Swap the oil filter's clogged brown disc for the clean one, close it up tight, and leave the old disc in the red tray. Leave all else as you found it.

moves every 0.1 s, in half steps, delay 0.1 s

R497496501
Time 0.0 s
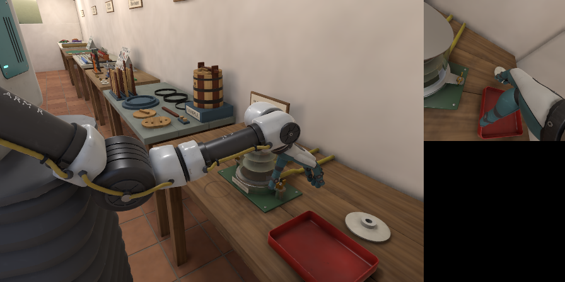C527 R553602386500600500597500523096t515488623i521606624m504606625r487607622l472604602e462559334

R504488500
R512476497498502499500
R527456495496504498500
R536436492496506498500
R547416489495508498500
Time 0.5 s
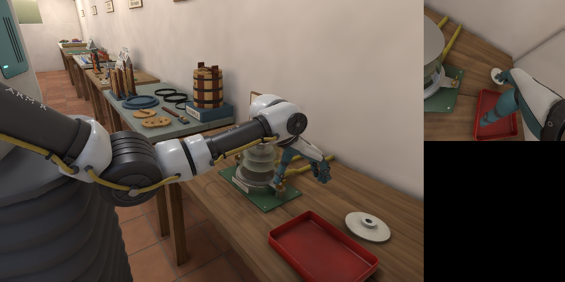C527 R558594385500600498598500520096t515488623i521606624m504606625r487607622l472604602e467555335

R549404485494510499500
R547398484494510499500
R541396482495510498500
R532412484496508498500
R521432488496506498500
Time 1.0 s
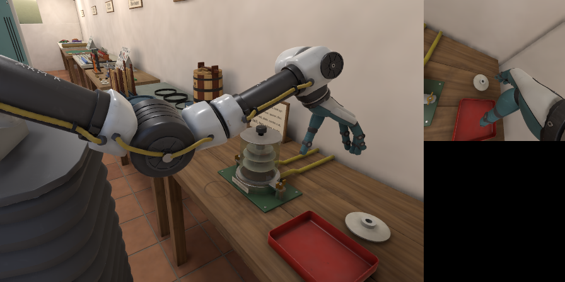C527 R570570380501600494599500512096t515488623i521606624m504606625r487607622l472604602e480541335

R510460493498504499500
R503482499
hold
hold
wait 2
R495496502
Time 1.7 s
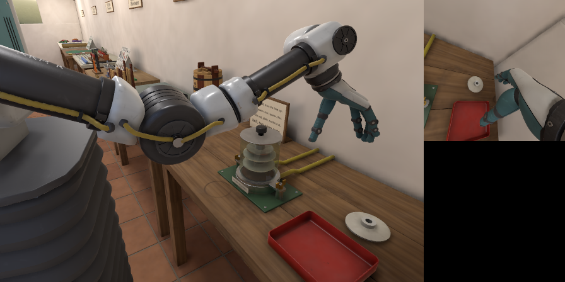C527 R572565379501600493600499510096t515488623i521606624m504606625r487607622l472604602e482538335

R494494504
hold
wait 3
Ri499500500m500493500r500499500
Ri497500500m500467494r500480501l501492504
Ri495500500m501444473r501448487l503463506
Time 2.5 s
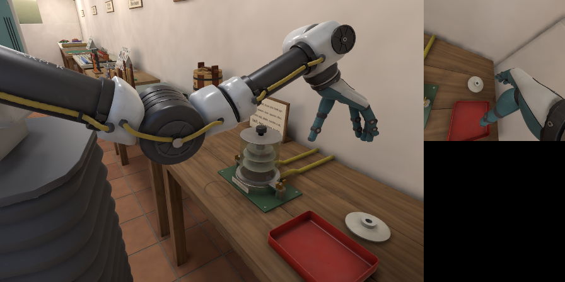C527 R572564379501600493600499510096t515488623i521606624m504602625r487606622l472604602e482538335

Ri495500500m502448457r502437457l507439486
Rm501471460r502457447l507445457
Rm501491478r502485460l504473453
Rm501498492r501498486l501496471
Rm501500494r500500498l500500493
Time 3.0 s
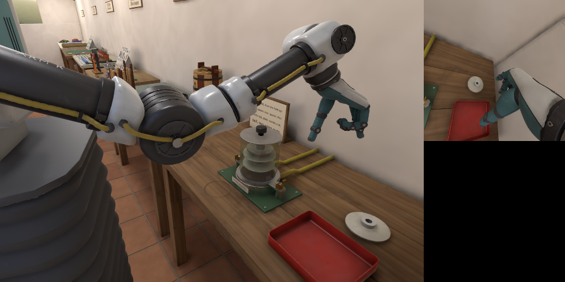C527 R572564379501600493600499510072t515488623i515605624m506544579r490540570l479538565e482538335

Rm500500495r500500497l500500497
Rl500500498 B500501501
Rr500500498 B499506506
Rr500500499 B498514514
B497523524
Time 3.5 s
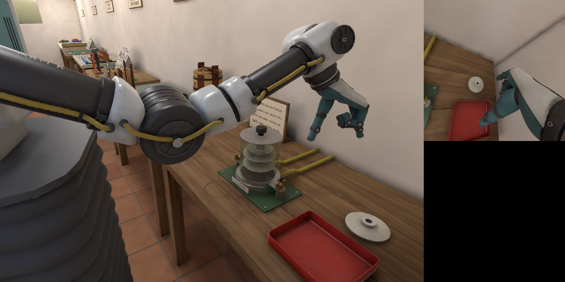C527 R570565383501600493599499512072t515488623i515605624m506543574r490540567l479539560e481538340

B496532532
B494540540
B493546546
B492552553
B491555556
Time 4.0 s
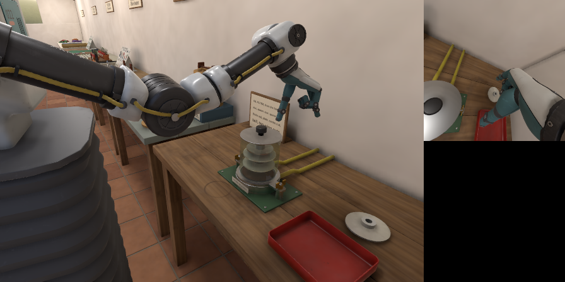C527 R555564424502600493597499525072t515488623i515605624m506543574r490540567l479539560e472538371

B490559560
B490559561
B490559561
B490557558
B490555556
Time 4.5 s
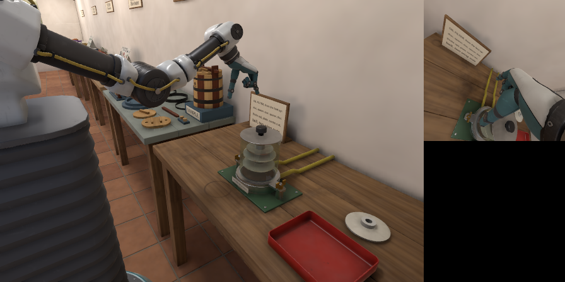C527 R520564483504600494589499545072t515488623i515605624m506543574r490540567l479539560e450538413

R497496497 B492550551
B493544545
B494537538
B496530531
B498521521
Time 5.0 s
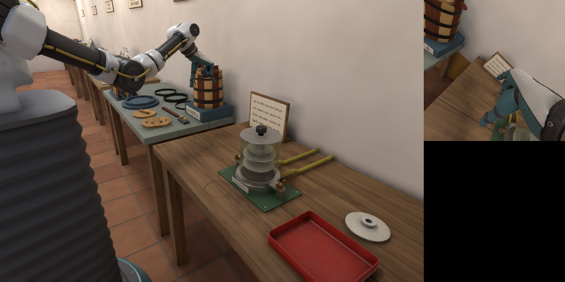C527 R484564523505600494580499560072t515488623i515605624m506543574r490540567l479539560e429538440

B499512512
hold
hold
hold
hold
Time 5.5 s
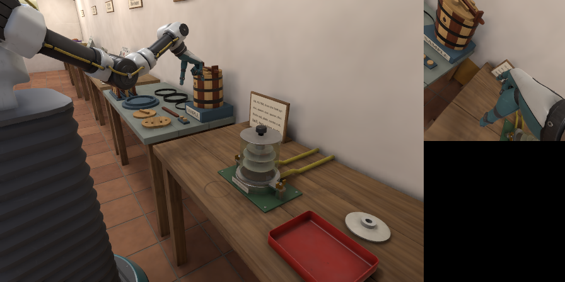C527 R478564529505600495578499562072t515488623i515605624m506543574r490540567l479539560e426538443

hold
hold
hold
hold
R501498498501502498500
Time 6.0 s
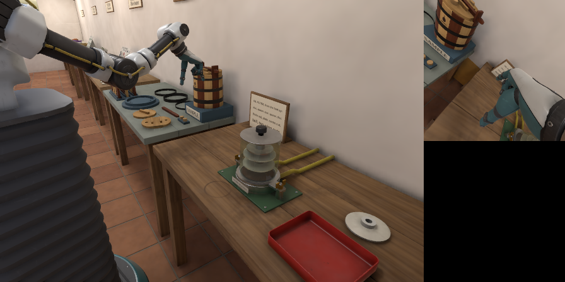C527 R477564529505600495578499562072t515488623i515605624m506543574r490540567l479539560e426538444

R504498500503504499500
R505500502505506498500
R508500506508510497500
R510502507511512496500
R514502508513514495500
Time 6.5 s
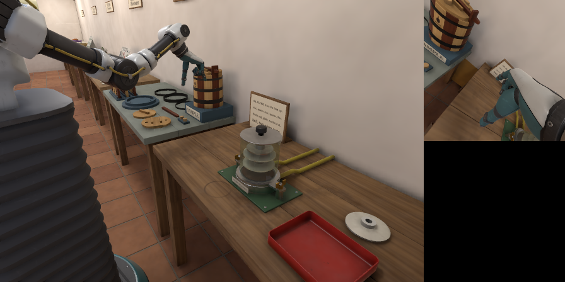C527 R480565530506600499582495557072t515488623i515605624m506543574r490540567l479539560e426539443

R517504510516516494500
R521504512519520493500
R525502513521520492500
R525502513523520493500
R526502514526522492500
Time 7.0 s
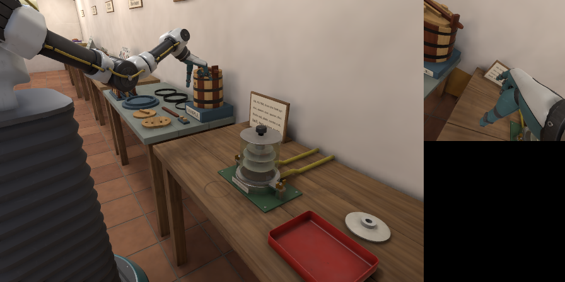C527 R486567534513598514589482542072t515488623i515605624m506543574r490540567l479539560e426540443

R526500514530522492500
R526500516533520491500
R526500516535518490500
R525498518539516491500
R523494517542514491500
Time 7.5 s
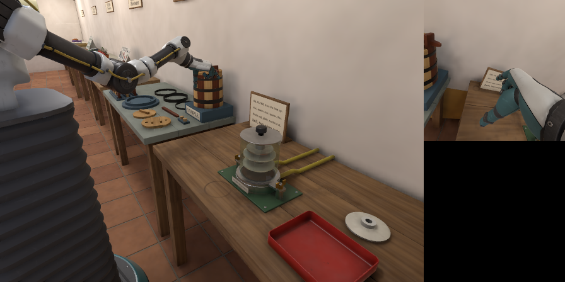C527 R494567539524589538593467517072t515488623i515605624m506543574r490540567l479539560e426542441

R521490516542512491500
R522488514544508490500
R523484513546504490500
R523480508547498489500
R523470504548492487500
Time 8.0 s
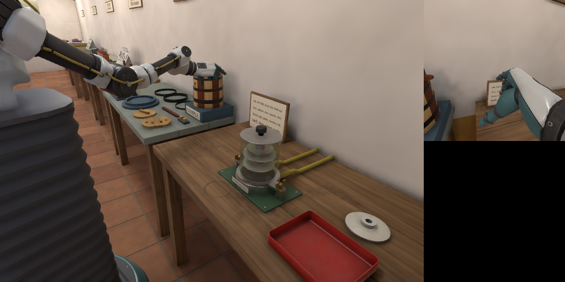C527 R502564544534565568590457495072t515488623i515605624m506543574r490540567l479539560e426544439

R521470497548486487500
R517468492545480488500
R509470489541474488500
R506472483534468489500
R504476473526462487500
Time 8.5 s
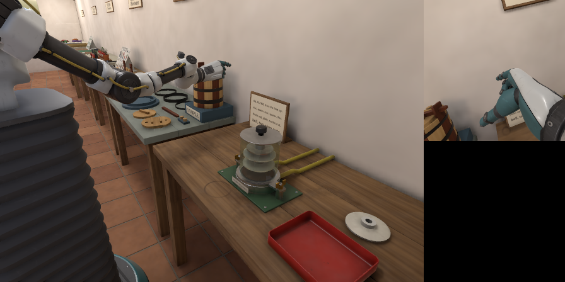C527 R506556544525529592587450492072t515488623i515605624m506543574r490540567l479539560e431548433

R509476460516460485500e531512461
R517474444505460480500
R525476430492462474500
R532478416481466469500
R537484405472470470500
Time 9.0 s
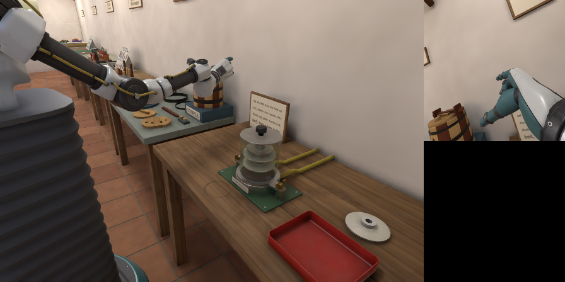C527 R511551531495524597575436519072t515488623i515605624m506543574r490540567l479539560e441550421

R539492397462474472500
R541500391457478474500
R541506387453482478500
R542510380448488483500
R539508377447494487500
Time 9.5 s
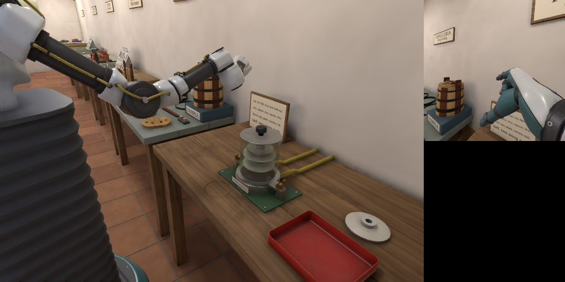C527 R522553501486560579552436557072t515488623i515605624m506543574r490540566l479539560e452549404

R540506375447500491500
R538502374448506494500
R535496375452510495500
R532492376453514496500
R530488382457516498500
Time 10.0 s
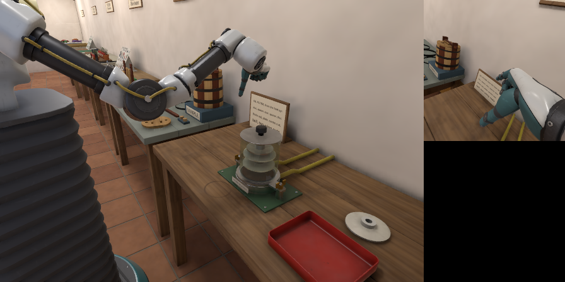C527 R534555466493590544551465579072t515488623i515605624m506543574r490540566l479539560e459545389

R524484390461518500500
R518478398465518499500
R514478407468518498500
R510478421474516499500
R507478433478516499500
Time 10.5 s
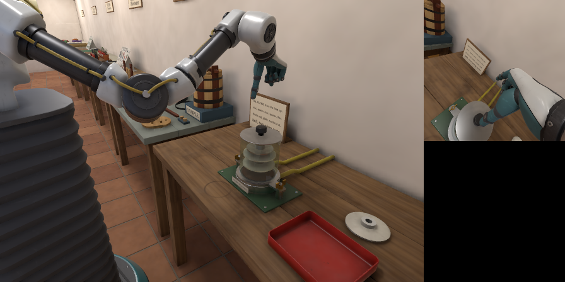C527 R540552438499599514564490576072t515488623i515605624m506543574r490540566l479539560e462541379

R503480444482514501500
R501482459485510500500
R500484471489506499500
R499490484494504499500
R499494493498502499500
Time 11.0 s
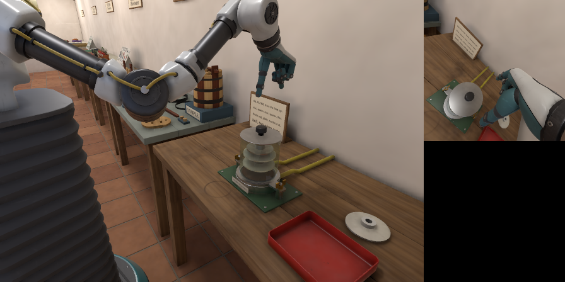C527 R542548425500600500571500570072t515488623i515605624m506543574r490540566l479539560e463539376

hold
hold
hold
R496500500
R496512500e501514498
R496528500e501530498
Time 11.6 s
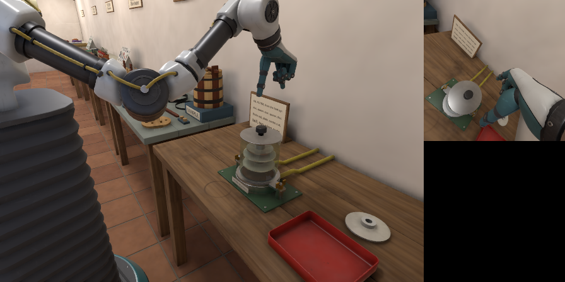C527 R542549425500600500572500570072t515488623i515605624m506543574r490540566l479539560e463539376

R496544500e502544496
R497550501e500548496
R497546501e500546496
R496538500e502542496
R496534498e504540495
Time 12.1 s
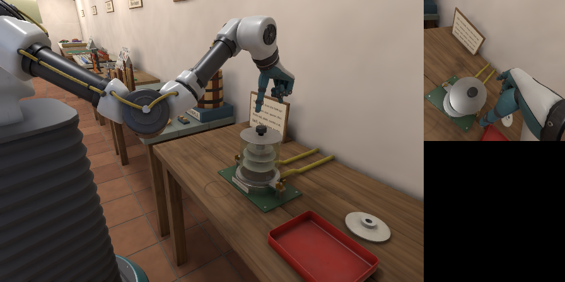C527 R542562425500600500572500570072t515488623i515605624m506543574r490540566l479539560e463552375

R496534498e504540495
R497536501e504542495
R497530501e506538496
R496518500e508530497
R496502500
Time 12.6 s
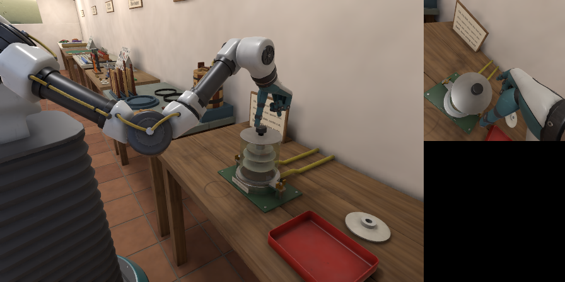C527 R542572425500600500572500570072t515488623i515605624m506543574r490540566l479539560e464563374

hold
hold
hold
hold
hold
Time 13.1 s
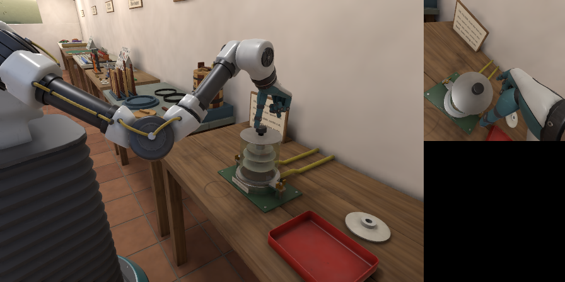C527 R542572425500600500572500570072t515488623i515605624m506543574r490540566l479539560e465563374

hold
hold
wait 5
R501500494502504501500t500504501i500492501
R504504486505510502500t500512502i500483502
R508512477510518507500t500511501i500484501
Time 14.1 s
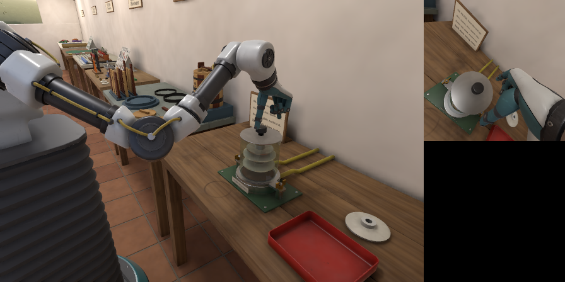C527 R543573424499600502574500567063t515492624i515597625m506543574r490540566l479539560e464563372

R512522470514526508500t500513500i500487500
R514532465514528508500t500510500i500488500
R512544464514528508500t500511500i500489500
R514560465516528509500t500512500i500495500
R512574468514528508500t500506500
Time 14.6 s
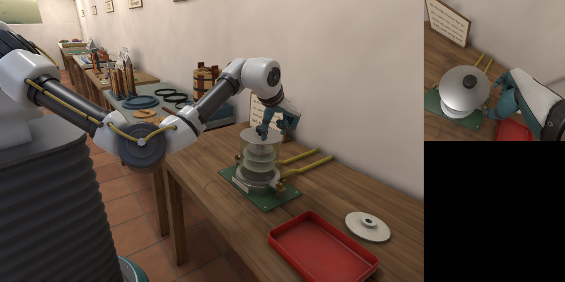C527 R547584415492598516588499547035t515510625i515578625m506543574r490540566l479539560e462563361

R510584474511522505500t500510499i501488498m500500499r500500498l500500499
R507590481509516504500t500502500i500498500m501500500r500500499l501500500
R501592487505512502500t500503500m500500501
R499590493504508502500m500500501r500500501
R500570496
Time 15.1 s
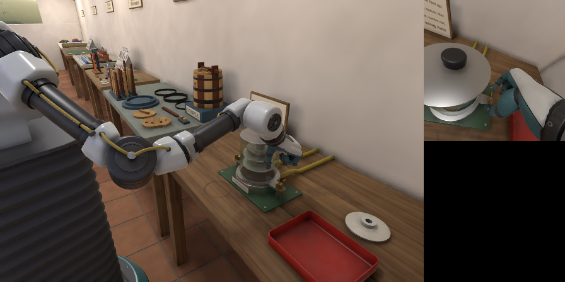C527 R549608411491597524594500534028t515517624i515576625m506543575r490540566l479539560e456570359

R498546499
R497518501
R496504500
hold
hold
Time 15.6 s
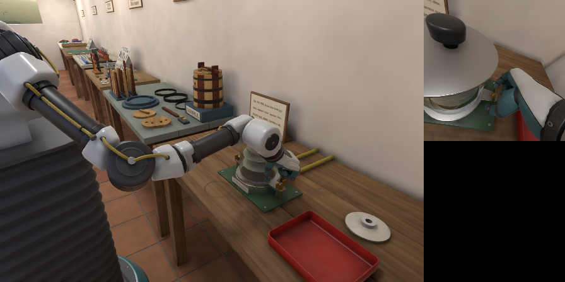C527 R549615411491597524594500534028t515517624i515576625m506543575r490540566l479539560e455572361

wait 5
R498494499
hold
hold
R497496501
hold
R493496501
R474498499
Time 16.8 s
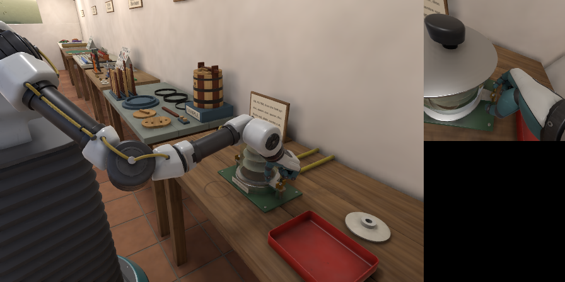C527 R549614411491597524594500534028t515517624i515576625m506543575r490540566l479539560e455572361

R455502497
R463518499
R482532496
R487526481
R484508464
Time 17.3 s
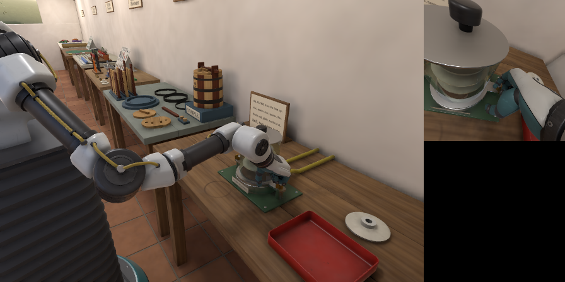C527 R542620409491597524594500534028t515517624i515576625m506543575r490540566l479539560e450574353

R500496456
R524496456
R543496478i499500500
R550496505
R538498533i499501500
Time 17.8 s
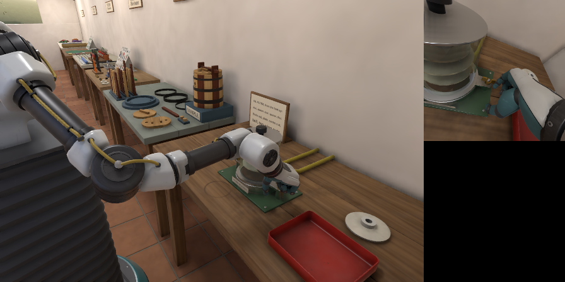C527 R549620401491597524594500534027t515517624i515575625m506543575r490540566l479539560e454571355

R521496549
R493496554
R470496546
R453496525
R447496500
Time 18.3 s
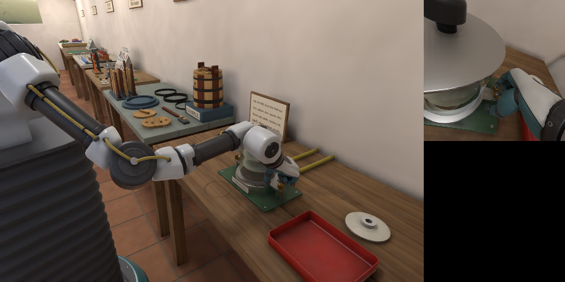C527 R547620412491597524594500534028t515517624i514578625m506543575r490540566l479539560e453575362

R453496474i501499500
R468496459
R494496451i501497500
R518496451
R541498468
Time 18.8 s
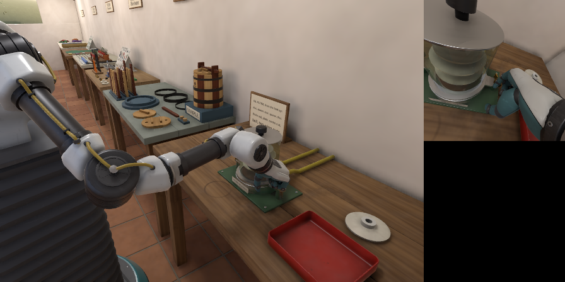C527 R543620403491597524594500534027t515517624i516575625m506543575r490540566l479539560e451571348

R552496493i499500500
R545498523
R529496542i499501500
R504496553i500502500
R481494551
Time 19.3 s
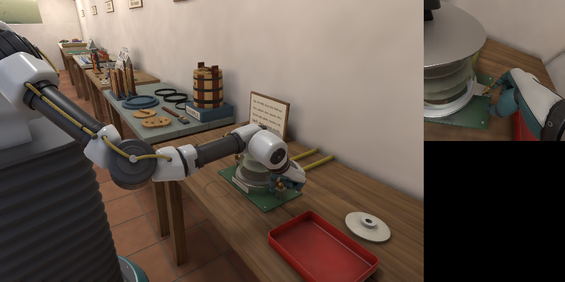C527 R552620408491597524594501534027t515517624i515575625m506543575r490540566l479539560e456572364

R458494534
R447496511i500501500
R448498483
R460496462i500499500
R485496451i500498500
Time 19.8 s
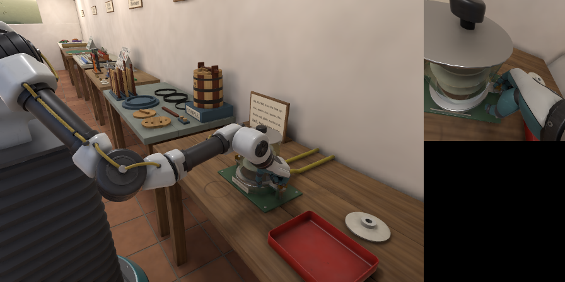C527 R541620409492597524594500534029t515517624i515579625m506543575r490540566l479539560e450574352

R510496450i500497500
R533498462
R548496482
R548496511
R537496535
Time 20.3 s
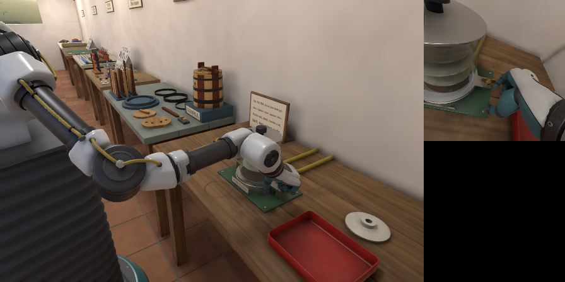C527 R550620402491597524594500534027t515517624i515575625m506543575r490540566l479539560e454571356

R513496552
R490496555i500501500
R466496540
R449496521i500501500
R446496493
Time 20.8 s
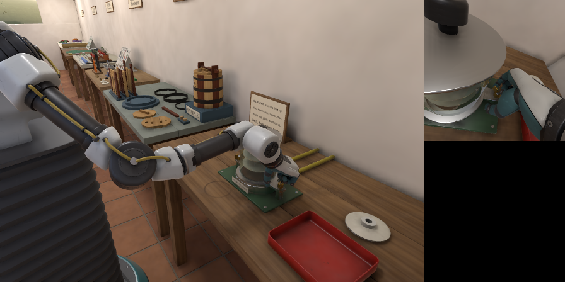C527 R547620412491597524594500534028t515517624i515577625m506543575r490540566l479539560e453575361

R454496470
R474496455
R499496449i500498500
R526496457i500498500
R543496473i500499500
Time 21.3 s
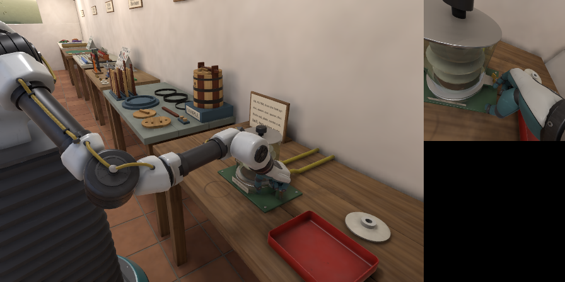C527 R543620402491597524594500534027t515517624i515576625m506543575r490540566l479539560e451571349

R547496502
R543496526
R522496548
R500496553
R479496537
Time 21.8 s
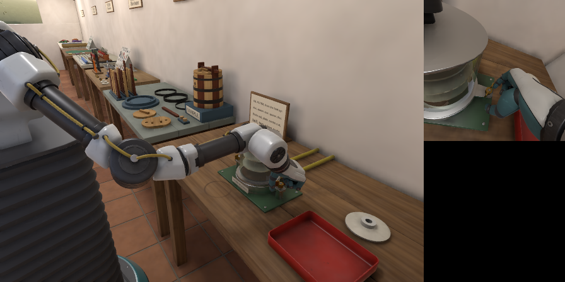C527 R552620409491597524594501534027t515517624i515576625m506543575r490540566l479539560e456572364

R475496515
R500498496
R527498488
R526498492
hold
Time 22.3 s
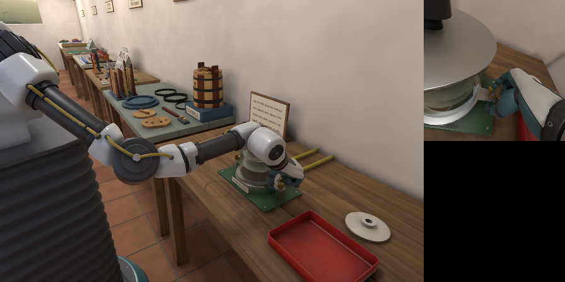C527 R554620409491597524594500534027t515517624i515576625m506543575r490540566l479539560e457572367

hold
hold
hold
hold
Rt500505500i500495500
hold
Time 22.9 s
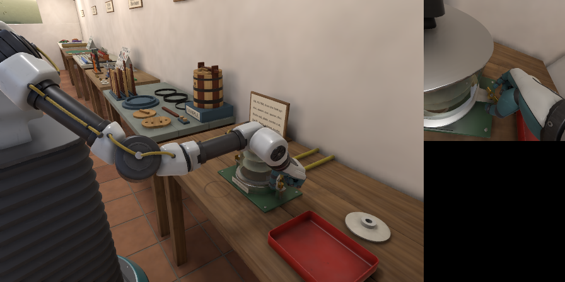C527 R554621409491597524594500534027t515517624i515576625m506543575r490540566l479539560e457572367

Rt500505500i500495500
Rt500504500i500495500
Rt500504500i500495500
Rt500504500i500495500
Rt500505500i500495500
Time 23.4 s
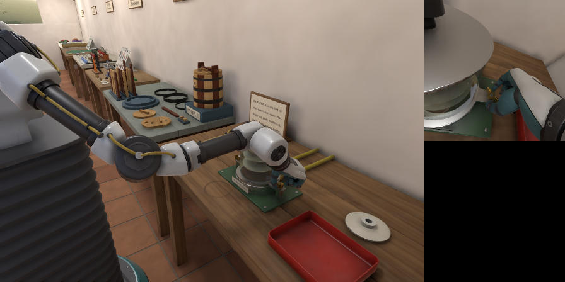C527 R554621409491597524594500534016t515524625i515568626m506543575r490540566l479539560e457572367

Rt500505500i500495500
Rt500505500i500495500
Rt499505500i500494500
Rt499505500i500494500
Rt500500499i501494500
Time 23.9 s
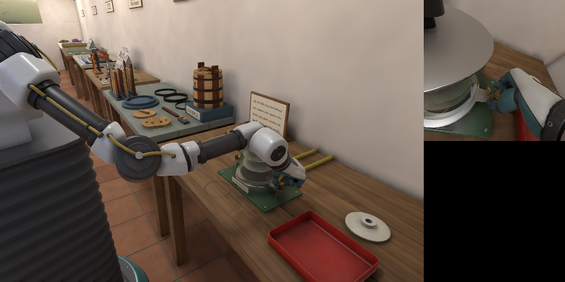C527 R554621409491597524594500534006t515531625i515561626m506543575r490540566l479539560e457572367

Rt501504499i501496499
Rt501510497i501491497m500500498r500500498l500501498
Rt502517495i502487494m500500497r500500497l500500497
Rt502518495i503485494
Ri503485494m500500497r500500497l501500497
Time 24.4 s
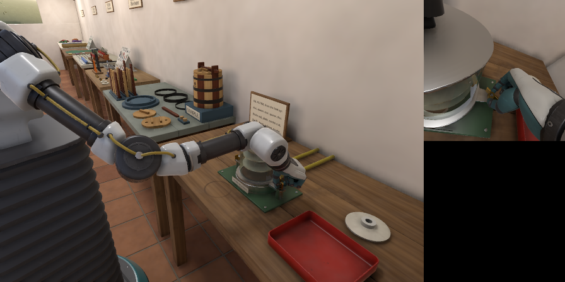C527 R554621409491597524594500534004t515532624i516558625m506544572r490540564l479539558e457572367

R497492501m500500497r500500497
R497488501m500500497l501501498
R497488501m500500497r500500497l500500498
R496490500
Rm500500497r500501497l500500498
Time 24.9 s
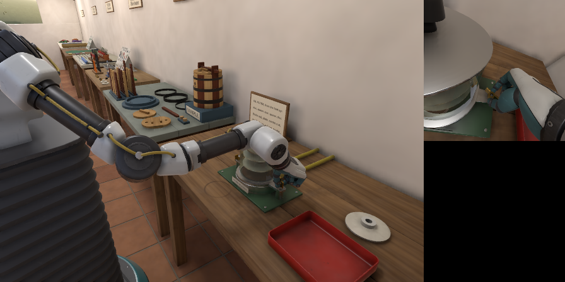C527 R554620409491597524594500534004t514533624i517559625m506544568r490540560l479540554e457572367

hold
Rm500500497r500501498l500501498
hold
R498486499t504516494m500501498r499501499l500501499
R498466499
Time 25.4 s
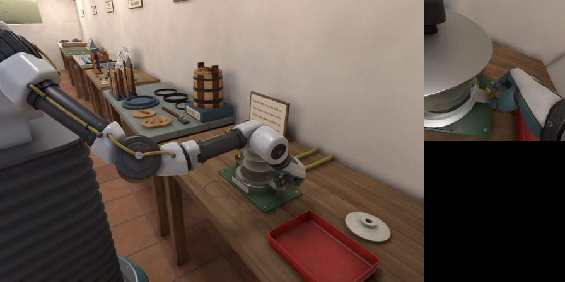C527 R554619409491597524594500534004t515533624i517559625m506544564r490541557l479541552e457572367

R490450498500502500500
R477444496500504500500t503516495m500501499r500501499l500501499
R453470492500508500500
R426514488500516500500
R407552488500520500500
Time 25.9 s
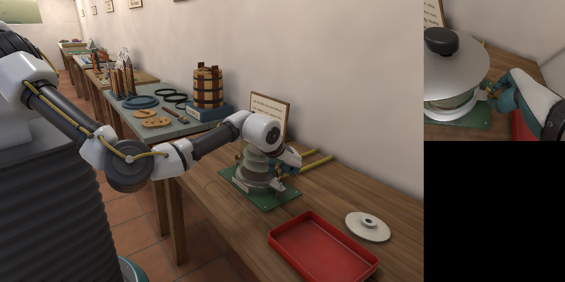C527 R545612408493597524596500527004t516533624i517559625m506546563r490542556l478542551e452571352

R402560488500520500500
R402562488502518501500
R407562488502518501500
R423560491502516501500
R452546495500510500500
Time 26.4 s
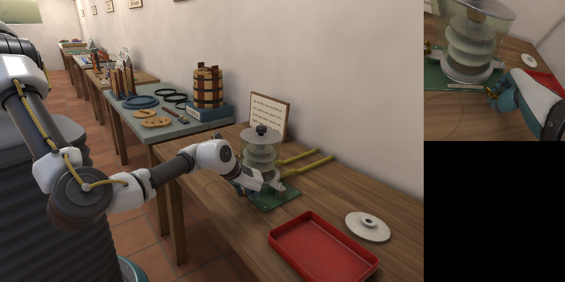C527 R521629404498597526599499510004t516533624i517559625m506546563r490542556l478542551e436577337

R477530498
R491514500499502502500
hold
hold
R500498500t502512497i501488496r500501500
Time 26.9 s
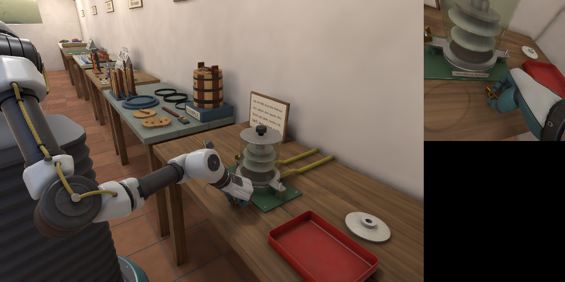C527 R518633404498597526600500508004t516533624i517559625m506546563r490542556l478542551e433579338

Rt500504499i500496499
R499496502t500499500i500501500r500499500
R499494502t500497500i501503500r500499500
R499478502t500495500i500505500
R497458501t500484499i500517499m500498504r500499504l500499504
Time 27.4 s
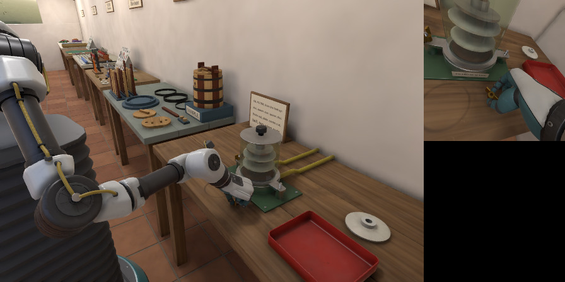C527 R519632404498597526600500508009t516530624i517562626m506546563r490542556l478542551e433578337

R491432505498500499500t499487500i498515500m500500506l500499503
R480416515495502498500t499491500i499510500m500500506r500499508l501498506
R460428534487506494500m500500506l500500503
R441450552481510493500m500499505l500500503
R439468560481512493500m500499504r500500502l500500502
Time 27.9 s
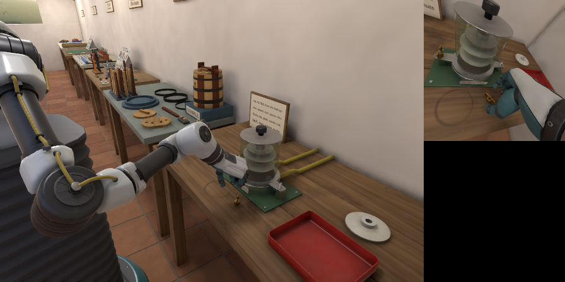C527 R511615410502598518600497504028t515517624i515576626m506544572r490540564l478540557e434578337

R449482563481510493500
R458492562481508493500m500500501r500500501
R468498569480508495500l500500501
R480500577480510495500
R492502589479512493500
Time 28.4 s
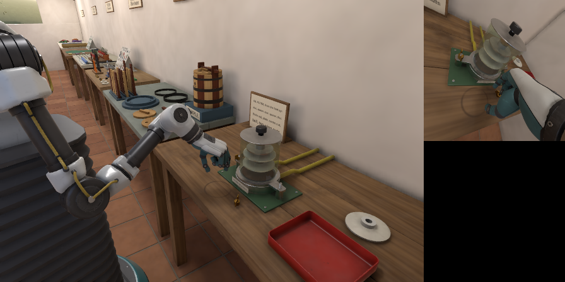C527 R502613426509600500600491496028t515517624i515576626m506544574r490540566l478540559e418600379

R512504594476512491500l501499501
R534504595474512490500
R550504589474512490500
R552504574477512492500
R543504550484510493500
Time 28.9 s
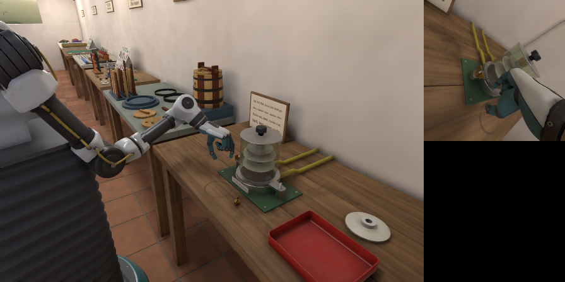C527 R511615449515596476598482488028t515517624i515576626m506544574r490540566l479539560e420593414

R531502529489506495500
R514500513
hold
R496498498501500498500
hold
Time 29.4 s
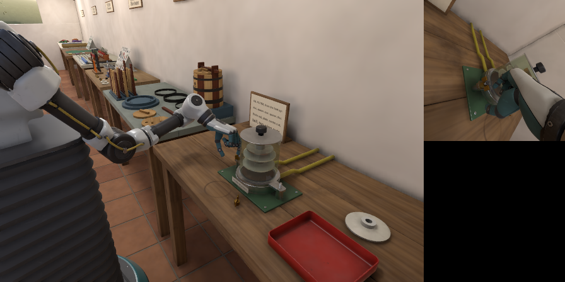C527 R515616453516594471597479486028t515517624i515576626m506544574r490540566l479539560e424589419

hold
R497496501
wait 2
R490498531
R487504558
R490518546
R493534510
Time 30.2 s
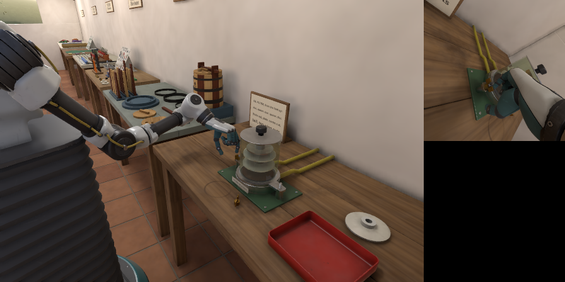C527 R514617460516594471597479486028t515517624i515576626m506544574r490540566l479539560e423586424

R488526479
R483508461
R498496455
R523494460
R542496480i499501500
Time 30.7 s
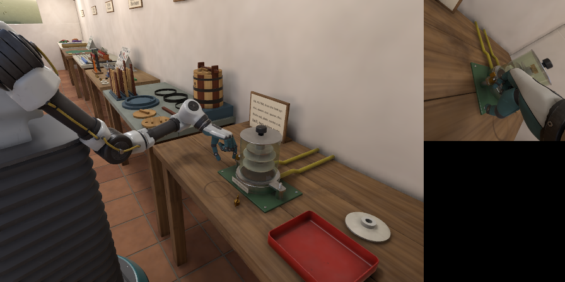C527 R513621453517594472597479486028t515517624i516575626m506544574r490540566l479539560e422590418

R550498501
R540498527i499502500
R524496544
R496496551
R472494547
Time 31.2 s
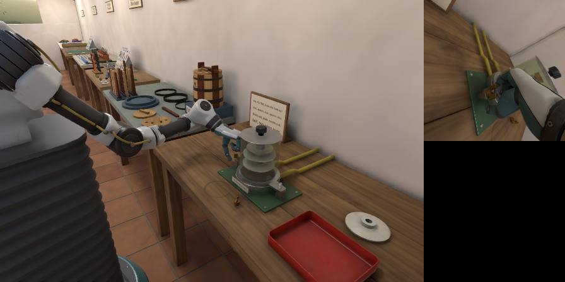C527 R523622458516594471597479486029t515517624i514578626m506544574r490540566l479539560e430582424

R454494528
R447496504
R453498478i501498499
R466498460i501497499
R490496449
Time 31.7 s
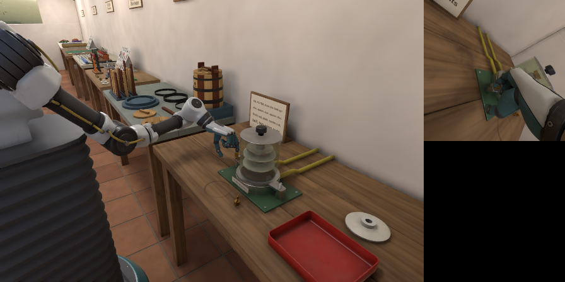C527 R513621460517594472597479486029t515517624i515578625m506544574r490540566l479539560e421588422

R514496449i500498500
R537496466
R547498489
R545496516i499502501
R534496536
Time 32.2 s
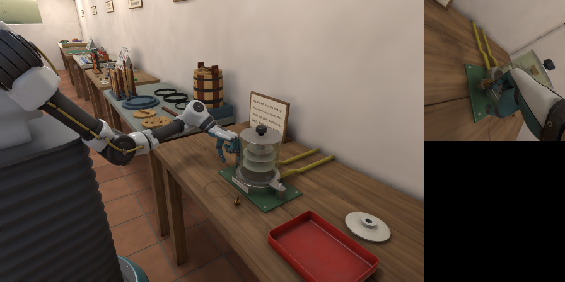C527 R520622452516594471597479486027t515517624i515574625m506544574r490540566l479539560e428587419

R511494549i500502500
R486496551i500501500
R463496538
R450496519
R447496491
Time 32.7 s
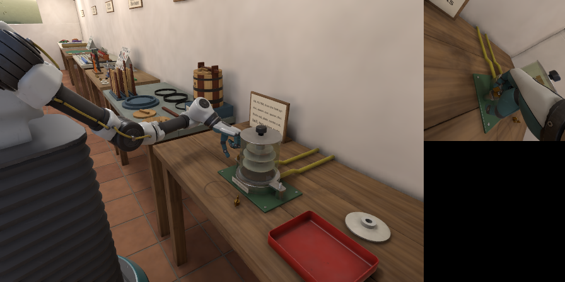C527 R519621463516594471597479486029t515517624i514578626m506544574r490540566l479539560e426584426

R455496468i501498500
R478498452i501497500
R502498448
R528496458i500498499
R542496475
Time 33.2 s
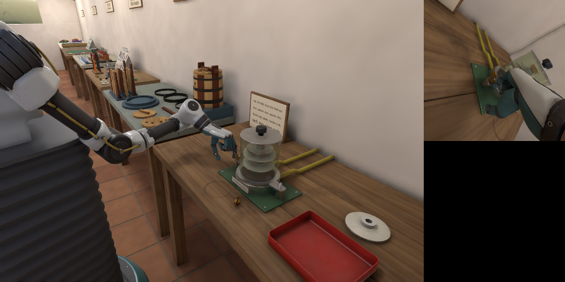C527 R513621453516594472597479486027t515517624i516575626m506544574r490540566l479539560e422590418

R550496501i499501500
R543496526i499503500
R521494545
R498496552i500502500
R473496545
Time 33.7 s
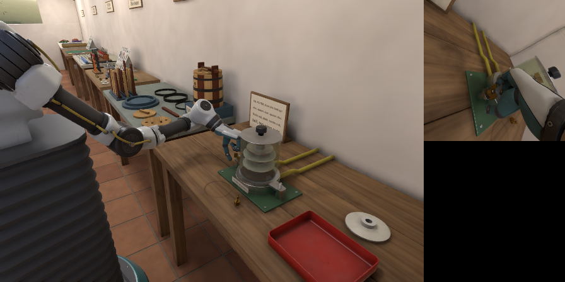C527 R523622458516594471597479486028t515517624i515577625m506544574r490540566l479539560e430582424

R456496528
R447496504
R451496482
R468498459i500498500
R488498448i500497500
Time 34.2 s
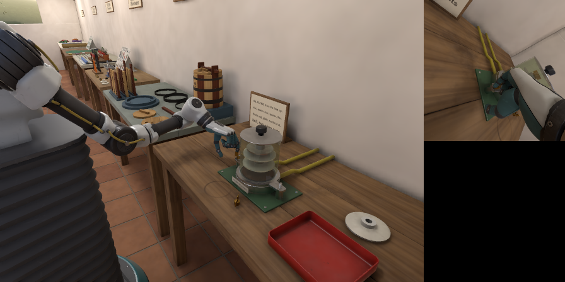C527 R512621460517594472597479486029t515517624i515578625m506544574r490540566l479539560e421588422

R514496451
R536496464
R546496490
R546496515i500501500
R532494536
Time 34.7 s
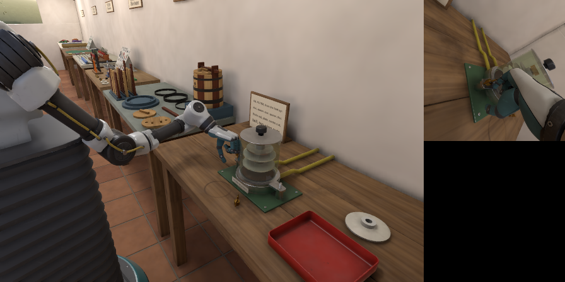C527 R520622452516594471597479486028t515517624i515575625m506544574r490540566l479539560e428587419

R514494546
R491496540
R479496521499498502500
R488496503492492507500
R503492493484488515500
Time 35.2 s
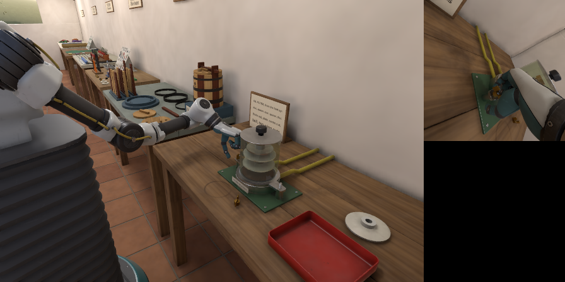C527 R521622461515594470597480487028t515517624i515576625m506544574r490540566l479539560e429582425

R514492489483484518500
R516494490482484520500
R514494489480484519500
R512494488481484518500
R506494492489490510500
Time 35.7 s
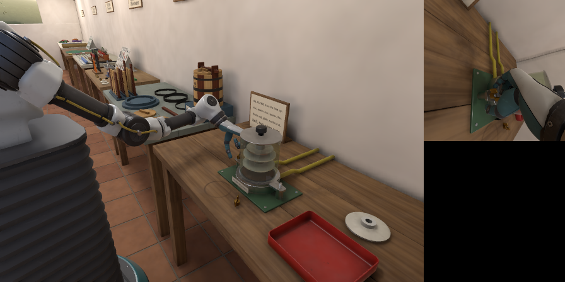C527 R524621457505590456600496503028t515517624i515576625m506544574r490540566l479539560e436576427

hold
hold
R496496498500500500500
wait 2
Rt500505500i500495500
R497496501
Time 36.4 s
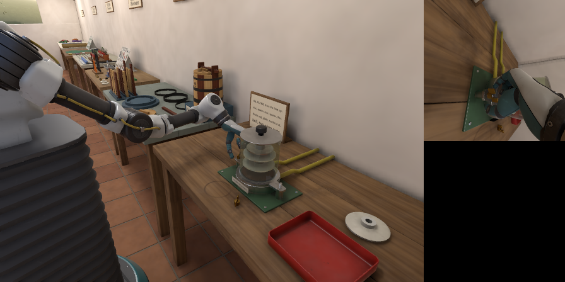C527 R525620456503588453600500506027t515518624i515576625m506544574r490540566l479539560e437576427

Rt500505500
Rt500504500i500496500
Rt500504500i500496500
Rt500504500i500496500
Rt500504500i500496500
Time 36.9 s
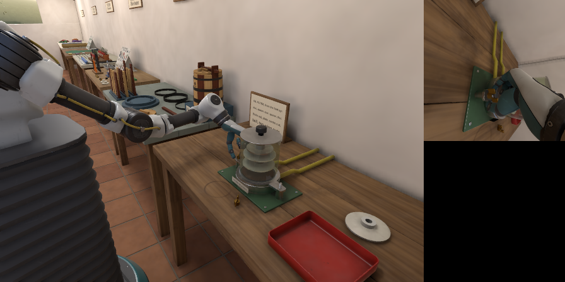C527 R525620456503588453600500506017t515525624i515569625m506544574r490540566l479539560e437576427

Rt500504500i500496500
Rt500504500i500496500
Rt500505500i500496500
Rt500504500i500495500
Rt499504500i500495500
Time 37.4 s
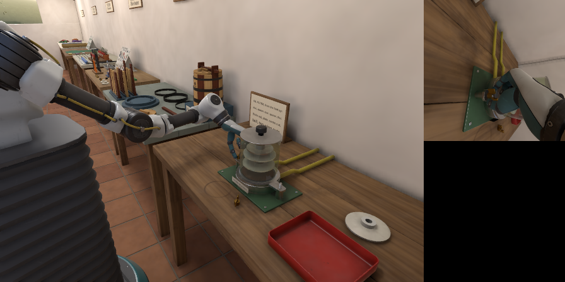C527 R525620456503588453600500506008t515531625i515563625m506544574r490540566l479539560e437576427

Rt499505500i500495500
Rt499500500
Rt501506498i501494498
Rt502512496i502489496m500500497r500500497l500500498
Rt503517494i503486494
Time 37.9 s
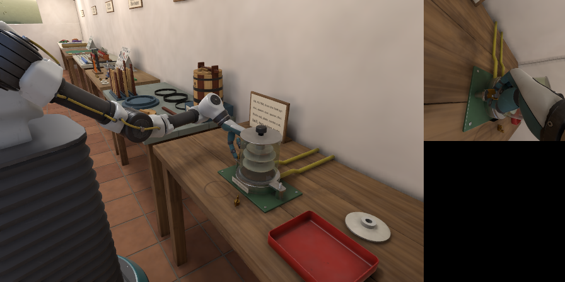C527 R525620457503588453600500506004t515532624i516559625m506544573r490540565l479539559e437576427

R498494499t502516495m500500497r500500497l501500497
R498490499t502516495i502485495m500500497r500500497l501501497
Rm500500497r500500497
R497490501m500500497r500500497l500500498
Rm500500497r500500497l500500498
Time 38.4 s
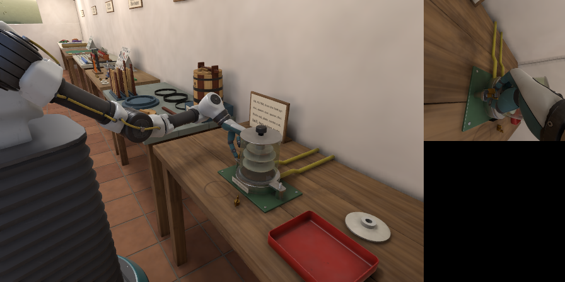C527 R525620456503588453600500506004t515533624i516559625m507544568r490540561l479540555e437576427

hold
Rm500500497r500501497l500501498
hold
R498492499m500500497l500501498
R498478499
R496462500m500501498r499501499l500501499
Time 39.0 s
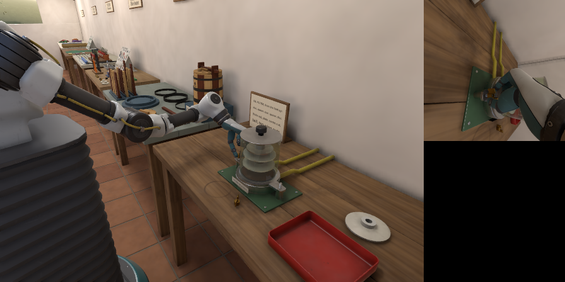C527 R525619456503588453600500506004t515533624i516559625m507544564r491541557l479541552e437575427

R491442505500496500500
R483438514500490500500
R467466529500480500500r500502499
R453510540500472500500
R453548540500472500500
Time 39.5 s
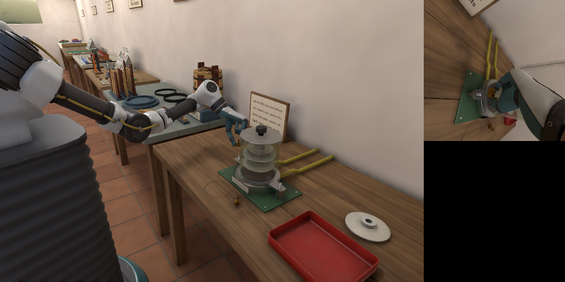C527 R520609461508588454599500517004t515533624i516559625m507545563r490543556l478542551e431579428

R460568534500476500500
R472584522500484500500
R483586512500492500500
R493568506
R496544500
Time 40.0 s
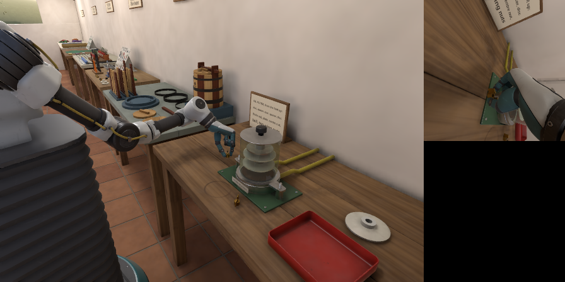C527 R513629467515588455595501532004t515533624i516559625m507545563r490543556l478542551e425583427

R498520499
hold
hold
R498498499t502512496i502489496
Rt501504499i501496499
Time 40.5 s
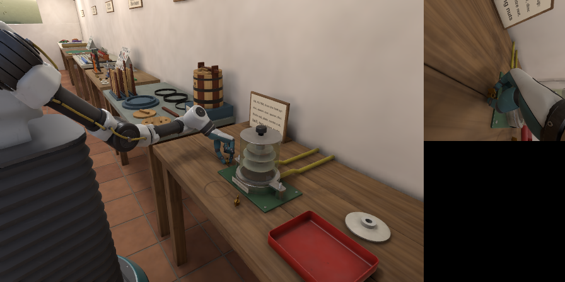C527 R514633468515588456595500532005t515533624i516559625m507545563r490543556l478542551e425583427

R498496499t500499500i500501500
R496492498t500497500i500503500
R496478498t500496500i499505500
R498454499500498500500t500484500i499517500m500498503r500498504l500499501
R502422496502496501500t500487500i499515500m500499503l501498505
R504400491504492502500t500491500m500499508r500498507l500499504
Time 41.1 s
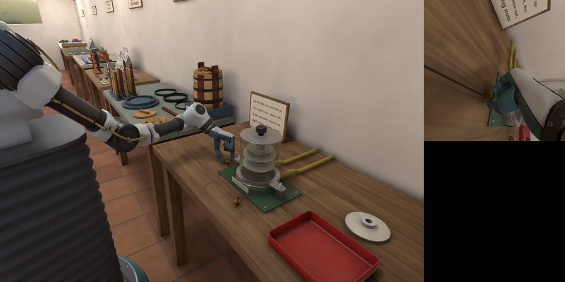C527 R514627467515588456594500533020t515522625i515570626m507544564r490542557l478541552e425584426

R512388479505486504500i500503500m499501507r500500504l500499503
R516392470507480508500m499500506r500500502l500500502
R524400462510474511500m500500504r500500502
R529408456512470512500l500500502
R531420452512468512500r500500502
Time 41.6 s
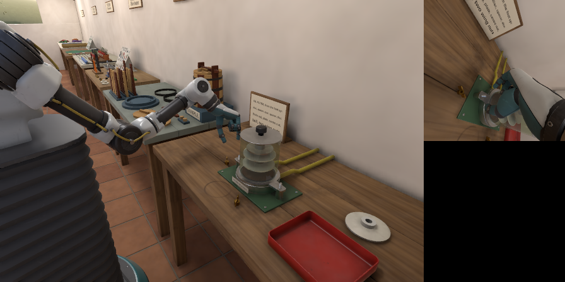C527 R519601461516592465587503549028t515517625i515577626m506544573r490541563l478540557e433583419

R531434452513466515500m500500501r500500502l500500502
R531444452513466515500
R531448452514468513500l501500501
R530454454514468513500r500499501
R530458454514466513500l501499501
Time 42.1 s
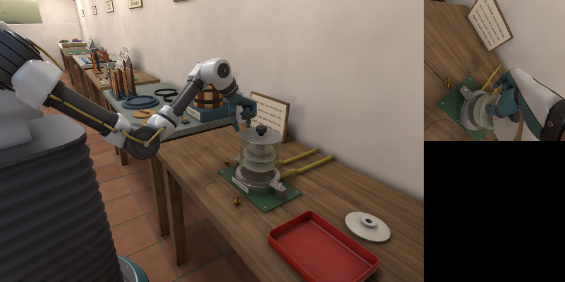C527 R528586448513597481568505573028t515517625i515577626m506544574r490541565l478540559e451577401

R530462454513466515500
R530462454515466516500
R529464456516468514500
R529468456514468513500
R522480466511476509500
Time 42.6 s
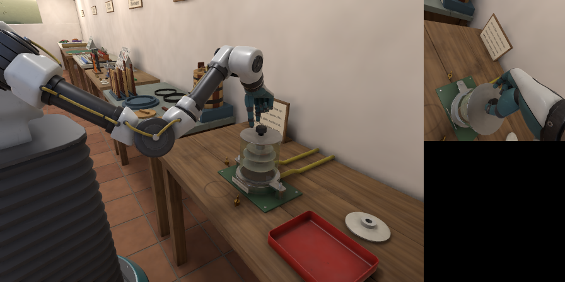C527 R536577437504600495541503591028t515517625i515577626m506544574r490540566l479539560e465563384

R514492478507484508500
R504498491505492504500
hold
hold
hold
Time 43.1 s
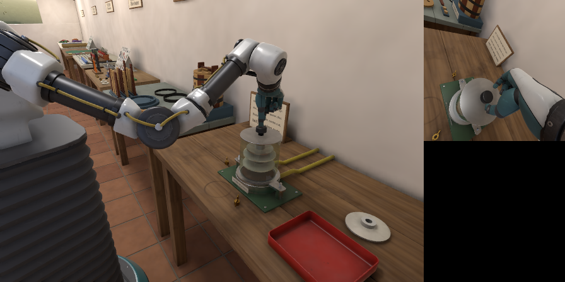C527 R539575433500600500531500595028t515517625i515577626m506544574r490540566l479539560e467560382

hold
Rt500497500i501504500m500500504
Rt500488501i503514501m499503522
Rt500478500i505520500m498525542
Rt500475498i506523498m499549544
Rt500482497i506516498m500558528
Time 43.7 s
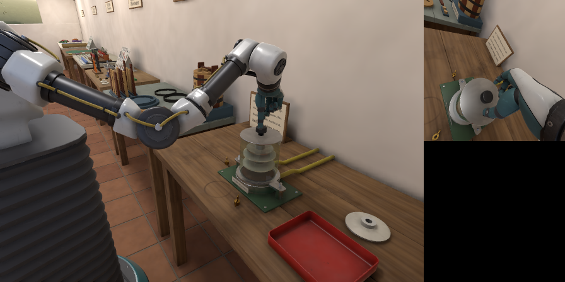C527 R539576433500600500532500595068t515497625i519596626m504565616r490540566l479539560e467560382

Rt500490498m502537509
Rm502520501
Rm501507500
hold
hold
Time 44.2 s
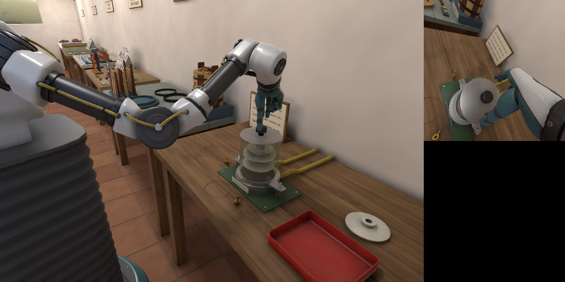C527 R539576433500600500532500595096t515487623i523605624m506606626r490540566l479539560e467560382

R496512498t500509502i500491501m500491500
R496526498t500512502i500488501m500488500
R496532498t500515501i500487500m500489500
R498526499t500511500i500490500m500489500
R497514501t500509500i500489500m500488500
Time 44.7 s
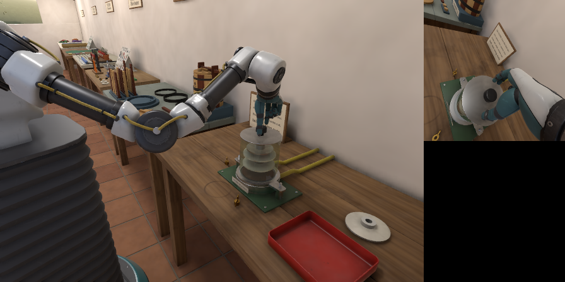C527 R539582433500600500532500595074t515503625i523590625m506593626r490540566l479539560e465562380

R497502501t500510500i500490500m500488500
Rt500504500i500496500m500495500
Rt500503500i500497500m500496500
Rt500503500
Rt500504500i500497500m500497500
Rt500510500i500488500m500488500
Rt500510500m500487500
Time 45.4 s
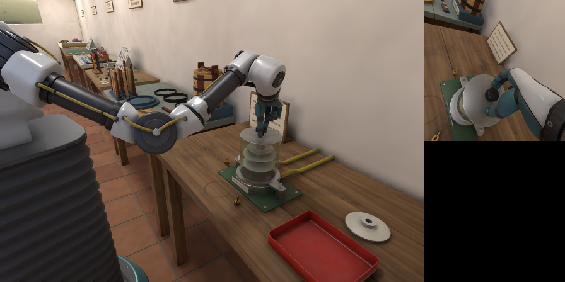C527 R539583433500600500532500595052t515513625i523580626m506580626r490540566l479539560e465562380

Rt500511500i500488500m500487500
Rt500511500i500487500m500487500
Rt500511500i500499500m500499500
Rt500508497i499495498m500495497r500500499
Rt502525491i498488495m499489493r500500497l500500498
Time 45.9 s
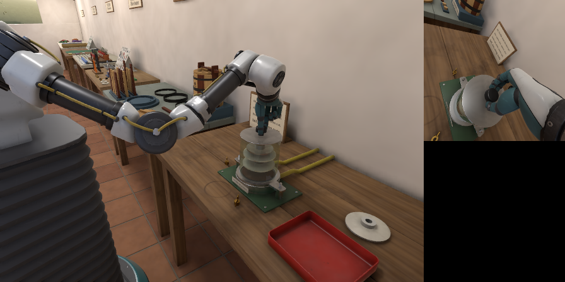C527 R539583433500600500532500595029t515523626i524569627m506567627r490540566l479539560e465562380

Rt504537483i497478492m499480490
R496488500t505539483i497477492m499479491r500500497l501500497
R496476500t505539483i497477492r500500497l501501497
R496450500r500500497
R496420498r500500497l500500498
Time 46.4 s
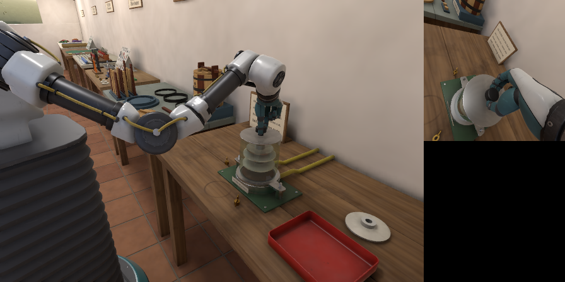C527 R539582433499600500532500595026t515525624i523568625m505566625r490540562l479539556e466561381

R496394500r500500497l500500498
R496384500
R495382502r500501497l500501498
R496384500
R488396517
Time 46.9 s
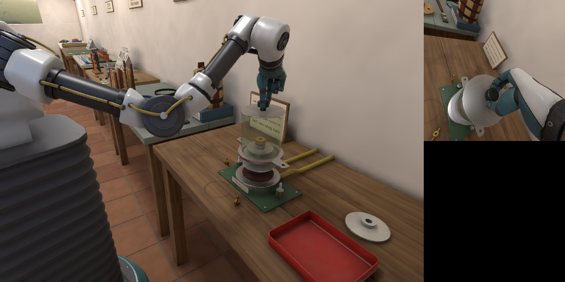C527 R539556433500600500532500595026t516525624i523568625m505565625r491540558l479540553e471548388

R475418546t504539482r499501499l500501499
R461448575
R454472591
R451490598r500501499l500501499
R451500597
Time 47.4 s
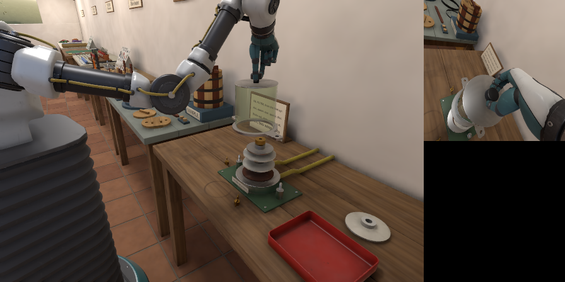C527 R532542449500600500532500595026t516526624i523568626m505566625r490541557l478541552e469545406

R452508595
R453514593
R455524589
R454534587
R457546579
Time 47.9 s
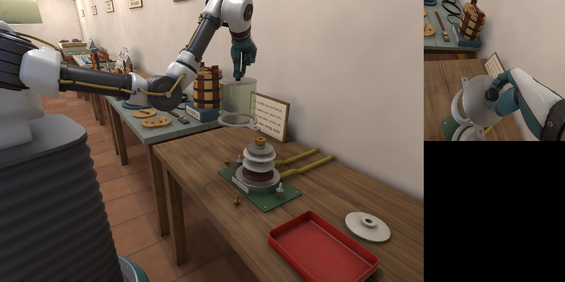C527 R520548474500600500532500595026t516526624i523568626m505566625r490542556l478542551e459550423

R463556571
R467570562t503539483r500501500
R472578551
R477586540
R482592529
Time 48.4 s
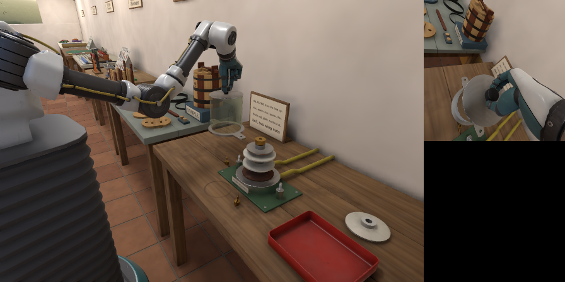C527 R512568491500600500532500595026t515526624i523568626m505566625r490543556l478542551e448560430

R487588518
R491580509
R494560504
R495536502
R496514500
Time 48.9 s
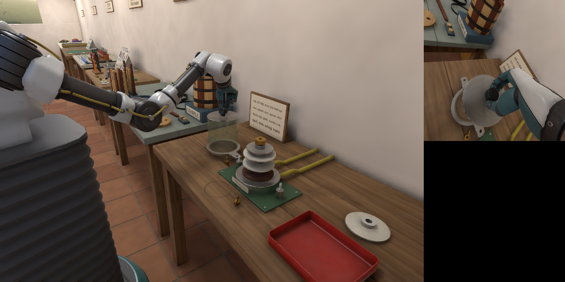C527 R510591495500600500532500595026t515526624i523568626m505566625r490543556l478542551e443568428

hold
hold
R497494501t501529490i499483495m500486494
Rt500509498i500495499m500496499
R497492501498498499500t500499500i500501500m500501500
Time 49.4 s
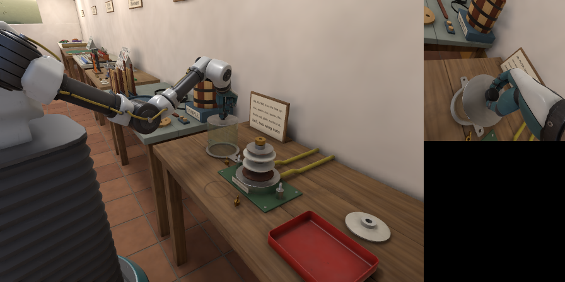C527 R510593495500600500532500595028t515524624i524568626m505566626r490543556l478542551e443569428

R496490500t500497500i499504500m500503500
R496476498t500495500i499506500m500505500
R496466498t500485499i499517499m500517499r500498503l500500503
R498464499t500487500i500511500m501514500r500498507l501498505
R496468498t500492500r500499505l501497505
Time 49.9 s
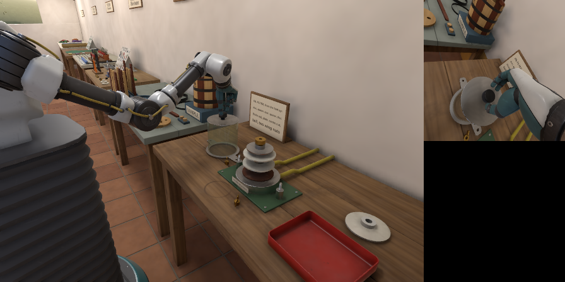C527 R510587495500600500531500595054t515512624i523582625m505580625r490541559l478541554e444566429

R496478498t500499500i501500500r500500503l501498504
Rr500500502l500500502
Rl500500502
R497498501r500500502l500500502
Rr500500502
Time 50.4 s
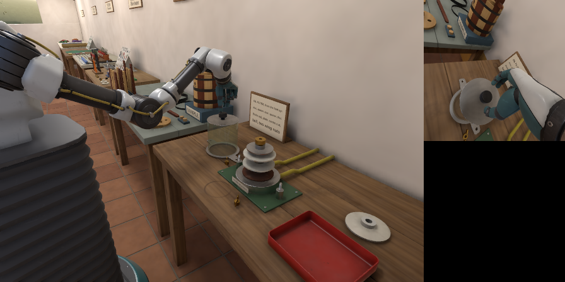C527 R510585495500600500531500595056t515511624i524582625m506583626r490541564l479539558e445565430

hold
Rt500498501i499504501m500495498
Rt500491501i497512501m499481489
Rt500483500i494519500m499468472r500500501
Rt500480498i494518497m500468460
Ri494511497m502481462l500500501
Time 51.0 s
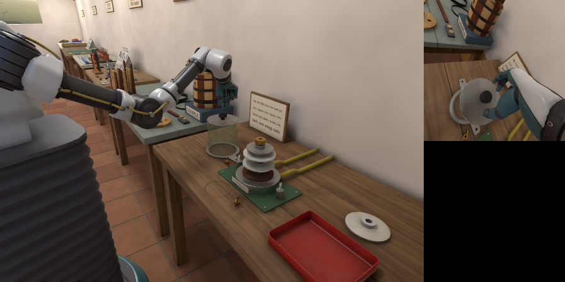C527 R510585495500600500531500595063t515499625i520599626m504556606r490541565l479539559e445565430

hold
hold
Rm500499496
Ri500503499
Rm500500499
hold
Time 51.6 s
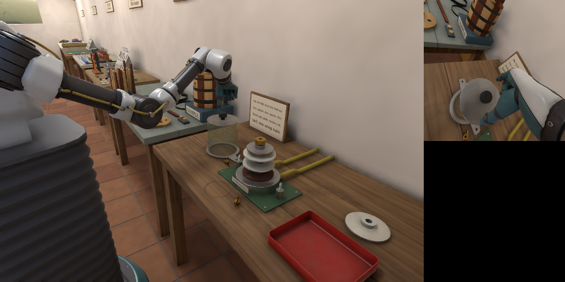C527 R510585495500600500531500595070t515488623i515604624m506543574r490541566l478539560e445565430

hold
R500490491500506500500t500508501i500495501
R505484480500514500500t500517502i500488502
R512484464501524498500t500516501i500488501
R519488454501532498500t500512500i500493499
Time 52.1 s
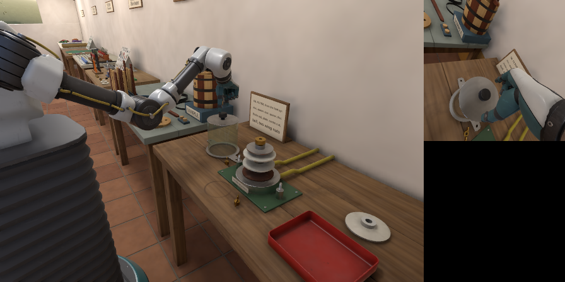C527 R512583491500600500540500592051t515502625i515593627m506544574r490541566l478539560e445567428

R522490446500536500500t500511500i500497498
R522492446500536500500t500506500i500493499
R522494446500536500500t500506500i500488500
R521494448500536500500i500488500
R520494447498536499500t500503500i500495500
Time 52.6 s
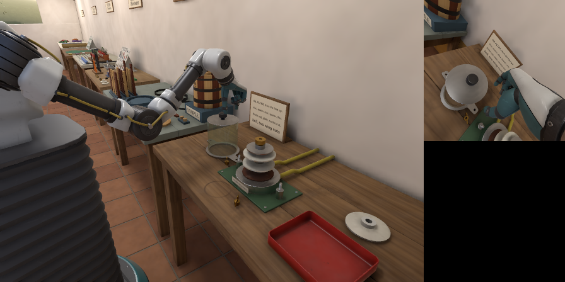C527 R519582477500600501568500574034t515513624i515580625m506544574r490541566l478539560e446573420

R520494447498536499500t500503500i500497500
R520496447500536500500i500499500
R522496446500536500500t500502500i500495500l501500499
R522496446500538500500t501511498i501487498m500500497r500500498l501500498
R522496446498538499500t500501500i500501500m499500500r500499500l501500500
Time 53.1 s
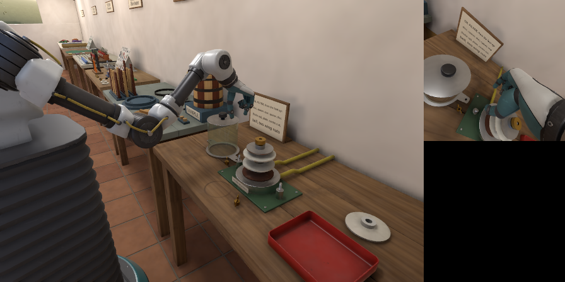C527 R525581463500600501588500547026t515517624i515573625m506544574r490541565l479539559e447575414

R522496446498536499500m500500501l500500501
R520496447500536500500
R520498447500536500500
R521498448500536500500
R522498446498536499500
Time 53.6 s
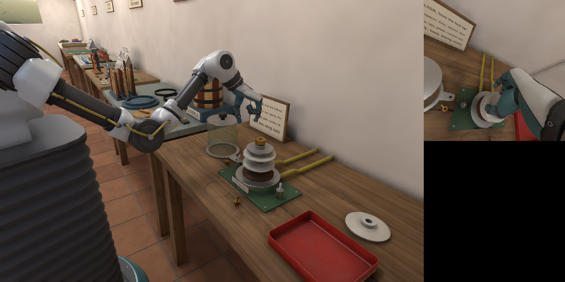C527 R532582449500600500599500515029t515517624i515577625m506544575r490540566l479539560e450576409

R520498447498536499500
R520500447500536500500
R521504448500536500500
R518520456500530500500
R513534466498522499500
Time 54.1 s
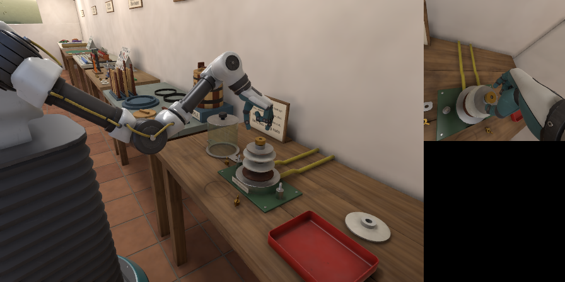C527 R538584435500600500599500483029t515517624i515578625m506544575r490540566l479539560e453575404

R505542480498514499500
R499536493
R496522500500500500500
hold
R497496501
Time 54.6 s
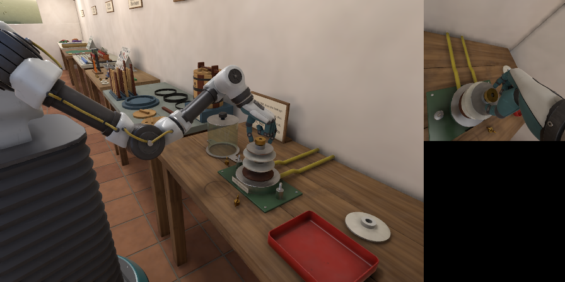C527 R539592433500600500597500477029t515517624i515578625m506544575r490540566l479539560e451577402

hold
Rt500507500i500494500
Rt500513500i500488500
Ri500488500
Rt501507499i501494499m500500499l500500499
Rt502519494i502483494m500500497r500501498l500500497
Rt503530489i504472489r500500497
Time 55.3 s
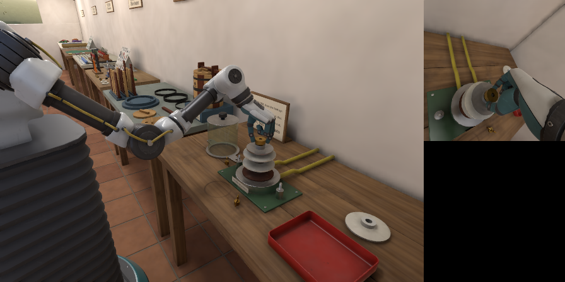C527 R539592433500600500597500477019t515523625i515570626m506544574r490540566l479539560e451577402

R497496501500494500500t504532488i505470488m500500497
R497494501500462500500t504534487i505469488m500500497r500500497l501501498
R499494502500426500500m500500497r500500497l501501498
R498494504503406499500t510533488i494470487m500500497l501501498
R497494503502404501500t515525492i491477491m500500497r500500497l500500498
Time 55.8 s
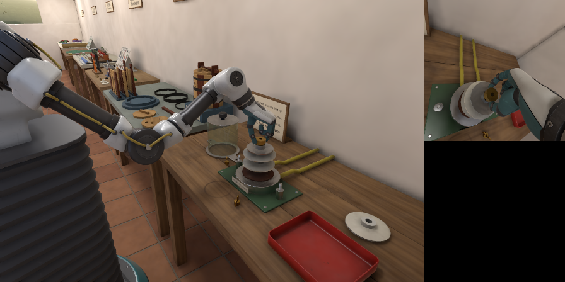C527 R539593432500600499599500513012t506527623i528565625m507544569r490540561l479540555e453578390

R496494500500406500500t517520495i491482494m500500497l500500498
R496494498500406500500t517525492i497479492m500500497r500501497l500500498
R496496498502404501500t512529490i502476491m500500497l500501498
R495496502502404501500t506530489i504473490m500500497l500501498
R493496506502406501500t501532488i505469488m500501498r499501498
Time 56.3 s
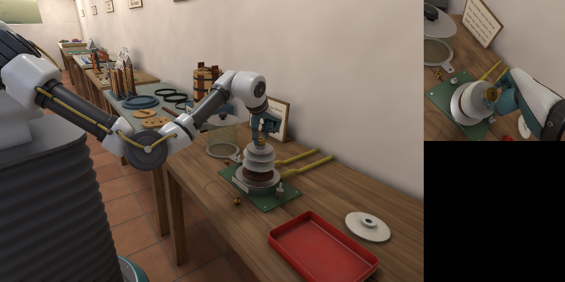C527 R540592432500600499554501584015t521526624i514569625m507544565r491541558l479541552e461569378

R491496505501412503500i506468487l500501499
R489496504501442503500t500531488i503467486m500501499r499501499
R488496501500476500500t509531488i494466485r500502499
Rt511533487i500468486
hold
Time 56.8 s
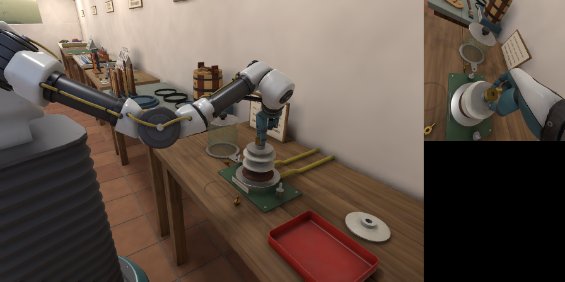C527 R539592433501600500505500600016t513526624i517569625m507545563r490542556l478542551e466560385

Rt509527491i502474491
R491494500t502511498i499490498
Rt498499500i499501500r500499500
R493494501t498497500i501502500
R492494498499502502500t499496500i501504500
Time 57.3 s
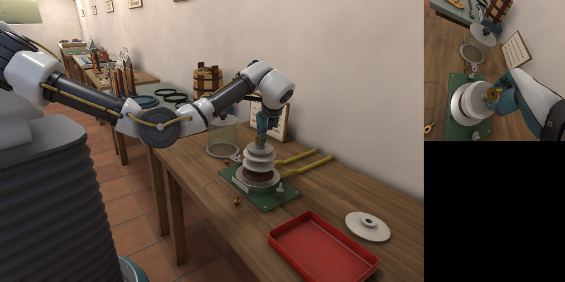C527 R539592433501600500505500600019t514524624i517571626m507545562r490543556l478542551e466560385

R478496481t501488500i500511500m500499505r500498503l500500502
R462498458i498511500m500499506r500499506l501498505
R465500447t501493500m500500506r500499505l501497505
R484498449t501499500m500500506l501498505
R511496457i498498500m500500505r500500502l500500503
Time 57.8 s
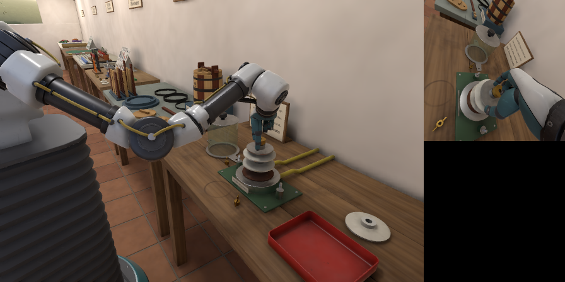C527 R533592425501600500505500600037t514513625i516585626m507544569r490541561l479540556e464563370

R534496465t501501500i498496499m500499504r500500502l500500502
R549498485t500501500i497495499r500500502l500500502
R558498507i494495499m500500501r500500502
R537502539i496502500r500500502
R510500555i496504500r500500502
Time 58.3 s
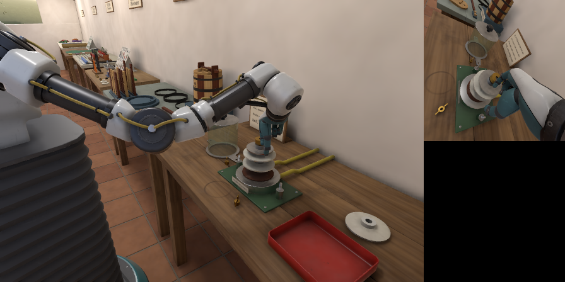C527 R543592420500600501505499600031t515514625i516576625m507544574r490541564l479540559e468556380

R481498551i497507500
R460496539i498507500
R448496512i499505500
R449496487i500501500
R466496464i501498501
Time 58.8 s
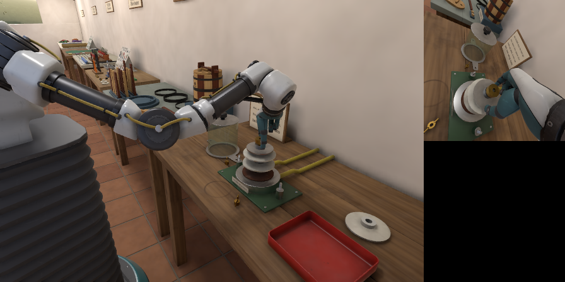C527 R537592429501600500506500600036t515514625i512586625m507544574r490541566l479540559e465563376

R486498454i502494501
R512498455i502491501
R535498463i501488500
R550498483i498488499
R557500506i496491499
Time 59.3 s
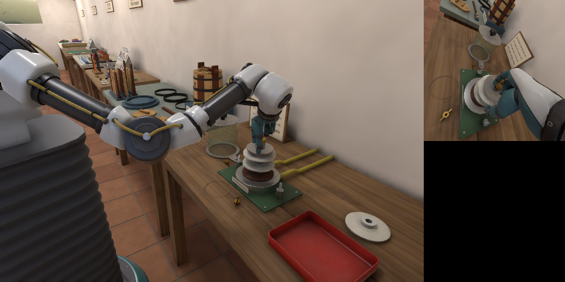C527 R537592419500600500504500600032t515514625i519579626m507544574r490541566l479540559e466559373

R534502537i497499500
R511498553i497503500
R481494551i498506500
R460496539i499509500
R446498513i500507500
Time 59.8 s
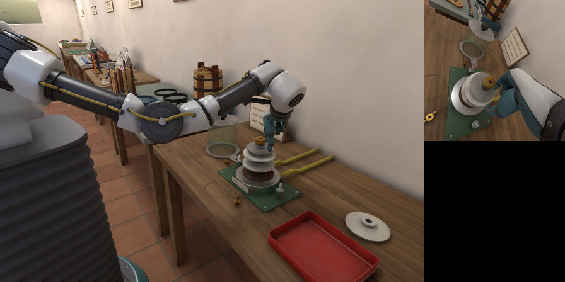C527 R542592428501600500506500600032t515514625i513578625m507544574r490541566l479540559e467559383

R445496486i501502500
R464496464
R486498454i501496500
R514498456i501495500
R535498463i500492500
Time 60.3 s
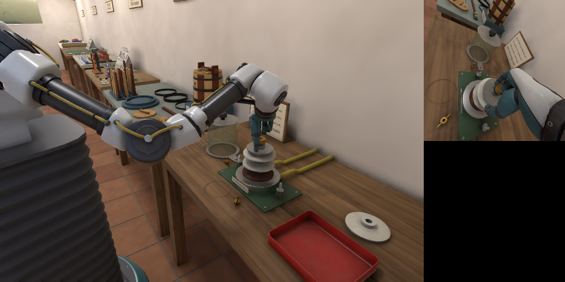C527 R533592423500600500505500600036t515514625i516587625m507544574r490541566l479540559e464562369

R551498486i498492500
R556498508i496495500
R535500538i497501500
R509500552i497504501
R481498551i497507501
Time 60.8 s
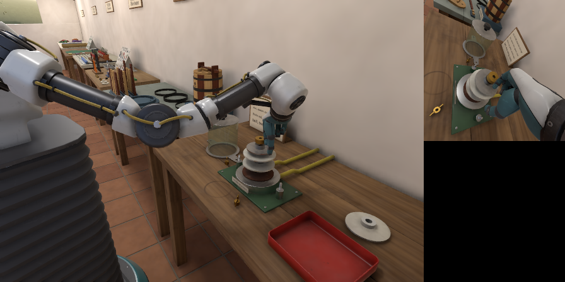C527 R544592423500600500506500600029t515514625i515573625m507544574r490541566l479540559e469556383

R460498539i499508501
R448496513i500506500
R447496487i501501500
R466496464i501499499
R486498454i502496500
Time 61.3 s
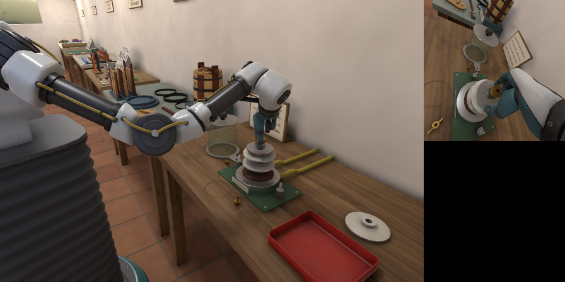C527 R534592428501600500505500600035t515514625i513586626m507544574r490541566l479540559e464564373

R514498456i501495499
R535498463i500492500
R549498485i498491500
R556498508i494492499
R537502539
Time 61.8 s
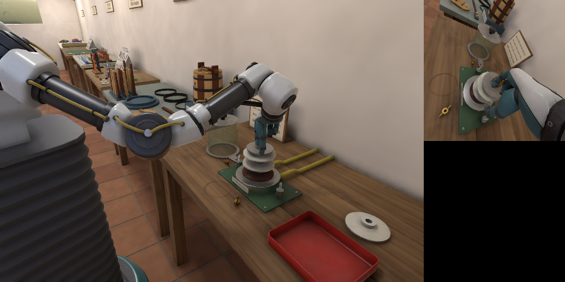C527 R540592419500600500505500600030t515514625i517575625m507544574r490541566l479540559e467558377

R513500554i497504500
R483498552i498507501
R460498539i498509501
R446496513i500507500
R448496485i501502500
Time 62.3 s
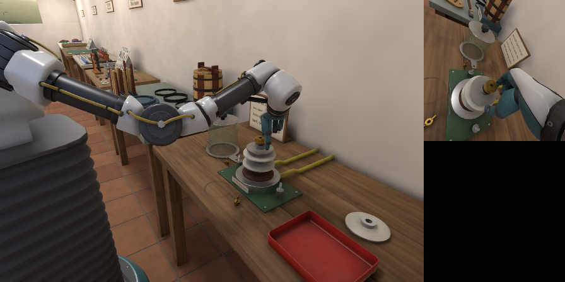C527 R539592430500600500506500600033t515514625i513582625m507544574r490541566l479540559e466562380

R466496464
R488498455i501497500
R514498456i501496500
R536498466i500496500
R550498488i498496500
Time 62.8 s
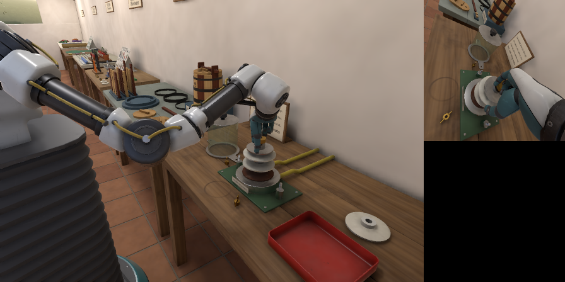C527 R535592420500600500505500600033t515514625i517580625m507544574r490541566l479540559e465561370

R548500515i497501500
R530500540i498504500
R506498553
R482494558i500505500
R464490554i501503500
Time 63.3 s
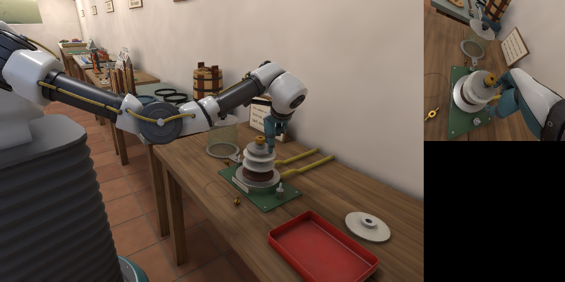C527 R543592427500600500506500600033t515514625i514580625m507544574r490541566l479540559e468557384

R469490534i501501500
Ri501498500
hold
hold
hold
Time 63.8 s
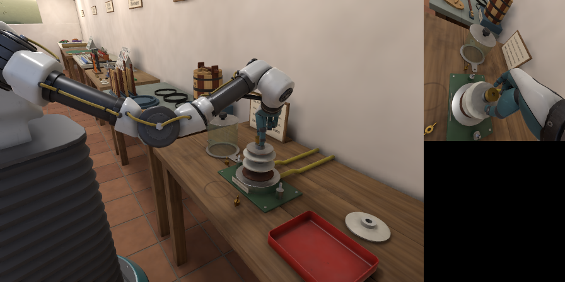C527 R539591433500600500506500600033t515514625i515580625m507544574r490541566l479540559e466560385

hold
Rt500511500i500490500
R496496500t500512500i500488500
Rt500512500i500488500
Rt500501500i500498500
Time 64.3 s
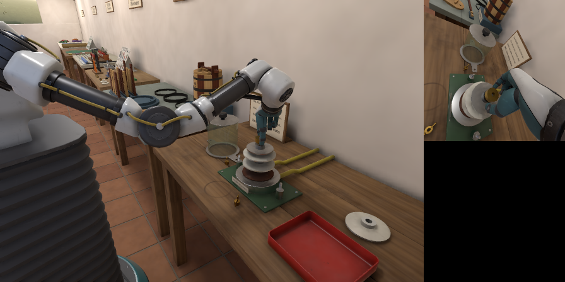C527 R539591433500600500506500600018t515524625i515570626m507544574r490541566l479540559e466560385

Rt501505498i501494498m500500499r500500499l500500499
Rt501512497i502488497m500500497r500500497l500500497
Rt501516496i502484496
Rm500500497r500500497l501500497
Rt502517496i502484496m500500497r500500497l501501498
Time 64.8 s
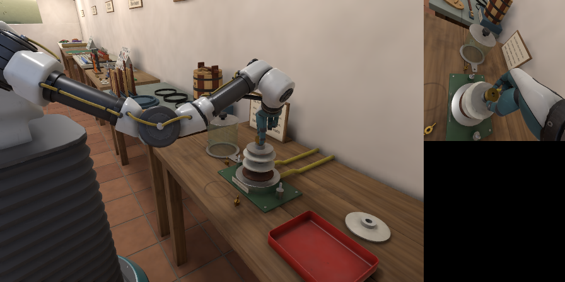C527 R539592433500600500506500600016t515525624i516568625m507544571r490541563l478540557e466560385

R496492498m500500497l501501498
R496490498m500500497r500500497l500500498
R497488501t502516496m500500497l500500498
R497490501m500500497r500501497l500500498
R496492500
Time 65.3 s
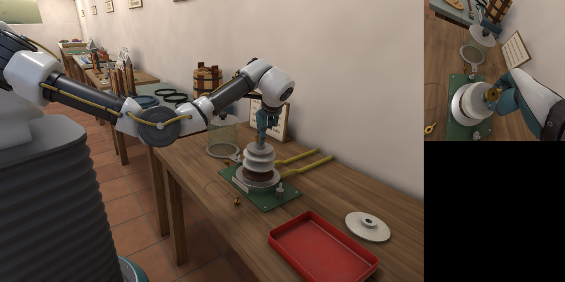C527 R539590433500600500506500600016t515526624i516569625m507544566r490540559l479540553e467560385

Rm500500497l500501498
Rm500501498r499501498
hold
R496488498
R496470498
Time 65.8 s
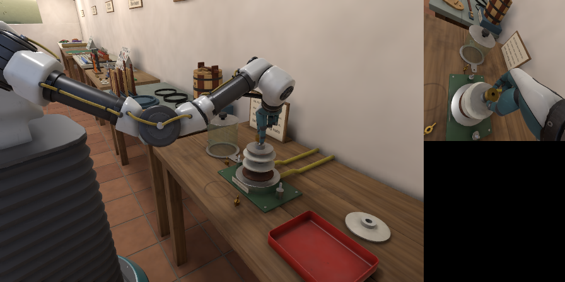C527 R539590433500600500506500600016t515526624i516569625m507545563r490542556l478541551e467559385

R485458500500502500500
R461458498500506500500
R436478495500508500500
R416514492500510500500
R408546495502512501500
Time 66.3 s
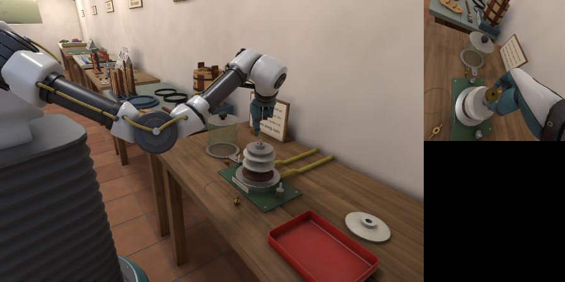C527 R530584432501600500510500599016t515526624i516569625m507545563r490542556l478541551e463565372

R408562495502512501500
R418570496502510501500
R430580499499508502500
R444588498499508502500
R456596500
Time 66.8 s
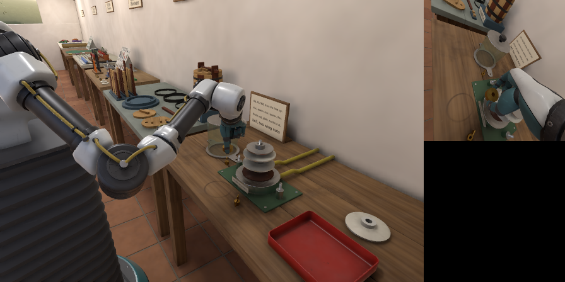C527 R509603431500600500520500598016t515526624i516569625m507545563r490542556l478541551e449575352

R468600498500504500500
R478602499
R485592500
R493566501
R496538500
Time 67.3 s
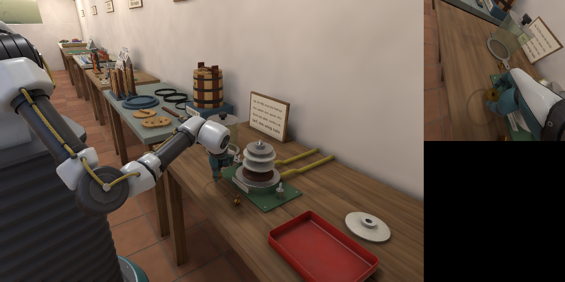C527 R502629430499600500522500597016t515526624i516569625m507545563r490542556l478541551e438586356

hold
R498500499
Rt503516496m500500499r500501500
hold
Rt502509498i501491498
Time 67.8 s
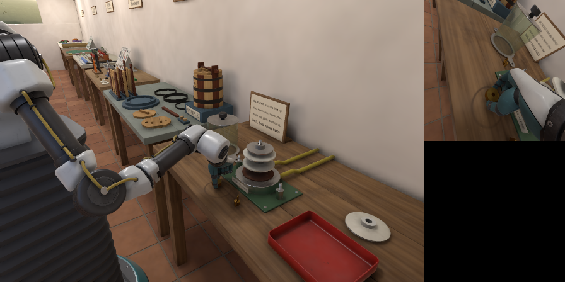C527 R502633430500600500522500597016t515526624i516569625m507545563r490542556l478541551e437587356

Rt499501500i500499500m500500501r500499500
R497496501t499498500i500502500m500500501
R497494501t499496500i500504500
R499486502500502500500t500492500i500508500m500499502r500500502l500499501
R502470501i500508500m500499506r500500504
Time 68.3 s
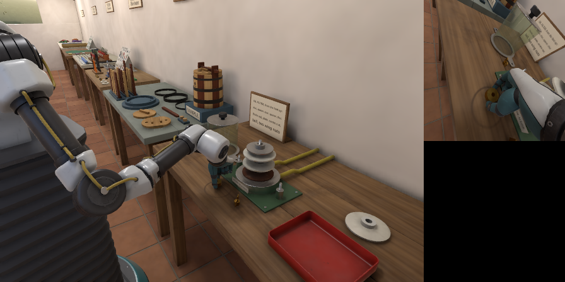C527 R502632430500600500522500597021t515522624i516572625m507545563r490542556l478541551e438586356

R508450502502506501500i499504500m500498507r500499503l500498505
R517424501505516504500m500499507r500499506
R529410500506524507500m500500505
R539410500507528508500r500500504l501500502
R542420504509532509500m499501502r500500502l501500502
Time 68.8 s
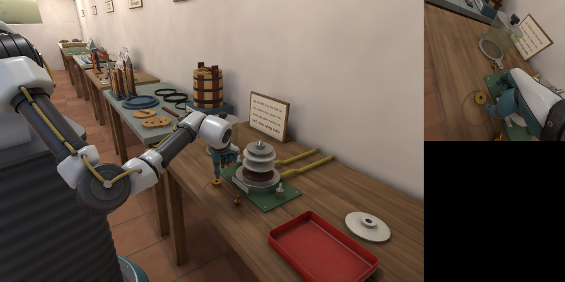C527 R508615430497600503535498594029t515516625i515577625m507543573r490540563l478539556e445578352

R543430502508534510500r500500502
R543436502508534510500m500500501l500500502
R543440502509534509500
R543444502507532508500
R544446500507532508500
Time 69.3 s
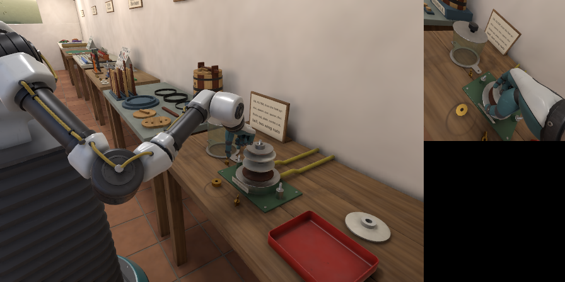C527 R519598431490599514562496578029t515516625i515577625m506543574r490540566l478539559e453572354

R541452501507532508500
R541456501508534510500
R540462503508534510500
R541472501507532508500
R539492500507532508500
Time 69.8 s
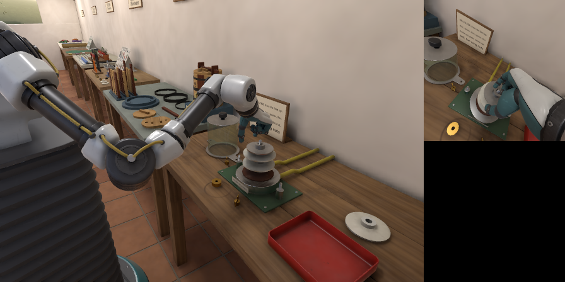C527 R531587432487596524583497555029t515516625i515577625m506543574r490540566l478539559e457570362

R537522501507530508500
R529540500506524505500
R515544500503514503500
R503532499500506500500
R498514499
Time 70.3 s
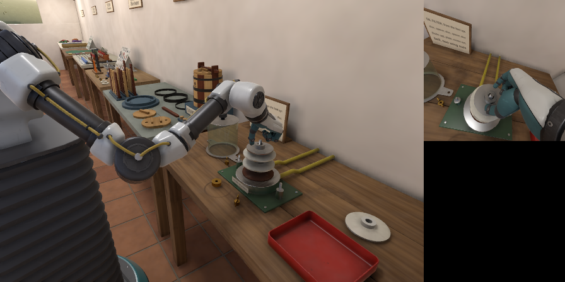C527 R539595432487594532593501537029t515516625i515577625m506543574r490540566l478539559e456574368

hold
hold
Rt500505500i500495500
Rt500512500i500488500
Rt500512500i500488500
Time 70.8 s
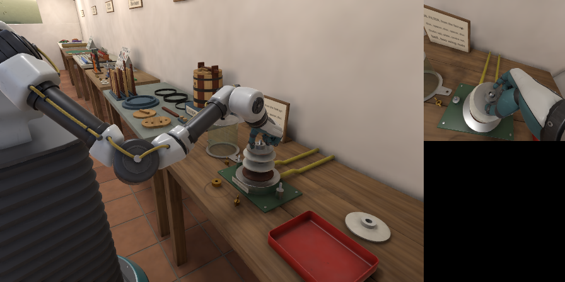C527 R539596432488594532593500537023t515520625i515573625m507543574r490540566l478539559e456574368

Rt500503499i500497499
Rt500507498i501493498m500500498r500500499l501500499
Rt501514496i502487496m500500497r500500497l501500497
R497494501t501517496i502484496
R497480501m500500497r500500497
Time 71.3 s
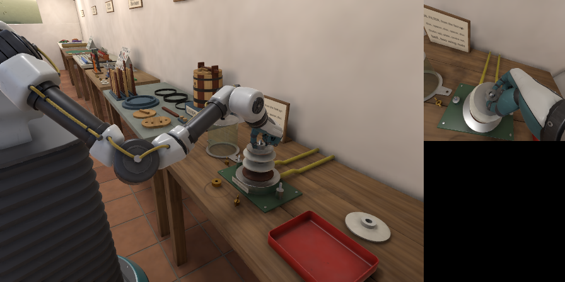C527 R539596432488594532593500537015t515526624i515568625m507543572r490540563l479539557e456574368

R496460500t502516496i503484496m500500497r500500497l501501498
R496428500m500500497l501501498
R496408500m500500497r500500497l500501498
R476430513
R452474529m500500497r500501497l500500498
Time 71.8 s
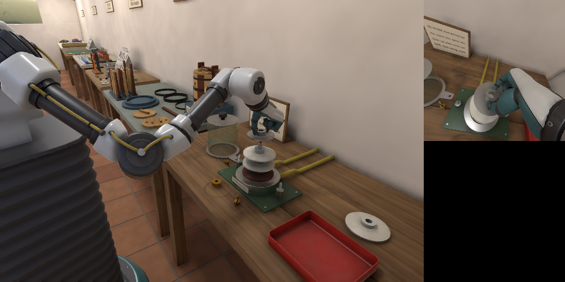C527 R538581433488594532593499537015t514526624i516567625m507544567r490540560l479540554e459570368

R436520539
R433548542t503516496m500500497r500501498l500501498
R431564541
R433566542m500501498r499501498l500501499
R433568540
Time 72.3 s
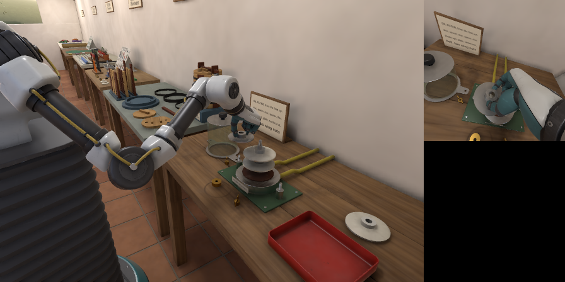C527 R521594444488594532593500537015t515526624i516567625m507544564r490542557l478541552e448583372

R433568540
R436568539
R436568539
R437570537
R437570537
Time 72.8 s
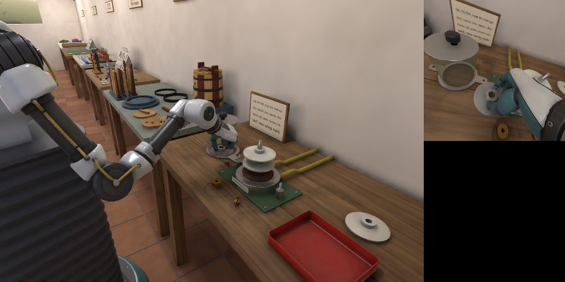C527 R504614454488594532593500537015t515526624i516567625m507545563r490542556l478541551e428596382

R439570536
R442570535
R458558525t504517496r500501499
R475542515
R490518507
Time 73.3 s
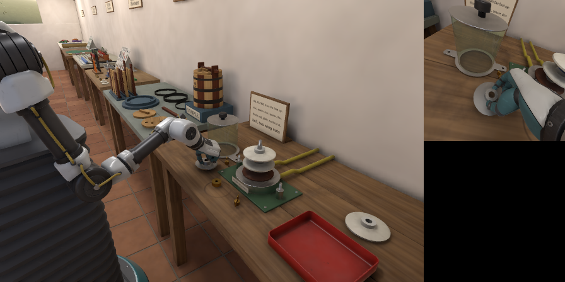C527 R492631462488594532593500537015t516526624i516567625m507545563r490543556l478541551e413601389

R495504502
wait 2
R498494499t501513497i501487497
Rt500505499i500495499
Rt500499500i500501500
R500490500t501497500i501503500
R507480494t501495500i501505500
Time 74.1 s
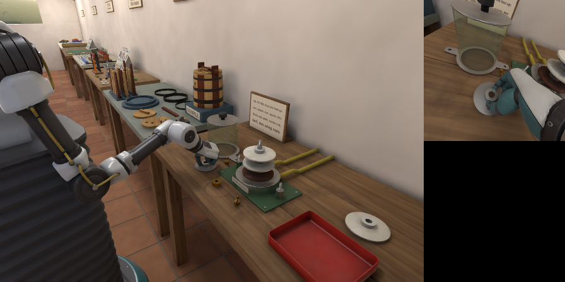C527 R492632462488594532593500537017t516524625i515569625m507545563r490543556l478541551e412601389

R519466487t500491500i500509500m500499504r500499502l500499503
R538448474t499492500i499507500m500498507r500498506
R554432463t499496500i499504500m500498507r500499504l501497504
R563424458m500500506r500499507l501499505
R566424457t499501500m499501504
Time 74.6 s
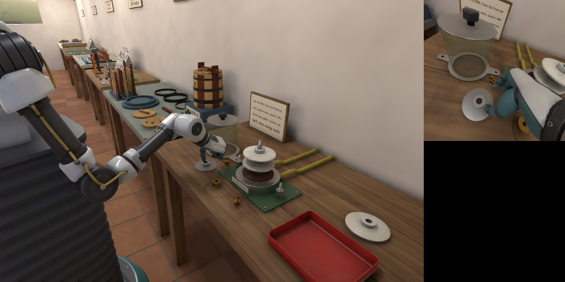C527 R502620456488594532593500537029t516515625i515577625m507542570r490541560l478539555e427597382

R566426457m499501503r500499505
R566424456r500500502l500500502
R568426456m500500501
R569430455
R573436452
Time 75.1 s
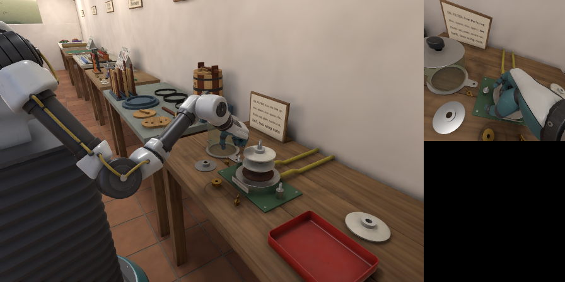C527 R520601444487594532593500537029t515516625i515577625m506543574r490540566l478539559e447584371

R575448451
R572478454
R560512461
R535534476
R510536492
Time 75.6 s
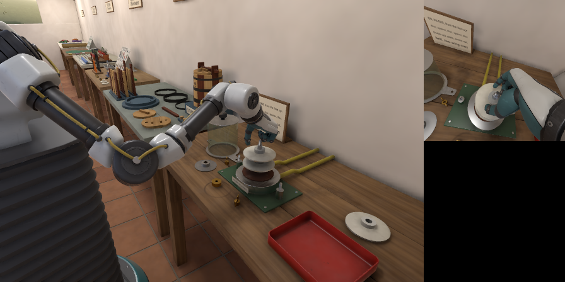C527 R539596433487594532593500537029t515516625i515577625m506543574r490540566l478539559e455574368

R496522500
hold
hold
hold
Rt500506500i500494500
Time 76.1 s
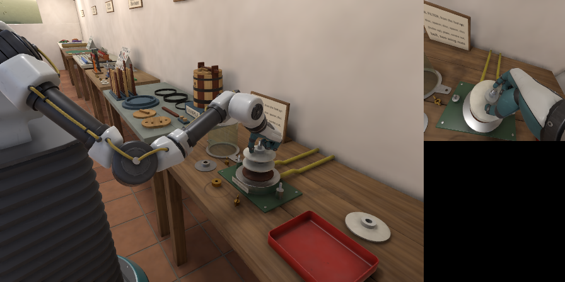C527 R539601432488594532593500537029t515516625i515577625m506543574r490540566l478539559e454576368

Rt500512500i500488500
Rt500512500i500488500
Rt500504499i500496499
Rt500507498i501493498m500500498r500500498l501500498
Rt501511497i502488497m500500497r500500497
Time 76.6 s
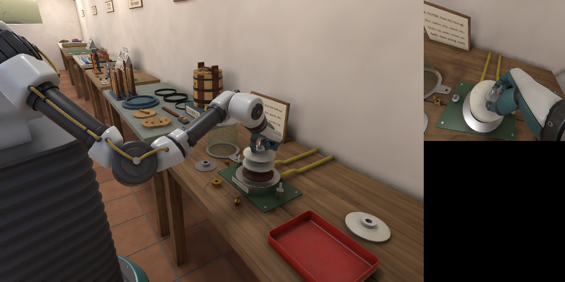C527 R539601432487594532593500537018t515523624i515570625m506543574r490540566l479539559e454576368

R498494499i501489497m500500497l501500497
R498480499t500513497i501488497m500500497r500500497
R497458501i501488497m500500497r500500497l501500498
R497428501t501513497m500500497l501500498
R496404500m500500497r500500497l500500498
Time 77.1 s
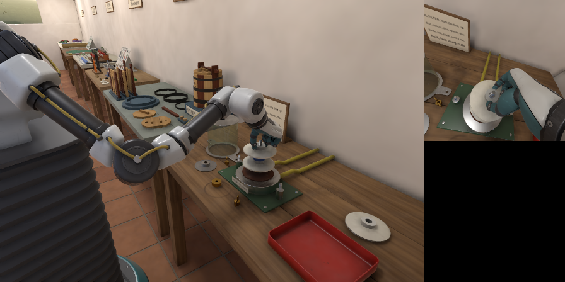C527 R539593432488594532593500537016t514524624i515568625m506543568r490540561l479539555e456573368

R495392502t502515497i502486497m500500497l500500498
R489400506t502516496i502485496m500500497r500501497l500500498
R470438517t502517496i502484496m500500497l500501498
R452482529m500501498r500501498
R438526540m500501498r500501498l500501499
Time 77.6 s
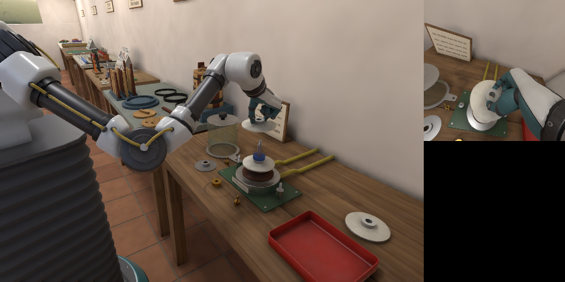C527 R534575436488594532593500537016t515525624i515569625m506544564r490541558l479540552e460569369

R434552543l500501499
R432566544
R433564542r499501499l500501499
R433566542
R433566542
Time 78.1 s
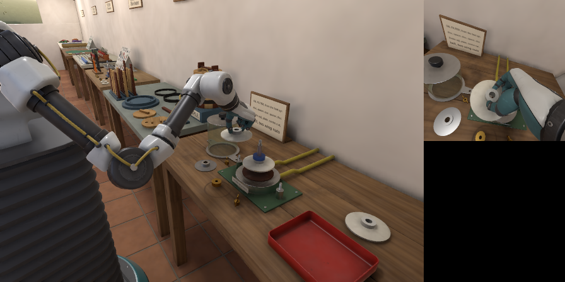C527 R517592447488594532593500537016t515525624i515569625m506545563r490542556l478542551e446585375

R433566540
R433568540
R438568540
R438572540
R441574537
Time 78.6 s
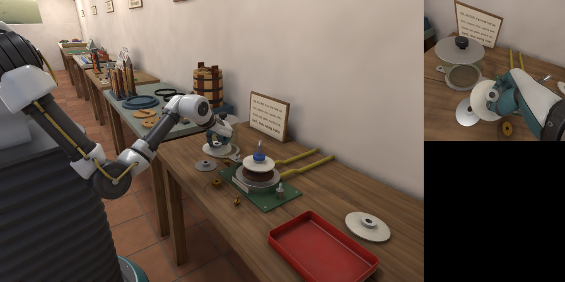C527 R500611457488594532593500537016t515525624i515569625m506545563r490542556l478542551e426597386

R447572533
R463558523
R477542512
R491520505
R496504500
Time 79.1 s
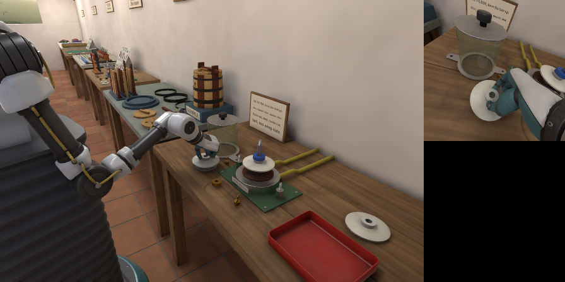C527 R492625463488594532593500537016t515525624i515569625m506545563r490542556l478542551e413601391

R498498499
hold
Rt502512497i501487497r500501500
Rt501504499i501496499
R497496501t500499500i500501500r500499500
Rt499497500i500503500r500499500
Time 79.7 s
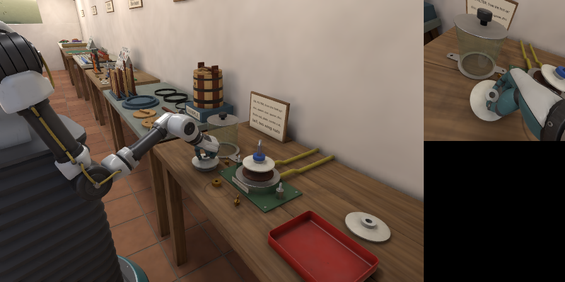C527 R492625462488594532593500537017t515524624i515569625m506545563r490543556l478542551e413601391

R500492500t499495500i500505500
R510484492t499488500i500511500m500499505r500499504l500499504
R523472484t500490500i500509500m500500506l500499503
R544456472t500494500i500505500m500501507r500499507l501498506
R560444461m500500506l500500503
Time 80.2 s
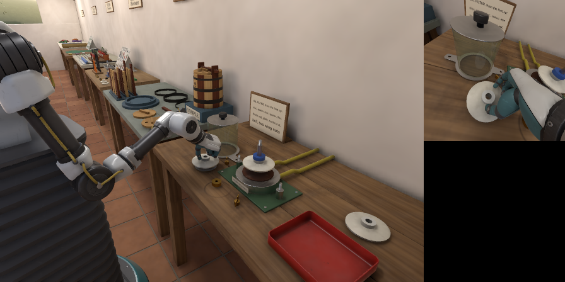C527 R495622460488594532593500537034t514513624i515580625m506544568r490541560l478541554e420599387

R568436456m500499505r500500504l500501503
R569436455r500500502l500500502
R569434455m500500502r500500502
R567434454r500500502
R566436456l501500501
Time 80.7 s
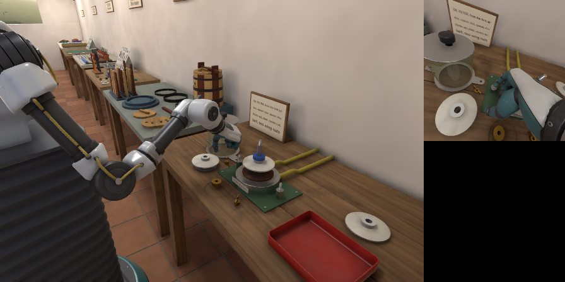C527 R514606448487594532593500537034t514513624i515580625m506543574r490540565l478540558e441589375

R569438455500500500500l501500501
R570440453
R570446453l500499501
R566472457
R553504465
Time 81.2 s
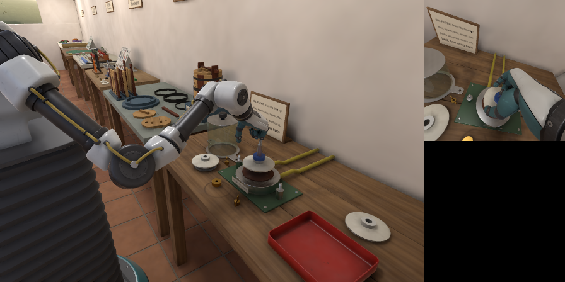C527 R533592436487594532593500537034t514513624i515580625m506544574r490540566l479539559e455574368

R530548478
R509576491
R496574500
R495550502
R497522501
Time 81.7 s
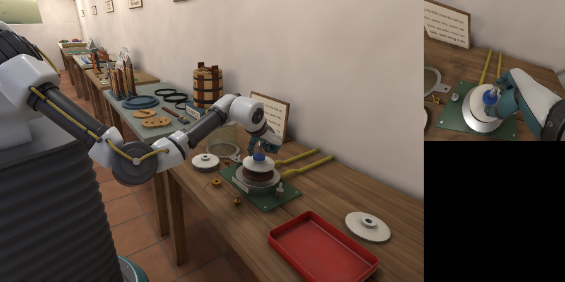C527 R539606432487594532593500537034t514513624i515580625m506544574r490540566l478539560e453577369

hold
R498496499
hold
Rt500506500i500494500
Rt500512500i500488500
Rt500512500i500488500
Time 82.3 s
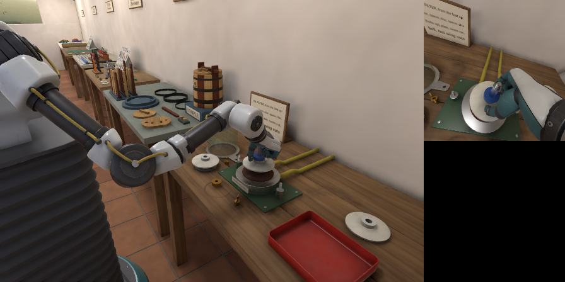C527 R539608432487594532593500537027t514518624i515575626m506544574r490540566l478539560e453578370

Rt501502500i501497500
Rt501506499i501493498m500500498r500500498l501500499
Rt502512497i502487496m500500497r500500497l501500497
R497492501t501517496i501484496m500500497
R497476501m500500497r500500497l501500497
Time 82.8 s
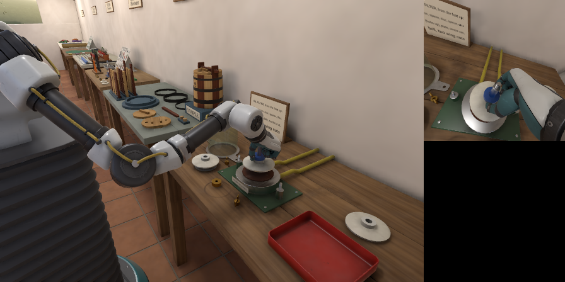C527 R539608432487594532593500537021t515521624i515571625m506544571r490540564l479539557e453578370

R496456500t501517496i502484496m500500497r500500497l501501497
R496426498m500500497
R497400501m500500497r500500497l500500498
R495388502m500500497l500500498
R486394507m500500497r500501497l500500498
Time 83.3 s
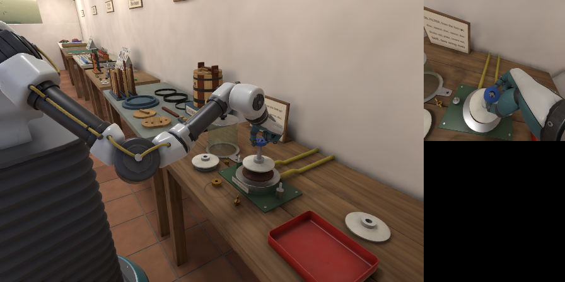C527 R539589433487594532593500537020t515522624i515571625m506544567r490540560l479539554e458572368

R461432524
R433478542m500500497r500501498l500501498
R419522551
R418548550
R421562547m500501499r500501499l500501499
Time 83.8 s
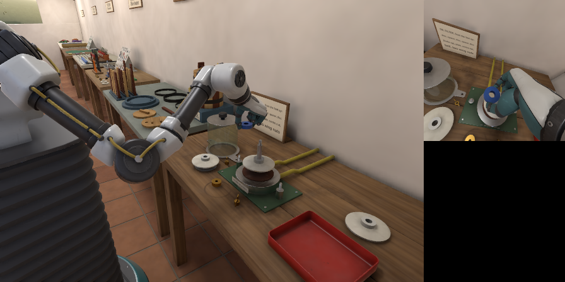C527 R523586442488594532593500537020t515522624i515571625m506544563r490541557l478541551e452579371

R426566545
R428570546
R429570545r499501499
R429570545
R430572543
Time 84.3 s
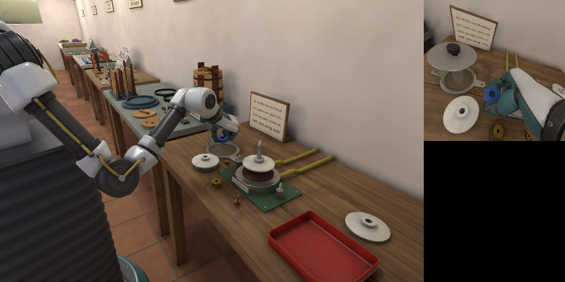C527 R505605454487594532593500537021t515522624i515571625m506545563r490543556l478541551e432594383

R435574541
R441574537
R457560527
R474544514
R489522504
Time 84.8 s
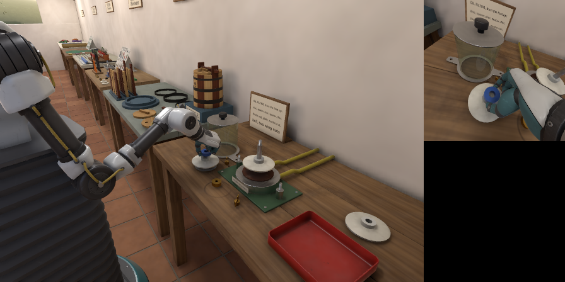C527 R492622462487594531593500537021t515522624i515571625m506545563r490543556l478542551e415601391

hold
hold
hold
R497494501t501512498i501487498
Rt500504499i500496499
R499494502t500499500i500501500
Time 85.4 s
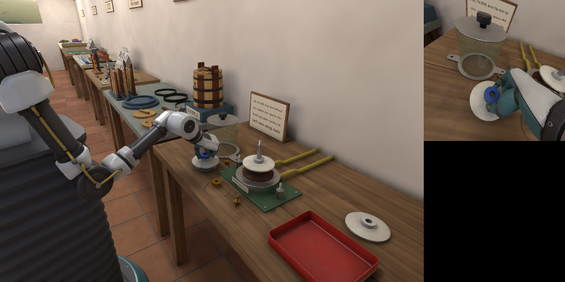C527 R492623462487594532593500537021t515522624i515571625m506545563r490543556l478542551e414601391

R500492500t500497500i500503500
R501478498t500496500i500504500
R507458494t500497500
R526438481m500499503r500499502l500499501
R547426469i500501500m500499507r501497503l501498505
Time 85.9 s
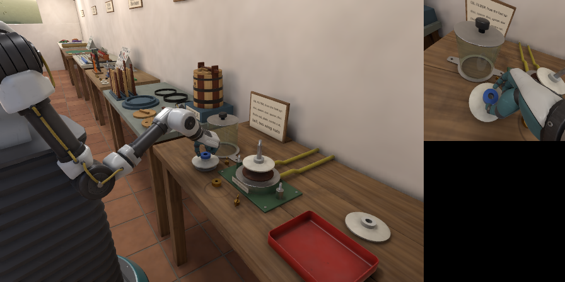C527 R493617462487594532593500537028t514518624i515576625m506545563r490543556l478541551e419600390

R566426457i500501500m500498507r500498506l500499504
R575434451m500499507r500499504l501498504
R579444448m500500505r500500503l500499504
R579450448t501499500m500501504r500500502l501499504
R582450445r500500502l500501503
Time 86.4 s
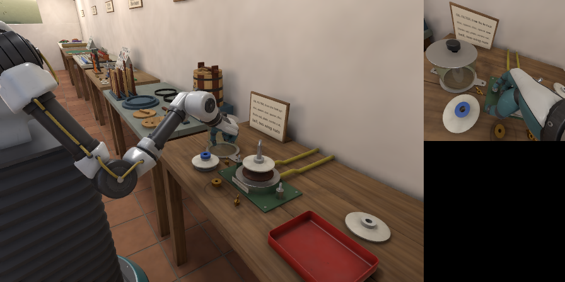C527 R512601449487594532593500537028t514517624i515577625m506543573r490540562l478539557e442588376

R582454445r500500502l501500502
R582454445r500500502
R579460448r500500502
R564488457r500500502
R545522468
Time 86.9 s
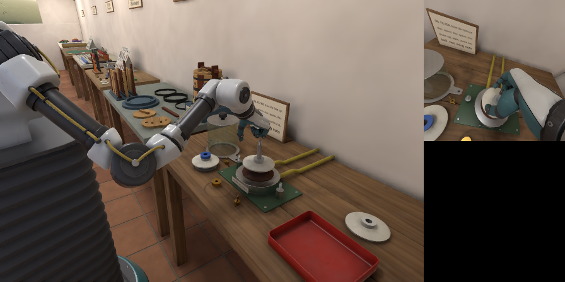C527 R535591435487594532593500537029t515516624i515577625m506544574r490540565l479539560e456574368

R522562486
R504584495
R496578500
R496552500
R497524501
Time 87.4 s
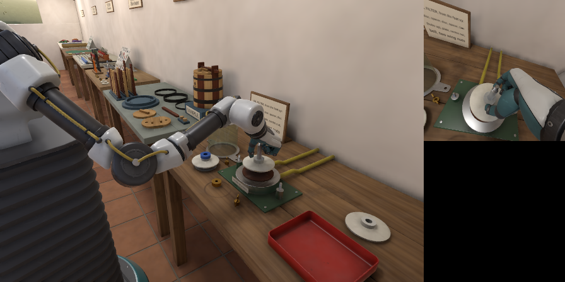C527 R539608432487594532593500537029t515516624i515577625m506544574r490540566l479539560e452578370

hold
hold
Rt499506500i500495500
Rt499512500i500489500
Ri500488500
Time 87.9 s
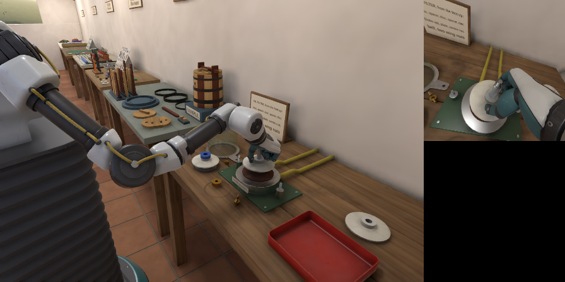C527 R539610432487594532593500537023t515520624i515573625m506544574r490540566l479539560e452578370

Rt500502500i500498500
Rt501507498i502493498m500500498r500500498l500501498
Rt501513496i502487496m500500497r500500497l501500497
R496494500t500508498i501492498
R496480500t500507499i500494499m500500497r500500497l501500497
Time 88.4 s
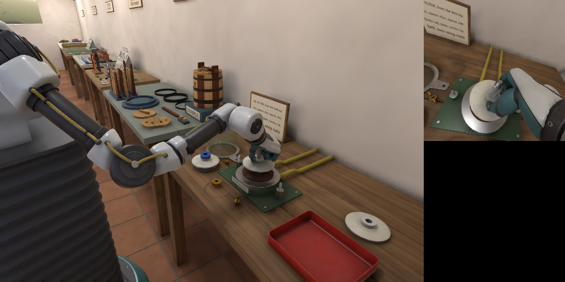C527 R539610432487594532593500537017t515524624i515568625m506544571r490540563l479539557e452578370

R497458501m500500497r500500497
R498428499m500500497l500500497
R498404499t501507499i501492499m500500497r500500497l500500498
R498394499t501509498i501490498m500500497l500500498
R496394500t502511498i502489497m500500497r500501497l500501498
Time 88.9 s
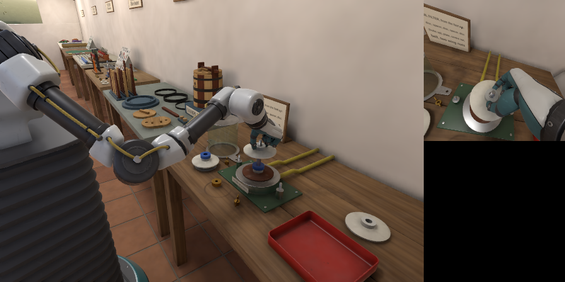C527 R539592432488594532593500537017t515524624i515569625m507544567r490540559l479539554e457573368

R492404503t502513497i502487496m500500497
R482420510t502515497i502486496
R460468526t502516496i502485496m500501498r499501499l500501499
R435516541
R420544549m500501499l500501499
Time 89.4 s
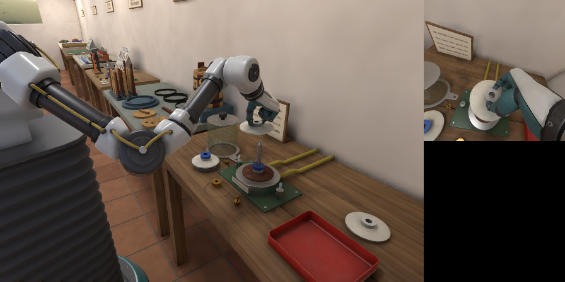C527 R532580437487594532593500537017t515524624i515568625m507545563r490541557l478541552e458572369

R419546551r500501499l500501499
R420546549
R423548548
R423550548
R423550548
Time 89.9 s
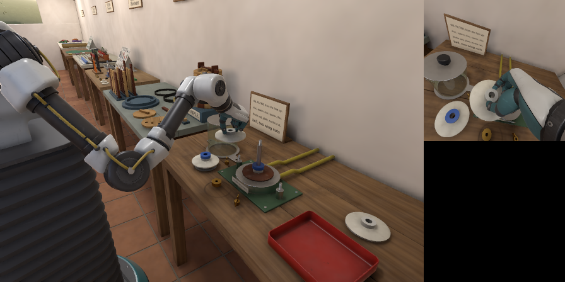C527 R511593450488594532593500537017t515524624i515568625m507545563r490542556l478542551e442588378

R426552547
R426558545
R433562540
R442566535
R463556523
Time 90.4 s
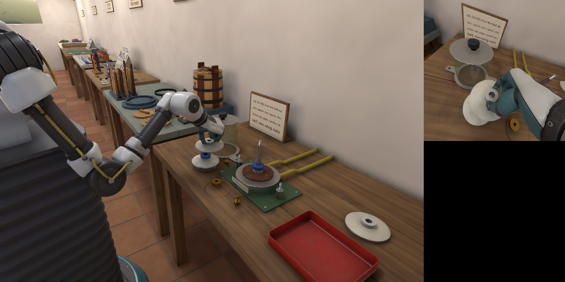C527 R493610461487594532593500537017t515524624i515568625m507545563r490542556l478542551e420599392

R484542510t501511498i501490498r500501499
R497522501t501506499i500495499
R498506499r500501500
Ri501494499
Rl500500501
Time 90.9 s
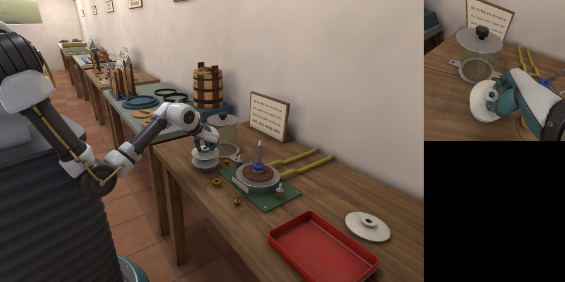C527 R492616462487594532593500537018t516524624i515569625m507545563r490543556l478542551e416600392

Rt501505499i501495499
Rt500501500i500498500l501500500
R497496501t500499500i499501500l500500499
Rt500497500i500503500
R500492500t500495500i500505500
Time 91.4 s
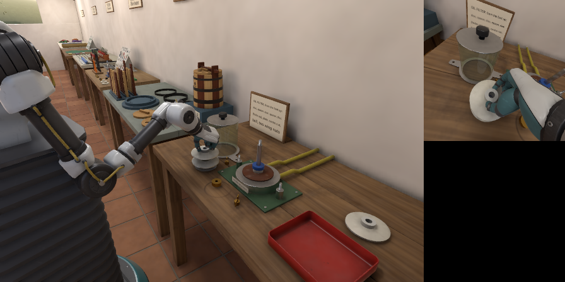C527 R492616462487594532593500537020t516522624i515571625m507545563r490543556l478542551e416600392

R510484492t500490500i500511500m500499505r500498504l501498504
R526470481i500508500m500499506r500499504l501499503
R547454469t499495500m500500506r500498507l501498506
R566438457m500500506l500499503
R575430451m500499505r500499505
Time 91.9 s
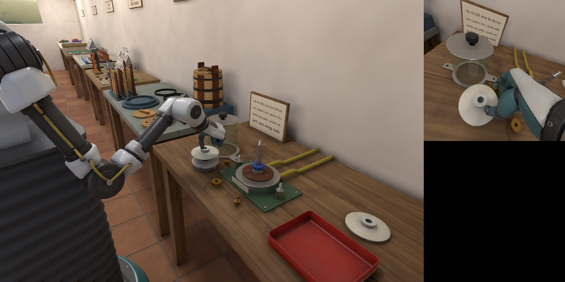C527 R501607456487594532593500537034t515513624i515580625m507544570r490541563l478539556e429596385

R575428451r500500502l500500502
R575428451m500500502r500500502
R576430449
R579434448l501500502
R580448446
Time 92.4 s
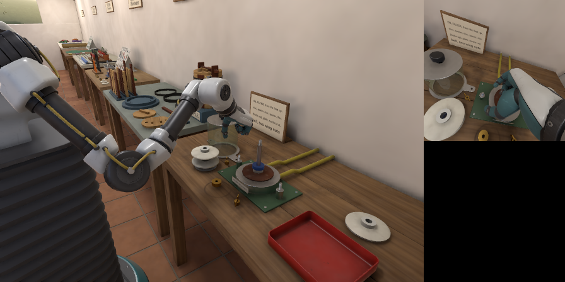C527 R523590443487594532593500537033t515513624i515580625m507544574r490540566l478539558e451580371

R581478447
R575514451
R549556465
R523590484
R504610495
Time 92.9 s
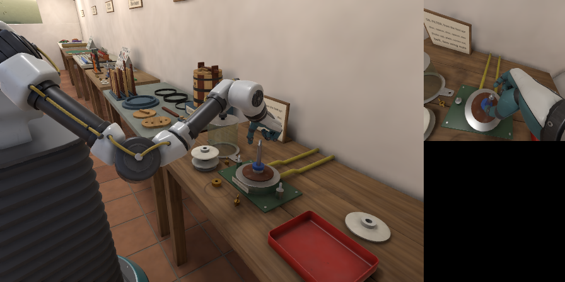C527 R539598432487594532593501537033t515513624i515580625m507544574r490540566l479539559e455575368

R496606500
R496582500
R497552501
R496524500
hold
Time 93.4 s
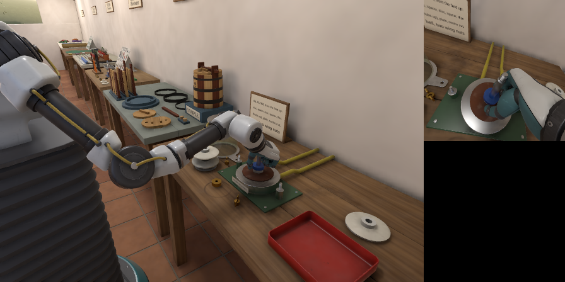C527 R539618432487594532593500537033t515513624i515580625m507544574r490540566l479539559e451580371

hold
hold
Rt500506500i500494500
Rt500512500i500488500
Rt500512500i500488500
Rt500503500i500497500
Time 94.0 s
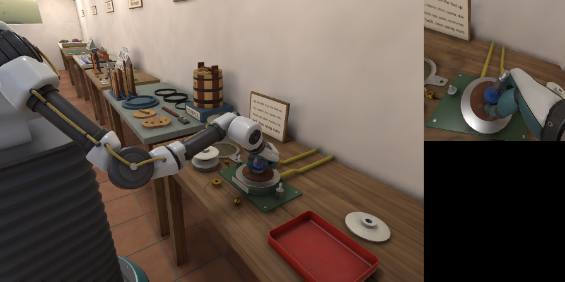C527 R539618432487594532593500537023t515520624i515573626m507544574r490540566l479539559e450580371

Rt501507498i501492498m500500498r500500498l500500498
Rt501514496i502486496m500500497r500500497
R498494499t501516496i502484496m500500497l501500497
R498480499t501518496i502483496m500500497r500500497
R497458501m500500497r500500497l501501498
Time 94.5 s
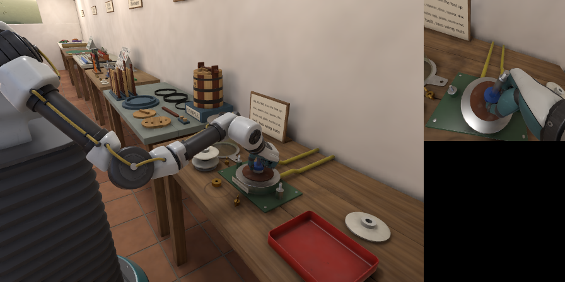C527 R539617432487594532593500537021t515522624i515571625m507544571r490540563l479539557e451580371

R497428501m500500497l500500498
R498406499t502517497m500500497r500500497l500500498
R498394499
R497392501m500500497r500501497l500501498
R495394502
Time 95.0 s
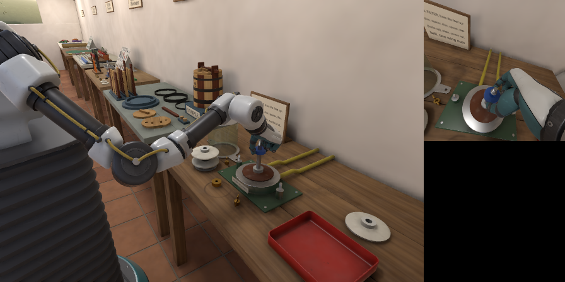C527 R539596432488594532593500537020t514522624i515571625m507544567r491540559l479540554e456573368

R489398506m500500497l500501498
R463426523m500501498r499501498
R436462539
R421504547
R420532549m500500499r500502499l500501499
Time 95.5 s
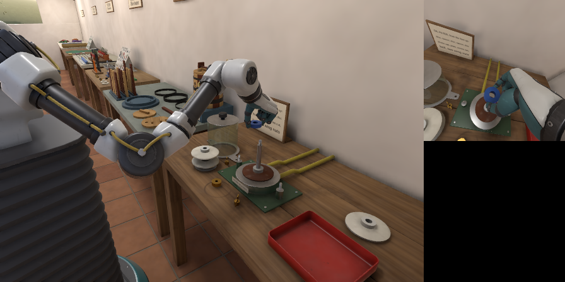C527 R530579438488594532593500537021t514522624i515571625m507545563r490542556l479541552e456574370

R425548549
R427554548
R428558546
R426560545
R427558544
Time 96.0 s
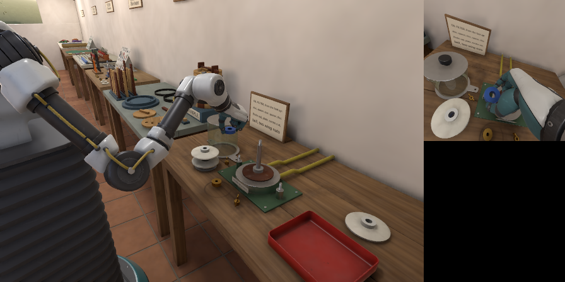C527 R511593450487594532593500537021t514522624i515571625m507545563r490543556l478542551e440590380

R430558543
R432560544
R437560542
R454550528
R474536514
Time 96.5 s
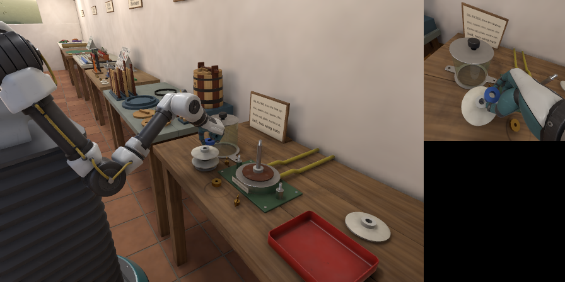C527 R493610462487594532593500537021t514522624i515571625m507545563r490543556l478542551e419599392

R489518504
hold
hold
hold
Rt501509498i501492498
Rt500500499i500499500
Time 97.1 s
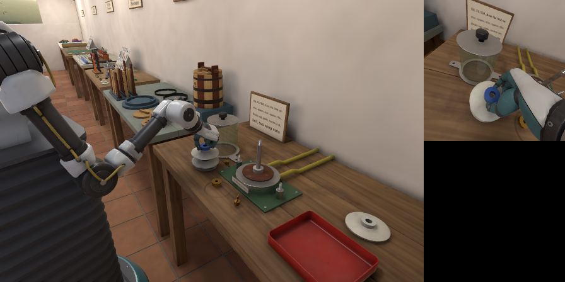C527 R492614462487594532593500537021t515522624i515571625m507545563r490543556l478542551e417600393

R497494501t500498500i500502500
R499490502t500496500i500504500
R500478500t500496500i500504500
R507466494i500503500
R532456477m500499505r500498504l500498504
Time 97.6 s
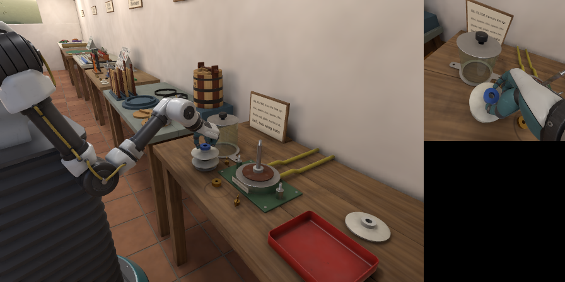C527 R493610462487594532593500537028t514517624i515576625m507545563r490543556l478542551e419599393

R558452460m500499506r500499503l500499503
R573454450m500501507r500498507l501498506
R579458448t501500500m500500506r500499504
R579460448m499500505l500500503
R579460448i500501500m499499504r500500502l500500502
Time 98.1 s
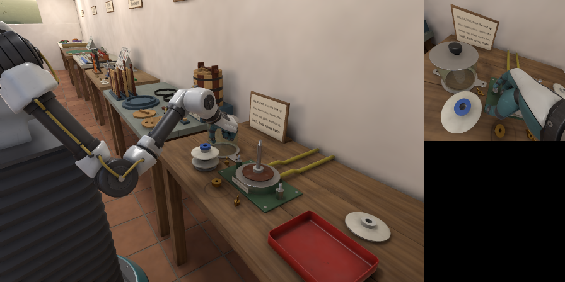C527 R512599450487594531593500537029t515516624i515577625m507544572r490541562l479539557e440590378

R577462447r500500502l500500502
R579464448m500500501
R579464448r500500502
R576468449
R560492459
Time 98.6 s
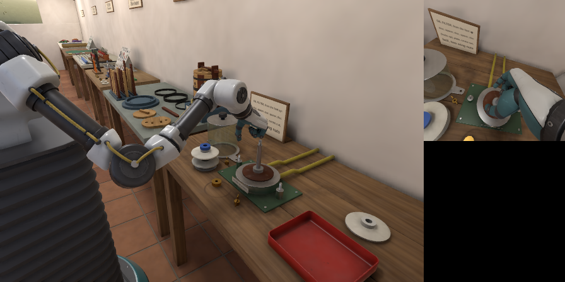C527 R533591436487594532593500537029t515517624i515577625m506544574r490541565l478539559e455575368

R542522471r500499501
R519560487
R504586495
R496598500
R496592500
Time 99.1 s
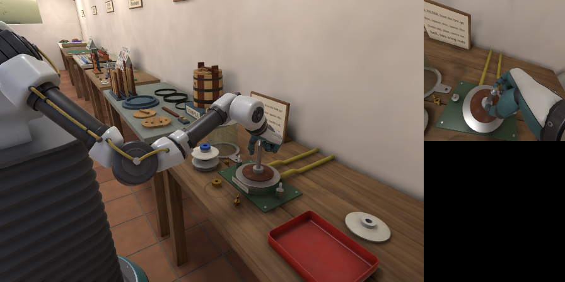C527 R539608432487594532593500537029t515517624i515578625m506544574r490540566l478539559e453578370

R496572500
R497546501
R498522499
hold
hold
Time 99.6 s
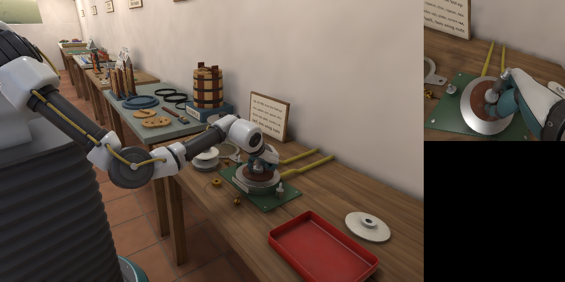C527 R539620432487594532593500537029t515516624i515577625m506544574r490540566l478539559e450581372

Rt499505500i500494500
Rt499511500i500488500
hold
Rt500502500i500498500
Rt500507499i501493498m500500498r500501498l500500499
Rt501513497i502486496m500500497r500500497l501500497
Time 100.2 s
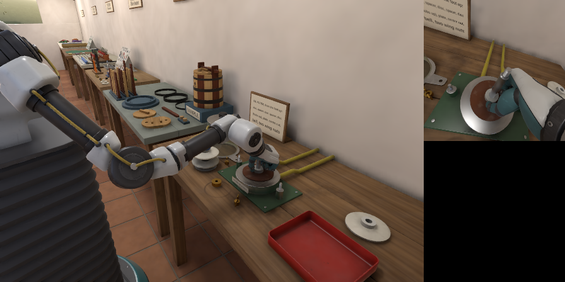C527 R539620432487594532593500537019t515523624i515570625m506544574r490540566l478539559e450581372

R496494500t501516496i502484495m500500497
R496478500t501517496i502483496m500500497r500500497
R497454501t501513497i502486497m500500497r500500497l501500498
R497420501t501508499i501492499m500500497r500500497l500500498
R498394499t501507499m500500497r500500497l500500498
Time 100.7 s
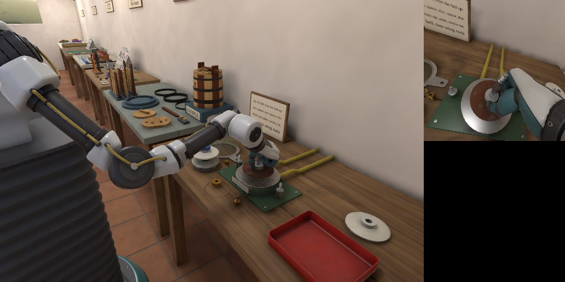C527 R539611432487594532593500537017t515524624i516569625m506544569r490540561l479539555e452579370

R498382499t501509498i501491498m500500497r500500497l500500498
R497380501t501511497i501489497m500500497l500501498
R497380501t502513497i502487497m500500497r500501498l500501498
R501384498502502501500t502515496i502485496
R520398485500510500500t502517496i502484496m500501498r499501498l500501499
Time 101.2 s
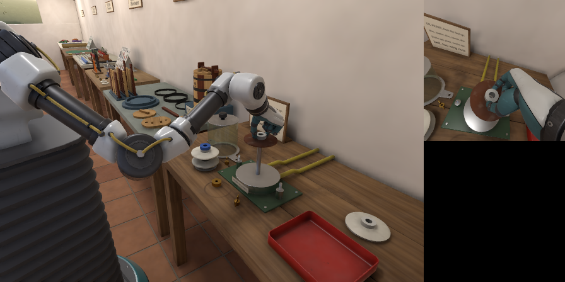C527 R539581432488594532593500536017t515524624i516568625m506544564r491541558l479540552e460569368

R542426471500518500500r499501499l500501499
R563470454500528500500t502516496
R571514440500536500500r500502499
R569540430500538500500
R563550425500538500500
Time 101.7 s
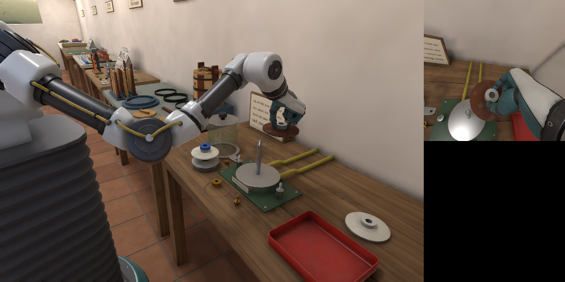C527 R556577420495594534599501511017t515525624i515568625m506545563r490542556l478541551e464563372

R555556419499538497500
R543558416499536497500
R532560411499536497500
R523560407498536499500
R510560406498536499500
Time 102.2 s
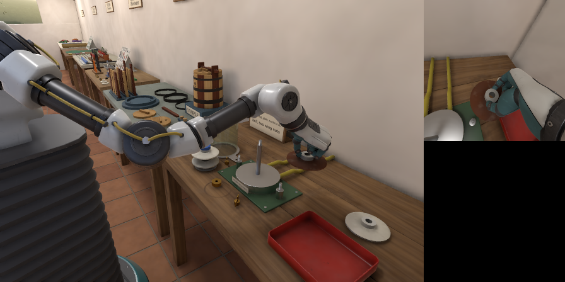C527 R568593397507594534598501478017t515525624i515568625m506545563r490543556l478541551e463564366

R502560404501536498500
R490560405501534498500
R483560407498534499500
R475560411498534499500
R471558419500532500500
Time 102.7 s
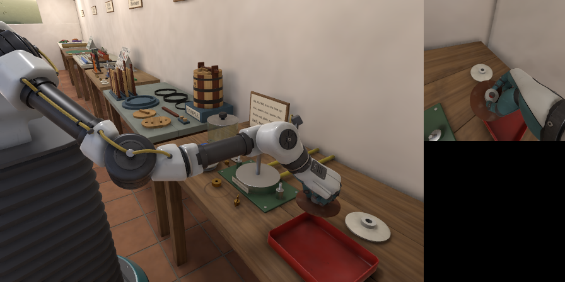C527 R567610372518594530586500449017t515525624i515568625m506545563r490543556l478541551e456567353

R475548440500524500500
R484532464500516500500
R490516484
hold
hold
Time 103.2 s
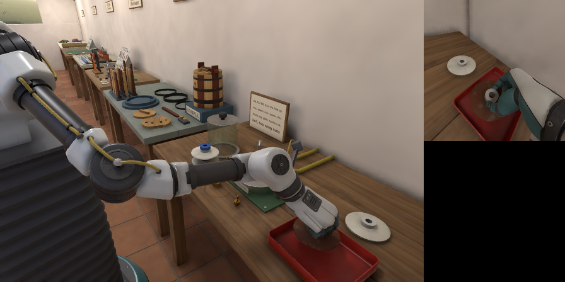C527 R564619363521594527579500438017t515525624i515568625m506545563r490543556l478541551e453569349

hold
R496504500
R496516498
R496532498
R496538500
R494534499
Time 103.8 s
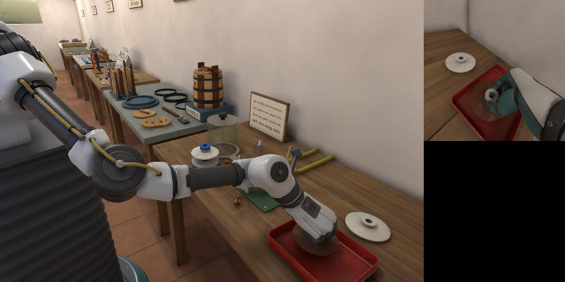C527 R563625362521594527579500438017t515525624i515568625m506545563r490543556l478541551e453571353

R494522499
R496508500
hold
hold
hold
R497498501t502512497i501488497
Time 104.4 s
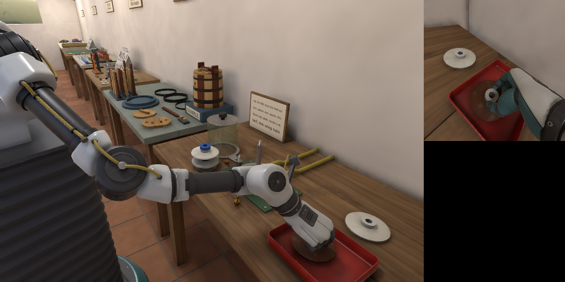C527 R563629362521594527579500438017t515525624i515568625m506545563r490543556l478541551e452572354

Rt501504499i501496499
R497496501t500499500i500501500
R497492501t500497500i500503500
R497478501t500495500i500505500
R497460503t500492500i500508500m500499505r500499502l500500503
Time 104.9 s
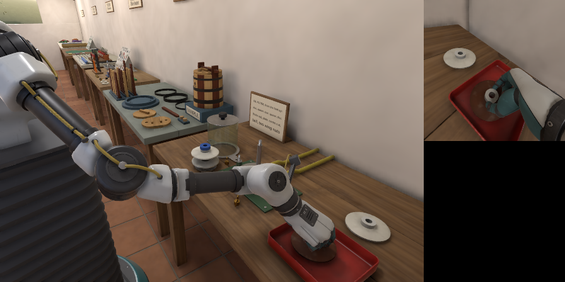C527 R563627362521594527579500438022t515521624i515571625m506545563r490543556l478541551e452572354

R497446512500498500500t500495500i500506500m500498507r500498506l500499503
R498444523500494500500m500499509r500499504l501498506
R498462532500490500500m500500506r500499503
R499488535500490500500m500501504r500500502l500500503
R500500524l500500502
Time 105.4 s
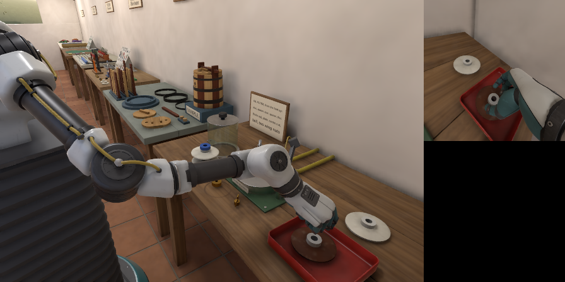C527 R563618368519594528582500443029t515516624i515577625m506543573r490541562l479540557e453570351

Rr500500502l500500502
Rm500500501r500500502
Rr500500502
Rr500500502 B500499500
B503492503
B507481508
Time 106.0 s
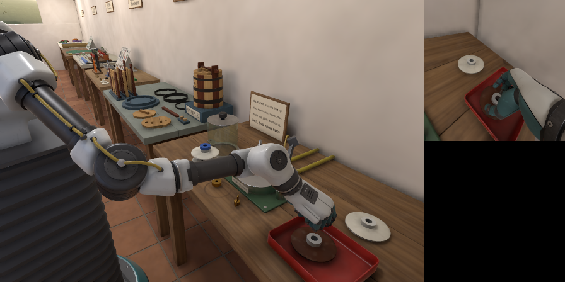C527 R564618369519594529582500443029t515516624i515577625m506544574r490541565l478540559e455570352

Rr500499501 B512468513
B516457516
B519450519
B521447520
B520450520
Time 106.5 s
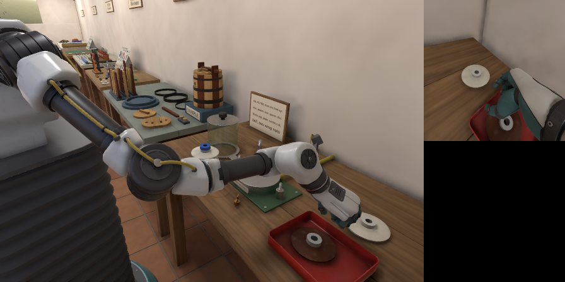C527 R587619373518594530585500448029t515516624i515577625m506544574r490540566l478540559e481570350

B517456517
B513465514
B509477509
hold
hold
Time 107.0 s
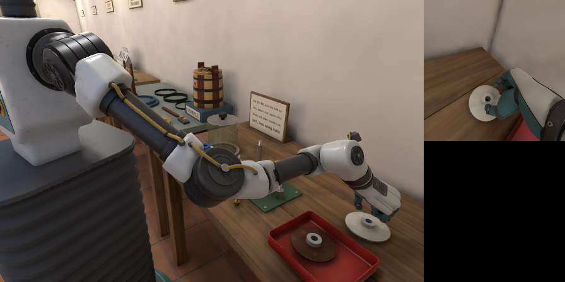C527 R608619378516594530588501453029t515516624i515577625m506544574r490540566l478540559e499570347

hold
hold
hold
hold
hold
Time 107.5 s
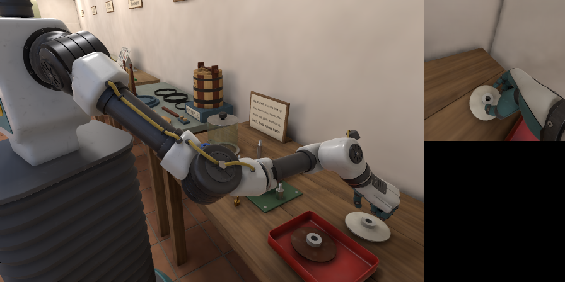C527 R606618377516594531588500453029t515516624i515577625m506544574r490540566l478540559e499570349

hold
hold
hold
hold
R496508498
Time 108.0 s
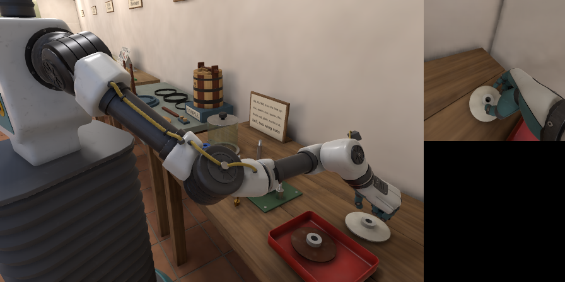C527 R606618377516594530588500452029t515516624i515577625m506544574r490540566l478540559e499570348

R496520500
R496526500
R497522503
R496512500498500499500
hold
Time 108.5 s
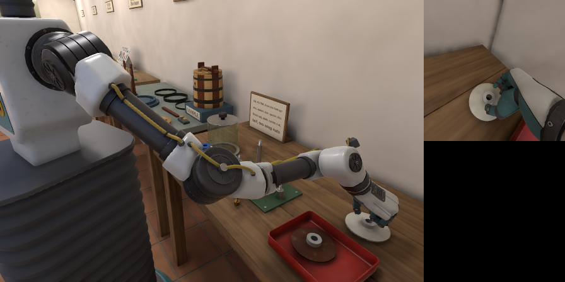C527 R606624377516594530588500453029t515516624i515577625m506544574r490540566l478540559e498572351

hold
hold
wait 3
R503506503
R506516505
R502520505
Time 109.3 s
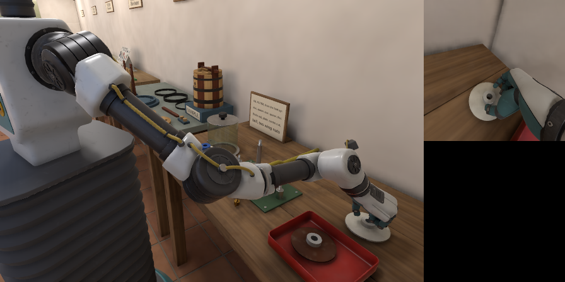C527 R607626378516594530588500453029t515516624i515577625m506544574r490540566l478540559e498573355

R498518504
R496510500
hold
hold
hold
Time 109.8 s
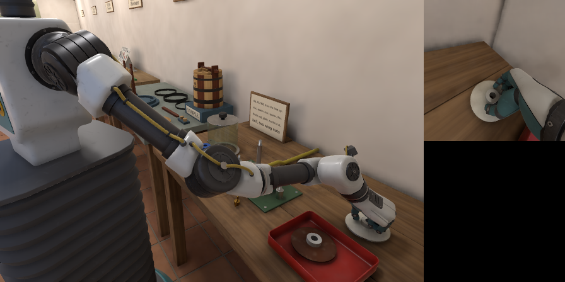C527 R607630378516594530588500453029t516516624i515577625m506544574r490540566l478540559e498574357

Rt499505500i500494500
Rt499511500i500488500
Rt499511500i500488500
Rt500502500i500497500
Rt500507499i501493498m500500498r500501498l500500499
Rt501514497i502486496m500500497r500500497l501500497
R497494501t501516496i502484495m500500497
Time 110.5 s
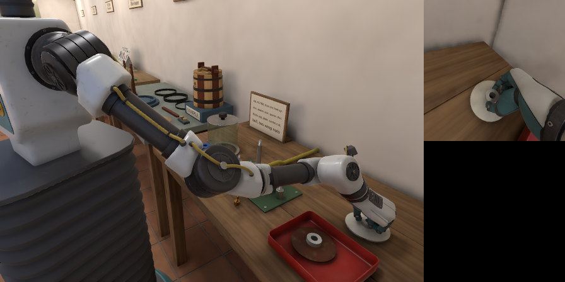C527 R607630378516594530588500453018t516523624i516568625m506544573r490540565l478540559e498574357

R495482506500496500500t501518495i502483495m500500497r500500497
R491464516501492498500t500514496i501486496m500500497r500500497l500500498
R480442535501484498500t500509498i501491498m500500497l500500498
R467428553500474500500t500507499i501493499m500500497r500500497l500500498
R461426566500468500500t500508499i501492499m500500497l500501498
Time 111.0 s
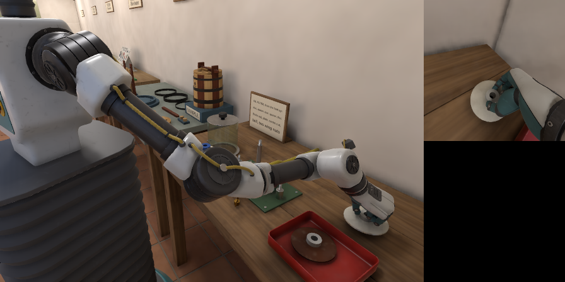C527 R605622383514594532592500460017t515524624i515568625m506544569r490540561l479540555e497572349

R459432571500464500500t500510498i501490498m500500497r500501497l500501498
R460436574500464500500t501512497i502488497m500500497l500501498
R460438574500464500500t501514497i502486496m500500497r500501498l500501498
R459438576502464501500t501516496i502485495m500501498
R459440576502464501500t501517496i502483495m500501498r499501499l500501499
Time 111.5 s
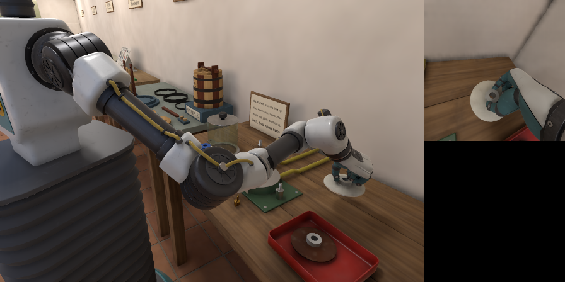C527 R594606402504594534600499491016t515524624i516568625m506544564r490541557l478541552e499568345

R459442576500464500500
R457444575499464502500i502484496r499501499
R458444573499464502500r500501499
R459444576502464501500
R460446574502464501500
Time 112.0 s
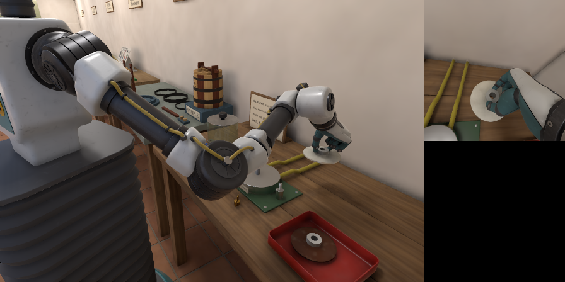C527 R583591422492594533597500524017t515525624i515568625m506545562r490542556l478542551e501568353

R461448570500466500500
R469458554500474500500
R478470538500482500500
R487482518500490500500
hold
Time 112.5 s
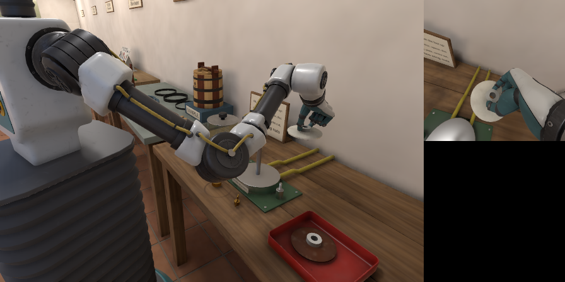C527 R575581437484594530589500547017t515525624i515568625m506545562r490542556l478542551e503569365

hold
hold
hold
B498507497
B493518493
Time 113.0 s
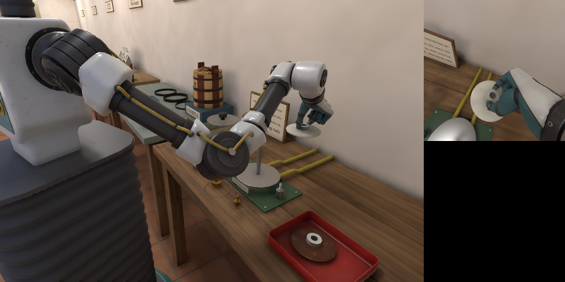C527 R575581437484594530588500547017t515525624i515568625m506545562r490542556l478542551e502569364

B489531488
R486488502501500498500 B486542484
B483549481
B482551480
B483550480
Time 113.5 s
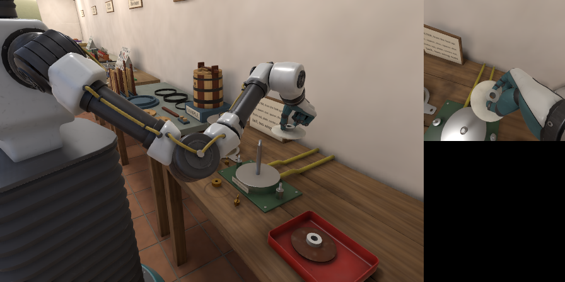C527 R556581434486594531591500542017t515525624i515568625m506545562r490542556l478542551e478569365

Rt501514496i502486496r500501500 B485545482
Rt500509498i501491498 B488535486
Rt500507498i501493498 B492523491
Rm500500501 B496510496
hold
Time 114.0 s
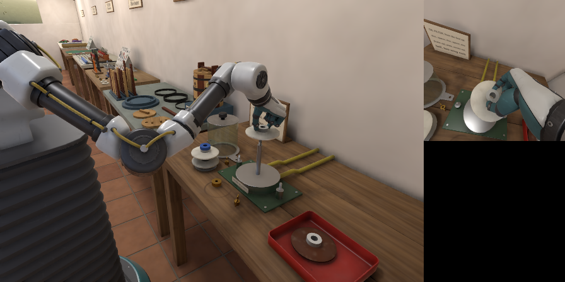C527 R539581432487594532593500537018t515524624i515568625m506545562r490543556l478542551e460569367

hold
hold
hold
hold
hold
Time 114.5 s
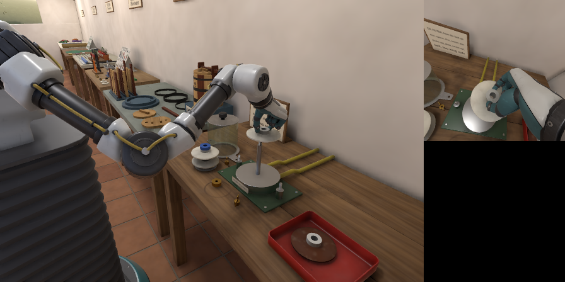C527 R540581432487594532593500537018t515524624i515568625m506545563r490543556l478542551e461569367

hold
hold
hold
hold
R495502502
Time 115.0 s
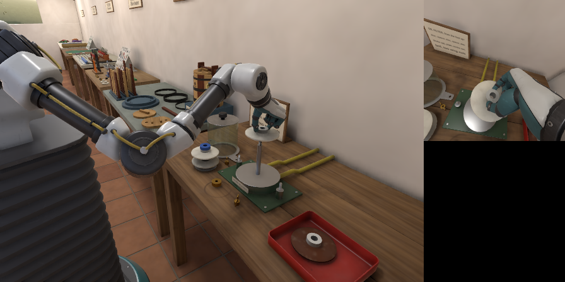C527 R540581432487594532593500537018t515524624i515568625m506545563r490543556l478542551e461569367

R493508501
R493512501
R495510502
R495506502
hold
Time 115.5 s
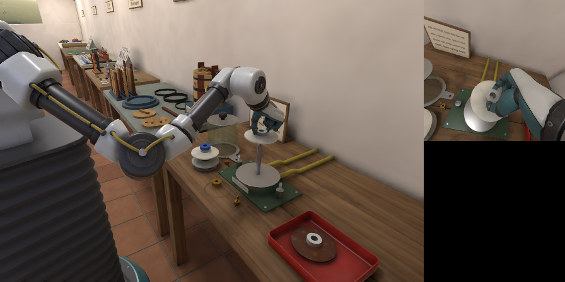C527 R539585432487594532593500537018t515524624i515568625m506545563r490543556l478542551e460570367

hold
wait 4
R497498501
R497502501
R497514501
R497526501
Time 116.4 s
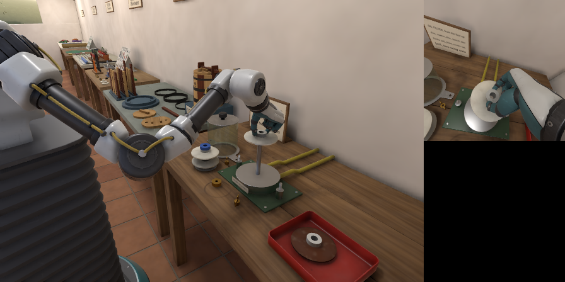C527 R539586432487594532593500537018t515524624i515568625m506545563r490543556l478542551e459571367

R497538501
R496548500
R496566500
R497584501
R498592499t500509499i502492499
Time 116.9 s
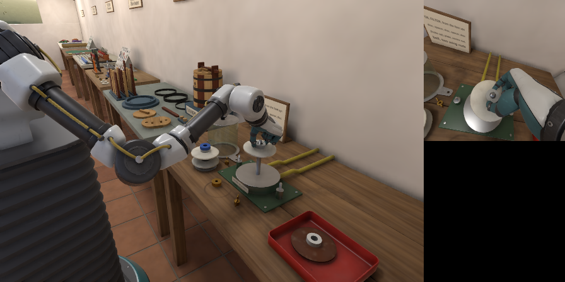C527 R539600433487594532593500538018t515524624i515568625m506545563r490543556l478542551e455577368

R498586499t500508499
R496568498t500509498i501491498
R496548500t500507498i501492498
R497522501
hold
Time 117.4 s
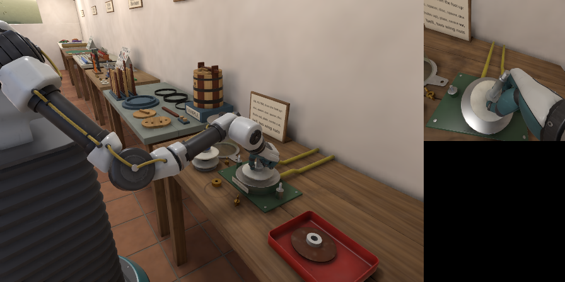C527 R539620433487594532593500537017t515524624i515568625m506545563r490543556l478542551e451581371

Rt501509498
Rt500508499
Rt500506499i500495499
Rt500502500i500498500
R498494499t500499500i500501500
Rt500497500i500503500
R497490501t500495500i500505500
R496476500t500489500i500511500m500499505r500498503l501498502
R496454500t500492500i500509500m500498507r500497504l500499502
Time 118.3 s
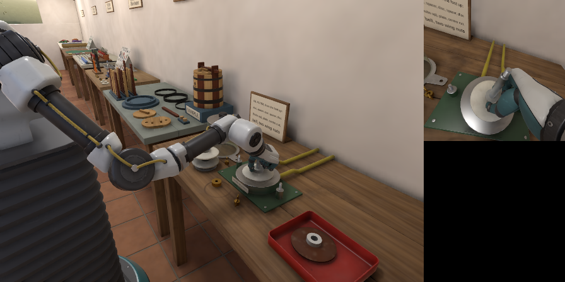C527 R539619433487594532593500537024t515520624i515572625m506545563r490543556l478542551e451581371

R498424499t500495500m500498508r500498507l501498506
R498398499m500500506l500499504
R497388501r500500504
R492392503m500501502r500500502l500500502
R473424516r500500502
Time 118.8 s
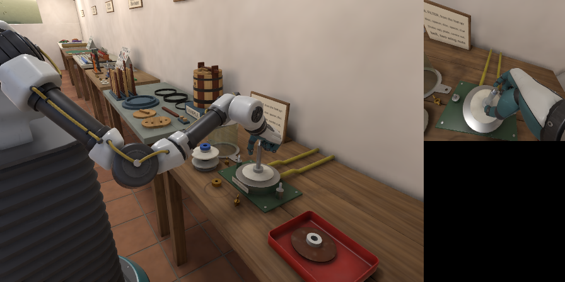C527 R539597433488594532593500537034t515513624i515580625m506544573r490540564l478540557e457574367

R448462531m500500501r500500502
R427500544l500500502
R414524553
R410536558
R410538558
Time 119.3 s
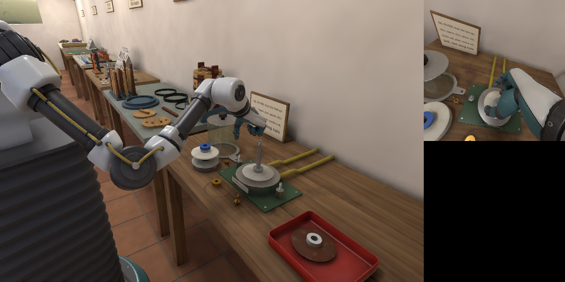C527 R523593443487594532593500537034t515513624i515580625m506544574r490540566l478539559e448584372

R411536556
R411536554
R411536554498500499500
R414536553
R433526542
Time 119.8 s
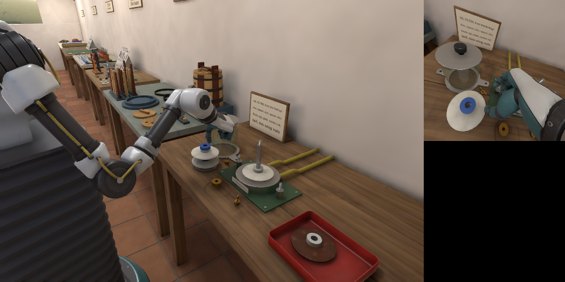C527 R500604457488594531593500537034t515513624i515580625m506544574r490540566l478540560e426597389

R454518529
R479506512
R492500503
hold
hold
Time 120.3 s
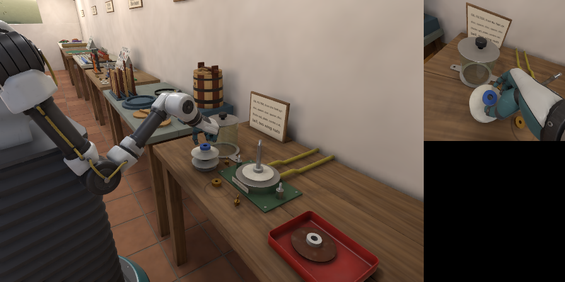C527 R492607462488594531593500537034t515513624i515580625m506544574r490540566l478540560e419599394

hold
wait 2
R499510502
R500524504
R498528504
R497520501
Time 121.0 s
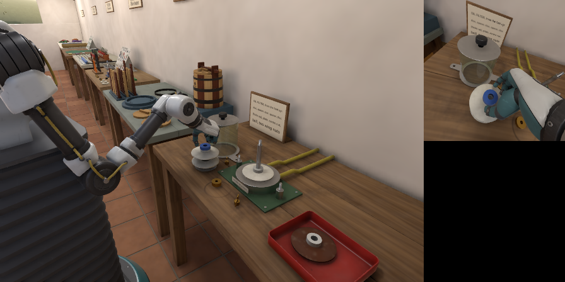C527 R492611463488594531593500537034t515513624i515580625m506544574r490540566l478540560e417600394

R496512498
hold
hold
hold
Rt500512500i500488500
hold
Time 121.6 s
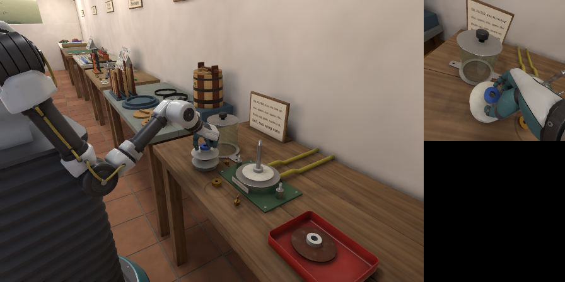C527 R492614463488594531593500537033t515513624i515580625m506544574r490540566l478540560e417600393

Rt500511500i500489500
Rt500502499i500497499
Rt501508498i501490497m500500497r500500497l501500498
Rt501515496i502484495
R503488499i502485496m500500497r500500497l501500497
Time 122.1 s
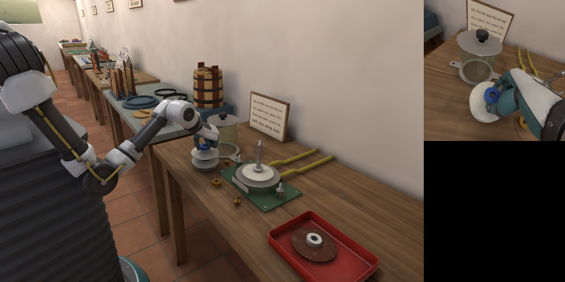C527 R492614463488594531593500537021t515521624i515570625m506544572r490540564l479540558e417600393

R506472496t502517496i502485496m500500497r500500497
R522456486m500500497r500500497l501500498
R545444470m500500497r500500497l500500498
R565442455m500500497r500500497l500500498
R576444449502500501500
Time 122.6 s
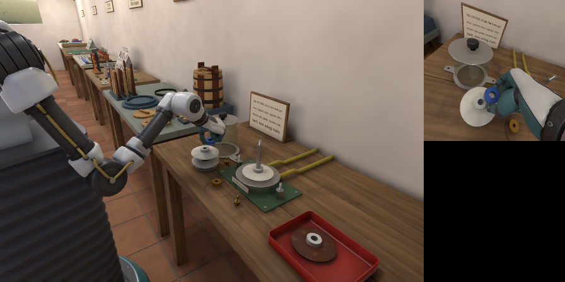C527 R501603457488594531593500537020t515522624i515570625m507544568r490540560l479540555e430596386

R576452449m500500497r500501497l500501498
R579454448
R577458447m500500497l500501498
R580460446
R580464446m500501498r499501499l500501498
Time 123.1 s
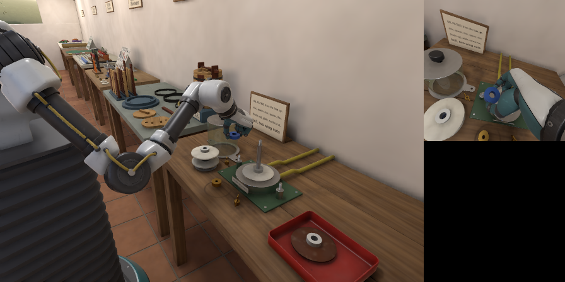C527 R523592443487594532593500537020t515522624i515570625m507544564r490541557l478541552e450581371

R580468446
R569478455
R548492467r500502499
R526500481
R508500493
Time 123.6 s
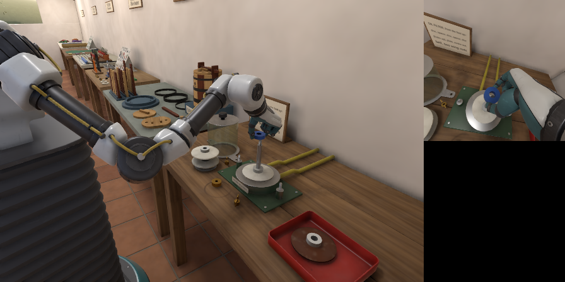C527 R539589432487594532593500537021t515522624i515570625m507545563r490543556l478542551e458572367

hold
hold
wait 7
R496496500
hold
hold
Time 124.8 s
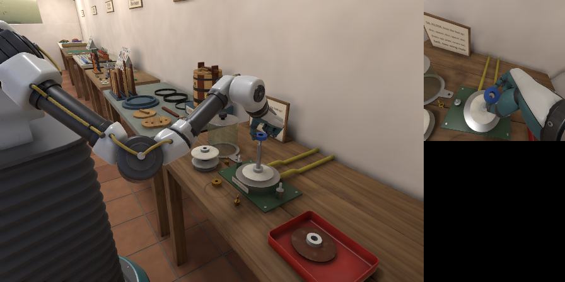C527 R539589433487594532593500537021t515522624i515570625m507545563r490543556l478542551e458572367

R497496501
hold
R497498501
R497502501
R496516500
R496532498
R496546498
R498560499
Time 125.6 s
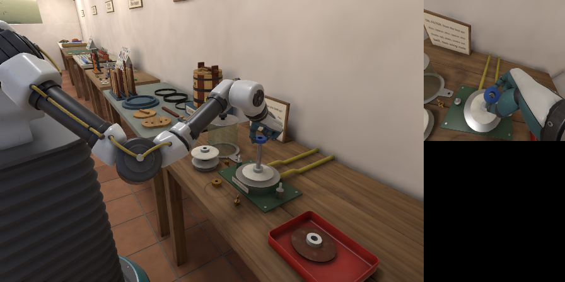C527 R539594432487594532593500537021t515522624i515570625m507545563r490543556l478542551e456574367

R497578501
R497590501
R496578500
R496556500
R497526501
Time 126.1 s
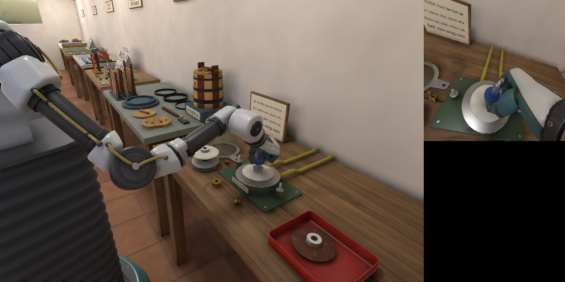C527 R539615433487594532593500537021t515522624i515571625m507545563r490543556l478542551e451580370

R498506499
hold
hold
hold
hold
hold
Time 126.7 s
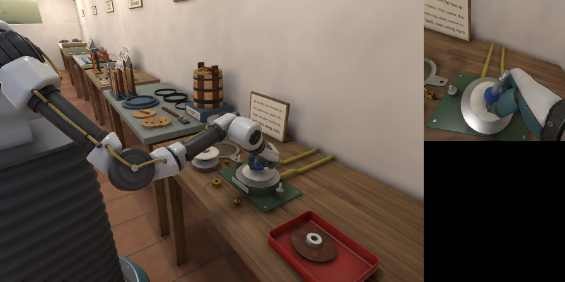C527 R539618432487594532593500537021t515522624i515571625m507545563r490543556l478542551e451581370

R498494499
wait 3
R497494501t501508499i501492499
Rt501500500i500499500
R497494501t500498500i500502500
R496490500t500496500i500504500
R496476500
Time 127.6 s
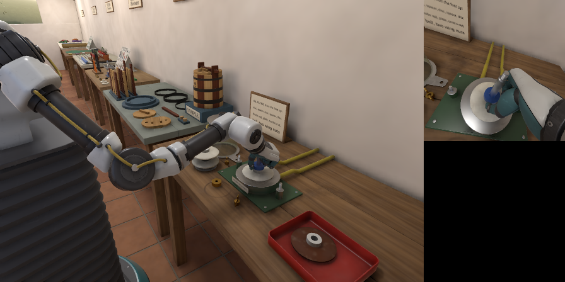C527 R539617433487594532593500537025t515519624i515573625m507545563r490543556l478542551e451581370

R498458499i500502500
R498428499i500501500m500499505r500498504l500499504
R497404501t500499500i500502500m500499506r500499503l500499503
R495392502m500500506r500498507l501498506
R486396507m500500506r500499504l500499503
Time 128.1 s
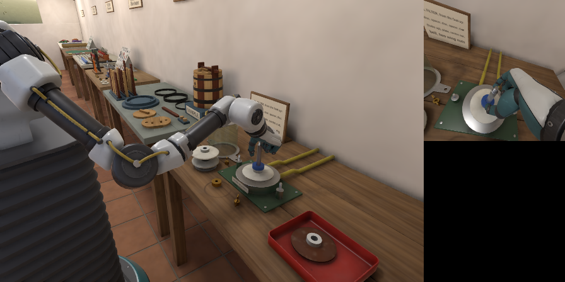C527 R539598433488594532593500537028t515517624i515577625m507544568r490542560l478540554e456575367

R458430525m500500506r500500504
R429470545r500500502l500500502
R414506553r500500502
R413524555r500500502
R415536556r500500502l501500502
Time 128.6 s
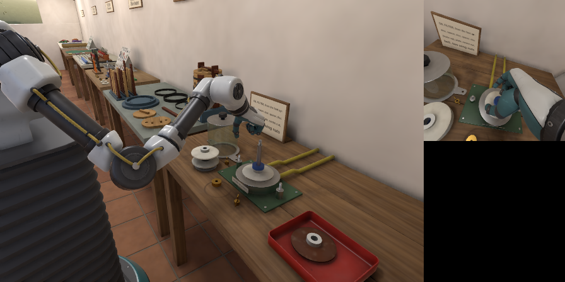C527 R522592443488594532593500537028t515517624i515577625m507544574r490541564l478539558e450582371

R416542554r500499501
R418544550r500499501
R419546551
R419546551
R423544548
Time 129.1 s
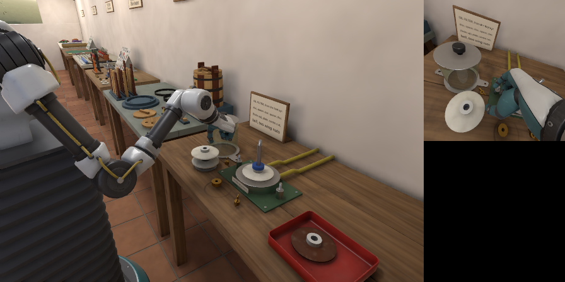C527 R501605457487594532593500537028t515517624i515577625m507544574r490540566l479539559e429596386

R439534538
R460522526
R480510511
R492502503
hold
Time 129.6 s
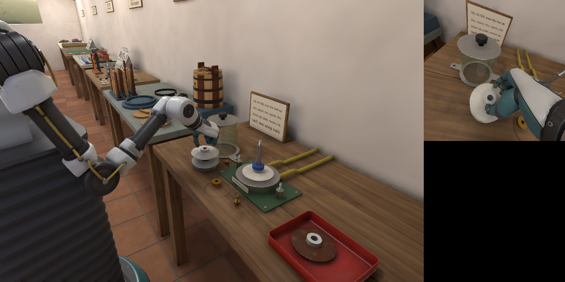C527 R492611463487594532593500537028t515517624i515577625m507544574r490540566l479539559e418600393

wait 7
R497498501
hold
hold
hold
R497508501
R496520500
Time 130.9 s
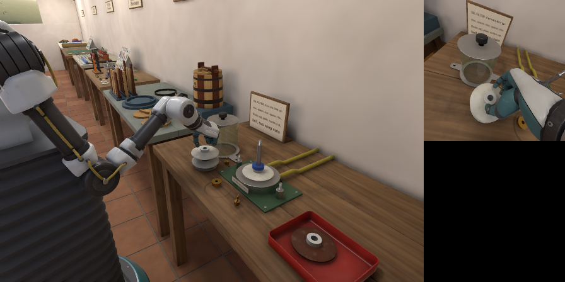C527 R492611463487594532593500537028t515517624i515577625m507544574r490540566l479539559e417600393

R496522500
R498518499
hold
hold
R497498501
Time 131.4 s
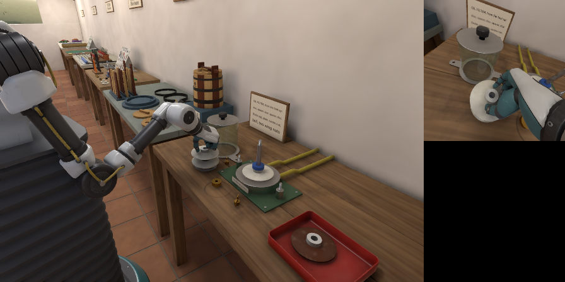C527 R492616463487594532593500537028t515517624i515577625m507544574r490540566l479539559e416600392

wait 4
Rt500511500i500489500
hold
Rt500511500i500489500
Rt500502499i501497499
Rt500507498i501491497m500500497r500500497l500500498
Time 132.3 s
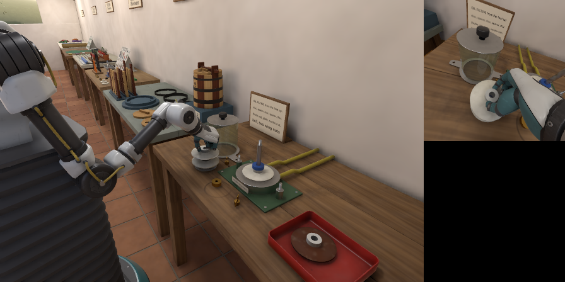C527 R492616463487594532593500537018t516524625i515570626m507544574r490540566l479539559e416600392

Rt501514496i502485495
R498488499t501516496m500500497r500500497l501500497
R501470498t501516496i502485496m500500497r500500497
R509442495t501511498i501491498m500500497r500500497l501501498
R518418489t501506499i501495499m500500497r500500497l500500498
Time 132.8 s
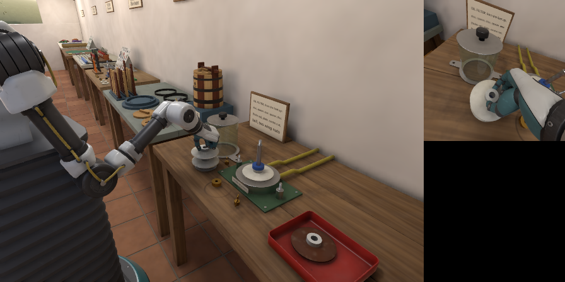C527 R492612462487594532593500537016t515524624i515568625m507544570r490540562l479540556e419600393

R532410479t501507499i501494499m500500497r500500497l500500498
R545418470t501509499i501492499m500500497l500500498
R558428460t501511498i501490498m500500497r500501497l500501498
R566442456t501512497i501488497m500500497l500501498
R573452452t501513496i501486496l500501498
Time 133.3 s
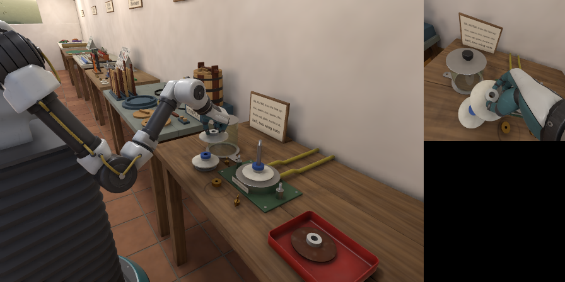C527 R504592455487594532593500537017t515525624i515569625m507544565r490541558l479540553e440591384

R579460448t502515496i502484496m500501498r499501499
R580470446t501510498i501490498l500501499
R580476446t501505499i501494499r500501499
R579482448t501507499i501492499r500502499
R581486447t501506499i501494499
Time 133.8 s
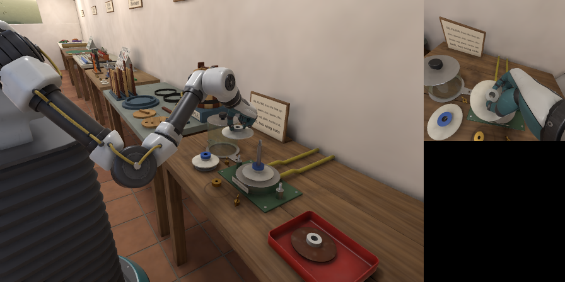C527 R525585441487594532593500537018t515524624i515569625m507545563r490542556l478542551e455576369

R567492454t500508498i501492498
R545500468t501510498i502490498
R524502482t501512497i502489497
Rt501510498i501491498
Rt501506499i500494499
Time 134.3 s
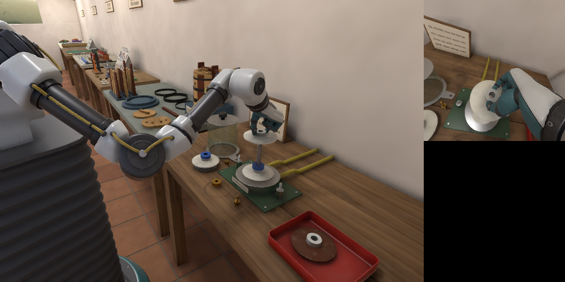C527 R539585432487594532593500537017t515525624i516569625m507545563r490543556l478542551e460570367

hold
hold
Rm500500501
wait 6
R496498500
R496502500
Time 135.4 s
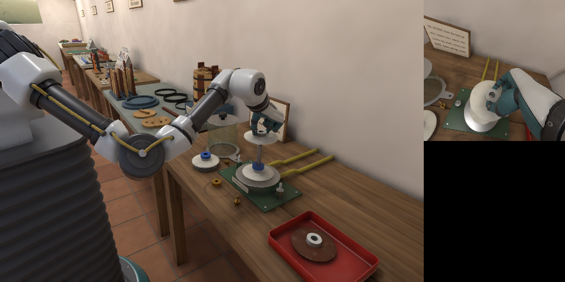C527 R539585432487594532593500537018t515524624i515569625m507545564r490543556l478542551e459571367

R496514500
R497526501
R498540499
R498550499
R496568500
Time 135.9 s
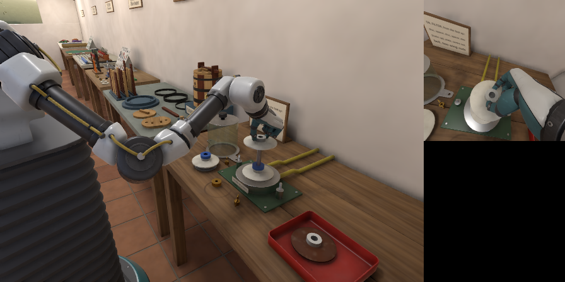C527 R539593432487594532593500537018t515524624i515569625m507545564r490543556l478542551e457574367

R497580501
R496572500
R498548499t500507499i501493498
R496522500t500509499i501491498m500500499
R496504500t500506499i501494499
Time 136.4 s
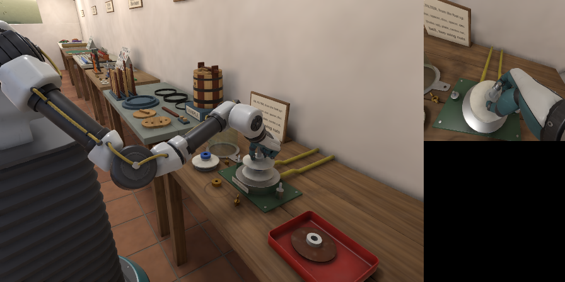C527 R539610432487594532593500537018t515524624i515569625m507545564r490543556l478542551e453579369

hold
Rt501506499
Rt501504499i501495499
Rt500501500i500498500
R497496501t500499500i500501500
R497494501t500497500i500503500
R497492501t500495500i500505500
R498476499t500489500i500511500m500499505r500498503l501498502
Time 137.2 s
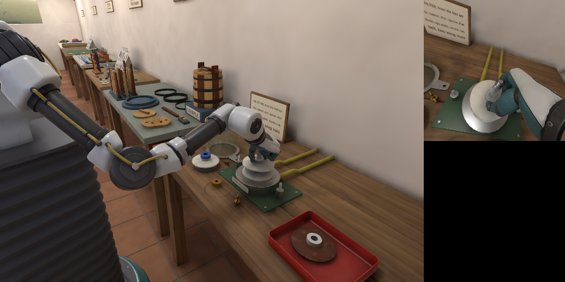C527 R539610432487594532593500537021t515522624i515571626m507545563r490543556l478542551e453579369

R498456499t500491500i500508500m500499506l500499503
R498428499t500494500m500500506r500498507l501498506
R495412502m500500506r500500505l500499504
R485420509m500500505r500500503
R470446517r500500502l500500502
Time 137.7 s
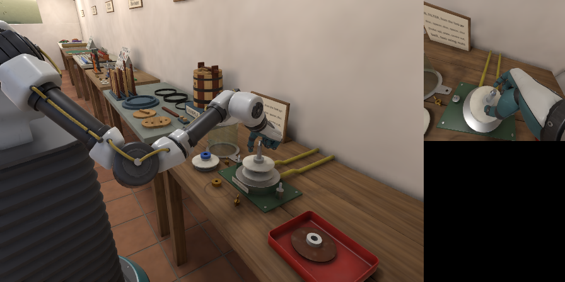C527 R539595433488594532593500537034t515513624i515580626m507544571r490541563l478539557e457574367

R448488531m500500502r500500502
R430526543
R419544551r500500502l501500501
R419546551
R420544549r500499501l500500501
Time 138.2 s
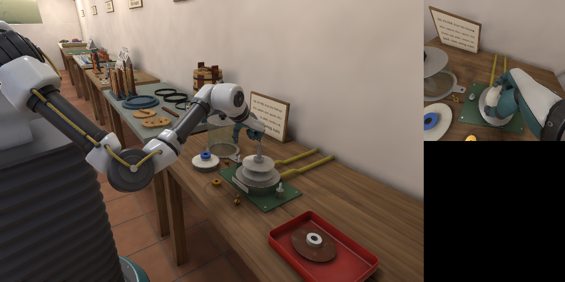C527 R523598443488594532593500537034t515513624i515580626m507544574r490541565l479539559e447585371

R420546549
R420544549
R420544549
R422544550498500499500
R426542547
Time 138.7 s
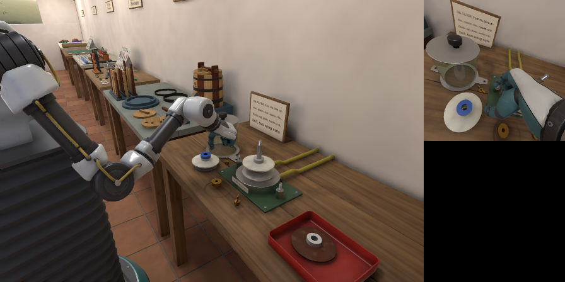C527 R503610455488594532593500537034t515513624i515580626m507544574r490540566l478539559e426598385

R441534537
R461520524
R479510512
hold
hold
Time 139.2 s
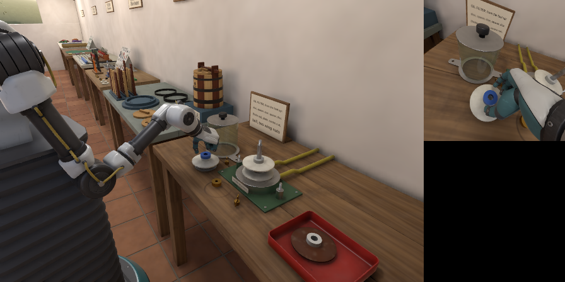C527 R492617462488594531593500537034t515513624i515580626m507544574r490540566l478539559e415601392

hold
hold
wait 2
R500510500
R502522501
R500526500
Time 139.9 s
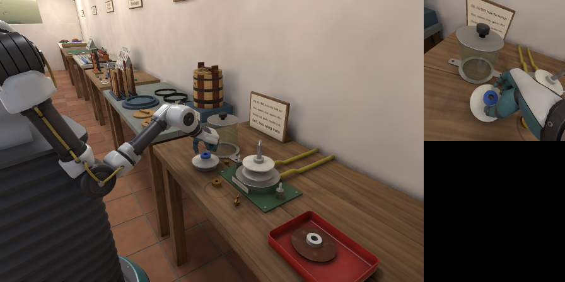C527 R492619463488594531593500537034t515513624i515580626m507544574r490540566l478539559e415601392

R498520499
R498512499
hold
hold
hold
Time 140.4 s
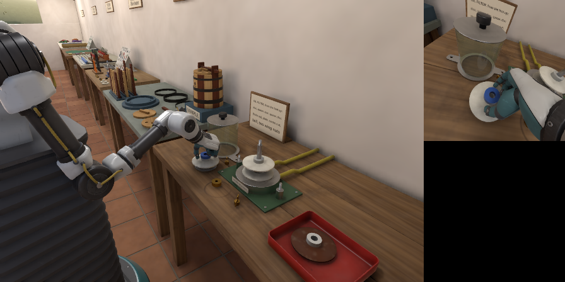C527 R492623462488594531593500537034t515513624i515580626m507544574r490540566l478539559e414601391

Rt500512500i500488500
hold
Rt500512500i500489500
Rt500503499i500496499
Rt500508498i501490497m500500498r500500498l501500498
Rt501515496i502484495m500500497r500500497
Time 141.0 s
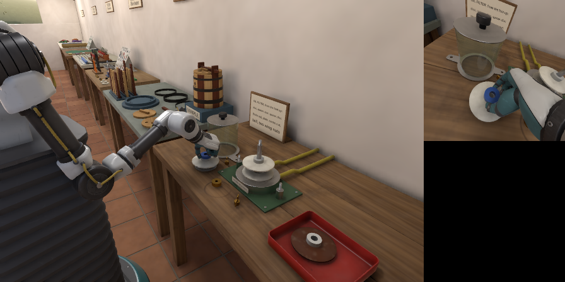C527 R492623462488594531593500537022t515521624i515571625m507544574r490540565l478539559e414601391

R501488498t501516497i502484496l501500497
R504470495t502518496i502484496m500500497r500500497
R522450486m500500497r500500497l501500498
R546432471m500500497l500500498
R563426458m500500497r500500497l500500498
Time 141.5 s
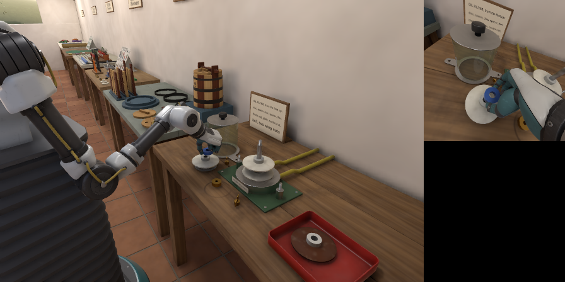C527 R497614459488594531593500537020t515522624i515570625m507544569r490540561l479540555e422599388

R573428452
R576432449m500500497r500501497l500501498
R577434447
R577436447m500500497l500501498
R579438448m500501498r500501498l500501498
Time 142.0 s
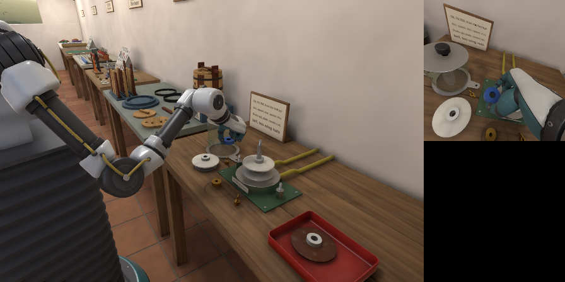C527 R518597446487594531593500537020t515522624i515570625m507544565r490541558l479541553e446586373

R581442447
R582450445
R570468453m500500499r499502499
R548492467
R524506482500500500500
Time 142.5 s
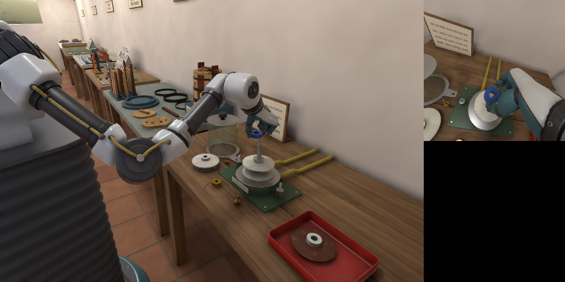C527 R538588433487594531593500537021t515522624i515570625m507545563r490543556l478541551e458572367

hold
R498498499
hold
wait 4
R497498501
R497500501
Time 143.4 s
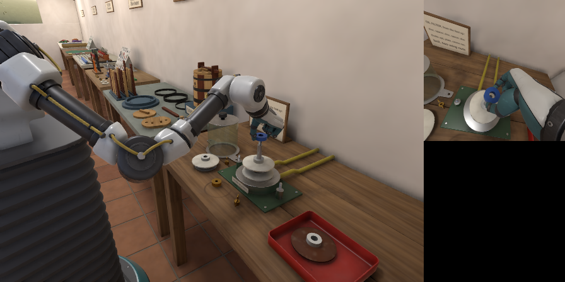C527 R539589432487594531593500537021t515522624i515570625m507545562r490543556l478541551e458572367

R497510501
R497522501
R497532501
R496536498
R496548500
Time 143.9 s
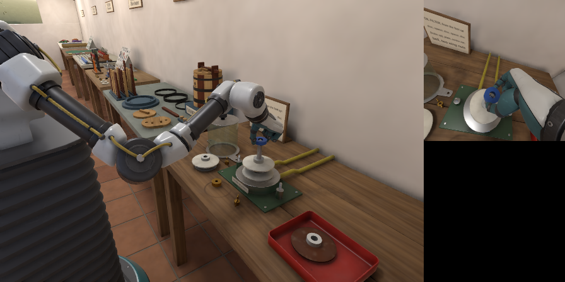C527 R539595433487594531593500537021t515522624i515570625m507545562r490543556l478541551e456575368

R497556501
R497552501
R498536499
R496516500
hold
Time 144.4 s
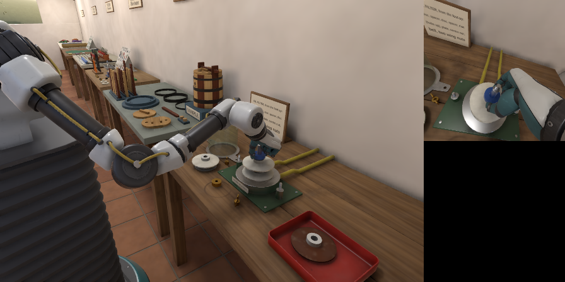C527 R539608433487594531593500537021t515522624i515570625m507545562r490543556l478541551e453578369

hold
R498496499
Rt501513497i502488497
Rt500504499i500496499
R497494501t500499500i500501500
R497492501t500497500i500503500
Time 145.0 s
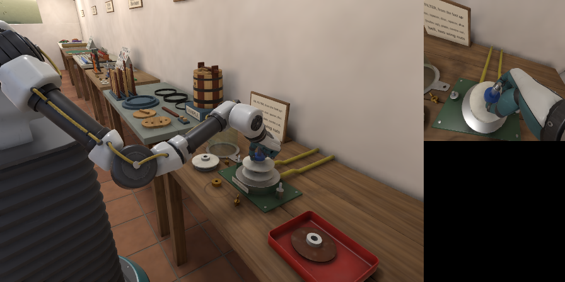C527 R539608432487594531593500537022t515521624i515571625m507545562r490543556l478541551e453578369

R497490501t500496500i500504500
R496476498
R496458498i500503500m500499503r500499502l500499501
R497432501m500499507r501497503l501497503
R494416504m500498507r500498506l501498505
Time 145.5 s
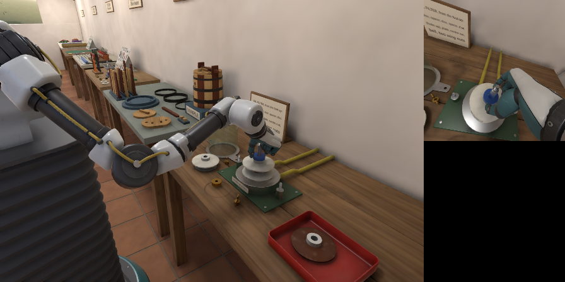C527 R539602432487594531593500537028t515517624i515576625m507544564r490542557l478541551e455576368

R476432513i500501500m499499507r500499504
R454468528m499500505r500500503
R436506539r500500502l500501503
R426532545m500501502r500500502
R423544548r500500502l500500502
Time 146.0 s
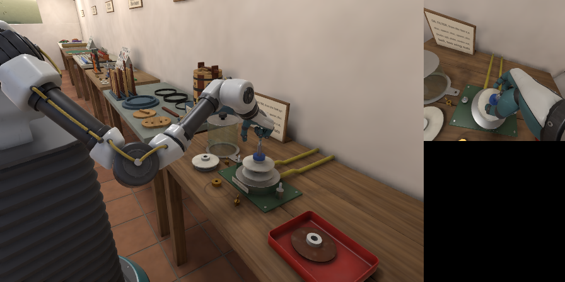C527 R529594439487594531593500537028t515517624i515577625m506543573r490540562l479539557e451580369

R423546548r500500502l500500501
R426546545r500500502l500500501
R426548545r500500502
R424550546
R426548547l501499501
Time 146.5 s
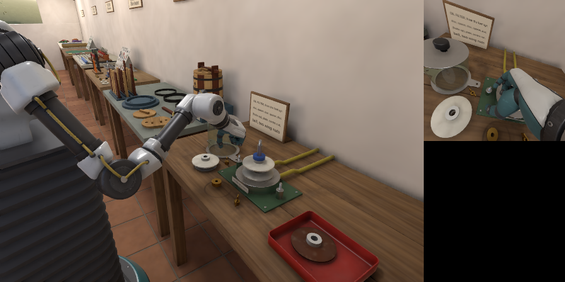C527 R510607451487594532593500537028t515517624i515577625m506544574r490540565l478540559e434594380

R426548545
R430546543
R445536534
R463522523
R480510511
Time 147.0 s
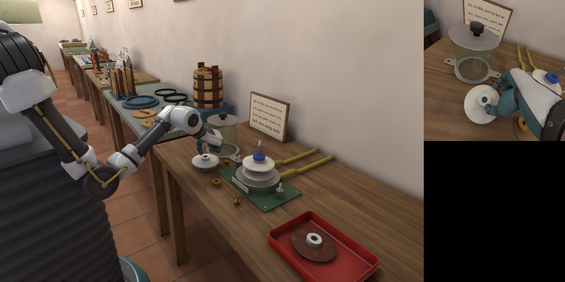C527 R493619462487594531593500537028t515517624i515577625m506544574r490540566l479539560e416601391

hold
hold
hold
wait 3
R499508502
R499520502
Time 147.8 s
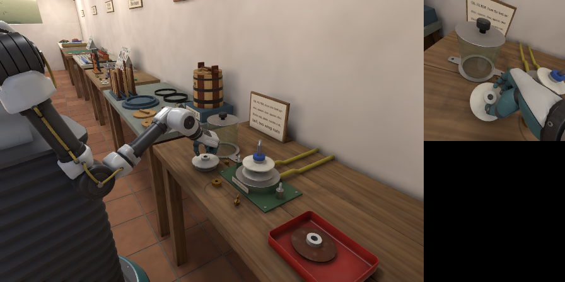C527 R492620462487594532593500537028t515517624i515577625m506544574r490540566l479539560e415601391

R499524502
R497518501
R497510501
hold
hold
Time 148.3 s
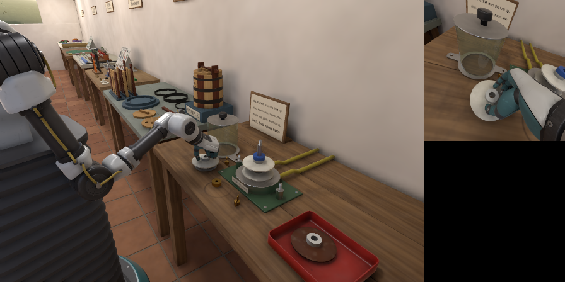C527 R492625463487594531593500537029t515517624i515577625m506544574r490540566l479539560e414601391

hold
Rt500499501
hold
hold
R500500500
hold
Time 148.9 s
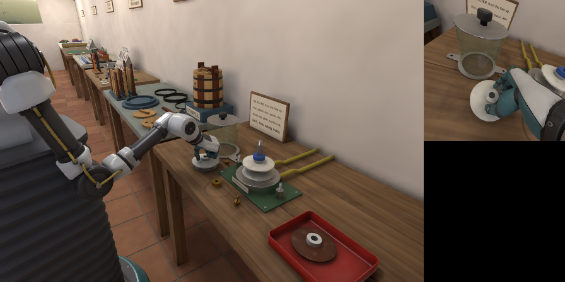C527 R492625463487594531593500537029t515516625i515577625m506544574r490540566l479539560e414601391

R497500501i500501501
hold
Rt500512499i500489500
Rt500513500i500487500
Rt499509500i500490500
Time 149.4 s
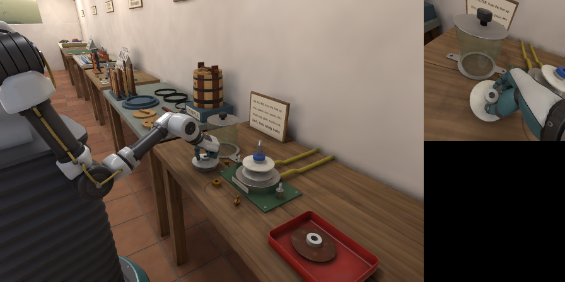C527 R492625463487594532593500537019t516523625i515570626m506544574r490540566l479539560e414601391

Rt500506498i501494498r500500499l500500499
Rt500511496i502488496m500500497r500500497l500500497
Rt501516495i502484495l501500497
R498490499m500500497r500500497
R498470499t501516496i502484496m500500497r500500497l501501497
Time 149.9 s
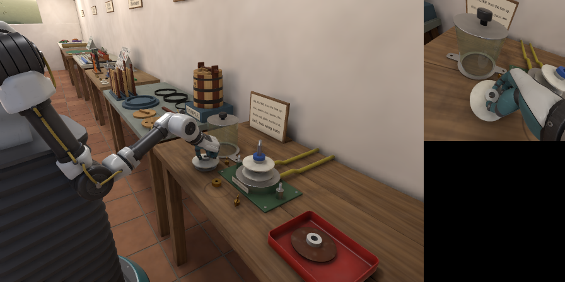C527 R492625463487594531593501537016t515525624i515568625m506544571r490540563l479539557e414601391

R505440498t501514497i502487497m500500497
R512412492t501508498i501492498m500500497r500500497
R525398483t501508499i501493499m500500497r500500497l500500498
R538398475t501509498i501491498m500500497l500500498
R551406466t501511498i501489497m500500497r500501497l500500498
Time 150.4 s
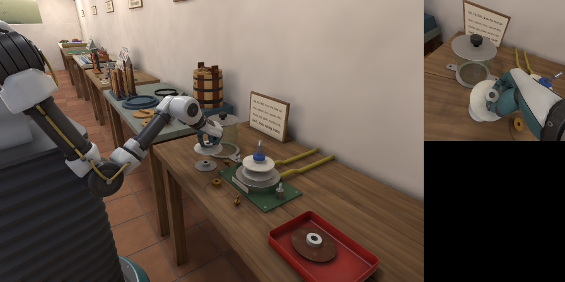C527 R497604459487594531593500537017t515524624i516569625m506544566r491540559l479540553e426597390

R561418458t501513497i501487496m500500497l500501498
R571430451t502515497i502485496m500501498
R578444450t502517496i502484496m500501498r499501499
R584454446l500501499
R586462442t502514497i502487497r499501499
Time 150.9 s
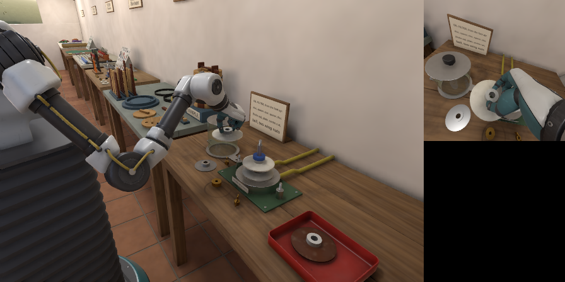C527 R517588447487594531593501537017t515525624i515568625m506545563r490542556l479541551e449583375

R586468442t501508498i501492498r500502499
R586474442t501506499i501493499
R573486450t501508498i501491498
R549500465t501510498i501490498
R526506481t502512497i502488497
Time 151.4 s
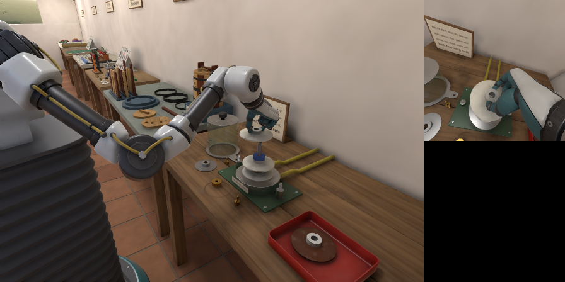C527 R538584433487594532593501537017t515524624i515569625m506545562r490543556l478542551e459571368

Rt501510498i501489497
Rt501507499i501493499
Rm500500501
Rr500500501l500500501
Ri501493498
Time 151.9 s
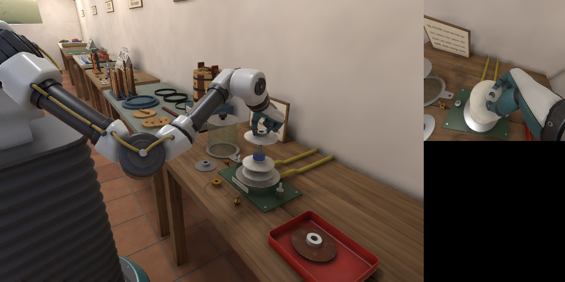C527 R539585432487594531593500537018t516524624i515569626m506545563r490543556l478542551e460571368

hold
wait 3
R496494500
hold
hold
hold
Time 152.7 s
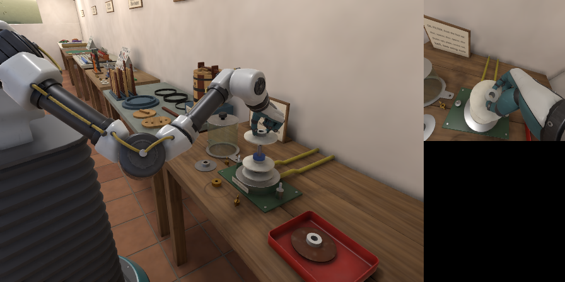C527 R539585433487594531593500537018t516524624i515569625m506545563r490543557l478542552e460571368

R496498498
R495502498
R496514498
R496528500
R497542501
R497550501
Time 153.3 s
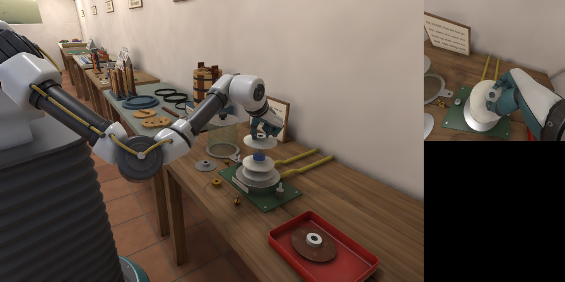C527 R539591432487594531593500537018t516524624i515569625m506545563r490543557l478542552e458573367

R496552500
R496544498
R496524498
R497506501
Ri501492498
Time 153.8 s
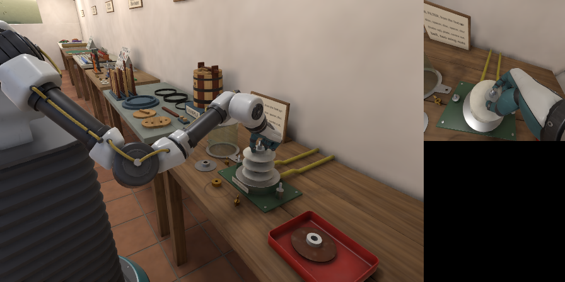C527 R539601432487594532593500537017t516524624i515569625m506545563r490543557l478542552e455576367

Rt501508498
Rt501506499i501493499
Rt500502500i500498500
R497496501t500499500i500501500
R497494501t500497500i500504500
R497490501t500495500i500505500
R496476498t499492500i500507500m500499505r500500503l500500502
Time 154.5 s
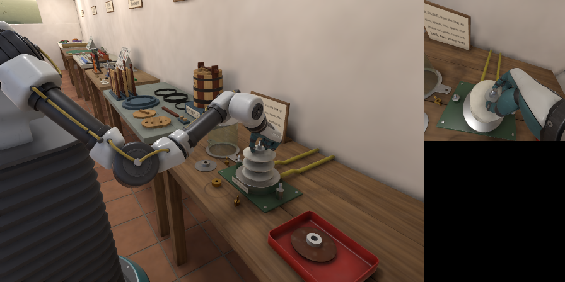C527 R539600432487594531593500537022t516522624i515573625m506545563r490543557l478542552e455576368

R493462501t499494500i500505500m500498507r500498506l501498505
R473456516t499497500m500498508r500499504l500499503
R450464532m500500506r500497504l501497504
R432498544r500498504l501498503
R423528548m500501502l501499503
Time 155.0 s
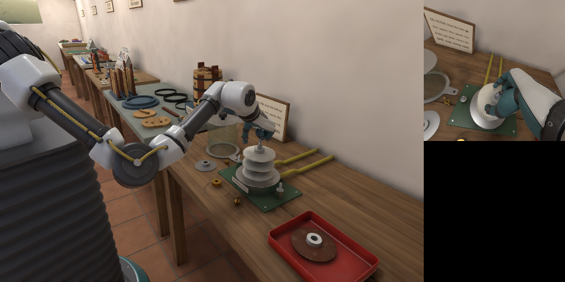C527 R530594438488594531593500537029t515516624i515577625m506543573r490540563l479538557e453578368

R420548549
R423552548m500500501r500501501
R426556547l500501501
R426556545
R426558545l500500501
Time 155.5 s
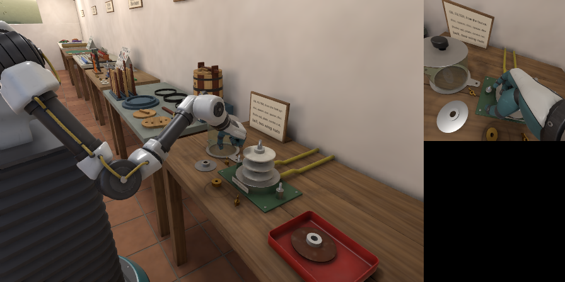C527 R510608451487594532593500537029t515516624i515577625m506544574r490541566l479539559e436593378

R426560545
R429560545
R434558543
R450548532
R468532521
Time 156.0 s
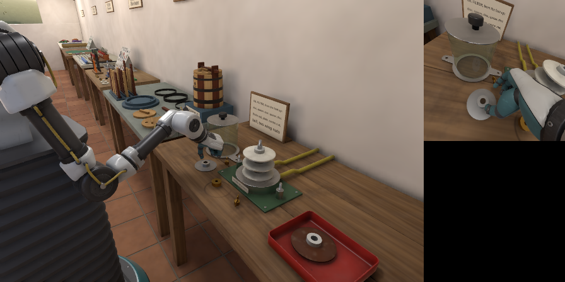C527 R493624461487594531593500537029t515516624i515577625m506544574r490541566l479539560e416601390

R485516509
hold
hold
R497496501
hold
hold
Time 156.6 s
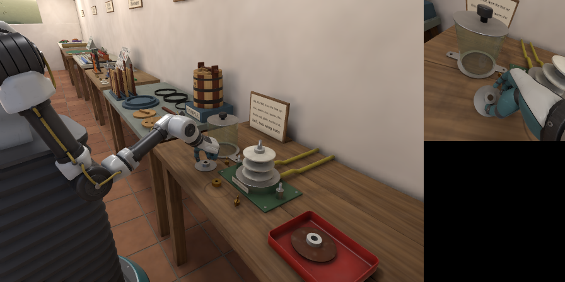C527 R492627462487594531593500537029t515516624i515577625m506544574r490541566l479539560e413601391

hold
hold
hold
R500498500
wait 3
R498508499
R499518497
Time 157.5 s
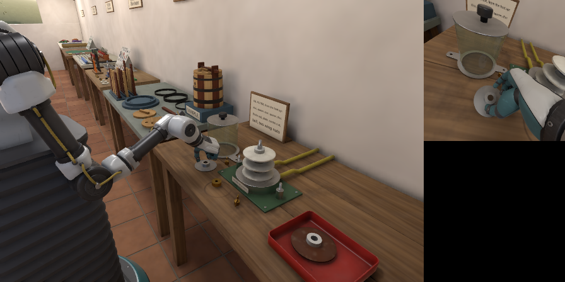C527 R492627463487594531593500537029t515516624i515577625m506544574r490541566l479539560e414601390

R499522497
R498518499501500498500
R497510501
hold
hold
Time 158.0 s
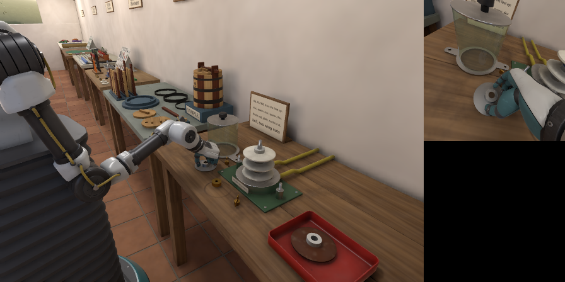C527 R492632462488594532593500537029t515516624i515577625m506544574r490541566l479539560e413602390

Rt500506500i500494500
Rt500512500i500488500
Rt500512500i500488500
Rt500503500i500497500
Rt501506498i501495498m500500498r500500499l500500498
Rt501513496i502488496m500500497r500500497l501500497
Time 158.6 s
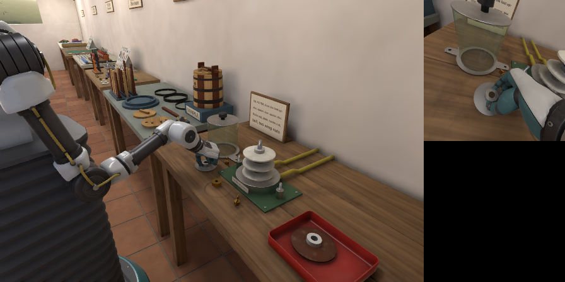C527 R492632462488594532593500537017t515524625i515569626m506544574r490541566l479539560e413602390

R500494500t501515496i502485496m500500497
R501478498t501516496i502484496m500500497r500500497l501501497
R503454497m500500497r500500497
R515424491t502516496m500500497l500500498
R528402482m500500497r500500497l500500498
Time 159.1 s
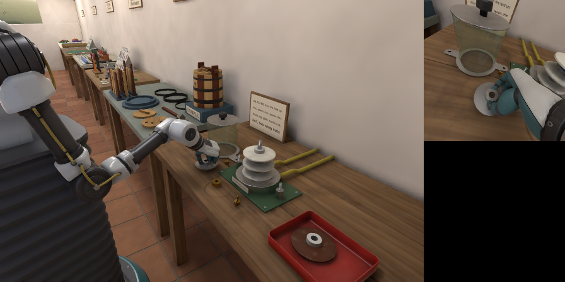C527 R493626462488594532593500537015t514526624i516567625m506544569r491541561l479540555e416601389

R542398471
R554404463t503516496m500500497r499500497l500501498
R563412458
R566418456m500500497r500501498l500501498
R570426453
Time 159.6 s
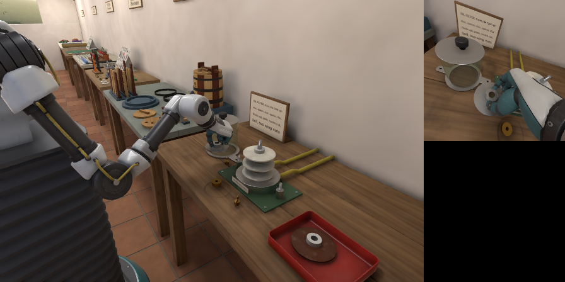C527 R507602453488594532593500537015t515526624i516567625m506544565r490540558l479540553e438592379

R575430451
R579434448m500501499r499501499l500501499
R580438446
R583448443
R577464447r500501499
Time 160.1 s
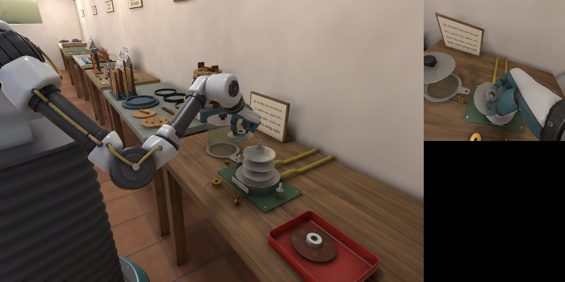C527 R528586439487594532593500537015t515526624i516567625m506545563r490542556l478542551e456575368

R555492461
R530514478
R510516492
hold
hold
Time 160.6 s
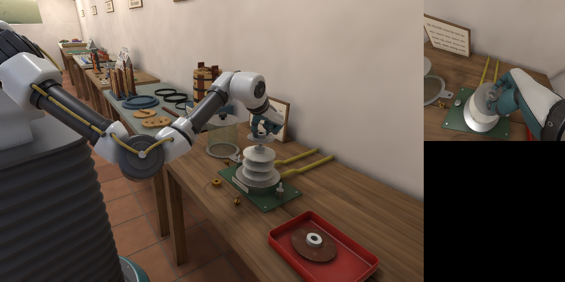C527 R539587432487594532593500537015t515526624i516567625m506545563r490543556l478542551e459571367

hold
hold
hold
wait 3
R496492500
hold
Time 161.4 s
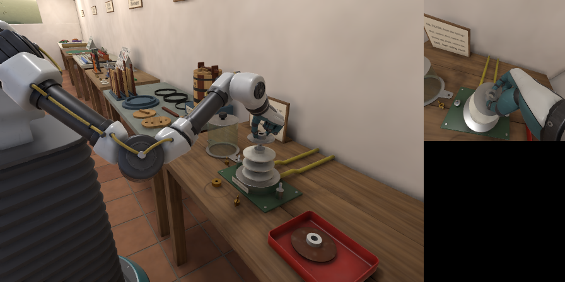C527 R539587432488594532593500537015t515526624i516567625m506545563r490543556l478542551e459571367

R496494500
hold
hold
hold
R496500498
R496516498
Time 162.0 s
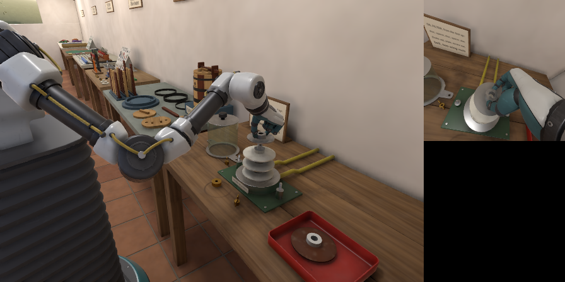C527 R539587432488594532593500537015t515526624i516567625m506545563r490543556l478542551e459571367

R498530499
R497538501
R496534500
R496518500
hold
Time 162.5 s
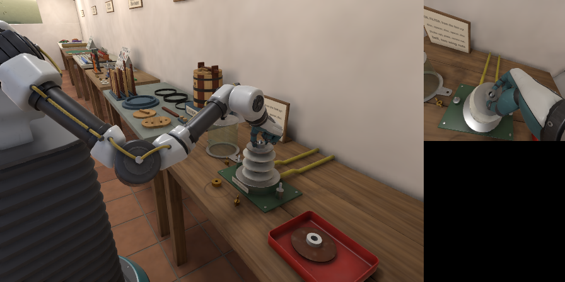C527 R539596432488594532593500537015t515526624i516567625m506545563r490543556l478542551e456575367

hold
R497496501t503512497i501489497
R497494501t501504499i500496499
Rt500499500i500501500
R496488498t500497500i501503500
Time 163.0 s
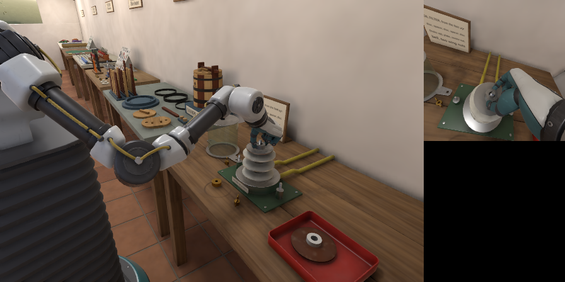C527 R539596432488594532593500537017t515525624i515568625m506545563r490543556l478542551e456575367

R496474498t500495500i501505500
R492458498500496500500t500491500i500509500m500499505r500500503l500498504
R478448499497486497500t500493500i499507500m500500506r500499504l500499503
R465448499493476492500t500496500i499504500m500500506r500498507l501498506
R454472499491468491500m500500506r500499504l501500503
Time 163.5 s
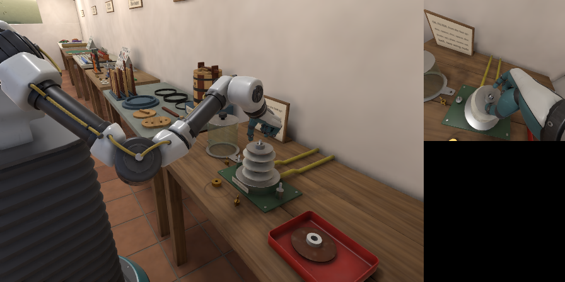C527 R535587432488595529589498545029t515516624i515577625m506544569r490541560l478540555e458571363

R447502500491464491500m500499505r500500504l500500503
R447526500492462490500r500500502l500500502
R450538499492464490500m500500502r500500502
R450544499492464490500r500500502
R447550500492464490500r500500502l501500501
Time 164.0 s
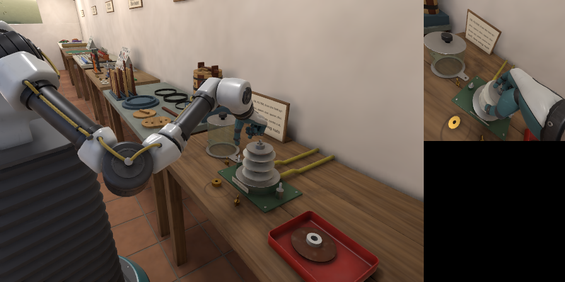C527 R523594431489598516569495572029t515516624i515577625m506544574r490541565l478540558e454571354

R447556500492464490500
R449560501491464491500r500499501
R450562499491464491500l500499501
R447568500492462490500
R447574500492464490500
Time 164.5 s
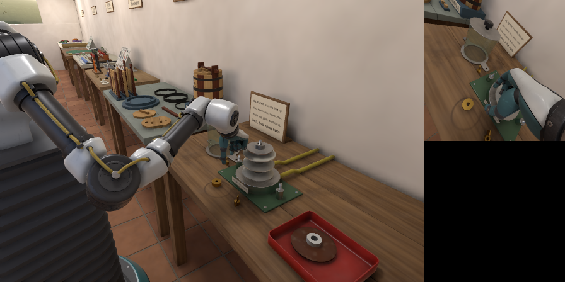C527 R509611431495600505540497591029t515516624i515577625m506544574r490540566l479539560e447577350

R452576500492468490500
R468566498494476493500
R480548500497486497500
R491524500
hold
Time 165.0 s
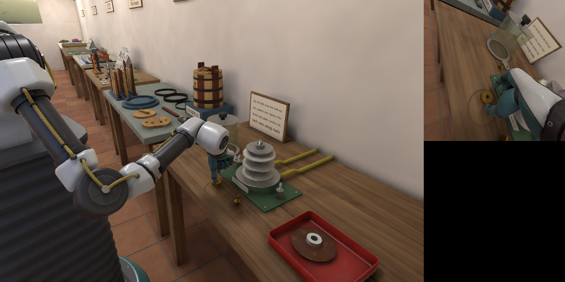C527 R502626430500600501523499597029t515516624i515577625m506544574r490540566l479539560e440584352

hold
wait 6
R499498502
R501498503
hold
hold
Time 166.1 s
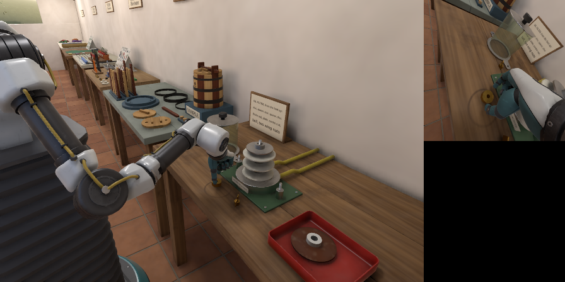C527 R503626430500600501523499597029t515516624i515577625m506544574r490540566l479539560e440584353

hold
R498510499498500499500
R498522499
R497526501
R499520502
R499510502
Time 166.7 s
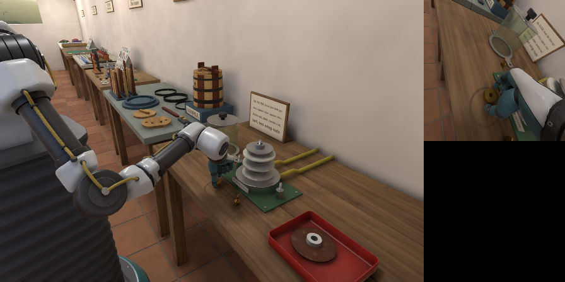C527 R503631430500600500523500597029t515516624i515577625m506544574r490540566l479539560e438587355

hold
hold
Rt500506500i500495500
Rt500512500i500489500
Rt500512500i500489500
Rt500502500i500498500
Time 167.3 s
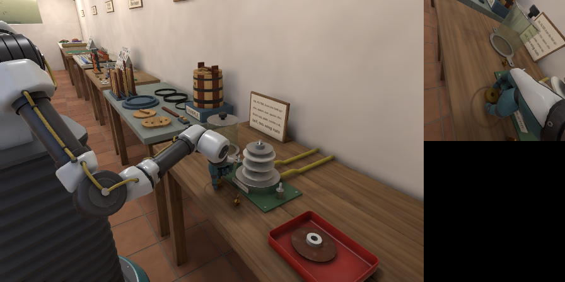C527 R503632430500600500523500597019t515523624i515571625m506544574r490540566l479539560e438587355

Rt500505499i501494499m500500498r500500498l500501498
Rt501512497i502488497m500500497r500500497l501500497
R498496499t501515496i502484496m500500497l501501497
R498482499i502486496m500500497r500500497l501501497
R499460502t502517496i502483496m500500497r500500497
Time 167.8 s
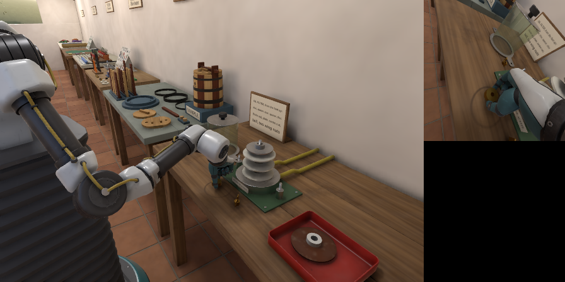C527 R503632430500600500523500597016t515525624i515569625m507544571r490540564l479539557e438586355

R502434501i502483495m500500497r500500497l500500498
R505412502500498500500m500500497r500500497l500500498
R510400502
R516400503500496500500m500500497r500501497l500501498
R527402504500496500500
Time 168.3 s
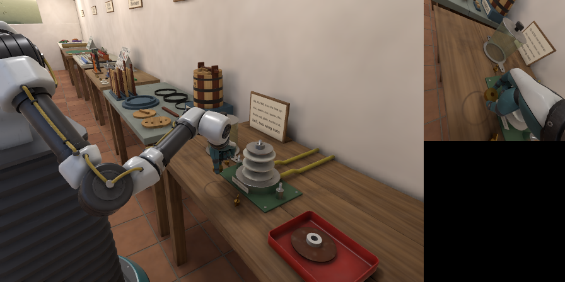C527 R505612430500600500522500598016t515525624i515568625m507544567r490540559l479540554e448577350

R538408504499494502500m500500497r500501498l500501498
R551416504499494502500
R564426505500492500500m500501498r500501499
R574438505500490500500
R581450506500488500500
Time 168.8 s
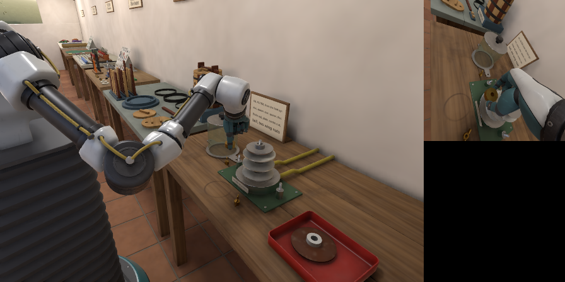C527 R518591431500600500516500599016t515525624i515568625m507544563r490541557l478541551e460569363

R584462508501488498500r499501499l500501499
R583474507501488498500
R559492505500490500500
R531508503498494499500
R512512499
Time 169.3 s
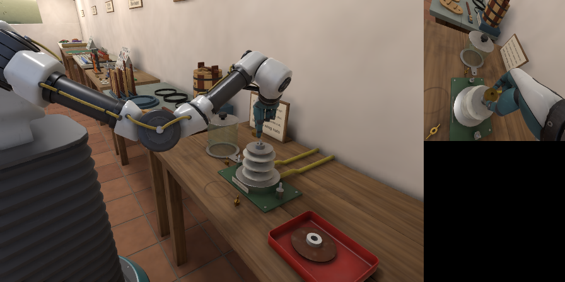C527 R538586433498600500506500600016t515525624i515568625m507545563r490542556l478542551e468559384

hold
hold
hold
R497496501
hold
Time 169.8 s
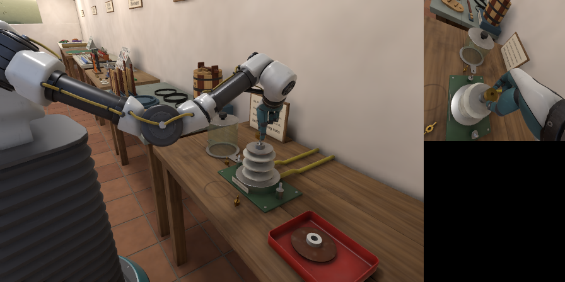C527 R539587433499600500506500600016t515525624i515568625m507545563r490542556l478542551e468559385

hold
hold
hold
hold
R496494498
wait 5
R497500501
R497504501
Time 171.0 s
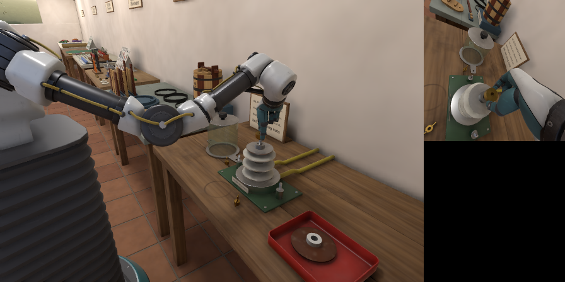C527 R539587433500600500506500600016t515525624i515568625m507545563r490542556l478542551e468559385

R497506501
R496506500
R496506500
R496506500
R496508500
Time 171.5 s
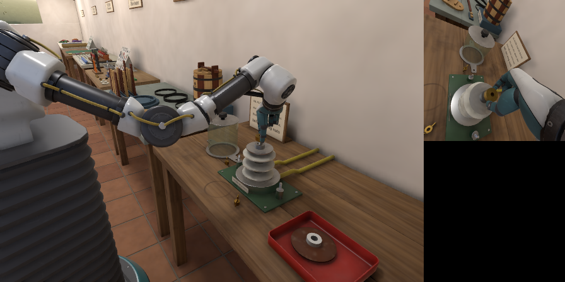C527 R540590433500600500506500600016t515525624i515568625m507545563r490542556l478542551e468560385

R496508500
R496506498
R496508498
R496510498
R496496500500500500500
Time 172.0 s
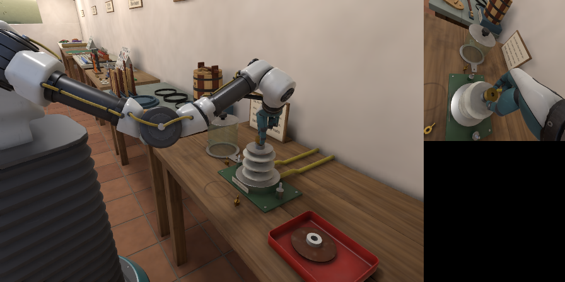C527 R539592433500600500506500600016t515525624i515568625m507545563r490542556l478542551e467560385

hold
hold
R496496498
hold
hold
R496496498500536500500
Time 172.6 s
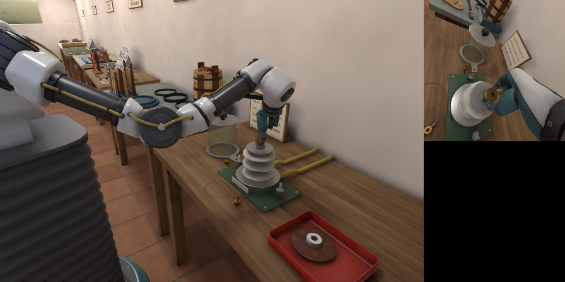C527 R539591433500600500506500600016t515525624i515568625m507545563r490542556l478542551e467560385

R496496498500574500500
R496496500500594500500
R496498500500600500500
R497498503501598498500
R497496503501600498500
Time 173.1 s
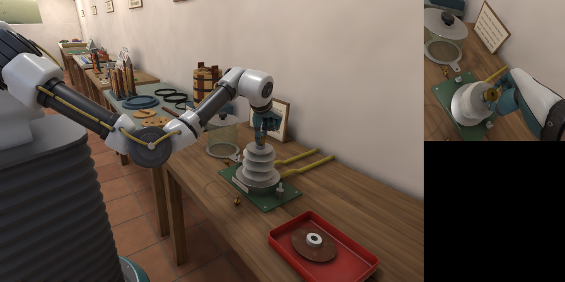C527 R539591433499600500569500572016t515525624i515568625m507545563r490542556l478542551e459574379

R497496501500602500500
R499498502500600500500
R499496502498600499500
R498496504497598501500t503518495i502486496r500501500
R498496504498568499500
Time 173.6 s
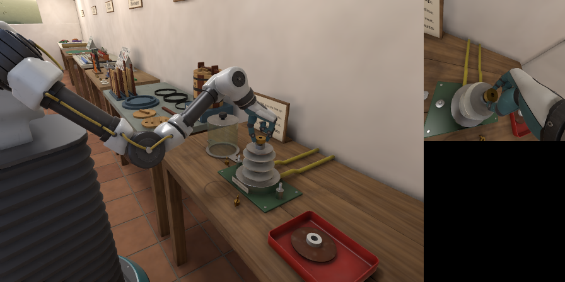C527 R539591433500600501599500490017t514524624i515567625m507545563r490542556l478542551e452578400

hold
R499496502500506500500
Rt506518495
Rt505516496i501488497
Rt502507499i500495499
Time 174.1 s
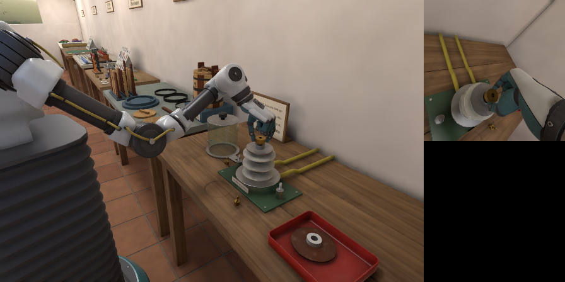C527 R539591433500600500595500468017t512524624i515567625m507545563r490543556l478542551e452577404

R499498502t500499500i500501500
Rt500497500i501503500
R496496500t500496500i500505500
R476498491500494500500t502491500i500511500m500499504r500498503l500498503
R448502479500486500500i500509500m500498507r500497504l500499503
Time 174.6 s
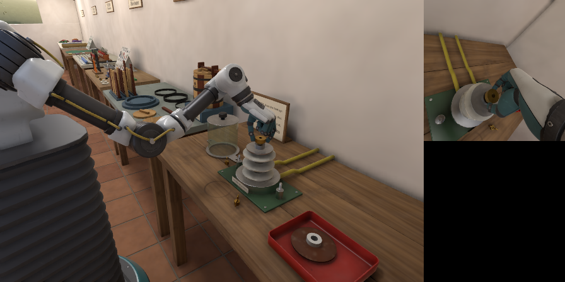C527 R539591433500600500595500469023t512520624i515571625m507545563r490543556l478542551e451578402

R438502481499480502500t502495500m500498508r500498507l501498506
R441498495499480502500t502499500i500501500m500500506l501499503
R457496518500482500500m500501504r500500504
R471498535500480500500i501496501m500501503r500500502l500500502
R493496545500480500500i502496501r500500502
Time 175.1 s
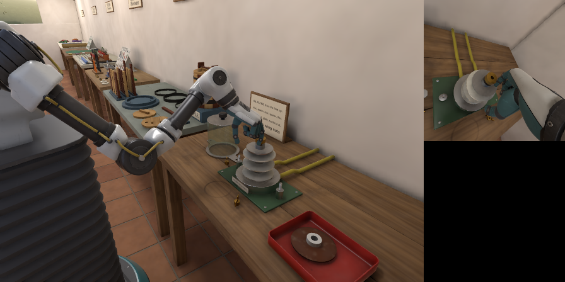C527 R526592431500600500599499484033t515514624i513582625m507543573r490540564l478540556e445585396

R514498546502478501500i502499501r500500502
R535500529499480502500i502502500l500500502
R548500506499480502500i501505500
R546498481500480500500i500507500
R534496460500482500500i499508500l501499501
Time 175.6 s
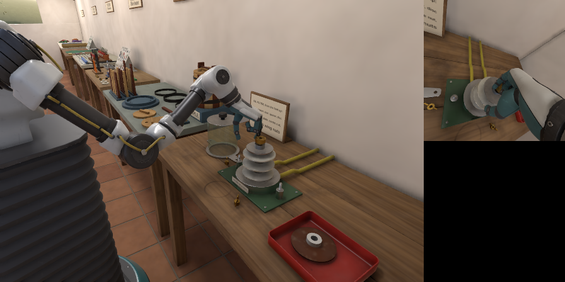C527 R532592438500600500600500503030t515514624i517575625m507544574r490540566l478540559e449582397

R513496449500482500500i498507500
R493496444500482500500
R471494458500482500500i499498500
R457494478500482500500i499497500
R455496502500482500500i500496500
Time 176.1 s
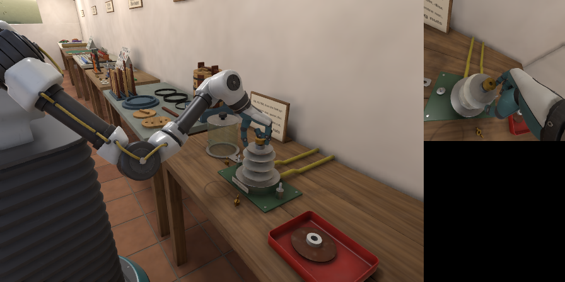C527 R532592426500600500598500519034t515514624i515584625m507544574r490540566l479539560e451582378

R461498522500482500500i501494500
R478498538502480501500i502494500
R496498547502480501500
R522498539500480500500i502502501
R542500524499480502500i501504501
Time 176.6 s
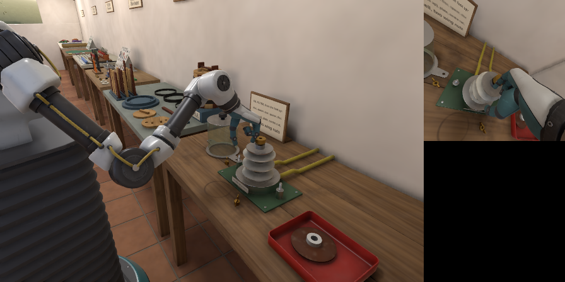C527 R526592432500600500594500535030t515514624i515574625m507544574r490540566l479539560e449583381

R548498500500482500500i501506501
R548498478500482500500i500507500
R533496458500482500500i499507500
R517496444500482500500
R491494448501482498500
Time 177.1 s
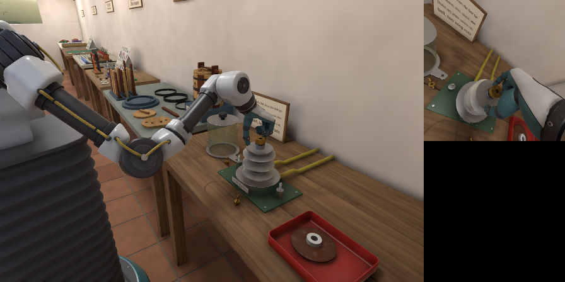C527 R536593430499600500586500552035t515514624i517585626m507544574r490540566l479539560e456576373

R471494458501482498500i498495500
R457494483500482500500i499494500
R454496505500482500500i500492500
R465496528500482500500i501493500
R482496540500480500500i502497500
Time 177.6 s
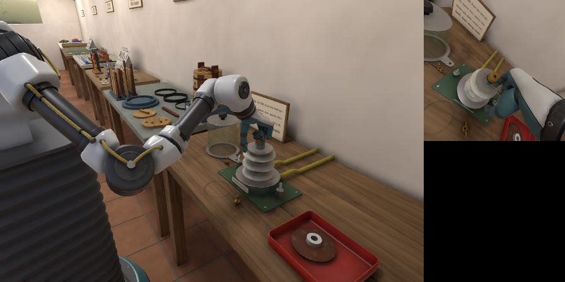C527 R529592423501600500576500565032t515514624i513578625m507544574r490540566l479539560e454574359

R509498544501480503500
R529500537499480502500i501503500
R542498519500482500500i500505500
R549498498501482498500i499508500
R547496473501482498500i498508500
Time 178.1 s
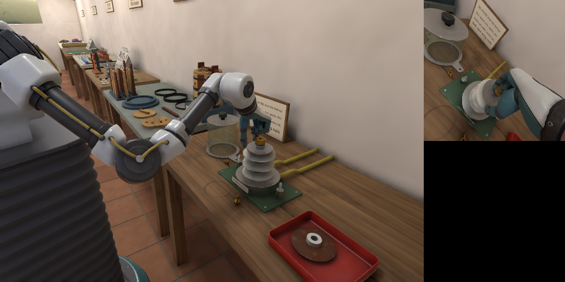C527 R533592432499600500563500578030t515514624i517575625m507544574r490540566l479539560e458573371

R536496455498484499500i498503500
R513496449498484499500i498499500
R489494451501484498500i499495500
R469494466501482498500i500495500
R457494484500482500500i501493500
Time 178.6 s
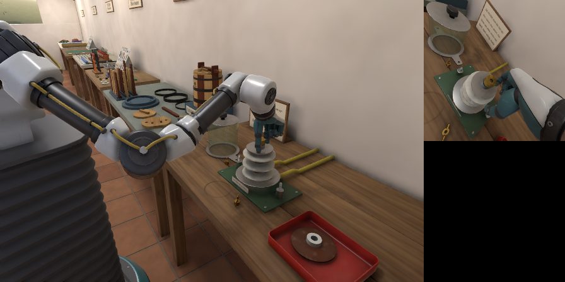C527 R538593421500600500550500586035t515514624i513585625m507544574r490540566l479539560e460566359

R456494510500480500500i502494501
R464496530500480500500i502497501
R487500543499480502500
R510500546499482502500i501502500
R532498536500482500500i500504500
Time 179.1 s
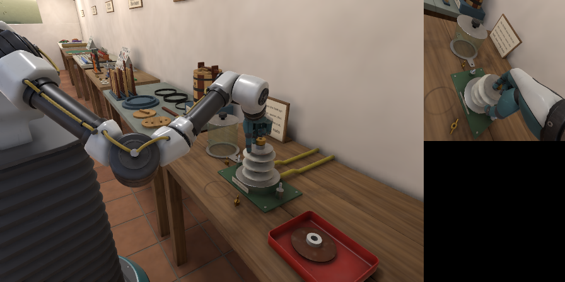C527 R531592426500600500534500594029t515514624i516573626m507544574r490540566l479539560e461568365

R547496522500482500500i499507500
R554496496500482500500i498508500
R552496473498482499500i498503499
R531496457499482497500i499500499
R505494452501482498500i499497500
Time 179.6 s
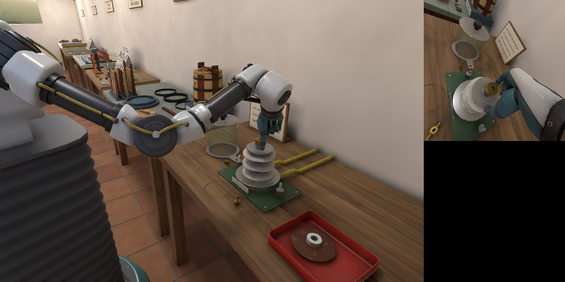C527 R543593427499600500517500599034t515514624i515583625m507544574r490540566l479539560e467560378

R481494456501482498500i500497500
R462494467500482500500i501496500
R453496492500482500500i502496500
R452498518500480500500i502498501
R470498537500480500500
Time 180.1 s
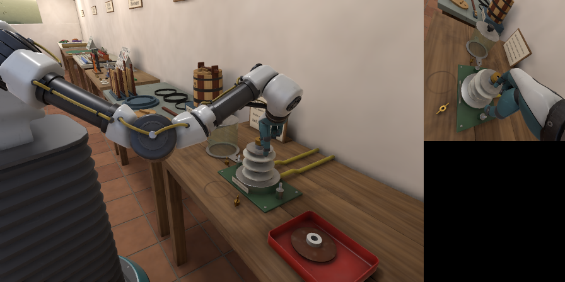C527 R537592419500600500501500600031t515514624i515577625m507544574r490540566l479539560e466562369

R489496548499482502500
R511496553500484500500i500503500
R529496551500484500500
R529496542501488498500i498507500
R520494524499494497500i497509500
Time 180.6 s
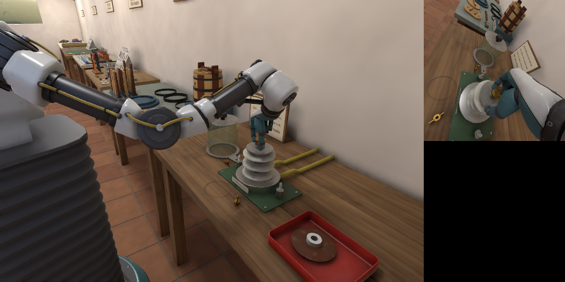C527 R537592431500600501484499599031t515514624i517577626m507544574r490540566l479539560e470555389

Ri499502500
Ri499500500
hold
Ri500499500
hold
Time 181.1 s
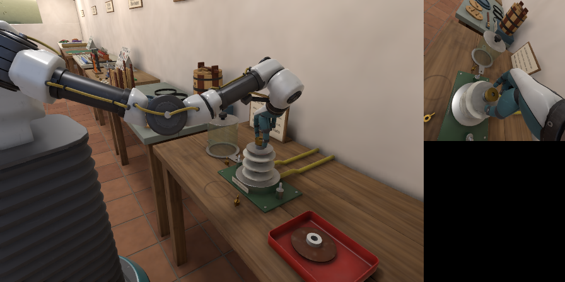C527 R539592433500600500483500598033t515514624i515580625m507544574r490540566l479539560e470554390

hold
R495496502
hold
hold
hold
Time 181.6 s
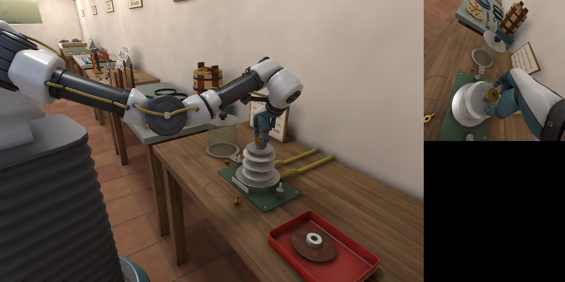C527 R539592433500600500483500599032t515514624i515580626m507544574r490540566l479539560e470555390

R496496498t500512500i500488500
hold
Rt500511500i500487500
Rt500499500i500498500
Rt500506498i501490497m500500499r500500499l500500499
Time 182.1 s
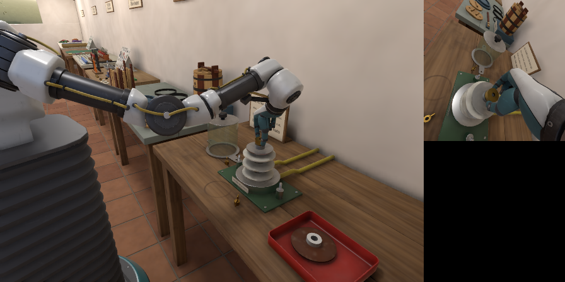C527 R539592433500600500483500599019t515523624i515570626m507544574r490540566l479539560e470555390

Rt501516495i503481494m500500497r500500497l500500497
Rt502523493i504475491l501500497
Rt502525492i504473490m500500497r500500497
R495494498500514500500m500500497r500500497l501501497
R496494498500540500500m500500497
R496494498501558498500m500500497r500500497
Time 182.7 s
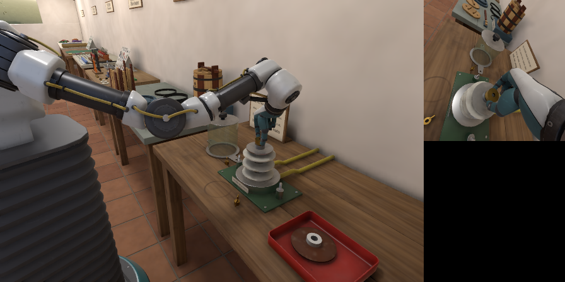C527 R539593433500600500496500600015t513526624i515568625m507544569r490540561l479540555e468559386

R496494498501562498500m500500497r500501497l500500498
R497494497500556500500
R499494497500540500500t510523493m500500497r500501497l500500498
R499494497501528498500
R496496498500490500500t513524493i504475492m500500497r500501498l500501498
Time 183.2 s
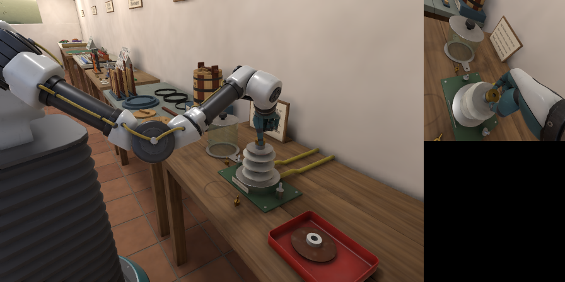C527 R538593433500600500536500593015t508526623i515567624m507544565r490541557l479540552e463568377

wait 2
Rt511524492m500501499r499501499l500501500
hold
Rt506514497i502486496r500501500
R496496500t500501500i500498500m500499501r501499500l500499500
R496494500t500498500i500502500
Rt500496500i500504500
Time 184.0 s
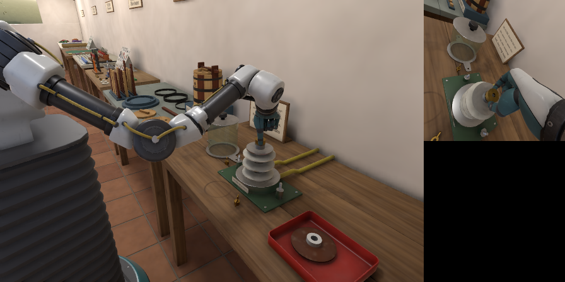C527 R538592433500600500528500596017t510525624i515569625m507544563r490542556l478541551e464566379

R494488504t501490500i500509500m500500502r500499502l501500501
R491476516t503488501i500512500m500500506r499501504l501500503
R481466537t503492501i500508500m500499507r499500505l500499503
R466466570500502500500t503497500i500503500m499499507r500499503l500499506
R453472593m499500505r500497504
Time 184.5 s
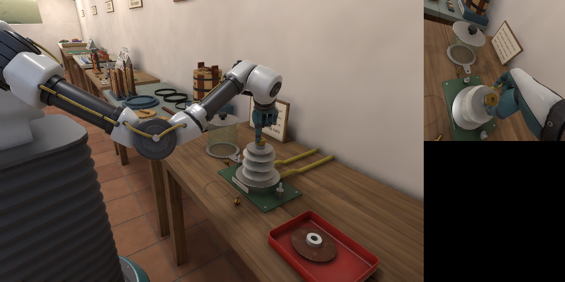C527 R536588438499600500528500596034t513513624i514581625m507543569r490541560l478540554e464567385

R450480605498502499500t502500500r500498503
R451488603m500501502r500500502
R450492605500502500500r500500502l501500501
R448494604r500501502
R449496602501502498500
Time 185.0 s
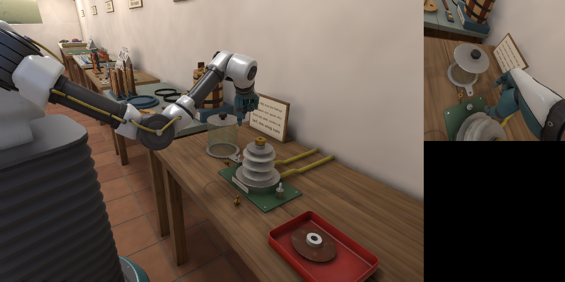C527 R523585466499600500530501595034t515513624i515581625m506544574r490539564l479539559e456570409

R452498601501502498500l500500501
R451500603500502500500
R456500592500502500500
R466500566
R478498538
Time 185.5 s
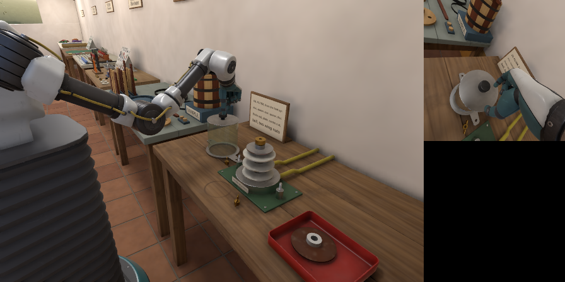C527 R511585492499600500532501595034t515513624i515581625m506544574r490540566l479539560e446567428

R489498515
R497496503
hold
hold
hold
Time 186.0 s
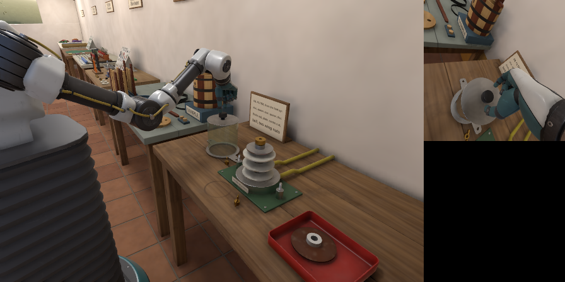C527 R510586495500600500532500595034t515513624i515581625m506544574r490540566l479539560e445567429

hold
R497496501
R499498502
hold
R498496499
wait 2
Rt500498501i501503501m500500504
Rt500490501i503511501m499503520
Rt500482500i505518500m499520540
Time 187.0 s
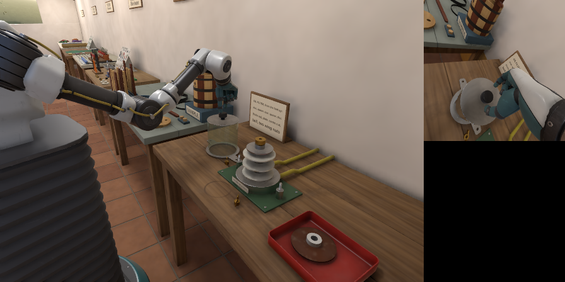C527 R510586495500600500532500595036t515512625i515583626m506543576r490540566l479539560e445567429

Rt500479498i507517499m500553545
Rt500483498i507515498m501554531
Rm501542511
Ri502504499m501520500
hold
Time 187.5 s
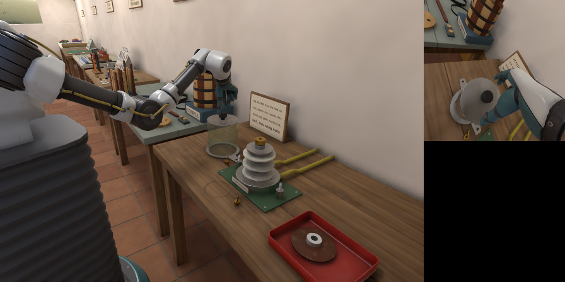C527 R510586495500600500532500595096t515488623i524606624m506601626r490540566l479539560e445567429

R496498500t500507501i500494501m500495499
R496510498t500517501i500485501m500488500
R496526498t500516501m500487500
R498532499t500513501i500489500m500487501
R498528499t500507500i500489500m500488500
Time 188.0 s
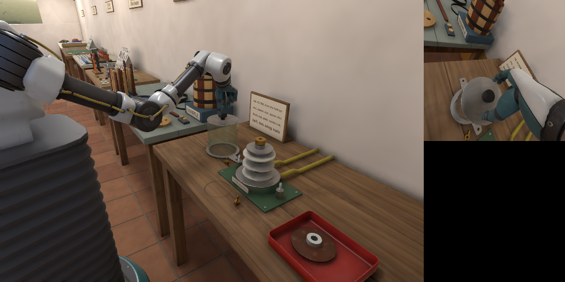C527 R510590495500600500532500595074t515504624i524591625m506593625r490540566l479539560e444568428

R496514500t500507500i500490500m500489500
Rt500506500i500495500m500495500
Ri500497500m500497500
R498496499t500506500i500497500m500497500l500500499
Rt500503500i500495500m500495500l500499500
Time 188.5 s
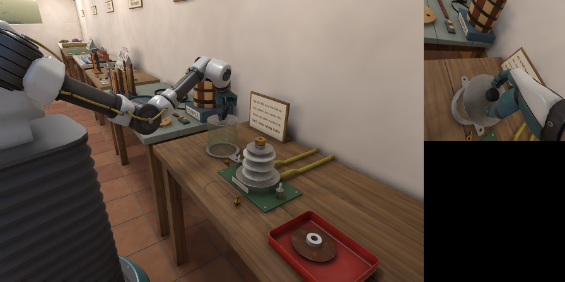C527 R510593495500600500532500595054t515512625i524581626m506582625r490540566l479539560e443569428

Rt500511500i500488500m500488500
Rt500511500i500488500m500488500
Rt500511500i500487500m500488500
Rt500511500i500491500m500488500
Rt500505499i499496499m500497499
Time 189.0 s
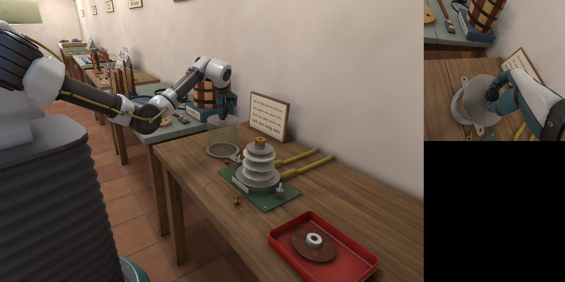C527 R510593495500600500532500595030t515524625i524569626m506569626r490540566l478539560e444569428

Rt502521493i498489496m500491495r500501498l501501498
Rt504536485i497482493m499484491r500500497
Rt505540482i497478492m499481491l501501497
Rt505540482i497476492m499479491r500500497
Rr500500497l500500498
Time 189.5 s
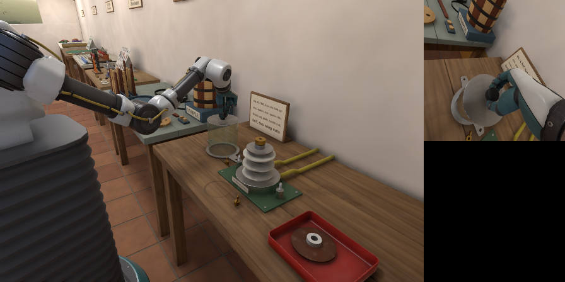C527 R510593495500600500532500595026t515526624i524568626m506567625r490540563l479540557e444569428

Rr500500497l500500498
Rr500500497l500500498
Rl501498499
hold
hold
Rl501500500
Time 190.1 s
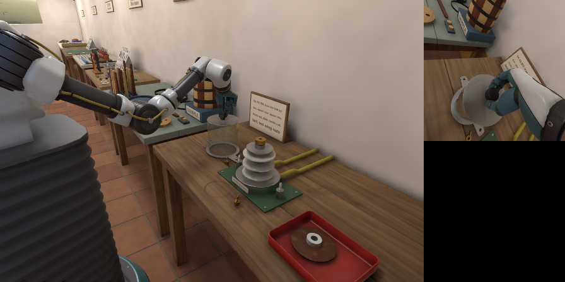C527 R510593495500600500532500595026t515526624i526568626m506567625r491540559l480538554e444569428

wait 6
R496480500
R496458500
R498420499
R500390496
R502372490
R503376484
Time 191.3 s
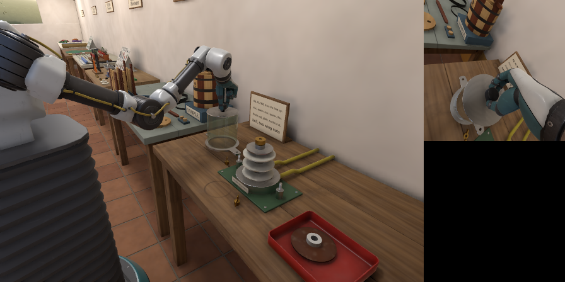C527 R510578494500600500532500595025t515526624i526567626m506566625r491540559l480538554e447562431

R508384477
R512396468
R519408454
R522420442
R528432429
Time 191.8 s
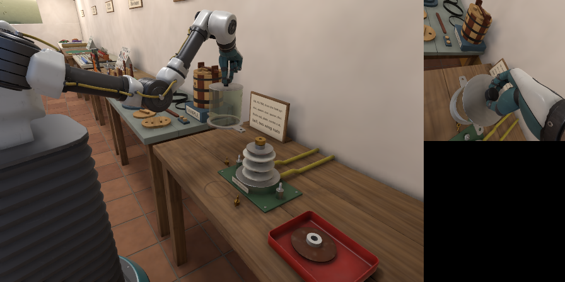C527 R515552486500600500532500595025t515526624i526567626m506566625r491540559l480538554e456550429

R532442420500498500500
R535454413
R538466407
R540476402
R541484400501498498500
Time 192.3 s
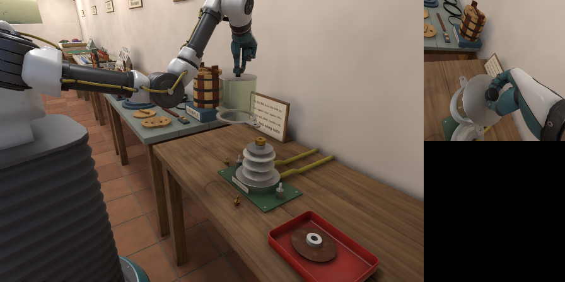C527 R525541463500600500531500595025t515526624i526567626m506566625r491540559l480538554e467545413

R540490402
R539490406500498500500
R534492417
R528494429
R518514451
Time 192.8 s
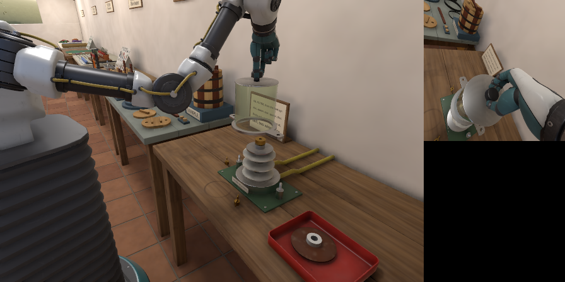C527 R536541439500600500529500596025t515526624i526567626m506566625r491540559l480538554e474542395

R508540468
R500574485
R498594495
R496602498
R496594498
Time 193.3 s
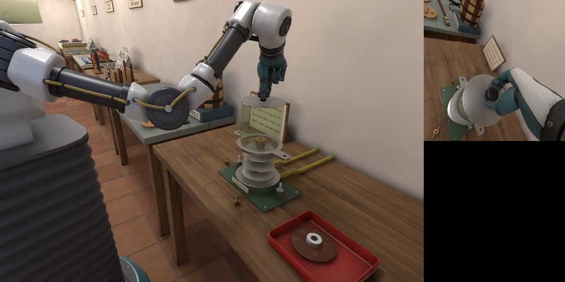C527 R539560433500600500529500596025t515526624i526567626m506566625r491540559l480538554e470554384

R496568498
R496542500
R496514500
hold
hold
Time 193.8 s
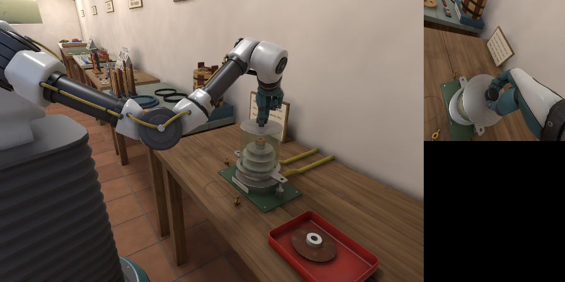C527 R539575433500600500529500596025t515526624i526567626m506566625r491540559l480538554e468560381

hold
hold
hold
R494490499
hold
hold
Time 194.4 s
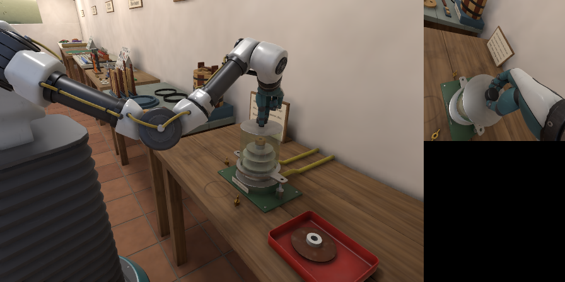C527 R539575433500600500529500596025t515526624i526567626m506566625r491540559l480538554e468560380

hold
hold
hold
hold
hold
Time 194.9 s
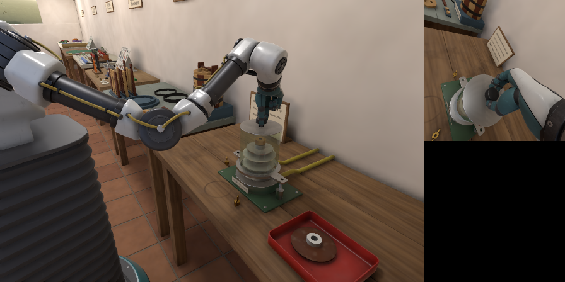C527 R539575433500600500529500596025t515526624i526567626m506566625r491540559l480538554e468560380

hold
hold
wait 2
R497492501500502500500
hold
R496492500500504500500
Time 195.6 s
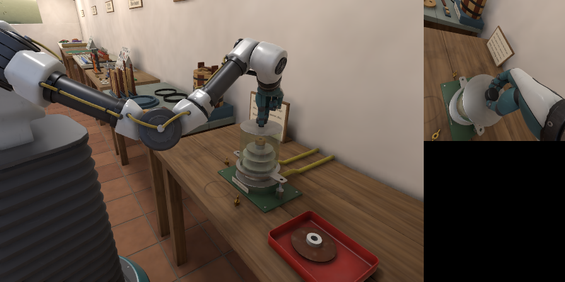C527 R539575433500600500530500595025t515526624i526567626m506566625r491540559l480538554e468560381

hold
R496492498501504498500
R497494501501504498500
R497498501
R496500500
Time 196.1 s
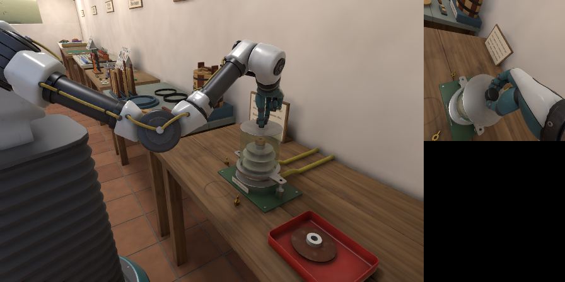C527 R539576433500600500533500594025t515526624i526567626m506566625r491540559l480538554e467561380

R496502500
R496502500
R496502500
R496502498
R496502498
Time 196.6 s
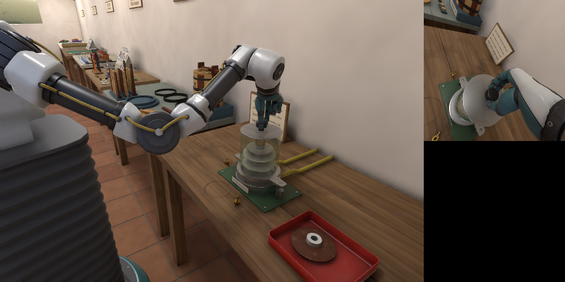C527 R539579433500600500533500594025t515526624i526567626m506566625r491540559l480538554e466562380

R496500500
R496500500
R496502500
R496502500
R496502500
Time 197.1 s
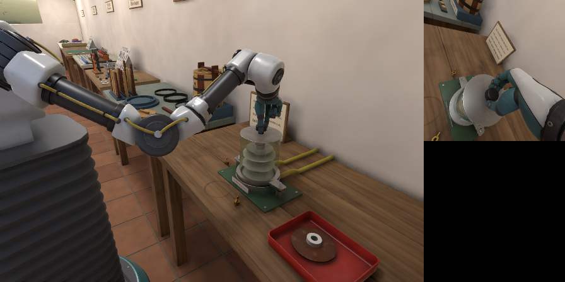C527 R539582433500600500533500594025t515526624i526567626m506566625r491540559l480538554e466563379

R496502498
R496500500
R496490500
hold
hold
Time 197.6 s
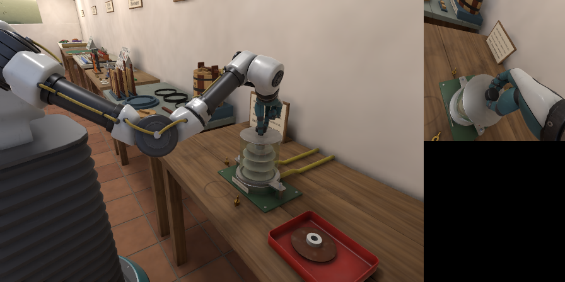C527 R539583433500600500533500594025t515526624i526567626m505566625r491540559l480538554e466564379

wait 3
Rt504535486i496480494m500483493
R496494500t501515496i498492498m500493498l499500500
Rt500499500i500501500m500501500l500500501
R496490500t500497500i500503500m500503500l501500500
R496476500t500496500i500505500m500504500l501500500
R496464500t501487499i499513499m500514499r500500502l500500502
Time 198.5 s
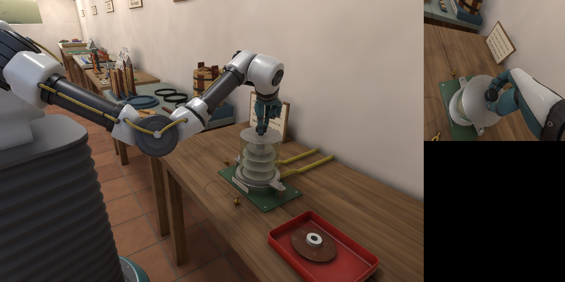C527 R539581433500600500533499594032t515523625i526570626m506569625r491540559l480538554e466563379

R498462499t501486499i498513499m500514499
R498468499t500490500m501510500r499501504l500501504
R496480498t500497500i499503500r500500504
Rr500500504l500501503
Rt500501500r500500502
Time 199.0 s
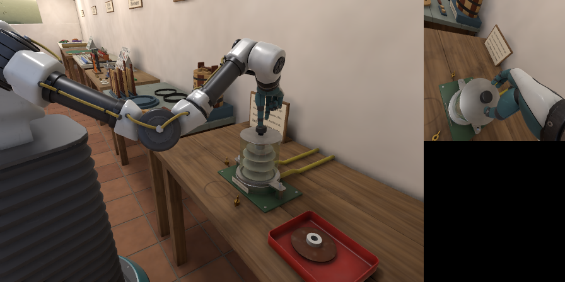C527 R539575433500600500533500594057t515511624i524583625m507582625r490540565l479539559e468560380

Rr500500502
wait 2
Ri499501500m500499500
Rt500495501i498507501m499488495
Rt500486501i495515501m498470480
Rt500480499i494519499m499465461
Rt500482498i493515497m501475459
hold
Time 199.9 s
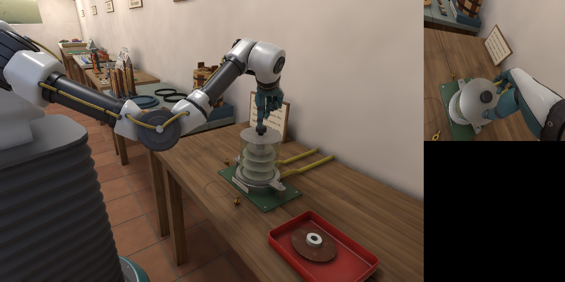C527 R539575433500600500533500594064t515495625i519600626m505548596r490540566l479539560e467560380

Rm501497489
Rm500499494
Rm500500496
hold
hold
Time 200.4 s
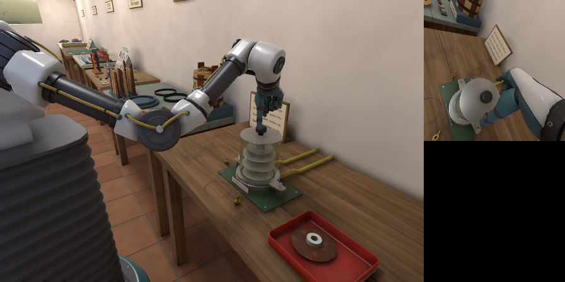C527 R539575433500600500533500594070t515488623i515602625m506543575r490540566l479539560e467560380

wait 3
R492500507496504498500t500514501i500491500
R485504518494512495500t500516501i500488500
R475512530491520491500t500515501i500489500
R467518538490526489500t500512500i500489500
R466520541488530488500t500514500i500487500
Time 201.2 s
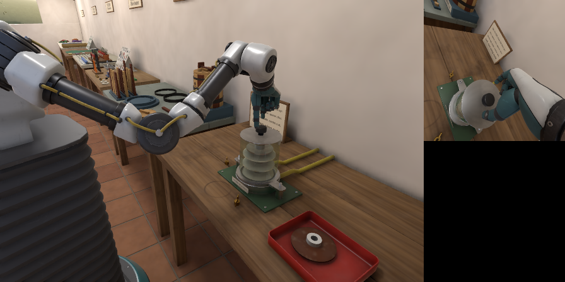C527 R536577437504600495543503590048t515504624i515590625m506543575r490540566l479539560e463567385

R465522543488530488500t500513500i500487500
R467526544488530488500t500511500i500488500
R467528542486532487500t500508500i500495500
R467530542486532487500t500501500i500495500
R465534543486530487500t500502500
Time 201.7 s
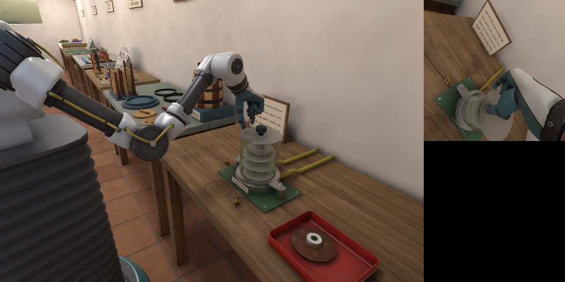C527 R528584448512598482567505574023t515520624i515574625m506543575r490540566l479539560e450579404

R465538543486530487500t500502499i500496499
R467542542486532487500t501514497i501486497m500500497r500500498l500500498
R467550542486532487500t500504499i500495499m500500499r499500500l500500499
R468558540486530487500t501511498i501489498m500500498r500500498l500500498
R468570540486528487500t500494502i499508502m500500502r500500501l500500501
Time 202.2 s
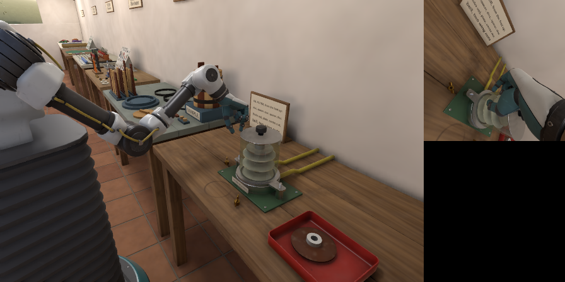C527 R520597459515593467586505551011t515528623i516564624m506543573r490540565l478539558e433583421

R472578538488526488500
R478586529491522491500
R484590521493516492500
R489574510
R494548504499504497500
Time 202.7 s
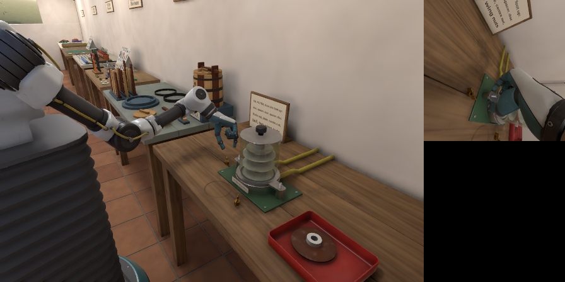C527 R514619467515588455594501533019t515523625i515571626m506543574r490540566l478539559e426583427

R497520501
R497502501
hold
hold
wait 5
R498498499
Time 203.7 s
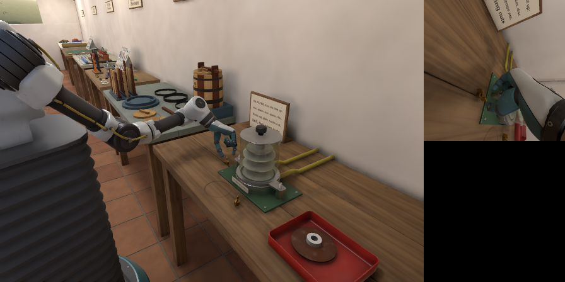C527 R514624467515588455595500532020t515523625i515571626m506543574r490540566l478539559e425583427

hold
R498496499
hold
R498496499
R498500499
R496516500
R495532502
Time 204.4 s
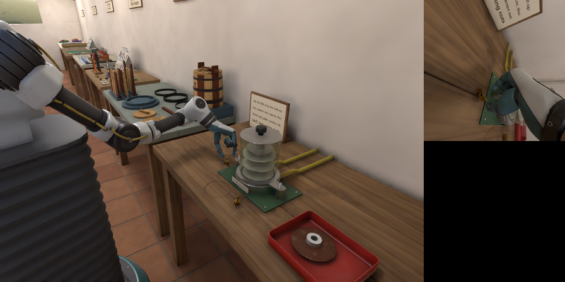C527 R514625467515588455595500532020t515523625i515571626m506543574r490540566l478539559e426584426

R495538502
R497532501
R496518498
hold
hold
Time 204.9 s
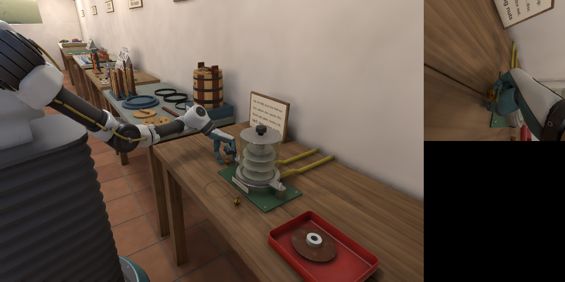C527 R514633467515588455595500532020t515523625i515571626m506543574r490540566l478539559e426584426

hold
Rt500507500i500494500
hold
Ri500494500
Rt500505500i500494500
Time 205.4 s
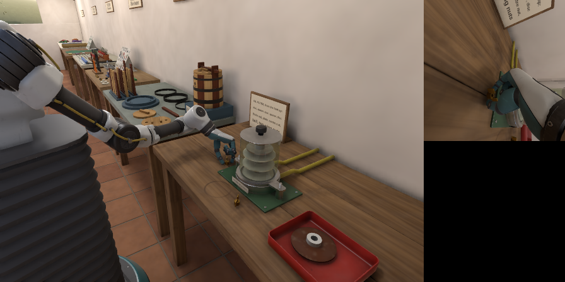C527 R513633467515588455595500532011t515529625i515566626m506543574r490540566l478539559e426584426

Rt500505500i500494500
Rt500505500i501494500
Rt500506500i501494500
Rt500503499i501496499
Rt500507497i501492497m500500498r500500498l501500499
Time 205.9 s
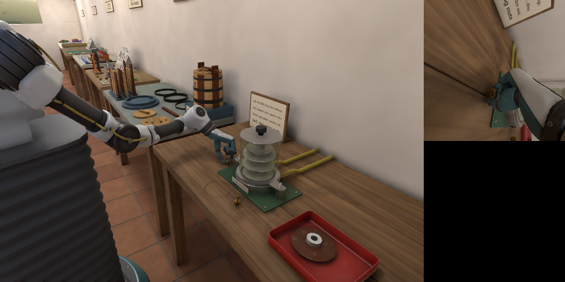C527 R514633467515588455595500532005t515532625i516561627m506543574r490540566l478539559e426584426

Rt501510496i501489496m500500497r500500497l501500497
R498494499i501491497
R498492499t501511497i501490497m500500497r500500497
R498482499t501508498i501493498m500500497r500500497l501500498
R497470501t501505499i501495499m500500497l500500498
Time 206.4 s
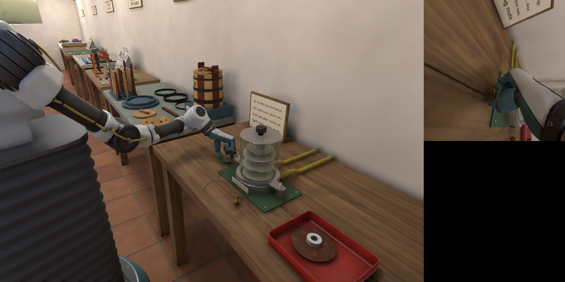C527 R514632467515588455595500532004t515533624i516560626m506544570r490540562l479539556e426584426

R500448500m500500497r500501498
R502424496500502500500l500501499
R512414488500510500500t500506499
R524424476500518500500
R538446465500526500500
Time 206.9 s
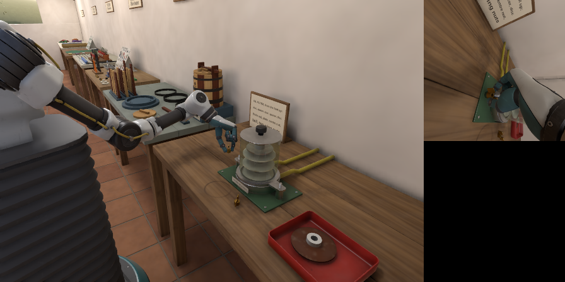C527 R516615465512588455597500526004t515532625i516560626m506544568r490541560l479540554e428581427

R545472459500530500500
R539496463500526500500
R525512474500518500500
R508514486
R500506496
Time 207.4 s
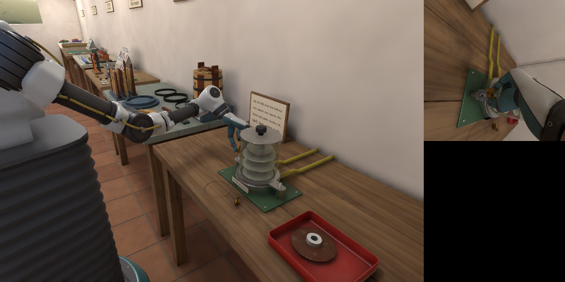C527 R525614457503588453600501507004t515533625i516560626m506544568r490541560l479540554e437576427

hold
hold
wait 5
R496496498
R496500498
R496504498500502500500
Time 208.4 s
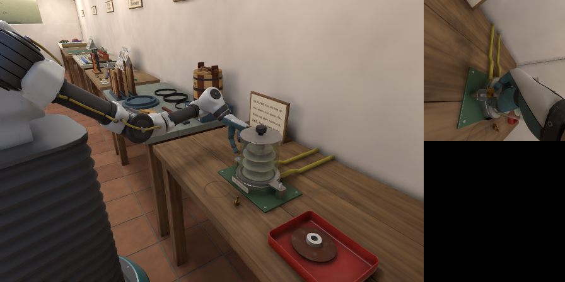C527 R525615456503588453600501507004t515533625i516560626m506544568r490541560l479540554e437576427

R496508498
R497506501
R497508501
R497506501
R496506498
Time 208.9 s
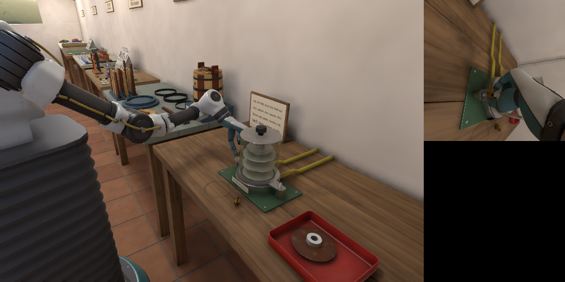C527 R525618456502588453600501506004t515533625i516560626m506544568r490541560l479540554e437576427

R498508499
R498508499
R497506501
R497506501
R497508501t502507498
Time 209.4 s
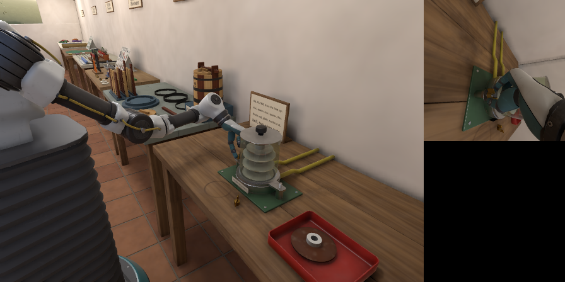C527 R525620456502588453600501506004t514532625i516560626m506544568r490541560l479540554e437576427

R498508499t503507498i500494498
R498506499t504508498i501493498m500500499r499501499
Rt504510497i501492497m500501498l500501499
R498496499500500500500t504512497i501491497m500500497r500501498l500501498
Rt503511497m500500497r500501498
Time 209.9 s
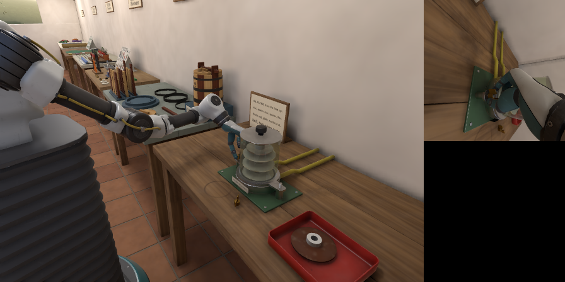C527 R525621456503588453600500506005t515532625i516559625m506544566r490542559l478541553e437576427

Rt503511497i501492498m500501497r500501498l500500498
Rr500501498
R496498500
hold
Rt502506499i501495499
Rt500501500i500499500
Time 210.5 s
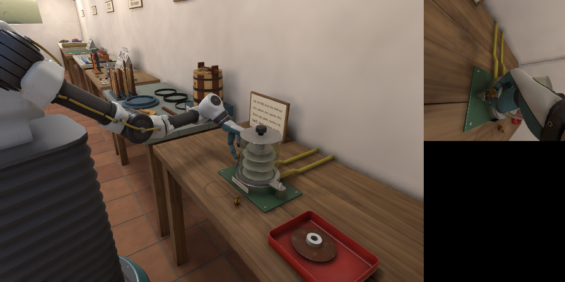C527 R525621457503588453600500506007t515531625i516560626m506545563r490543556l478541551e437576427

Rt500498500i500502500r500500501
Rt500496500i499504500
R495498498503502497500t500491499i499510499m500500502r500499502l500500502
R488496492509508489500t501485500i500519499m500498504r500498503l500499503
R485496489517514482500t500489500i500520499m500498508r500499503
R483496488521516479500i500510500m500500506r500497504l501498504
R483496488520518481500i500501500m500500506r500498504
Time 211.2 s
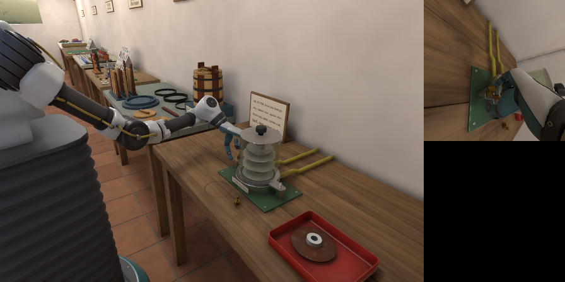C527 R523621455509592463599489497030t515517625i515580625m507544570r490541561l478540555e432583422

R483496490518518480500i500496501m500500504l501499503
R479498488515514482500i500497500r500500502
R464500482i500498500r500500502l500500502
R455498488t500501500
R453496511r500501501
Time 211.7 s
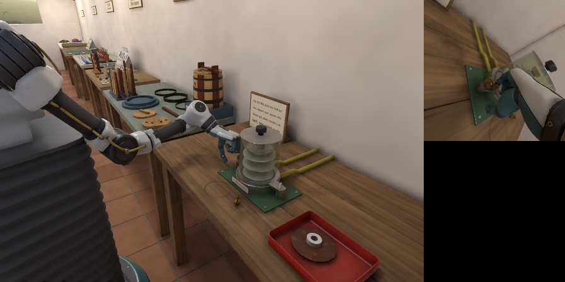C527 R516622452517594471597479486029t515517625i515577625m507544574r490539565l479539559e423590417

R463496534r500501501l500500501
R484496550500500500500i500498500
R508498550
R533498539
R546498515
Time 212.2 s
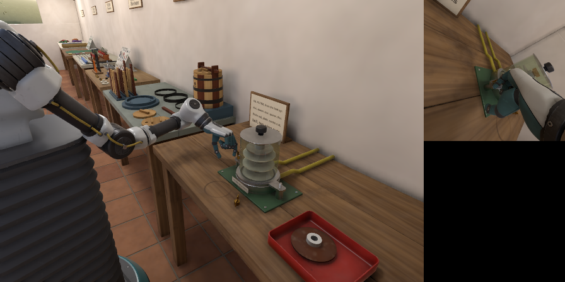C527 R515622462516594471597479486027t515517625i515575625m507544574r490540566l478539560e424585425

R549494489
R537496466
R516494450
R490496449
R466496458i500502501
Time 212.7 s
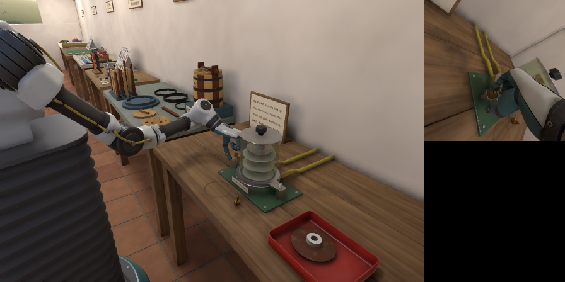C527 R522622454516594471597479486027t515517625i515576625m507544574r490540566l478539560e429586420

R450496479
R445496505
R455498530
R477498546i500498499
R500498553i500497499
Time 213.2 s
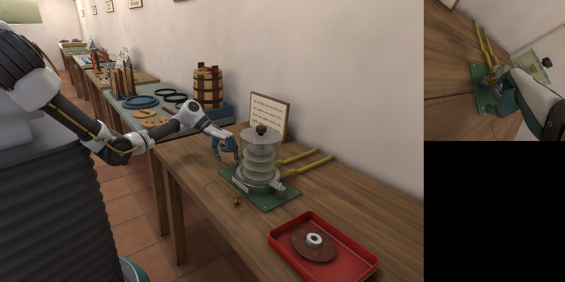C527 R512622457516594471597479486028t515517625i515578626m507544574r490540566l478539560e421590420

R526496545
R542496524
R550496496
R541496473
R523494455
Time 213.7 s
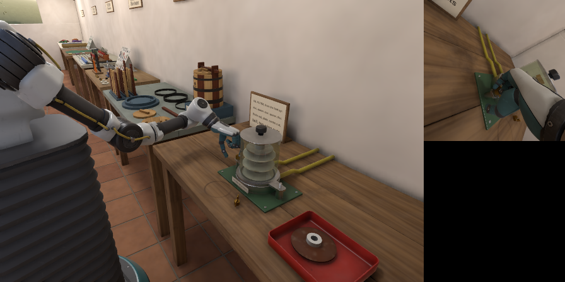C527 R522622461516594471597479486026t515518625i515574625m507544574r490540566l478539560e430583424

R499494449i500502500
R474496455
R456498471i500502500
R445498495
R451496520
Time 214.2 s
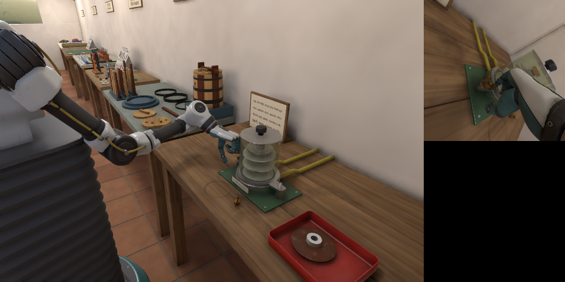C527 R515622452517594471597479486028t515518625i515578625m507544574r490540566l478539560e423591417

R467496542
R489498552i500498500
R517498550i501497500
R538498533
R549496507
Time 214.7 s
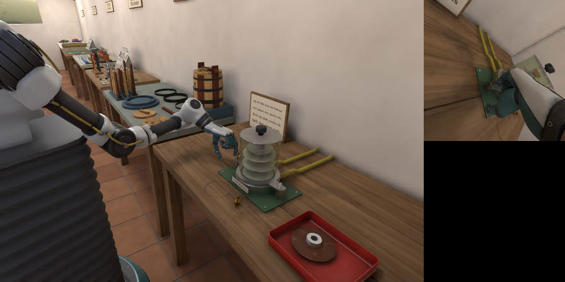C527 R516622463516594471597479486027t515518625i515575625m507544574r490540566l478539560e425585425

R545496483
R530494459i500501501
R510494454
R488496464i499502501
R481496480
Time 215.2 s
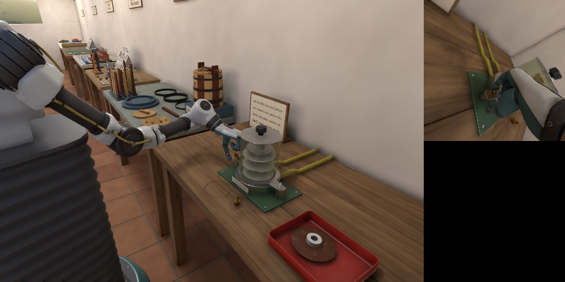C527 R522622455516594471597479486027t515518625i516576626m507544574r490540566l478539560e429586420

R486496492i499501500
hold
Ri499500499
hold
R495496498i500499499
R491496496
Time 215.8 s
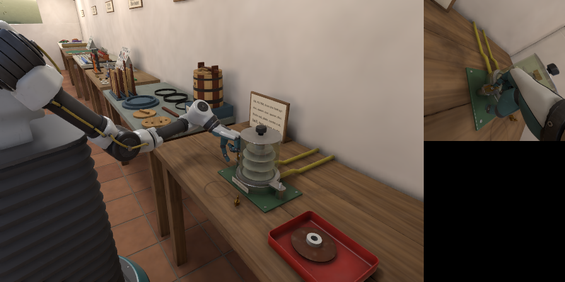C527 R520622454516594471597479486028t515518625i514577625m507544574r490540566l478539560e427587419

R489496495
R487496494i500498500
R486496496
R486496498
R485496500
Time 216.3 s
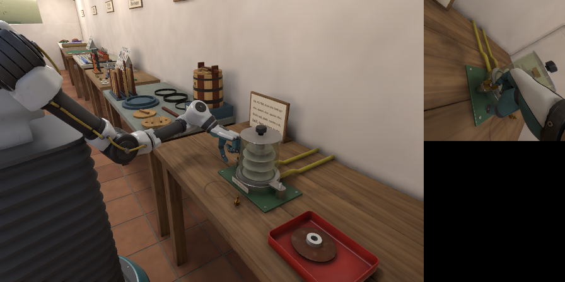C527 R518622453516594471597479486028t515518625i515577625m507544574r490540566l478539560e425589418

R485496500
R486496502i500496500
R485498504
R484498506i501494500
R484496506i501492500
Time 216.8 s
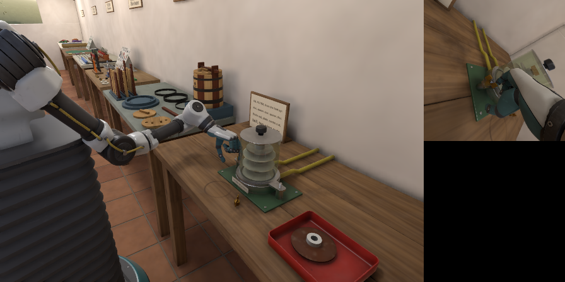C527 R516622453516594471597479486030t515518625i514582626m507544574r490540566l478539560e423590418

R485496509i501489499
R498496499i501487499
R499496497i502485499
Ri502485499
Ri502486498
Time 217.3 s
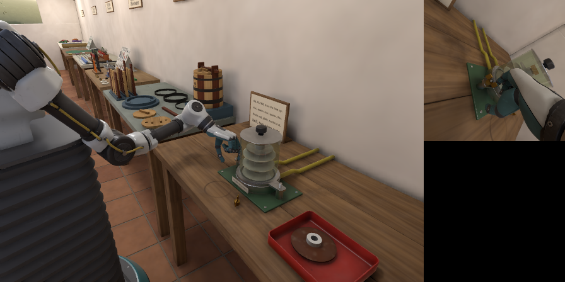C527 R515622453516594471597479486030t515517625i515581626m507544574r490540566l478539560e423590418

Ri502485498
Ri502485498
R490498502i501484498
R487498505i501484498
R484496510
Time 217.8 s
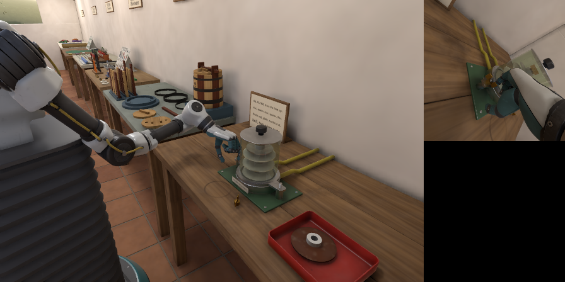C527 R515622453516594471597479486029t515518625i515580625m507544574r490540566l478539560e423590418

R482496511i502483498
R481496513i502481498
R482496516i503480497
R483496518i503479497
R496496500500500500500i504478497
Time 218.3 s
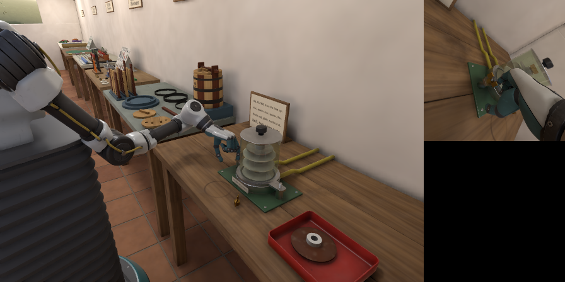C527 R514622454516594471597479485030t515518625i513582625m507544574r490540566l478539560e422590419

Ri504476496
Ri504478496
hold
Ri503480496
hold
Rt500503500i502485498
R498494505t500504499i500493499
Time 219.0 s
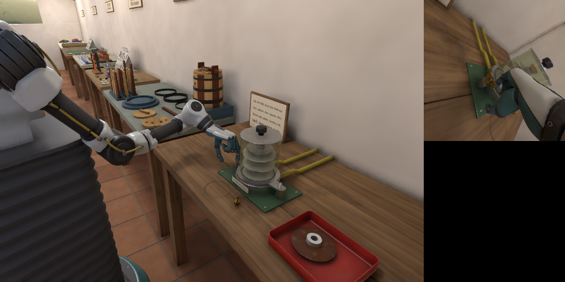C527 R515621453516594471597479485027t515518625i515576625m507544574r490540566l478539560e423590418

R505488502502496501500t501509499i501490499m500500498r500500498l501501498
R508474502503494499500t501514497i501485497m500500497r500500497
R506460501t501514497i502483497m500500497l501500497
R492450494503496499500t501513497i502483496m500500497r500500497l500500497
R478446486505496502500t499491502i500502501m500500502r500500502l500500502
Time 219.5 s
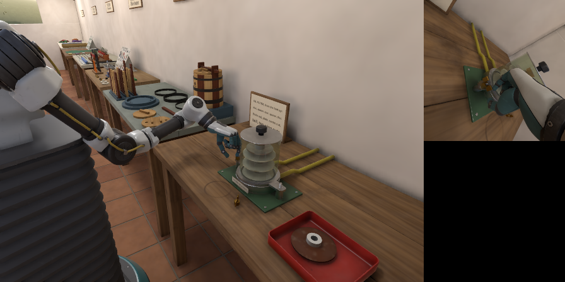C527 R516615453517595473597479487002t516535621i516561623m507544570r491540563l479539556e424590418

R459466464514494504500r500500502l500500502
R443496441521490507500m500500502r499501503l500500503
R440518420523488508500m500500502r500500502
R450520413524488509500
R469520409524488509500r500500501
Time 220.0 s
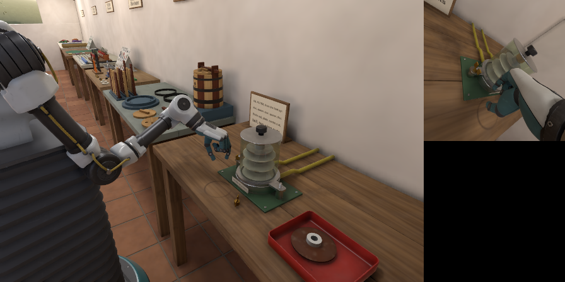C527 R503615437512599491599487493019t515522624i515571625m507543574r490540566l479539559e414600397

R489520405524486509500
R510518410523486508500
R527516422523488508500
R541518429523490508500
R554520435523490508500
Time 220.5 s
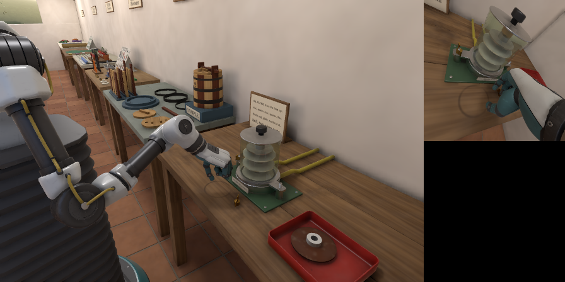C527 R507621415505599513600495503020t515522624i515571625m507543574r490540566l479539559e426591350

R558518441521488507500
R549512456517492506500
R534506474511496505500
R516500490505498502500
R505498498
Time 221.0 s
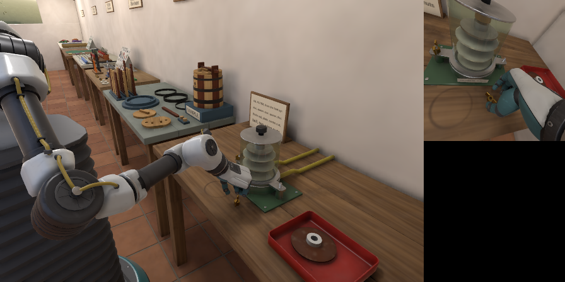C527 R518624405498597526600500509020t515522624i515571625m507543574r490540566l479539559e437572332

hold
hold
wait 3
R497496501
hold
R501510498
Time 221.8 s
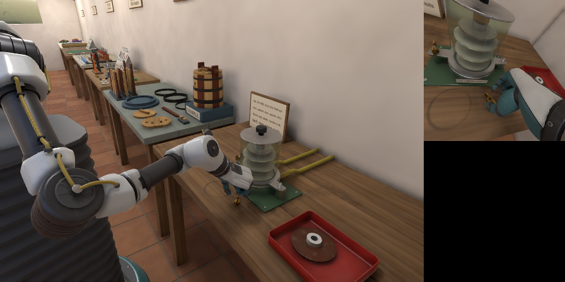C527 R518624405498597526600500509020t515522624i515571625m507543574r490540566l479539559e437572332

R502528495
R502538495
R501536498
R499524502
hold
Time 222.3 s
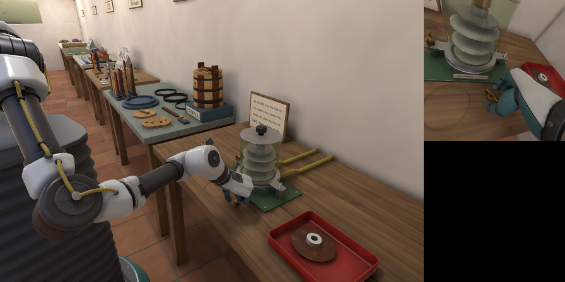C527 R518632404498597526600500509020t515522624i515571625m507543574r490540566l479539559e433579336

hold
hold
Rt500505500i500495500
hold
Rt500505500i500495500
Rt500504500i500495500
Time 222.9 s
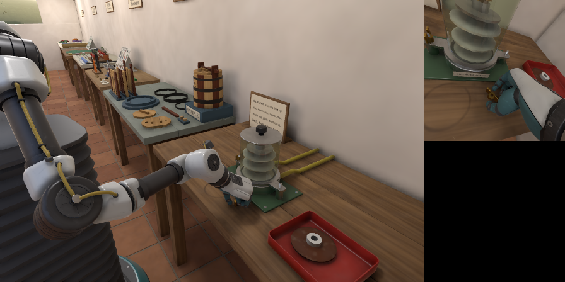C527 R518633404498597526600500509014t515526624i515567626m507543574r490540566l479539559e433579336

Rt500504500i500495500
Rt500504500i500495500
Rt500504500i500494500
Rt500504500i501494500
Rt500499500i500498500
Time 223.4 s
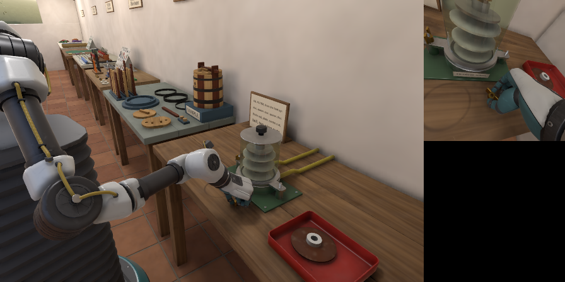C527 R518633404498597526600500509006t515531624i515561626m507543574r490540566l479539559e433579336

Rt501505498i501495498r500500499
Rt501509497i501491497m500500497r500500497l500500497
Rt501511497l501500497
Rm500500497r500500497
R500494500m500500497r500500497l501501498
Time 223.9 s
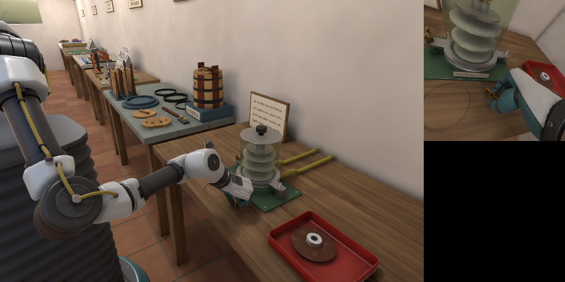C527 R518633404498597526600500509004t515532624i516559626m507544572r490540563l479539557e433579336

R500486500i502491497m500500497l500500498
R499470502m500500497r500500497l500500498
R501458498500502500500m500500497r500500497l500500498
R511452485500506500500
R521452472500510500500m500500497r500501497l500501498
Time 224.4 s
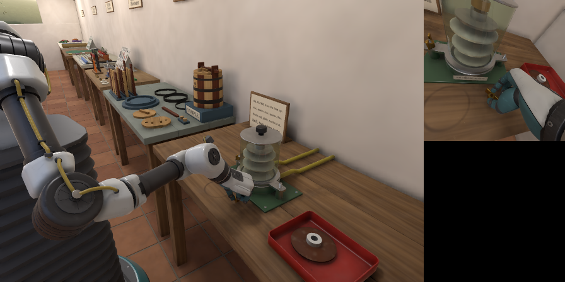C527 R519627404498596526600500508004t515532624i516559626m507544567r490540559l479540554e438571331

R530460463499512502500
R538468460499510502500m500500497l500501498
R544470461500508500500
R546472466m500501498r499501499l500501499
R548472476
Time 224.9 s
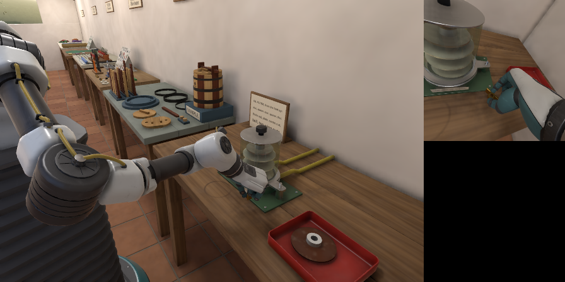C527 R529618394500596526600500499004t515532624i516559626m507544564r490541557l478541551e447553326

R552472487498496499500
R555474501498494499500r500502499
R552476515500490500500
R546478530500486500500
R541480541499482497500
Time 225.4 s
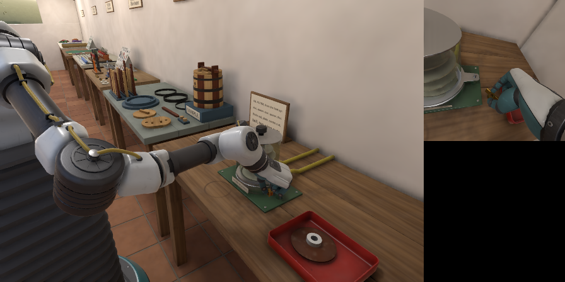C527 R543612393498597526600501505005t515532624i516559626m507545563r490543556l478542551e451562337

R535484549499478497500
R529490551498476499500
R526498554500472500500
R520508549500472500500
R511520534499480497500t502509498
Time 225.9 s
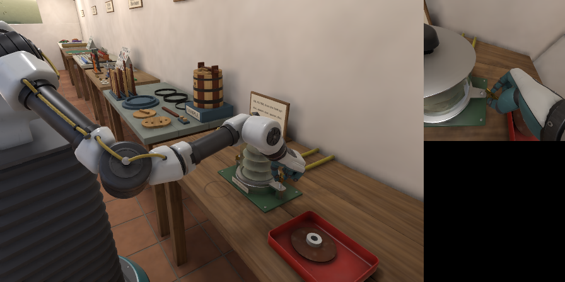C527 R552611406493596525596501527005t515532624i516559626m507545563r490543556l478542551e457570359

R504524520499488497500
R499512506
hold
R496496498
hold
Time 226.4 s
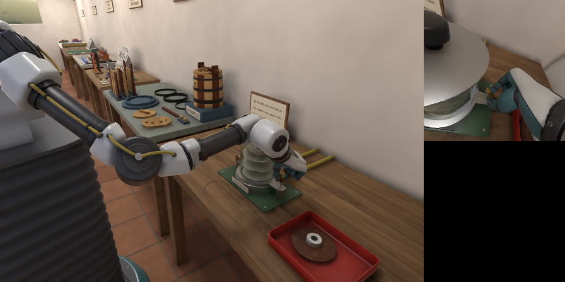C527 R554615410491597524594500534005t516532624i516559626m507545563r490543556l478542551e458571364

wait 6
R496494498
hold
hold
hold
hold
R497498501
R497500501
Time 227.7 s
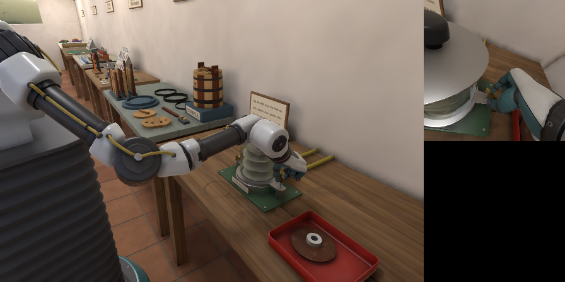C527 R554615409491597524594500534005t516532624i516559626m507545563r490543556l478542551e458571364

R496504500
R496506498
R496508498
R497506501
R497506501
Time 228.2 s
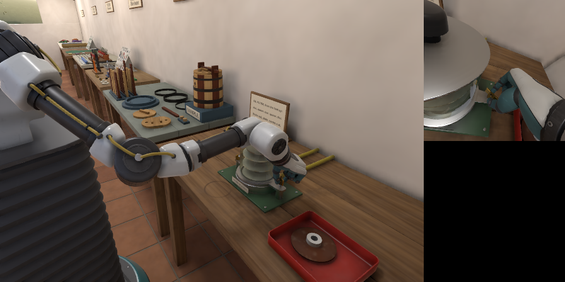C527 R554617409491597524594500534005t516532624i516559626m507545563r490543556l478542551e458572364

R497506501
R496506498
R496506498
R496508500
R497506501
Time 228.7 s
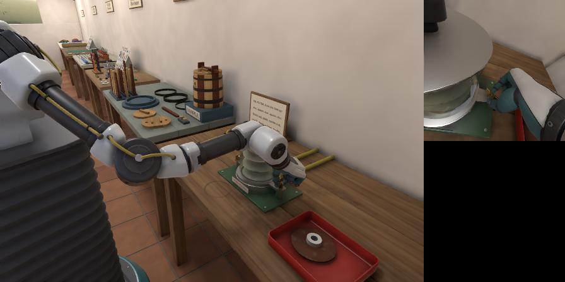C527 R554620409492597524594500534005t516532624i516559626m507545563r490543556l478542551e457573365

R496510500
hold
R498496499500500500500
hold
hold
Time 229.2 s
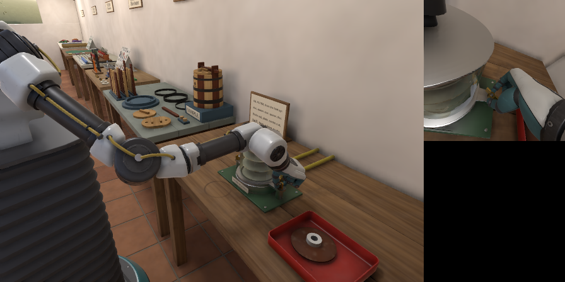C527 R554620409492597524594499534005t516532624i517559625m507545563r490543556l478542551e458573365

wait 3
R496498500t501509498i500493498
Rt500504499i500497499
R496498500499500502500t500499500i500501500
R495496498t500497500i500502500
R488494483t500495500i500504500
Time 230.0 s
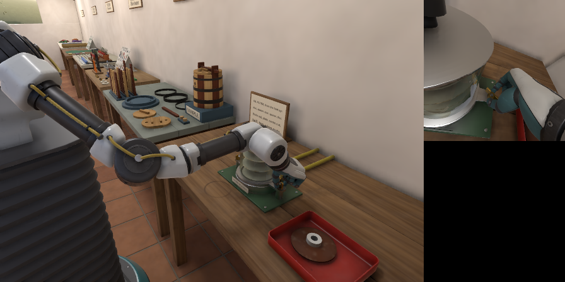C527 R554621409491597524594500534007t516531625i516560626m507545563r490543556l478542551e458573365

R478492466502500501500t500488500i500513500m500500502r500499502l500499501
R469492457t499488500i500516499m500499507r500498506l501498505
R460494462i500516498m500498508r500499504l500499504
R454496485i499506499m499499507r500497504l501499506
R450496512i499499500m499500505r500498504
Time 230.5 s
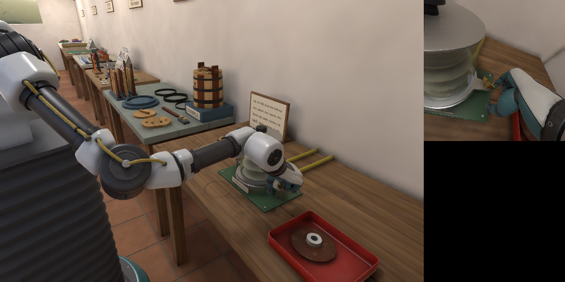C527 R547620401491597524594500534029t515518625i516580625m507543570r490542560l478540555e453570349

R459496536i500494501l501499503
R478496549
R508498550i501496500m500500501r500500502l500500501
R531496543i500498500l500500501
R545496521
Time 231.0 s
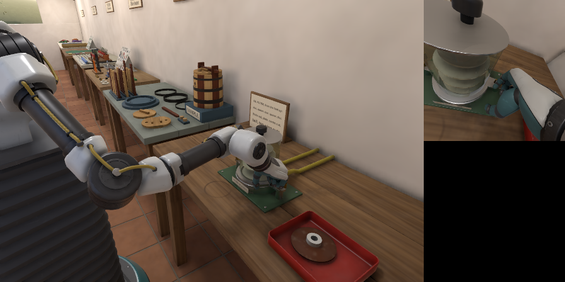C527 R542620411491596525594500534027t515517625i515574625m506543574r490539565l479539559e452575356

R548498496r500501501
R536498470i500502500
R519496454
R494494447i500502500
R471494454i499501500
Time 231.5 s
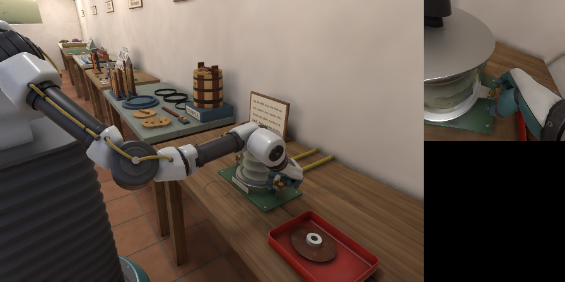C527 R552620406490596525594501534027t515517625i516576625m506543574r490540566l479539560e456572358

R452496476
R445496501
R452496529
R469496548
R497498554
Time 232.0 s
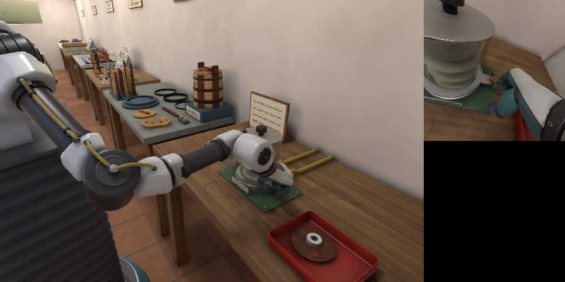C527 R541620404491596525594500534028t515517625i514577625m506543574r490540566l479539560e450572347

R522496548
R542496528i501500500
R549498507
R542498480
R526496457
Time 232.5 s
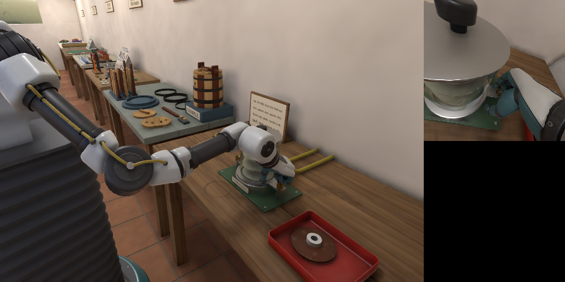C527 R549620412490596525594501534027t515517625i515576625m506543574r490540566l479539560e456574363

R503494444
R479494449
R458494467
R444496492
R446496522
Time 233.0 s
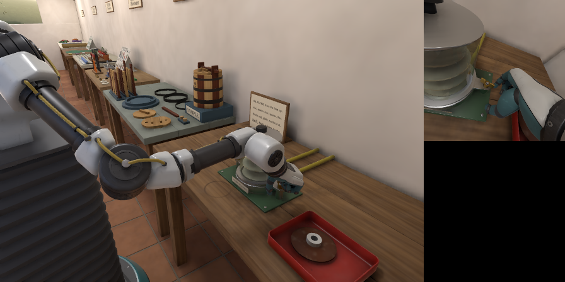C527 R547620401491597525594500534028t515517625i515577625m506543574r490540566l479539560e452570348

R461496542
R489496552i500498500
R514498551
R536498536
R548498515i500501500
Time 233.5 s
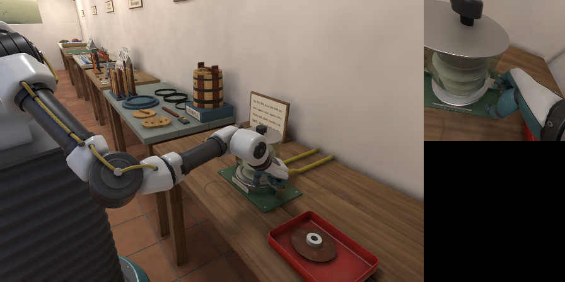C527 R543620411491596525594500534027t515517625i515574625m506543574r490540566l479539560e452575357

R545496488
R534496465i499502500
R512496459i499502500
R490494469
R485496484
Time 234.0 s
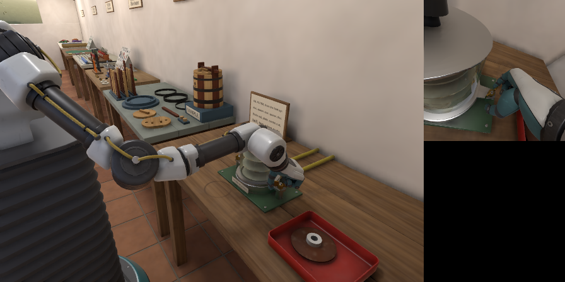C527 R551620407490596525594501534028t515517625i515577625m506543574r490540566l479539560e456572359

R492496494
hold
Ri500498500
hold
R495494496
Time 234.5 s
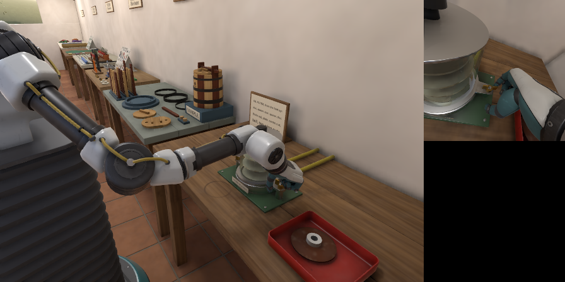C527 R550620405491596525594500534029t515517625i515578626m506543574r490540566l479539560e455572358

R493494492i501497500
R489496491
R489496491i500497499
R488496492
R486494496
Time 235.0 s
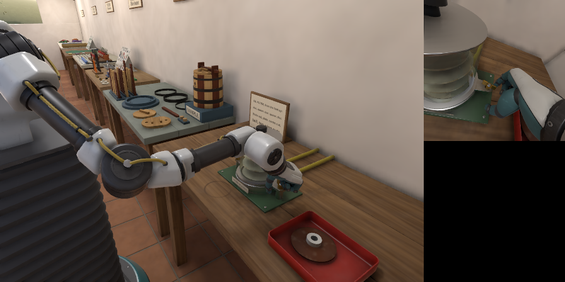C527 R549620403491596525594501534028t515517625i515576625m506543574r490540566l479539560e454571354

R485496495
R486496498
R486496498
R485496500
R486496502
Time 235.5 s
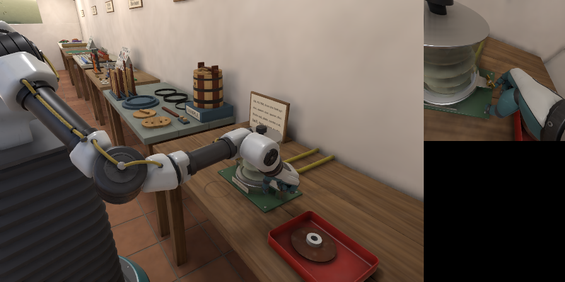C527 R546620402491596525594500534028t515517625i515577625m506543574r490540566l479539560e453571350

R485496504
R486496507i501496501
R486496507
R487496509
R486496511i502494500
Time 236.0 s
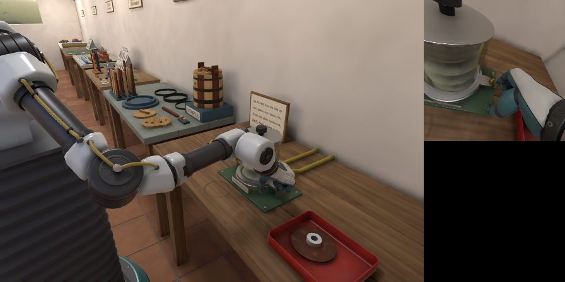C527 R544620403491597525594500533029t515517625i514579626m506543574r490540566l479539560e452571348

R487498514i502493500
R498496499500500500500i503492499
Ri503491499
hold
hold
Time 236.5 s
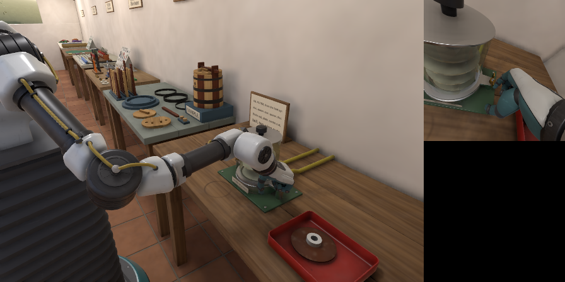C527 R543620403491597524594500533027t515517625i515575625m506543574r490540566l479539560e451571347

hold
hold
R503492497500496500500t500493500i501503500
R511484494t500492500i501506500
R511470494i501508500
R508456497t500497500i499507500
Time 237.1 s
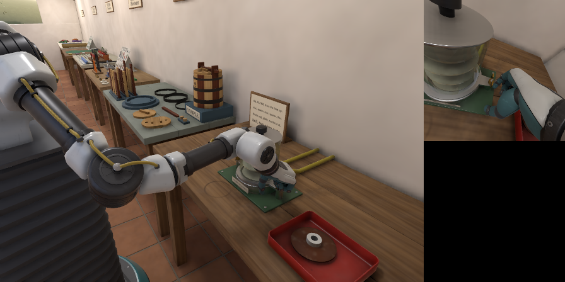C527 R545618402491597524594500534035t515511625i516579625m506543574r490540566l479539560e453569348

R519436491495500498500
R535422485489500495500
R537432486489500495500
R528454491490500498500
R514478493
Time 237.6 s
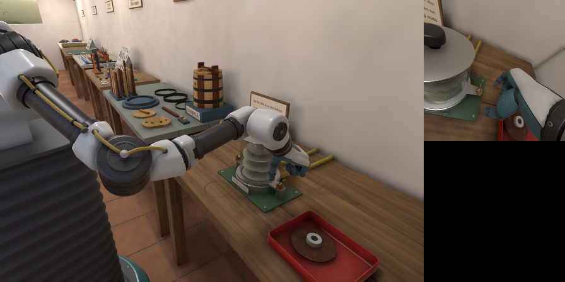C527 R553603399493598518594500534039t515509625i515584625m506543574r490540566l479539560e459564352

hold
hold
hold
hold
hold
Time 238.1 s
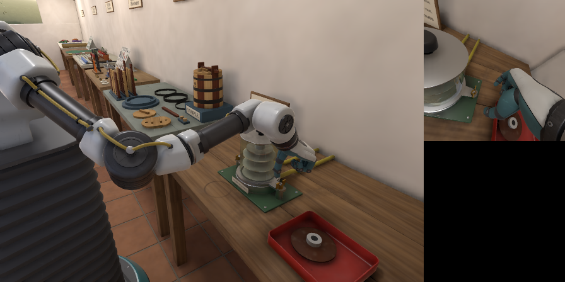C527 R554602398493598516594501534039t515509625i515584625m506543574r490540566l479539560e460564353

hold
hold
hold
hold
hold
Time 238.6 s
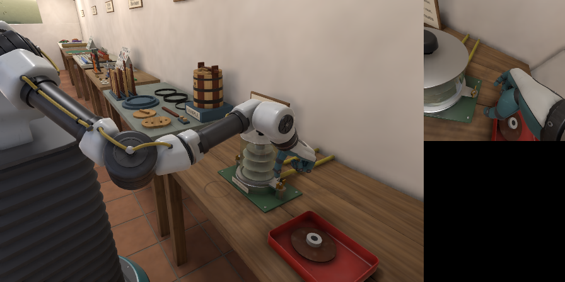C527 R554602398493598516594501534039t515509625i515584625m506543574r490540566l479539560e459564353

hold
hold
hold
hold
hold
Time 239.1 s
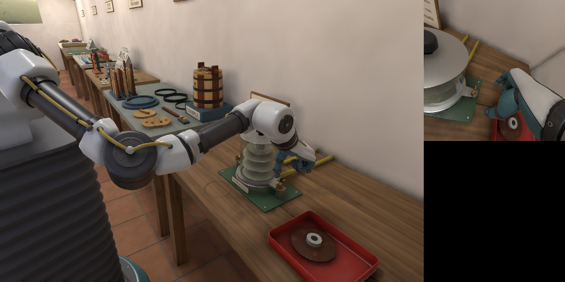C527 R554602398493598516594501534039t515509625i515584625m506543574r490540566l479539560e459564353

done
